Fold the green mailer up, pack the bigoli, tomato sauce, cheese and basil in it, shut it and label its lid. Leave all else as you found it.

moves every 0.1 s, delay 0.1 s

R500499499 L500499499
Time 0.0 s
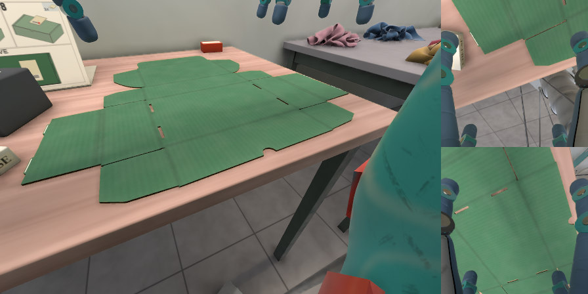C540 R528505324499600500430500429126t500427623i572500623m500572623r428500623e601445324 L455508279500600499569501572126t500573623i573500623m500427623r427500623e404468231 E454540

R501497499 L500497500
R501492499e501494500 L501492500e500490499
R500486500e500486499 L501486499e500481498
R500481500e500480499 L501480499e500475497
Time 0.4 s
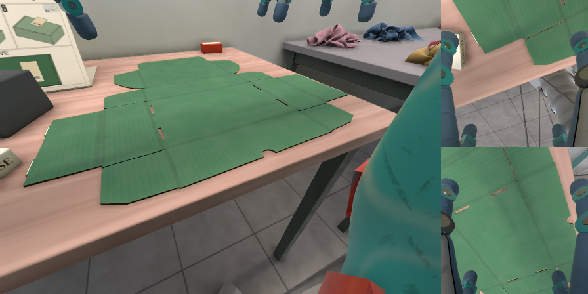C540 R528505324499600500430500429126t500427623i572500623m500572623r428500623e601445324 L455507279500600499569501572126t500573623i573500623m500427623r427500623e404466230 E454540

R501477499e501479499 L501476499e501473498
R500473499e501478499 L501474500e501472498
R500476500e500478499 L500476500e501475498
R500479499e500478499 L500479499e501477498
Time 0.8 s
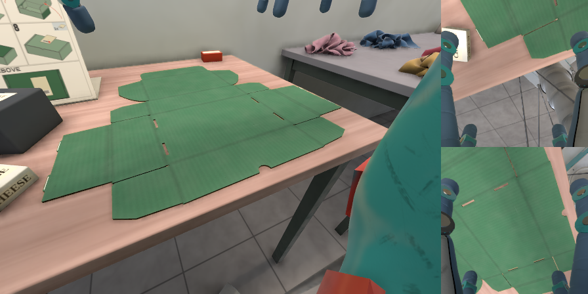C540 R528503324499600500430500429126t500427623i572500623m500572623r428500623e601445324 L455506279500600499569501572126t500573623i573500623m500427623r427500623e404463230 E454540

R500481499e500478499 L500481499e501478498
R501480499e500478499 L500480499e501478498
R501478500e500477499 L500478500e501477499
R500478500e500475499 L500478500e501477499
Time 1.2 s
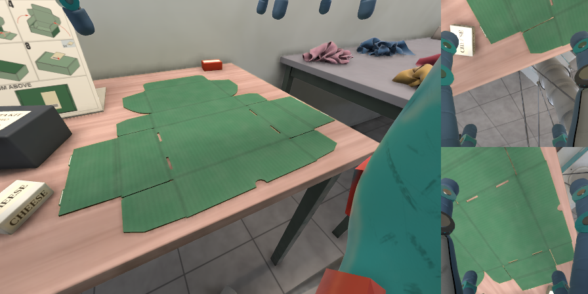C540 R528504324499600500430500429126t500427623i572500623m500572623r428500623e601444323 L454507279500600499569501572126t500573623i573500623m500427623r427500623e405463229 E454540

R500477499e500474499 L501477500e501475499
R501475499e500473498 L501476499e501474499
R501475499e500471497 L500475499e501474499
R500478500e499472497 L500478499e500477499
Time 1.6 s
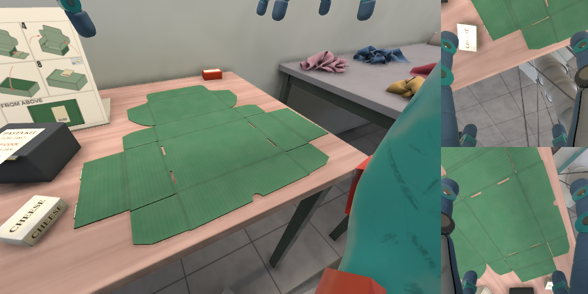C540 R528504324499600500430500429126t500427623i572500623m500572623r428500623e600442323 L454507279500600499569501572126t500573623i573500623m500427623r427500623e405462228 E454540

R500480500e499476498 L500479500e501479499
R500481499e499478499 L501480500e501480499
R501480500e499476498 L501480500e501479499
R501481500e499475498 L501482499e500479499
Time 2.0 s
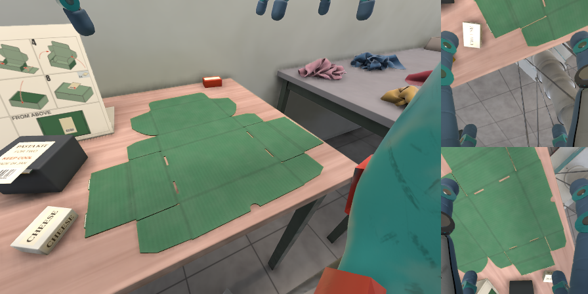C540 R528504324499600500430500429126t500427623i572500623m500572623r428500623e600440322 L454507279500600499569501572126t500573623i573500623m500427623r427500623e405461228 E454540

R500484499e498473498 L500485499e500480499
R500491499e497478498 L500490499e500487499
Re498489498 Le500495500
hold
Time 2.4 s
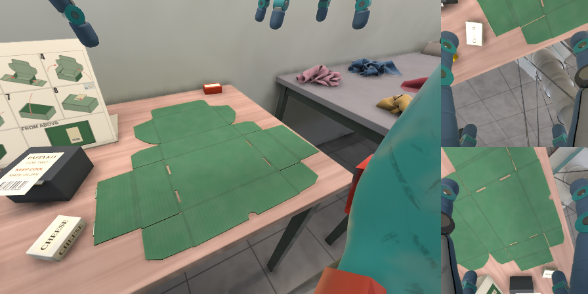C540 R528506324499600501430500429126t500427623i572500623m500572623r428500623e599438321 L454509279500600499569501572126t500573623i573500623m500427623r427500623e405461228 E454540

hold
hold
hold
E505500
E526501
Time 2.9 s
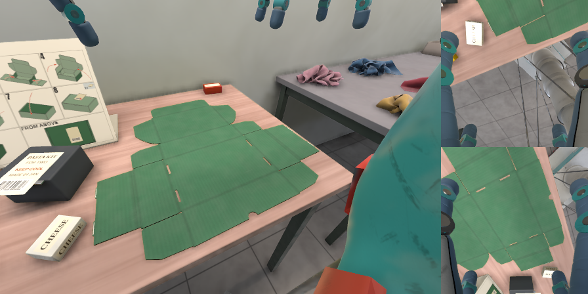C540 R528506324499600501430500429126t500427623i572500623m500572623r428500623e599438321 L454509279500600499569501572126t500573623i573500623m500427623r427500623e405461228 E454540

E558501
E592502
E616503
E626503
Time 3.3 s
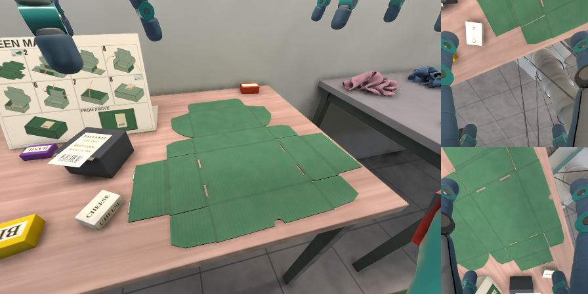C541 R558506310500600501411500455126t500427623i572500623m500572623r428500623e625437284 L474508290500600499589501546126t500573623i573500623m500427623r427500623e411461258 E473541

E618503
E594502
E558502
hold
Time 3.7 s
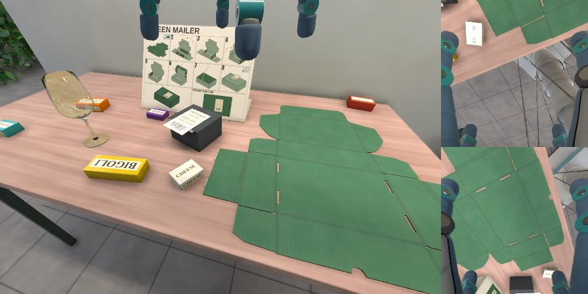C541 R589506276500600501400500497126t500427623i572500623m500572623r428500623e638437224 L504508294499600499600501504126t500573623i573500623m500427623r427500623e433460292 E498541

hold
hold
L500499499
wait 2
B500500501
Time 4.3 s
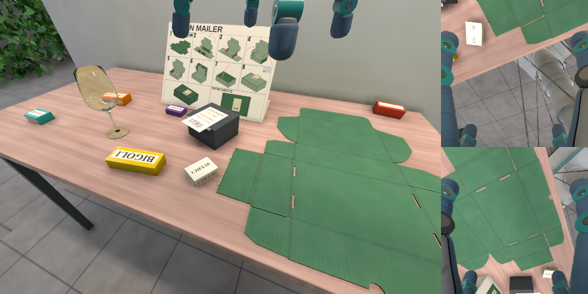C542 R590506273500600501400500501126t500427623i572500623m500572623r428500623e638437219 L507508294499600499600501501126t500573623i573500623m500427623r427500623e436460294 E500541

B498500507
B495500519
B491500535
R499498498 B488501548
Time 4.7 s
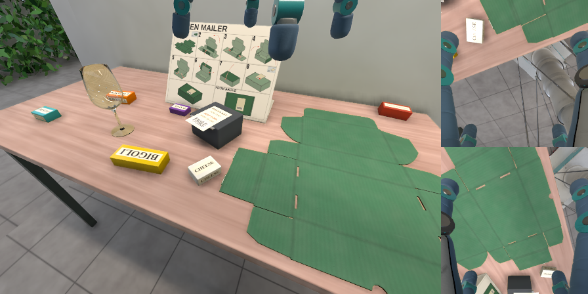C542 R590506273500600501400500501126t500427623i572500623m500572623r428500623e638437218 L507508294499600499600501501126t500573623i573500623m500427623r427500623e437460295 E500541

L499498499 B485502558
B483503569
R500499501 B481503580
R500499500500499500500 L500499499 B481505586
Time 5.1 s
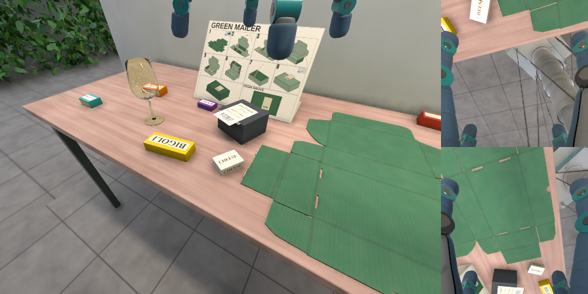C542 R590506273500600501400500501126t500427623i572500623m500572623r428500623e637436220 L506508294499600499600501501126t500573623i573500623m500427623r427500623e435460294 E500541

B481506590
R500499501 L499499500 B481508593
B483509593
B486511587
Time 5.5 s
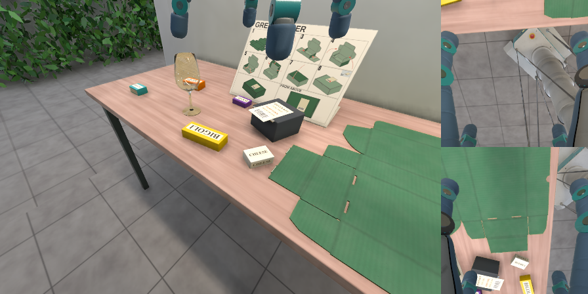C541 R590506273500600501400500500126t500427623i572500623m500572623r428500623e637436220 L506508294499600500600501501126t500573623i573500623m500427623r427500623e435460294 E500541

B489512574
R500499500 B491513558
L501499500 B495515539
L502499499 B496516521
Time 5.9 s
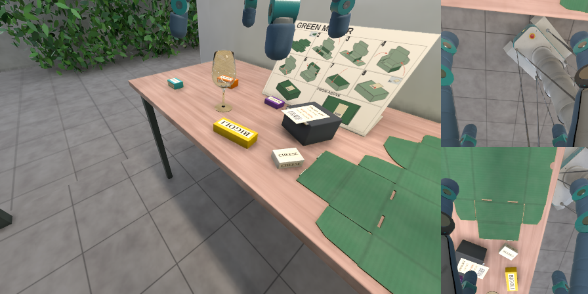C541 R590506273500600501400500500126t500427623i572500623m500572623r428500623e637436220 L506508294499600500600501501126t500573623i573500623m500427623r427500623e435460294 E500541

R500499500 B490517500
R502499498500501500500 L502499499 B478517487
B465515490
R500497493 B454512489
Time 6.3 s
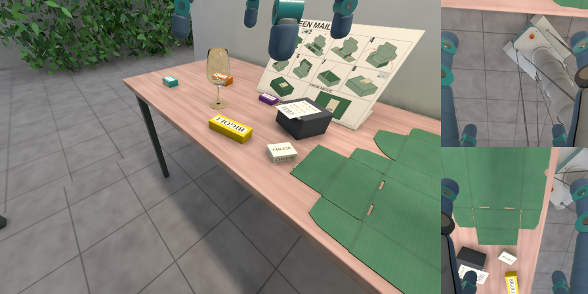C542 R590506273500600500400500501126t500427623i572500623m500572623r428500623e637437219 L507508294499600499600501500126t500573623i573500623m500427623r427500623e435460293 E500541

B446510481
B440509475
R501499499 B436507471
B435504470
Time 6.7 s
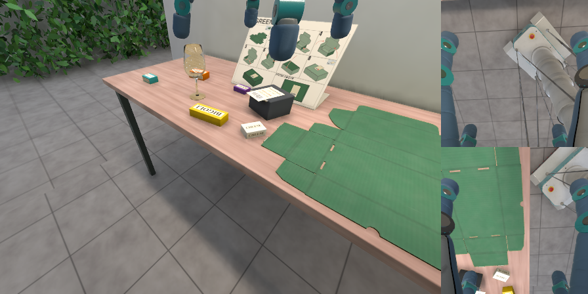C542 R590506273500600500400500501126t500427623i572500623m500572623r428500623e637437219 L507508294499600499600501501126t500573623i573500623m500427623r427500623e436460294 E500541

B438502468
B443500466
B450500468
L500499501 B460499471
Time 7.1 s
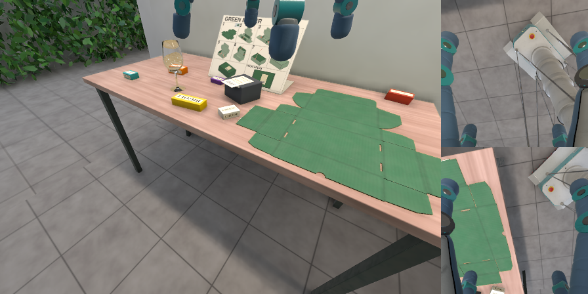C541 R590505273500600501400500501126t500427623i572500623m500572623r428500623e638437220 L507508294499600500600501501126t500573623i573500623m500427623r427500623e436460294 E500541

B472498479
B485498487
B497498490
B507498483
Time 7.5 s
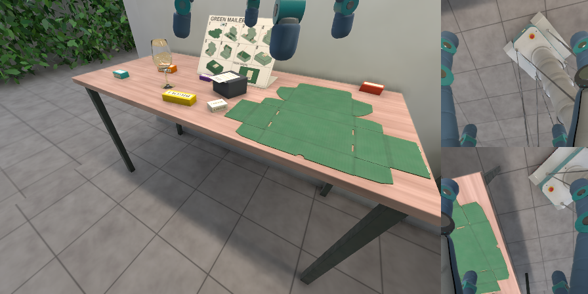C541 R590505273500600501400500501126t500427623i572500623m500572623r428500623e638437220 L507508294499600500600501501126t500573623i573500623m500427623r427500623e436460295 E500541

B516498469
B525497455
R501499499 B532495446
B537494439
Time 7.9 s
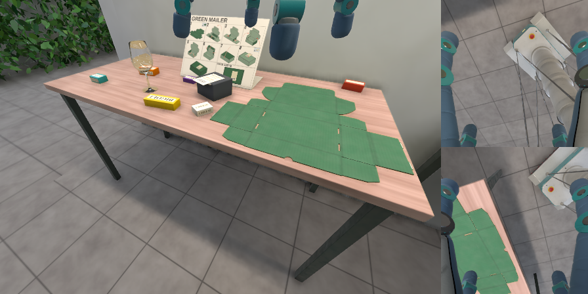C541 R591505273500600501400500501126t500427623i572500623m500572623r428500623e638438220 L507508294500600500600500500126t500573623i573500623m500427623r427500623e436460295 E500541

R501500501 B542494435
L500499499 B545492436
B545491441
B544489446
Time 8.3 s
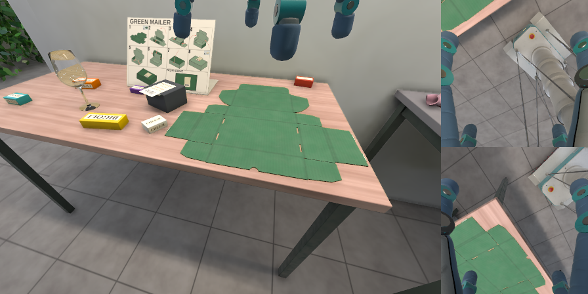C542 R591505273500600501400500501126t500427623i572500623m500572623r428500623e638438219 L507508294499600499600501500126t500573623i573500623m500427623r427500623e436460294 E500541

B541488452
B535487461
B528485472
B521484484
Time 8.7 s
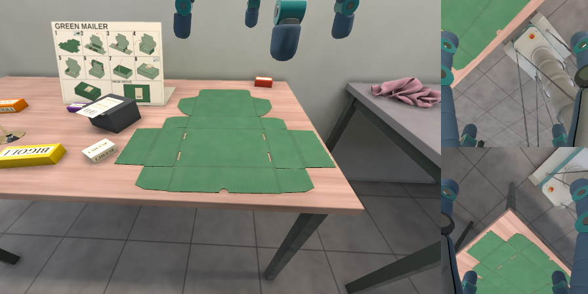C542 R591506273500600500400500501126t500427623i572500623m500572623r428500623e638438219 L507508294499600499600501501126t500573623i573500623m500427623r427500623e436460294 E500541

R499498499 L499498499 B513482497
R499498499 L499498498 B505481510
hold
hold
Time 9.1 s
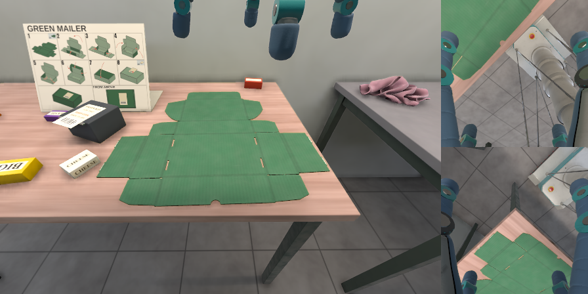C542 R590505273500600501400500501126t500427623i572500623m500572623r428500623e638437219 L507508294499600499600501501126t500573623i573500623m500427623r427500623e436460294 E500541

hold
hold
hold
hold
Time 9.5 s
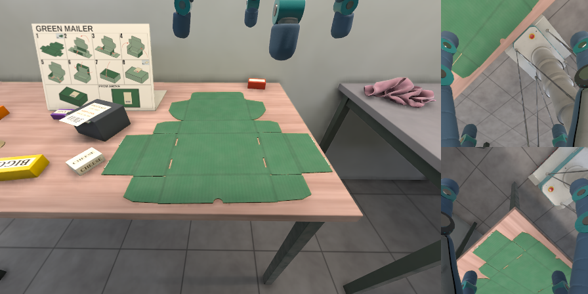C542 R590505273500600501400500501126t500427623i572500623m500572623r428500623e638437219 L507508294499600499600501501126t500573623i573500623m500427623r427500623e436460294 E500541

B500500500
R498499499500500502500
R493500500500500506500
R488501502501500511500
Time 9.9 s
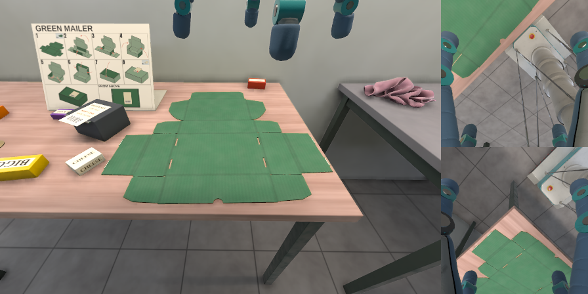C542 R590506273498600500400498501126t500427623i572500623m500572623r428500623e638437219 L507508294499600499600501500126t500573623i573500623m500427623r427500623e436460294 E500541

R483500505502500515500e505509497
R479498507502500519500e504509498
R474496510503500523500e506513498
R470493514505501528500
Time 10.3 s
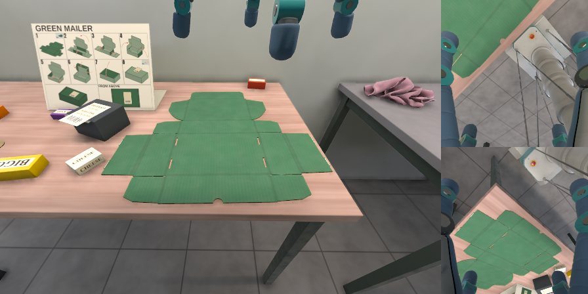C542 R581505276474596503404474500126t500427623i572500623m500572623r428500623e640441218 L507508294499600499600501501126t500573623i573500623m500427623r427500623e436460294 E500541

R469488520507503531500e509522499
R469482526509505533500e509524501
R471477532511508534500e509528502
R477474538512511535500e508531504
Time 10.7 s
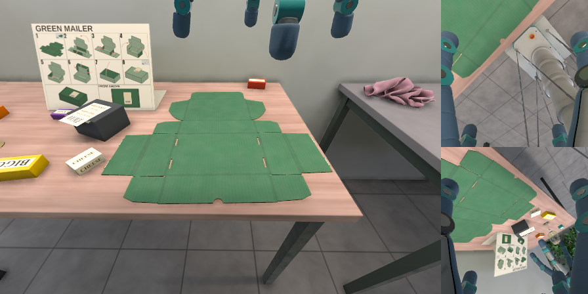C542 R566498288429568519430428499126t500427623i572500623m500572623r428500623e644453219 L507508294499600499600501501126t500573623i573500623m500427623r427500623e436460294 E500541

R485473544512515534500e506532508
R493474550511519532500e504533512
R501480554509522529500e502536515
R508490556506525525500e500535519
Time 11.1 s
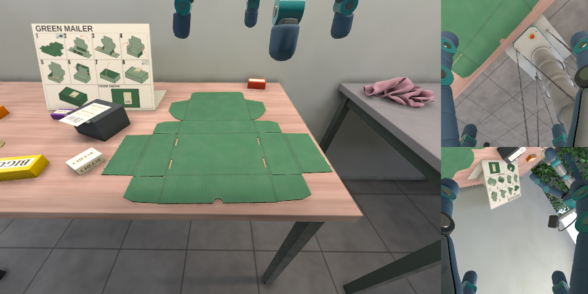C542 R562486310416525548471404498126t500427623i572500623m500572623r428500623e646467224 L507508294499600499600501500126t500573623i573500623m500427623r427500623e436460294 E500541

R513503557501528521500e497532522
R515519555496529515500
R513536550490528509500e491533527
R507549542485526504500e488528530
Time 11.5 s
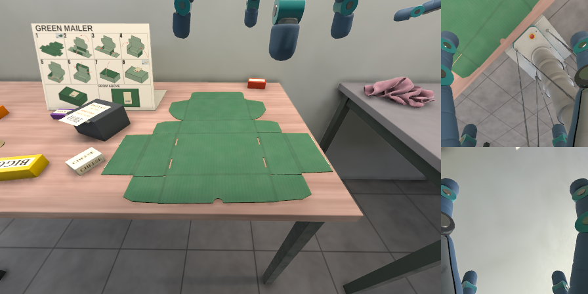C542 R569494334438510578496400509126t500427623i572500623m500572623r428500623e644481234 L507508294499600499600501501126t500573623i573500623m500427623r427500623e436460294 E500541

R501564531480522497500e485525532
R494569520477517492500e483521533
R488559511477512487500e481515534
R484544504478506484500e481510532
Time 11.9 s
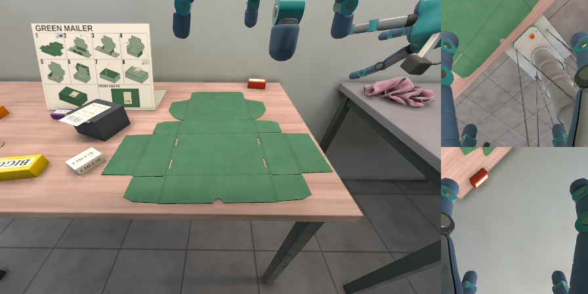C542 R567522345463541583493409541126t500427623i572500623m500572623r428500623e636490248 L507508294499600499600501501126t500573623i573500623m500427623r427500623e436460294 E500541

R480537496478500483500e480509530
R477534488477495483500e479507529
R476530480477491483500e479504527
R477525475478488483500e480501525
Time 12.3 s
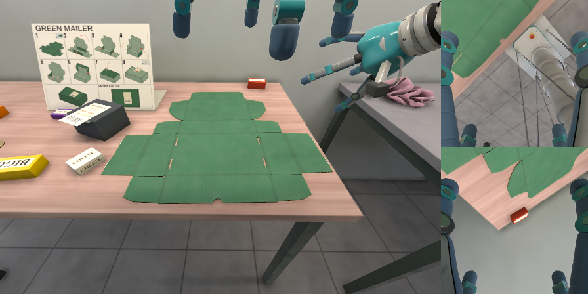C542 R558539340473574562469432567126t500427623i572500623m500572623r428500623e628494261 L507508294499600499600501501126t500573623i573500623m500427623r427500623e436460294 E500541

R478520472480486485500e480501523
R480515472481485487500e481500520
R484510473483485489500e483499517
R487505475486486491500e485499514
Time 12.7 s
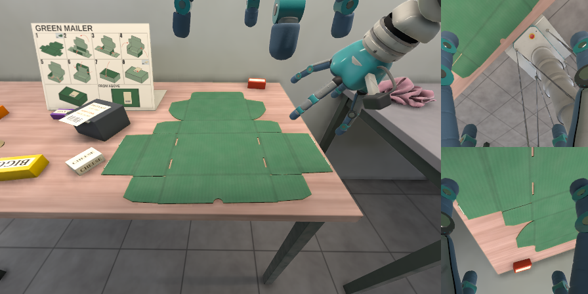C542 R549547328479592533443461572126t500427623i572500623m500572623r428500623e620494269 L507508294499600499600501501126t500573623i573500623m500427623r427500623e436460294 E500541

R490503478488488492500
R492501483491491494500
R495500489494494496500
R497500494497497498500
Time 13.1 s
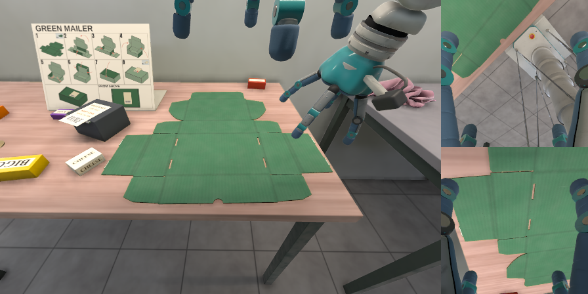C542 R546549320484597516430477568126t500427623i572500623m500572623r428500623e616493273 L507508294499600499600501501126t500573623i573500623m500427623r427500623e436460294 E500541

R499498497499499500500
hold
hold
R500499500
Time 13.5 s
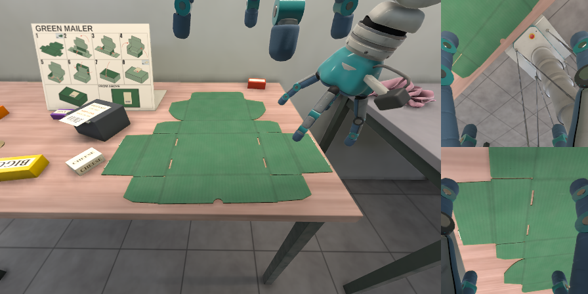C542 R546548320484598515429478567126t500427623i572500623m500572623r428500623e615493274 L507508294499600499600501501126t500573623i573500623m500427623r427500623e436460294 E500541

R500501500t500506500i494500500m500494500r506500500 L496503501500496499500t500494500i494500500m500506500r506500500
R500505499t500512500i488500500m500488500r512500500 L485515505499483498500t500488500i488500500m500512500r512500500
R500509499t500511500i489500500m500489500r511500500 L474526510499471497500t500488500i488500500m500512500r512500500
R499511499t500509499i490500499m500490499r510500499 L469531512499466496500t500491500i489500500m500511500r511500500
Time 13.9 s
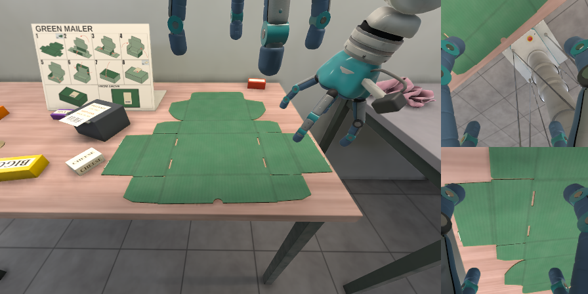C542 R546550320484598515429478567115t500436624i564500624m500564624r436500624e615493274 L503513296501600499599499517115t500564624i564500624m500436624r436500624e432462294 E500541

R499512499t500506500i490500500m500490500r510500500 L469532512498465496500t500494500i490500500m500510500r510500500
R500512499t500505500i496500500m500496500r504500500 L470532512498466496500t500495500i496500500m500504500r504500500
R500511499t500505500i495500500m500495500r505500500 L470531512499466496500t500495500i496500500m500504500r504500500
R500511499t500499500 L470531512499466496500t500500501
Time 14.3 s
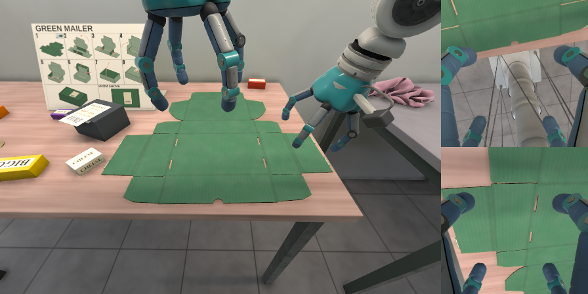C542 R546557320484598515429478567096t500445623i555500623m500555623r445500623e614497273 L488529302509600499573494568096t500555624i555500623m500445623r445500623e412474293 E500541

R500511499t500508501i479500499m500479499r521500499 L470531511498466496500t500493501i480500499m500520499r520500499
R500511499t500501500i499500500m500499500r501500500 L470531511498465496500t500499500i498500500m500502500r502500500
R500511499t500507500i491500500m500491500r509500500 L470532512499465496500t500497499i495500500m500505500r505500500
R500511499t500500499i508500500m500508500r492500500 L470532512499466496500t500500499i508500500m500492500r492500500
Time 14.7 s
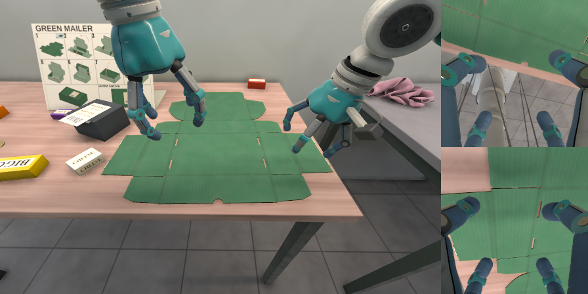C542 R546562320484598515429478567084t500449624i546500624m500546624r454500624e614500272 L475543307514599503528493596085t500552624i547500624m500453624r453500624e399483287 E500541

R500511499 L470531511498466496500t500500499
R500511499 L470531511498466497500
R500511499t500499500 L470531512499466497500
R500511499 L470532512499466496500
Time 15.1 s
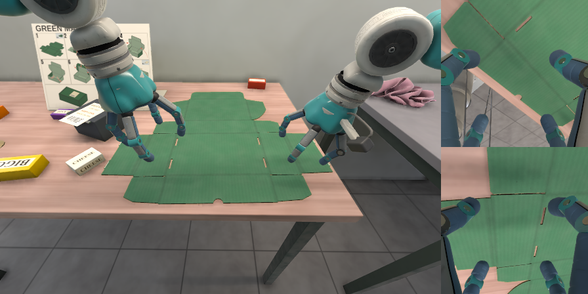C542 R546568320484598515429478567089t500449623i551500623m500551623r449500623e613503271 L462558313516598509478495597090t500552623i552500624m500448624r448500624e389492280 E500541

R500512499 L470532511499466496500
R500513499 L472531511499467496500
R499514500 L476530510499472497500
R499517500 L485529506499482498500
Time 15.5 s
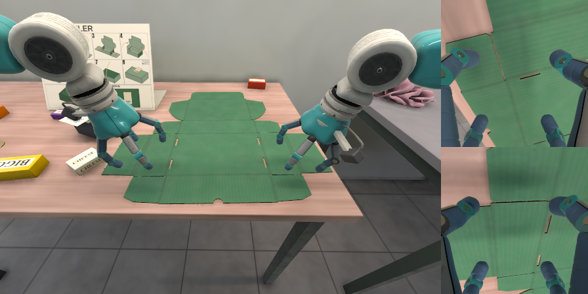C542 R546574320484598515429478567089t500448623i551500623m500551623r449500623e611506271 L450572318516598515435499576090t500552623i552500623m500448623r448500623e383500273 E500541

R499519499 L495525502500491499500e503512496
R499517499 L500518500
R500512499 L500513499
R500509499 L500509499500500500500
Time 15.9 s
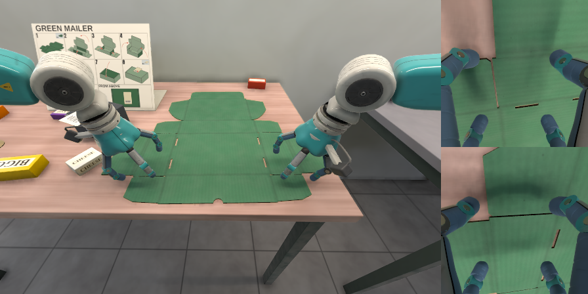C542 R545581320484598515430478567089t500448623i551500623m500551623r449500623e609509270 L449581318515598516429500571090t500552623i552500623m500448623r448500623e385505271 E500541

R499507499 L500507499
R500505499 L500504500
R500505499 L500503500
R500505499
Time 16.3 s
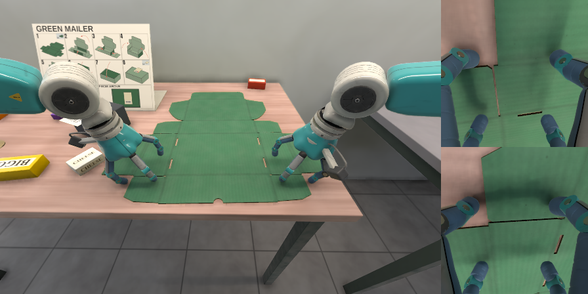C541 R545583320485598515429479567089t500448623i551500623m500551623r449500623e608510270 L449583319515598516429500571090t500552623i552500623m500448623r448500623e386506272 E500541

R500505499
hold
hold
R497504500 L503501499
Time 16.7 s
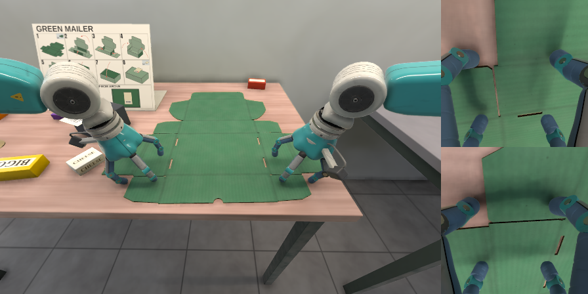C541 R545583320486598515429480568089t500449623i551500623m500551623r449500623e608510271 L449583319515598515429500571090t500552623i552500623m500448623r448500623e386506272 E500541

R495503500 L505501498
R493502500t500500501 L507501497
R492502498 L508501495
R495502488t500503502 L507501488
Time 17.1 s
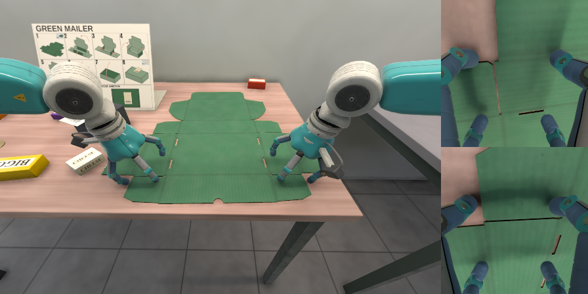C542 R543583320486598514429480567093t500445623i551500623m500551623r449500623e606510271 L451583318515598516429499571090t500552623i552500623m500448623r448500623e387507272 E500541

R499502477501501502500t500504501 L505501480500501499500i499500501
R502502470t500503501 L504501474
R502502468500502502500 L504501472500501499500
R502502469t500499500 L504501474500501499500
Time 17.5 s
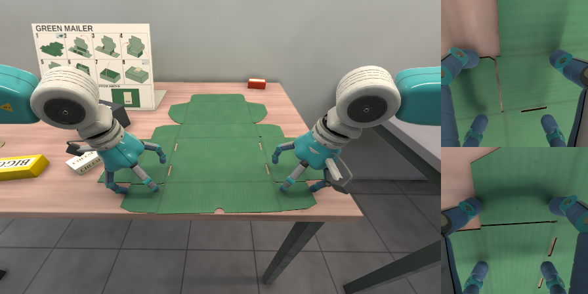C542 R544583310486598515429479568087t500451624i551500623m500551623r449500623e611512267 L452583309515598515431499572090t500552623i552500623m500448623r448500623e384508269 E500541

R501502472500502502500e512502488 L504501477
R500502482 L504501484
Rt500497500
R499502496 L502501497500500498500i499500500
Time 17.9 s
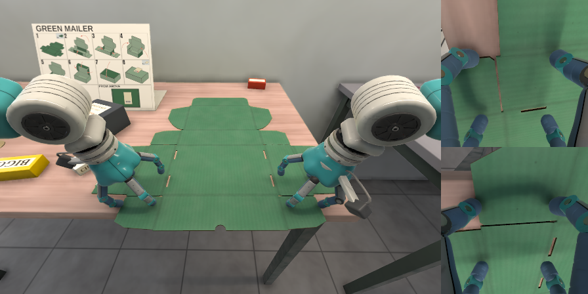C542 R545583304485598515430479569087t500450623i551500623m500551623r449500623e614512264 L453583303514598515431499573090t500552623i552500623m500448623r448500623e383509267 E500541

R499502497t500497500
Rt500497500
R500501497t500502500i496500500m500496500r504500500 L501500498t500505501i504500501m500496500r496500500
R503496497t500510500i488500500m500488500r512500500 L498495498t500513500i514500500m500487499r487500499
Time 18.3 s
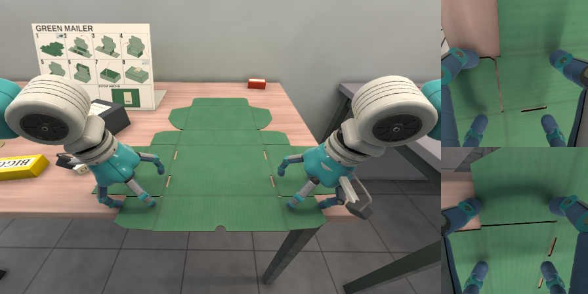C542 R545583303485598515430479569087t500450623i551500623m500551623r449500623e615511264 L453583303515598515431500573092t500553623i552500623m500447624r447500624e382508267 E500541

R504490496501501501500t500510500 L497489499t500517501i525500499m500480500r480500500
R492484490505501499500t500509500i488500500m500488500r512500500 L506483510499500501500i522500498e506490512
R477483481508501497500t500511500i489500500m500489500r511500500 L519482522497500503500t500508500i509500499
R464490474511501495500t500509498i486500497m500486497r514500497 L531488532496499505500t500504499i499500500
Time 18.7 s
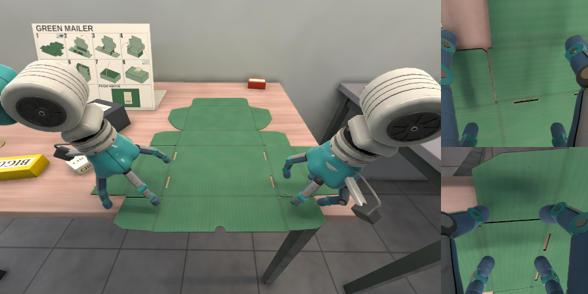C542 R541578299487597521431476568062t500462623i537500623m500537623r463500623e614512264 L456578308514598513431500573126t500570624i576500622m500428623r428500623e386505272 E500541

R457497470514502494500t500502500i497500500m500497500r503500500 L537494537495499506500t500503499
R454500466515502494500t500505499i492500498m500492498r508500498 L539497539494499506500
R456501467515502494500t500517495i478500492m500478492r522500492 L538498539495499506500
R467506476513501496500t500504499i495500499m500495499r505500499 L536500536495499505500
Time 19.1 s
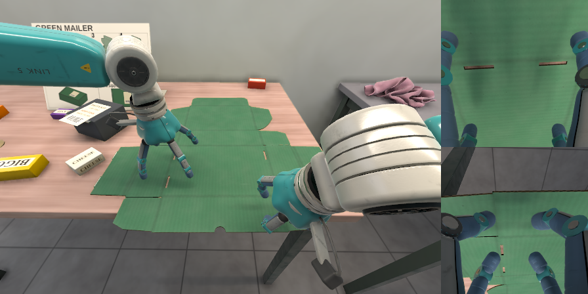C542 R524577288496592539430470564047t500468622i529500622m500529622r471500622e601522265 L470577322506600506430500572126t500573623i573500623m500427623r427500623e404505282 E500541

R479512484511500499500t500496501i507500502m500507502r493500502e475516494 L532502533496499505500
R490519491509499502500t500491503e491510492 L521510522497499504500
R497523496507498503500 L509517510
R500516506504498502500 L501518503
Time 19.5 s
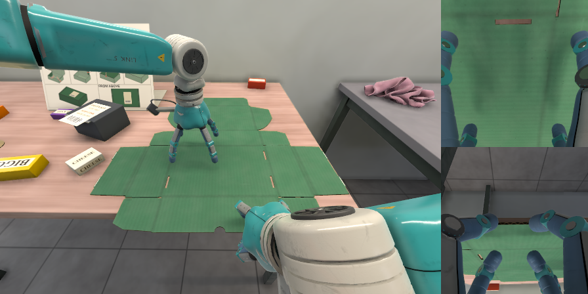C542 R516585282496584553429460558048t500469623i530500623m500530623r470500623e589531261 L481581334500600499430500571126t500573623i573500623m500427623r427500623e432504286 E500541

R500506515 L499513501
R500500520 L500509500
R500497517500501500500 L500507500
R500487510498505500500 L499507499
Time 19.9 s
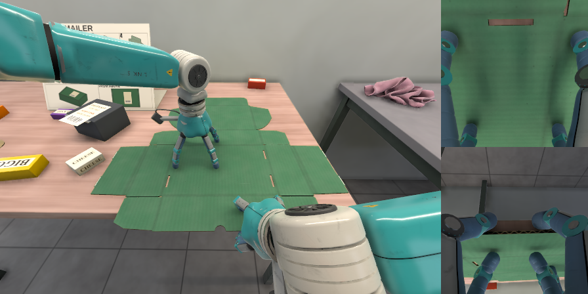C542 R517587289495584554430459558051t500468623i532500623m500532623r468500623e590530262 L482586335500600500429500571126t500573623i573500623m500427623r427500623e436506285 E500541

R500476505495509500500 L499508499i499500501
R501472507491508500500i499500500m500499500r501500500e496491512 L499509498
R501473512488506501500t500506499i491500498m500492498r508500498 L499509498m500501500
R500473518485504501500t500511497i482500495m500485496r515500496 Lt500499501i498500501
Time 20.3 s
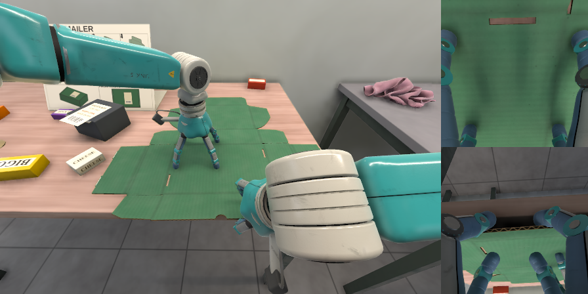C541 R517578292500590544436466569049t500468623i533500623m500530623r470500623e589527267 L482586335500600500429500571126t500574623i574500623m500427623r427500623e437507285 E500541

R500475524482502501500t500511497i480500494m500484495r516500495 Lt500498501
R500480529483501500500t500505498i488500496m500494498r506500498 Li497500501r501500500
R500486532485501500500t500501500i492500498m500500501r500500501
R500492533488501500500t500498501i496500499m500505502r495500502
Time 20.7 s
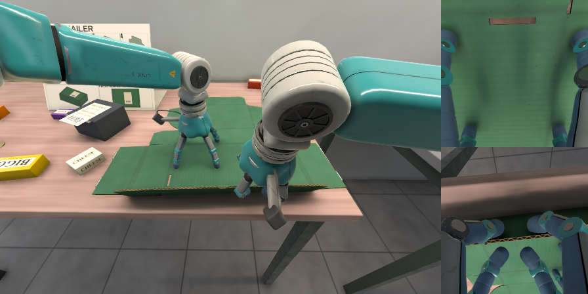C541 R517571302500598521438484577028t500477621i526500622m500518619r482500619e587520274 L482586335500600500429500570126t500574623i574500622m500427623r427500623e437506285 E500541

R500499534490500500500t500493503i504500501m500512504r488500504 Li497500502r501500500
R500505533493500500500t500492502i507500501m500512503r488500503 Lt500497501i496500502
R500508526496501500500i507500501 Lm500502501
R500505514
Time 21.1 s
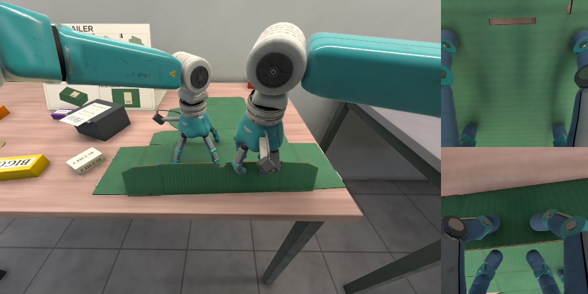C541 R517572314500600510438492578047t500469623i532500623m500530623r470500623e582517278 L482586335500600500429500570126t500574623i574500623m500427623r427500622e437506285 E500541

R500501505500500500500i503500501
Lr502500501
R499500501 Li495500502
R500499500500500500500i499500500 L500499500500500500500
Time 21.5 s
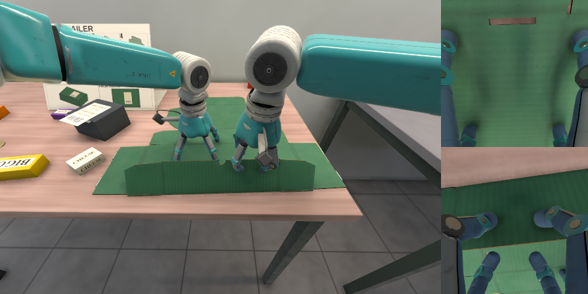C541 R517572315500600509438492578049t500468623i534500623m500531623r469500623e582516278 L482586335500600500429500570126t500574623i574500623m500427623r427500623e437506285 E500541

Lt500496501
L500501500m500502501r502500501
R500500500i498500500 Lt500499501m500500501r501500501
Ri497500500
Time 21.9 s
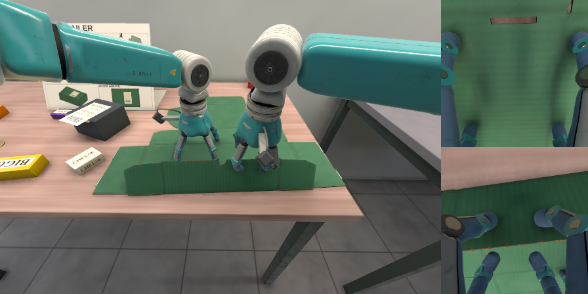C542 R517572315500600509438493578049t500468623i534500623m500531623r469500623e582516278 L482585336499600500428500570126t500572623i572500624m500428623r427500623e438506285 E500541

R500500501 L499502499
R500502504500501499500i496500500 L499508497500501499500t500499500
R499505507 L498512496500502499500i498500500m500500499
R499509511i495500499 L498513495
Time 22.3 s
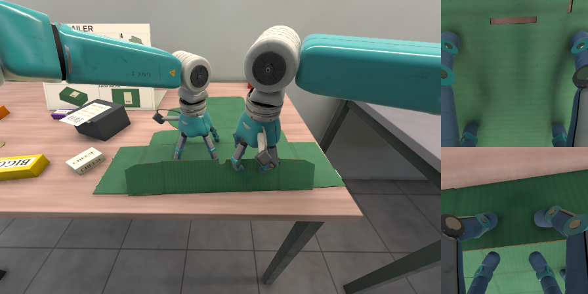C541 R517573316500600509438493578049t500468623i534500623m500531623r469500623e581516278 L482586336500600500429500570126t500573623i572500623m500428624r427500623e438506285 E500541

R500511513 Lt500499500i498500501m500500499r501500500
R501508509 Li498500501
Ri496500500
R501503504i495500500
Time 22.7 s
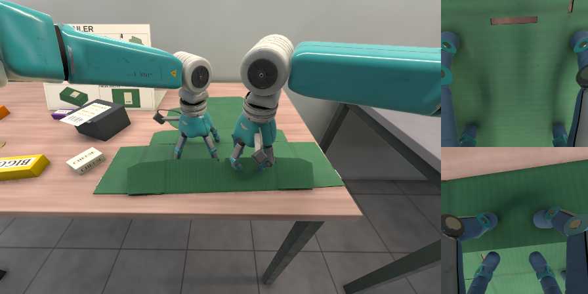C541 R517575319500600508438493578049t500468623i534500623m500531623r469500623e579516279 L482586336499600499429500570126t500573623i572500623m500427623r427500623e438506285 E500541

Li499500501
R501501501i494500500 Lt500498501r502500501
R504492493501499499500
R506485484500498499500i493500500
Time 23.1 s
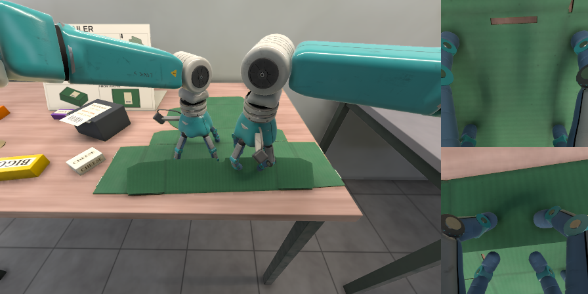C541 R517574318500600509437493578049t500468623i533500623m500531623r469500623e581516278 L482586336499600499429500570126t500573623i572500623m500427623r427500623e438506285 E500541

R509487474500498499500
R511492470 Lr503500501
R515493472 L498509496
R520490477500500500500 L498505496501500499500m500500501
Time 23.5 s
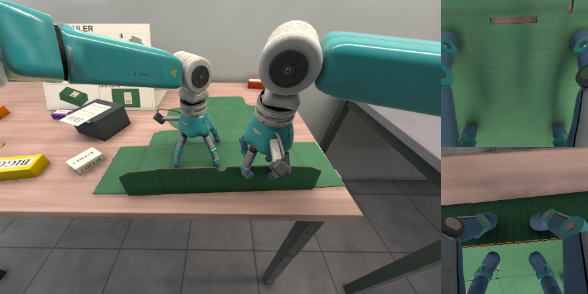C542 R522570306500600509436493576049t500468623i529500623m500531623r469500623e589518275 L482586336499600499429500570126t500573623i572500623m500427623r427500623e438506285 E500541

R528484482500499503500i499500500 L498497496501498499500
R536482482500498506500i502500500 L498490493501497499500
R541491476500497510500i504500500 L502490482t500499501r501500501
R544502469500496512500 L506495470t500501500i501500500r499500500
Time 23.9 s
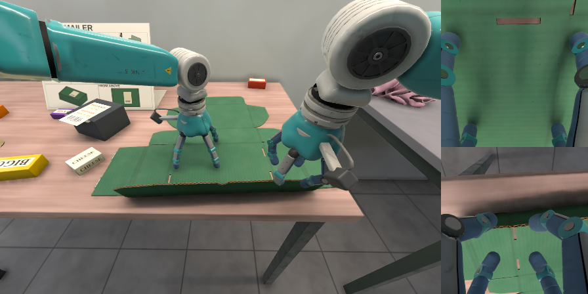C542 R536564297491599510434487574049t500468623i529500623m500531623r469500623e608516265 L482583331500600500427500568126t500571624i571500624m500427624r429500624e432506285 E500541

R545507467500495513500 L507499464
R540506471500495512500 L506501467i501500499
R523503483500497508500 L504504480
L501508493
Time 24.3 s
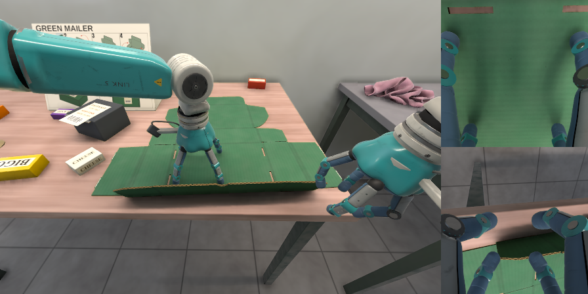C542 R552567286475596509433476570050t500468623i532500623m500531623r469500623e628511247 L484584319500600501427500568126t500572624i572500623m500427624r428500624e425509284 E500541

L500509500
L500508500
L499508499m500501500
Li499500501r499500500
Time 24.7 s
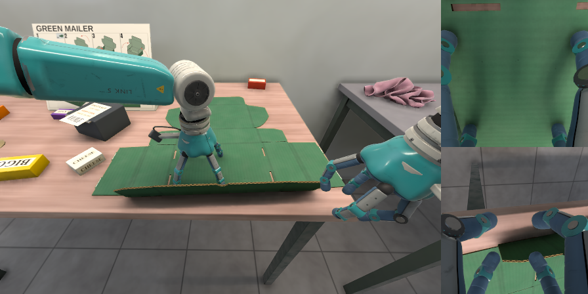C541 R552567286474596509433476570050t500468623i532500623m500531623r469500623e628512247 L485586319500600500427500568126t500573623i574500622m500426623r428500623e426509284 E500541

hold
R500499500 Lt500499500r499500499
R501502500 L499508499i498500501
R502512502 L499510500m500502500
R502521503500501500500 L499512499
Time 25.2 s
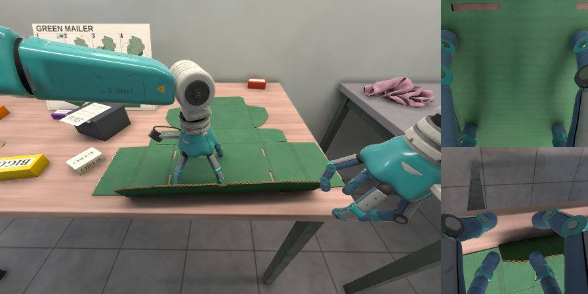C541 R552567286474596509433476570050t500468623i532500623m500531623r469500623e628512246 L485586319500600500427500568126t500573623i574500623m500426623r428500623e427509284 E500541

R503525503
R503522508500501500500 L499512499500500499500i497500502
R501508523 Lm500503501r499500500
R498494536 Lt500498501i496500502m500503502
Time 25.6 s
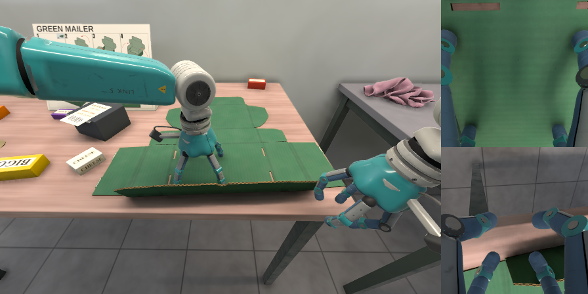C541 R553578289475596509434476571050t500468623i532500623m500531623r469500623e626515247 L485586320500600500427500568126t500573623i574500623m500426622r428500623e427509284 E500541

R495489538500496500500
R492491531500493499500
R486494519501494499500m500502500 Li495500502
R480496507501497498500
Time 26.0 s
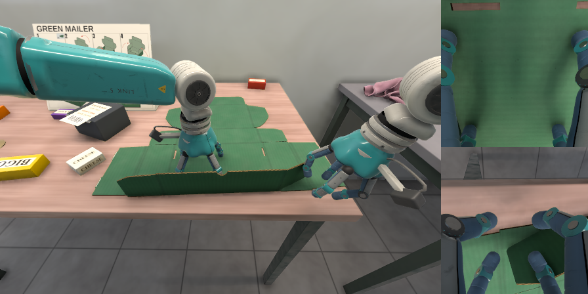C541 R550574303475596508430476567048t500468623i532500623m500530623r469500623e620514256 L485586320500600500427500568126t500573623i574500623m500426623r428500623e427509284 E500541

R477499497502499497500 Lm500504502
R474500493503500495500m500504501 Lt500497501i494500502
R466500493504502493500 Lr498500500
R460498496504503492500
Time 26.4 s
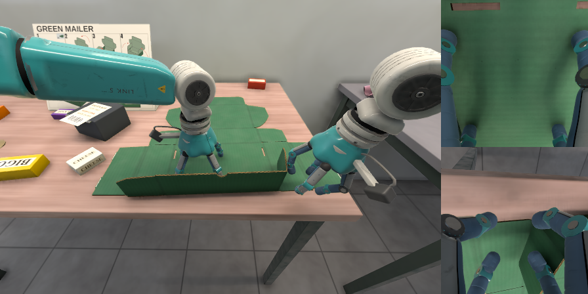C541 R540574302480597511427478565048t500468623i532500623m500530623r469500623e611518261 L485586320500600500427500568126t500573623i574500623m500427623r428500623e427510284 E500541

R459497500504502492500m500505500 Li493500502
R465498502504498493500 Li493500503
R476499503502485496500
R487500503500472499500 Lt500496502i492500504
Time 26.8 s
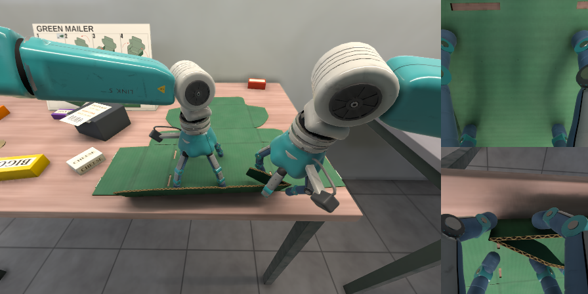C541 R526573302490598517426482565051t500468623i532500623m500533623r469500623e599521268 L485586319500600500427500568126t500574623i574500622m500427623r427500624e427510284 E500541

R494501500500469501500 Li492500503
R498503497500474500500m500501501 Lm500505501
R499502498500485500500m500500501 Li491500503m500505502
hold
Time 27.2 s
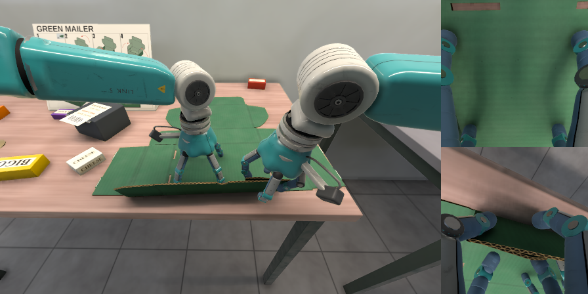C541 R522574302485598512406482529054t500467623i532500623m500535623r469500623e598517272 L485586320500600500427500568126t500573623i574500622m500427623r427500624e427509284 E500541

Rt500502500m500498500
Rm500498500 Lt500496502
R501501499499501500500t500499500i503500500m500501500r497500500 Li490500504r498500499
R506499502499516500500 Lm500506502
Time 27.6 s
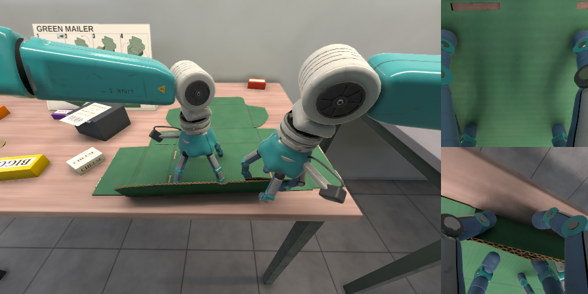C541 R522574301485598513406481530054t500467623i532500623m500534623r469500623e599517271 L485586319500600500427500568126t500573623i574500622m500427623r427500624e427509284 E500541

R514496506498530500500i502500500e505504494 Lt500495502
R525495506497529503500m500499500 Li489500504
R533495504496520505500 Lt500495501
R534494502495509506500
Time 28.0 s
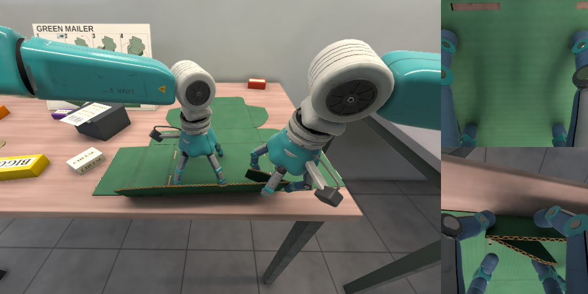C541 R530573303487598515424480562056t500466623i534500623m500536624r466500623e606518266 L485586319500600500427500568126t500573623i574500623m500427623r427500623e427509284 E500541

R531492502496502506500 L499511499
R530491501496499506500 L499509499i488500504
R530487502496499507500 L499507497
R529476512497499508500 L499506487t500495502m500506503
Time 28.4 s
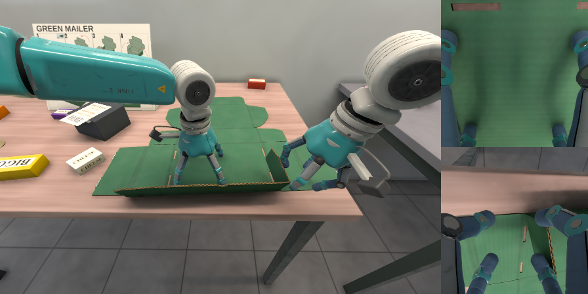C541 R544569303478597510429477566055t500466623i535500623m500535624r466500623e618513259 L485586319500600500427500568126t500573623i573500623m500427623r427500623e426509284 E500541

R527467522499499508500 L499506476500501499500r499500499
R523469525500499510500 L499506470m500506502
R519479525501499512500 L498507469501501499500
R514493524501499515500 L499507469
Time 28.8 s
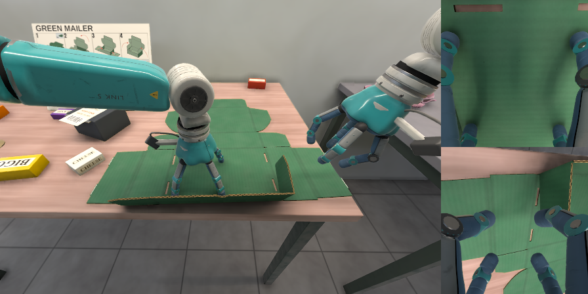C542 R554557311464593508432468566055t500466623i535500623m500534624r466500623e626505256 L485586310500600500428500569126t500572623i572500623m500428624r426500622e421511283 E500541

R509504524502499517500 L499507469500501499500r501500501
R506510523503499518500 L498507469m500505502
R505513523504499518500 L498507469501501499500t500497502
R504515522504499517500 L499507470r502500501
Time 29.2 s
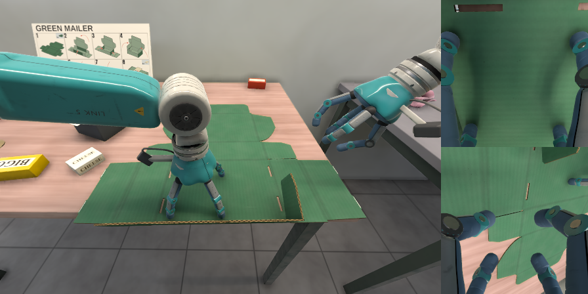C542 R558559321442581510441450563055t500466623i535500623m500534624r466500623e624511254 L485586298499600500429500570126t500572623i572500623m500428623r426500623e418513281 E500541

R504516519503498515500 L499507475503500499500i491500503
R503517515503499512500 L498507484507500499500
R502518511502499509500 L498507491510500499500t500497501r502500501
R501520506501499505500 L498507494510500499500
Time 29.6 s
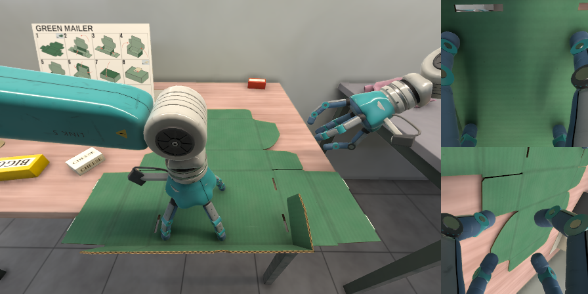C542 R559566329426566512452435560055t500466623i535500623m500534624r466500623e617518255 L485586291499600507430495571126t500573624i572500623m500428623r426500623e416515279 E500541

R500520502501500502500 L498507495510499499500i492500503m500504502r503500501
R500520500 L498507495510499499500t500496501
R500517500 L498507496509500499500
R500510500 Lt500496500m500504501r503500501
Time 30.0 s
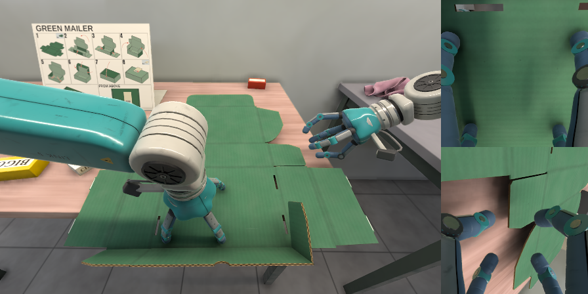C542 R559575331424563513454433559055t500466623i535500623m500534624r466500623e613522255 L485586290500598522430484569126t500573623i572500624m500428624r427500623e415517278 E500541

Li493500503
hold
Lm500503501
Lt500496502i493500502r504500501
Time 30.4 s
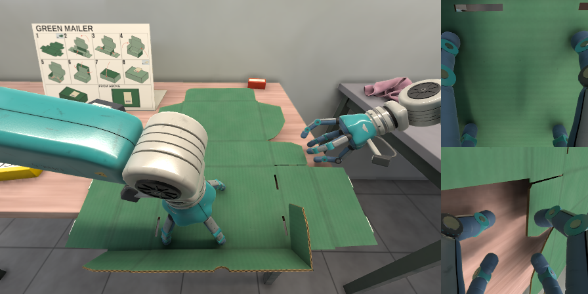C542 R559577330424563513454433559055t500466623i535500623m500534624r466500623e612523255 L485586290500597524430483569126t500573622i572500624m500428623r426500623e415517278 E500541

hold
R500498500
Lt500496502i494500502r504500502
Lm500502501
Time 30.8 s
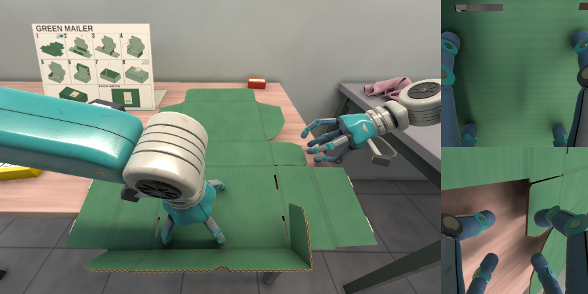C542 R559576330424563513454433559055t500466623i535500623m500534624r466500623e612522255 L485586290500597524430483569126t500573623i572500624m500428623r427500622e415517278 E500541

R499499501
hold
Li495500502
R492499500 Lr505500502
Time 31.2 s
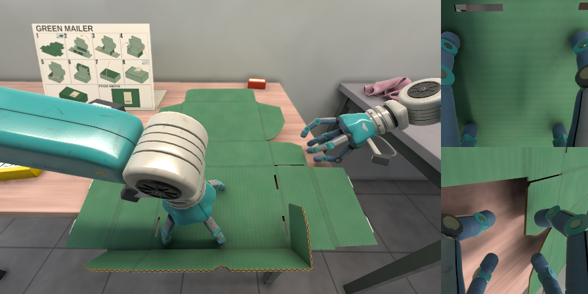C542 R559576331424563513454433559055t500466623i535500623m500534624r466500623e612522256 L485586290500597524430483569126t500573623i572500623m500428623r427500623e415517278 E500541

R479499500499500500500
R470498500
R469497499 L498506500500500499500
R477489496499500498500
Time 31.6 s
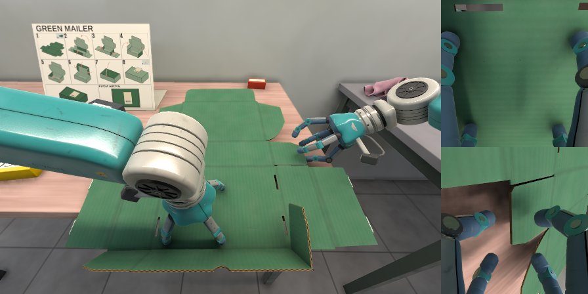C542 R550576331424564512454434559055t500466623i535500623m500534624r466500623e609524257 L485586290500597524430483569126t500573623i572500623m500428623r427500623e415517278 E500541

R486477493500500496500e512489501 Li495500502
R488470491500501494500
R485470489500501493500 Lm500502501
R479474489500502490500 Li496500502
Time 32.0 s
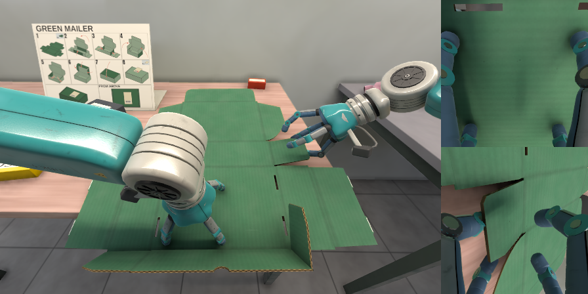C542 R543567328429569512450438560055t500466623i535500623m500534624r466500623e614519258 L485586290500597524430483569126t500573623i572500623m500428623r427500623e415517278 E500541

R473479492500503487500
R468485494500503484500 Li496500501
R463492496499503482500
R463499499500503483500 Lm500502500
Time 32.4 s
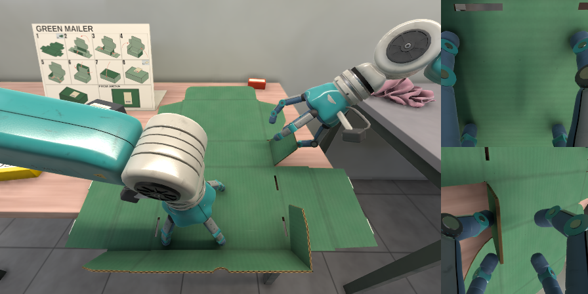C542 R532560325445582515440449562055t500466623i534500623m500534624r465500623e609513267 L485586290500597525430482569126t500573623i572500623m500428623r427500623e415517278 E500541

R464506502500503486500
R468513503500503489500
R471519504500502490500r502500500 Lm500501501
R477523504500501491500r503500500
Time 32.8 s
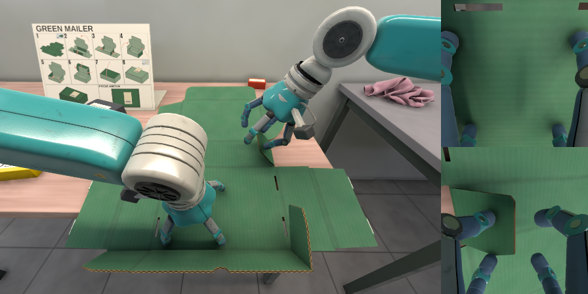C542 R517564326463592517434462565055t500466623i534500623m500534624r464500623e594513276 L485586290500597524430482569126t500573623i573500623m500428623r427500623e415517278 E500541

R483523504500501493500 Lt500497502
R490517502500501495500 Lm500502501
R496507501
hold
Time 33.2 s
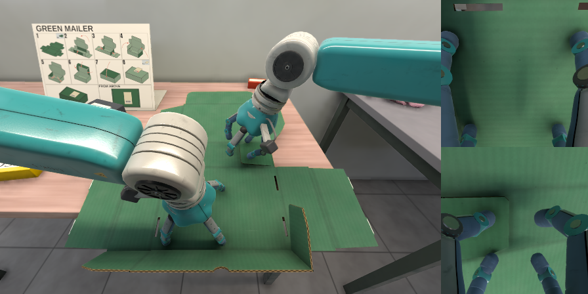C542 R511573327473595517431469566055t500466623i534500623m500534624r466500623e585515278 L485586290500597524430483569126t500572624i573500623m500427623r428500623e415517278 E500541

Li496500502
Rt500501500i499500500m500498500r501500500
R504494498500500503500t500505500i495500500m500494500r505500500 Lt500498500
R510485495500499508500
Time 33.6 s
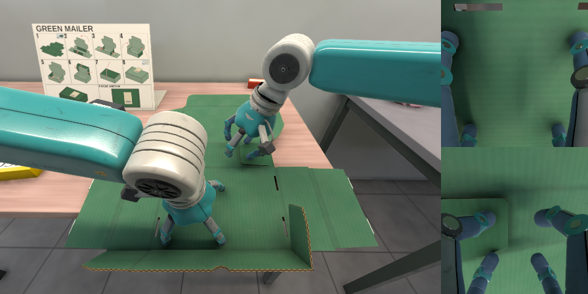C542 R511572327473595517431468566054t500467623i534500623m500534623r467500623e587515278 L485586290500597524430483569126t500572624i573500623m500427623r428500623e415517278 E500541

R515480494500499508500t500505500i495500500m500494500r505500500 Lr503500501
R518481495t500505500i495500500m500494500r506500500
R519484496500501498500t500505500i495500500m500494500r506500500
R520489498500502493500t500505500i495500500m500494500r506500500
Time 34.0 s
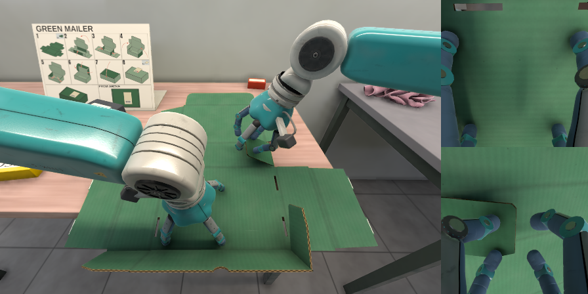C542 R518565325465592517434463565040t500473623i528500623m500527624r473500623e597513275 L485586290500597524430483569126t500573623i573500623m500427623r428500623e415517278 E500541

R520494499500502489500t500505500i495500500m500494500r506500500 Li496500502
R520498499500502486500t500505500i495500500m500494500r506500500
R520499499500503484500t500505500i495500500m500494500r506500500 Lm500502500r503500501
R520500500500503483500t500505500i494500500m500494500r506500500
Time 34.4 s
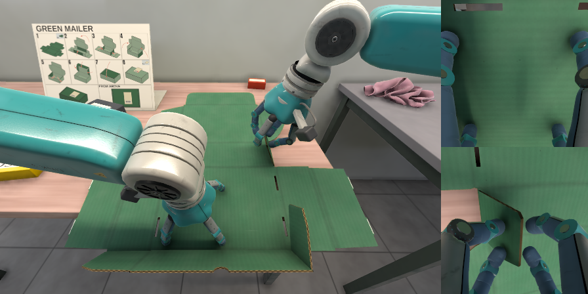C542 R526563324479596518431473567029t500479623i523500623m500521624r479500624e598510276 L485586290500597524430483569126t500573623i573500623m500427623r428500623e415517278 E500541

R515499500500502488500t500505500i494500500m500494500r506500500
R507499500500501494500t500505500i494500500m500494500r506500500
Rt500505500i494500499m500493499r506500499
R499500500t500505500i494500499m500493499r506500499 Lm500501501r502500501
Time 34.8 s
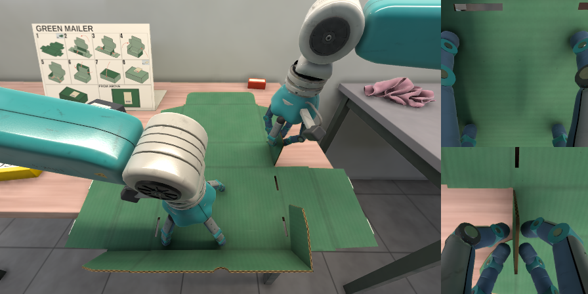C542 R533563324497598518429485569015t500486623i516500624m500514624r486500624e597507279 L485586290500597524430483569126t500573623i573500623m500428623r428500623e415517278 E500541

Rt500505500i494500500m500494500r506500500
Rt500505500m500494500r503500500
Rt500505500i495500500m500500499r500500499 Li496500501
Rt500500499i494500500r499500499
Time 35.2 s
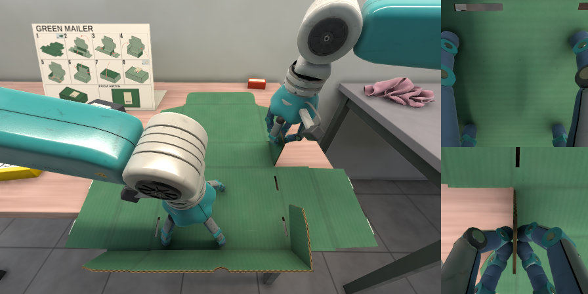C542 R533563324497598518429485569006t500490624i511500624m500509625r490500624e597507279 L485586290500597524430483569126t500573623i573500623m500427623r427500623e415517278 E500541

Rt500504497i495500497m500492496r507500497
Rt500508495i490500494m500485493r514500494
Rt500512494i485500490m500480490r519500490 Lm500502501
R500500499t500512493i484500490m500481489r518500489 L498506501499500499500
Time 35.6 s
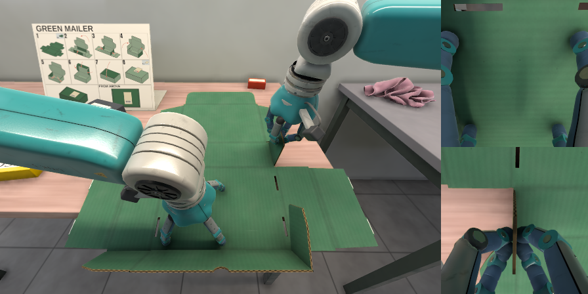C542 R533563324497598518429485569004t500491623i509500623m500508623r491500623e597507279 L485586290500597524430483569126t500573623i573500623m500427623r427500623e415517278 E500541

R500502494499500500500 L498507501495500499500
R500505489r517500490 L498508502491499499500
R500507486499500500500 L498509503489499499500i496500502
R499507485498500500500 L498510503489499499500
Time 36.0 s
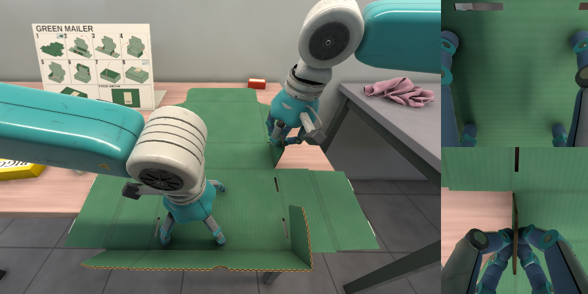C542 R533565321497598518430485569002t500492623i508500623m500507624r492500623e598509277 L485586290500599516430488571126t500573623i573500623m500427623r427500623e415516279 E500541

R498508484497503501500 L498511503489499499500
R496509482496506502500 L498512504489498499500
R492508479496510503500e500509494 L498512504492497499500r502500501
R490508477497514504500
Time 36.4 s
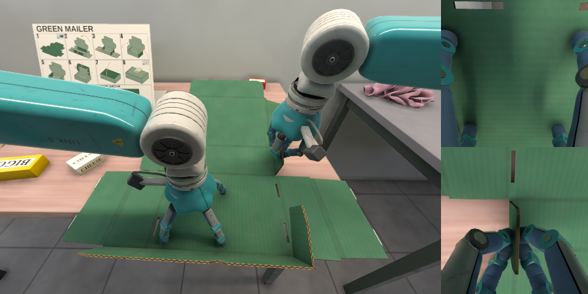C541 R532568315497599516435486574002t500492623i509500623m500508624r491500623e598512275 L485586290500600502432498573126t500573623i574500623m500427623r428500623e416515280 E500541

R489511477497517506500 Li494500502
R488514479496519507500 Li494500503
R488516482496519506500 Li493500503r501500501
R489517486496517505500t500510495i483500489m499481489
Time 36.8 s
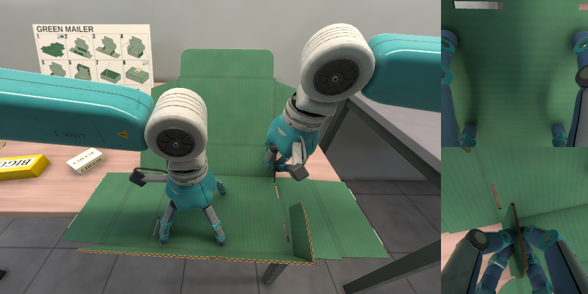C541 R528572308494599516457483589002t500493622i509500624m500508624r491500623e597518271 L485586290500600500432500573126t500573623i574500623m500427623r428500623e416515280 E500541

R492516490496513504500 Lm500503502
R495514494497509503500
R497515498 Li492500503
R498516500
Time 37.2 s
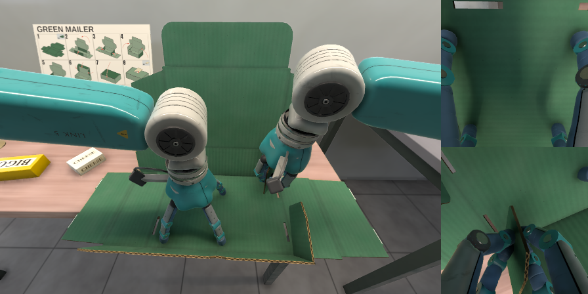C541 R525576305493599516474483595001t500493623i510500624m500508623r490500623e595523269 L485586290500600500432500573126t500573623i574500623m500427623r428500624e416515280 E500541

R500513501 Lm500504501r500500499
Li492500503
Rt500510493i483500489r519500489
Lt500497502i491500503m500504501
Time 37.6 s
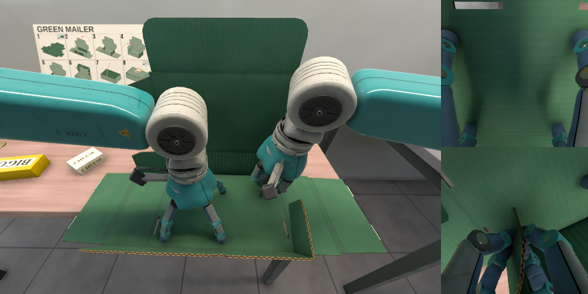C541 R525578304493599515474484595001t500493623i510500624m500507623r490500623e595523268 L485586290500600500431500572126t500573623i574500623m500427623r428500623e417515280 E500541

Rt500513491i479500485m500479486r523500485 L496509502501498499500t500493501i490500501m500507500r506500500
R502504503t500519486i471500477m500471478r531500477 L492496504503500499500t500487500i486500500m500513500r513500500
R501502503t500520486i470500476m500470477r532500476 L484485506504502499500t500488500m500514501
Rr532500475 L469483510506507498500t500491499i488500500m500513500r512500500
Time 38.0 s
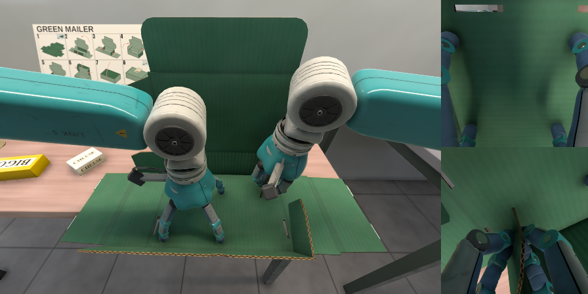C541 R525578304493599515474484595000t500493622i509500623m500507623r491500623e595523268 L484585290499600501431499573123t500568624i568500623m500431623r433500623e415514280 E500541

Rm500470477 L455489513506511498500t500494500i488500500m500512500r512500500
L449494514506512498500t500495500i488500500m500512500r513500500e451479492
L448496515506512498500t500495500i488500500m500512500r512500500e453477489
L448496514506513499500t500494500i488500500m500512500r512500500
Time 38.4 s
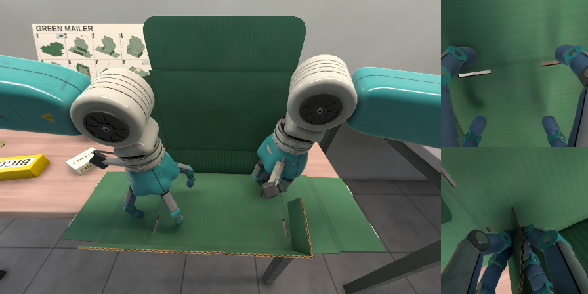C542 R525578304493599515474484595000t500494622i508500623m500507622r491500623e595523268 L464580296503599510444493582094t500556623i551500623m500449623r450500623e393504277 E500541

L450496516506515499500t500493500i488500500m500512500r512500500
L457497525506524500500t500491500i488500500m500512500r512500500
L468499531507531502500t500490500i489500500m500511500r507500500
L490500528507527502500t500491500i495500500m500505500r505500500
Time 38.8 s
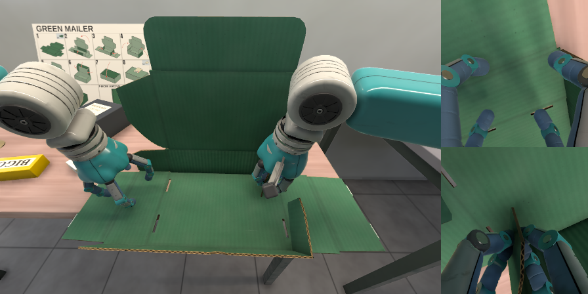C542 R525578304493599515474484595000t500494622i508500623m500507622r491500623e595523268 L444579306508598517470486594071t500547623i537500623m500462623r463500623e379495272 E500541

L511501518506517502500t500488500i496500500m500504500r504500500
L526501504503502501500t500497500r502500500e520508513
L532502493500486501500t500491497i483500495m500517495r516500495
L529501485496468500500t500495500i499500500m500501500r501500500
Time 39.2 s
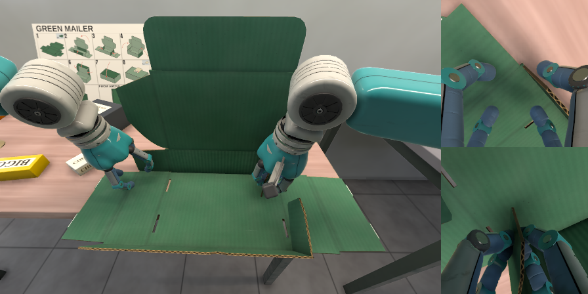C542 R525578304493599514474484595000t500494622i508500623m500507622r491500623e595523268 L450580311509597522486479597056t500537623i532500623m500468623r468500623e386497276 E500541

L523500482494455498500t500492499i492500498m500508498r508500498
L520499483495453495500t500486496i486500494m500514494r515500494e517524498
L521499484496457493500t500499500i505500501m500495501r495500501e514521496
L523498488498461493500r490500503e515521495
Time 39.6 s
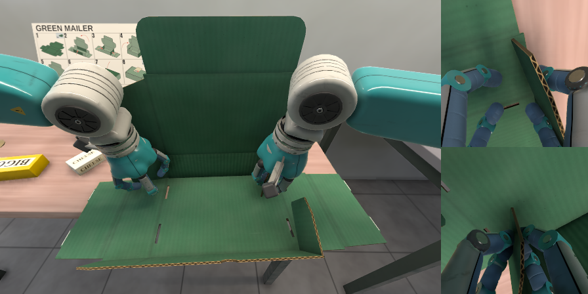C542 R525578304493599515474484595000t500494622i508500623m500507623r491500623e595523268 L459580304501598518431487571034t500528621i519500619m500481619r481500619e394508276 E500541

L525497490499466493500t500504502r485500505e517521496
L525498491500476495500t500501501r490500502
L525499492500488497500r496500501
Ri472499477m499470477r532499474 L524499493500503500500t500498500r500500499
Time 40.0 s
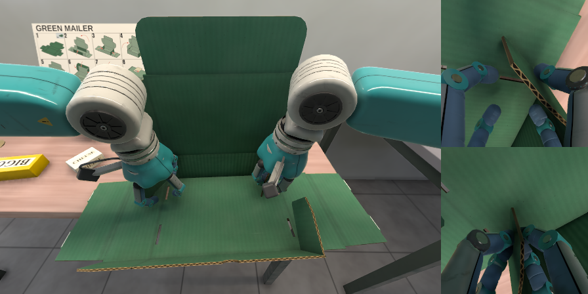C542 R525578304493599515474484595000t500494622i508500623m500507622r491500623e595523268 L469580300501598518407494536052t500534624i531500623m500469623r467500624e401515275 E500541

L522500493500516502500t500497500
R501503500 L519499496503524503500r502500500
R500505499 L518497501505527501500t500492499
R499507499 L517496506505528500500t500490498
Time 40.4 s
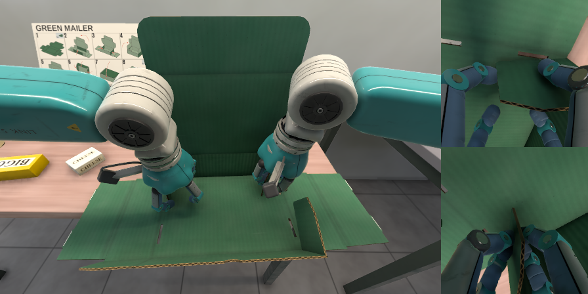C542 R525578304493599515474484595000t500494622i508500623m500507622r491500623e595523268 L478580298502598520418491556054t500536624i530500623m500469623r468500623e407514278 E500541

R500509499 L512496510506527501500t500493498
L510496514506523502500e506486510
Ri471500476m500469476r531500476 L508498515504518502500e506487509
L505499510502511501500
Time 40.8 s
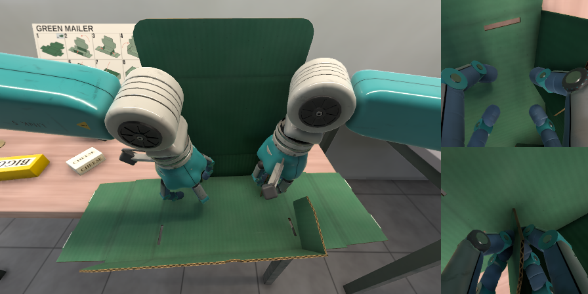C541 R525579305493599515475483595000t500494622i509500623m500507622r491500623e595523268 L483579303509596525444484581046t500528622i531500623m500469623r468500623e410509282 E500541

Lt500501500
Lt500502500
Lt500503501
L499499499499498500500t500504501
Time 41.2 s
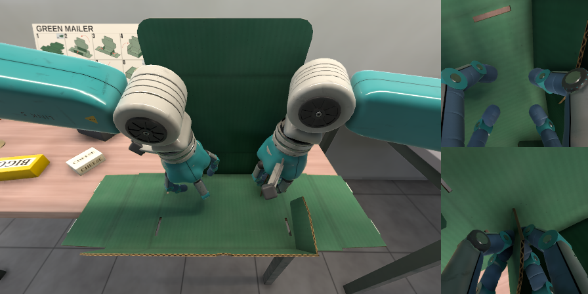C542 R525579305493599515475483595000t500494622i508500623m500507622r491500623e595523268 L484579304510596526449483584046t500528622i531500623m500469623r468500623e410508282 E500541

L496498491498492497500t500504501
L493497482496486494500
L486497477497485494500t500502500
R500507499 L480498475498489496500
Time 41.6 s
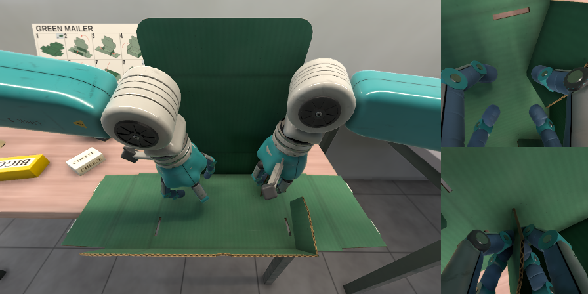C542 R525579305493599515475483595000t500494622i508500623m500507622r491500623e595523268 L482578299512596524437489577050t500532623i531500623m500469623r468500623e405512279 E500541

R500504499 L474500475
R500500499 L469500476t500499500e468497486
R500499499 L464499478499503498500e461491483
R500498499 L459498480498504496500e454485478
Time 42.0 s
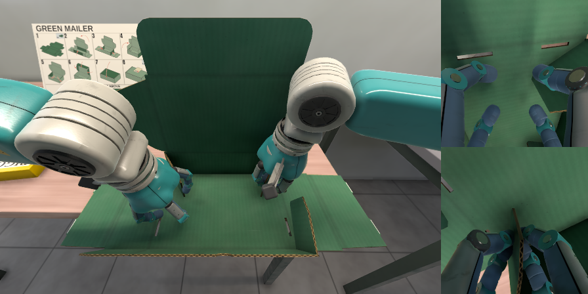C542 R525578304493599515474484595000t500494622i508500623m500507622r491500623e595523267 L470578288513596524432492573050t500532623i531500623m500469623r468500623e390511272 E500541

L452496483496503492500e445476470
R499501499 L448493486494502488500e442466463
R499504499 L446493487493501487500e445458459
R500507499 L448494485494500487500e456457459
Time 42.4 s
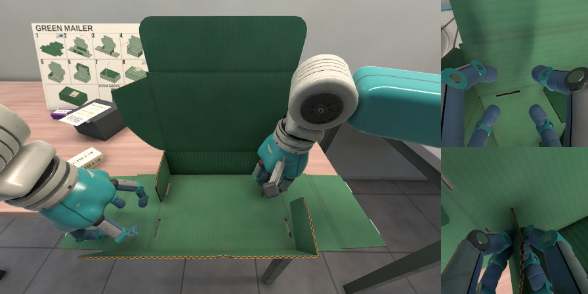C542 R525578304493599514474484595000t500494622i508500623m500507623r491500623e595523268 L450576281527595516434506575050t500532623i531500623m500469623r468500623e367497257 E500541

R500509500 L460500477496498490500
R501511500 L473508467497497494500
R501511500 L486516458498497497500
L496518456499496499500
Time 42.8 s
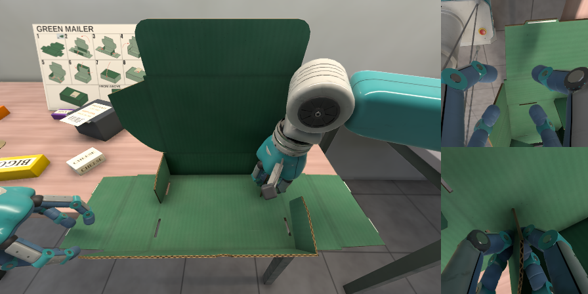C541 R525579305493599515474483595000t500494622i508500623m500507622r491500623e595524268 L434578269539591512434518573050t500532623i531500623m500469623r468500623e356491241 E500541

L506515464e498521477
L516509477500498500500e504523490
L526503491e510526502
L529498503500499500500e513525511
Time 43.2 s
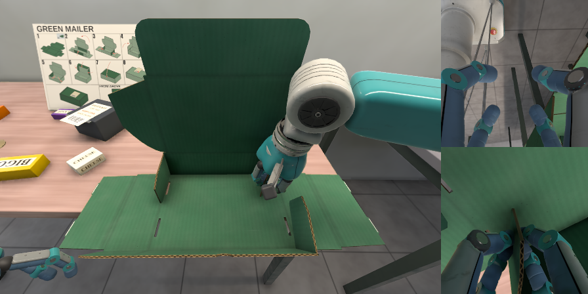C541 R525579305493599515474483595000t500494622i508500623m500507622r491500623e595524268 L437583256539591513431519570050t500532623i531500623m500469623r468500623e356498235 E500541

L521491520e511510520
L510485534500501500500e508494527
L506484536500504500500
L508488529500507501500
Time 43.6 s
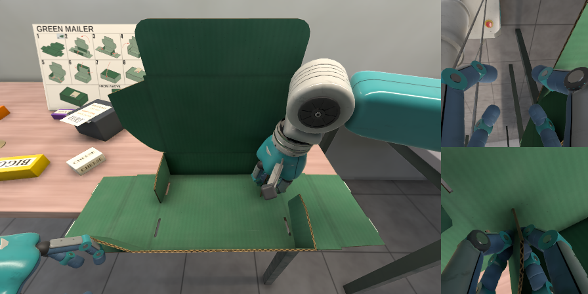C541 R525578305493599515474483595000t500494622i508500623m500507622r491500623e595524268 L446579265539591513432519571050t500532623i531500623m500469623r469500623e362501245 E500541

L514492518500506502500
L520496507501503503500r498500499
L523499498502501505500
L527500493504499508500r497500500e525527516
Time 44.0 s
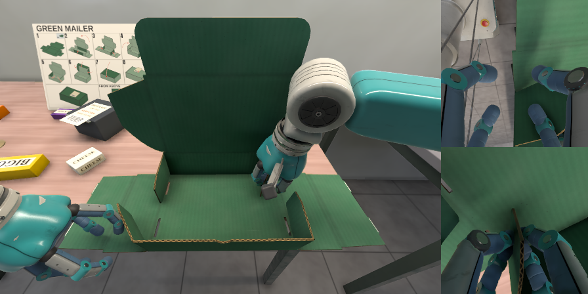C541 R525578305493599515474483595000t500494622i508500623m500507622r491500623e595524268 L452577271537592512436516575050t500532623i531500623m500469623r470500623e368505253 E500541

L535499494505497511500
L541496498506495512500r496500501
L541495501506496511500
L535495502505501509500e550520523
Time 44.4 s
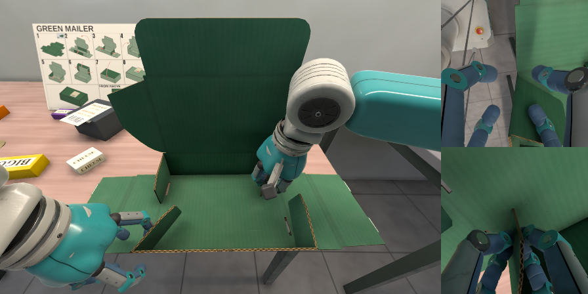C541 R525579305493599515474483595000t500494622i508500623m500507622r491500623e595524268 L467576269521596520432500573050t500532623i531500623m500469623r469500623e387520262 E500541

L524498503503515506500e529500522
L514501503501527502500e509486519
L506502501500530500500e498482514
L502503498500526500500e496485510
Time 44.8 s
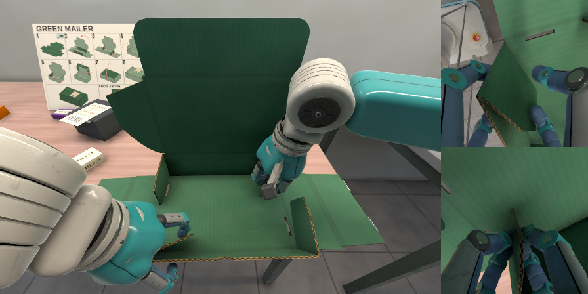C541 R525578305493599515474483595000t500494622i508500623m500507622r491500623e595524268 L476576270520596519453493588050t500532623i533500623m500469623r467500623e394516270 E500541

L501502498500515500500
Li498500500
hold
L501500501500501500500i497500500r500500501
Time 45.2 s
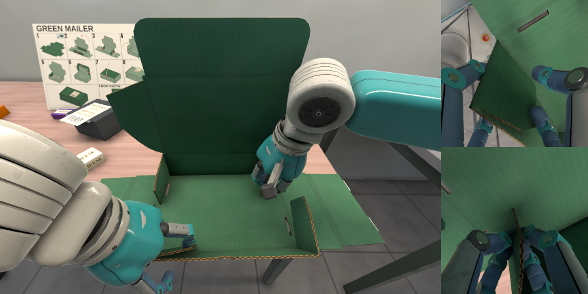C541 R525578305493599515474483595000t500494622i508500623m500507622r491500623e595524268 L476577269523596515469493595050t500532623i533500623m500469623r467500623e394514272 E500541

L499499501500497500500t500506500i503500500m500494500r494500500
R502513500 L495497501501480500500t500514500i513500500m500486500r484500500
R502514500 L487495501500466499500t500522500i525500499m500478500r473500498e494518480
R502514499 L476494500497469495500t500520500i525500499m500479500r470500497e475506476
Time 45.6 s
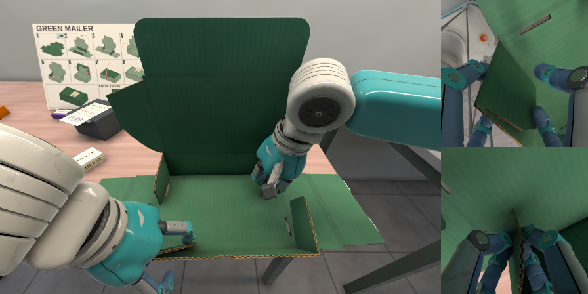C541 R525579305492599515474483595000t500494622i508500623m500507622r491500623e595524268 L474576269520596520451492587066t500540623i539500623m500461623r459500623e392519267 E500541

L467495500495481491500i514500499r475500496e458490473
L466495500494492490500r494500500e453479475
L469494498495499490500r505500501e457473477
L471492498496502490500i499500500r509500502e460468477
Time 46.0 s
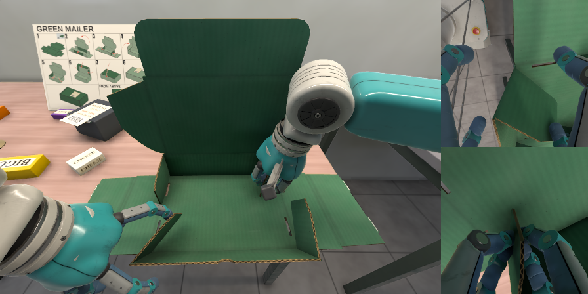C541 R525579305493598516474483595000t500494622i508500623m500507622r491500623e595524268 L461574268527595519431505572100t500557623i557500623m500444623r435500621e374511256 E500541

L468493498495503490500r507500501e462462475
L459498501493503486500e461450471
L453502505492502483500e467443474
L462502507494501485500e481453487
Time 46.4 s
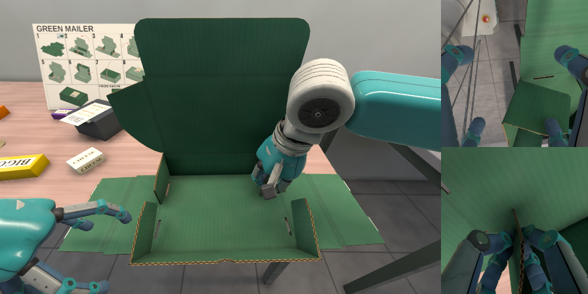C541 R525578305492598516474483595000t500494622i508500623m500507622r491500623e595524268 L446572267544589509436524573100t500557623i557500623m500443623r443500623e358491245 E500541

L476501506496500490500e493470498
L483501504497501493500e497479502
L483501503497501494500e500482505
L482502503498501494500e500485504
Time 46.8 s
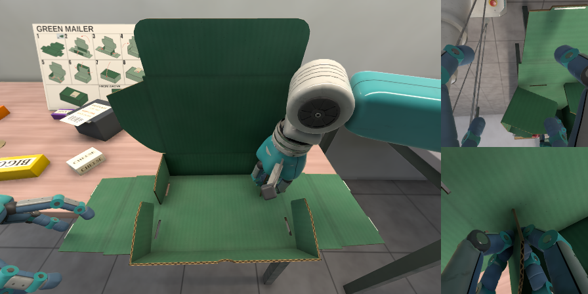C541 R525579305492598516474483595000t500494622i508500623m500507622r491500623e595524268 L435573269557582504441538571100t500557623i557500623m500443623r443500623e356480245 E500541

L482503503498500494500e497493495
L477509500498500494500e493507480
L469516495498501493500
L464522492499501492500
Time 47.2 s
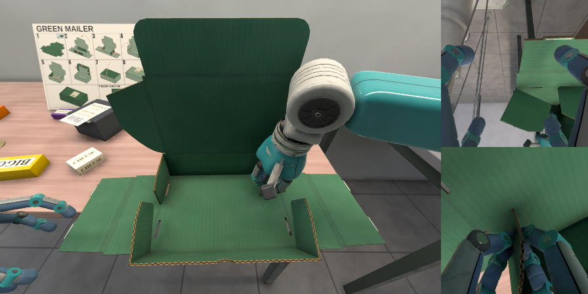C541 R525579305492598516474483595000t500494622i508500623m500507622r491500623e595524268 L426576269564577502444545570100t500557623i557500623m500443623r443500623e354482238 E500541

L464526490500500492500
L470530491500500493500
L482533494500500494500
L493534499500500496500
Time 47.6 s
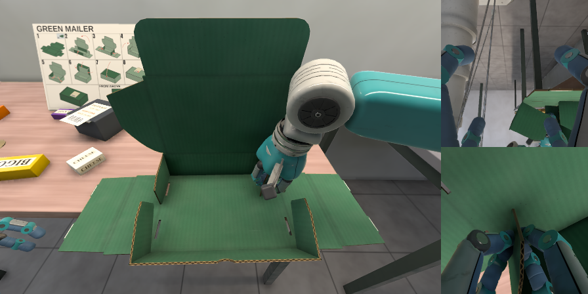C541 R525579305492598516474483595000t500494622i508500623m500507622r491500623e595524268 L412588265572569501450551570100t500557623i557500623m500443623r443500623e354494229 E500541

L499535501500500497500
L502535502500500497500
L504535503500500497500
L510529502500500498500
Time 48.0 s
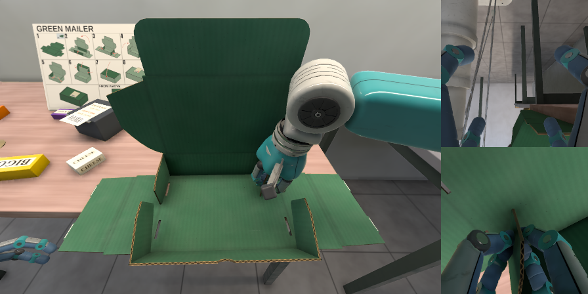C541 R525579305492598516474483595000t500494622i508500623m500507622r491500623e595524268 L411603265576565501453554570100t500557623i557500623m500443623r443500623e360509229 E500541

L525515502
L537502502
L543497502
L537491502
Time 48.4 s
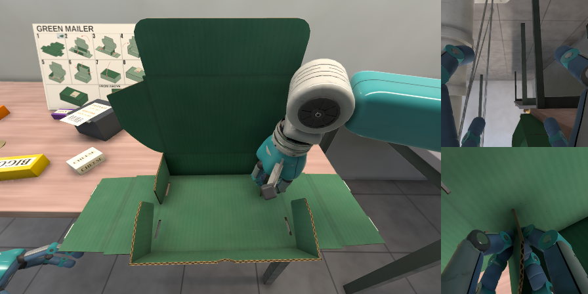C541 R525579305492598516474483595000t500494622i508500623m500507622r491500623e595524268 L423609265577564501454554570100t500557623i557500623m500443623r443500623e363514232 E500541

L522475502
L508462501
L505458501
L508458501501500500500
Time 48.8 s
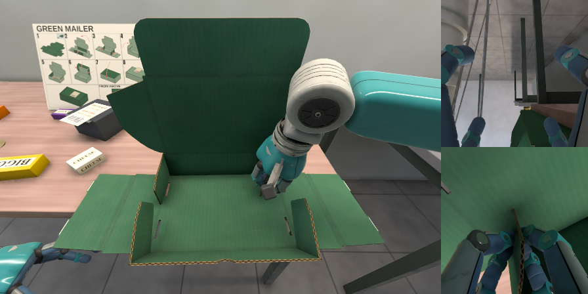C541 R525579305492598516474483595000t500494622i508500623m500507622r491500623e595524268 L431600265577564501453554570100t500557623i557500623m500443623r443500623e360508234 E500541

L509457502505500500500
L514459502507501498500
L526464502504501494500
L538471502501501492500
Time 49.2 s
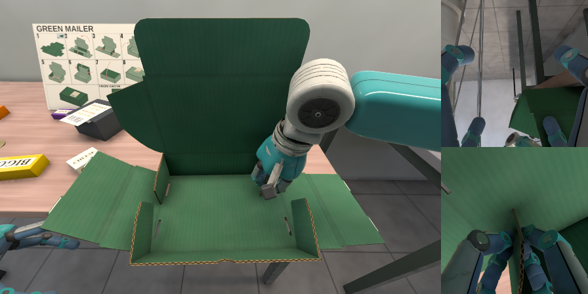C541 R525579305492598516474483595000t500494622i508500623m500507622r491500623e595524268 L437580266578563505454550574100t500557623i557500623m500443623r444500623e355494235 E500541

L543483502500501493500r498500500
L543492502502501496500
L539494503505500500500r497500500
L535493504509499504500r494500500
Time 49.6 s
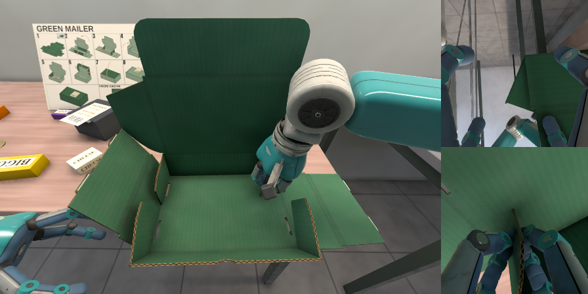C541 R525579305493598516474483595000t500494622i508500623m500507622r491500623e595524268 L454574266583556506459552575100t500557623i557500623m500443623r449500623e360497245 E500541

R502515499 L529494505512498509500r490500500e527482559
L523496506514498512500r487500499
L520499507515497516500r482500499
L519501508516495519500r478500498
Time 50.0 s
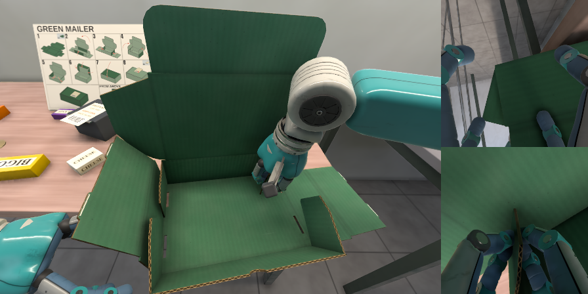C541 R525578306493598516475482595000t500494622i508500623m500507622r491500623e595523268 L464572267575564520451532581100t500557623i557500623m500443623r457500624e372492266 E500541

L514502511514495518500r473500498
L509502518508498511500r470500496
L506501524r467500495
L506499527501500502500r465500494
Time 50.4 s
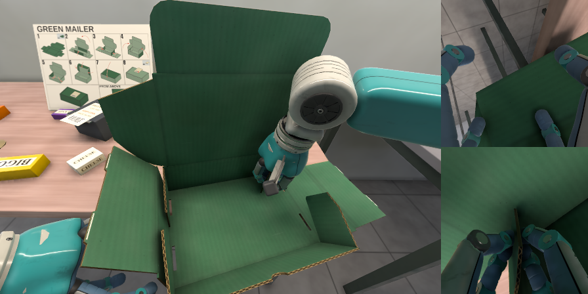C541 R526578307493598517475482595000t500494622i508500623m500507622r491500623e596523268 L466573270561571534442510581101t500557623i557500623m500443623r458500624e381492275 E500541

L507499529r462500493
L508499529r460500492
L509499526r459500491
Lr456500489
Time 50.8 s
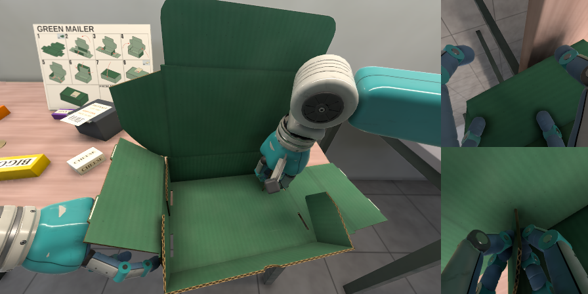C541 R527578307494598517476482595000t500494622i508500622m500506622r491500623e596523268 L465574278561571535442509581101t500557623i557500623m500443623r456500623e380489275 E500541

Lr455500488
Lr453500487
Lr452500486
Lr451500485
Lr450500484
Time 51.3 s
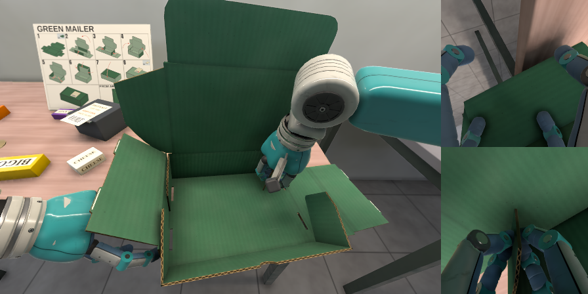C541 R528578308494598517476482595000t500494622i508500622m500506622r491500623e596523268 L465574278561571535442510581100t500557623i557500623m500443623r455500623e380489275 E500541

Lr449500483
hold
hold
hold
hold
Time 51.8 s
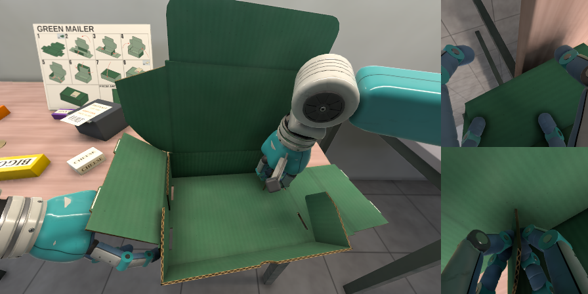C541 R528578308494598517476482595000t500494622i508500622m500506622r491500623e596523268 L465574278561571535442510581100t500557623i557500623m500443623r453500622e380489276 E500541

hold
hold
hold
hold
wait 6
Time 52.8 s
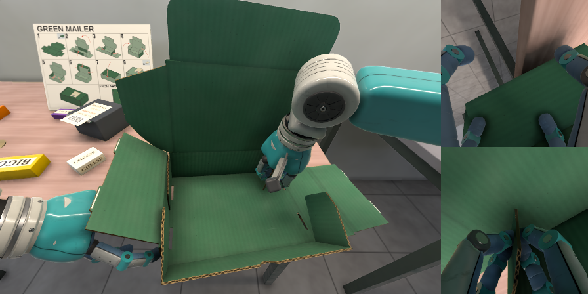C541 R528578308494598517476482595000t500494622i508500622m500506622r491500623e596523268 L465574278561571535442510581100t500557623i557500623m500443623r452500622e380489276 E500541

hold
hold
hold
hold
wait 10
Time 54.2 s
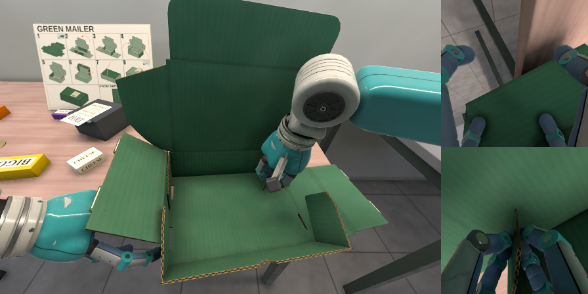C541 R528578308494598517476482595000t500494622i508500622m500506622r491500623e596523268 L465574278561571535442510581100t500557623i557500623m500443623r451500622e380489276 E500541

hold
hold
hold
hold
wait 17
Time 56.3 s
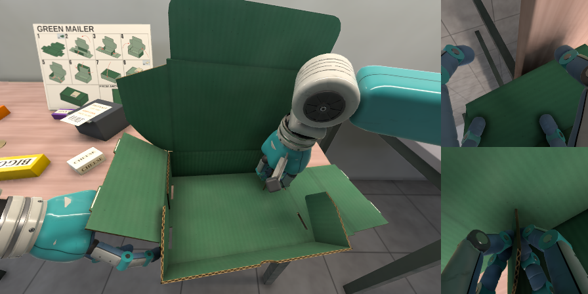C541 R528577308494598517476482595000t500494622i508500622m500506622r491500623e596523268 L465574278561571535442510581100t500557623i557500623m500443623r451500622e380489275 E500541

hold
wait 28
L510499511500501502500
L506505509500502500500
L501511507501503497500
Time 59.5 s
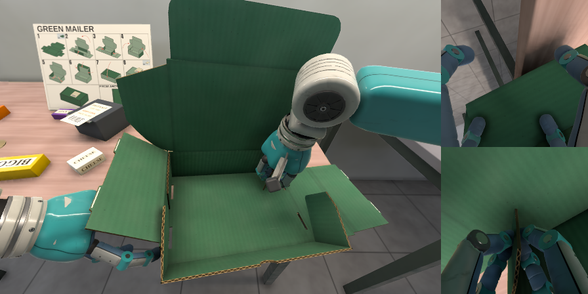C541 R528578308494598517476482595000t500494622i508500622m500506622r491500623e596523268 L465574279561571535442510581100t500557623i557500623m500443623r451500622e379490274 E500541

R492518490 L498514505501503496500
R492516490 L496514503501503496500e494514488
R493514490 L495514501501503496500r467500486
R493511490 L494514501502503496500r476500489
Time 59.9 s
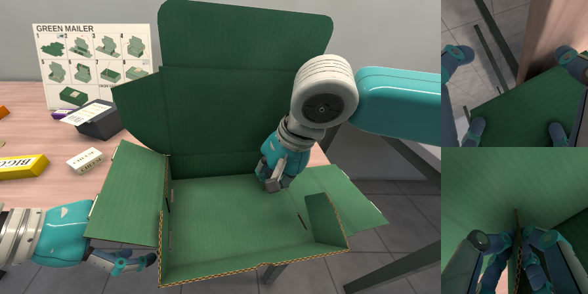C541 R527578307494598517476482595000t500494622i508500623m500506622r491500623e596523268 L462579278567566534445513583100t500557623i557500623m500443623r431500619e375495268 E500541

R494508491 L493512503501503497500r486500493
R496506493 L492508505500504499500r495500498
R498505496497499502500 L492504509500505500500r502500501
R498504498496499502500 L493502512500505500500r507500504
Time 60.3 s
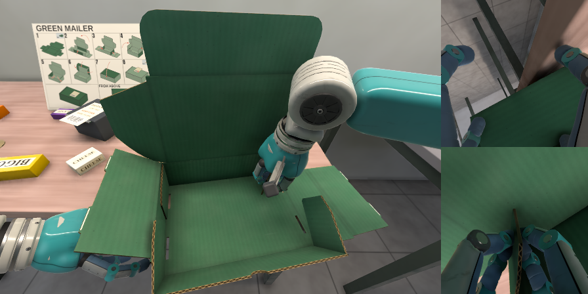C542 R526578305493599515475484595000t500494622i508500623m500506622r491500623e595523268 L459584278573561531451514586101t500557623i557500623m500443623r417500614e369501258 E500541

R498503499495499501500 L493501514500505501500r512500505
R498502499495499501500 L493501514500505501500r514500506
R499501499496500501500 L494501514500506501500r515500505
R499501499497500501500 L493502513500505502500r514500504
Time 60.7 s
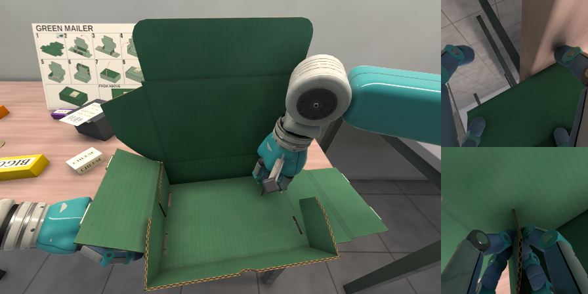C542 R525578305493599509474489596000t500494622i508500623m500506622r491500623e594523268 L456584283575560526458514590100t500557623i557500623m500443623r430500620e366504251 E500541

L492502511499504502500r513500503
L494501508499503501500r510500502e499511487
L496501504r507500501
hold
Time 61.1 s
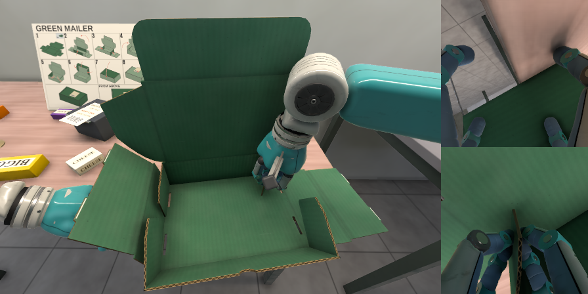C542 R525578305493599508475491596000t500494622i508500623m500506622r491500623e594523269 L454585288576561521463514592099t500555623i557500623m500443623r445500624e365507246 E500541

hold
Lr499500500
Lt500503499
L498500499r497500499
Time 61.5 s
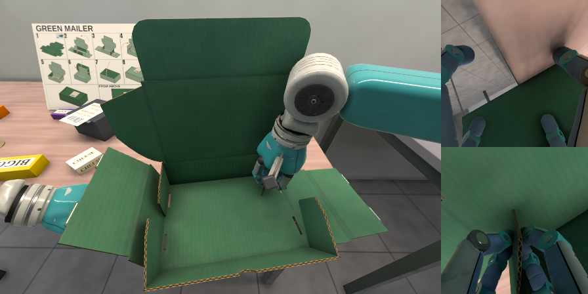C542 R525578305493599508475491596000t500494622i508500623m500506622r491500623e594523269 L454585288576561521463514592099t500555623i557500623m500443623r448500624e365507246 E500541

R499503499 L494493496492500502500r496500499
L490484492484501502500t500502500r495500499
L490479491481500500500t500500501
R500503499 L492478490481499498500r496500499
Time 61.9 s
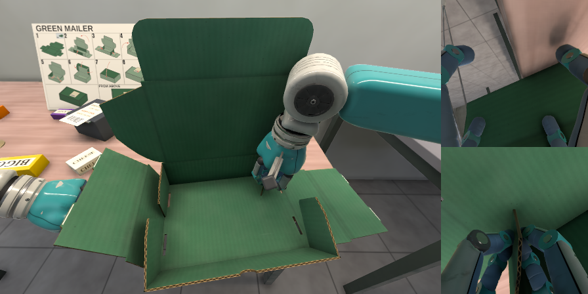C542 R525578305493599508475491596000t500494622i508500623m500506622r491500623e594523269 L451579285575565510463530588102t500558623i557500623m500443623r445500623e363500249 E500541

L495477491484497495500t500498500
L501477492487496492500t500499500r496500500
L509480493491496493500r497500500
L518484496494497494500
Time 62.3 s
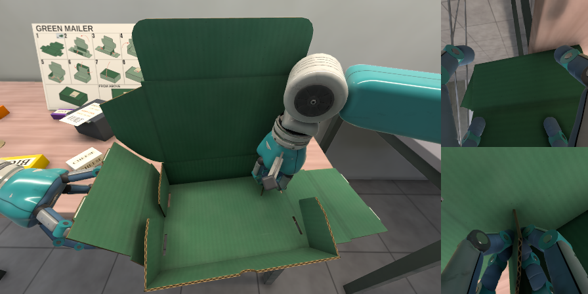C542 R525578305493599508475490596000t500494622i508500623m500506622r491500623e594523269 L451570281580559501462550578100t500557623i557500623m500443623r443500623e361497247 E500541

L525489500
L528494502
L521497502
R498507498 L512499501
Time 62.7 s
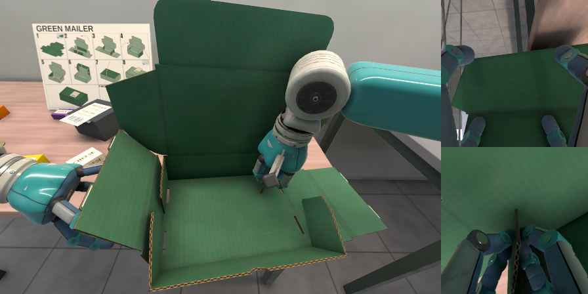C542 R526577306492599508475490596000t500494622i508500623m500506622r491500623e594522269 L460568281582557501462553576101t500557623i557500623m500443623r448500623e364497252 E500541

Lr491500499
Lr490500499
Lr489500499
Lr488500499
L502500501r487500499
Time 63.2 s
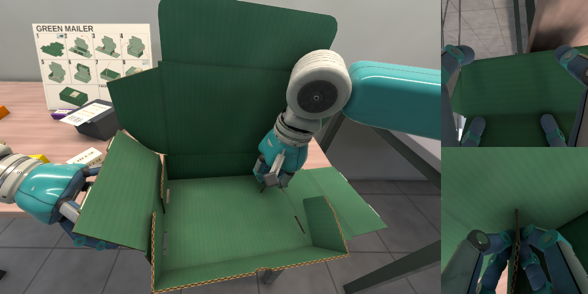C541 R526577306492599508475490596000t500494622i508500623m500506622r491500623e594522269 L461568281582557501462553576101t500557623i557500623m500443623r448500623e364498252 E500541

R498507499496499500500 L495503498501500501500r486500498
R497506500493499499500 L487506494501498501500r486500498
R497505501492499499500 L482507492500497501500r487500498
R498503502492500499500 L482507491500498501500
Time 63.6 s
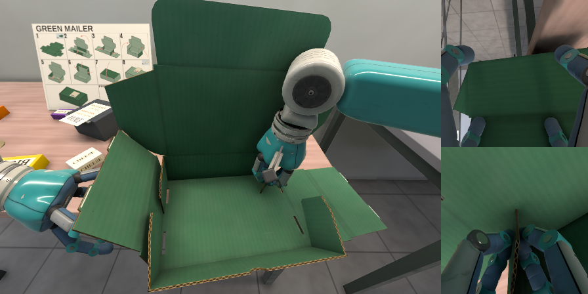C542 R525578306493600501475497597000t500494622i508500623m500506622r491500623e592522270 L456570279582557503460553575101t500557623i557500623m500443623r438500623e362498247 E500541

R499501503493501499500 L482505495r496500499
R499501503495502500500 L482502501r500500499
R498501502497504500500 L481500509500502500500r502500500
R498502502498506501500 L482498514500505499500r503500500
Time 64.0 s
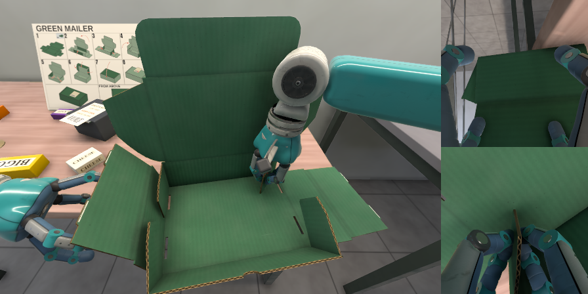C542 R524577307495600495478504598000t500494622i508500623m500506622r491500623e589521272 L448571279582558503460553575101t500557623i557500623m500443623r436500622e359498242 E500541

R498502502498506501500 L482496517500505499500r504500500
R498502502499507501500 L482495516500505499500r504500500
R498502502499507501500 L482495516500505499500r504500501
R498503501499506501500 L484496515500505498500r503500501
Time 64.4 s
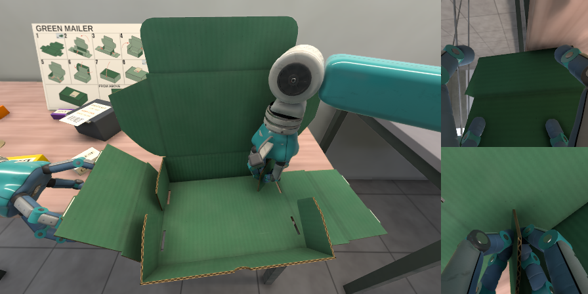C542 R524577308494600495488505599000t500494622i508500623m500506622r491500623e588522272 L440570286583556497467553578101t500557623i557500623m500443623r441500622e359498242 E500541

R499503501500504501500 L491497510500503499500
R499503500 L497498503
Lr501500500
hold
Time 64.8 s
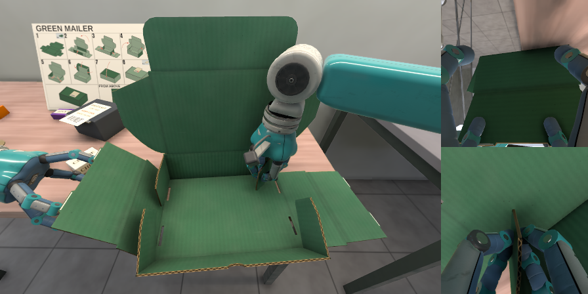C542 R523577308494600496491504600000t500494622i508500623m500506622r491500623e587522272 L438569288583555494469554579101t500557623i557500623m500443623r443500623e360498243 E500541

L502498500
L511493500500499500500
L520488501500497500500
L525487501500497500500
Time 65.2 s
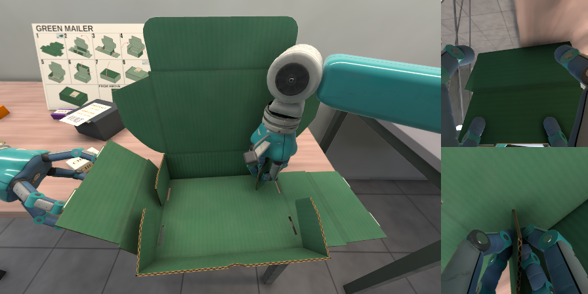C542 R523577308494600496491504600000t500494622i508500623m500506622r491500623e587522272 L442567289583555496468554578101t500557623i557500623m500443623r444500623e360497244 E500541

L527490501500497500500
L529495501r499500500
L531501501500498500500
L530505501500498501500
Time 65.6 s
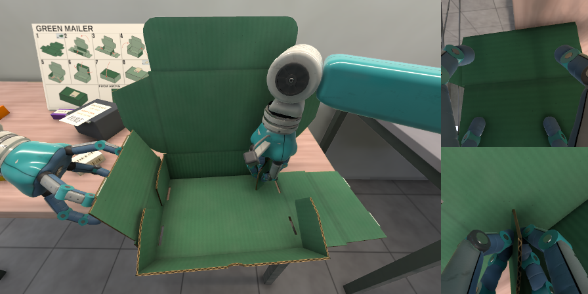C542 R523577308494600496491504600000t500494622i508500623m500506622r491500623e587522272 L454565289583556499465554577101t500557623i557500623m500443623r444500623e363498250 E500541

L527507501500498501500
L519505501
R500503499 L511503500500499501500
L505501500
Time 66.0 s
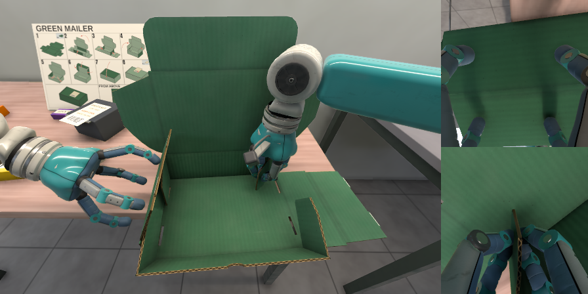C542 R523577308494600496491504600000t500494622i508500623m500506622r491500623e587522272 L463568290583556501463553576101t500557623i557500623m500443623r443500623e367500255 E500541

hold
hold
Lr500500501
L500500498
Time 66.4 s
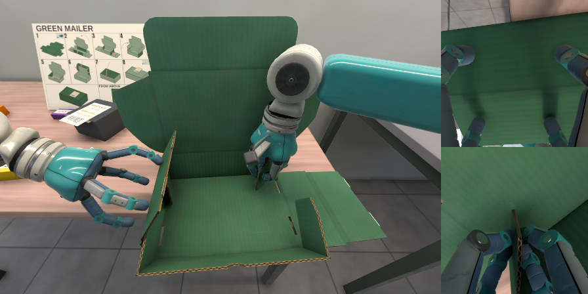C542 R523577308494600496491504600000t500494622i508500623m500506622r491500623e587522272 L463568290582557501462553576101t500557623i557500623m500443623r443500623e367500256 E500541

R500504498502500502500 L498500489500499500500
R500505497504500502500 L496500478500498501500
R500505496506500502500e508503495 L496500472500497501500
R500506496506500502500 L498500471501497501500r502500500
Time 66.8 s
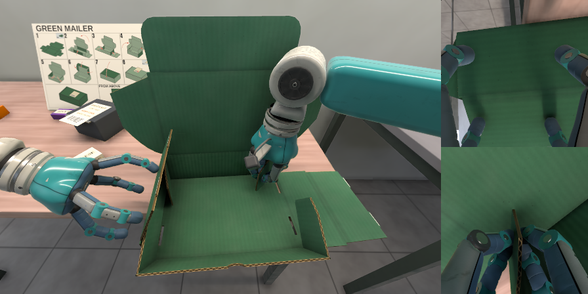C542 R523578307494600502491498600000t500494622i508500623m500506622r491500623e589522271 L462568282582557504460553575101t500557623i557500623m500443623r442500624e364498253 E500541

R500506497505500502500 L501500471501497501500
R500507498504500502500 L503500470501497500500r502500500
R500509498503500502500 L503500470501497500500
R500510499503500502500 L502501472502497501500e511482525
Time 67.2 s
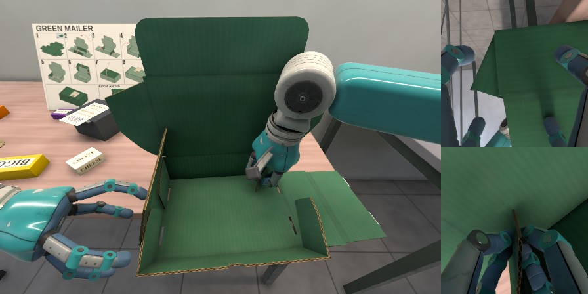C541 R523578307493599509491491599000t500494622i508500623m500506622r491500623e591523270 L462568271582557509456552574101t500557623i557500623m500443623r443500623e364493254 E500541

R500511499502500501500 L501501481
R500512499501500501500 L500501488500499501500r501500500
hold
R501512499 L500500500
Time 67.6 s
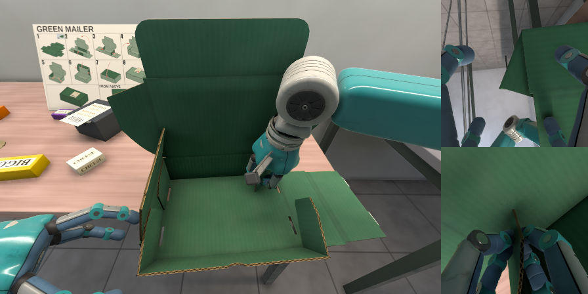C541 R523579307493599513492486599000t500494622i508500623m500507622r491500623e592524269 L462569263581558512453550573101t500557623i557500623m500443623r444500623e367489261 E500541

R501512499499499501500
L500500501
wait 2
L501499502
L502498502
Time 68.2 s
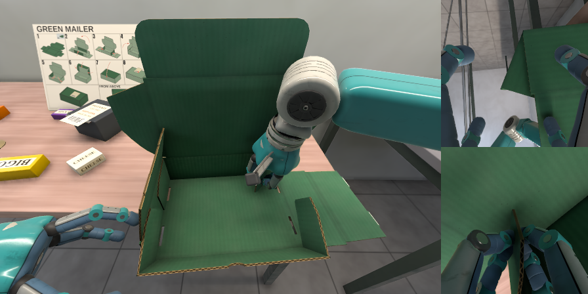C541 R523579307493599514492486599000t500494622i508500623m500507622r491500623e592524269 L462569263581558512453550573101t500557623i557500623m500443623r444500623e367489261 E500541

hold
hold
Lr498500499
hold
L507500502504499503500
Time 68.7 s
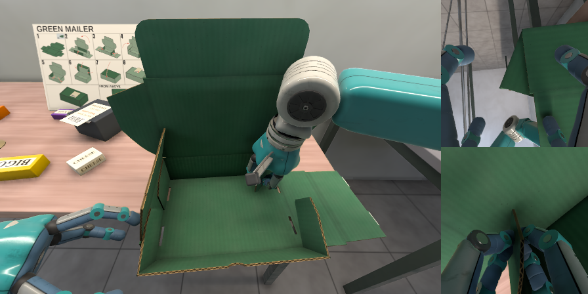C541 R523579307493599514492486599000t500494622i508500623m500507622r491500623e592524269 L463569264581558512453550573101t500557623i557500623m500443623r445500623e367489262 E500541

L516503505513498509500r498500500e534496541
L521506508519496516500r497500500
L519508508520494520500e553514539
L514507508517495519500r497500500e540519523
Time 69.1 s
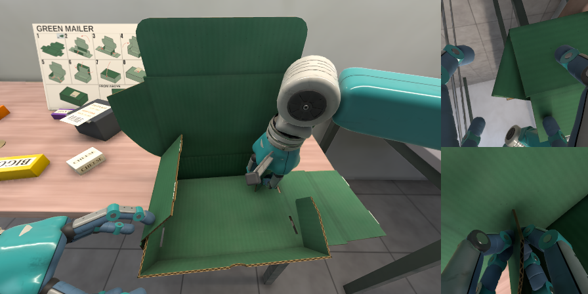C541 R523579307493599514492486599000t500494622i508500623m500507622r491500623e592524269 L469570266570565528444527578101t500557623i557500623m500443623r444500622e384490278 E500541

L508505511510497513500r498500501e525512512
L504503515504498507500e514500509
L501501520e507491507
L499501521r503500501
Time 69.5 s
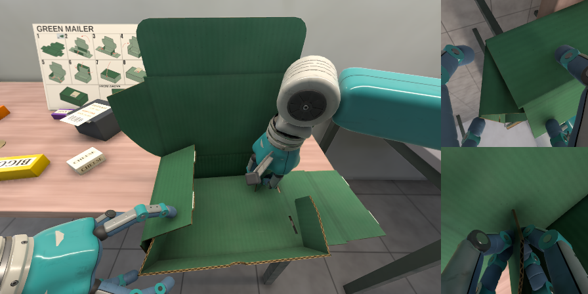C541 R523579307493599514492486599000t500494622i508500623m500507622r491500623e592524269 L471572271559570540438507578101t500557623i557500623m500443623r439500622e391492282 E500541

L498501523r504500501
L498501519499500501500
Lm500503501r505500502
L500501506499499501500
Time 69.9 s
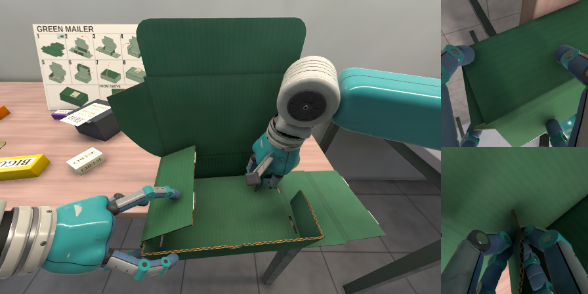C541 R523579307493599514492486599000t500494622i508500623m500507622r491500623e592524269 L471572277559571539439507579103t500557623i557500623m500441623r440500623e390488282 E500541

Lm500504501r505500501
Lm500504501r505500501
Lm500504501
L499502504m500504501r505500501
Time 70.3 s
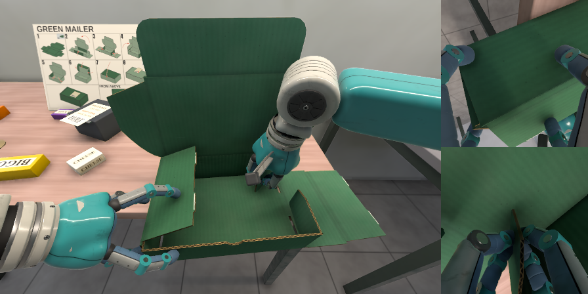C541 R523579307493599514492486599000t500494622i508500623m500507622r491500623e592524269 L471572277559571539439508579102t500557623i557500623m500442623r442500623e390488283 E500541

Lm500504501
Lr505500500e496505496
Lm500504500e484513486
Lr505500500e477520478
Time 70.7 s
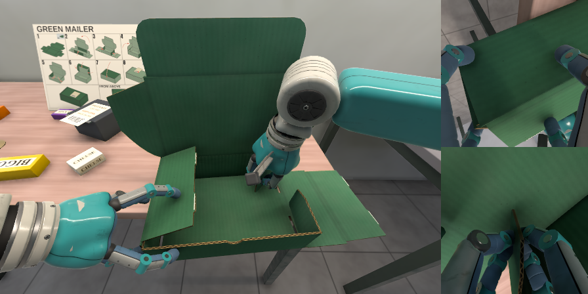C541 R523579307493599514492486599000t500494622i508500623m500507622r491500623e592524269 L471572277559571539439508579101t500557623i557500623m500443623r443500623e387490280 E500541

Le476523474
Le479523473
L498501504e482522473
Le484523472
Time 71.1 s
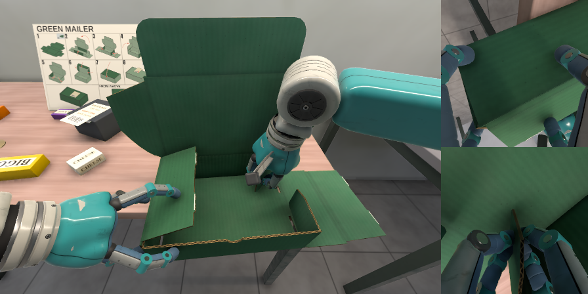C541 R523579307493599514492486599000t500494622i508500623m500507622r491500623e592524269 L471572277559571539439508579100t500557623i557500623m500444623r443500623e380497272 E500541

L498502504e486524471
Lm500502501e489523471
L498502504500498501500e491522471
Lr504500501e493523470
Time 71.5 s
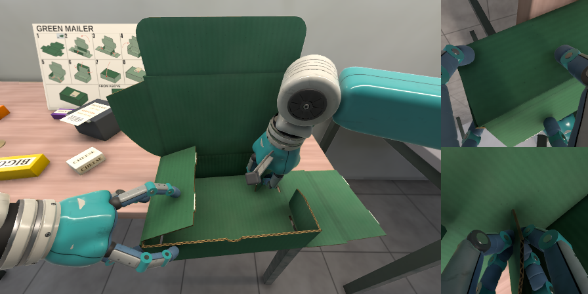C541 R523578307493599514492486599000t500494622i508500623m500507622r491500623e592524269 L471572277559571539439508579100t500557623i557500623m500444623r444500623e373509257 E500541

Lm500502500e495523469
L498501503497498502500t500495500i494500500m500500499r507500500e499517479
L499500501491496505500m500499500r506500500
L501499499484496507500i494500500
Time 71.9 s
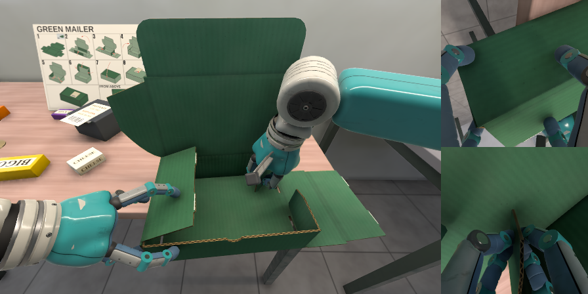C541 R523579307493599514492486599000t500494622i508500623m500507622r491500623e592524269 L471572277557573538437509577099t500555623i554500623m500443623r444500623e372515250 E500541

L501498499478497507500t500497500i494500500r506500500
L500496501473498507500i494500500r506500500
L499493504470499508500t500501500i494500501r507500501e514471539
L498492512474499508500t500504500i494500501
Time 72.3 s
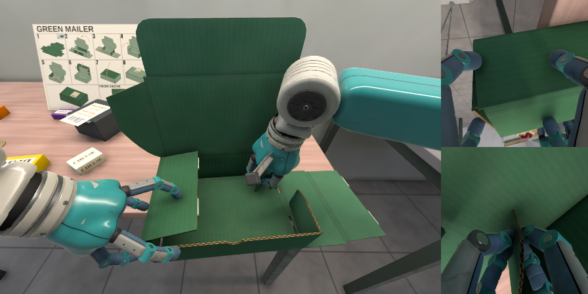C541 R523579307493599514492486599000t500494622i508500623m500507622r491500623e592524269 L471570276548586514433527569096t500551623i547500623m500442623r446500622e377506264 E500541

L498495525487500509500i495500500r507500501
L497502533498500512500i495500500r506500500
L497509531502500518500i495500500r505500500
L499514523501499521500i495500500r505500500
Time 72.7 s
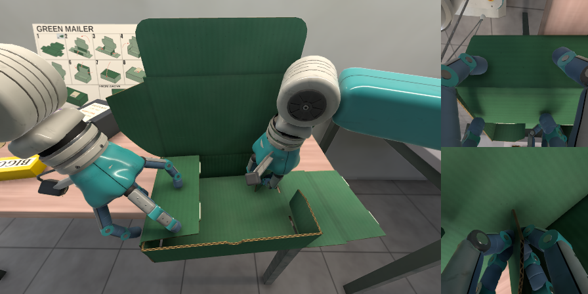C541 R523579307493599514492486599000t500494622i508500623m500507622r491500623e592524269 L470569286535594501429526565100t500555623i542500623m500442623r453500623e385500275 E500541

L502514513500499521500i495500500r505500501
L503513505499499520500i495500500r505500501
L501512502498499519500i495500500r505500501
L499512501498499515500i495500500r501500500
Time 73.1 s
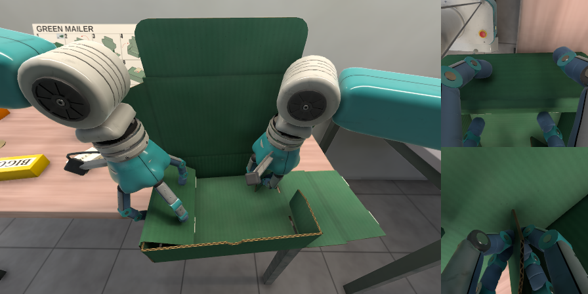C541 R523579307493599514492486599000t500494622i508500623m500507622r491500623e592524269 L471574290507600501424505565100t500555623i536500623m500442623r456500623e401500283 E500541

L498511501i495500500
L498508501i495500500r499500500
L498506501i495500500
L500505501i495500500
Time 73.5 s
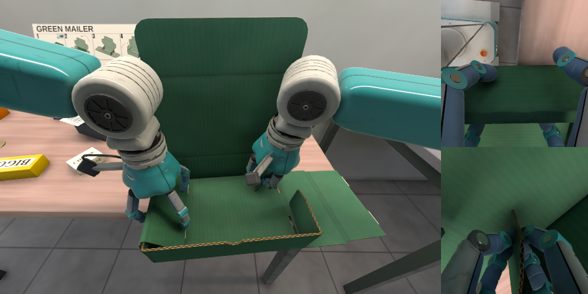C541 R523579307493599514492486599000t500494622i508500623m500507622r491500623e592524269 L470578290497600500424498565100t500555623i531500623m500442623r455500623e404502284 E500541

L500504501i495500500
L499503501i495500500
L499503501t500489500i492500497m500509501r510500499
L498503501i492500497m500510501
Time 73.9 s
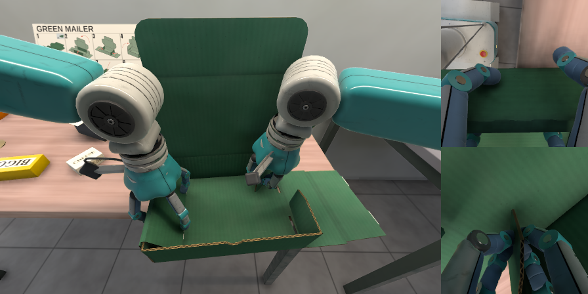C541 R523579307493599514492486599000t500494622i508500623m500507622r491500623e592524269 L470579290497600500424498565099t500555623i526500623m500442623r455500623e404502284 E500541

L498503501t500489499i491500496m500511500r512500499
L498502501t500492499i489500496m500510499r513500498
L497502501t500491499i487500497m500511499r515500498
L497501501t500491499i485500496m500511498r517500497
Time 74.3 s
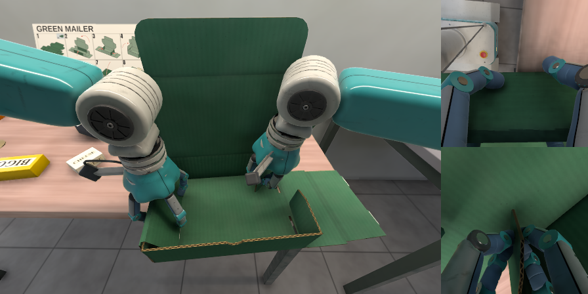C541 R523579307493599514492486599000t500494622i508500623m500507622r491500623e592524269 L469580290497600500424498565073t500542622i521500621m500455623r461500622e403503283 E500541

L498501501t500490498i484500495m500512498r518500496
L498501501t500490498i483500494m500512497r519500495
Lt500490498i481500493m500511498r518500495
Lt500491499i481500493m500511498r518500495
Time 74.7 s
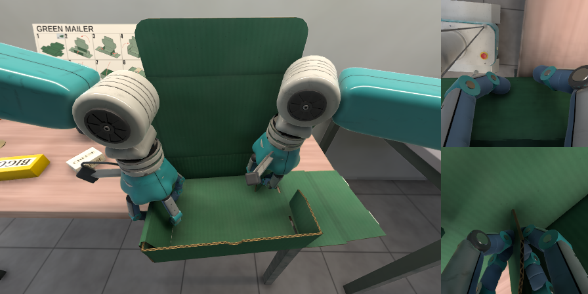C541 R523579307493599514492486599000t500494622i508500623m500507622r491500623e592524269 L468581289497600500424498565047t500529621i513500620m500469621r474500621e403503283 E500541

Lt500491498i479500491m500510497r517500494
Lt500493498i478500489m500509497r517500494
Lt500495499i478500488m500507498r517500493
Lt500496499i477500486m500506498r517500492
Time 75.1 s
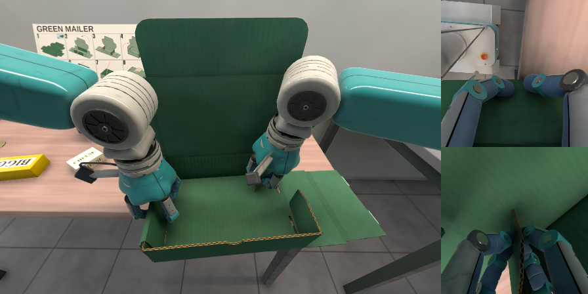C541 R523579307493599514492486599000t500494622i508500623m500507622r491500623e592524269 L468581289497600499424498565028t500519618i510500622m500478619r480500620e402503283 E500541

Lt500497499i477500485m500506498r516500492
Lt500497499i477500485m500505498r516500492
Li476500484m500506498r517500491
Lt500498499i475500482m500506497r518500490
Lt500498499i474500481m500507497r518500489
Lt500497498i473500480m500508496r519500488
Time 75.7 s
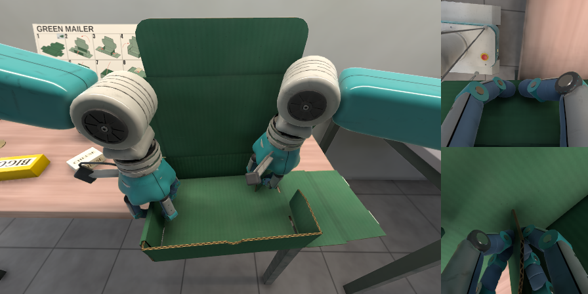C541 R523579307493599514492486599000t500494622i508500623m500507622r491500623e592524269 L467581289497600499424498565017t500513616i508500621m500483618r484500620e402503283 E500541

Li472500478m500509495r520500487
Lt500497499i471500478m500510495r521500487
Lt500498499i470500476m500511494r522500485
R500511499t500511493i483500489m500481489r519500489 Lt500498498i469500475m500512493r523500484
R500508499t500501499i498500499m500498499r502500499 L502499502t500497499i468500474m500513493r524500484
R500506499t500499500i501500500m500501500r499500500 L501499503t500497498i468500473m500514492r525500483
R501503499t500498500i502500500m500502500r497500500 L500499504500501500500
R502499498499496500500t500497500i503500500m500503500r496500500 L499498506500503500500
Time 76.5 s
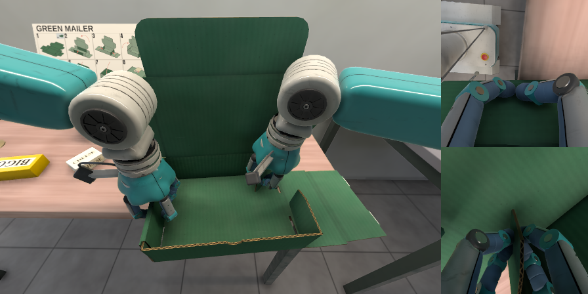C542 R523578307493599513492486599002t500492622i510500623m500508623r490500623e592524268 L467581289497600499424498565015t500511615i508500621m500483618r484500620e402502283 E500541

R505497497499490499500t500493500i507500499m500508500r492500500 L498498508501503500500t500498499
R509494497500484497500t500482500i517500499m500519500r482500500 L497498510501503499500m500515492r525500482
R512491497500479497500t500471499i525500499m500529499r475500500 L496499510500504499500
R514488498500474497500t500472500i527500500m500529500r473500500 L496499508500504500500
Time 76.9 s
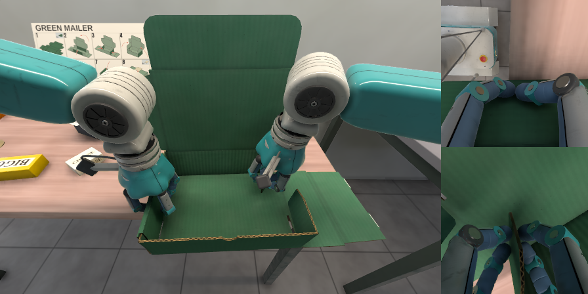C542 R526577305493599511474487596025t500480623i519500622m500519622r480500623e596520270 L466581293497600500428498569015t500511615i508500622m500483618r484500620e401501283 E500541

R516487498500470497500t500480501i521500501m500521501 L497499506500503500500t500502501i472500479m500508496r519500488
R515481497501471499500t500491501r488500500 L498499504500502501500t500505502i475500483m500505498r516500491
R512469497502478503500 L500499502501501503500t500503501i474500481m500506497r517500490
R515467493501487507500 L501500499501500506500t500502501i476500483m500504498r516500491
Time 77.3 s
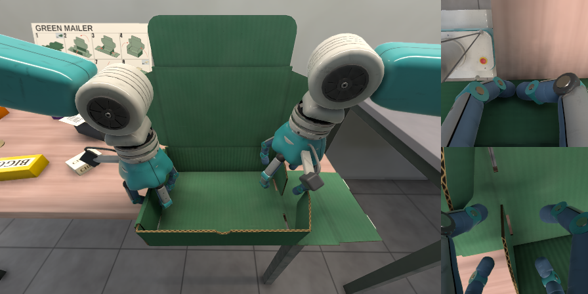C542 R532570304491599509438487577074t500456623i543500623m500543623r457500623e604512271 L465581296496600500431497572018t500514617i508500622m500483618r484500620e402500284 E500541

R526479482499493512500 L502502499500499508500t500498499i473500480m500508496r519500488
R536492472498497515500 L502503499500500510500t500495498i470500476m500511494r522500486
R527498479498499511500 L501503498500500507500t500493496i468500472m500514492r525500483
R509499492 Li467500472
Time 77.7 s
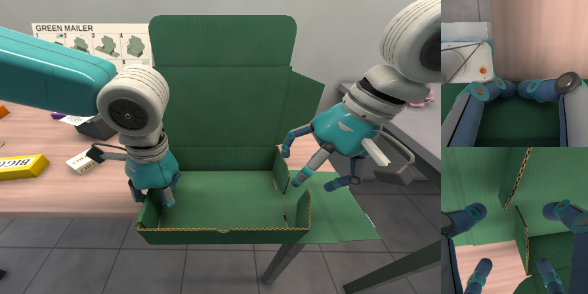C542 R543562296473596507434477571075t500456623i544500623m500544623r456500623e622508259 L465581296484599501432489572017t500513616i509500622m500483617r484500619e408500286 E500541

R499499500 Lt500495497
hold
R501499499500500500500 L500499500500500500500
hold
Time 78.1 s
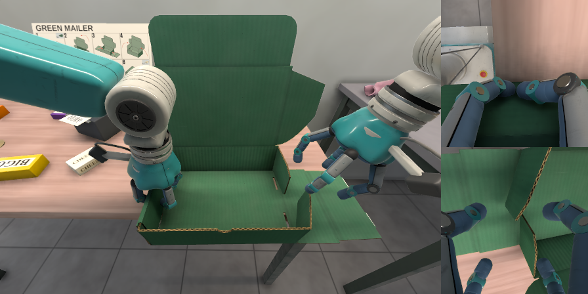C542 R544562296472596506434476571075t500456623i544500623m500544623r456500623e622508258 L466581296484599500432489572016t500512616i508500622m500483617r484500619e408500286 E500541

hold
hold
hold
R513500489499500505500 L500501497501499505500
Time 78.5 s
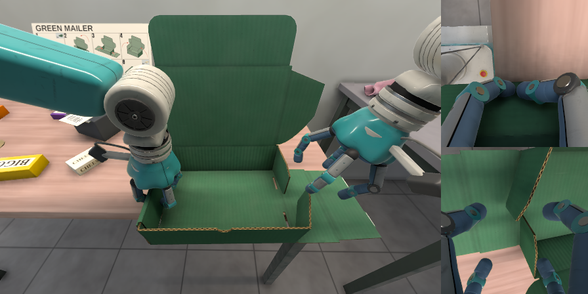C542 R544562296472596506434476571075t500456623i544500623m500544623r456500623e622508258 L466581296485599500432489572016t500512616i508500622m500483617r484500619e408500286 E500541

R527501478498500511500 L500503496501499509500
R538502469497499515500 L500504496500499511500t500496497
R541503466497499516500 L500505496500499511500
R542507469498499516500 L499506497500500509500i467500471
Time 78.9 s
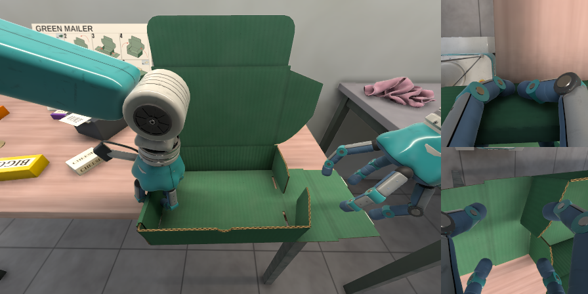C542 R556563286456590503438467571075t500456623i544500623m500544623r456500623e633504245 L466581296474596501433481572017t500514617i509500622m500483617r485500619e413500287 E500541

R543514474498500515500 L499506498499500507500t500494496m500513494r524499484
R543524482499500514500 L498506498499499505500t500493496i466500470m500512495
R541531488500500512500
R540535490500500512500
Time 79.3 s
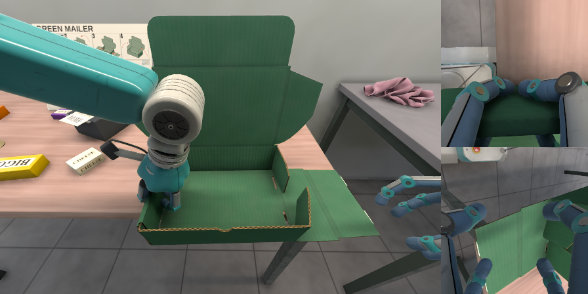C542 R576573275436577501447455572075t500456623i544500623m500544623r456500623e643495222 L466581296467594501435476572018t500514617i509500623m500483616r484500619e419501288 E500541

R537534490500499511500 Lr523500485
R525522493501499507500
R510509497
R502502500500500501500
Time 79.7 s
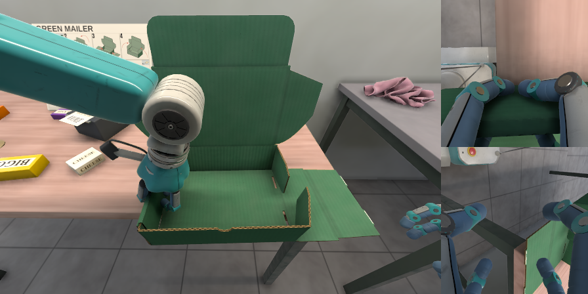C542 R587583272428570501452449571075t500456623i544500623m500544623r456500623e641502216 L466581296467594501435476572018t500514617i509500623m500483616r484500619e419501288 E500541

hold
hold
Lt500492495i465500469m501511496r523500486
R497497501500499498500t500504500i496500500m500496500r504500500
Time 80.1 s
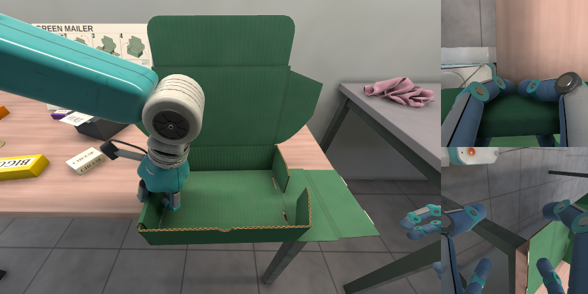C542 R587583272428569501453449572075t500456623i544500623m500544623r456500623e641503216 L466581296467594501435476572018t500514617i509500623m500483616r484500619e419501288 E500541

R486491504500499489500t500512500i488500500m500488500r512500500
R474483508501499480500i488500500e507472526
R467477510502498477500t500506499i491500499m500491499r509500499
R465477510501498477500t500503500i497500500m500497500r502500500
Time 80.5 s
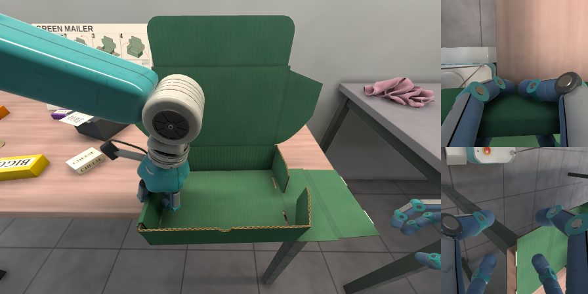C542 R578578275446584501440461570054t500467623i533500623m500534623r466500623e643494226 L466581296467594501435476572018t500514617i509500623m500483616r484500619e419501288 E500541

R464479510501499476500t500506499i492500498m500492498r507500499
R462484510502500479500t500501500i499500500m500499500r501500500 Li465500468m501511497
R458492507502500486500t500508498i488500497m500488497r511500498 Lm501511497
R455500503501499493500t500498501i502500501m500502501r499500501 Lm501510497
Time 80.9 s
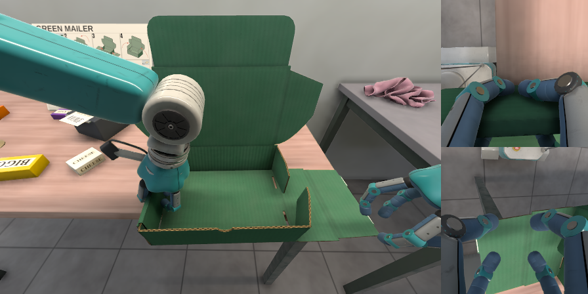C542 R562572279472596502430478568045t500470623i529500622m500529622r470500622e636502241 L466581296467594501434476572018t500514617i509500623m500483616r484500619e419501288 E500541

R454505501501499497500t500498501i503500501 Lm501510497
R459505498501500497500 Li465500467m501510497
R468502493501500496500t500498500 Lm501510497
R469499492501500494500 Lt500492494m501510497
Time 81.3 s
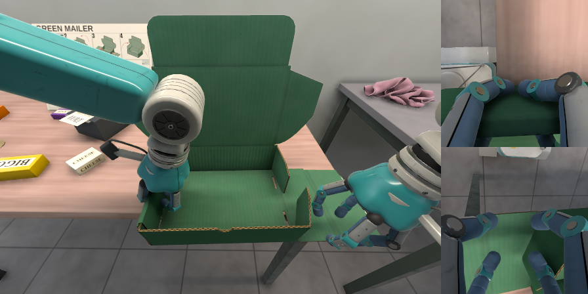C542 R545574278478597503428482567049t500469623i531500623m500531623r469500623e624514251 L466581296467594501434476572018t500514617i509500623m500483616r484500619e419501288 E500541

R463497494501502492500m500501500 Lm502510497r523500487
R460497498502502492500 Lm502510497
R462497501502501493500m500502500 Lm502510498
R470498503501492495500 Lm502510498r522501487
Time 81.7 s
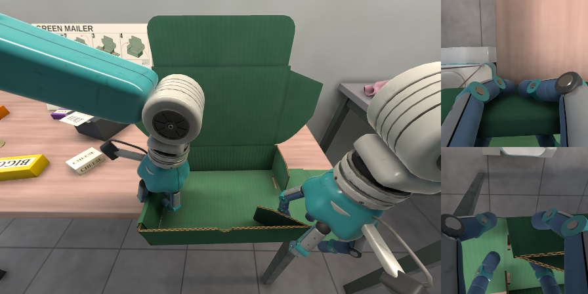C542 R529573277489599506428488569048t500468623i531500623m500530623r469500623e606523261 L466581296467594501434476572018t500514617i509500623m500483616r484500619e419501288 E500541

R480499503501478498500m500503500 Lm502510498r522501487
R490500501500470500500 Li464501466m502510497r522501487
R496500497500471500500 Lm502509497r522501487
R499499496500479500500 Lm502509498r522501487
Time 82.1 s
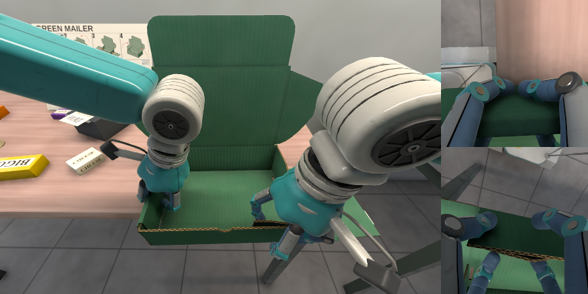C542 R523573278490599503410489542050t500468623i531500623m500532623r469500623e600521267 L466581296467594501434476572018t500514617i509500623m500483616r484500619e419501288 E500541

R500499497500490500500 Lm502509498r522501487
R502499499499506501500 Li464501466m502509498r522501487
R508498502499524501500m500500501 Lt500493496i466500471m500513494r524500484
R519497505499532501500
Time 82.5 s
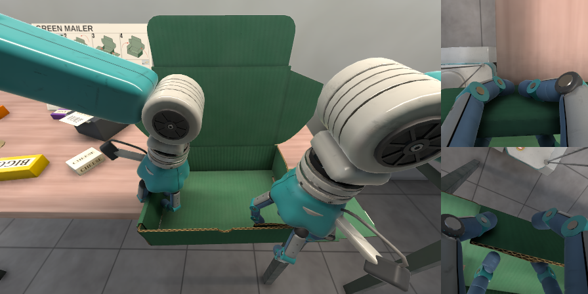C542 R525573278489599503412489546052t500468623i531500623m500534623r469500623e602520266 L466581296467594501434476572018t500514617i509500623m500483616r484500619e419501288 E500541

R530496504498527504500
R534495502498516507500m500498500
R532493501498507507500
R529491501499501506500m500498499
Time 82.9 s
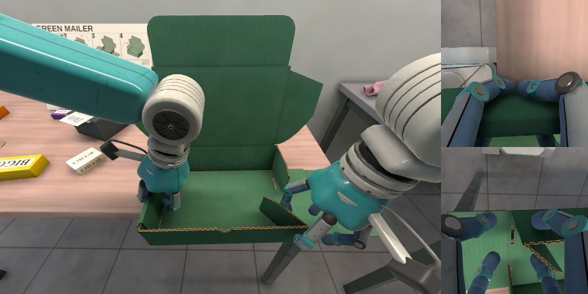C542 R538571279483598504429484569051t500468623i531500623m500533624r469500623e616518256 L466581296467594501435476572018t500514617i509500623m500483616r484500619e419501288 E500541

R529490501499500506500 Lr524500485
R536493500497499511500
R547498500496499520500
R549501501497500523500
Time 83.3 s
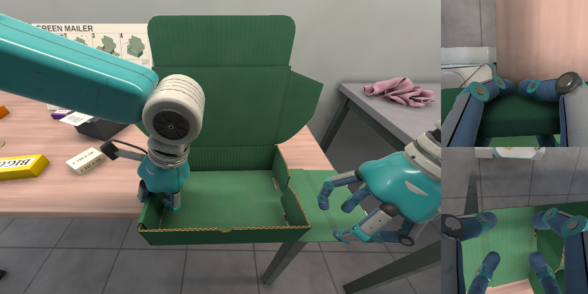C542 R554569279465594500432474569050t500468623i531500623m500531623r469500623e634506242 L466581295467594501435476572018t500514617i509500623m500483616r484500619e419501288 E500541

R539501502498500519500
R524500502499500513500
R510499502
hold
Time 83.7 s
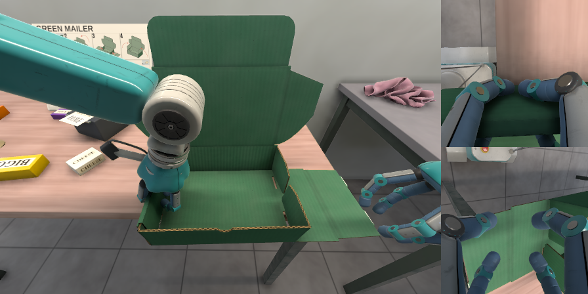C542 R565569279447585499439462569050t500468623i531500623m500531623r469500623e641497232 L466581296467594501435476572018t500514617i509500623m500483616r484500619e419501288 E500541

hold
hold
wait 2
R499499499
hold
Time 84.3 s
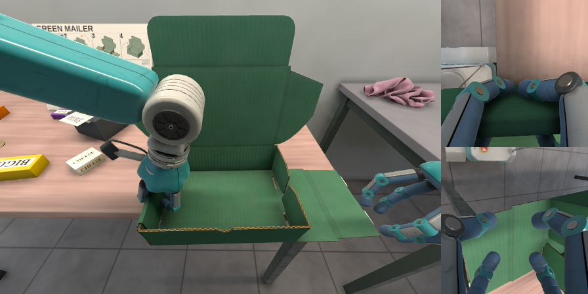C542 R565569279447585499438462569050t500468623i531500623m500531623r469500623e641497232 L466581296467594501435476572018t500514617i509500623m500483616r484500619e419501288 E500541

hold
hold
R520512497500500506500t500492500i509500500m500509500r491500500 L498507498
R540524493500500512500t500488500i513500500m500513500r487500500 L498508498
R549529491500501514500t500489500
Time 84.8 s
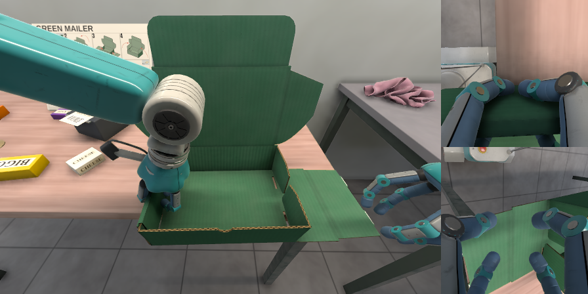C542 R570572278442582499441459569057t500464623i535500623m500535623r465500623e642497227 L466581296467594501435476572018t500514617i509500623m500483616r484500618e419501288 E500541

R545529493500500513500
R532532496500500511500
R518534498500500508500
R507536500500499505500
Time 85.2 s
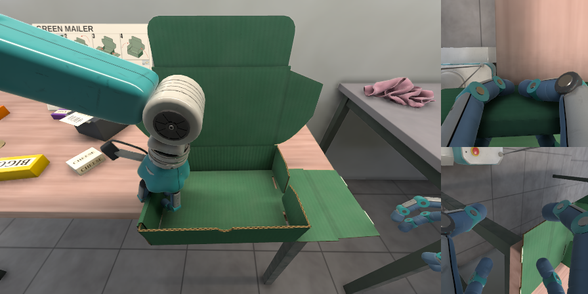C541 R586586275428569499450449570074t500456623i544500623m500544623r456500623e639507220 L466581296467594501435476572018t500514617i509500623m500483616r484500618e419501288 E500541

R500537501500499504500
R497538502500500503500
R494535502500500502500
R480521501500500501500e486517508
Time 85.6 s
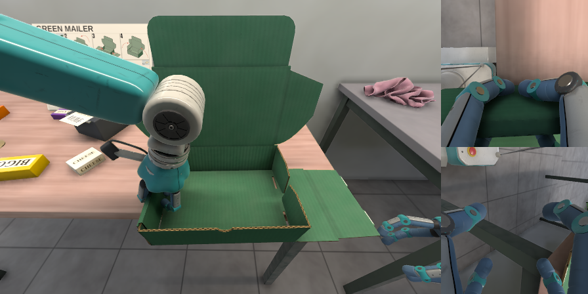C542 R587602276424565499453446570075t500456623i544500623m500544623r456500623e630521223 L466581296467594501435476572018t500514617i509500623m500483616r484500618e419501288 E500541

R465506500e494507504
R458497500e496504502
R460494499e497503502
R474480499e506492501
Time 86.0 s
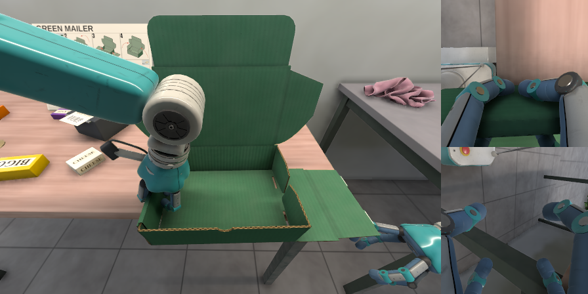C542 R574605276423564499453446570075t500456623i544500623m500544623r456500623e628523224 L466581296467594501435476572018t500514617i509500623m500483616r484500618e419501288 E500541

R489465500e516481498
R495459501503497500500e518476498
R494459502506494501500e515478500
R493458504510492502500e513479500
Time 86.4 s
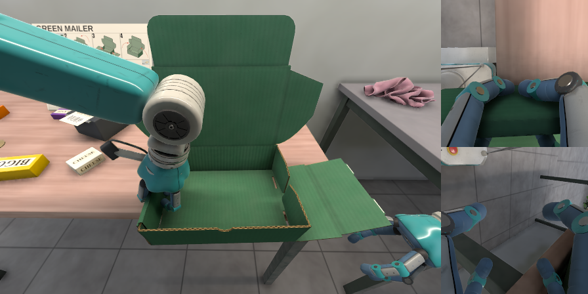C541 R567593276424565498452445568075t500456623i544500623m500544623r456500623e633516224 L466581296466594501435476572018t500514617i509500623m500483616r484500618e419501288 E500541

R492459508511491502500
R487466524507491504500
R482476540501492506500
R474485546496496506500
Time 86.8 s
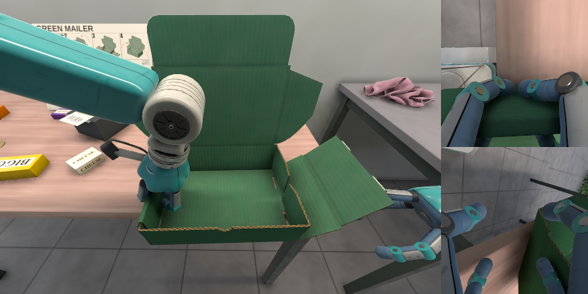C541 R562576283421561496446434553074t500456623i544500623m500543623r456500623e634512231 L466581296467594501434476572018t500514617i509500623m500483616r485500618e419501288 E500541

R467490542492500504500
R463490527491507501500m500502501
R461487513492512499500m500503501e491500517
R464486503494512495500m500504501e498491515
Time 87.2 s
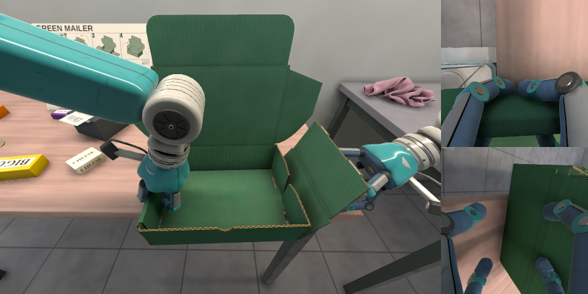C542 R548571297418557493452438562073t500456623i544500623m500542623r456500623e627515244 L466581296467594501434476572018t500514617i509500623m500483616r485500618e419501288 E500541

R469486499497508490500
R474489499499504486500m500504500
R476493498499501484500m500506500
R481498498500500483500
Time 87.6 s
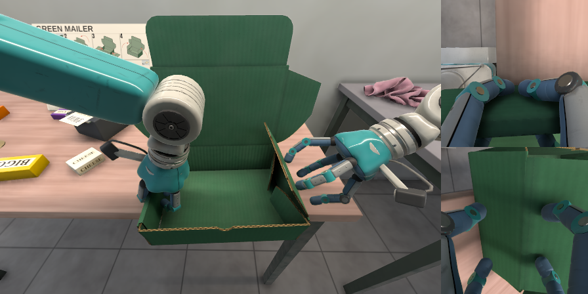C541 R536566298427569499450448570073t500456623i542500623m500543623r456500623e625509254 L466581296466594501434476571018t500515617i509500623m500483616r485500618e419501288 E500541

R486502499500499484500i503500501
R492502500500500490500m500501500
Rm500498500
Ri502500500
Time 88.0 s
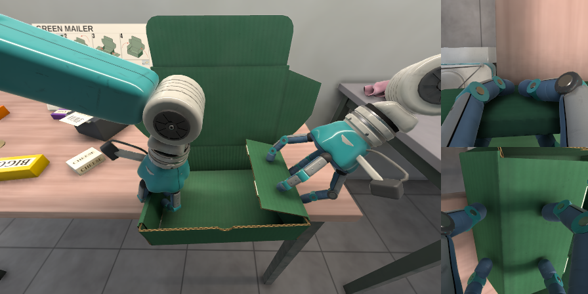C542 R531566298440580499442458570078t500456623i544500623m500547623r456500623e622507260 L466581296466594501434476571018t500515617i509500623m500483616r485500618e419501288 E500541

hold
Ri502500500
Rm500499500
hold
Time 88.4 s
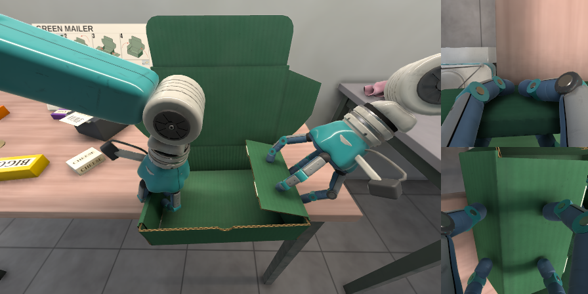C542 R531566298440580499442458570076t500456623i544500623m500545623r456500623e622507261 L466581296466594501434476571018t500515617i509500623m500483616r485500618e419501288 E500541

hold
R502502501500499496500t500502500i500500501m500498500r502500500
R502502502500498492500t500505500i495500500m500495500r505500500
R501504502501499486500i495500500
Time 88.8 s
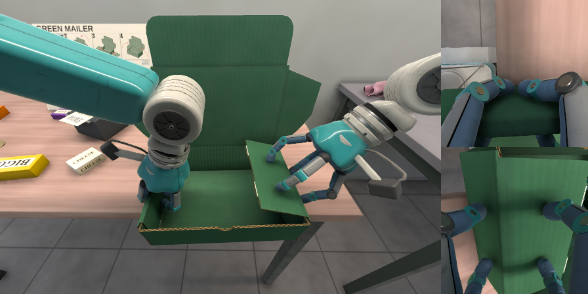C541 R531567298443582499440460569075t500457623i545500623m500545623r457500623e621506262 L466581296466594501434476571018t500515617i509500623m500483616r485500618e419501288 E500541

R499507501501500481500t500505500m500495500r505500500
R498511500501500476500t500505500i495500500m500495500r505500500
R498514500501500473500t500505500i495500500m500495500r505500500
R498516501501500476500t500505500i495500500m500495500r505500500
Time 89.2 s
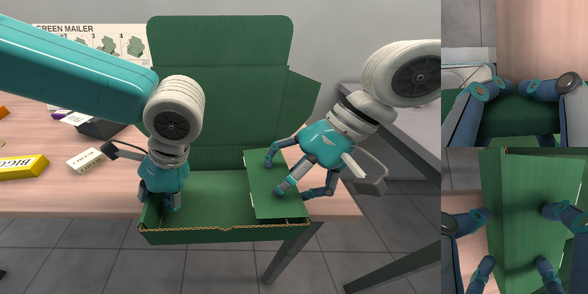C541 R531570298469595499431478568065t500463623i543500623m500542623r462500623e610504272 L466581296466594501434476571018t500515617i509500623m500483616r485500618e419501288 E500541

R499517501501500480500t500505500i495500500m500495500r505500500
R500516500500500482500t500505500i499500500m500501500r505500500
R500512500500500483500t500505500i501500500m500501500r506500500
R500509500500500489500t500505500i501500500r506500500
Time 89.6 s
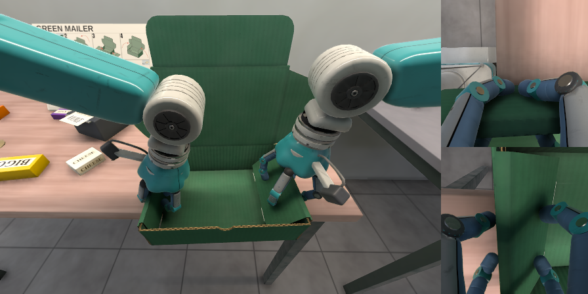C542 R531576298497600500427498568057t500469623i540500623m500540623r468500623e598506279 L466581296466594501434476571018t500515617i509500623m500483616r485500618e419501288 E500541

R501507500t500505500r506500500
R502505500t500504498i493500499m500493499r507500498
R502504500t500505498i489500499m500489499r509500497
R502503500t500506498i488500498m500488498r509500497
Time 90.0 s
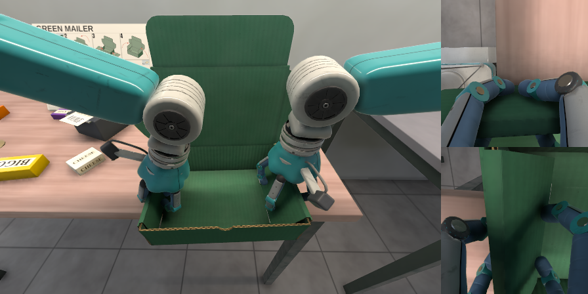C541 R531579299503600500427502569051t500474622i540500623m500539623r474500623e596507279 L466581296466594501434476571018t500515617i509500623m500483616r485500618e419501288 E500541

R502503500500500500500t500506498i490500498m500489498r509500497
R502502500t500507498i490500498m500490498r510500497
R502501500t500507498i491500498m500490498r511500496e501498501
R502501499t500507498i490499498m500490497r511500496
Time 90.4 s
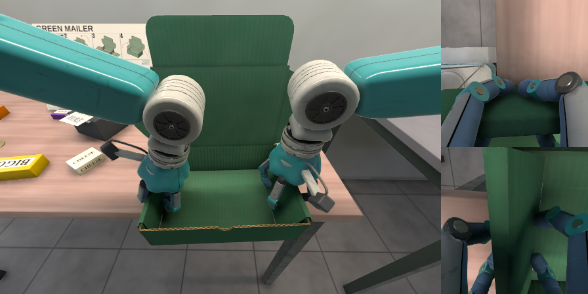C542 R532580299504600500427502569038t500480621i532500622m500531622r480500621e597507279 L466581296466594501434476571018t500515617i509500623m500483616r485500618e419501288 E500541

R502501499t500507498i490499498m499489497r511499496
R502500500t500507498i489499498m499488497r512499496
Rt500507498i488499497m499488497r512499496
Rt500507498i487499496m499487496r513499495
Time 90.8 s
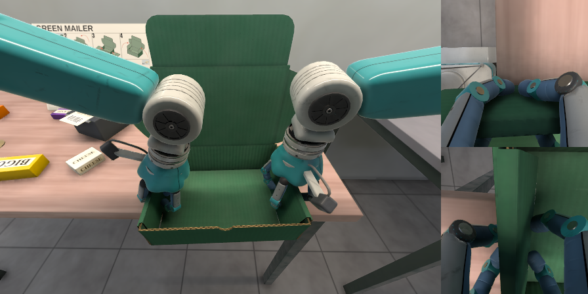C542 R533580298503600500427502568030t500484620i528500621m500527621r484500620e597506279 L466581296466594501434476571018t500515617i509500623m500483616r485500618e419501288 E500541

Rt500508497i486499495m499486495r513499494
Rt500508496i486499494m499486494r514499493
Rt500508495i486498494m498485493r514498492
Rt500509495i486498494m498486494r515498492
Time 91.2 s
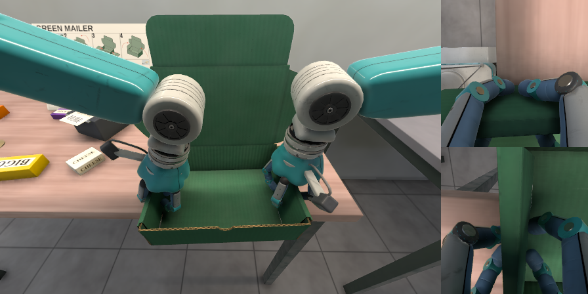C542 R533580299503600500427502569023t500486620i523500621m500523621r486500620e597506279 L466581296466594501434476571018t500515617i509500623m500483616r485500618e419501288 E500541

Ri487498494m498487494r515498491
Rt500512495i485498494m498485494r519498490
Rt499513494i485497493m498485493r519498489
Rt499513493i485497493m497484492r520497488
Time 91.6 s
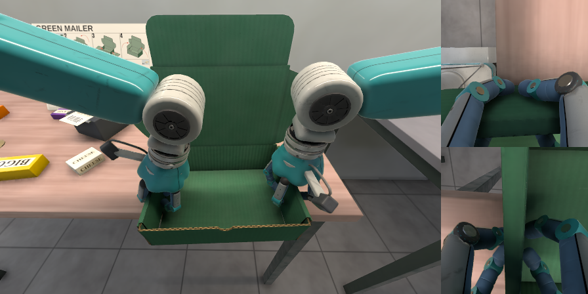C542 R533580299504600500427503569014t500489619i518500619m500517619r489500619e597506279 L466581296466594501434476571018t500515617i509500623m500483616r485500618e419501288 E500541

Rt499514492i486497493m497485493r521497487
Ri485497493m497484492r523497486 L498507498499500500500
R498496499t499515491i484496491m497483491r524497484 L497502498499501495500
R498493500500501500500t499516489i483496490m496482489r525497482 L497497498500501490500
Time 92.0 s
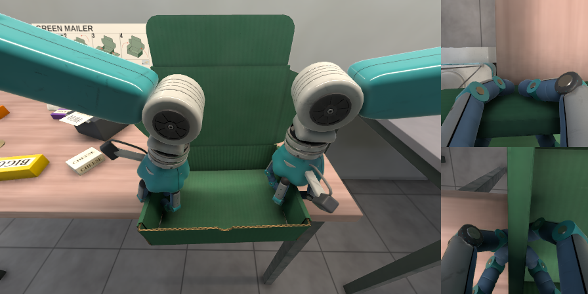C542 R533580299504600500427503569011t500491620i516500619m500516619r490500620e597506279 L466581296468595501434477572018t500514617i509500623m500483616r485500618e416500287 E500541

R498491502500502500500t499516488i481496488m496481488r526497480 L497492500500501488500
R499492505500502500500t499516489i483496490m496482489r525496481 L498489504500502488500m500514493r524500484
R499494513t499518487i480496488m496479486r528496478 L499491514500502491500t500496498i469500475m500511495r520500487
R499496523501501500500t499518487i481496488m496479486r528496477 L498495525500501494500t500499499i472500478m500508496r517500489
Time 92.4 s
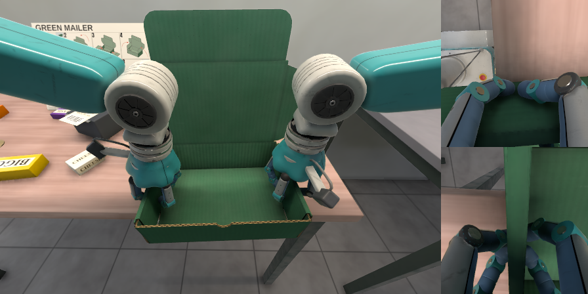C542 R533578300503600500429503570011t500491620i516500619m500516619r490500620e597505280 L465578297485599502433489573017t500513617i509500622m500484617r486500619e407498286 E500541

R499498529t499518486i481496488m495479486r528496477 L498497532500500496500t500502501i475500482m500505498r513500492
R499499530500502499500t499518486i481495488m495479486r528496476 L498498534500500496500
R499499531t499518486i481495488m495479486r528496476 L498498534500501497500t500499500i474500481m500507496r515500490
R499499530t499516488i484495491m495483489r526496479 L497498533501501497500t500496498i471500477m500509495r519500488
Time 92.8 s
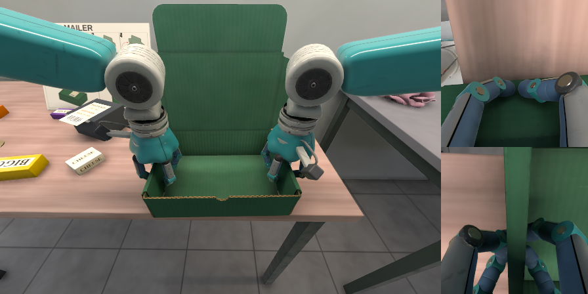C542 R532577312503600500430503571011t500491619i516500619m500516619r491500620e592503282 L464578311492600501433494574018t500515617i509500622m500483618r486500619e407497286 E500541

R500501524t499518486i481495489m495480487r529496476 L498499527501500497500t500494496i468500473m500513493r522500485
R500502517t498519486i481495489m494480487r529496476 L498501519t500494496i467500471m500514491r523500483
R500504508t498519486i481495489m494480487r529496475 L498503510t500496497i467500472
R501505502t498519486i482494489m494480487r529495475 L499505503t500497498m500515491r524500483
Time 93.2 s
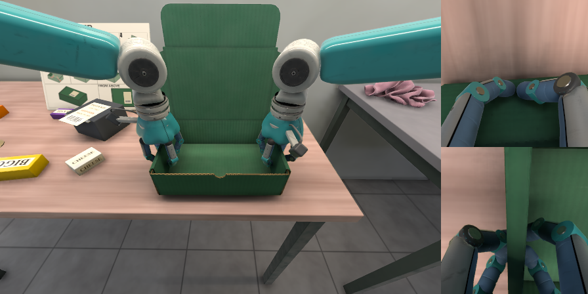C542 R532578322503600500430502571011t500491619i516500619m500516619r491500620e587503284 L464578321496600502433496575016t500512616i508500622m500483618r486500619e409497287 E500541

R501505499t498519486i482494489m494480488r529495475 L499505500
R501504499t500517488i477500485m500476484r527500479 L499503499t500496498m500514492r523500484
hold
hold
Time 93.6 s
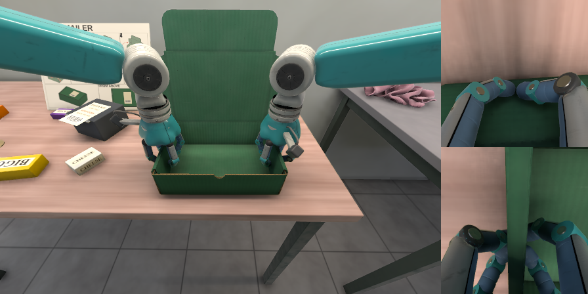C542 R532580323503600500430502571011t500491619i516500619m500516619r491500620e587504284 L464581322495600502434496575016t500512616i508500622m500483618r486500619e410498287 E500541

hold
Rt500514490i479500487m500478486r524500482 L498499500500499499500t500498499i481500488m500507496r513500493
Rt500503497i490500495m500490495r510500493 L498499500499498499500t500500499i499500500m500501500r501500500
R503501498t500488502i504500502m500504502r491500501 L497499500t500502500i501500500m500498500r499500500
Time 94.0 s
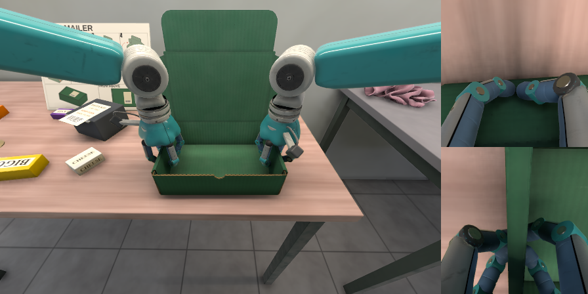C542 R532580323503600500430502571012t500491620i516500619m500516619r490500620e587504284 L464580322497600501433497574016t500512616i509500622m500483618r485500620e409499286 E500541

Rt500484504i509500504m500510504r484500504 L497500499500498501500t500503500i503500500m500497500r497500500
R504501499t500483504i511500504m500512504r482500504 L496500499500497501500
Rt500491502i511500504m500511504r488500503 L496500499t500499500
R502500499500499500500t500497500i508500503m500508502r495500501 L496500500499498500500
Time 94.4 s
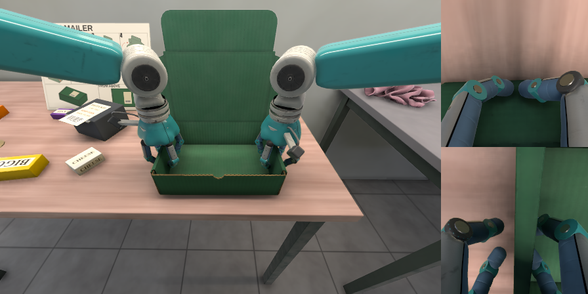C542 R533580323503600500430502571036t500475623i524500622m500524623r476500623e587504283 L463581322496600501431497572021t500515616i511500622m500481618r483500620e409499286 E500541

R503500498i506500502m500501500r499500500 L496500499
R506501498i503500501m500498499r501500500 L494501499500499500500
R509503498i501500500m500497499 L490502499r501500500
R512504498i498500500m500497499 L488504499500499501500
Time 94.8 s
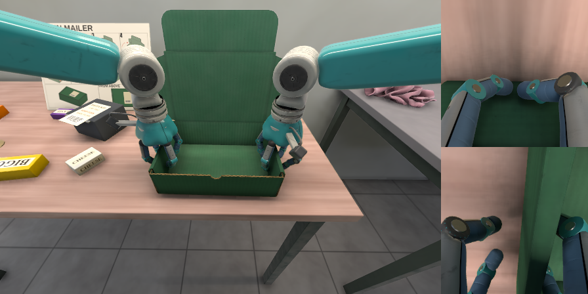C542 R533580323502600500429501571042t500474623i532500624m500529624r474500623e588504283 L462581322497600501430498571020t500513616i512500622m500480618r479500620e408499286 E500541

R514506498i496500500m500496499 L486506500r504500499
R514508499i494500500m500494499 L485508500m500501500r505500499
R514510499i492500499 L485510500r506500499
R514511499i491500499m500492498 L485511500r507500499
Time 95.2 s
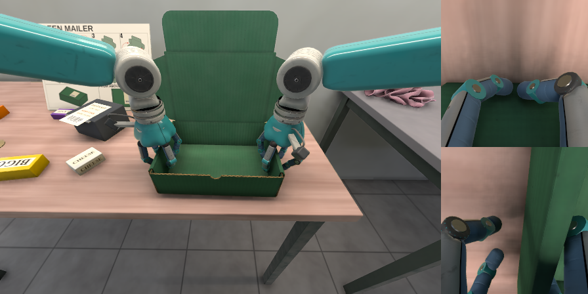C541 R534581323500600501429500571043t500474623i533500624m500530624r475500623e589505283 L462581322499600501430498572021t500513616i512500622m500479618r478500620e407499286 E500541

R515513499i490500499m500492498 L484513500r508500498
R516514499i489500499m500491498 L484515500m500502501r509500498
R516515499i488500498 L483516500m500503501r510500498
R517517499i486500498m500491498 L482517500
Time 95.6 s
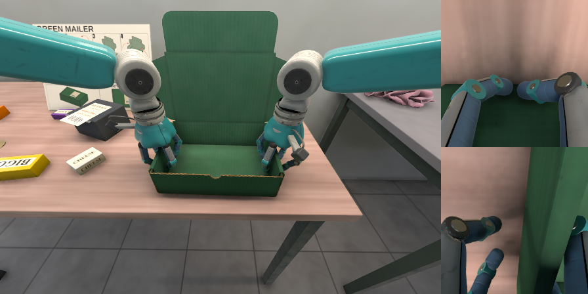C541 R534582323499600501429499570042t500474623i532500623m500529623r475500623e589506283 L462583322500600502430498572021t500513616i512500622m500479618r478500620e407500286 E500541

R518518499i486500498m500490498 L482517500r511500498
R518518499i485500498m500490499 L482517500r512500498
R517517499i484500498m500490499 L483515500m500504501r513500498
R511513499499501495500i483500498m500489499 L490510500498498504500m500504500r514500497
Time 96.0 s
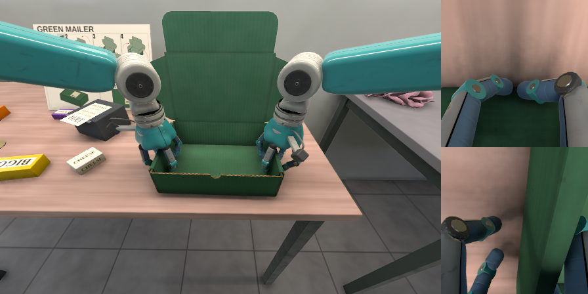C541 R534582324498600501429498570041t500474623i531500623m500528623r475500623e589506283 L462584323500600502430499572021t500513616i512500622m500478618r478500620e407501286 E500541

R503509499499501496500i482500498e495500501 L497506500498498503500m500505500e505500501
R496505499499500498500i482500498m500489499 L504503500498499501500r515500497e507499502
R492499500500500499500 L509499499499499500500r513500497
R493497499i488500497 L508498497m500501500r510500497
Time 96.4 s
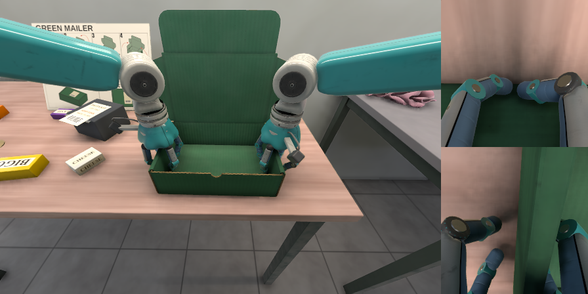C542 R531583322500600499430500571032t500474623i518500623m500519622r475500623e587506283 L464583322499600501429499571017t500513616i514500623m500483618r486500619e409500286 E500541

Ri494500498m500502500 Lm500501499r507500497
Ri507500501m500507501 Li497500498m500501499r506500497
Ri511500502m500508501 L501499499t500498499i496500498r505500497
Ri511500502 Lr504500497
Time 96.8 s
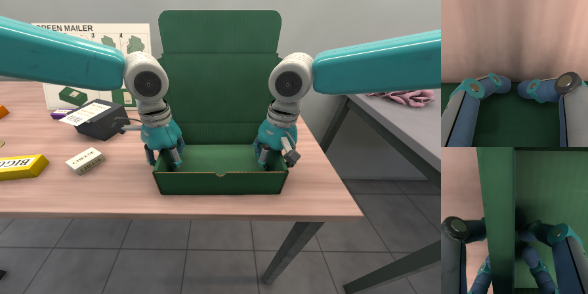C542 R531583322500600500430500571035t500474623i518500622m500523623r475500623e586506283 L465583322499600500429499571017t500514616i514500623m500484618r487500619e410500286 E500541

Ri507500501 Li495500498r503500497
L500498498r503500498
R500498499 Li495500498r502500498
L500498498t500498499i495500498r502500499
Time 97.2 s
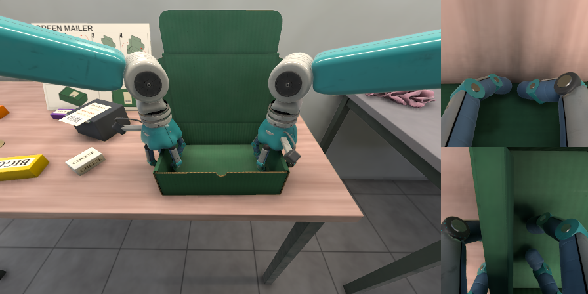C542 R530583322500600500430500571038t500474623i525500623m500526623r474500623e586506283 L465583321499600500429499571016t500513616i513500623m500484618r485500619e410500286 E500541

Li495500498m500501500r502500499
Li495500498r501500499
hold
Rt500492500i509500500m500509500r490500499 Lt500508502i506500499m500492502r492500501
R500498499t500483500i517500500m500517500r479500499 L500498499t500524505i527500499m500477504r478500503
Rt500476500i525500500m500524500r474500499 Lt500538505i541500498m500462504r464500503
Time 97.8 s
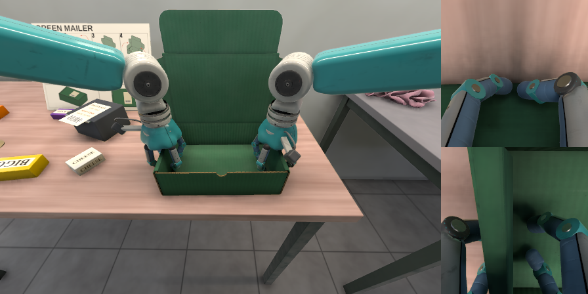C542 R530583322500600500430500571046t500470623i529500623m500529623r470500623e586505283 L465583321499600500429499571023t500517617i515500622m500481619r481500619e410500286 E500541

R500498499t500477500i525500500m500524500r476500500 Lt500536505i541500500m500464503r463500503
R501496499 L500496500t500531502i534500500m500469501r467500501
R502493499t500492500 L501492499t500520501i522500500m500480500r479500500
R503487499500499500500 L501486499m500489500
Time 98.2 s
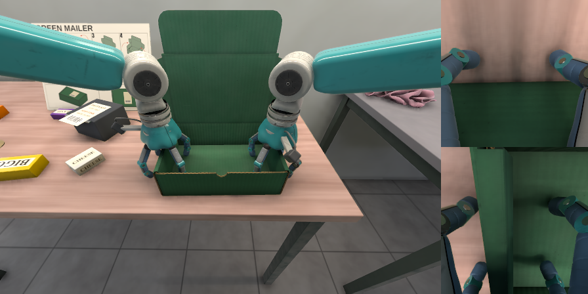C542 R531582322500600500430500571096t500445623i555500624m500554624r445500623e587505283 L465582321499600500429499571106t500560624i560500623m500440623r441500623e409499286 E500541

R503480499r499500500 L501479499500499500500i504500500
R502471500m500501500 L501471500r498500500
R501463501 L501463500
R500459501 L500458500
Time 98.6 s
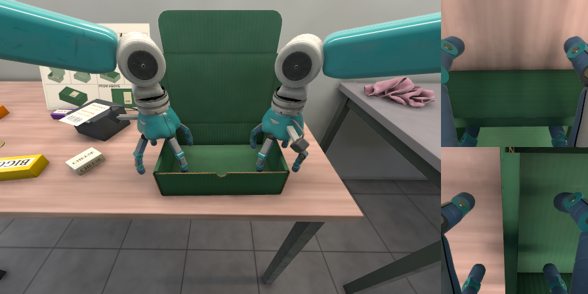C542 R532572323500600500429500570099t500443623i556500623m500556623r443500623e591499285 L465572322499600500429499570121t500567624i567500623m500433623r433500623e407493287 E500541

R500458500 L499458499
R503461487 L486465498
R508466467e525483496 L464476498500499500500
R511470451 L447488497500498500500e456485483
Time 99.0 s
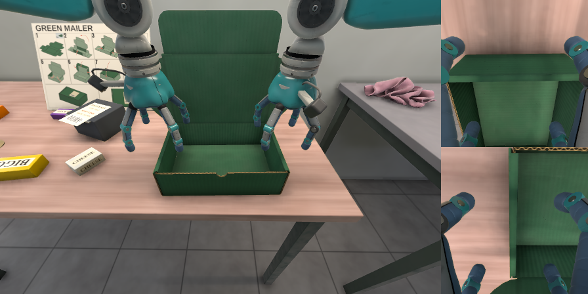C542 R532557321500600500429500570100t500443623i557500623m500556623r443500623e594493285 L463558321499600501429499570121t500567623i567500623m500433623r433500623e402487288 E500541

R512472444 L439496497500497500500
R513473444 L438502497500497500500
R514473444 L438506497500498500500
R511478454 L438508497500498500500
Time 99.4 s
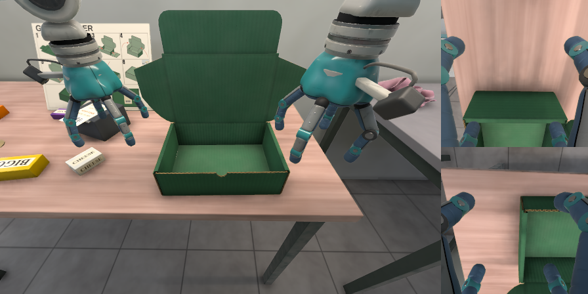C542 R538543296500600501429499570100t500443623i557500623m500556623r443500623e610486280 L435556320500600501426499567121t500567623i567500623m500433623r433500623e380481276 E500541

R506486472 L439509498500497500500
R502494488 L439510498
L439511498500498500500e478494476
R500499499 L439511497500497500500
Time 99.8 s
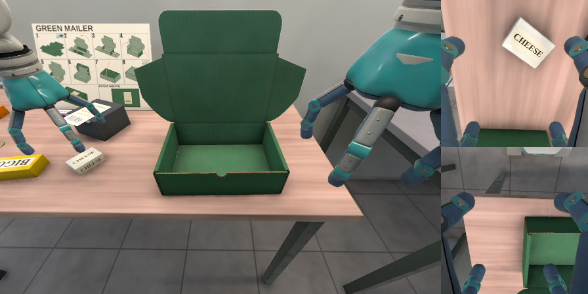C542 R540539286500600500429500570100t500443623i557500623m500556623r443500623e612485279 L409560319500600500424500565121t500567623i567500623m500433623r433500623e368479265 E500541

L439510497
L439510497500498501500
L439510497500497500500
L446509497
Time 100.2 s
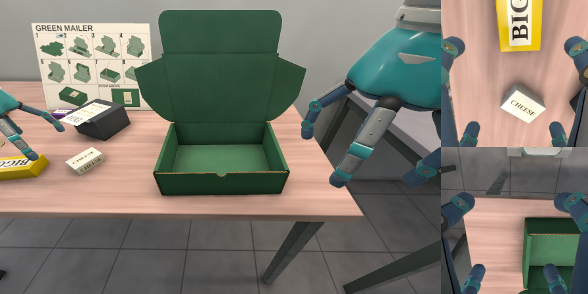C542 R540539286500600500429500570100t500443623i557500623m500556623r443500623e612485279 L382565319500600500421500562121t500567623i567500623m500433623r433500623e362479257 E500541

L458506498500498500500
L475503499
L490501499
hold
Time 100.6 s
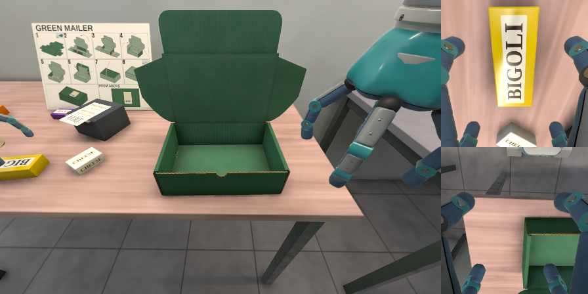C542 R540539286500600500429500570100t500443623i557500623m500556623r443500623e612485279 L367568318500600500420500560121t500567623i567500623m500433623r433500623e361481254 E500541

hold
L497513497t500495500i495500500m500504500r504500500
L493528494500499501500t500494500m500505500r505500500e504513502
L494531495i495500500r505500500e506516505
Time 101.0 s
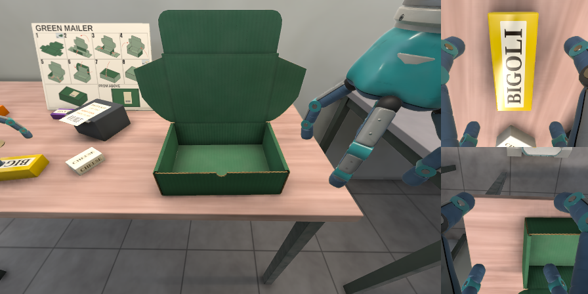C542 R540539286500600500429500570100t500443623i557500623m500556623r443500623e612485279 L366572317500600500420500560116t500564624i564500623m500435623r435500623e362484255 E500541

L498525498i495500500m500504500r505500500e506515504
L500518499t500499500i495500500m500504500r505500500e505513503
L500512499t500499500i495500500m500504500r505500500e504508502
Lt500498500i495500500m500504500r505500500
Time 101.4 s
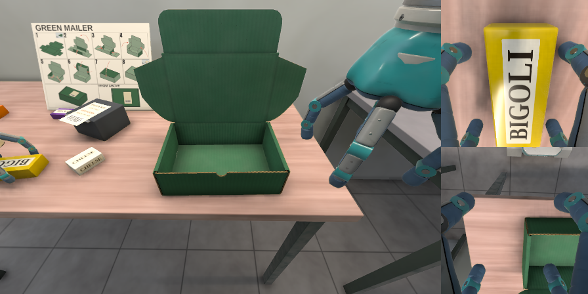C542 R540539286500600500429500570100t500443623i557500623m500556623r443500623e612485279 L364582316499600500419499559107t500561624i558500623m500440623r441500623e364489257 E500541

Lt500497500i495500500m500504500r505500500
Lt500497500i495500500m500504500r505500500
Lt500496500i495500500m500505500r505500500
Lt500496500i495500500m500505500r505500500
Lt500496500i495500500m500505500r505500500
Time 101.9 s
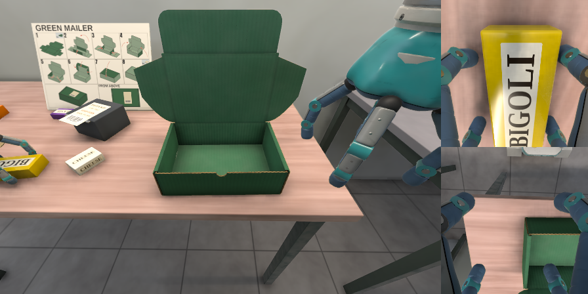C542 R540539286500600500429500570100t500443623i557500623m500556623r443500623e612485279 L364583316499600500419499559097t500556624i551500623m500446623r447500623e364489257 E500541

L500499499t500496500i495500500m500505500r501500500
Lt500496500i495500500m500505500r499500500
Lt500496500i495500500m500505500
Lt500496500i495500500m500505500
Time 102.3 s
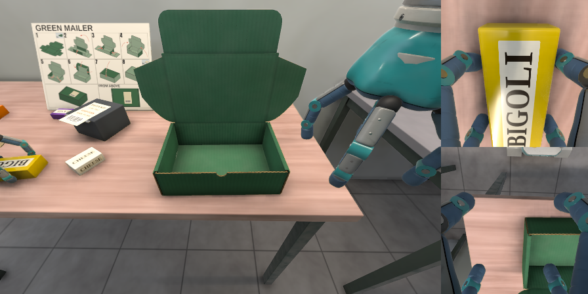C542 R540539286500600500429500570100t500443623i557500623m500556623r443500623e612485279 L364583316499600500419499559086t500551624i546500623m500452623r449500623e364489257 E500541

Lt500496500i495500500m500505500
Lt500501500i495500500m500505500
Li500500501m500505500
Li501500500m500505500
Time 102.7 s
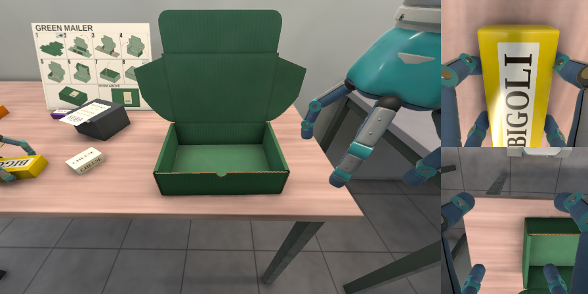C542 R540539286500600500429500570100t500443623i557500623m500556623r443500623e612485279 L364583316499600500419499559080t500550624i542500623m500457623r449500623e364489257 E500541

Lm500505500
Lt500497499i496500499m500503499r504500500
Lt500492499i489500498m500509498r511500500
Lt500487499i483500497m500516497r518500499
Lt500487499i482500496m500518496r519500498
Li483500497
Li484500497
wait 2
L500494500
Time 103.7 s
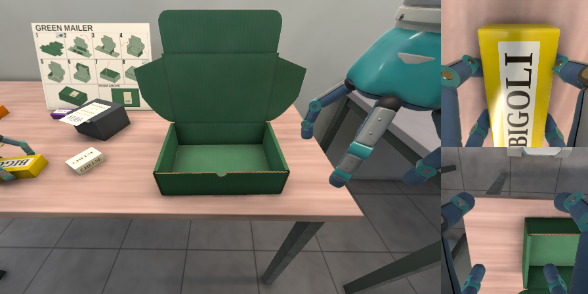C542 R540539286500600500429500570100t500443623i557500623m500556623r443500623e612485279 L364584316499600500419499559074t500548623i540500623m500461623r452500623e364489257 E500541

L500487500
L502474500501499499500
L506462499500498499500
L522464500500492500500
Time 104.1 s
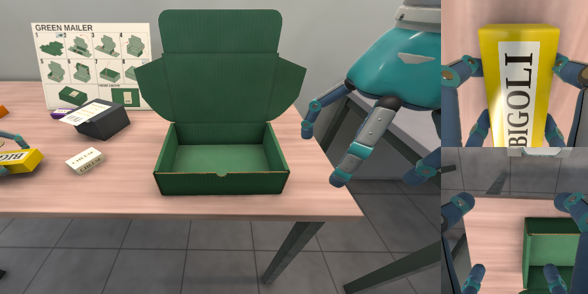C542 R540539286500600500429500570100t500443623i557500623m500556623r443500623e612485279 L366574316500600500418500558074t500548623i540500623m500461623r452500623e362483255 E500541

L543475502500486500500
L557484502500482500500
L561487502500480500500e509495515
L562487501500479500500
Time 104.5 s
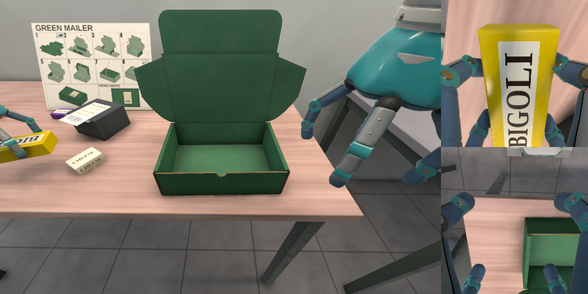C542 R540539286500600500429500570100t500443623i557500623m500556623r443500623e612485279 L387566317499600500407499536074t500548623i540500623m500461623r452500623e363480258 E500541

L562487502500478499500
L561487502500478499500
L561487501500479499500i484499497r517499498
L562487501500479500500i484499497r517499498
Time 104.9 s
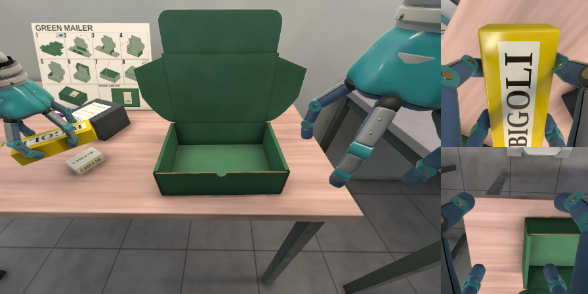C542 R540539286500600500429500570100t500443623i557500623m500556623r443500623e612485279 L414562318500600500400500505074t500548623i540500623m500461623r452500623e371481268 E500541

L562487502500479500500i484499497r517499498
L561487502500479499500i484499497r517499498e532505527
L561488501500479499500i484499496r517498498e536504527
L561489501500478500500i484498496r517498498e540505526
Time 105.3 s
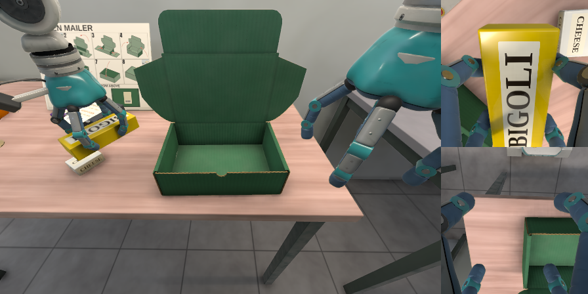C542 R540539286500600500429500570100t500443623i557500623m500556623r443500623e612485279 L441557320500600500403500474074t500548623i540500623m500461623r452500623e385484279 E500541

L562490501500478500500i484498496r517498498e544507524
L562492502501479499500i484498497r517498498e546507521
L562495501501479499500i484498497r517498498
L561499501500479500500i484498497r517498498
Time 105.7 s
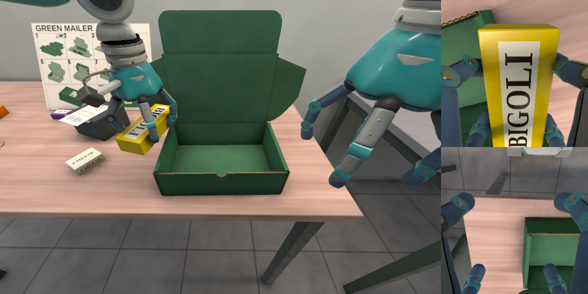C542 R540539286500600500429500570100t500443623i557500623m500556623r443500623e612485279 L467555321500600500416500445074t500548623i540500623m500461623r452500623e405487288 E500541

L559504501500480500500i484498496r517498498
L542514501500486499500i484498496r517498498
L520526501500493499500i484498496r517498498
L505534502i484498497r517498498
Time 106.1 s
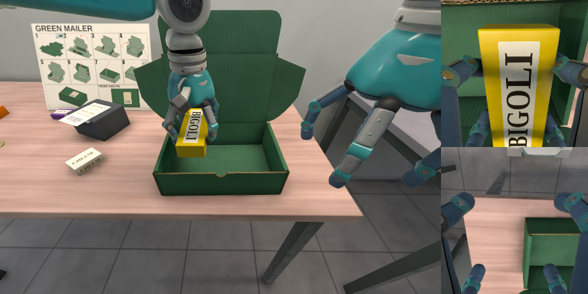C542 R540539286500600500429500570100t500443623i557500623m500556623r443500623e612485279 L485560322500600500429499429074t500548623i540500623m500461623r452500623e420491291 E500541

L501536502i484498497r517498498
L500537501501500500500i484498497r517498498
L500535501i484498496r517498498
L499525501i484498496r517498498e510511496
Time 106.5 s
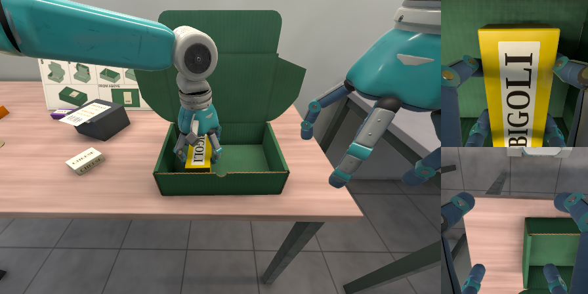C542 R540539286500600500429500570100t500443623i557500623m500556623r443500623e612485279 L486578323500600500430500429074t500548623i540500623m500461623r452500623e427502287 E500541

L499514500i484498496r517497498
L500505500i484497497r517497498
L500503499i484497497r517497498
L500501499i484497497r517497498
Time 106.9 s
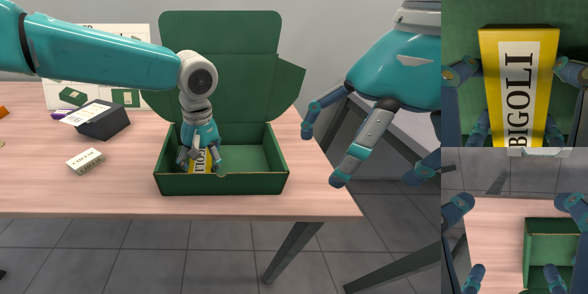C542 R540539286500600500429500570100t500443623i557500623m500556623r443500623e612485279 L486583323500600500430500429074t500548623i540500623m500461623r452500623e429504287 E500541

Li484497496r517497498
Li484497496r517497498
Li484497496r517497498
L500499499t500490500i487497498m500514498r514497499
Lt500496500i494499499m500506499r506499500
L500498499t500501500i501500500m500499500r499500500
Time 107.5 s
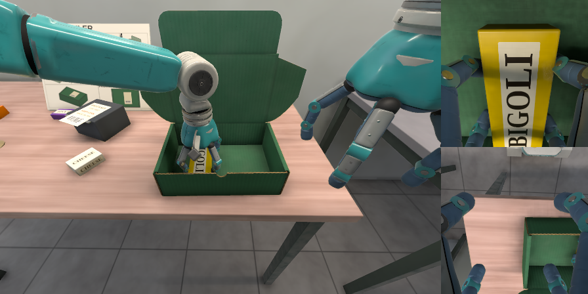C542 R540539286500600500429500570100t500443623i557500623m500556623r443500623e612485279 L486584323500600500430500429074t500548623i540500623m500461623r452500623e429504286 E500541

Lt500502500i502500500m500498500r498500500
L500497499t500503500i503500500m500497500r497500500
L500495499t500504500i503500500m500496500r496500500
L500492499t500509500i515500500m500484500r490500500
L499482500i515500500r492500500
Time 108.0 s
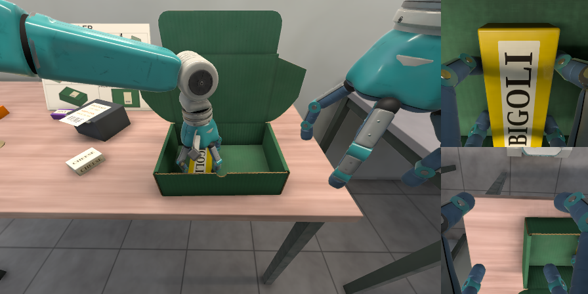C542 R540539286500600500429500570100t500443623i557500623m500556623r443500623e612485279 L486583323500600500430500429083t500553623i544500623m500456623r447500623e429503287 E500541

L499470500t500503500i511500500m500490500r497500500
L500457500t500499500i504500500r502500500
L499449498t500498500
L487455493500499501500e478475507
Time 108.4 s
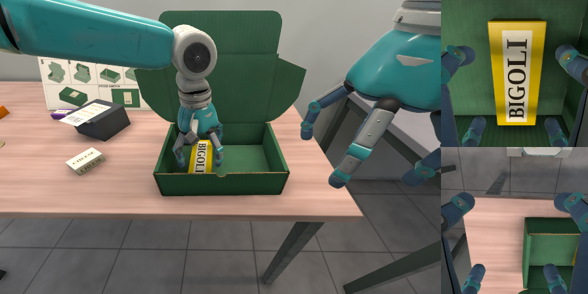C542 R540539286500600500429500570100t500443623i557500623m500556623r443500623e612485279 L486568323500600501430500429100t500557623i556500623m500444623r443500623e424496290 E500541

L471468487500498501500t500499500
L456481481499496500500
L447489478499496499500
L442494479500496500500
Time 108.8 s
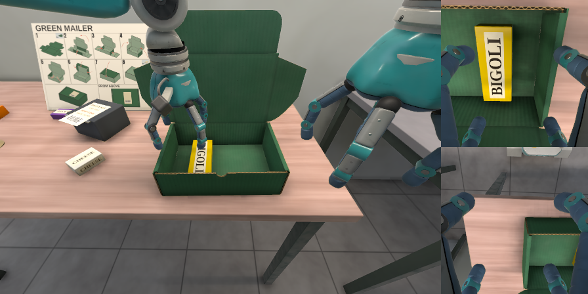C542 R540539286500600500429500570100t500443623i557500623m500556623r443500623e612485279 L472556317499600500433500426099t500556623i556500623m500444623r444500623e404489288 E500541

L441497483500495500500
L440502491500495500500e451490475
L440508499500495500500
L442514509499495500500
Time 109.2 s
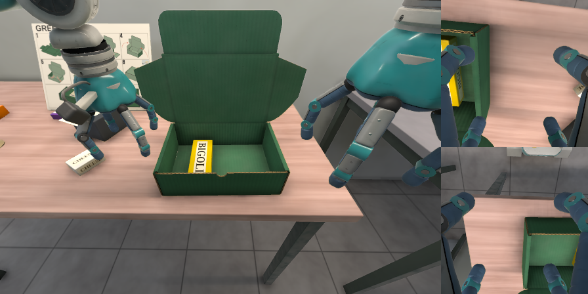C542 R540539286500600500429500570100t500443623i557500623m500556623r443500623e612485279 L446556312500600501438501421099t500556623i556500623m500444623r444500623e382486277 E500541

L444518518499495500500
L446520523500496501500
L448521524500496501500
L457518521500496500500
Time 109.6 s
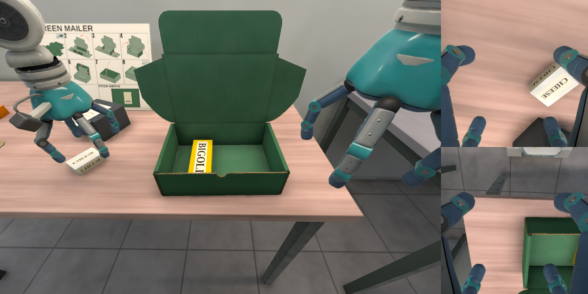C542 R540539286500600500429500570100t500443623i557500623m500556623r443500623e612485279 L422565319499600500444499417099t500556623i556500623m500444623r444500623e375488270 E500541

L467513516501497500500
L482506509
L494501503
hold
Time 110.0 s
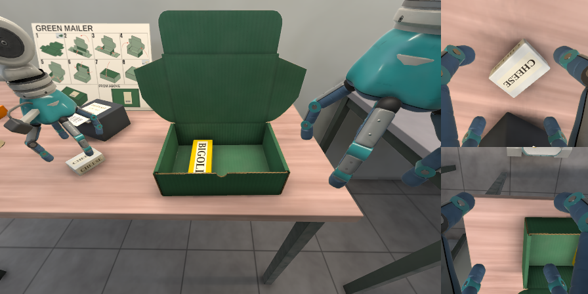C542 R540539286500600500429500570100t500443623i557500623m500556623r443500623e612485279 L410570325500600500447500415099t500556623i556500623m500444623r444500623e374489269 E500541

hold
L499512494500499500500t500498500i498500500m500502500r502500500
L497525490t500495500i495500500m500504500r504500500
L498529492r504500500
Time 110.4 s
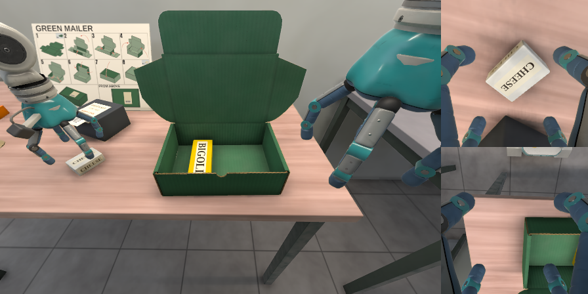C542 R540539286500600500429500570100t500443623i557500623m500556623r443500623e612485279 L409576323499600500448500415095t500554623i555500623m500446623r445500623e374492268 E500541

L500524497i495500500m500504500r504500500e507511503
L500516500t500498500i495500500m500504500r505500500
L500508500i495500500m500504500
L500503499t500498500i495500500m500504500r505500500
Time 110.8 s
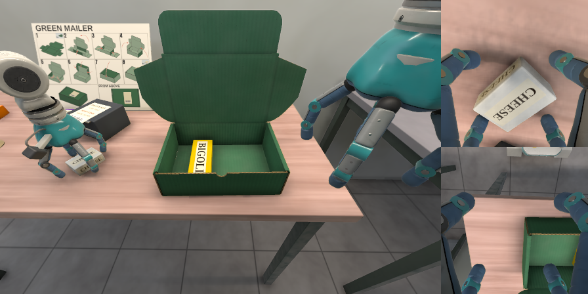C542 R540539286500600500429500570100t500443623i557500623m500556623r443500623e612485279 L409584323500600500448500415087t500551623i549500623m500450623r450500623e376496269 E500541

Lt500497500i495500500m500505500r505500500
Lt500497500i495500500m500505500r505500500
Lt500497500i495500500m500505500r505500500
Lt500496500i495500500m500505500r505500500
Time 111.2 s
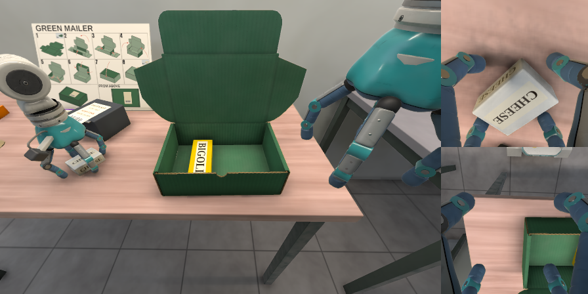C542 R540539286500600500429500570100t500443623i557500623m500556623r443500623e612485279 L409584323500600500448500415079t500547623i544500623m500455623r455500623e377496269 E500541

Lt500495500i495500500m500505500r505500500
Lt500495500i495500500m500505500r505500500
Lt500495500i495500500m500505500r505500500
Lt500495500i495500500m500505500r505500500
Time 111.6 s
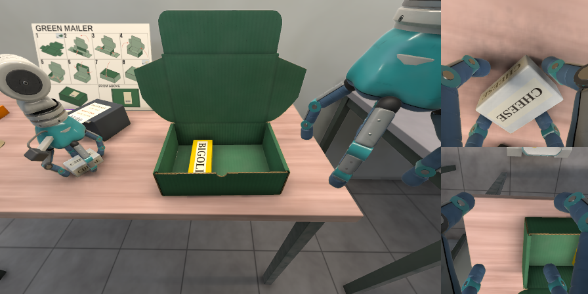C542 R540539286500600500429500570100t500443623i557500623m500556623r443500623e612485279 L409584323499600500448500415068t500542623i538500623m500460623r461500623e377496269 E500541

Lt500495500i495500500m500505500r505500500
Lt500501500i495500500m500501500r505500500
Lt500501500i495500500r505500500
Li495500500r501500500
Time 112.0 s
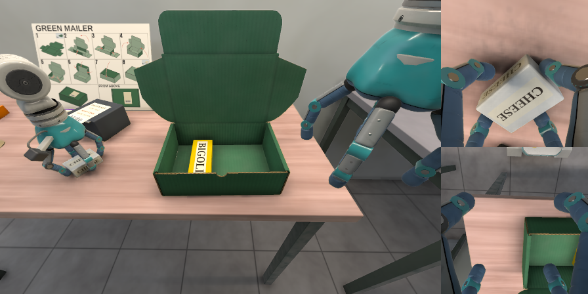C542 R540539286500600500429500570100t500443623i557500623m500556623r443500623e612485279 L409584323499600500448500415067t500541623i533500623m500461624r465500624e377496269 E500541

Li495500500
Li495500500
Li495500500
Li495500500
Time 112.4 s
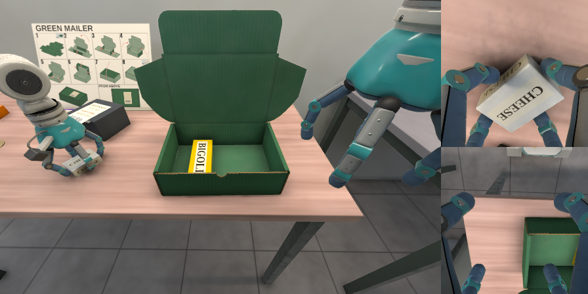C542 R540539286500600500429500570100t500443623i557500623m500556623r443500623e612485279 L409584323499600500448500415067t500541623i527500623m500461624r465500624e377496269 E500541

Li495500500
Li495500500
Lt500497500i496500499m500505499r505500499
Lt500492499i491500496m500512497r512500497
Lt500488498i485500493m500518496r518500495
Lt500488497i483500492m500519495r519500494
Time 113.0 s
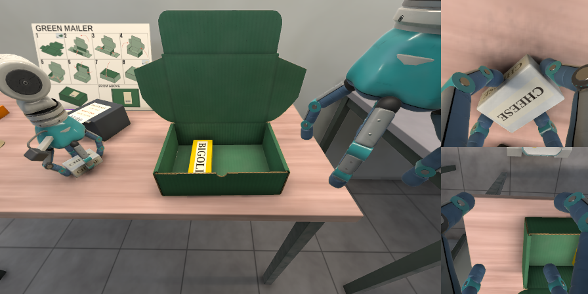C542 R540539286500600500429500570100t500443623i557500623m500556623r443500623e612485279 L409584323499600500448500415065t500540623i524500623m500462623r465500623e377496269 E500541

hold
Li484500493
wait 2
L500494499
L500487499
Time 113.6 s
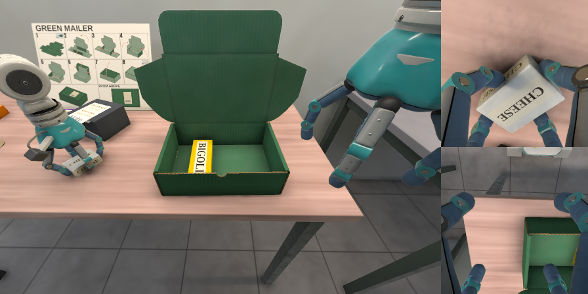C542 R540539286500600500429500570100t500443623i557500623m500556623r443500623e612485279 L409584323499600500448500415064t500539623i523500623m500463623r466500623e376496269 E500541

L502474500500499500500
L505462499
L521460499500496500500
L540466499500491500500
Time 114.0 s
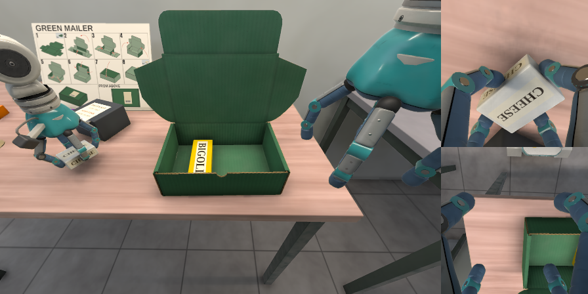C542 R540539286500600500429500570100t500443623i557500623m500556623r443500623e612485279 L411572323499600500449500414064t500539623i523500623m500463623r466500623e374489269 E500541

L553472499500489500500
L557474499500488500500
L558476498500487500500e528497523
L559479497500487499500e533497524
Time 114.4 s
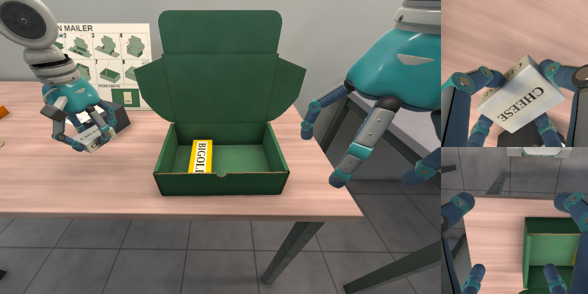C542 R540539286500600500429500570100t500443623i557500623m500556623r443500623e612485279 L433561323499600500464500407063t500539623i523500623m500463623r466500623e384488278 E500541

L561484497499487499500
L561489498500487500500
L562495498500488500500
L562499498500488499500
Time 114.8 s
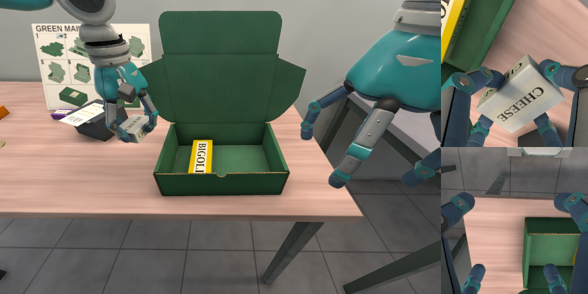C542 R540539286500600500429500570100t500443623i557500623m500556623r443500623e612485279 L460555322499600500483500402063t500539623i523500623m500463623r466500623e402490287 E500541

L560502498500488499500
L556505498500489500500
L538515500501492500500
L517527501e521513498
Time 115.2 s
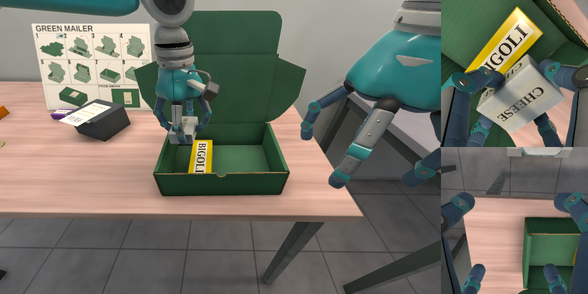C542 R540539286500600500429500570100t500443623i557500623m500556623r443500623e612485279 L485558322500600500499500400063t500539623i523500623m500463623r466500623e422494290 E500541

L503535502500499499500e511515496
L500534503
L500525501
L500514500
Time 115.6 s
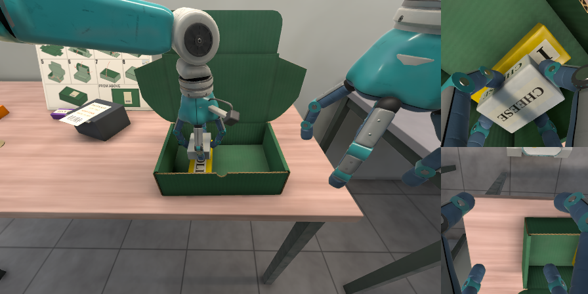C542 R540539286500600500429500570100t500443623i557500623m500556623r443500623e612485279 L487572323500600499501499400063t500539623i523500623m500463623r466500623e427500288 E500541

L499506500
L500503499i485500494m501518496
L500501499m501518496
L500500499m501518496
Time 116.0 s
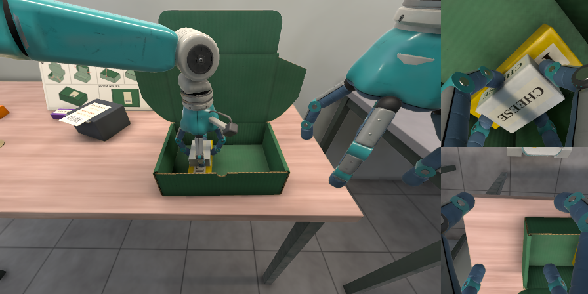C542 R540539286500600500429500570100t500443623i557500623m500556623r443500623e612485279 L487575323500600500501500400063t500539623i523500623m500463623r466500623e428501288 E500541

Lm501518496
Lm501518495
Lt500490498i487500495m501515496r515500496
L500499499t500496499i494500498m501506499r507500499
L500500499t500501500i501500500m500499500r499500500
Lt500502500i502500500m500498500r498500500
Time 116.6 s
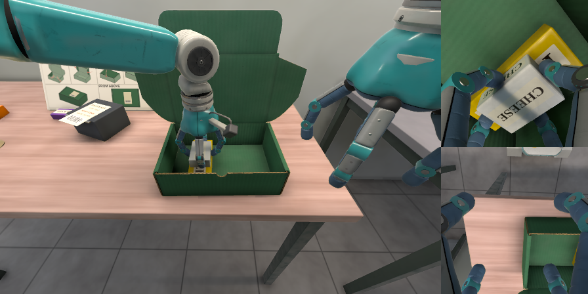C542 R540539286500600500429500570100t500443623i557500623m500556623r443500623e612485279 L487576323500600500501500400064t500540623i523500623m500462623r466500623e427502288 E500541

L500500499t500503500i503500500m500497500r497500500
Lt500504500i504500500m500496500r496500500
L500499499t500510500i517500500m500490500r489500500
L500490499t500507500i521500500m500493500
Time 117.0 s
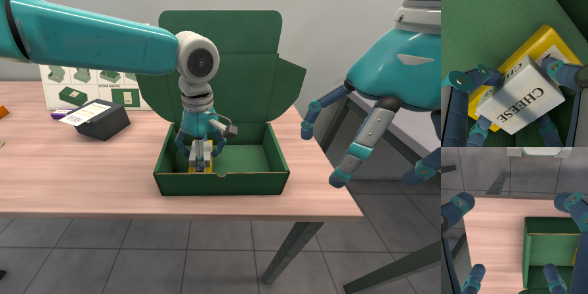C542 R540539286500600500429500570100t500443623i557500623m500556623r443500623e612485279 L487576323500600500501500400072t500544623i528500623m500459623r462500623e428502288 E500541

L500480499t500502500r492500500
L500465499
L498453497500501501500
L488454486500509501500
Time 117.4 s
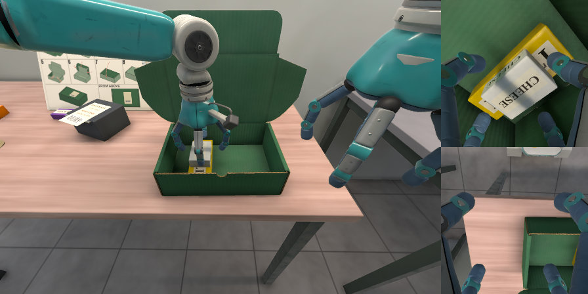C542 R540539286500600500429500570100t500443623i557500623m500556623r443500623e612485279 L487568323500600500501500400082t500548623i546500623m500453623r453500623e425498289 E500541

L475465470500518500500e460480501
L466473460500524500500
L464475456500527500500
L464476455500527501500
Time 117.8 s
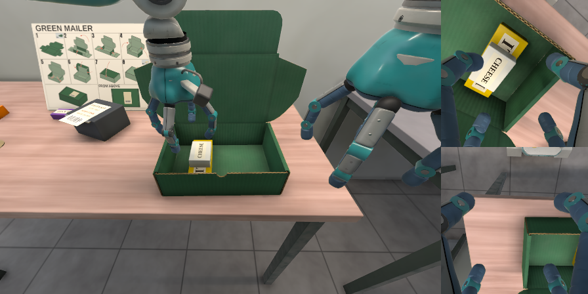C542 R540539286500600500429500570100t500443623i557500623m500556623r443500623e612485279 L476551310500600500473500404082t500548623i547500623m500453623r453500623e405488289 E500541

L463477454500527501500
L463477454499527500500
L464478457499527500500
L476485471500518501500
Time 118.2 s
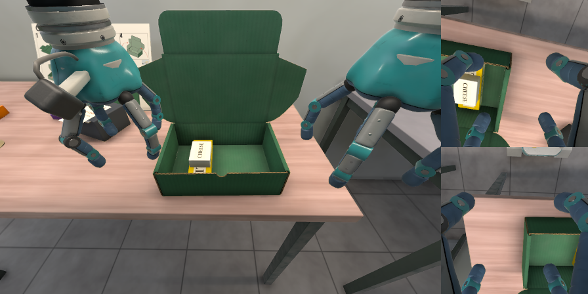C542 R540539286500600500429500570100t500443623i557500623m500556623r443500623e612485279 L460541291500600501438501422082t500548623i547500623m500453623r453500623e387480281 E500541

L491493488500507501500
L500498498
L501499500499500500500
hold
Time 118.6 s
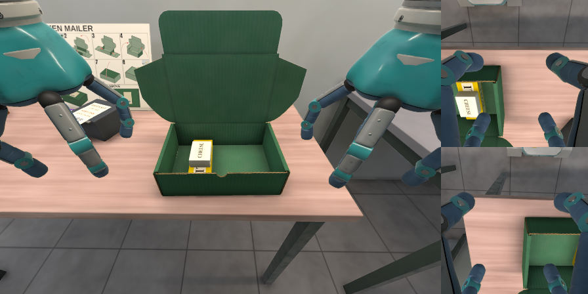C542 R540539286500600500429500570100t500443623i557500623m500556623r443500623e612485278 L456539286499600501429500429082t500548623i547500623m500453623r453500623e384479280 E500541

hold
B500500503
B501500509
B503500517
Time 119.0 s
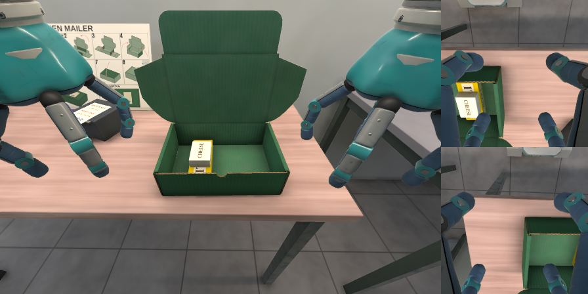C542 R540539286500600500429500570100t500443623i557500623m500556623r443500623e612485279 L456539286500600500429500429082t500548623i547500623m500453623r453500623e385479280 E500541

B504501525
B504501533
B505502538
R499499500 L499499499 B507504544
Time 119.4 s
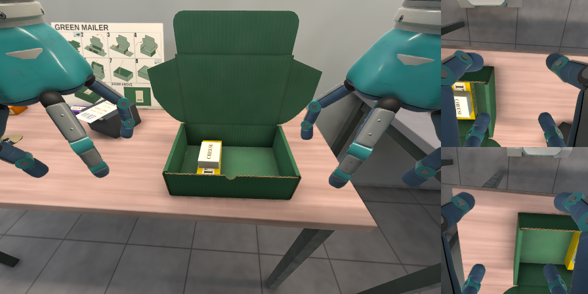C542 R540539286500600500429500570100t500443623i557500623m500556623r443500623e611485281 L456539286500600500429500429082t500548623i547500623m500453623r453500623e384479279 E500541

B508505549
B508506553
B509508555
B510510558
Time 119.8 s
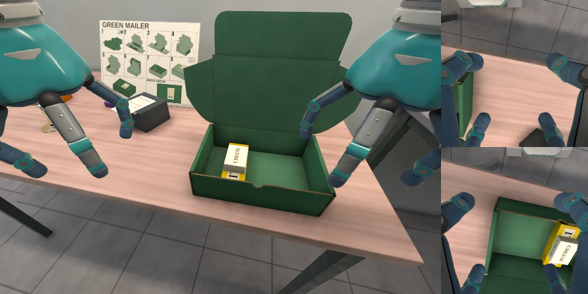C542 R540539286500600500429500570100t500443623i557500623m500556623r443500623e610485282 L455539286500600500429500429082t500548623i547500623m500453623r453500623e383479278 E500541

B511512561
R499499501 B512514565
B513516566
L499499500 B514519564
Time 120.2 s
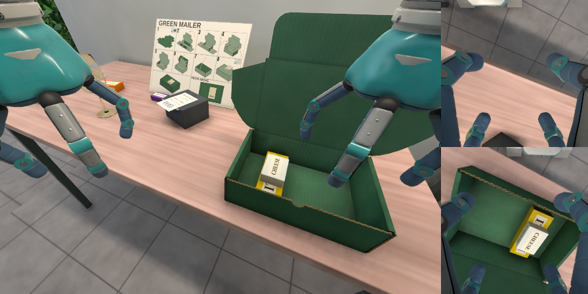C542 R540539286500600500429500570100t500443623i557500623m500556623r443500623e609485283 L455539286500600500429500429082t500548623i547500623m500453623r453500623e382479277 E500541

B515521563
B516523563
B516526564
B516528563
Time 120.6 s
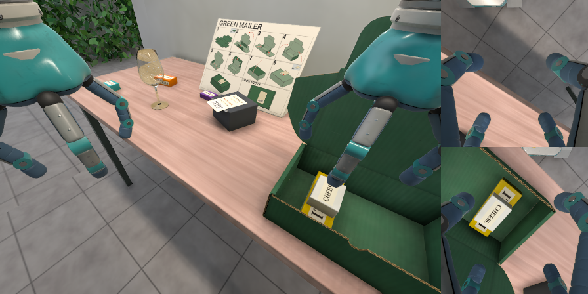C542 R540539286500600500429500570100t500443623i557500623m500556623r443500623e609485284 L455539286500600500429500429082t500548623i547500623m500453623r453500623e382479277 E500541

B516531562
B515533559
B514535557
B513537554
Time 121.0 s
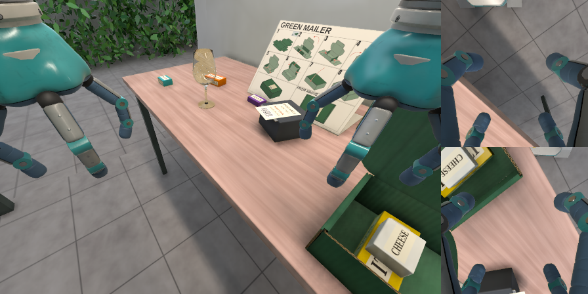C542 R540539286500600500429500570100t500443623i557500623m500556623r443500623e610485283 L455539286500600500429500429082t500548623i547500623m500453623r453500623e382479278 E500541

B512540550
B511542546
B510544542
B509546536
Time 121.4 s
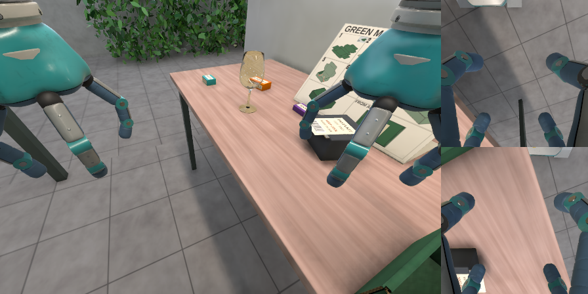C542 R540539286500600500429500570100t500443623i557500623m500556623r443500623e610485282 L455539286500600500429500429082t500548623i547500623m500453623r453500623e383479278 E500541

B508548530
B506549524
R500499499 B505551518
B503553511
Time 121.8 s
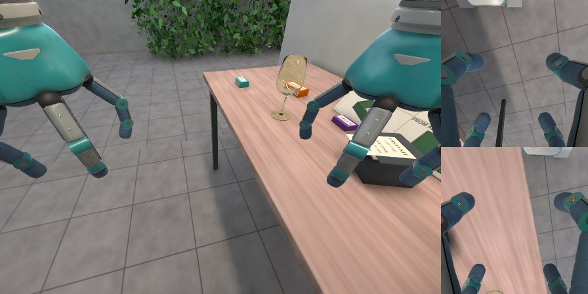C542 R540539286500600500429500570100t500443623i557500623m500556623r443500623e611485281 L455539286500600500429500429082t500548623i547500623m500453623r453500623e383479279 E500541

B502554504
B500555497
B498556490
L501498498
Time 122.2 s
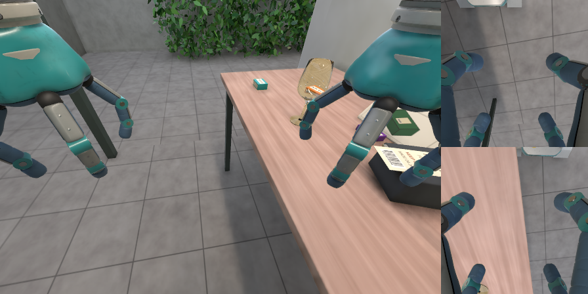C542 R540539286500600500429500570100t500443623i557500623m500556623r443500623e612485278 L455539286500600500429500429082t500548623i547500623m500453623r453500623e385479280 E500541

hold
hold
hold
hold
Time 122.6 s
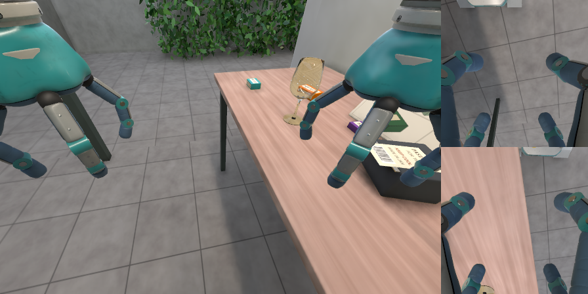C542 R540539286500600500429500570100t500443623i557500623m500556623r443500623e611485279 L455539286500600500429500429082t500548623i547500623m500453623r453500623e384479280 E500541

hold
hold
hold
hold
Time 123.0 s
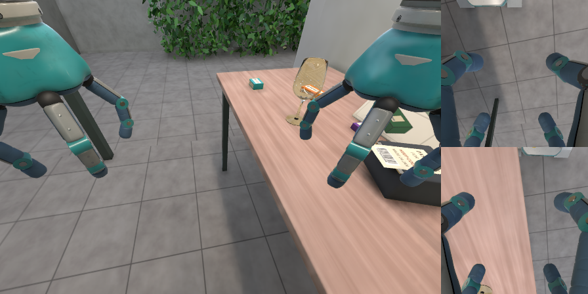C542 R540539286500600500429500570100t500443623i557500623m500556623r443500623e612485279 L455539286500600500429500429082t500548623i547500623m500453623r453500623e384479280 E500541

hold
B500500500 E496500
E476499
E446498
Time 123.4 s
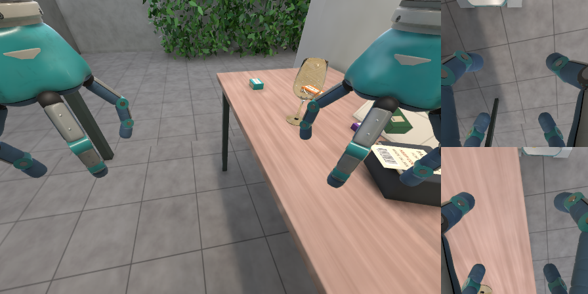C541 R539539286500600500428500570100t500443623i557500623m500556623r443500623e611485281 L455539286500600500430500429082t500548623i547500623m500453623r453500623e383479278 E499541

R498499501500499500500 L498499498500499500500 E416496
E399496
R500498497500500500500 L500498498500500500500 E403496
E427497
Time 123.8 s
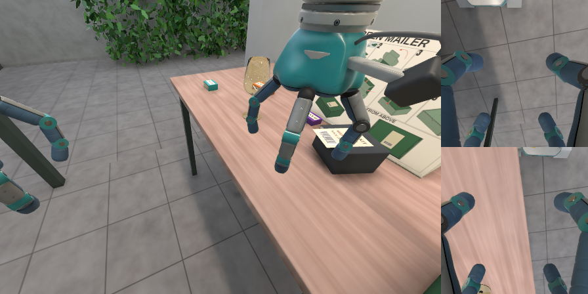C541 R516539296500600500409500540100t500443623i557500623m500556623r443500623e585486315 L437539267500600500459500409082t500548623i547500623m500453623r453500623e372479237 E480541

hold
R501499499
L502498499
hold
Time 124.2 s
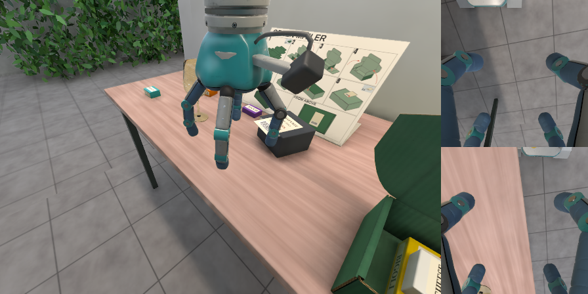C540 R502539298500600500403500522100t500443623i557500623m500556623r443500623e567486330 L430539254500600500477499403082t500548623i547500623m500453623r453500623e372480212 E469540

R501499500500501500500 L500499500500501500500
hold
hold
L502499499 B498501500
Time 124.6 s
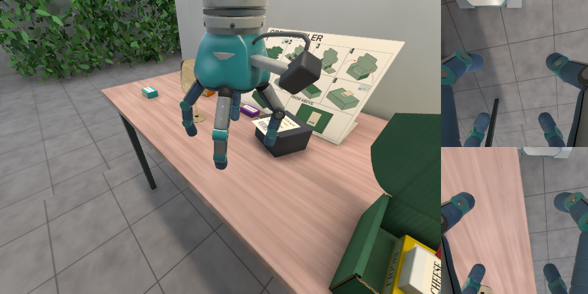C540 R502539298500600500403500523100t500443623i557500623m500556623r443500623e567486330 L430539254500600499476499403082t500548623i547500623m500453623r453500623e372480212 E468540

B491501502
B481501504
B471500510
B462499517
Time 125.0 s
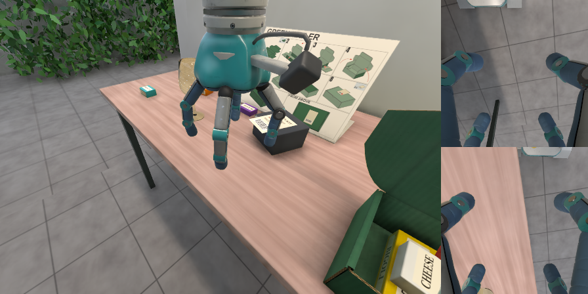C540 R502540298500600500403500523100t500443623i557500623m500556623r443500623e568486328 L430540254500600499476499403082t500548623i547500623m500453623r453500623e374480210 E469540

B454499521
B447498524
R501498499 B441498527
B436498526
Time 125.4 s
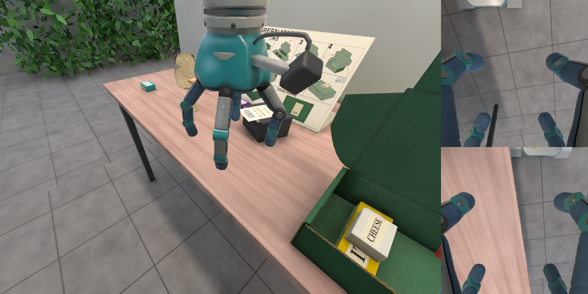C540 R502540298500600500403500523100t500443623i557500623m500556623r443500623e568486327 L430539254500600499476499403082t500548623i547500623m500453623r453500623e374480208 E468540

B433498527
L500498499 B431498528
B431498528
B433498528
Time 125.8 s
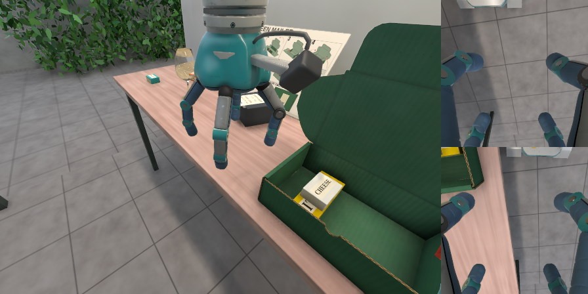C540 R502539298500600500403500523100t500443623i557500623m500556623r443500623e568486327 L430539254500600499476499403082t500548623i547500623m500453623r453500623e374480208 E468540

B437499527
B441499526
B447499527
B455499525
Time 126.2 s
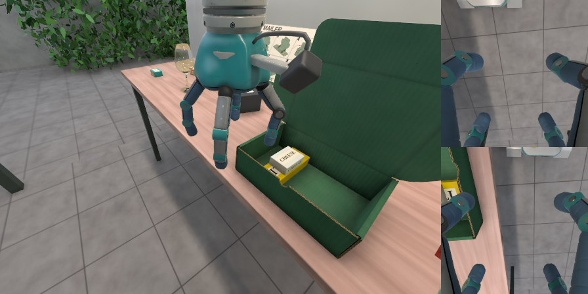C540 R502539298500600500403500523100t500443623i557500623m500556623r443500623e567486328 L430539254500600500476500403082t500548623i547500623m500453623r453500623e374480209 E468540

B464499523
B473499521
B483500518
B492500513
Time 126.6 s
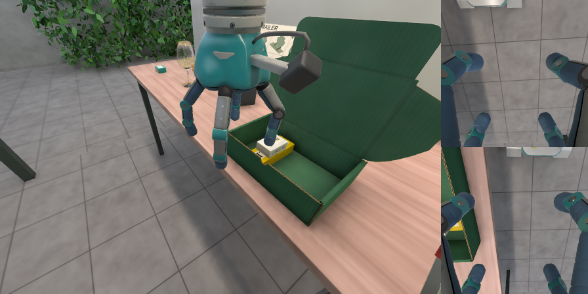C540 R502539298500600500403500523100t500443623i557500623m500556623r443500623e566486330 L430539254500600500476500403082t500548623i547500623m500453623r453500623e372480211 E468540

hold
hold
L501499499
hold
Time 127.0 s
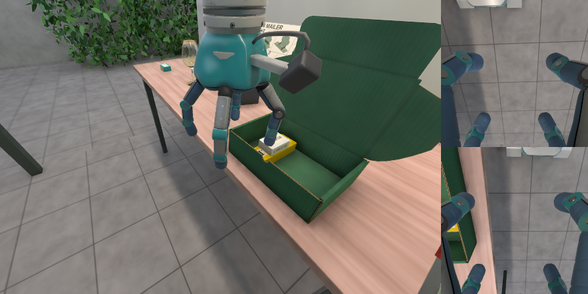C540 R502539298500600500403500523100t500443623i557500623m500556623r443500623e567486330 L430539254500600499476499403082t500548623i547500623m500453623r453500623e372480212 E468540

hold
hold
R511479512500504500500t500498500i502500500m500502500r498500500 B500500500
R523459524501508500500
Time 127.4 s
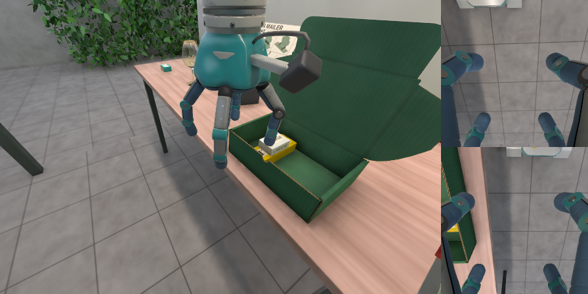C540 R502539298500600500403500523100t500443623i557500623m500556623r443500623e567486330 L430539254500600499476499403082t500548623i547500623m500453623r453500623e372480212 E468540

R530451530501510499500
R531454530500510499500
R532457531500510499500
R534459532501510499500
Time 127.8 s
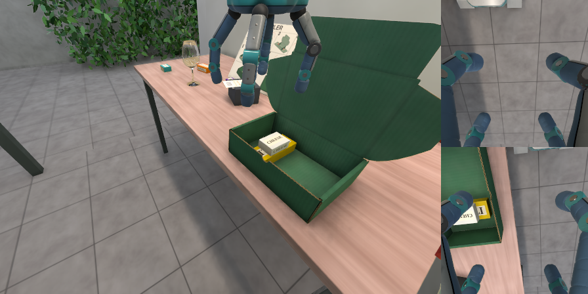C540 R515519312501600500407501537103t500441623i558500623m500558624r442500623e587469328 L430539254500600499476499403082t500548623i547500623m500453623r453500623e372480212 E468540

R538462532501510499500
R540466532501510499500
R540471530501510499500
R540476529501509498500
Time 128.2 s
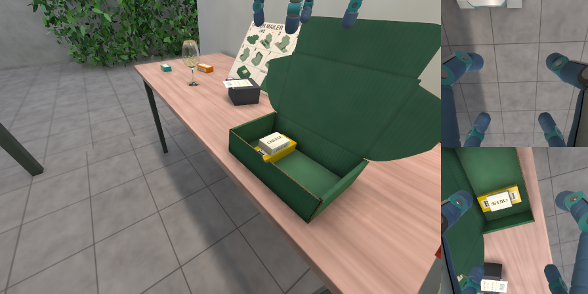C540 R531503326502600501414501551103t500441623i558500623m500558624r442500623e603458319 L430539254500600499476499403082t500548623i547500623m500453623r453500623e372480212 E468540

R541481528501508498500
R543485526500508498500
R548488527501509498500
R552492528501509499500
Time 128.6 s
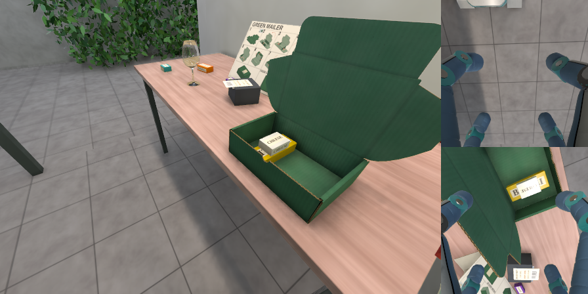C540 R550496338504600501421503561103t500441623i558500623m500558623r442500623e615452308 L430539254500600499476499403082t500548623i547500623m500453623r453500623e372480212 E468540

R551496525501508499500
R549500522501507498500
R548504520502507498500
R549507519502507498500
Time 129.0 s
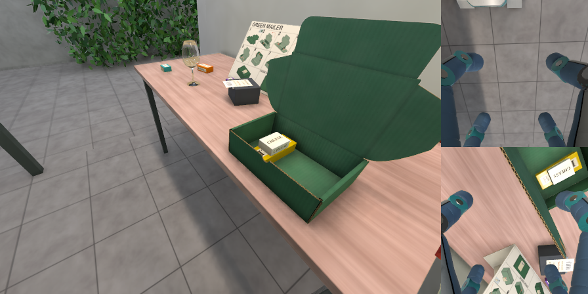C540 R572495348506600502429503570103t500441623i558500623m500558624r442500623e622448298 L430539254500600500476499403082t500548623i547500623m500453623r453500623e372480212 E468540

R552510519501507498500
R555514518501507498500
R557517516502507499500
R557519514502507499500
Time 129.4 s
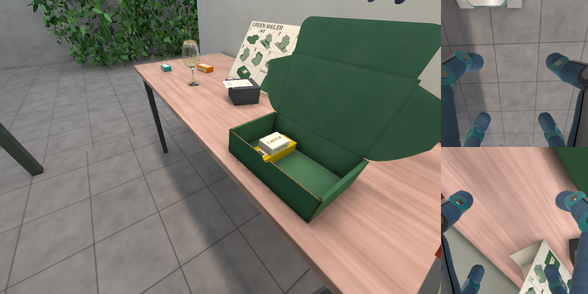C540 R591500356509600503436503577103t500441623i558500623m500558623r442500623e625445293 L430539254500600500476499403082t500548623i547500623m500453623r453500623e372480212 E468540

R556522512502507498500
R555524511502506498500
R555525509502506498500
R555526507502506498500
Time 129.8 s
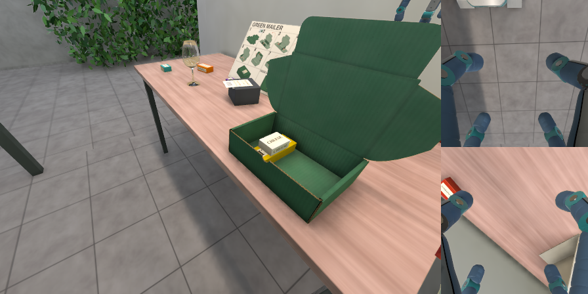C540 R619511362511599505445502583103t500441623i558500623m500558623r442500623e626444290 L430539254500600500476499403082t500548623i547500623m500453623r453500623e372480212 E468540

R555528504502505498500
R555529503502505498500
R554529500502506498500
R553528497502506499500
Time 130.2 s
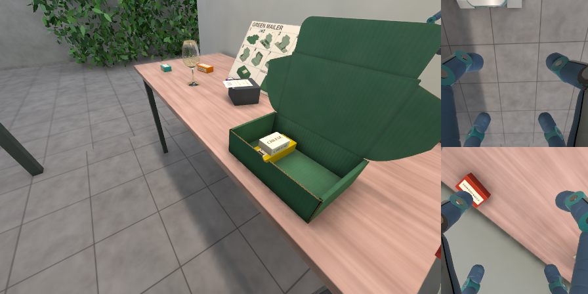C540 R643523364514599506452501588103t500441623i558500623m500558623r442500623e626449293 L430539254500600500476500403082t500548623i547500623m500453623r453500623e372480212 E468540

R553526494502505498500
R549523491503505498500
R536516492502504498500
R521508494501502499500
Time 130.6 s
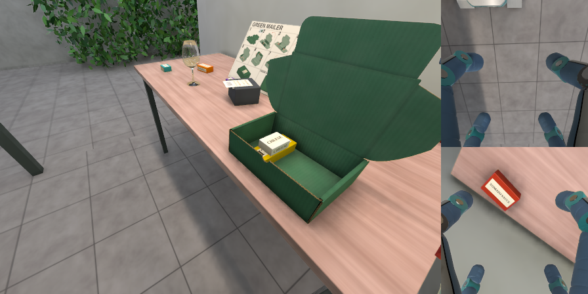C540 R662533362516598508458500591103t500441623i558500623m500558623r442500623e626455296 L430539254500600500476499403082t500548623i547500623m500453623r453500623e372480212 E468540

R509503496501501499500
hold
hold
hold
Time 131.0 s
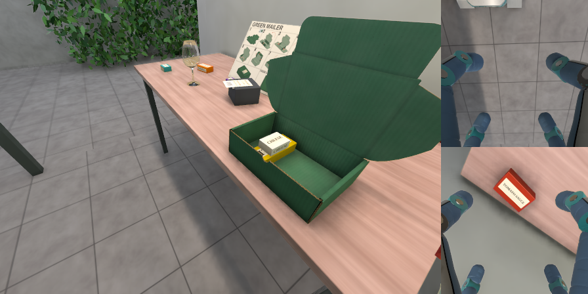C540 R668536360518598509460499592103t500441623i558500623m500558623r442500623e627457296 L430539254500600500476499403082t500548623i547500623m500453623r453500623e372480212 E468540

hold
R500503500e499504502 L500503499e500507499
R500509499e499511501 L500509499e501516499
R500516499e501519500 L500516500e500525499
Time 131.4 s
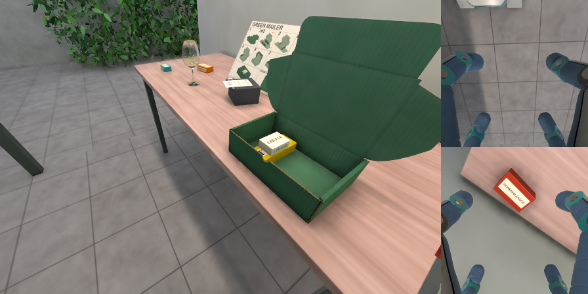C540 R668536360518598509460499592103t500441623i558500623m500558623r442500623e626458296 L430540254500600500476500403082t500548623i547500623m500453623r453500623e372482212 E468540

R501522499e501525499 L500521500e500530499
R500527499e501528501 L501526499e501533499
R500527500e501528501 L501527499e501532499
R500522500500500500500e500524501 L500523500e500528500
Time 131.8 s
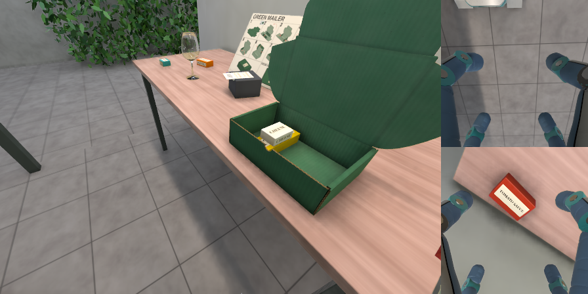C540 R668537360518598509460499592103t500441623i558500623m500558623r442500623e627460296 L430541254500600499476499403082t500548623i547500623m500453623r453500623e372486211 E468540

R501520499e500523500 L500521500e500526500
R500521499e500523500 L500521499e500527500
R501521499e500523500 L500521499e500527500
R500522500e500524501 L500522500e500527500
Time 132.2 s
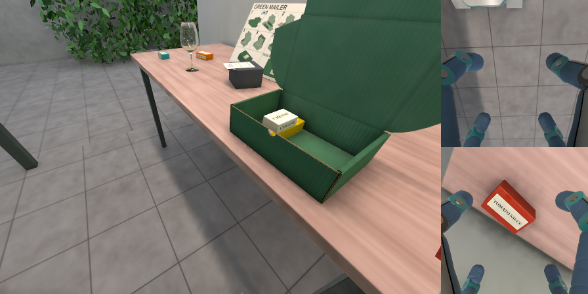C540 R668538360518598509460499592103t500441623i558500623m500558623r442500623e627460296 L430541254500600499476499403082t500548623i547500623m500453623r453500623e372487211 E468540

R501522499e500523500 L500522500e500527500
R500519499e500521500 L500519500e500526500
R500514499e499518500 L501514499e499523501
R500507499e500512500 L501507499e500516501
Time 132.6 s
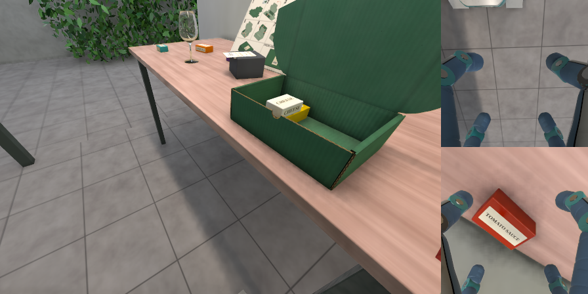C540 R668537360518598509460499592103t500441623i558500623m500558623r442500623e627459296 L430540254500600499476499403082t500548623i547500623m500453623r453500623e372489212 E468540

hold
hold
L500500499
hold
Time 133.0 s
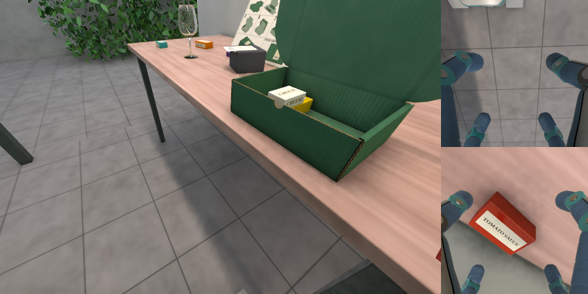C540 R668535360518598509460499592103t500441623i558500623m500558623r442500623e627457296 L430539254500600500476500403082t500548623i547500623m500453623r453500623e372488212 E468540

hold
R509507505499500501500
R517515509
R513522507499500501500
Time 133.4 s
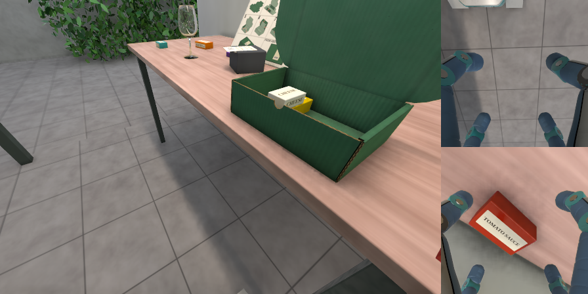C540 R670536361518598508460499592103t500441623i558500623m500558623r442500623e627460297 L430539254500600500476500403082t500548623i547500623m500453623r453500623e372488212 E468540

R507520503499500501500
R502518500
R501517500
R501510500
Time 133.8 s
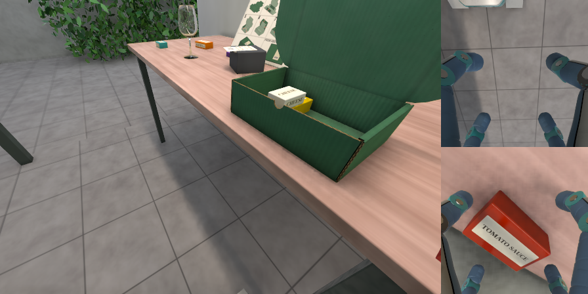C540 R673547363516599507460500592103t500441623i558500623m500558623r442500623e625476302 L430539254500600500476499403082t500548623i547500623m500453623r453500623e372488212 E468540

R500503500
hold
hold
hold
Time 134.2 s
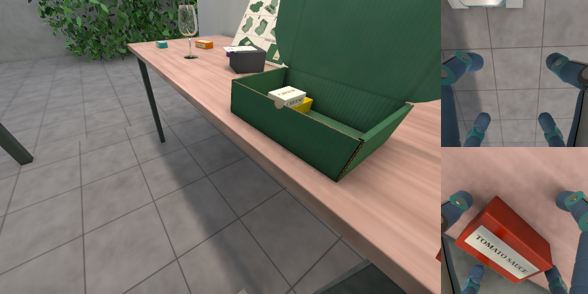C540 R673548363516598507460500592103t500441623i558500623m500558623r442500623e625477302 L430539254500600500476499403082t500548623i547500623m500453623r453500623e372488212 E468540

hold
R501499499t500506500i496500500m500496500r504500500
R501500500
R501500500i496500500m500496500r505500500
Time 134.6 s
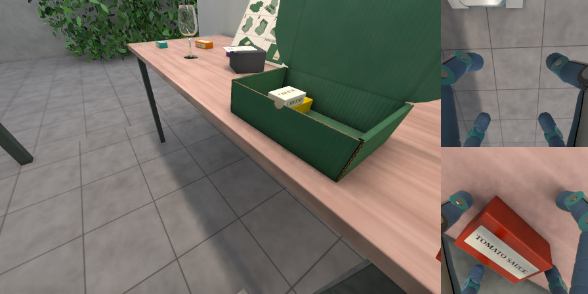C540 R674548363516598507460500592099t500444623i557500623m500556623r443500623e624478302 L430539254500600499476499403082t500548623i547500623m500453623r453500623e372488212 E468540

R501500500i496500500m500496500r505500500
Ri496500500m500496500r505500500
R500500500t500501500i496500500m500496500r505500500
Rt500502500i496500500m500496500r505500500
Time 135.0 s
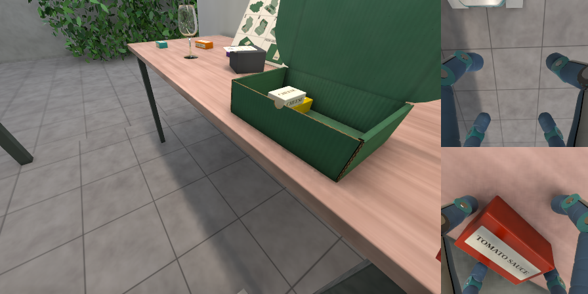C540 R674549363516598507460500592091t500447623i552500623m500552623r449500623e624479302 L430539254500600499476499403082t500548623i547500623m500453623r453500623e372488212 E468540

R501500500t500503500i495500500m500496500r505500500
Rt500504500m500496500r505500500
R501500499i495500500m500495500r505500500
Rt500503500i495500500m500495500r505500500
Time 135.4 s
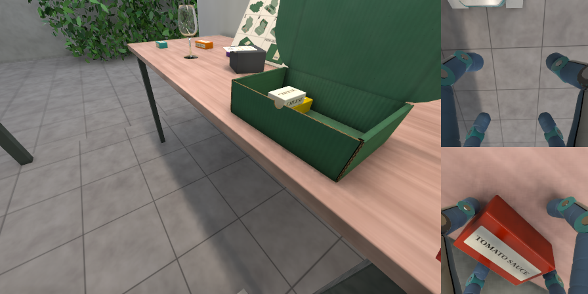C540 R674549363516598507460500592084t500451623i548500623m500548623r454500623e623479303 L430539254500600499476499403082t500548623i547500623m500453623r453500623e372488212 E468540

Rt500503500i495500500m500495500r505500500
Rt500499500i495500500m500501500r505500500
Ri495500500r501500500
Ri495500500
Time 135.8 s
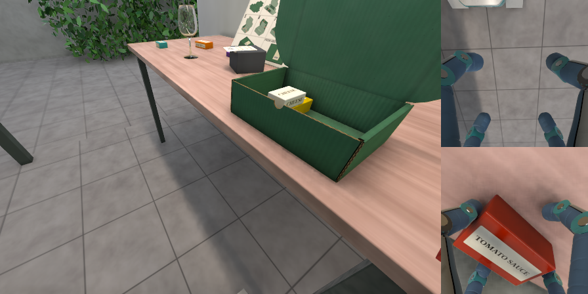C540 R674549363516598507460500592082t500451623i542500623m500546623r458500623e623479303 L430539254500600499476499403082t500548623i547500623m500453623r453500623e372488212 E468540

Ri495500500r499500500
Ri495500500
Ri495500500
Ri495500500
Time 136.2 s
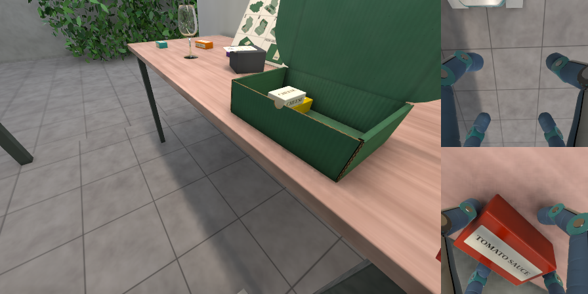C540 R674549363516598507460500592083t500451623i537500623m500547623r457500623e623479303 L430539254500600499476499403082t500548623i547500623m500453623r453500623e372488212 E468540

Ri494500500
Ri494500500
Ri494500500
Ri494500500
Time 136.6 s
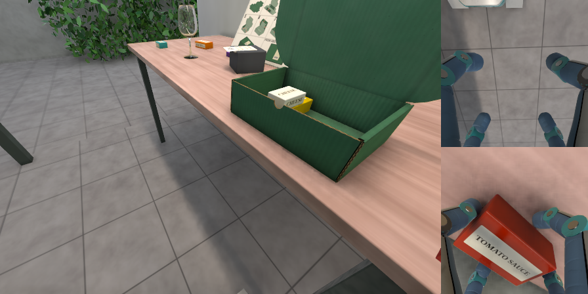C540 R674549363516598507460500592083t500451623i530500623m500547623r457500623e623479303 L430539254500600499476499403082t500548623i547500623m500453623r453500623e372488212 E468540

Ri494500500
Ri494500500
Ri494500500
Ri497500500
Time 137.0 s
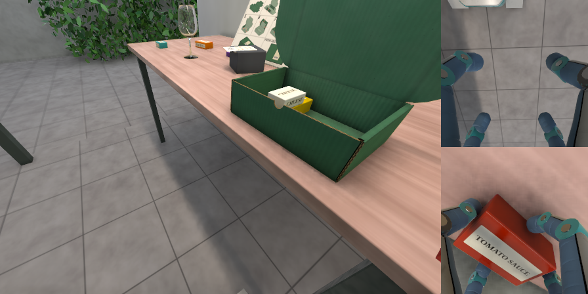C540 R674549363516598507460500592083t500450623i524500624m500547623r457500623e623479303 L430539254500600499476499403082t500548623i547500623m500453623r453500623e372488212 E468540

Rt500505499i494500497m500493499r507500499
Rt500510499i488500494m500486498r515500497
Rt500514499i483500492m500481497r520500496
R500499500i484500493
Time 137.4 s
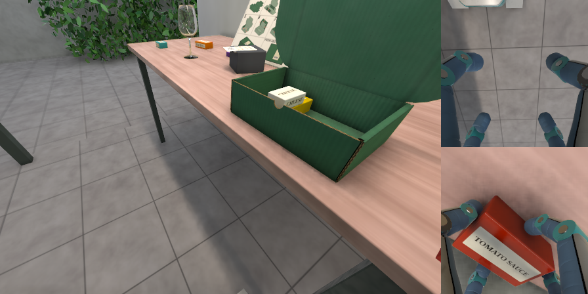C540 R674550363516598507460500592079t500453623i522500623m500545623r458500623e623479303 L430539254500600499476499403082t500548623i547500623m500453623r453500623e372488212 E468540

Rt500512499
R500495500e501497499 L500495500e500498499
R500489500e502492497 L500489500e501493499
R501481500e503487496 L500482499e502487498
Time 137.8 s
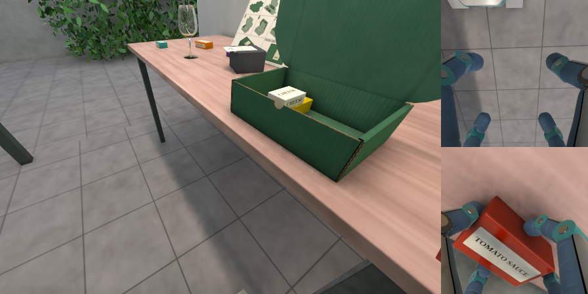C540 R674549363516598507460500592078t500453623i521500623m500544623r459500623e624479302 L430538254500600500476499403082t500548623i547500623m500453623r453500623e372487211 E468540

R500475499e503483495 L500476499e501483499
R501474499e503482496 L501476499e501482499
R500479500e501484498 L501480499e501483499
R500482500e500486499 L500483499e501485498
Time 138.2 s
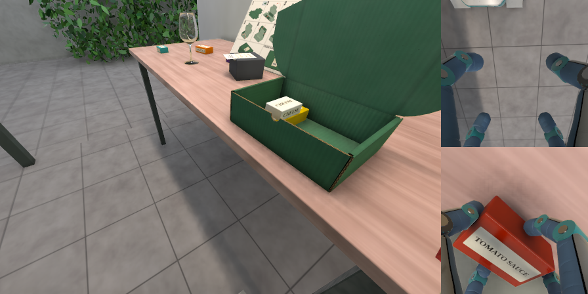C540 R674547363516598507460500592078t500453623i521500623m500544623r459500623e624479301 L430537254500600500476500403082t500548623i547500623m500453623r453500623e373487211 E468540

R500482500e500486499 L500483500e501485498
R500480500e501485498 L500481500e502483498
R500479500e501484498 L500480499e502481498
R501479499e500483499 L500480499e501482499
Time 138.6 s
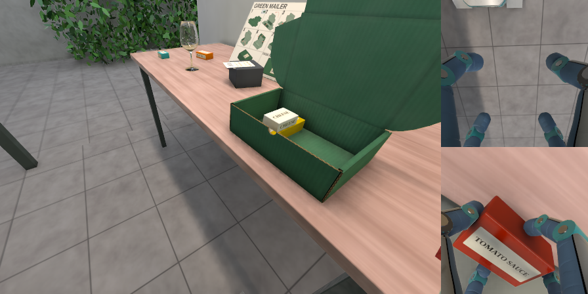C540 R674548363516598507460500592078t500453623i521500623m500544623r459500623e624481301 L430537254500600499476499403082t500548623i547500623m500453623r453500623e373487211 E468540

R501480499e500484499 L500482499e501484499
R500482500e500486499 L500483500e501486499
R500483500e500487499 L500483500e501486499
R500484500e500488499 L501485499e501487499
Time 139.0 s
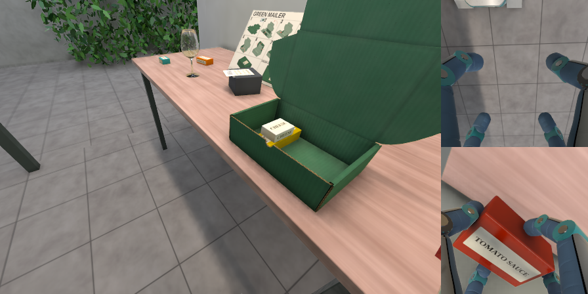C540 R674548363516599507460500592078t500453623i521500623m500544623r459500623e624482301 L430537254500600499476499403082t500548623i547500623m500453623r453500623e373488211 E468540

R500484500e500488499 L500485499e502487498
R500484499500500499500e499488499 L500484499e501486499
R501486499e497489502 L500487500e502487498
Re497496502 L500494499
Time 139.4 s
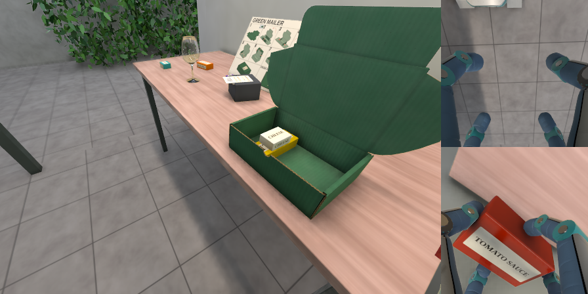C540 R674549363517598507461500592078t500453623i521500623m500544623r459500623e624485301 L430538254500600500476499403082t500548623i547500623m500453623r453500623e374490210 E468540

R500497500i486500494m501483498 L500498499
hold
hold
hold
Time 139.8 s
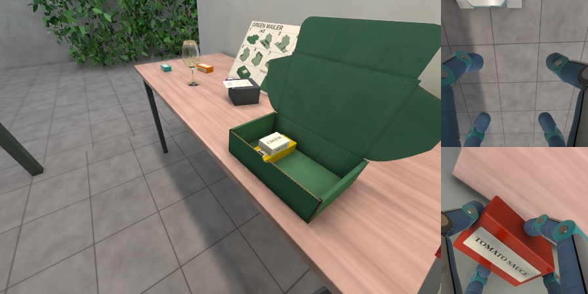C540 R674550363517598507461500592077t500453623i521500623m500544623r459500623e623487301 L430540254500600499476499403082t500548623i547500623m500453623r453500623e374491210 E468540

R482488497497500507500
R463477495495500514500
R453469494494501516500
R450466494493501516500m501484498
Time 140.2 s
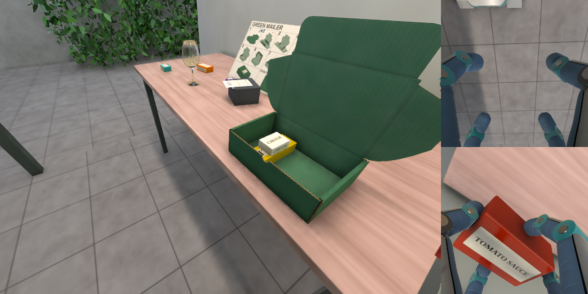C540 R664545362504600502461500592077t500453623i522500623m500544623r459500623e628482297 L430539254500600499476499403082t500548623i547500623m500453623r453500623e374491210 E468540

R449464496493501515500m501484498
R449463498494501513500m501484497
R449462497494501512500m501484497e503481497
R448462496495502512500m501484497e502481498
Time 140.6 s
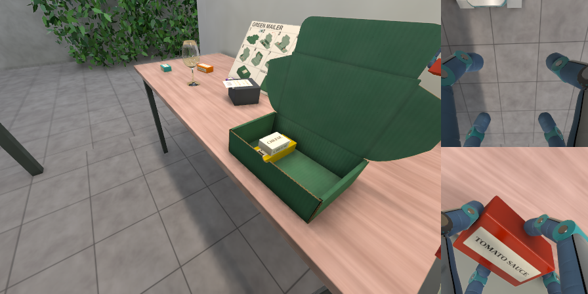C540 R641530361484598493462500592077t500453623i521500623m500544623r459500623e630474295 L430540254500600499476499403082t500548623i547500623m500453623r453500623e374491210 E468540

R449462496495502510500m501484497
R449464495495502509500m501484497
R448463494496502508500m502484497
R448465492496502507500m502484497
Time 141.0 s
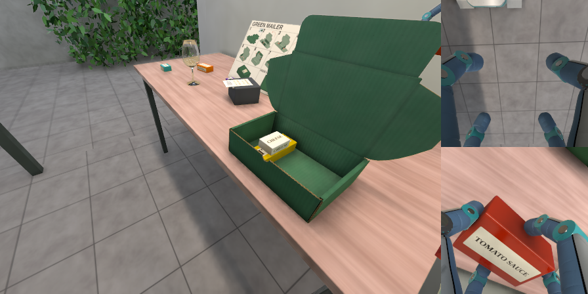C540 R622516359472595487464502593077t500453623i521500623m500544623r459500623e630468294 L430539254500600499476499403082t500548623i547500623m500453623r453500623e374491210 E468540

R447466491496502506500m502484497
R447467490496502506500m502484497
R447469488497502505500m502484498e497486502
R446470486498502503500m502484498
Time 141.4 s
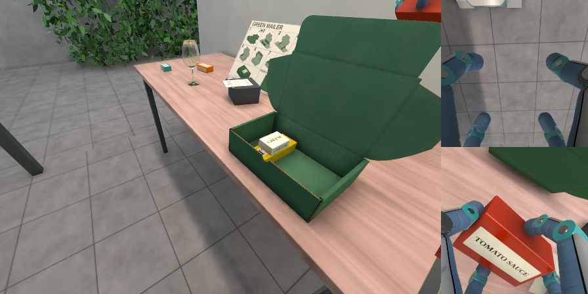C540 R596501355462591482466504594077t500453623i521500623m500544623r459500623e629462294 L430539254500600499476499403082t500548623i547500623m500453623r453500623e374491210 E468540

R446473484498503502500m502484498
R448477484498503501500m502484498
R458483486498502500500m502484498e492476502
R468488488499502500500m502484498e493478500
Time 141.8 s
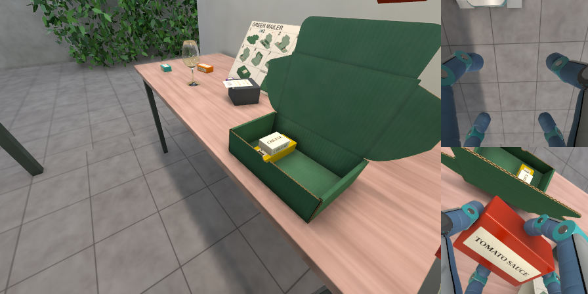C540 R573491349460590481470507595077t500453623i521500623m500544623r459500623e626454295 L430539254500600499476499403082t500548623i547500623m500453623r453500623e374491210 E468540

R474490489500502500500m502483498e495489502
R473490488499502499500i487500495m502483498e496507509
R464490485499502498500m502484498e493519518
R455491481500502496500m502484497e488523524
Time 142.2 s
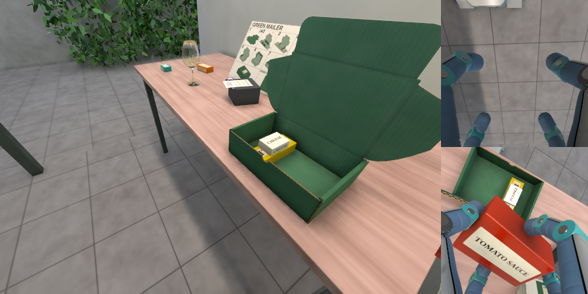C540 R560487344461590481473509596077t500453623i522500623m500544623r459500623e624455299 L430539254500600499476499403082t500548623i547500623m500453623r453500623e374491210 E468540

R451492477500503495500i486500494m502484497
R451495473500504494500m502484497
R451501471501504493500m502484497
R452506469501505492500m502484497
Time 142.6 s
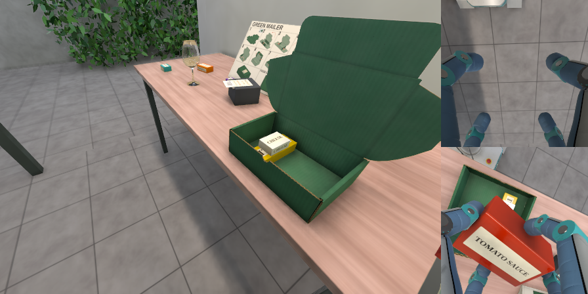C540 R540486333468593482478511597077t500453623i522500623m500544623r459500623e614464312 L430539254500600499476499403082t500548623i547500623m500453623r453500623e374491210 E468540

R453513468502506490500m502484497
R455519467503506489500m502484497
R458527466503506488500m503484497
R462534467503507487500m503484497
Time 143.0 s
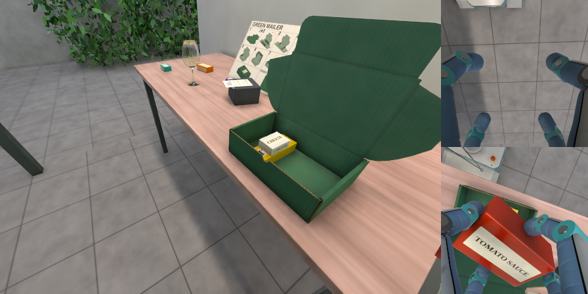C540 R520494320482598488488510599077t500453623i522500623m500544623r459500623e593469325 L430539254500600499476499403082t500548623i547500623m500453623r453500623e374491210 E468540

R468541470504507486500m503484497e446511517
R475540474504506487500m503484497e456505512
R486525484502504492500m503484497e474500506
R495510493501502497500m503484497e490498502
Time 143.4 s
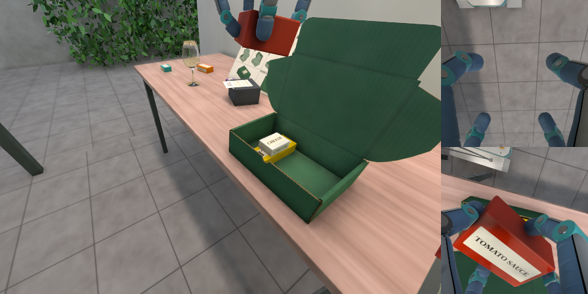C540 R507511308501600493498507600077t500453623i522500623m500544623r459500623e574472331 L430539254500600499476499403082t500548623i547500623m500453623r453500623e374491210 E468540

Rm503484497e498495500
Rm503484497
R501498499m503484497
Rm503484498
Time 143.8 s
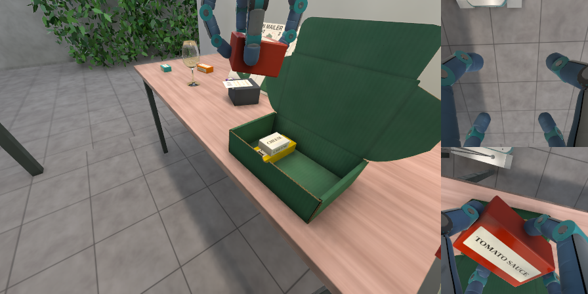C540 R506513308502600494500506600077t500453623i522500623m500544623r459500623e574472331 L430540254500600500476499403082t500548623i547500623m500453623r453500623e374491210 E468540

Rm503484498 B501500500
Rm503484497 B505500500
Rm503484497 B512500500
R499499501m503484497 B520500499
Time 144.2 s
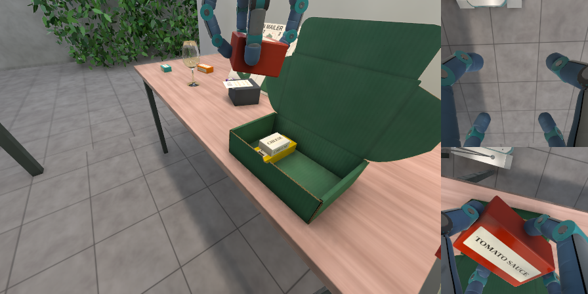C540 R507513308502600494500506600077t500453623i522500623m500544623r459500623e573472332 L430540254500600500476500403082t500548623i547500623m500453623r453500623e373492211 E468540

Rm503484498 B528500499
Rm503484498 B536500498
Rm503484498 B543500497
Rm503484497 B549500497
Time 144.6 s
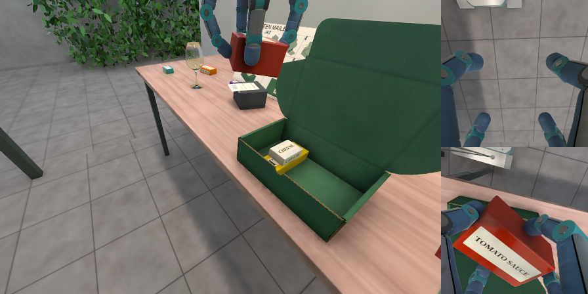C540 R506513308502600494500506600077t500453623i522500623m500544623r459500623e574472331 L430540254500600500476500403082t500548623i547500623m500453623r453500623e373491210 E468540

Rm503484497 B555500496
Rm503484497 B560499496
Rm503484498r517500497 B564499496
Rm503484498 B567499498
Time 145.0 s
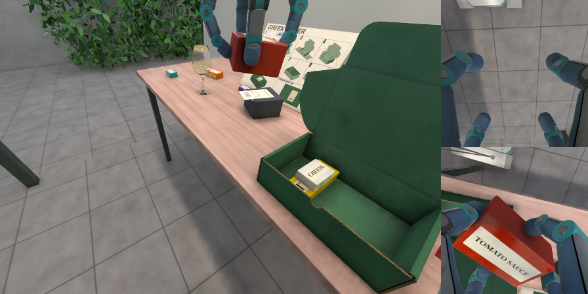C540 R506513308502600494500506600077t500453623i522500623m500544623r459500623e572472333 L430540254500600499476499403082t500548623i547500623m500453623r453500623e372491213 E468540

Rm503484498 B570499500
Rm503484497 B571499500
Rm503484497 B572499500
Rm503484497 B571499500
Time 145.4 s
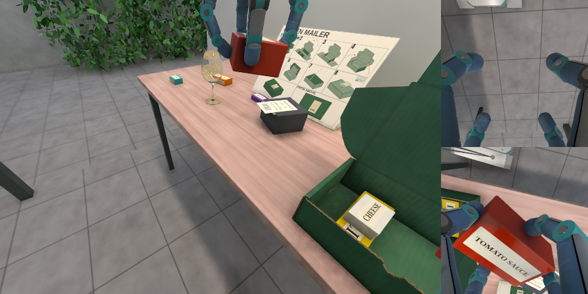C540 R506513308502600494500506600077t500453623i522500623m500544623r459500623e572472334 L430540254500600499476499403082t500548623i547500623m500453623r453500623e372491213 E468540

Rm503484497 B570499500
Rm504484498 B568499500
Rm504484498 B564499500
Rm504484497 B560499501
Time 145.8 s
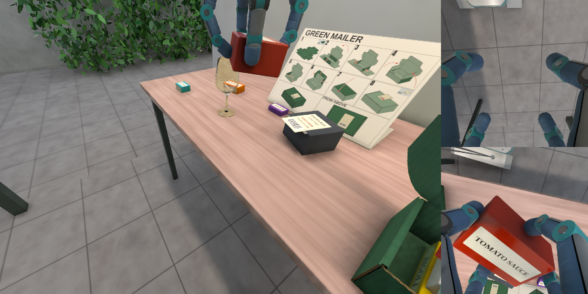C540 R507513308502600494500506600077t500453623i522500623m500544623r459500623e573471333 L430540254500600499476499403082t500548623i547500623m500453623r453500623e372491212 E468540

Rm504484497 B556499501
Rm504484497 B550499501
Rm504484498 B543499502
Rm504484498 B537499503
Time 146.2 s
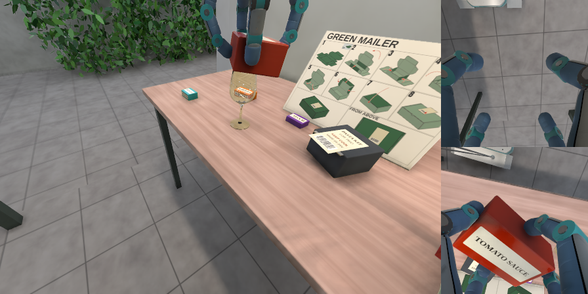C540 R507513308502600494500506600077t500453623i522500623m500544623r459500623e573471332 L430540254500600499476499403082t500548623i547500623m500453623r453500623e373491211 E468540

Rm504484498 B529499504
Rm504484497 B521499505
Rm504483497 B514499506
Rm504483497 B506499505
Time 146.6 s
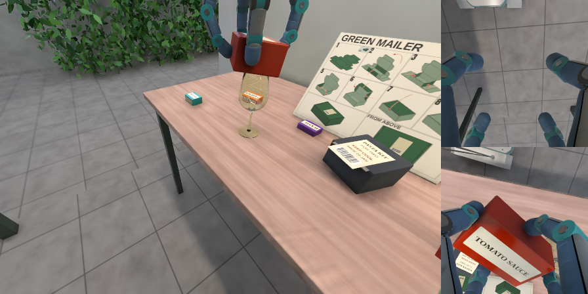C540 R507513308502600494500506600077t500453623i522500623m500544623r459500623e574471331 L430540254500600499476499403082t500548623i547500623m500453623r453500623e374491210 E468540

Rm504484498 B498499499
Rm504484498 B491500487
Rm504484498 B486500472
R502498499m504483497 B480500457
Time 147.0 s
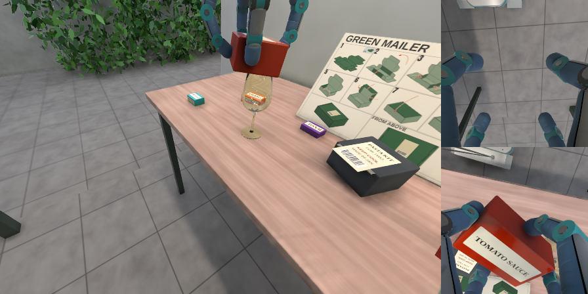C540 R507513308502600494500506600077t500453623i522500623m500544623r459500623e576472329 L430540254500600499476499403082t500548623i547500623m500453623r453500623e374491210 E469540

Rm504483497 L501499501 B475500445
R502498498m504483497 B470499434
Rm504484497 B466499423
Rm504484497 L501498499 B463498412
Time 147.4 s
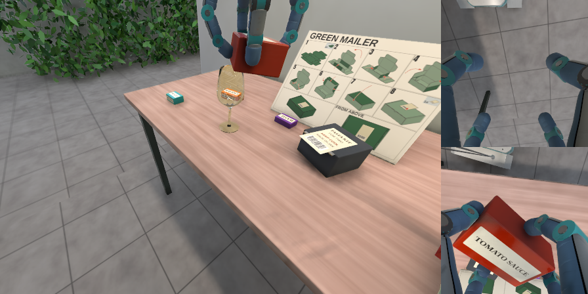C540 R507513308502600494500506600077t500453623i522500623m500544623r459500623e578472327 L430540254500600499476499403082t500548623i547500623m500453623r453500623e375492211 E468540

R501498500m504484498 B461498403
R501498500500501499500m504484498 B459497397
Rm504484498 L501499500 B457496393
R500498499500500500500m504483497 B457494393
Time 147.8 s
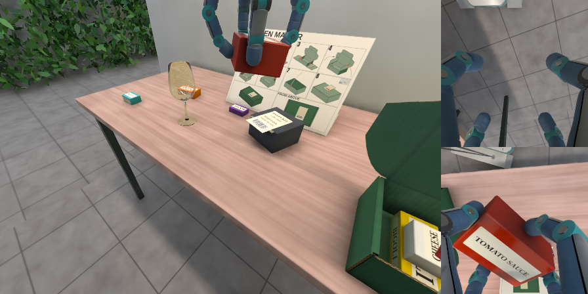C540 R507513308502600494501506600077t500453623i522500623m500544623r459500623e579471326 L430540255500600499476499403082t500548623i547500623m500453623r453500623e375492212 E468540

Rm504483497 B458493394
Rm504483497 B460491395
Rm504484497r516500497 B463490397
Rm504484497 B466489403
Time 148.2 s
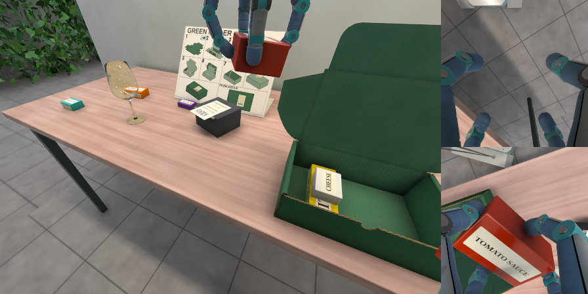C540 R507513308502600494500506600077t500453623i522500623m500544623r459500623e578472327 L430540255500600500476499403082t500548623i547500623m500453623r453500623e375492212 E468540

Rm504484497 B469488410
Rm504484497 B472486416
Rm504484497 B477485425
Rm504484497 B482484435
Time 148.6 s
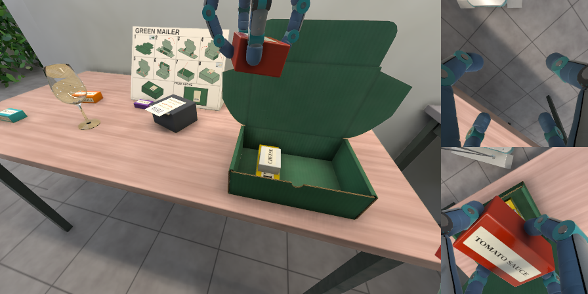C540 R507513308502600494500506600077t500453623i522500623m500544623r459500623e576472329 L430540255500600500476499403082t500548623i547500623m500453623r453500623e374492212 E468540

Rm504484497 B487483445
Rm504484497 L499499500 B492482456
R499498500m504484497
Rm504484497 L499499500
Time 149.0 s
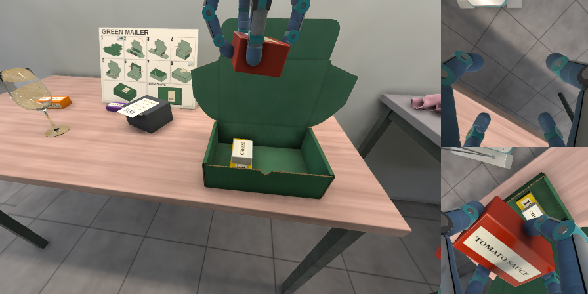C540 R507513308502600494500506600077t500453623i522500623m500544623r459500623e575472330 L430540255500600500476500403082t500548623i547500623m500453623r453500623e374492212 E468540

Rm504484497
Rm505484497 L500499497
R501498498m505484497
Rm505484497
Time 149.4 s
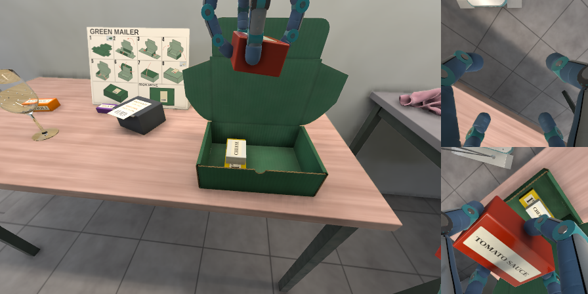C540 R507513308502600494500506600077t500453623i522500623m500544623r459500623e574472331 L430540254500600499476499403082t500548623i547500623m500453623r453500623e374492210 E468540

Rm505484497
Rm505484497
Rm505484497
Rm505484497
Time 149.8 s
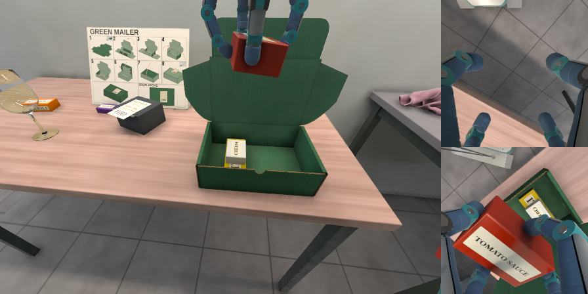C540 R507513308502600494500506600077t500453623i522500623m500544623r459500623e574472331 L430540254500600499476499403082t500548623i547500623m500453623r453500623e374491210 E468540

R506508503500500499500m505484497 B500500500
R518527512501501497500m505484497
R528542519502503495500m505484497
R531548520502503495500i485500494m505484497
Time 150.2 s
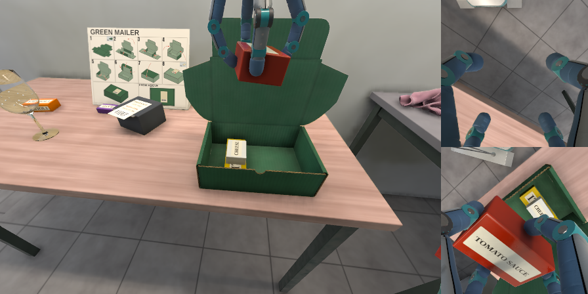C540 R512521312505600494502505600077t500453623i522500623m500544623r459500623e581476329 L430540254500600499476499403082t500548623i547500623m500453623r453500623e374491210 E468540

R531548520502502495500m505484497
R530547521502502495500m505484497
R529547521503502495500m505484498
R528547519503502495500m505484498
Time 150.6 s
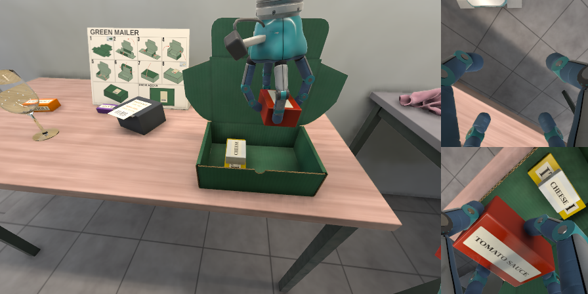C540 R525543321513599497506502600077t500453623i522500623m500544623r459500623e591483325 L430540254500600499476499403082t500548623i547500623m500453623r453500623e374491210 E468540

R523544515502502496500m505484498
R512539508m505484497
R504536503m505483497
R500534501m505483497
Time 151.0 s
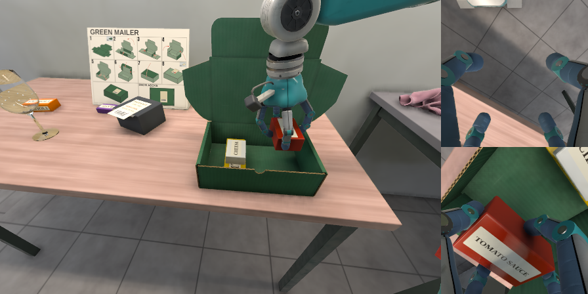C540 R533560327517598499508500600077t500453623i521500623m500544623r459500623e593489323 L430540254500600499476499403082t500548623i547500623m500453623r453500623e374491210 E468540

R500534501m505484497
R500534501m505484497e493515498
R500528500m505484497e493513498
R500517500m505484498
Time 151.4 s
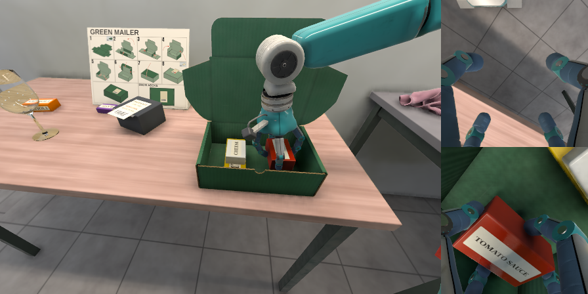C540 R533578328517598499508500600077t500453623i521500623m500544623r459500623e590499321 L430540254500600499476499403082t500548623i547500623m500453623r453500623e374491210 E468540

R500508499m505484498
R500504500m505484498
R500503500m505483497
Rm505483497
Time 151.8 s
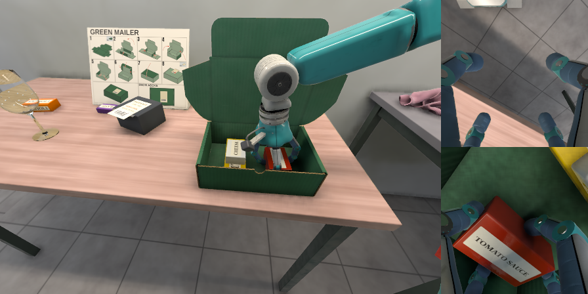C540 R533583328517598499508500600077t500453623i521500623m500544623r459500623e589501321 L430540254500600499476499403082t500548623i547500623m500453623r453500623e374491210 E468540

Rm505483497
Rm505483497
R500498499m505483497
Rt500489499i503500499m500507500r493500500
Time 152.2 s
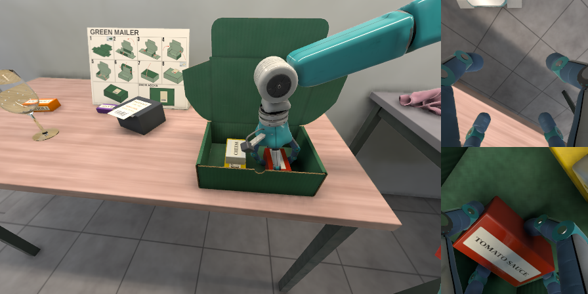C540 R533583328517599499508500600077t500453623i521500623m500544623r459500623e589501321 L430540254500600499476499403082t500548623i547500623m500453623r453500623e374491210 E468540

hold
Rt500489499m500507500r493500500
Rt500493500i503500500m500507500r493500500
Rt500498501i505500501m500505500
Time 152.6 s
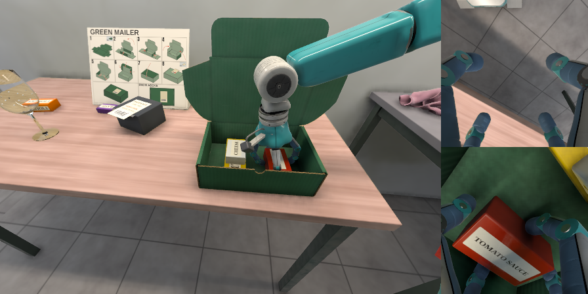C540 R533583328517598499508500600093t500444622i524500622m500550623r453500623e589501321 L430540254500600499476499403082t500548623i547500623m500453623r453500623e374492210 E468540

Rt500501501i505500501r497500500
Ri505500501
Ri504500500
Ri503500500
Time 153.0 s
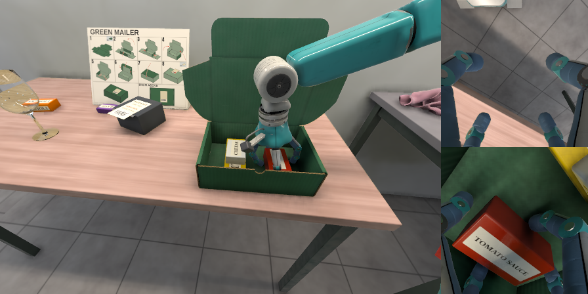C540 R533583328517598499508500600099t500442623i529500623m500554623r449500623e589501321 L430540254500600499476499403082t500548623i547500623m500453623r453500623e374491210 E468540

hold
hold
R501489499
R501476500
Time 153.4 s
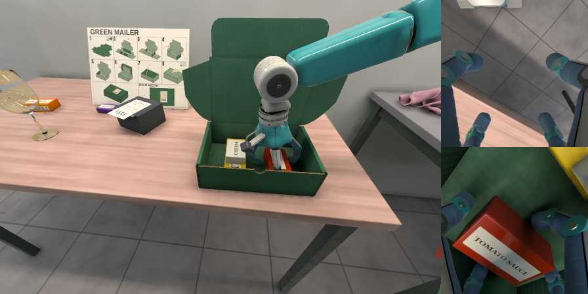C540 R533582328517598499508500600098t500443623i531500623m500554623r449500623e590500321 L430540254500600499476499403082t500548623i547500623m500453623r453500623e374491210 E468540

R500462500
R500453499
R495450495500496501500
R489452488499490502500
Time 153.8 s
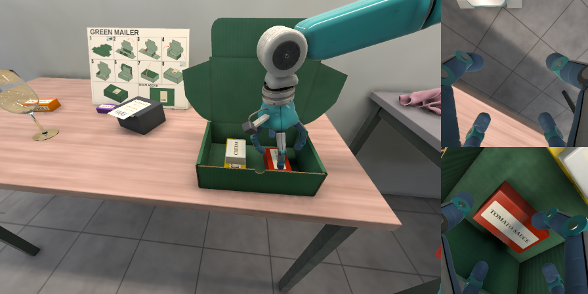C540 R533566327517599499507499600098t500443623i531500623m500554623r449500623e593491323 L430540254500600499476499403082t500548623i547500623m500453623r453500623e374491210 E468540

R477458477499480504500
R467465467499472505500e478491510
R462468462499468506500e469494511
R462468462498467506500e467494511
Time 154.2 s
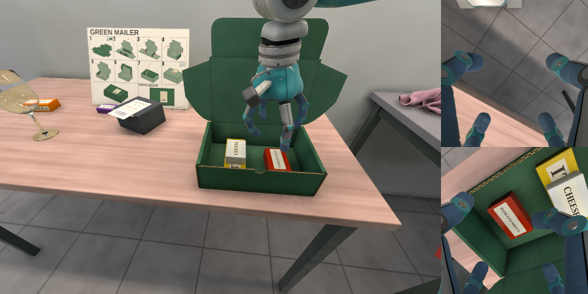C540 R521549317510599503475500597098t500443623i531500623m500554623r449500623e585486327 L430540254500600500476499403082t500548623i547500623m500453623r453500623e374492210 E468540

R462469463496467506500
R464470465496469505500
R475479475497478504500
R487489487498489502500
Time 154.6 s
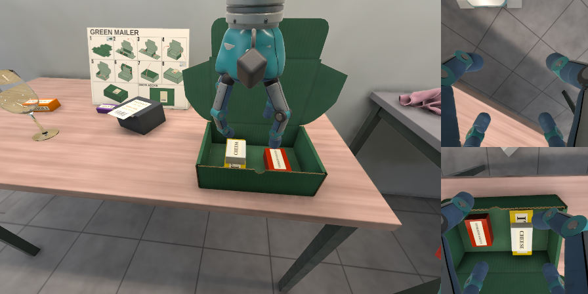C540 R505536302501600501433500575098t500443623i531500623m500554623r449500623e570484330 L430540254500600499476499403082t500548623i547500623m500453623r453500623e374491210 E468540

R496496495499496501500
hold
hold
hold
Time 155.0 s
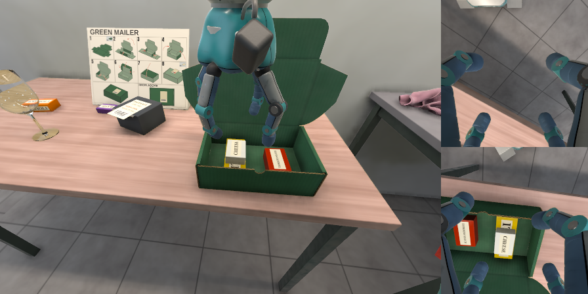C540 R503535300500600500429500570098t500443623i531500623m500554623r449500623e568484330 L430540254500600499476499403082t500548623i547500623m500453623r453500623e374491210 E468540

B502500503
B508500511
B516500525
B525501542
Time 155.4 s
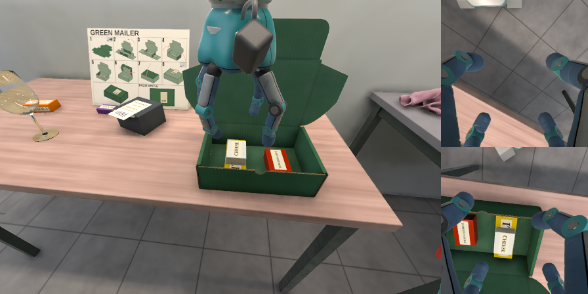C540 R503535300500600500429500570098t500443623i531500623m500554623r449500623e568484331 L430540254500600500476500403082t500548623i547500623m500453623r453500623e373492211 E468540

R498499501 L498500500 B533502556
B539504566
B545506570
R499499500 B549508570
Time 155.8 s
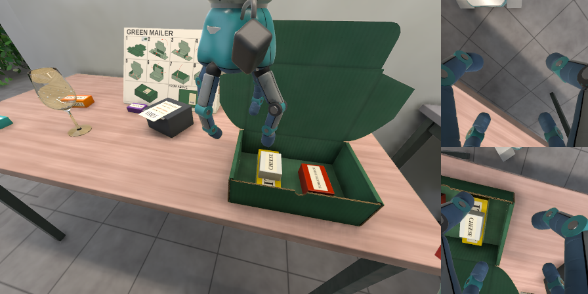C540 R503535300500600500429500570098t500443623i531500623m500554623r449500623e563484335 L430540254500600500476499403082t500548623i547500623m500453623r453500623e372492208 E468540

B552509566
B552510561
B551512553
B549514548
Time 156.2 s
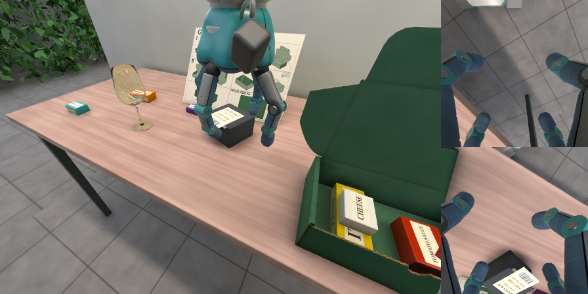C540 R503535300500600500429500570098t500443623i531500623m500554623r449500623e564484334 L430540254500600499476499403082t500548623i547500623m500453623r453500623e372492209 E468540

B545515542
B538516535
B531518524
B524519512
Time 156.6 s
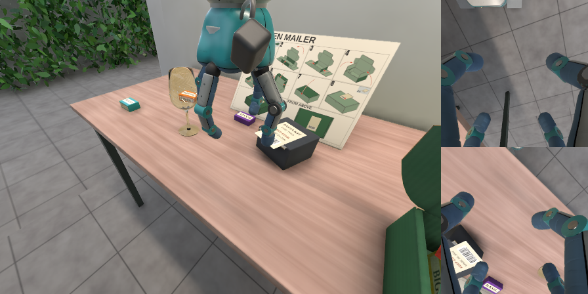C540 R503535300500600499429500570098t500443623i531500623m500554623r449500623e566484332 L430540254500600499476499403082t500548623i547500623m500453623r453500623e373491209 E469540

B515521500
R502498498 B505522488
L502498498
hold
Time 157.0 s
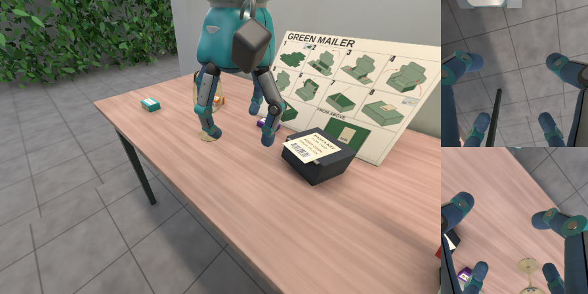C540 R503535300500600499429500570098t500443623i531500623m500554623r449500623e569484329 L430540254500600499476499403082t500548623i547500623m500453623r453500623e374491210 E469540

hold
L499499500
hold
hold
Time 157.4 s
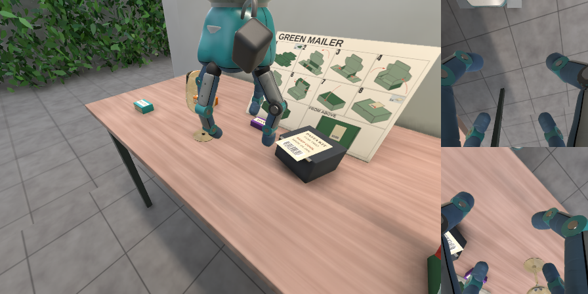C540 R503535300500600500429500570098t500443623i531500623m500554623r449500623e569484330 L430540254500600499476499403082t500548623i547500623m500453623r453500623e374491210 E468540

hold
R500499499
hold
R502500502t500507500i516500500m500496500r501500500 B500500500
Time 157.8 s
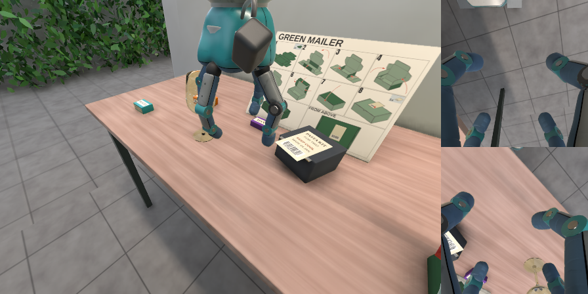C540 R503535300500600500429500570098t500443623i531500623m500554623r449500623e568484330 L430540254500600499476499403082t500548623i547500623m500453623r453500623e374491210 E468540

R508508519i519500500
R515519541i517500500m500497500
R521524550 L501498498
R521524550
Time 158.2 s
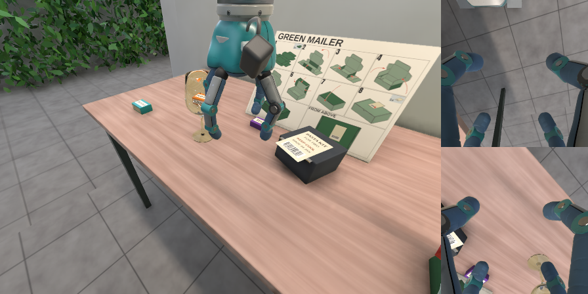C540 R507541311500600499429501571089t500449623i548500623m500551623r449500623e579484328 L430540254500600499476499403082t500548623i547500623m500453623r453500623e374491209 E468540

R519525552 L500499498
R520526553
R521525552
R522524551501501500500
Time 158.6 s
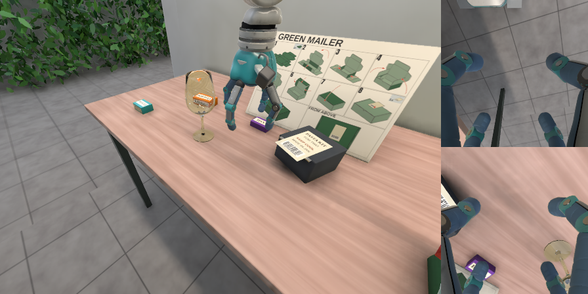C540 R516552334500600499429501571089t500449623i550500623m500551623r449500623e587486326 L430540254500600499476499403082t500548623i547500623m500453623r453500623e374491209 E468540

R523524551 L501498499
R522525552
R521525552
R520524551
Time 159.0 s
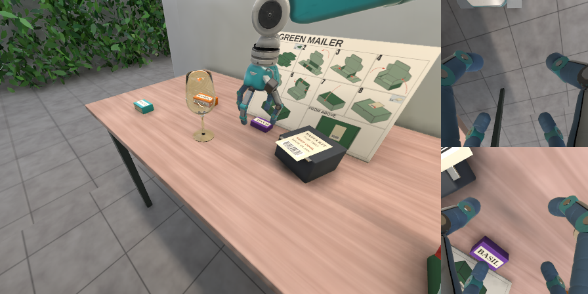C540 R526563357500600499430500571089t500449623i550500623m500551623r449500623e587490325 L430540254500600499476499403082t500548623i547500623m500453623r453500623e374491210 E468540

R518520544
R514515533
R508508519
hold
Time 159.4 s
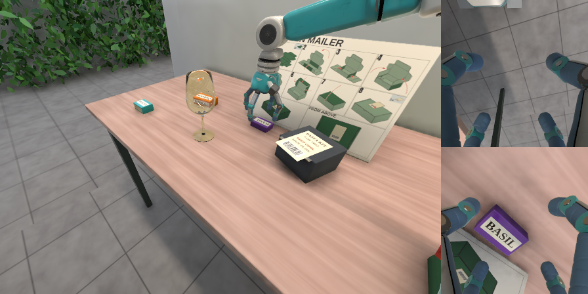C540 R533572374500600499430500571089t500449623i550500623m500551623r449500623e581495326 L430540254500600499476499403082t500548623i547500623m500453623r453500623e374491210 E468540

hold
hold
R502513500501502500500t500504500i497500500m500496500r503500500
R504527501501503499500t500506500i495500500m500495500r505500500e492512497
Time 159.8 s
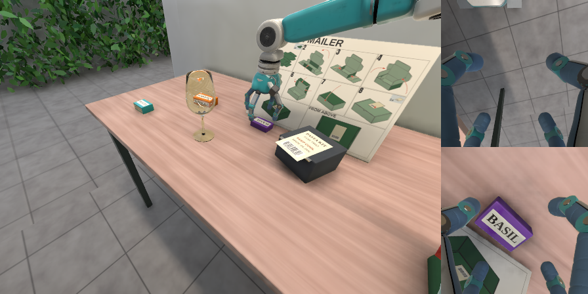C540 R533572375500600500430500571088t500449623i550500623m500551623r449500623e580496325 L430540254500600499476499403082t500548623i547500623m500453623r453500623e374491210 E468540

R503530500t500505500m500495500r505500500e489513497
R501523500t500503500i495500500m500495500r505500500
R501513499t500504500i495500500m500495500r505500500
R502503500t500504500i495500500m500495500r505500500
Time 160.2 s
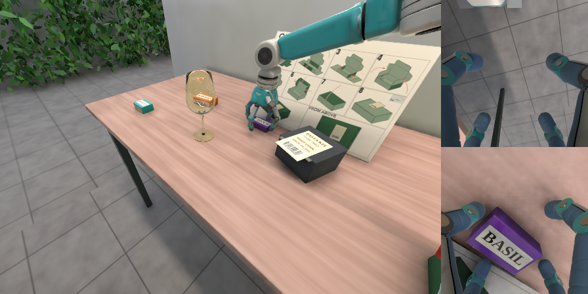C540 R534584375501600500432500573077t500455623i545500623m500545623r455500623e576501324 L430540254500600499476499403082t500548623i547500623m500453623r453500623e374491210 E468540

R503499501t500505500i495500500m500495500r505500500
R502498501t500505500i495500500m500495500r505500500
Rt500505500i495500500m500495500r505500500
Rt500505500i495500500m500495500r505500500
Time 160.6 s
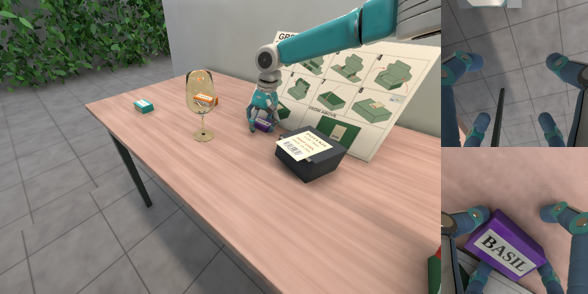C540 R535585375501600500432500573067t500460623i540500623m500541623r460500623e576501324 L430540254500600499476499403082t500548623i547500623m500453623r453500623e374491210 E468540

Rt500499500i495500500m500501500r505500500
Rt500499500i495500500r499500500
Ri495500500r499500500
Ri495500500r499500500
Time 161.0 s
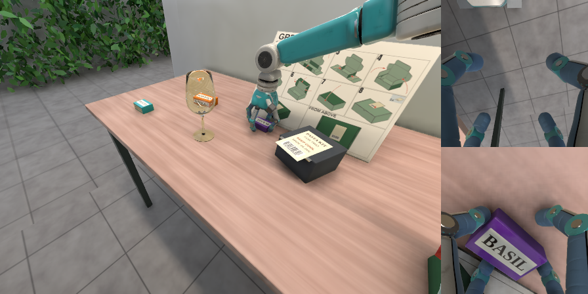C540 R535585375501600500432500573068t500460624i534500623m500541623r462500623e576501324 L430540254500600499476499403082t500548623i547500623m500453623r453500623e374491210 E468540

Ri495500500
Ri495500500
Ri495500500
Ri495500500
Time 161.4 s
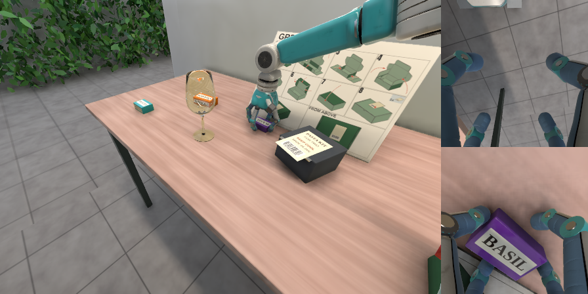C540 R535585375501600500432500573068t500460624i529500623m500542623r462500623e576501324 L430540254500600499476499403082t500548623i547500623m500453623r453500623e374491210 E468540

Ri495500500
Ri494500500
Ri494500500
Ri494500500
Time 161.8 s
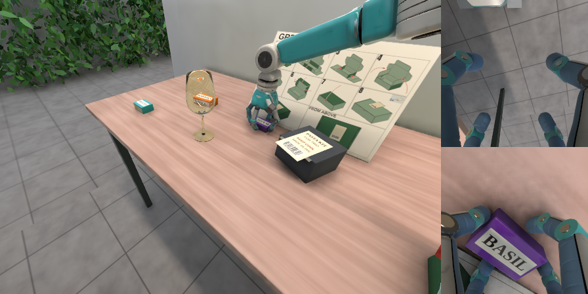C540 R535585375501600500432500573068t500460624i524500623m500542623r462500623e576501324 L430540254500600499476499403082t500548623i547500623m500453623r453500623e374491210 E468540

Ri494500500
Ri494500500
Ri494500500
Rt500502499i497500498m500497499r503500499
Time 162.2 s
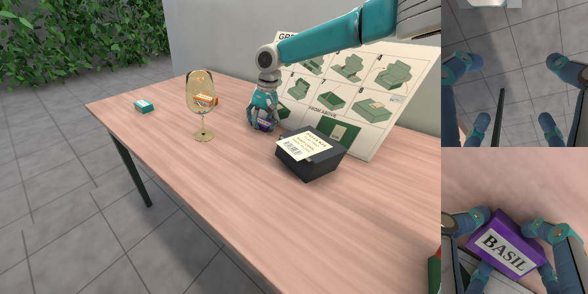C540 R535585375501600500432500573068t500460624i517500624m500542623r461500623e576501324 L430540254500600499476499403082t500548623i547500623m500453623r453500623e374491210 E468540

Rt500507498i491500495m500490498r510500498
Rt500512498i486500492m500484497r517500496
Rt500513497i484500491m500482496r519500495
Rm500483497
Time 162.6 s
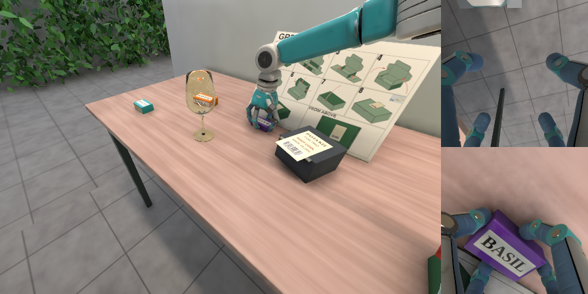C540 R535585375501600500432500573064t500462623i515500623m500539623r463500623e576501324 L430540254500600499476499403082t500548623i547500623m500453623r453500623e374491210 E468540

R501494499
R501487499
R500473498
R498461494
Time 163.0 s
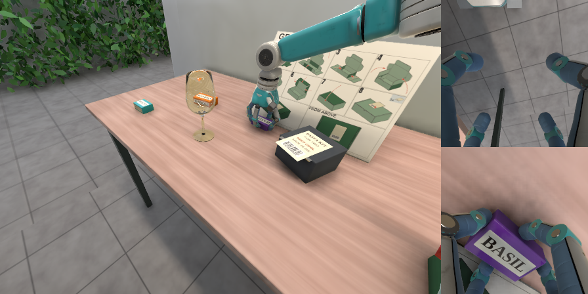C540 R535581375501600500432500573063t500463623i515500623m500539623r463500623e579498325 L430540254500600499476499403082t500548623i547500623m500453623r453500623e374491210 E468540

R492460479500502501500
R485467461500503501500
R482472450499503500500
R480473446499503500500
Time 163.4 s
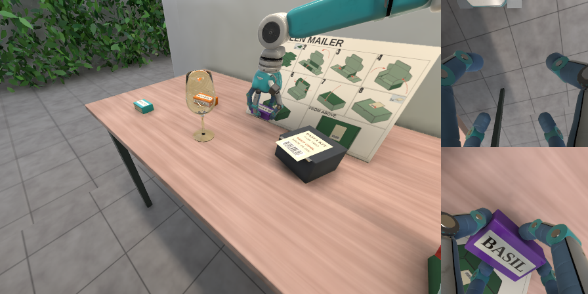C540 R531567367500600501433499575063t500463623i515500623m500539623r463500623e586491325 L430540254500600499476499403082t500548623i547500623m500453623r453500623e374491210 E468540

R479473446499503500500e508487500
R479473446499504500500e502488502
R479473446499504500500
R480474446500503500500
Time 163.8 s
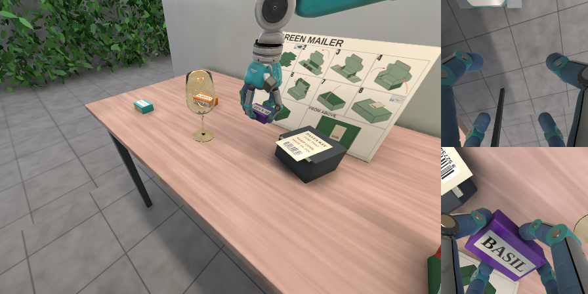C540 R521555341500600500438500578063t500463623i515500623m500539623r463500623e589485325 L430540254500600499476499403082t500548623i547500623m500453623r453500623e374491210 E468540

R480473446500503501500
R479473446499504501500
R479473447499504500500i485500492m501483496
R480474448499503500500
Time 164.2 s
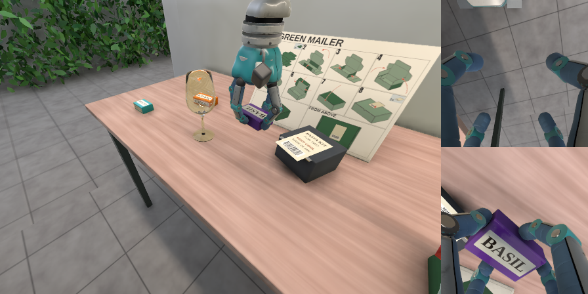C540 R512544318499600500442499581063t500463623i515500623m500539623r463500623e581485328 L430539254500600499476499403082t500548623i547500623m500453623r453500623e374491210 E468540

R482477452499503500500
R485480460500503500500
R492487476
R497495491i486500493m501483496
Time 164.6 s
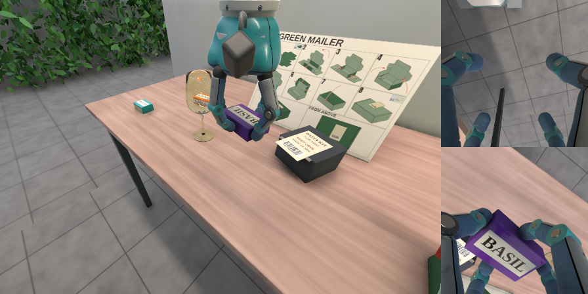C540 R504535299499600501445499583063t500463623i515500623m500539623r463500623e569485330 L430539254500600499476499403082t500548623i547500623m500453623r453500623e374491210 E468540

L501499500
R501499500
hold
B495500495
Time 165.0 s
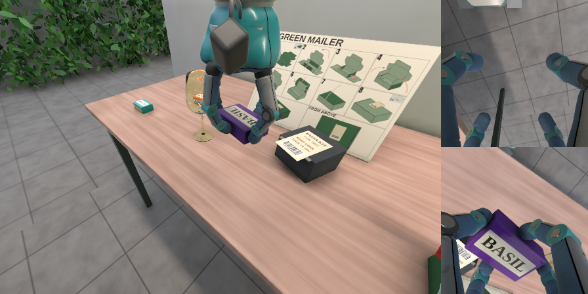C540 R504535299500600500445500584063t500463623i515500623m500539623r463500623e569485330 L430540254500600499476499403082t500548623i547500623m500453623r453500623e374491210 E468540

Rm501483496 B485500486
Rm501483496 B474500477
Rm501483496 L503497496 B463499469
Rm501483496 B454499459
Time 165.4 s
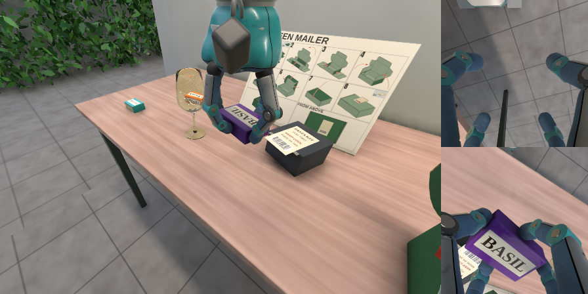C540 R504535298500600500445500584063t500463623i515500623m500539623r463500623e572485327 L430540254500600499476499403082t500548623i547500623m500453623r453500623e375491209 E469540

Rm501483496 B447499446
Rm502483496 B441498436
R501499499m502483496 L501499500 B436498428
R501498499500501500500m502483496 B434498420
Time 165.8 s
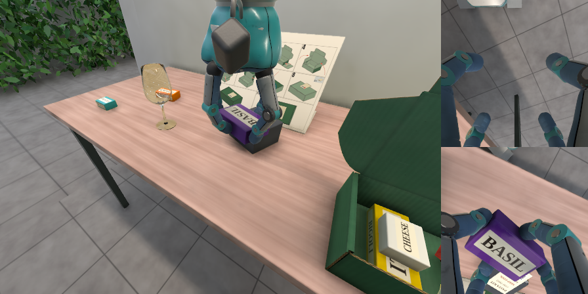C540 R504535299499600500445500584063t500463623i515500623m500539623r463500623e573485325 L430540254500600499476499403082t500548623i547500623m500453623r453500623e375491210 E468540

Rm502483496 B435498415
Rm502483496 B437498411
Ri487500494m502483496 L500499501 B442498412
R500499500m502483496 B449497418
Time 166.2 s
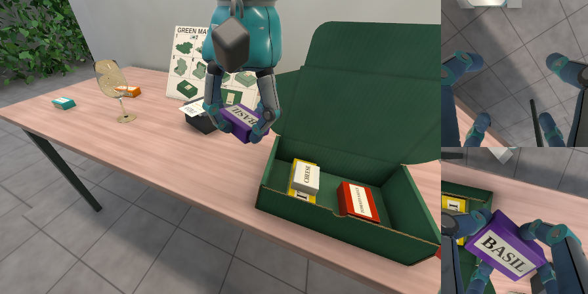C540 R504535299499600500446500584063t500463623i515500623m500539623r463500623e573485326 L430540255500600500476499403082t500548623i547500623m500453623r453500623e375492211 E468540

Rm502483496 B457496427
R499500501m502483496 B466496435
Rm502483496 L499499500 B476495446
Rm502483496 B488494457
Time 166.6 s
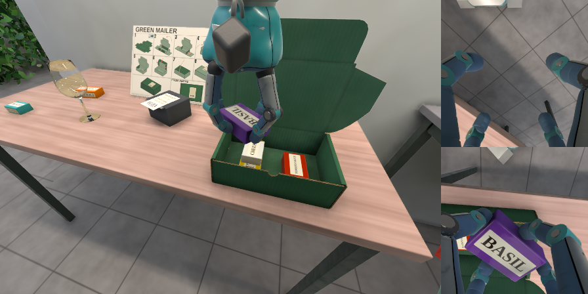C540 R504535299499600500446499584063t500463623i515500623m500539623r463500623e571485329 L430539255500600500476500403082t500548623i547500623m500453623r453500623e374492212 E468540

Rm502483496 L499500501 B497494468
R499500503m502483496 L499500502 B501494475
R498499500m502483496 B501494474
Rm502483496 B502493466
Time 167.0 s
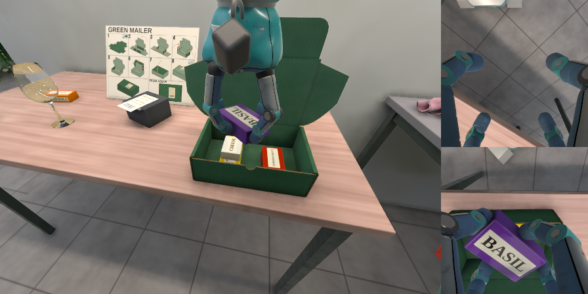C540 R504535299500600500446500584063t500463623i515500623m500539623r463500623e571485329 L430540254500600499476499403082t500548623i547500623m500453623r453500623e374491211 E468540

Rm502483496 B504491457
Rm502483496 B505490450
Rm503483496 B505489444
R500499500m503483496 L500499500 B505487438
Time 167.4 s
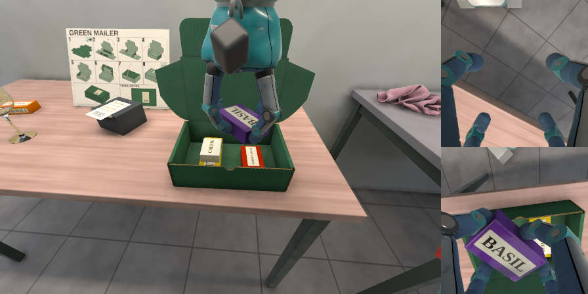C540 R504535299500600500446500584063t500463623i515500623m500539623r463500623e572485328 L430540254500600499476499403082t500548623i547500623m500453623r453500623e373491214 E468540

R501498499m503483496 B506485436
Rm503483496 B506482435
Rm503483496 B506480434
Rm503483496 B506478437
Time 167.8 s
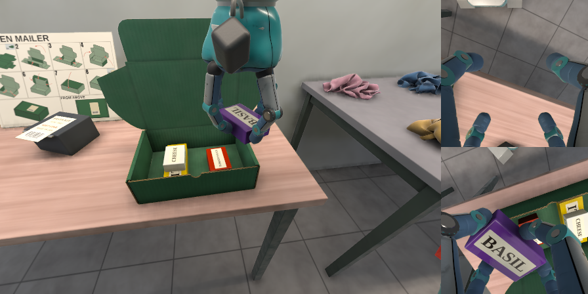C540 R504535299500600500446500584063t500463623i515500623m500539623r463500623e573485328 L430540254500600499476499403082t500548623i547500623m500453623r453500623e373492215 E468540

Rm503483496 B505475446
Rm503483496 B504473452
Rm503483496 B504470457
R500499500m503483496 B503468465
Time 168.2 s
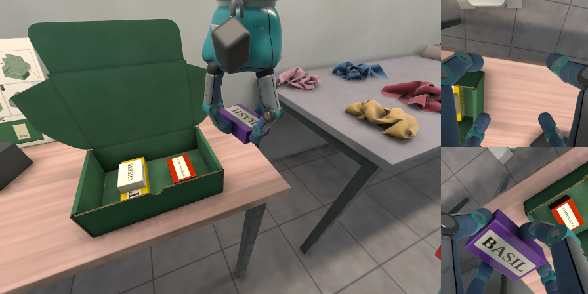C540 R504535299499600500446500584063t500463623i515500623m500539623r463500623e571485329 L430540254500600499476499403082t500548623i547500623m500453623r453500623e373492214 E468540

Rm503483496 B501466473
Rm503483496 B500464482
R500498498500499500500m503483496 B499463489
Rm503483496 B498461498
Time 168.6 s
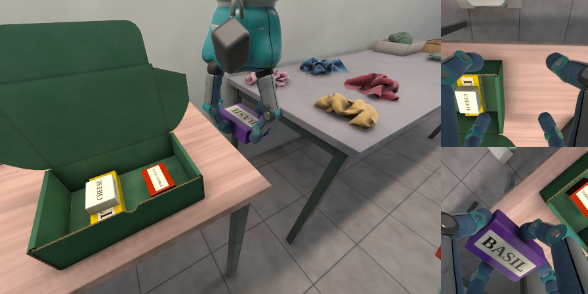C540 R504535299500600500446500584063t500463623i515500623m500539623r463500623e570485330 L430540254500600499476499403082t500548623i547500623m500453623r453500623e374491210 E468540

Rm503483496
Rm503483496
Rm503483496
Rm503483496
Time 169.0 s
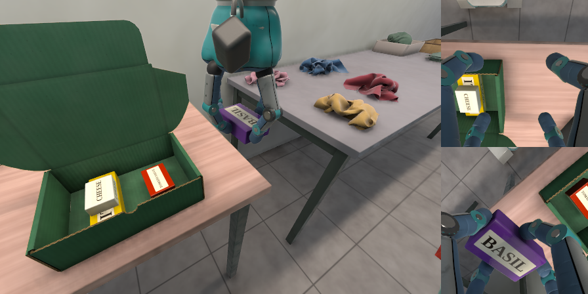C540 R504535299500600500445500584063t500463623i515500623m500539623r463500623e569485330 L430540254500600499476499403082t500548623i547500623m500453623r453500623e374491210 E468540

Rm503483496
Rm503483496
Rm503483496
Rm503483496
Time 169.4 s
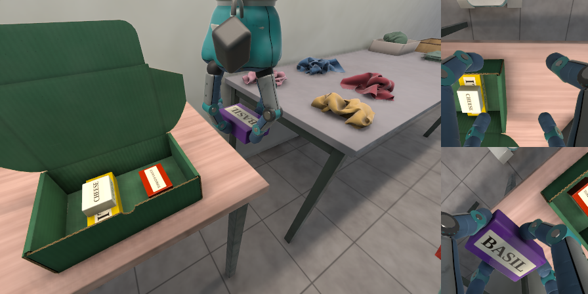C540 R504535299500600500445500584063t500463623i515500623m500539623r463500623e569485330 L430540254500600499476499403082t500548623i547500623m500453623r453500623e374491210 E468540

Rm503483496
Rm503483496r517501496
Rm504483496 B500500500 E507501
Rm504483496 E529501
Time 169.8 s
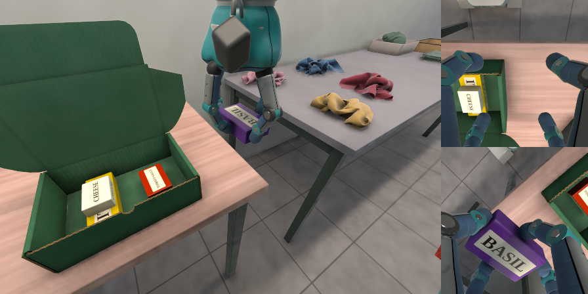C540 R504535299500600500445500584063t500463623i515500623m500539623r463500623e569485330 L430540254500600499476499403082t500548623i547500623m500453623r453500623e374491210 E469540

Rm504483496 E561502
Rm504483496 E589503
Rm504483496 E602504
Rm504483496 E594504
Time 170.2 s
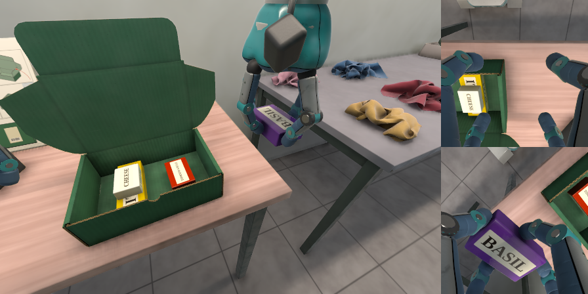C541 R523534295499600500469500595063t500463623i515500623m500539623r463500623e594485308 L440539271500600500452499412082t500548623i547500623m500453623r453500623e374491243 E483541

Rm504483496 E566503
Rm504483496r517501496
Rm504483496r517501496
Rm504483496r517501496
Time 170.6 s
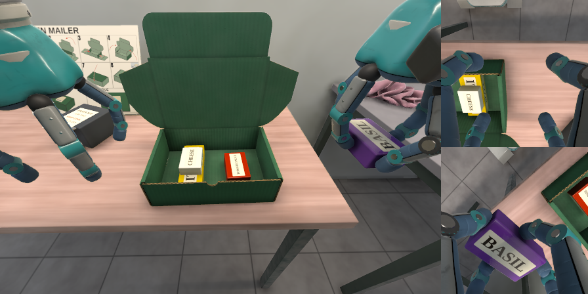C542 R541534285499600500496500600063t500463623i515500623m500539623r463500623e613485278 L455539285500600500429499429082t500548623i547500623m500453623r453500623e384491277 E499541

Rm504483496r517501496
Rm504483496r517501496
Rm504483496r517501496
Rm504483496r517501496
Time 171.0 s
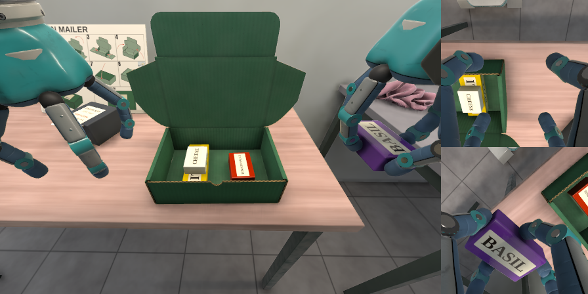C542 R542534285499600500497500600063t500463623i515500623m500539623r463500623e614485277 L456539286499600500429499430082t500548623i547500623m500453623r453500623e385491278 E500541

R488507510m504483496
R471518526m504483496
R460524536500501499500m504483496
R458526538m504483496r516501496
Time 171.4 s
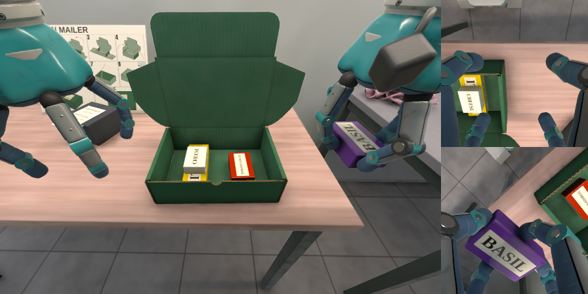C542 R536538290499600500497500600063t500463623i515500623m500539623r463500623e608487281 L456539286499600500429499430082t500548623i547500623m500453623r453500623e385491278 E500541

R459526537501501500500m504483496r516501496
R459526537501501500500m504483496r516501496
R462526535i486500493m504483495r516501496
R467527531501501500500m504483495r516501496
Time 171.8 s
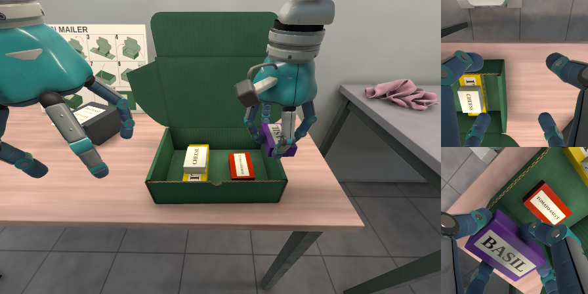C542 R516551309501600499499501600063t500463623i515500623m500539623r463500623e582495288 L456539286499600500429499430082t500548623i547500623m500453623r453500623e385491278 E500541

R478530521m504483495r516501496
R491533511m504483496r516501496
R499533504m504483496r516501496
R500530502m504483496r516501496
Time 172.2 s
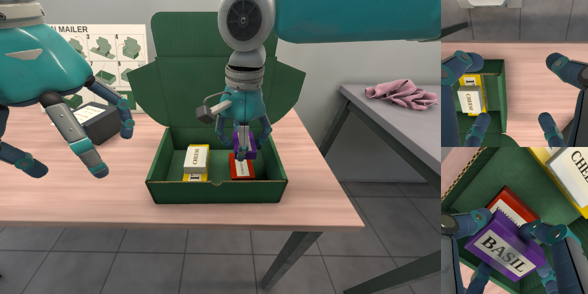C542 R509565317501600500500500600063t500463623i515500623m500539622r463500623e573501287 L456539286499600500429499430082t500548623i547500623m500453623r453500623e385491278 E500541

R500522501m504483496r516501496
R500514500m504483496r516501496
R500507499m504483496r516501496
R500504499m504483496r516501496
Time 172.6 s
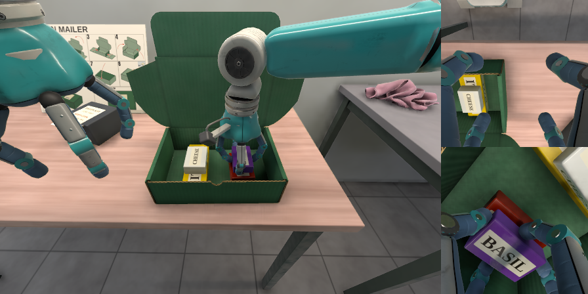C542 R509574318501600500500500600063t500463623i515500623m500539622r463500623e571505286 L456539286500600500429499430082t500548623i547500623m500453623r453500623e385491278 E500541

Rm504483496r516501496
Rm504483496r516501496
Rm504483496r516501496
Rm504483496r516501496
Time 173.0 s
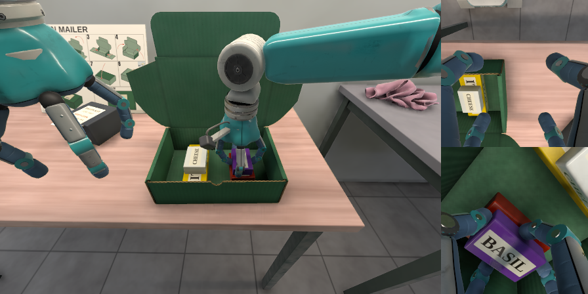C542 R509575318501600500500500600063t500463623i515500623m500539622r463500623e571505285 L456539286500600500429499430082t500548623i547500623m500453623r453500623e385491278 E500541

Rt500510498i487500494m503485497r514501497 Lt500498500i498500500m500502500r501500500
R500499499t500505499i494500498m502493499r507500499 L500498499t500495500i495500500m500505500r505500500
R500500499t500499500i501500500m500501500r499500500e499497502 Lt500495500
Rt500498500i502500500m500502500r498500500 L500497499t500499500i499500500m500501500r501500500
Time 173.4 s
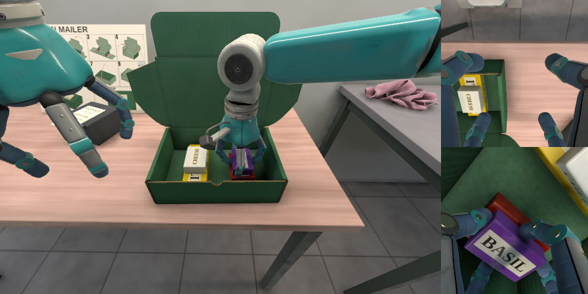C542 R509575317501600500500500600064t500462623i516500623m500540622r462500623e571505286 L456539286500600500429499430077t500545623i545500623m500455623r455500623e385491278 E500541

Rt500497500i503500500m500503500r497500500 L500497499t500496499i494500499m500506499r506500499
Rt500496500i504500500m500503500r497500500 L500497499t500499500i499500500m500501500r501500500
Rt500491500i515500500m500509500r491500500 L500497499t500494500i492500499m500508499r508500499
R500492500i524500500r493500500 L500497499t500500501i501500500m500499500r499500500
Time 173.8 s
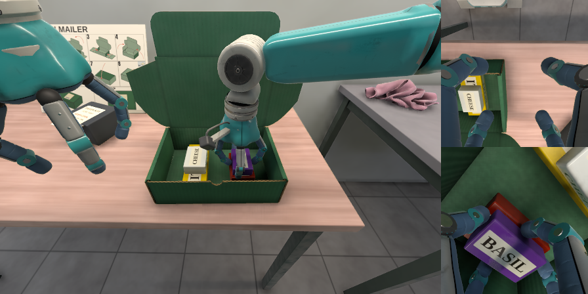C542 R509576317501600500500500600071t500458623i519500623m500543622r459500623e571504286 L456538286500600500429499430070t500542623i541500623m500459623r459500623e385490278 E500541

R500482499t500497500i525500500m500504500r496500500 L500497500r499500500
R501467499500499500500m500499500r499500500 L500497500
R502455499500497499500t500501500 L500497499
R510455495502486499500 L499497507502509500500
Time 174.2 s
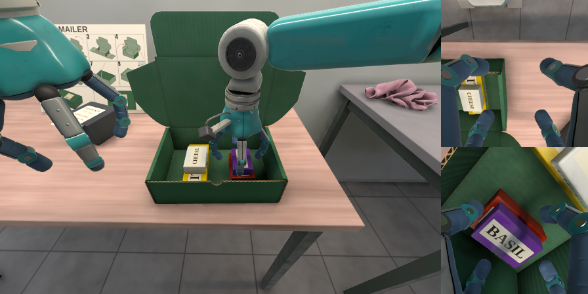C542 R509566317501600500499500600081t500453623i544500623m500548623r454500623e574499288 L456537286500600500429499430070t500542623i541500623m500459623r459500623e385490278 E500541

R519464490504471498500i502500500m500499501 L498496518505520499500
R527472487505461498500 L498494525506527498500
R529475486506456498500 L497491527506529498500
R529475489506455499500e540476495 L497488527506530497500
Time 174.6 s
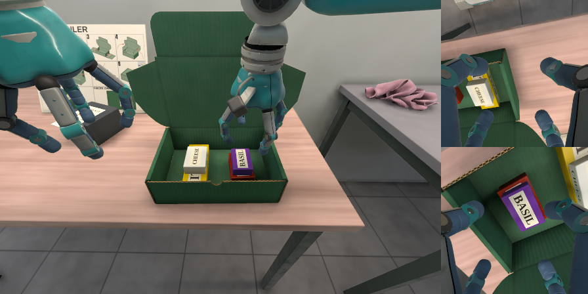C542 R518551314501600507455494589080t500453623i546500623m500547623r454500623e588490289 L455536294503600506411505454070t500542623i542500623m500458623r459500623e383486277 E500541

R528476492506455500500e540475492 L497488527506530496500
R525476498506455502500 L496488527506530496500
R523476504505455503500 L496488527505529495500
R520475511505456503500 L496488527504529495500
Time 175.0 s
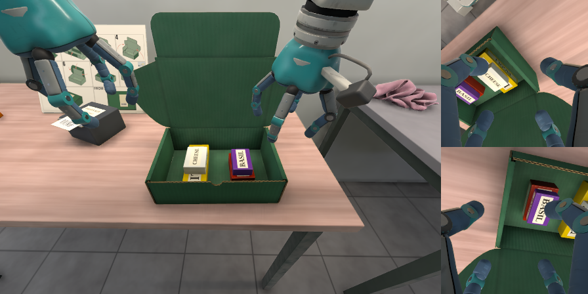C542 R529541312492598515410486541080t500453623i546500623m500547623r454500623e604480284 L454531307512599511401513497070t500542623i542500623m500458623r459500623e379482276 E500541

R518476516505455504500 L496489527504530495500
R516476522504455505500 L497489527504530494500
R515477526503456506500 L497489527503529494500
R513477529502457506500 L497489527502529494500
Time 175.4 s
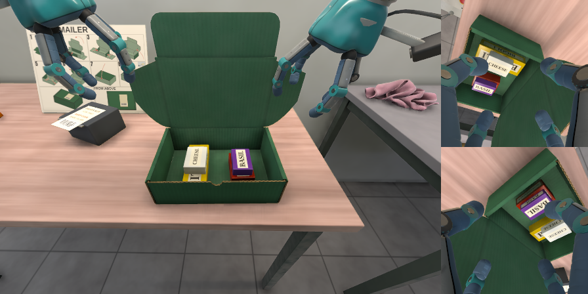C542 R536531320476596511405479476080t500453623i546500623m500547623r454500623e613475280 L452527319525596507411521540070t500542623i542500623m500458623r459500623e379481276 E500541

R512477529501457506500 L497489527501529494500
R509481522501466505500 L498491520500522495500
R504490510501482503500 L499495509500511497500
R501496502
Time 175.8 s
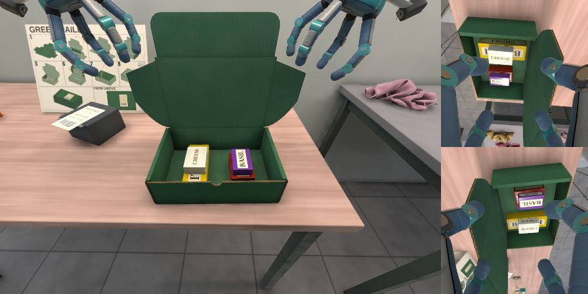C542 R541523329466594497430473433080t500453623i546500623m500547623r454500623e611474281 L452524328534594497431527567070t500542623i542500623m500458623r459500623e383481279 E500541

L500498498501501500500
hold
hold
L500499499
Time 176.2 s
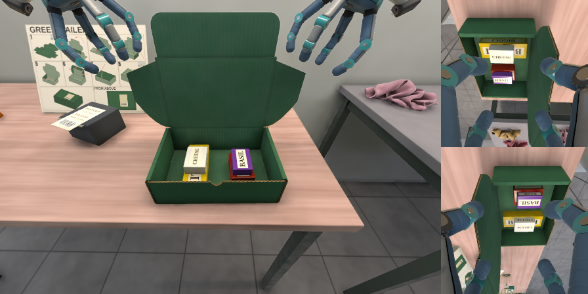C542 R541523330466594496434473430080t500453623i546500623m500547623r454500623e610474281 L452523329535594497433527569070t500542623i542500623m500458623r459500623e384481279 E500541

R500499501t500505500i495500500m500495500r505500500 L500499501t500495499i495500500m500505500r505500500
R500499507 L500499507
R500499512t500505500i495500500r505500500 L500499512t500495500r505500500
R500498513t500505500i495500500m500495500r505500500 L500499513t500496500i495500500m500505500r505500500
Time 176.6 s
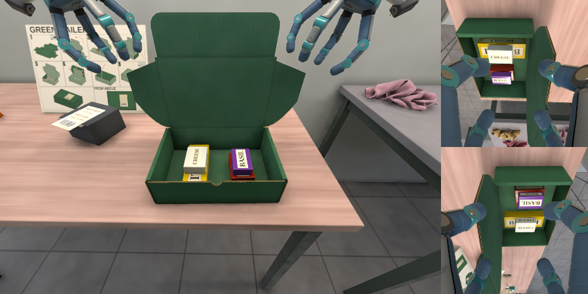C542 R541523333466594496434473430072t500457623i543500623m500543623r457500623e608475283 L452523331535594497433527569063t500538623i538500623m500462623r462500623e385481280 E500541

R500498513t500505500i495500500m500495500r505500500 L500500512t500496500m500504500r505500500
R500498512t500505500i495500500m500495500r505500500 L500499512t500495500i496500500m500504500r505500500
R500499512t500505500i495500500m500495500r505500500 L499499512t500496500i496500500m500504500r505500500
R499500511t500505500i495500500m500494500r505500500 L500500511t500496500i496500500m500504500r505500500
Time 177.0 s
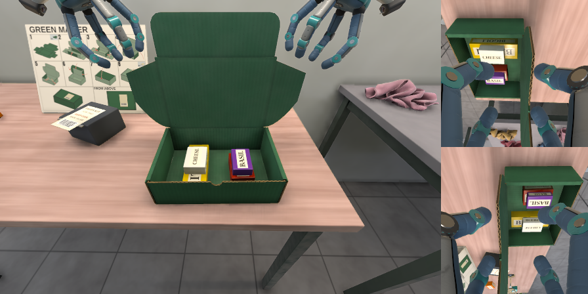C542 R541523338466594496434473430062t500463623i538500623m500538624r462500623e604475285 L452524337535594497433527569053t500532623i534500623m500466623r467500623e389481283 E500541

R499501509t500505500i494500500m500494500r505500500 L500502508t500496500i496500500m500504500r505500500
R500503505t500505500i494500500m500494500r505500500 L500503505t500496500i496500500m500504500r505500500
R501504503t500505500i494500500m500494500r505500500 L500504503t500496500i496500500m500504500r505500500
R500506502t500505500i494500500m500494500r505500500 L500505502t500496500i496500500m500504500r505500500
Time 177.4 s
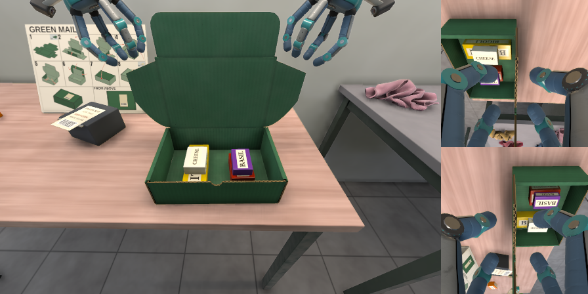C542 R541524342466594496434473430049t500469623i531500623m500532624r468500623e602476286 L451525341535594497433527569044t500528623i530500623m500470623r473500623e392482284 E500541

R499506500t500505500i494500500m500494500r505500500 L500507501t500496500i496500500m500504500r505500500
R500507499t500505500i494500500m500494500r505500500 L500507499t500496500i496500500m500504500r505500500
R500507499t500505500i494500500m500494500r505500500 L500507498t500496500i496500500m500504500r505500500
R500507499t500505500i494500499m500494499r505500500 L501507498t500496500i496500500m500504500r505500500
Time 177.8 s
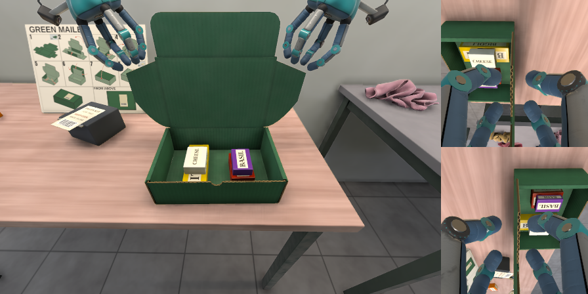C542 R541528343466594496434473430036t500475623i525500624m500525624r473500623e601478286 L451529341534594497433527569035t500523623i525500623m500475623r478500623e392484284 E500541

R500507498t500505500i494500499m500494499r505500500 L500507499t500496500i496500500m500504500r505500500
R501507498t500505500i494500500m500494500r505500500e500500501 L500507499t500496500i496500500m500504500r505500500
R500507499500499500500t500505500m500495500r505500500 L500507499t500496500i496500500m500504500r505500500
R500506499t500505500i496500500m500495500r505500500 L500507498t500496500i496500500m500504500r505500500
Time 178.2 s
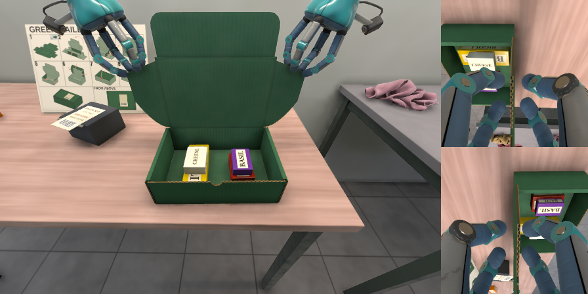C542 R541531343466594496434473430024t500481623i518500623m500518623r479500623e601478286 L452532341535594497433527569026t500518623i521500623m500479623r484500623e392485283 E500541

R500507498t500505500i495500500m500495500r505500500 L500507499t500496500i496500500m500504500r505500500
R500507498t500505500i495500500m500495500r505500500 L500507499t500496500i496500500m500504500r505500500
R500505498498506500500t500505500i495500500m500495500r505500500 L500505498498494500500t500496500i496500500m500504500r506500500
R500502496495515499500t500505500i494500500m500494500r505500500 L500502496495485501500t500496500i496500500m500504500r506500499
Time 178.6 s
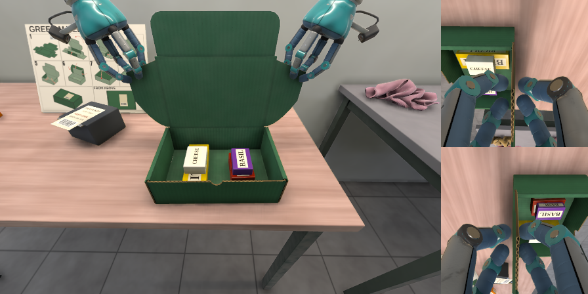C542 R541535342466594496434473430013t500487623i513500623m500513624r484500623e601480286 L451536341534594497432527569016t500513623i517500623m500483623r489500623e392487283 E500541

R499499491493526499500t500505500i494500500m500496500r505500500 L501499491492474501500t500496500i496500500m500505500r506500499e492497496
R498498484492535499500t500499500i494500500m500500499r506500500 L502498484491465500500t500496500i495500500m500505500r506500499
R495499479491540500500i494500500r506500500 L505497479490460499500t500501500i495500500m500499500r501500500
R491499477490543501500t500500499i499500499r506500500 L509498478490457499500i495500500m500499499r500500499
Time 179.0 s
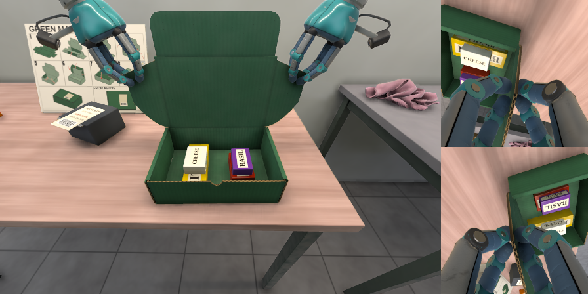C542 R540535339466594499414468459009t500489624i509500624m500512624r489500624e605479284 L452536337534594500413531539011t500511624i513500623m500486624r493500624e389486281 E500541

R487499479489544502500r506500499e508495496 L513499480490457498500t500500499i495500500
R484499482489543503500t500505498i493500496m500496498r505500497 L517498482489457497500i495500500
R482498486489542503500t500507497i487500494m500491496r509500494 L519498486489458496500i499500499m500501500r502500499
R481498489489541504500 L520498490489460495500t500495498i494500497m500506498r507500497
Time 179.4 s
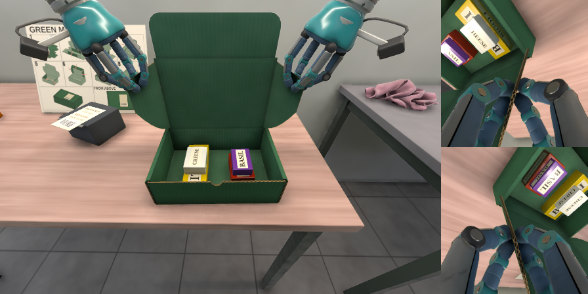C542 R535535330466594508411465530009t500489623i508500624m500511623r492500624e609478282 L457536329533594508412534468013t500512624i508500624m500486623r492500623e385489278 E500541

R480498493489538504500t500506497 L520498494490462495500t500493497i492500495m500508497r510500495
R481499496490535504500i489500494 L519498497490464495500i491500495
R485501493495527504500e495500503 L516501494495473495500t500495497i490500494
R491504486504514503500 L510504488505486497500t500496498e495505495
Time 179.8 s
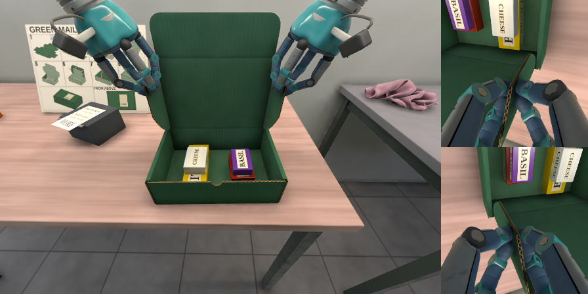C542 R528535328466593513443469576008t500489623i507500624m500510623r490500624e607478283 L465536327533593513445531423009t500510623i509500624m500488623r492500623e387491279 E500541

R496510478513504502500 L505510480514496499500t500497498i490500494
R499516472519500501500 L503516473519500499500
R499522468522499501500 L502522470523501499500
R499527469525499501500 L502528471525501500500
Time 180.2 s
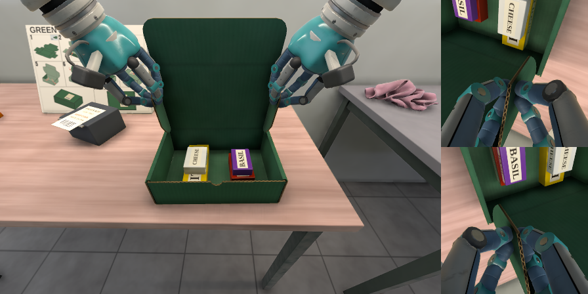C541 R527540320467587535449452572007t500489623i507500624m500510623r490500624e613483279 L466541318533587536451548427008t500509622i509500624m500488622r492500623e380497272 E500541

R498531472526499502500 L502531475526500500500t500498499r510499495
R498532476525499502500 L502533478526500500500i490499494r510499495
R498525483519499501500 L502526483520501500500i490499494r510499495
R498512491510499501500 L501513492510501500500i489499494m499506497r511499495
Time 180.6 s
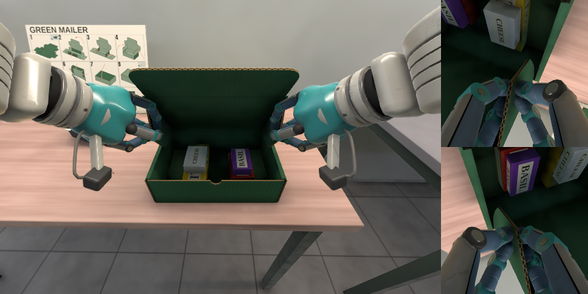C542 R527553309466569564450429550007t500490623i508500625m500510623r490500624e615504269 L466554308533569565451571450008t500510622i509500624m500488622r491500623e378515258 E500541

L502503498i490499494m499506497r511499494
Li490499494m499506497r511499494
Li489499494m499505497r511499494
Li489499493m499505497r511499494
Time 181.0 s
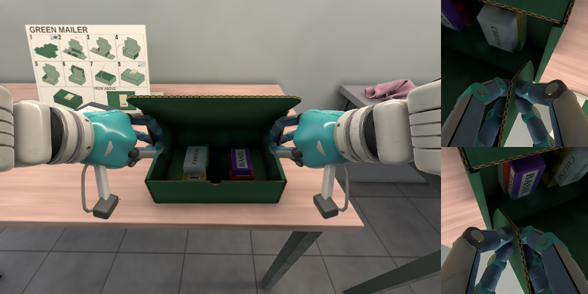C542 R526554308466565568450426545007t500490623i508500625m500510623r490500624e615505267 L466555307533565569451574454008t500509622i509500624m500488622r491500623e378516257 E500541

R499499499500498499500t500502499i494500497m499496498r506500497 Li489499494m499505498r511499495
R500499497501497497500t500501500i499500500m500499500r501500500 Li489499494m499505498r511499495
R500500497501496495500t500498500i502500500m500502500r499500500 Li489499494m499505498r511499495
R501500497502496495500t500497500i503500500m500503500r497500500 Lt500499499i489499493m499506497r511499494
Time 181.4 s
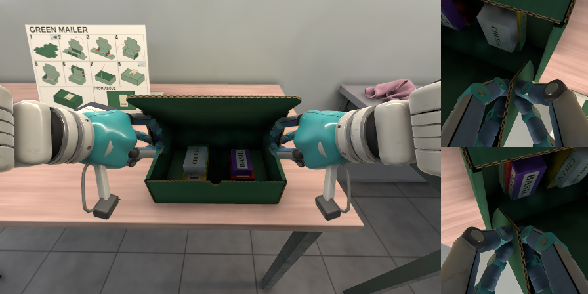C542 R527554308466565568447427543009t500489624i509500625m500511623r489500624e615505268 L466555307533565569451574454008t500510622i509500624m500488622r491500624e378516257 E500541

R502500496502494494500t500496500i504500500m500504500r496500500 Li489499494m499506498r512499494
R503501496503493492500t500492500i512500499m500508500r492500499 Li489499493m499506498r512499494
R504502496503492493500t500487499i514500498m500510500r488500498 Li489499493m499505498r512499494
R504503496503493495500t500487499i511500498r488500498e503493502 Li489499493m499505498r512499494
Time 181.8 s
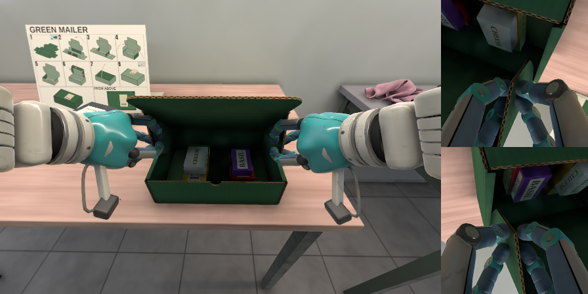C542 R528555306466566567436431535023t500481623i517500624m500518623r481500623e616503269 L466555307533565569451574454008t500510622i509500623m500488622r491500623e379516257 E500541

R504501493501494497500t500489499i506500499r493500499e505493500 Li489499494m499505498r512499494
R502499488499494500500t500500501r499500500e508496495 Li489499494m498505498r511499494
R506496482495494504500t500504501r502500501e516491489 Li489499494m498506498r511499494
R513494478491493507500e525480485 Li489499494m498506498r511499494
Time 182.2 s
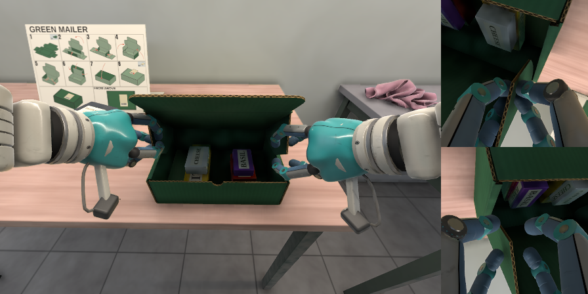C542 R529555301460567562433432530035t500474623i523500623m500523623r476500623e620500267 L467555307533565568451574454009t500510622i509500623m500488622r492500623e379516257 E500541

R518491483487493505500e525465490 Li489499493m498506497r512498494
R520487493484492500500t500501500 Lt500498500i489499493m498506497r512498494
R521483502482492496500 Li489499493m498505497r512498494
R521482505481493495500 Li489499493m498505497r512498493
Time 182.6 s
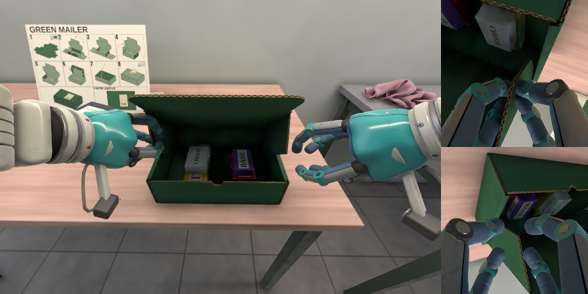C542 R537551297452578541431438537032t500477623i523500623m500523623r477500623e628480265 L467555307533565568451574454009t500510623i509500623m500488622r492500623e379516257 E500541

R519481506483492495500 Li489499493m498505497r512498493
R513479508487489494500 Li489499493m498505497r512498493
R508478511491486493500e483453511 Li489499493m498505498r512498493
R504477512493484492500e486471508 Li489499493m498505498r512498493
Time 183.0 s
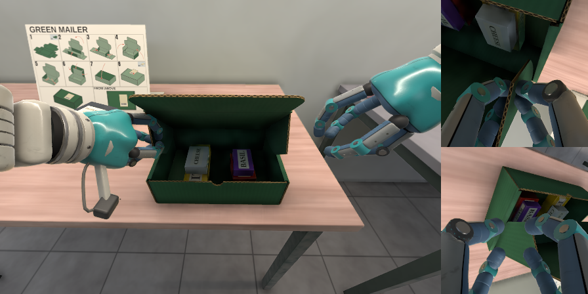C542 R543542300455588517420452536032t500477623i523500623m500523623r477500623e624456269 L467555307533565568451574454009t500510623i509500623m500488622r492500623e379516257 E500541

R503477512493483492500e491489506 Li489499493m498505498r512498493
R497469516495472491500e488498511 L500500500i489498494m498506498r512498494
R487459523498459490500 Li489498494m498505498r512498494
R472462522500455489500 Li489498493m498505498r512498493
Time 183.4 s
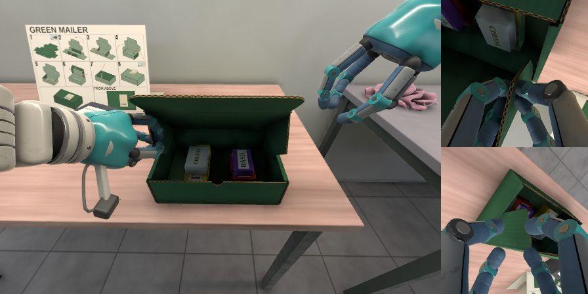C542 R542529307465594495406466503032t500477623i523500623m500523623r477500623e617452274 L467555307533565568451574454009t500510623i509500623m500488622r492500623e378516257 E500541

R458474517502457488500 Li489498493m498505498r512498493
R447489510503460488500e430496536 Li489498493m498505498r512498493
R440499505504464488500e423499530 Li489498494m498505498r512498494
R443505501504471490500e427503521 Li489498494m498505498r512498494
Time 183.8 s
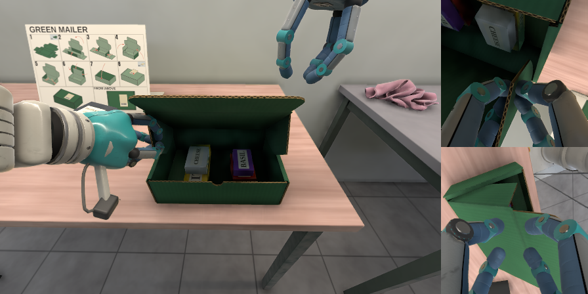C542 R521523312490598484417482447032t500477623i523500623m500523623r477500623e588451289 L467555307533565568451574454009t500510623i509500623m500488622r492500623e379516257 E500541

R451507499503479492500 Li489498494m498505498r512498494
R466508497502488496500 Li489498493m498505498r512498493
R480507496 Li489498493m498505498r512498493
R492504497501499500500 Li489498493m498505498r512498493
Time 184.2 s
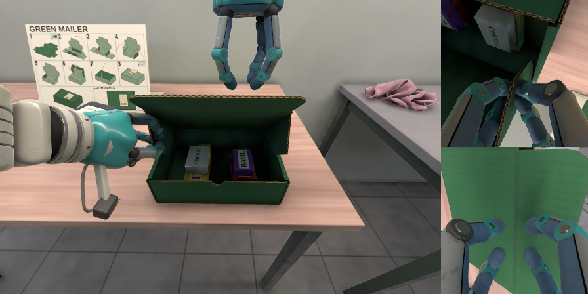C542 R505526311500599485429490430032t500477623i523500623m500523623r477500623e569454293 L467555307533565568451574454009t500510623i509500623m500488622r492500623e379516257 E500541

Li489498493m498505498r512498493
R500499499 Li489498493m498505498r512498493
Li489498494m498505498r512498494
Li489498494m498505498r512498494
Li489498494m498505498r512498494
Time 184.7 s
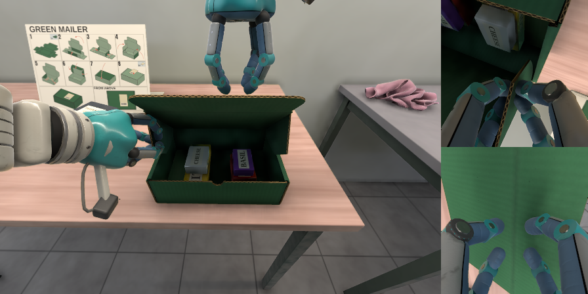C542 R504527311500599486429490430032t500477623i523500623m500523623r477500623e569454293 L467555307533565568451574454009t500510623i509500623m500488622r492500623e379516257 E500541

Li489498493m498505498r512498493
R501499500 Li489498493m498505498r512498493
Lt500499499i489498493m497505498r512498493
R500499500 Li489498493m497505498r512498493
Li489498493m497505498r512498493
Li489498494m497505498r512498494
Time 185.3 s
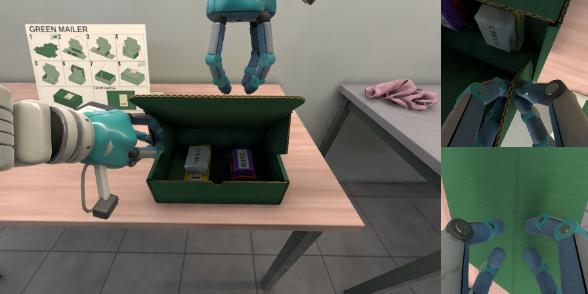C542 R505527311500599486429490430032t500477623i523500623m500523623r477500623e569454293 L467555307533565568451574454009t500510622i509500623m500488622r492500623e379516257 E500541

Rt500493500i507500500m500507500r493500500 L501500500500501500500t500499500i493499497m498503499r507499497
R501499501t500485500i515500500m500515500r485500500 L500500499501504502500t500499500i499500500m500501500r501500500
R501499502t500478500i523500500m500523500r477500500 L500500499501506504500t500501500i501500500m500499500r499500500
R502499502500501500500t500474500i527500500m500527500r473500500 L500500499502507505500t500503500i503500500m500497500r497500500
R502498502t500473500i528500500m500529500r472500500 L499500498502507506500t500505500i504500499m500496500r496500500
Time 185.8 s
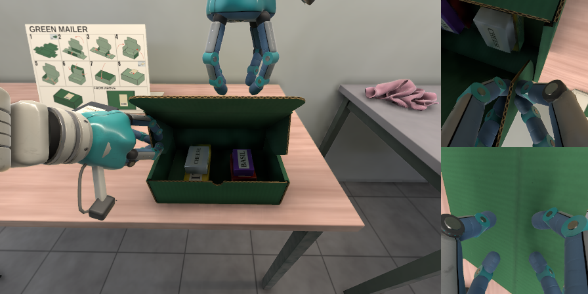C542 R505527312500599486429490430066t500460624i539500623m500539623r461500624e569454293 L467555307535565567445572458010t500510622i510500624m500487622r491500623e378514258 E500541

R501498502t500473500i529500500m500529500r471500500 L498501497503507507500t500508500i509500499m500493500r491500500
R501499502t500483500i521500499m500521499r479500499 L497501497503508507500t500513500i512500499m500491500r485500499
R501499501t500490499m500512499 L497502495503507505500t500513501i510500500m500494501r485500499
R501499501t500496499 L497501493502506503500t500508501r491500500
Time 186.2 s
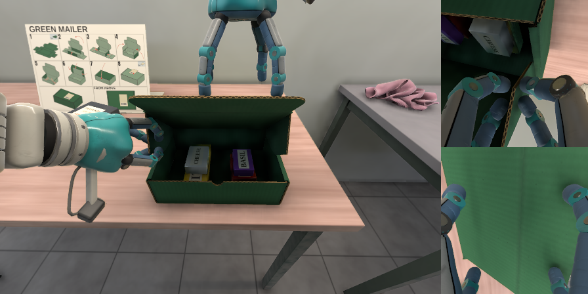C542 R505527313500599486428490431126t500430624i571500624m500570623r429500624e569454293 L465556305536566566434568468028t500521622i519500623m500480622r481500623e376511258 E500541

Rm500503500 L497499488499506500500t500501501r498500501
L495497483496506497500t500497500i501500500
L489495479492507494500r502500500e478476489
R500500497 L483493482491510493500e473465488
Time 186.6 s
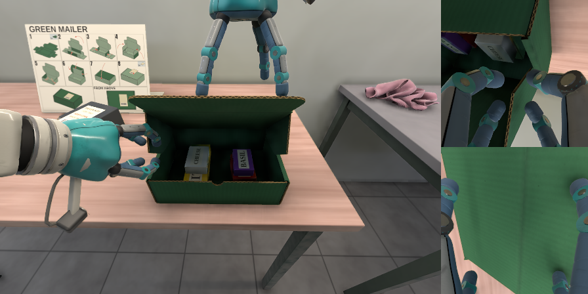C542 R506527313500599486428490431126t500427623i572500623m500574623r428500623e569454293 L464556300543567561433568471033t500524623i523500623m500477623r476500623e370505255 E500541

R500505493501500500500 L479491494493515496500e475457491
R500509490502500500500m500500499 L478491505496518499500e482451499
R500510489 L479489510498519500500
R501511489502500500500m500499499 L480490511499520500500
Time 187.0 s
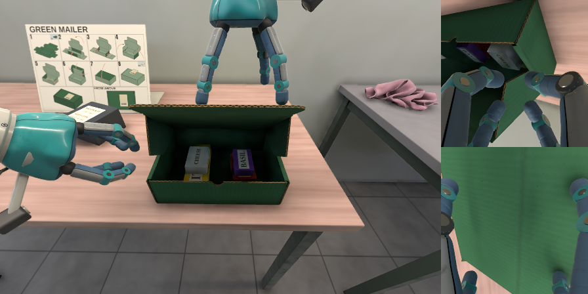C542 R505530311500599488428491431126t500427623i572500623m500574623r428500623e570455293 L455553298557570543431569480032t500523623i523500623m500477623r477500623e361485254 E500541

R500512488502500500500m500499500 L484492515502519501500
R500513487503500500500 L490496520505517502500
R500514487m500498501e499501500 L494498521506516504500
R501513487502500500500 L493499522507516505500
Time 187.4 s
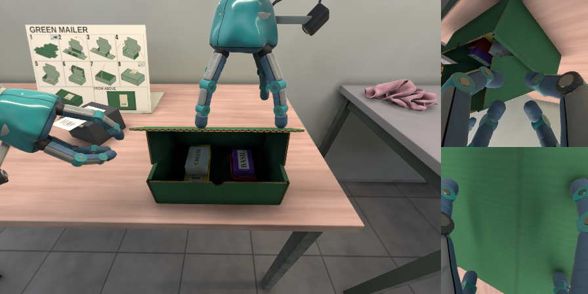C542 R505536306500600491428493431126t500427623i572500623m500574622r428500623e570456293 L449551305566569529427569502032t500523623i523500623m500477623r477500623e368464265 E500541

R500516486504500500500m500498501 L493501528510519506500e539467535
R500525483505500500500 L498507543518525509500e542486535
R500532481506499500500 L504513555524529511500
R500536484506499499500m500499501 L507515561527531511500
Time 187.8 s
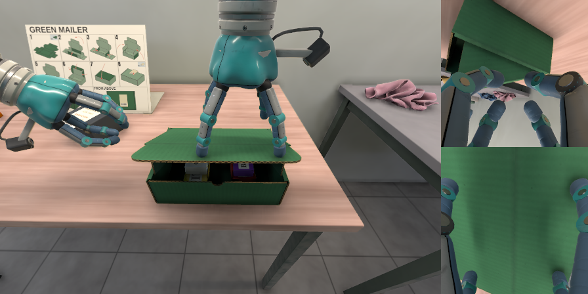C542 R505545300499600496428497431126t500427623i572500623m500572623r428500623e569459294 L448553321567571523427556539032t500523623i523500623m500477623r477500623e386457281 E500541

R500536487506500499500 L509516560525528511500
R500533489507500500500 L515518556520522511500
R500528492508500500500e486512500 L525519549514514510500e543536518
R501521495511500500500 L535521540508505508500e545539515
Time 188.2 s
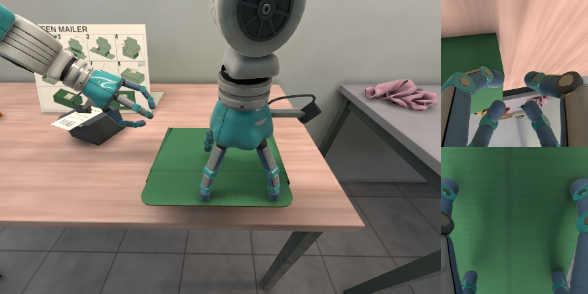C542 R505561295500600506428504431126t500427623i572500623m500571624r428500623e563466294 L453561346564574520444526579032t500523623i523500623m500477623r477500623e405469291 E500541

R501514496513499500500m500501500 L542521529503499506500e546535509
R500509497512499500500 L548519515
R500507498511500500500 L550515504500498501500
R501506499509500499500m500501499 L548513496
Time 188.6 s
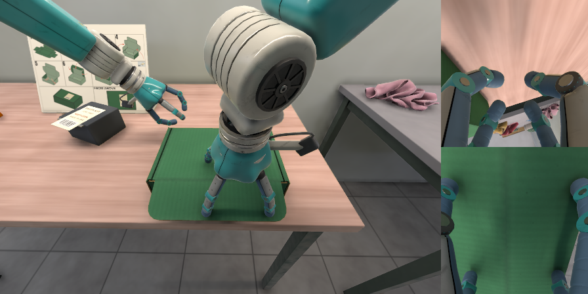C542 R505566295500598521428514432126t500427623i573500623m500572624r428500623e560467294 L469570356559578522445519581032t500523623i523500623m500477623r477500623e420480293 E500541

R501505499508500499500 L541510492
R501504500508500499500i500500501 L529505490
R501504501508500499500m500502499 L518501489
R500504502509500499500 L511500489
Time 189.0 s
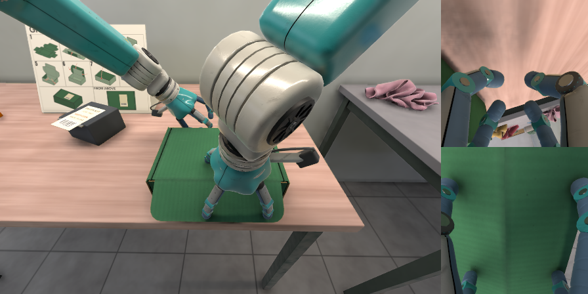C542 R505568295500594534428523435126t500427623i573500623m500572623r428500623e556470293 L487575354558578523444519580032t500523623i523500623m500477623r477500623e432484293 E500541

R500504504510500500500i499500500 L507499490
R501504506511500500500 L503498494
R501502509511500500500 L501499495
R501499513508500500500 L500500494m500498500
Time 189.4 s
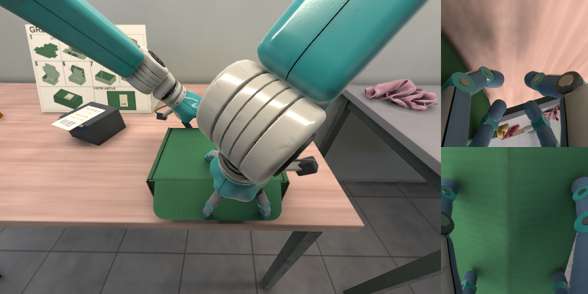C542 R505569297500589546428532438126t500427623i574500623m500573623r428500623e553473293 L490575351558578523443518580030t500523623i523500623m500479623r477500623e432483293 E500541

R501497516506500499500i497500501 L501500494
R501496516505500499500i496500502 L501500494m500496501
R500495513i495500502 Lm500494501
Ri494500502m500498501 Lm500493501
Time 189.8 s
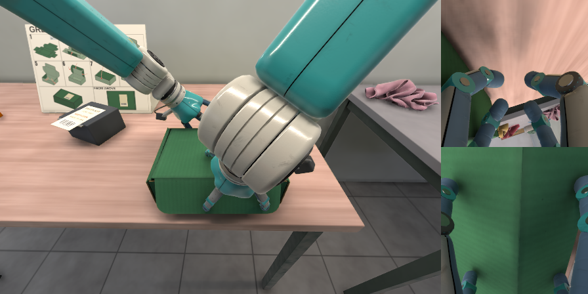C542 R505569301501586551429536440126t500427623i576500622m500575622r428500623e553473293 L490574350558578523443519580028t500523623i523500623m500482622r477500623e431482293 E500541

Ri494500503m500497502 Li499500500m500492502
Ri494500503 Lm500491502
Ri493500503m500497502 Lm500490502
Rm500497501 Lm500490502
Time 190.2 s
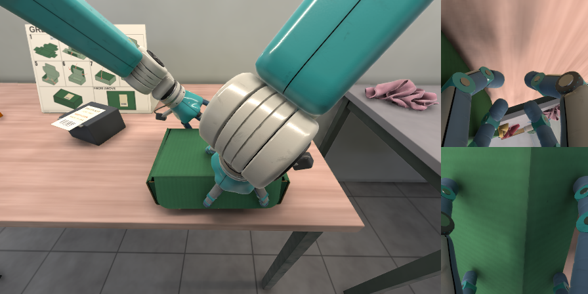C542 R505569302501586551429536440126t500427623i575500623m500574623r428500623e553472293 L490574350558578523443519580029t500523623i522500623m500481622r477500623e431482293 E500541

Rm500496501 Lm500490502
Ri493500502 Li501500500m500490502
R500493505499500500500 Lm500490502
R501485508491500500500 Lm500490502
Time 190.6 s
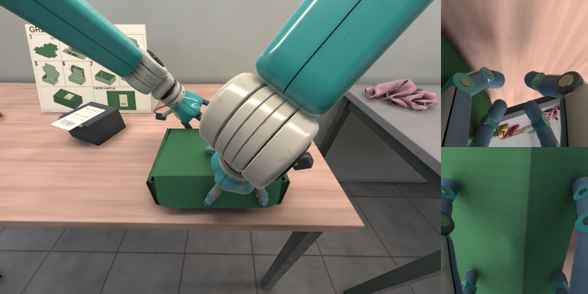C542 R505569302500586551429536440126t500427623i574500623m500574623r428500623e554472293 L489574350558578523443519580030t500523623i522500623m500479623r477500623e431482293 E500541

R501478511484499499500i492500503 Lm500490502
R500475514483499499500m500496502 Lm500490502
R500476517483500500500
R500478520483501500500
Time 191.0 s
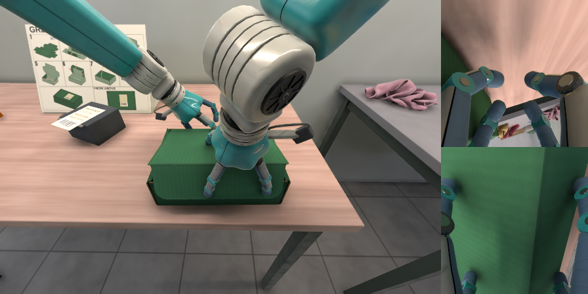C542 R506561305500595530430522432126t500427623i574500622m500573623r428500623e561462294 L490574350558578523443519580032t500523623i523500623m500477623r477500623e431482293 E500541

R499483519486500500500i492500503e508493500
R499494517493500500500i492500503e501500500
R499503511501500500500m500496501
R499510500509500500500m500496501
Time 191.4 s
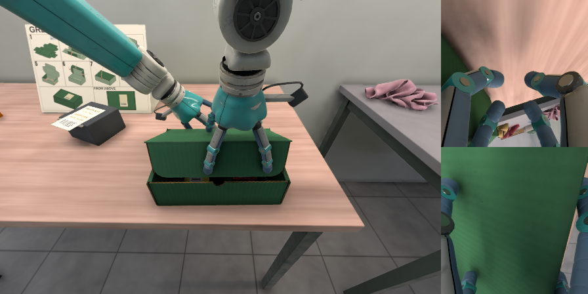C542 R506558311500599514429510430126t500427623i573500623m500573623r427500623e562461294 L490574350558578523443519580033t500523623i523500623m500476623r477500623e431482293 E500541

R499511493511500501500 Lm500492502
R499507490502500501500i491500503 Lm500493502
R500502490494500500500
R500500492493500500500i492500503
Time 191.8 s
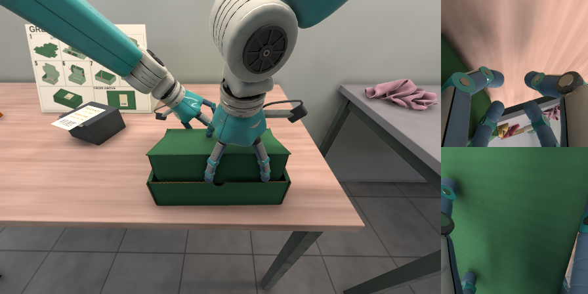C542 R506562308500598521429515431126t500426623i573500623m500572623r425500622e560462294 L490574350558578523443519580036t500523623i523500623m500474625r477500623e431482293 E500541

R499500494495500500500t500502501 L501501497501500501500m500497500
Rr504500502 Lm500499499
R500501497m500499501r505500503 L500500499m500501499
Rt500504502r506500503 Lm500501499
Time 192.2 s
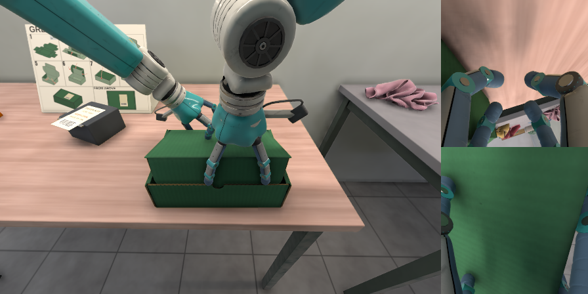C542 R505561307500598518429512431126t500425622i572500624m500571624r424500622e561462294 L490575349558578523443518580037t500523623i523500623m500473624r477500623e431482293 E500541

Lm500501499
R500502496494499500500t500510501i499500501m500501500r511500502 L495496503502500500500t500507500i507500500m500494499r494500500
R500505492487500499500t500514501i501500500m500501499r515500501 L482487514505500499500
R500507490483500499500 L473476519512500498500m500495500
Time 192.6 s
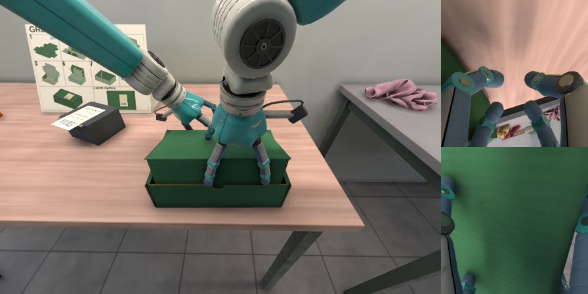C542 R505562307500599514429510430126t500426622i572500624m500572624r425500622e561464294 L488574350558578524443517581041t500526623i526500623m500472623r475500623e428481294 E500541

R501508492487500500500t500516502r517500502 L479469508522502496500m500499500r497500500
R501509493t500517503i499500500r520500503 L489464496530504494500i501500500m500501500
R500507495495500500500t500516502r519500503 L492459492534504494500
R500507496t500514502r518500502 L489458492535503495500m500501500
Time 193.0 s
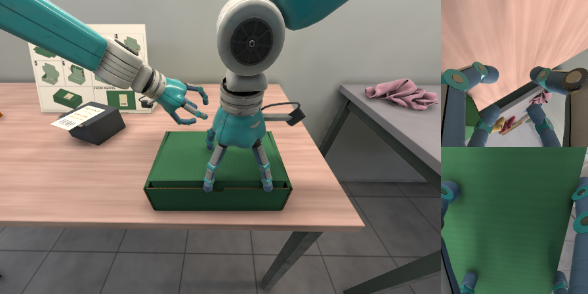C542 R506565304500600503429502430124t500435622i573500623m500572623r435500621e562468294 L481560353564562546447492584047t500530623i530500623m500469623r471500623e402485288 E500541

R500506498t500508501r515500501 L486463487533499498500e449549460
R501506498t500506501r515500501 L482470475525491503500
R501505498r515500501 L480478464517483506500
R502499498t500505500r515500501 L480484456511478509500
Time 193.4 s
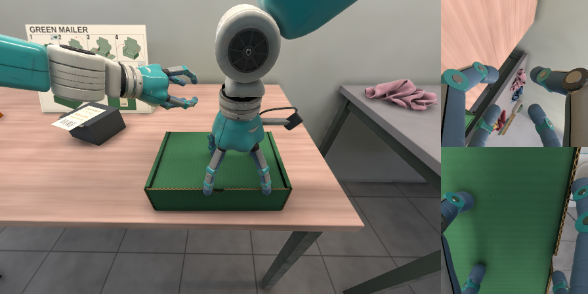C541 R505566304500600503429502430116t500443623i574500623m500572623r445500622e562469294 L474546346558538571443457570046t500530623i530500623m500470623r470500623e384498275 E500541

R504490497t500506500e504491501 L479489451506475510500
R510478494r513500500 L478491449505474511500
R521471488t500503500r512500500 L477492450504475511500
R537474480499500500500t500502500r512500500 L474495456504478509500
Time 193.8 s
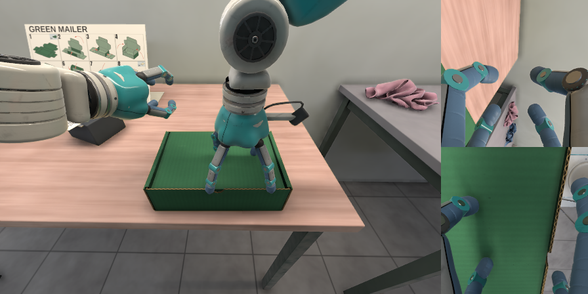C542 R509560302500600501429500429110t500449623i573500623m500572623r460500623e568462294 L464541326523536590431441541046t500530623i530500623m500470623r470500623e383505269 E500541

R549478474t500503500r512500500 L467501469503485507500
R552479472t500503500r512500500e545472489 L455512490502496504500e471490478
R550480472t500504500r512500500e544473486 L446519505501504502500e456472472
R545482474r505500500 L442522510500508500500e456466467
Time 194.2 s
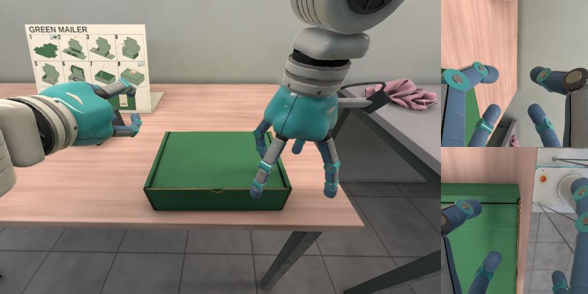C542 R529551292500600501429500429107t500452623i573500623m500572623r473500623e587450289 L446543317506534594431433528046t500530623i530500623m500470623r470500623e372502260 E500541

R536486479t500503500r505500500 L442521511500509500500
R519492489t500503500r503500500 L443521511500509500500
Rt500504500 L442521511500509500500
Rt500504500 L442521512500509500500
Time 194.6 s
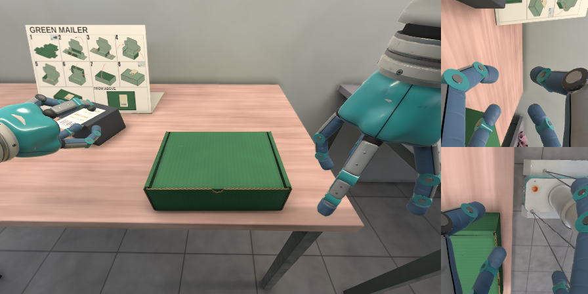C542 R541547285500600500429500429103t500456623i573500623m500572623r479500623e596446286 L422553322518533593435433537046t500530623i530500623m500470623r470500623e359491246 E500541

R500499500t500503500 L443520511500508500500e490490482
Rt500505500 L445520510499508500500
Rt500510500 L447519510499508500500
Rt500511500 L451518508500507500500
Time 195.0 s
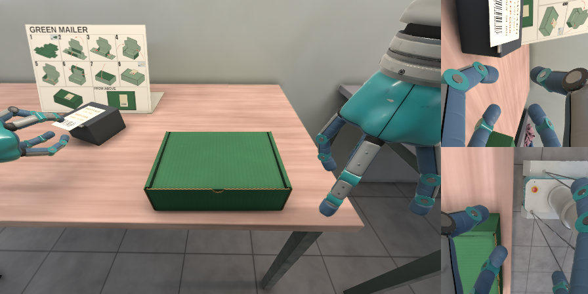C542 R541547285500600500429500429098t500461623i573500623m500572623r480500623e596446285 L397562327529534589440433545046t500530623i530500623m500470623r470500623e356489240 E500541

Rt500511500 L462514506500506500500
Rt500512500 L481507503
Rt500510500i497500501m500497501r502500499
Rt500513495i470500505m500471505r522500489
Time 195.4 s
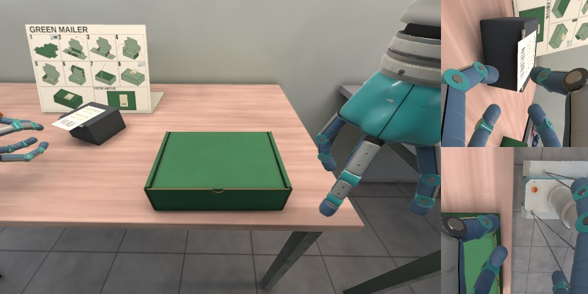C542 R541547285500600500429500429084t500475623i573500623m500572623r480500623e596446285 L384567329535534587444433549046t500530623i530500623m500470623r470500623e356490241 E500541

Rt500503500i495500500m500495500r500500501
Rt500501501i493500498m500493498r496500502
Ri500500496m500499496
Ri494500498m500494498 L499498500
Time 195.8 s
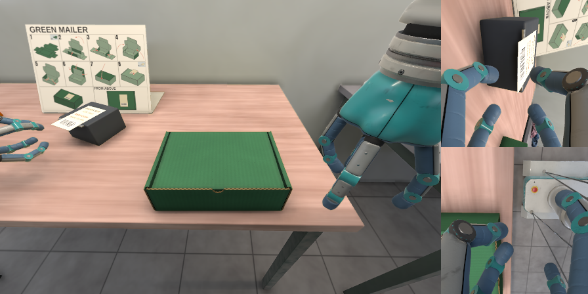C542 R541547285500600500429500429065t500481623i560500625m500559624r484500622e596446285 L384567329535534587443433549046t500530623i530500623m500470623r470500623e356490241 E500541

Ri491500499m500490499
Ri489500500m500488500 L500498500
Ri488500500m500488500
Ri488500500m500488500
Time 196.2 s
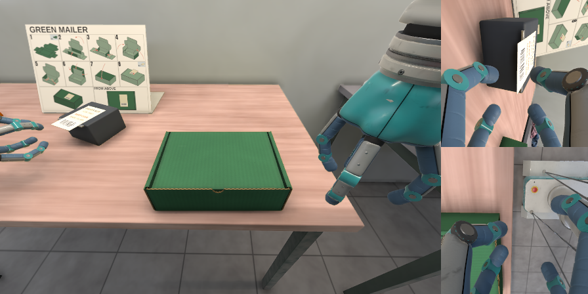C542 R541547285500600500429500429054t500481623i550500623m500548623r481500623e596446285 L384567329535534587443433549046t500530623i530500623m500470623r470500623e356490241 E500541

Ri488500500m500488500
Ri488500500m500488500
Ri488500500m500488500
Ri488500500m500488500
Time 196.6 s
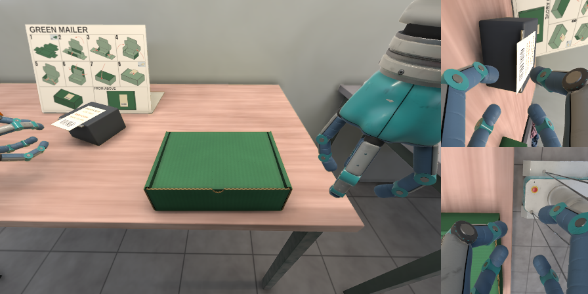C542 R541547285500600500429500429040t500481623i536500623m500535623r481500623e596446285 L384567329535534587443433549046t500530623i530500623m500470623r470500623e356490241 E500541

Ri488500500m500488500
Rt500501499i489500499m500490499r502500499
Rt500515493i480500491m500480491r521500489
Rt500499500i495500500m500496500r499500500 L501501504t500495500i495500500m500504500r505500500
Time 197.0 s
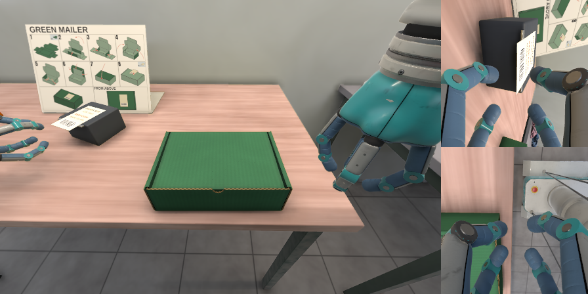C542 R541547285500600500429500429026t500482622i523500623m500522623r482500623e596446285 L384567329535534587443433549046t500530623i530500623m500470623r470500623e356490241 E500541

Rt500506498i489500496m500489496r509500496 L505505514
Rt500492504i505500504m500506504r489500505 L508507521500501500500t500495500m500504500r505500500
Rt500495502 L508505521t500495500i495500500m500504500r505500500
L507502519t500495500i495500500m500504500r505500500
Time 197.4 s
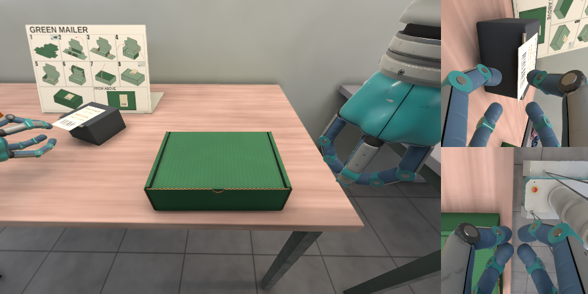C542 R541547285500600500429500429016t500485622i515500621m500514621r487500621e596446285 L386569336536534587444433549037t500524623i525500623m500474623r475500623e360495246 E500541

L507500516t500495500i495500500m500504500r505500500
L506499513t500495500i495500500m500504500r505500500
L504499510t500495500i495500500m500504500r505500500
L503499506t500495500i495500500m500505500r505500500
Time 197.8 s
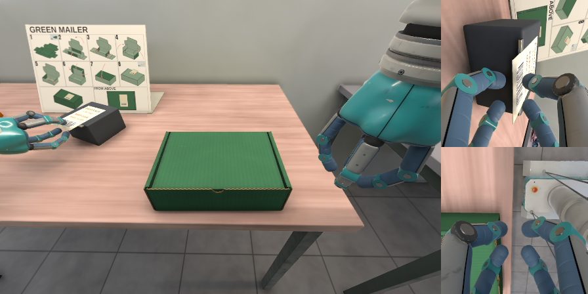C542 R541547285500600500429500429024t500481623i519500623m500519623r481500623e596446285 L389570342536534587444433549028t500519623i520500623m500477623r480500623e362497250 E500541

L501498502t500495500i495500500m500505500r505500500
Lt500495500i495500500m500505500r505500500
Lt500495500i495500500m500505500r505500500
L500499499t500495500i495500500m500505500r506500500
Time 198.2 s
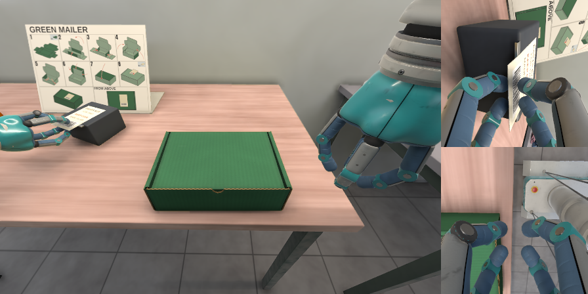C542 R541547285500600500429500429025t500481623i519500623m500519623r481500623e596446285 L390570344536534587444433549016t500512623i514500623m500483623r486500623e363497251 E500541

Lt500495500i495500500m500505500r506500500
Lt500495500i494500500m500505500r506500500
Li494500500m500505500r506500500
Lt500500499i493500499m500505500r506500499
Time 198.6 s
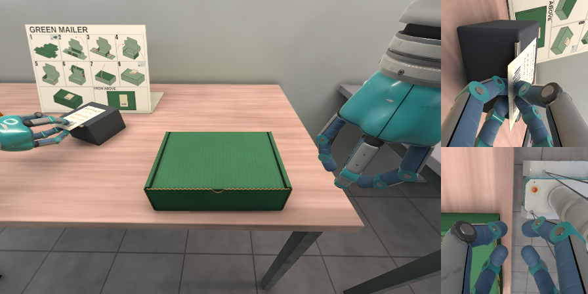C542 R541547285500600500429500429025t500481623i519500623m500519623r481500623e596446285 L389570344535534587444433549007t500508624i510500624m500488623r491500624e363497251 E500541

Li494500499m500506500r502500499
L501496501t500496498i494500497m500503498r506500497
L502491502t500492497i490500495m500507496r511500494
L503484504
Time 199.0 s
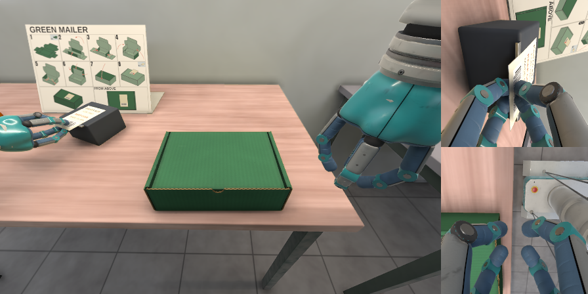C542 R541547285500600500429500429025t500481623i519500623m500519623r481500623e596446285 L389569344535534587444433549003t500508623i508500625m500491624r492500625e363496250 E500541

L503480505i491500495
L503479505t500495497i492500495m500504497r509500495
L503478507t500495498i493501496m500503498r508500496e497486503
L503478507m500504498
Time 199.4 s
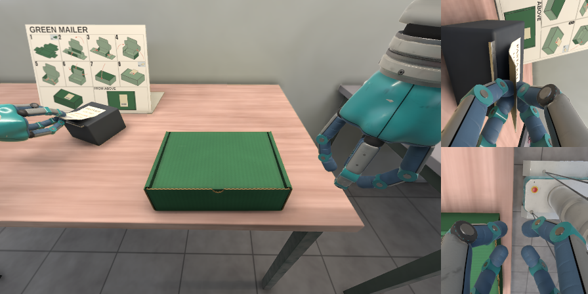C542 R541547285500600500429500429025t500481623i519500623m500519623r481500623e596446286 L390563345535534587444433549001t500507624i507500624m500492623r493500624e361493250 E500541

L502479505
L501478503t500495497
L501478502
L500477499
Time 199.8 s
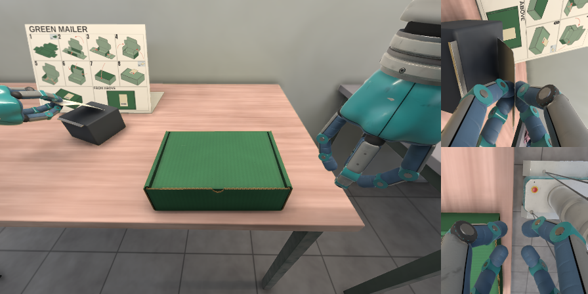C542 R541547285500600500429500429025t500481623i519500623m500519623r481500623e596446285 L391553348535534587444433549002t500507624i507500624m500492623r493500624e359485250 E500541

L498477493
L503480488
L518487484500498500500
L534493482501496499500e499495499
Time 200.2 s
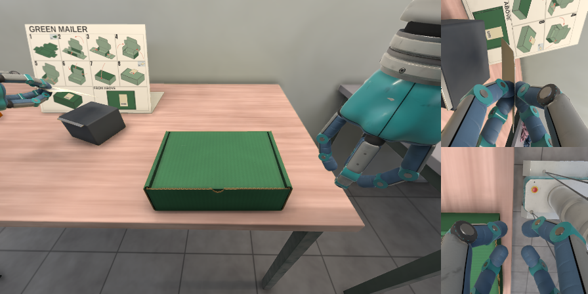C542 R541547285500600500429500429025t500481623i519500623m500519623r481500623e596446285 L392544345535534587443433549002t500507624i507500624m500492623r493500624e356481245 E500541

L543497482501496500500
L546499483500495501500
L548501482499495500500
L548501482499495500500
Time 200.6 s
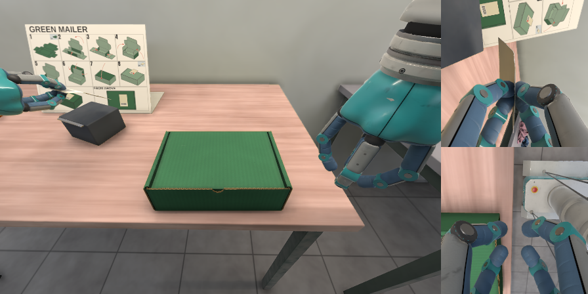C542 R541547285500600500429500429025t500481623i519500623m500519623r481500623e596446285 L411544338529534590440433544002t500507624i507500624m500492623r493500624e359480250 E500541

L548501482500495500500
L548500482500496500500e518517524
L548500482500496500500e521520525
L548500483500495500500e526525526
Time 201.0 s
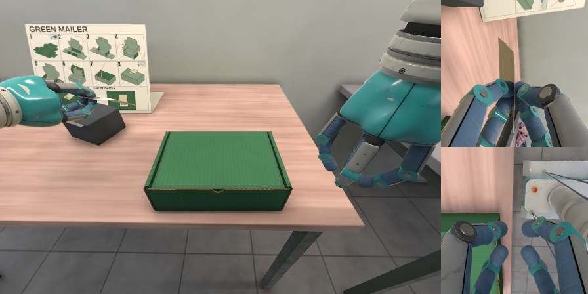C542 R541547285500600500429500429025t500481623i519500623m500519623r481500623e596446285 L432545330523534591437434541002t500507624i507500624m500492623r493500624e366487260 E500541

L548500483500495500500e530529525
L548499482500495500500e534530524
L548499482500495500500e539532522
L548500483500495500500e544533520
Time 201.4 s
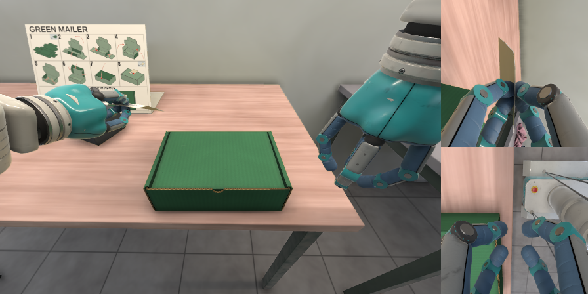C542 R541547285500600500429500429025t500481623i519500623m500519623r481500623e596446285 L450545324517535592435434537002t500507624i507500624m500492623r493500624e376496268 E500541

L548500483501495500500e548532517
L548500482500495500500e551531513
L548499482500495499500e554528509
L548500482500495499500
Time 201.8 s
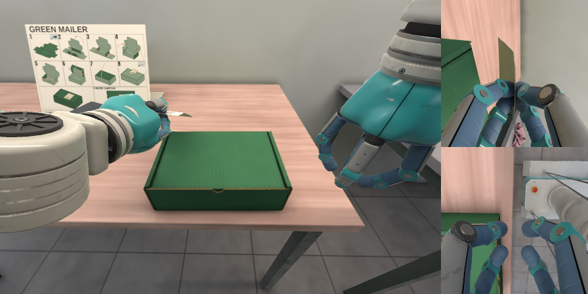C542 R541547285500600500429500429025t500481623i519500623m500519623r481500623e596446285 L473546316509535593432433531002t500507624i507500624m500492623r493500624e402513276 E500541

L548500482500495500500
L547500482500495500500
L546500483500495500500
L537499486500496500500
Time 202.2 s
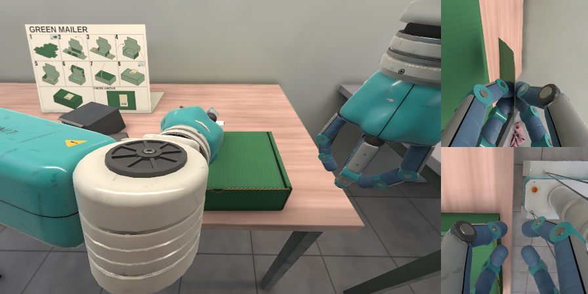C542 R541547285500600500429500429025t500481623i519500623m500519623r481500623e596446285 L494546308502534594430434526002t500507624i507500624m500492623r493500624e426522275 E500541

L519499492
hold
hold
hold
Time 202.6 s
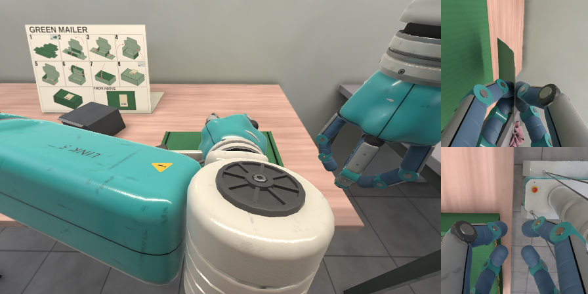C542 R541547285500600500429500429025t500481623i519500623m500519623r481500623e596446285 L501547306500534594429434524002t500507624i507500624m500492623r493500624e432523274 E500541

hold
R493496521 L500505498498500500500
R486495544501500500500 L500512497495500500500
R483494553 L500515497491500500500
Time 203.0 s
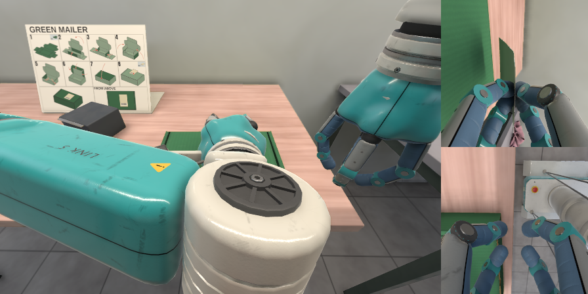C542 R540546288500600500429500429025t500481623i519500623m500519623r481500623e595446286 L501548306500535594429434525002t500507624i507500624m500492623r493500624e432524274 E500541

R484494553501500500500 L500515498489500500500
R484494551502500500500 L500514498487500500500
R482495549e478511509 L500514499486500500500e497501499
R478498542502500500500e474512509 L500514500484501500500
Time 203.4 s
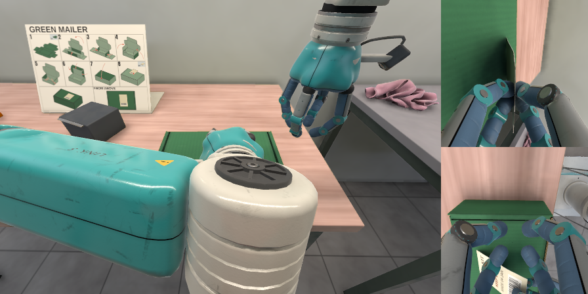C542 R533544311500600501429501429025t500481623i519500623m500519623r481500623e589450289 L501555304500550587429439535002t500507624i507500624m500492623r493500624e431526271 E500541

R474501533e471515509 L500514500483500500500i495500497m499505497
R467507519e467517508 L500513499484500500500
R461511507501500500500e463516506 L500512499486500500500
R457515497 L500507499491500500500
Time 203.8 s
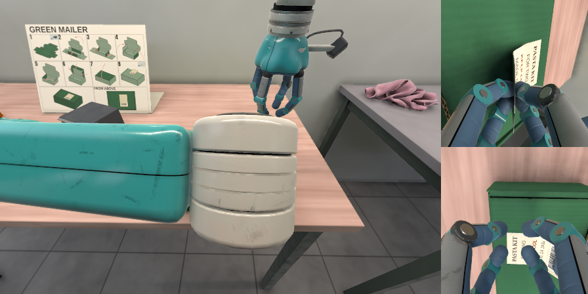C542 R520546326500600502429502429025t500481623i519500623m500519623r481500623e572458293 L501563304500571571429450550002t500507624i507500623m500492623r493500624e429527271 E500541

R458518491 Lm499505498
R468522489 Lm499505498
R481524490 L500498499m499505498
R492525492
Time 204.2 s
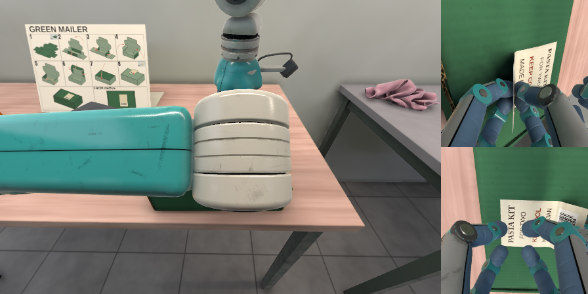C542 R504555323500600503429502429025t500481623i519500623m500519623r481500623e559466294 L501564304500574567429453552002t500507624i507500623m500492623r493500624e430527271 E500541

R498524493e492513499
R500517496e495509499
R500510498
R500508499
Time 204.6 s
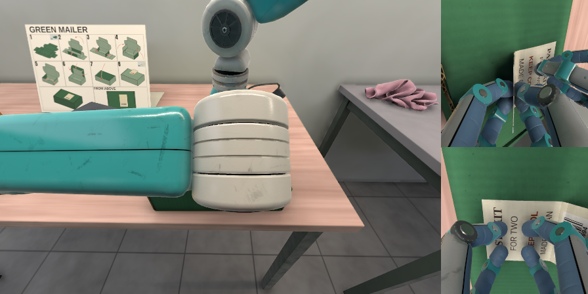C542 R503565321500600503429502430025t500481623i519500623m500519623r481500623e557471293 L501564304500574567429453552002t500507624i507500623m500492623r493500624e430527271 E500541

R500507499
R501508499 Li495500498
Li494500498m499505497r508500496
R501508499 Lt500494497i493500497m499506496r509500495
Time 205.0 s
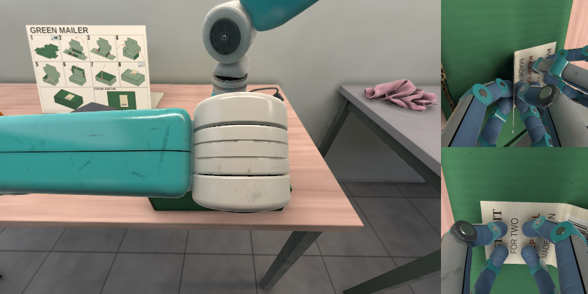C541 R503565321500600503429502430024t500481623i519500623m500519622r482500623e557472294 L501565304500574567429452552002t500507624i508500624m500492623r493500624e429527271 E500541

Rr498500501 Li494500497m499506497r508500496
Rt500499501 Lt500495497i495500497m499505497
Rm500501501 Li494500497
Ri500500501 Lt500496498i495500498m500504498r506500497
R501509499 Lt500498499i498500499m500501499r502500499
R501510499m500501502r497500501 L500498499t500501500i501500500m500499500r499500500
Lt500502500i502500500m500498500r498500500
Lt500503500i504500500m500497500r497500500
Ri500500502 L500497499t500504500i505500500m500496500r496500500
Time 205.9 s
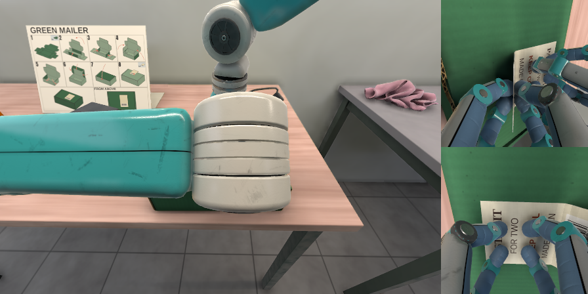C541 R503565322500600503429502430024t500481623i519500623m500519623r481500623e557472294 L501565304500574567429452552006t500509624i509500624m500490623r491500625e429527271 E500541

Rr497500502 Lt500505500i507500499m500493500r494500499
L499496498m500493500r496500499
Rm500502502 L498495496500500500500t500502499i505500498
Lm500500501
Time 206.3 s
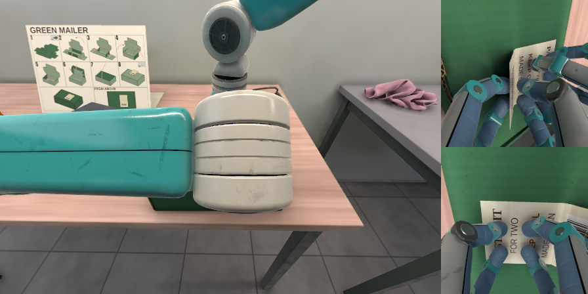C541 R502565321500600503429502430024t500481623i519500623m500519623r481500623e557472294 L501564304500574567429453552017t500514624i514500624m500484623r487500623e429527271 E500541

Lm500503501
Lm500504500
Li500500498
Rt500498500 Li499500499m500503499
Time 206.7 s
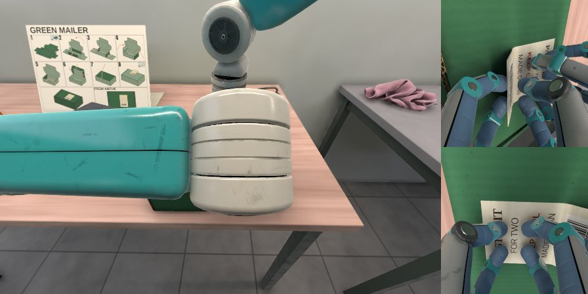C541 R502565321500600503429502430024t500481623i519500623m500518623r481500623e557472294 L501564303500574567429453552017t500514623i516500623m500484624r486500623e429527271 E500541

Ri501500501m500503501 L499498499m500504499
Li498500499
Rr496500501 Lm500505498
Li498500500m500504498
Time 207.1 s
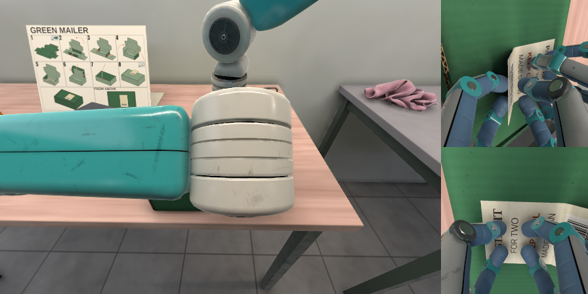C541 R502565321500600503429502430025t500480623i519500623m500519623r481500623e557472294 L501563303500574567429453552015t500514623i515500622m500486624r486500623e430527271 E500541

Rt500496501i505500502m500507502r492500502 L499498500t500504500i503500501m500496499r496500499
Rt500486501i516500502m500518502r482500501 L499493496t500512500i512500501m500486500r488500500
R502508499t500476500i526500500m500528500r472500500 L496487490t500520500i520500501m500478501r480500500
R502503499t500473499i530500500m500531500r469500499 L484483485t500519500i519500500m500479500r480500500
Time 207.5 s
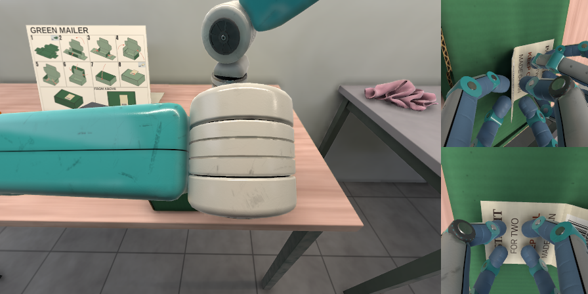C541 R502565322500600503429502430028t500479623i519500622m500519622r479500622e557472294 L501562302500574567429453552021t500518623i518500623m500484622r483500623e430527271 E500541

R502496498t500478499i528500499m500529499r474500498 L470480482499500500500t500512500i513500500m500486500
R501489498t500494499i521500498m500521498r482500498 L460481486496500500500r493500500
R500482497t500505501i504500500m500505500r501500501 L457483491493500500500
R500484492t500509501i492500501m500491501r510500502 L456486498490500500500
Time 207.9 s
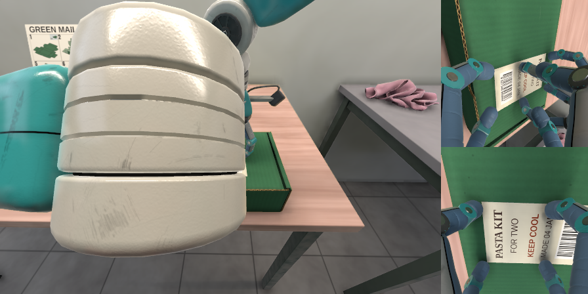C542 R503563321500600503429502429086t500453622i551500622m500552622r448500621e558469294 L487553295500577564429455555059t500536623i536500623m500464623r464500623e415526270 E500541

R501489487i488500502m500487502r513500502 L457489503487500500500
R500496483m500489501 L457491506486500500500
R500500482i495500500 L457490507486500501500
R500507487498500500500e497501500 L457490507485500501500e458473499
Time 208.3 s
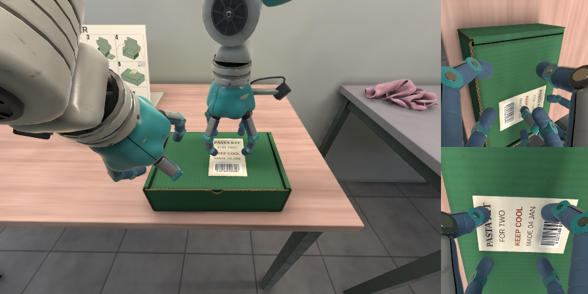C542 R503560315500600503429502429067t500461623i540500623m500541623r460500623e560466294 L469549296500588548429466562060t500537623i536500623m500463623r464500623e397520268 E500541

R500513494497500500500 L458490506485500500500e459470498
R500514498497500500500 L467492505489500500500e469478495
R500511498 L478495502493500500500
R501508499 L490497500496500500500
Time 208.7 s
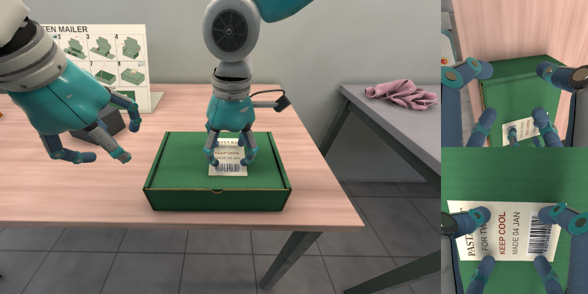C542 R503564313500600500429500429065t500461623i539500623m500539623r461500623e559468294 L454546298500595532429477567060t500537623i536500623m500463623r464500623e385511267 E500541

R501508499 L497498500
R501508498
R501507498 L500499501
R501497498500500499500
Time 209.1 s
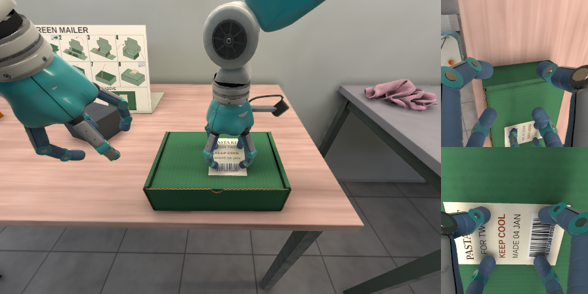C541 R502565313499600501429500430065t500461623i539500623m500539623r461500622e558470294 L451545298500596529429480568060t500537623i536500623m500463623r464500623e383510267 E500541

R503484498501500499500
R510474499502500500500
R520471499502500500500e518472500
R534474499
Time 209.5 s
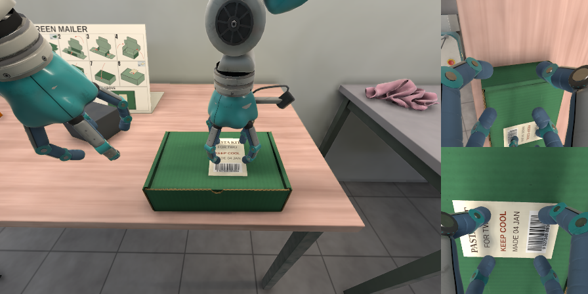C542 R506558313500600503429502430065t500461623i539500623m500539623r461500623e563461294 L451545298500596529429480568060t500537623i536500623m500463623r464500623e383510266 E500541

R545477500
R551479500
R552478500e544479490
R549478499e541479487
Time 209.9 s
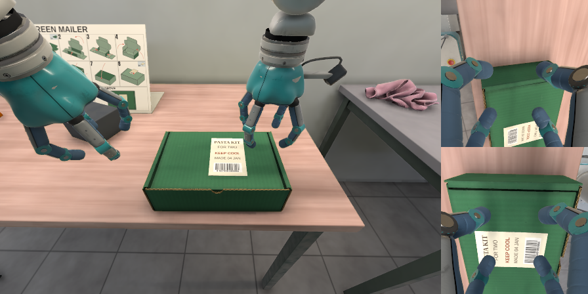C542 R522550313500600504429502430065t500461623i539500623m500539623r461500623e577454292 L451545298500596529429480568060t500537623i536500623m500463623r464500623e383510266 E500541

R545480499e539483485
R529488499
R511495499
hold
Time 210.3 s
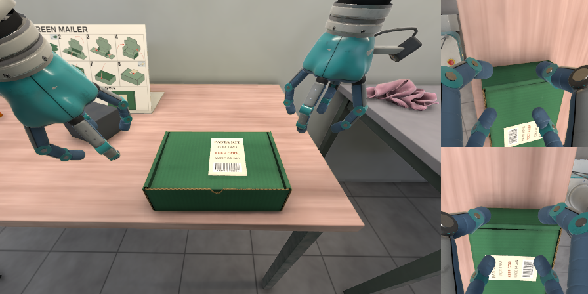C542 R540542313500600504429502429064t500461623i539500623m500539623r461500623e593446286 L451545298500596529429480568060t500537623i536500623m500463623r464500623e383510266 E500541

hold
hold
hold
hold
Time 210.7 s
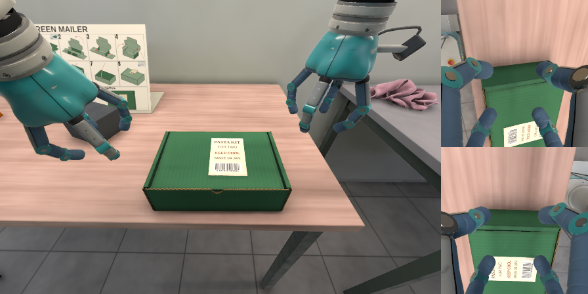C542 R540542313500600503429502429064t500461623i539500623m500539623r461500623e593446286 L451545298500596529429480568060t500537623i536500623m500463623r464500623e383510266 E500541

hold
L500499499
hold
hold
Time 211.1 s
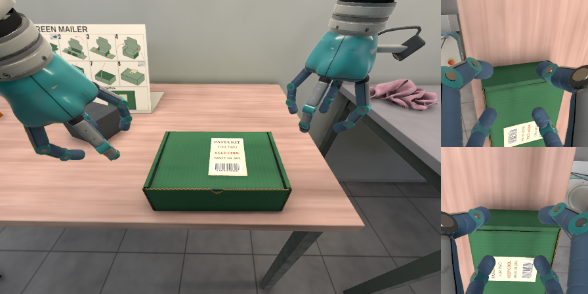C542 R540542313500600503429503430064t500461623i539500623m500539623r461500623e593446286 L451545298500596529429480568060t500537623i536500623m500463623r464500623e383510266 E500541

hold
hold
hold
hold
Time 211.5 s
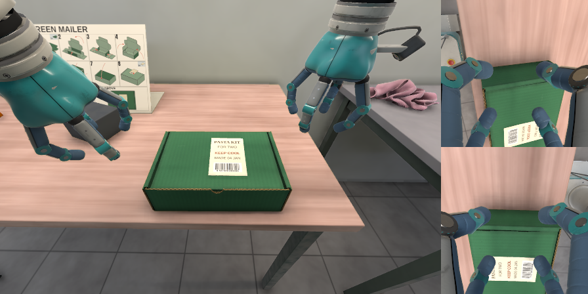C542 R540542313500600503429503430064t500461623i539500623m500539623r461500623e593446286 L451545298500596529429480568060t500537623i536500623m500463623r464500623e383510266 E500541

hold
hold
hold
hold
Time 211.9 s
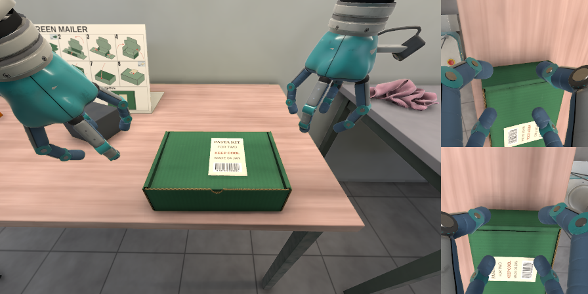C542 R540542313500600503429503430064t500461623i539500623m500539623r461500623e593446286 L451545298500596529429480568060t500537623i536500623m500463623r464500623e383510266 E500541

done
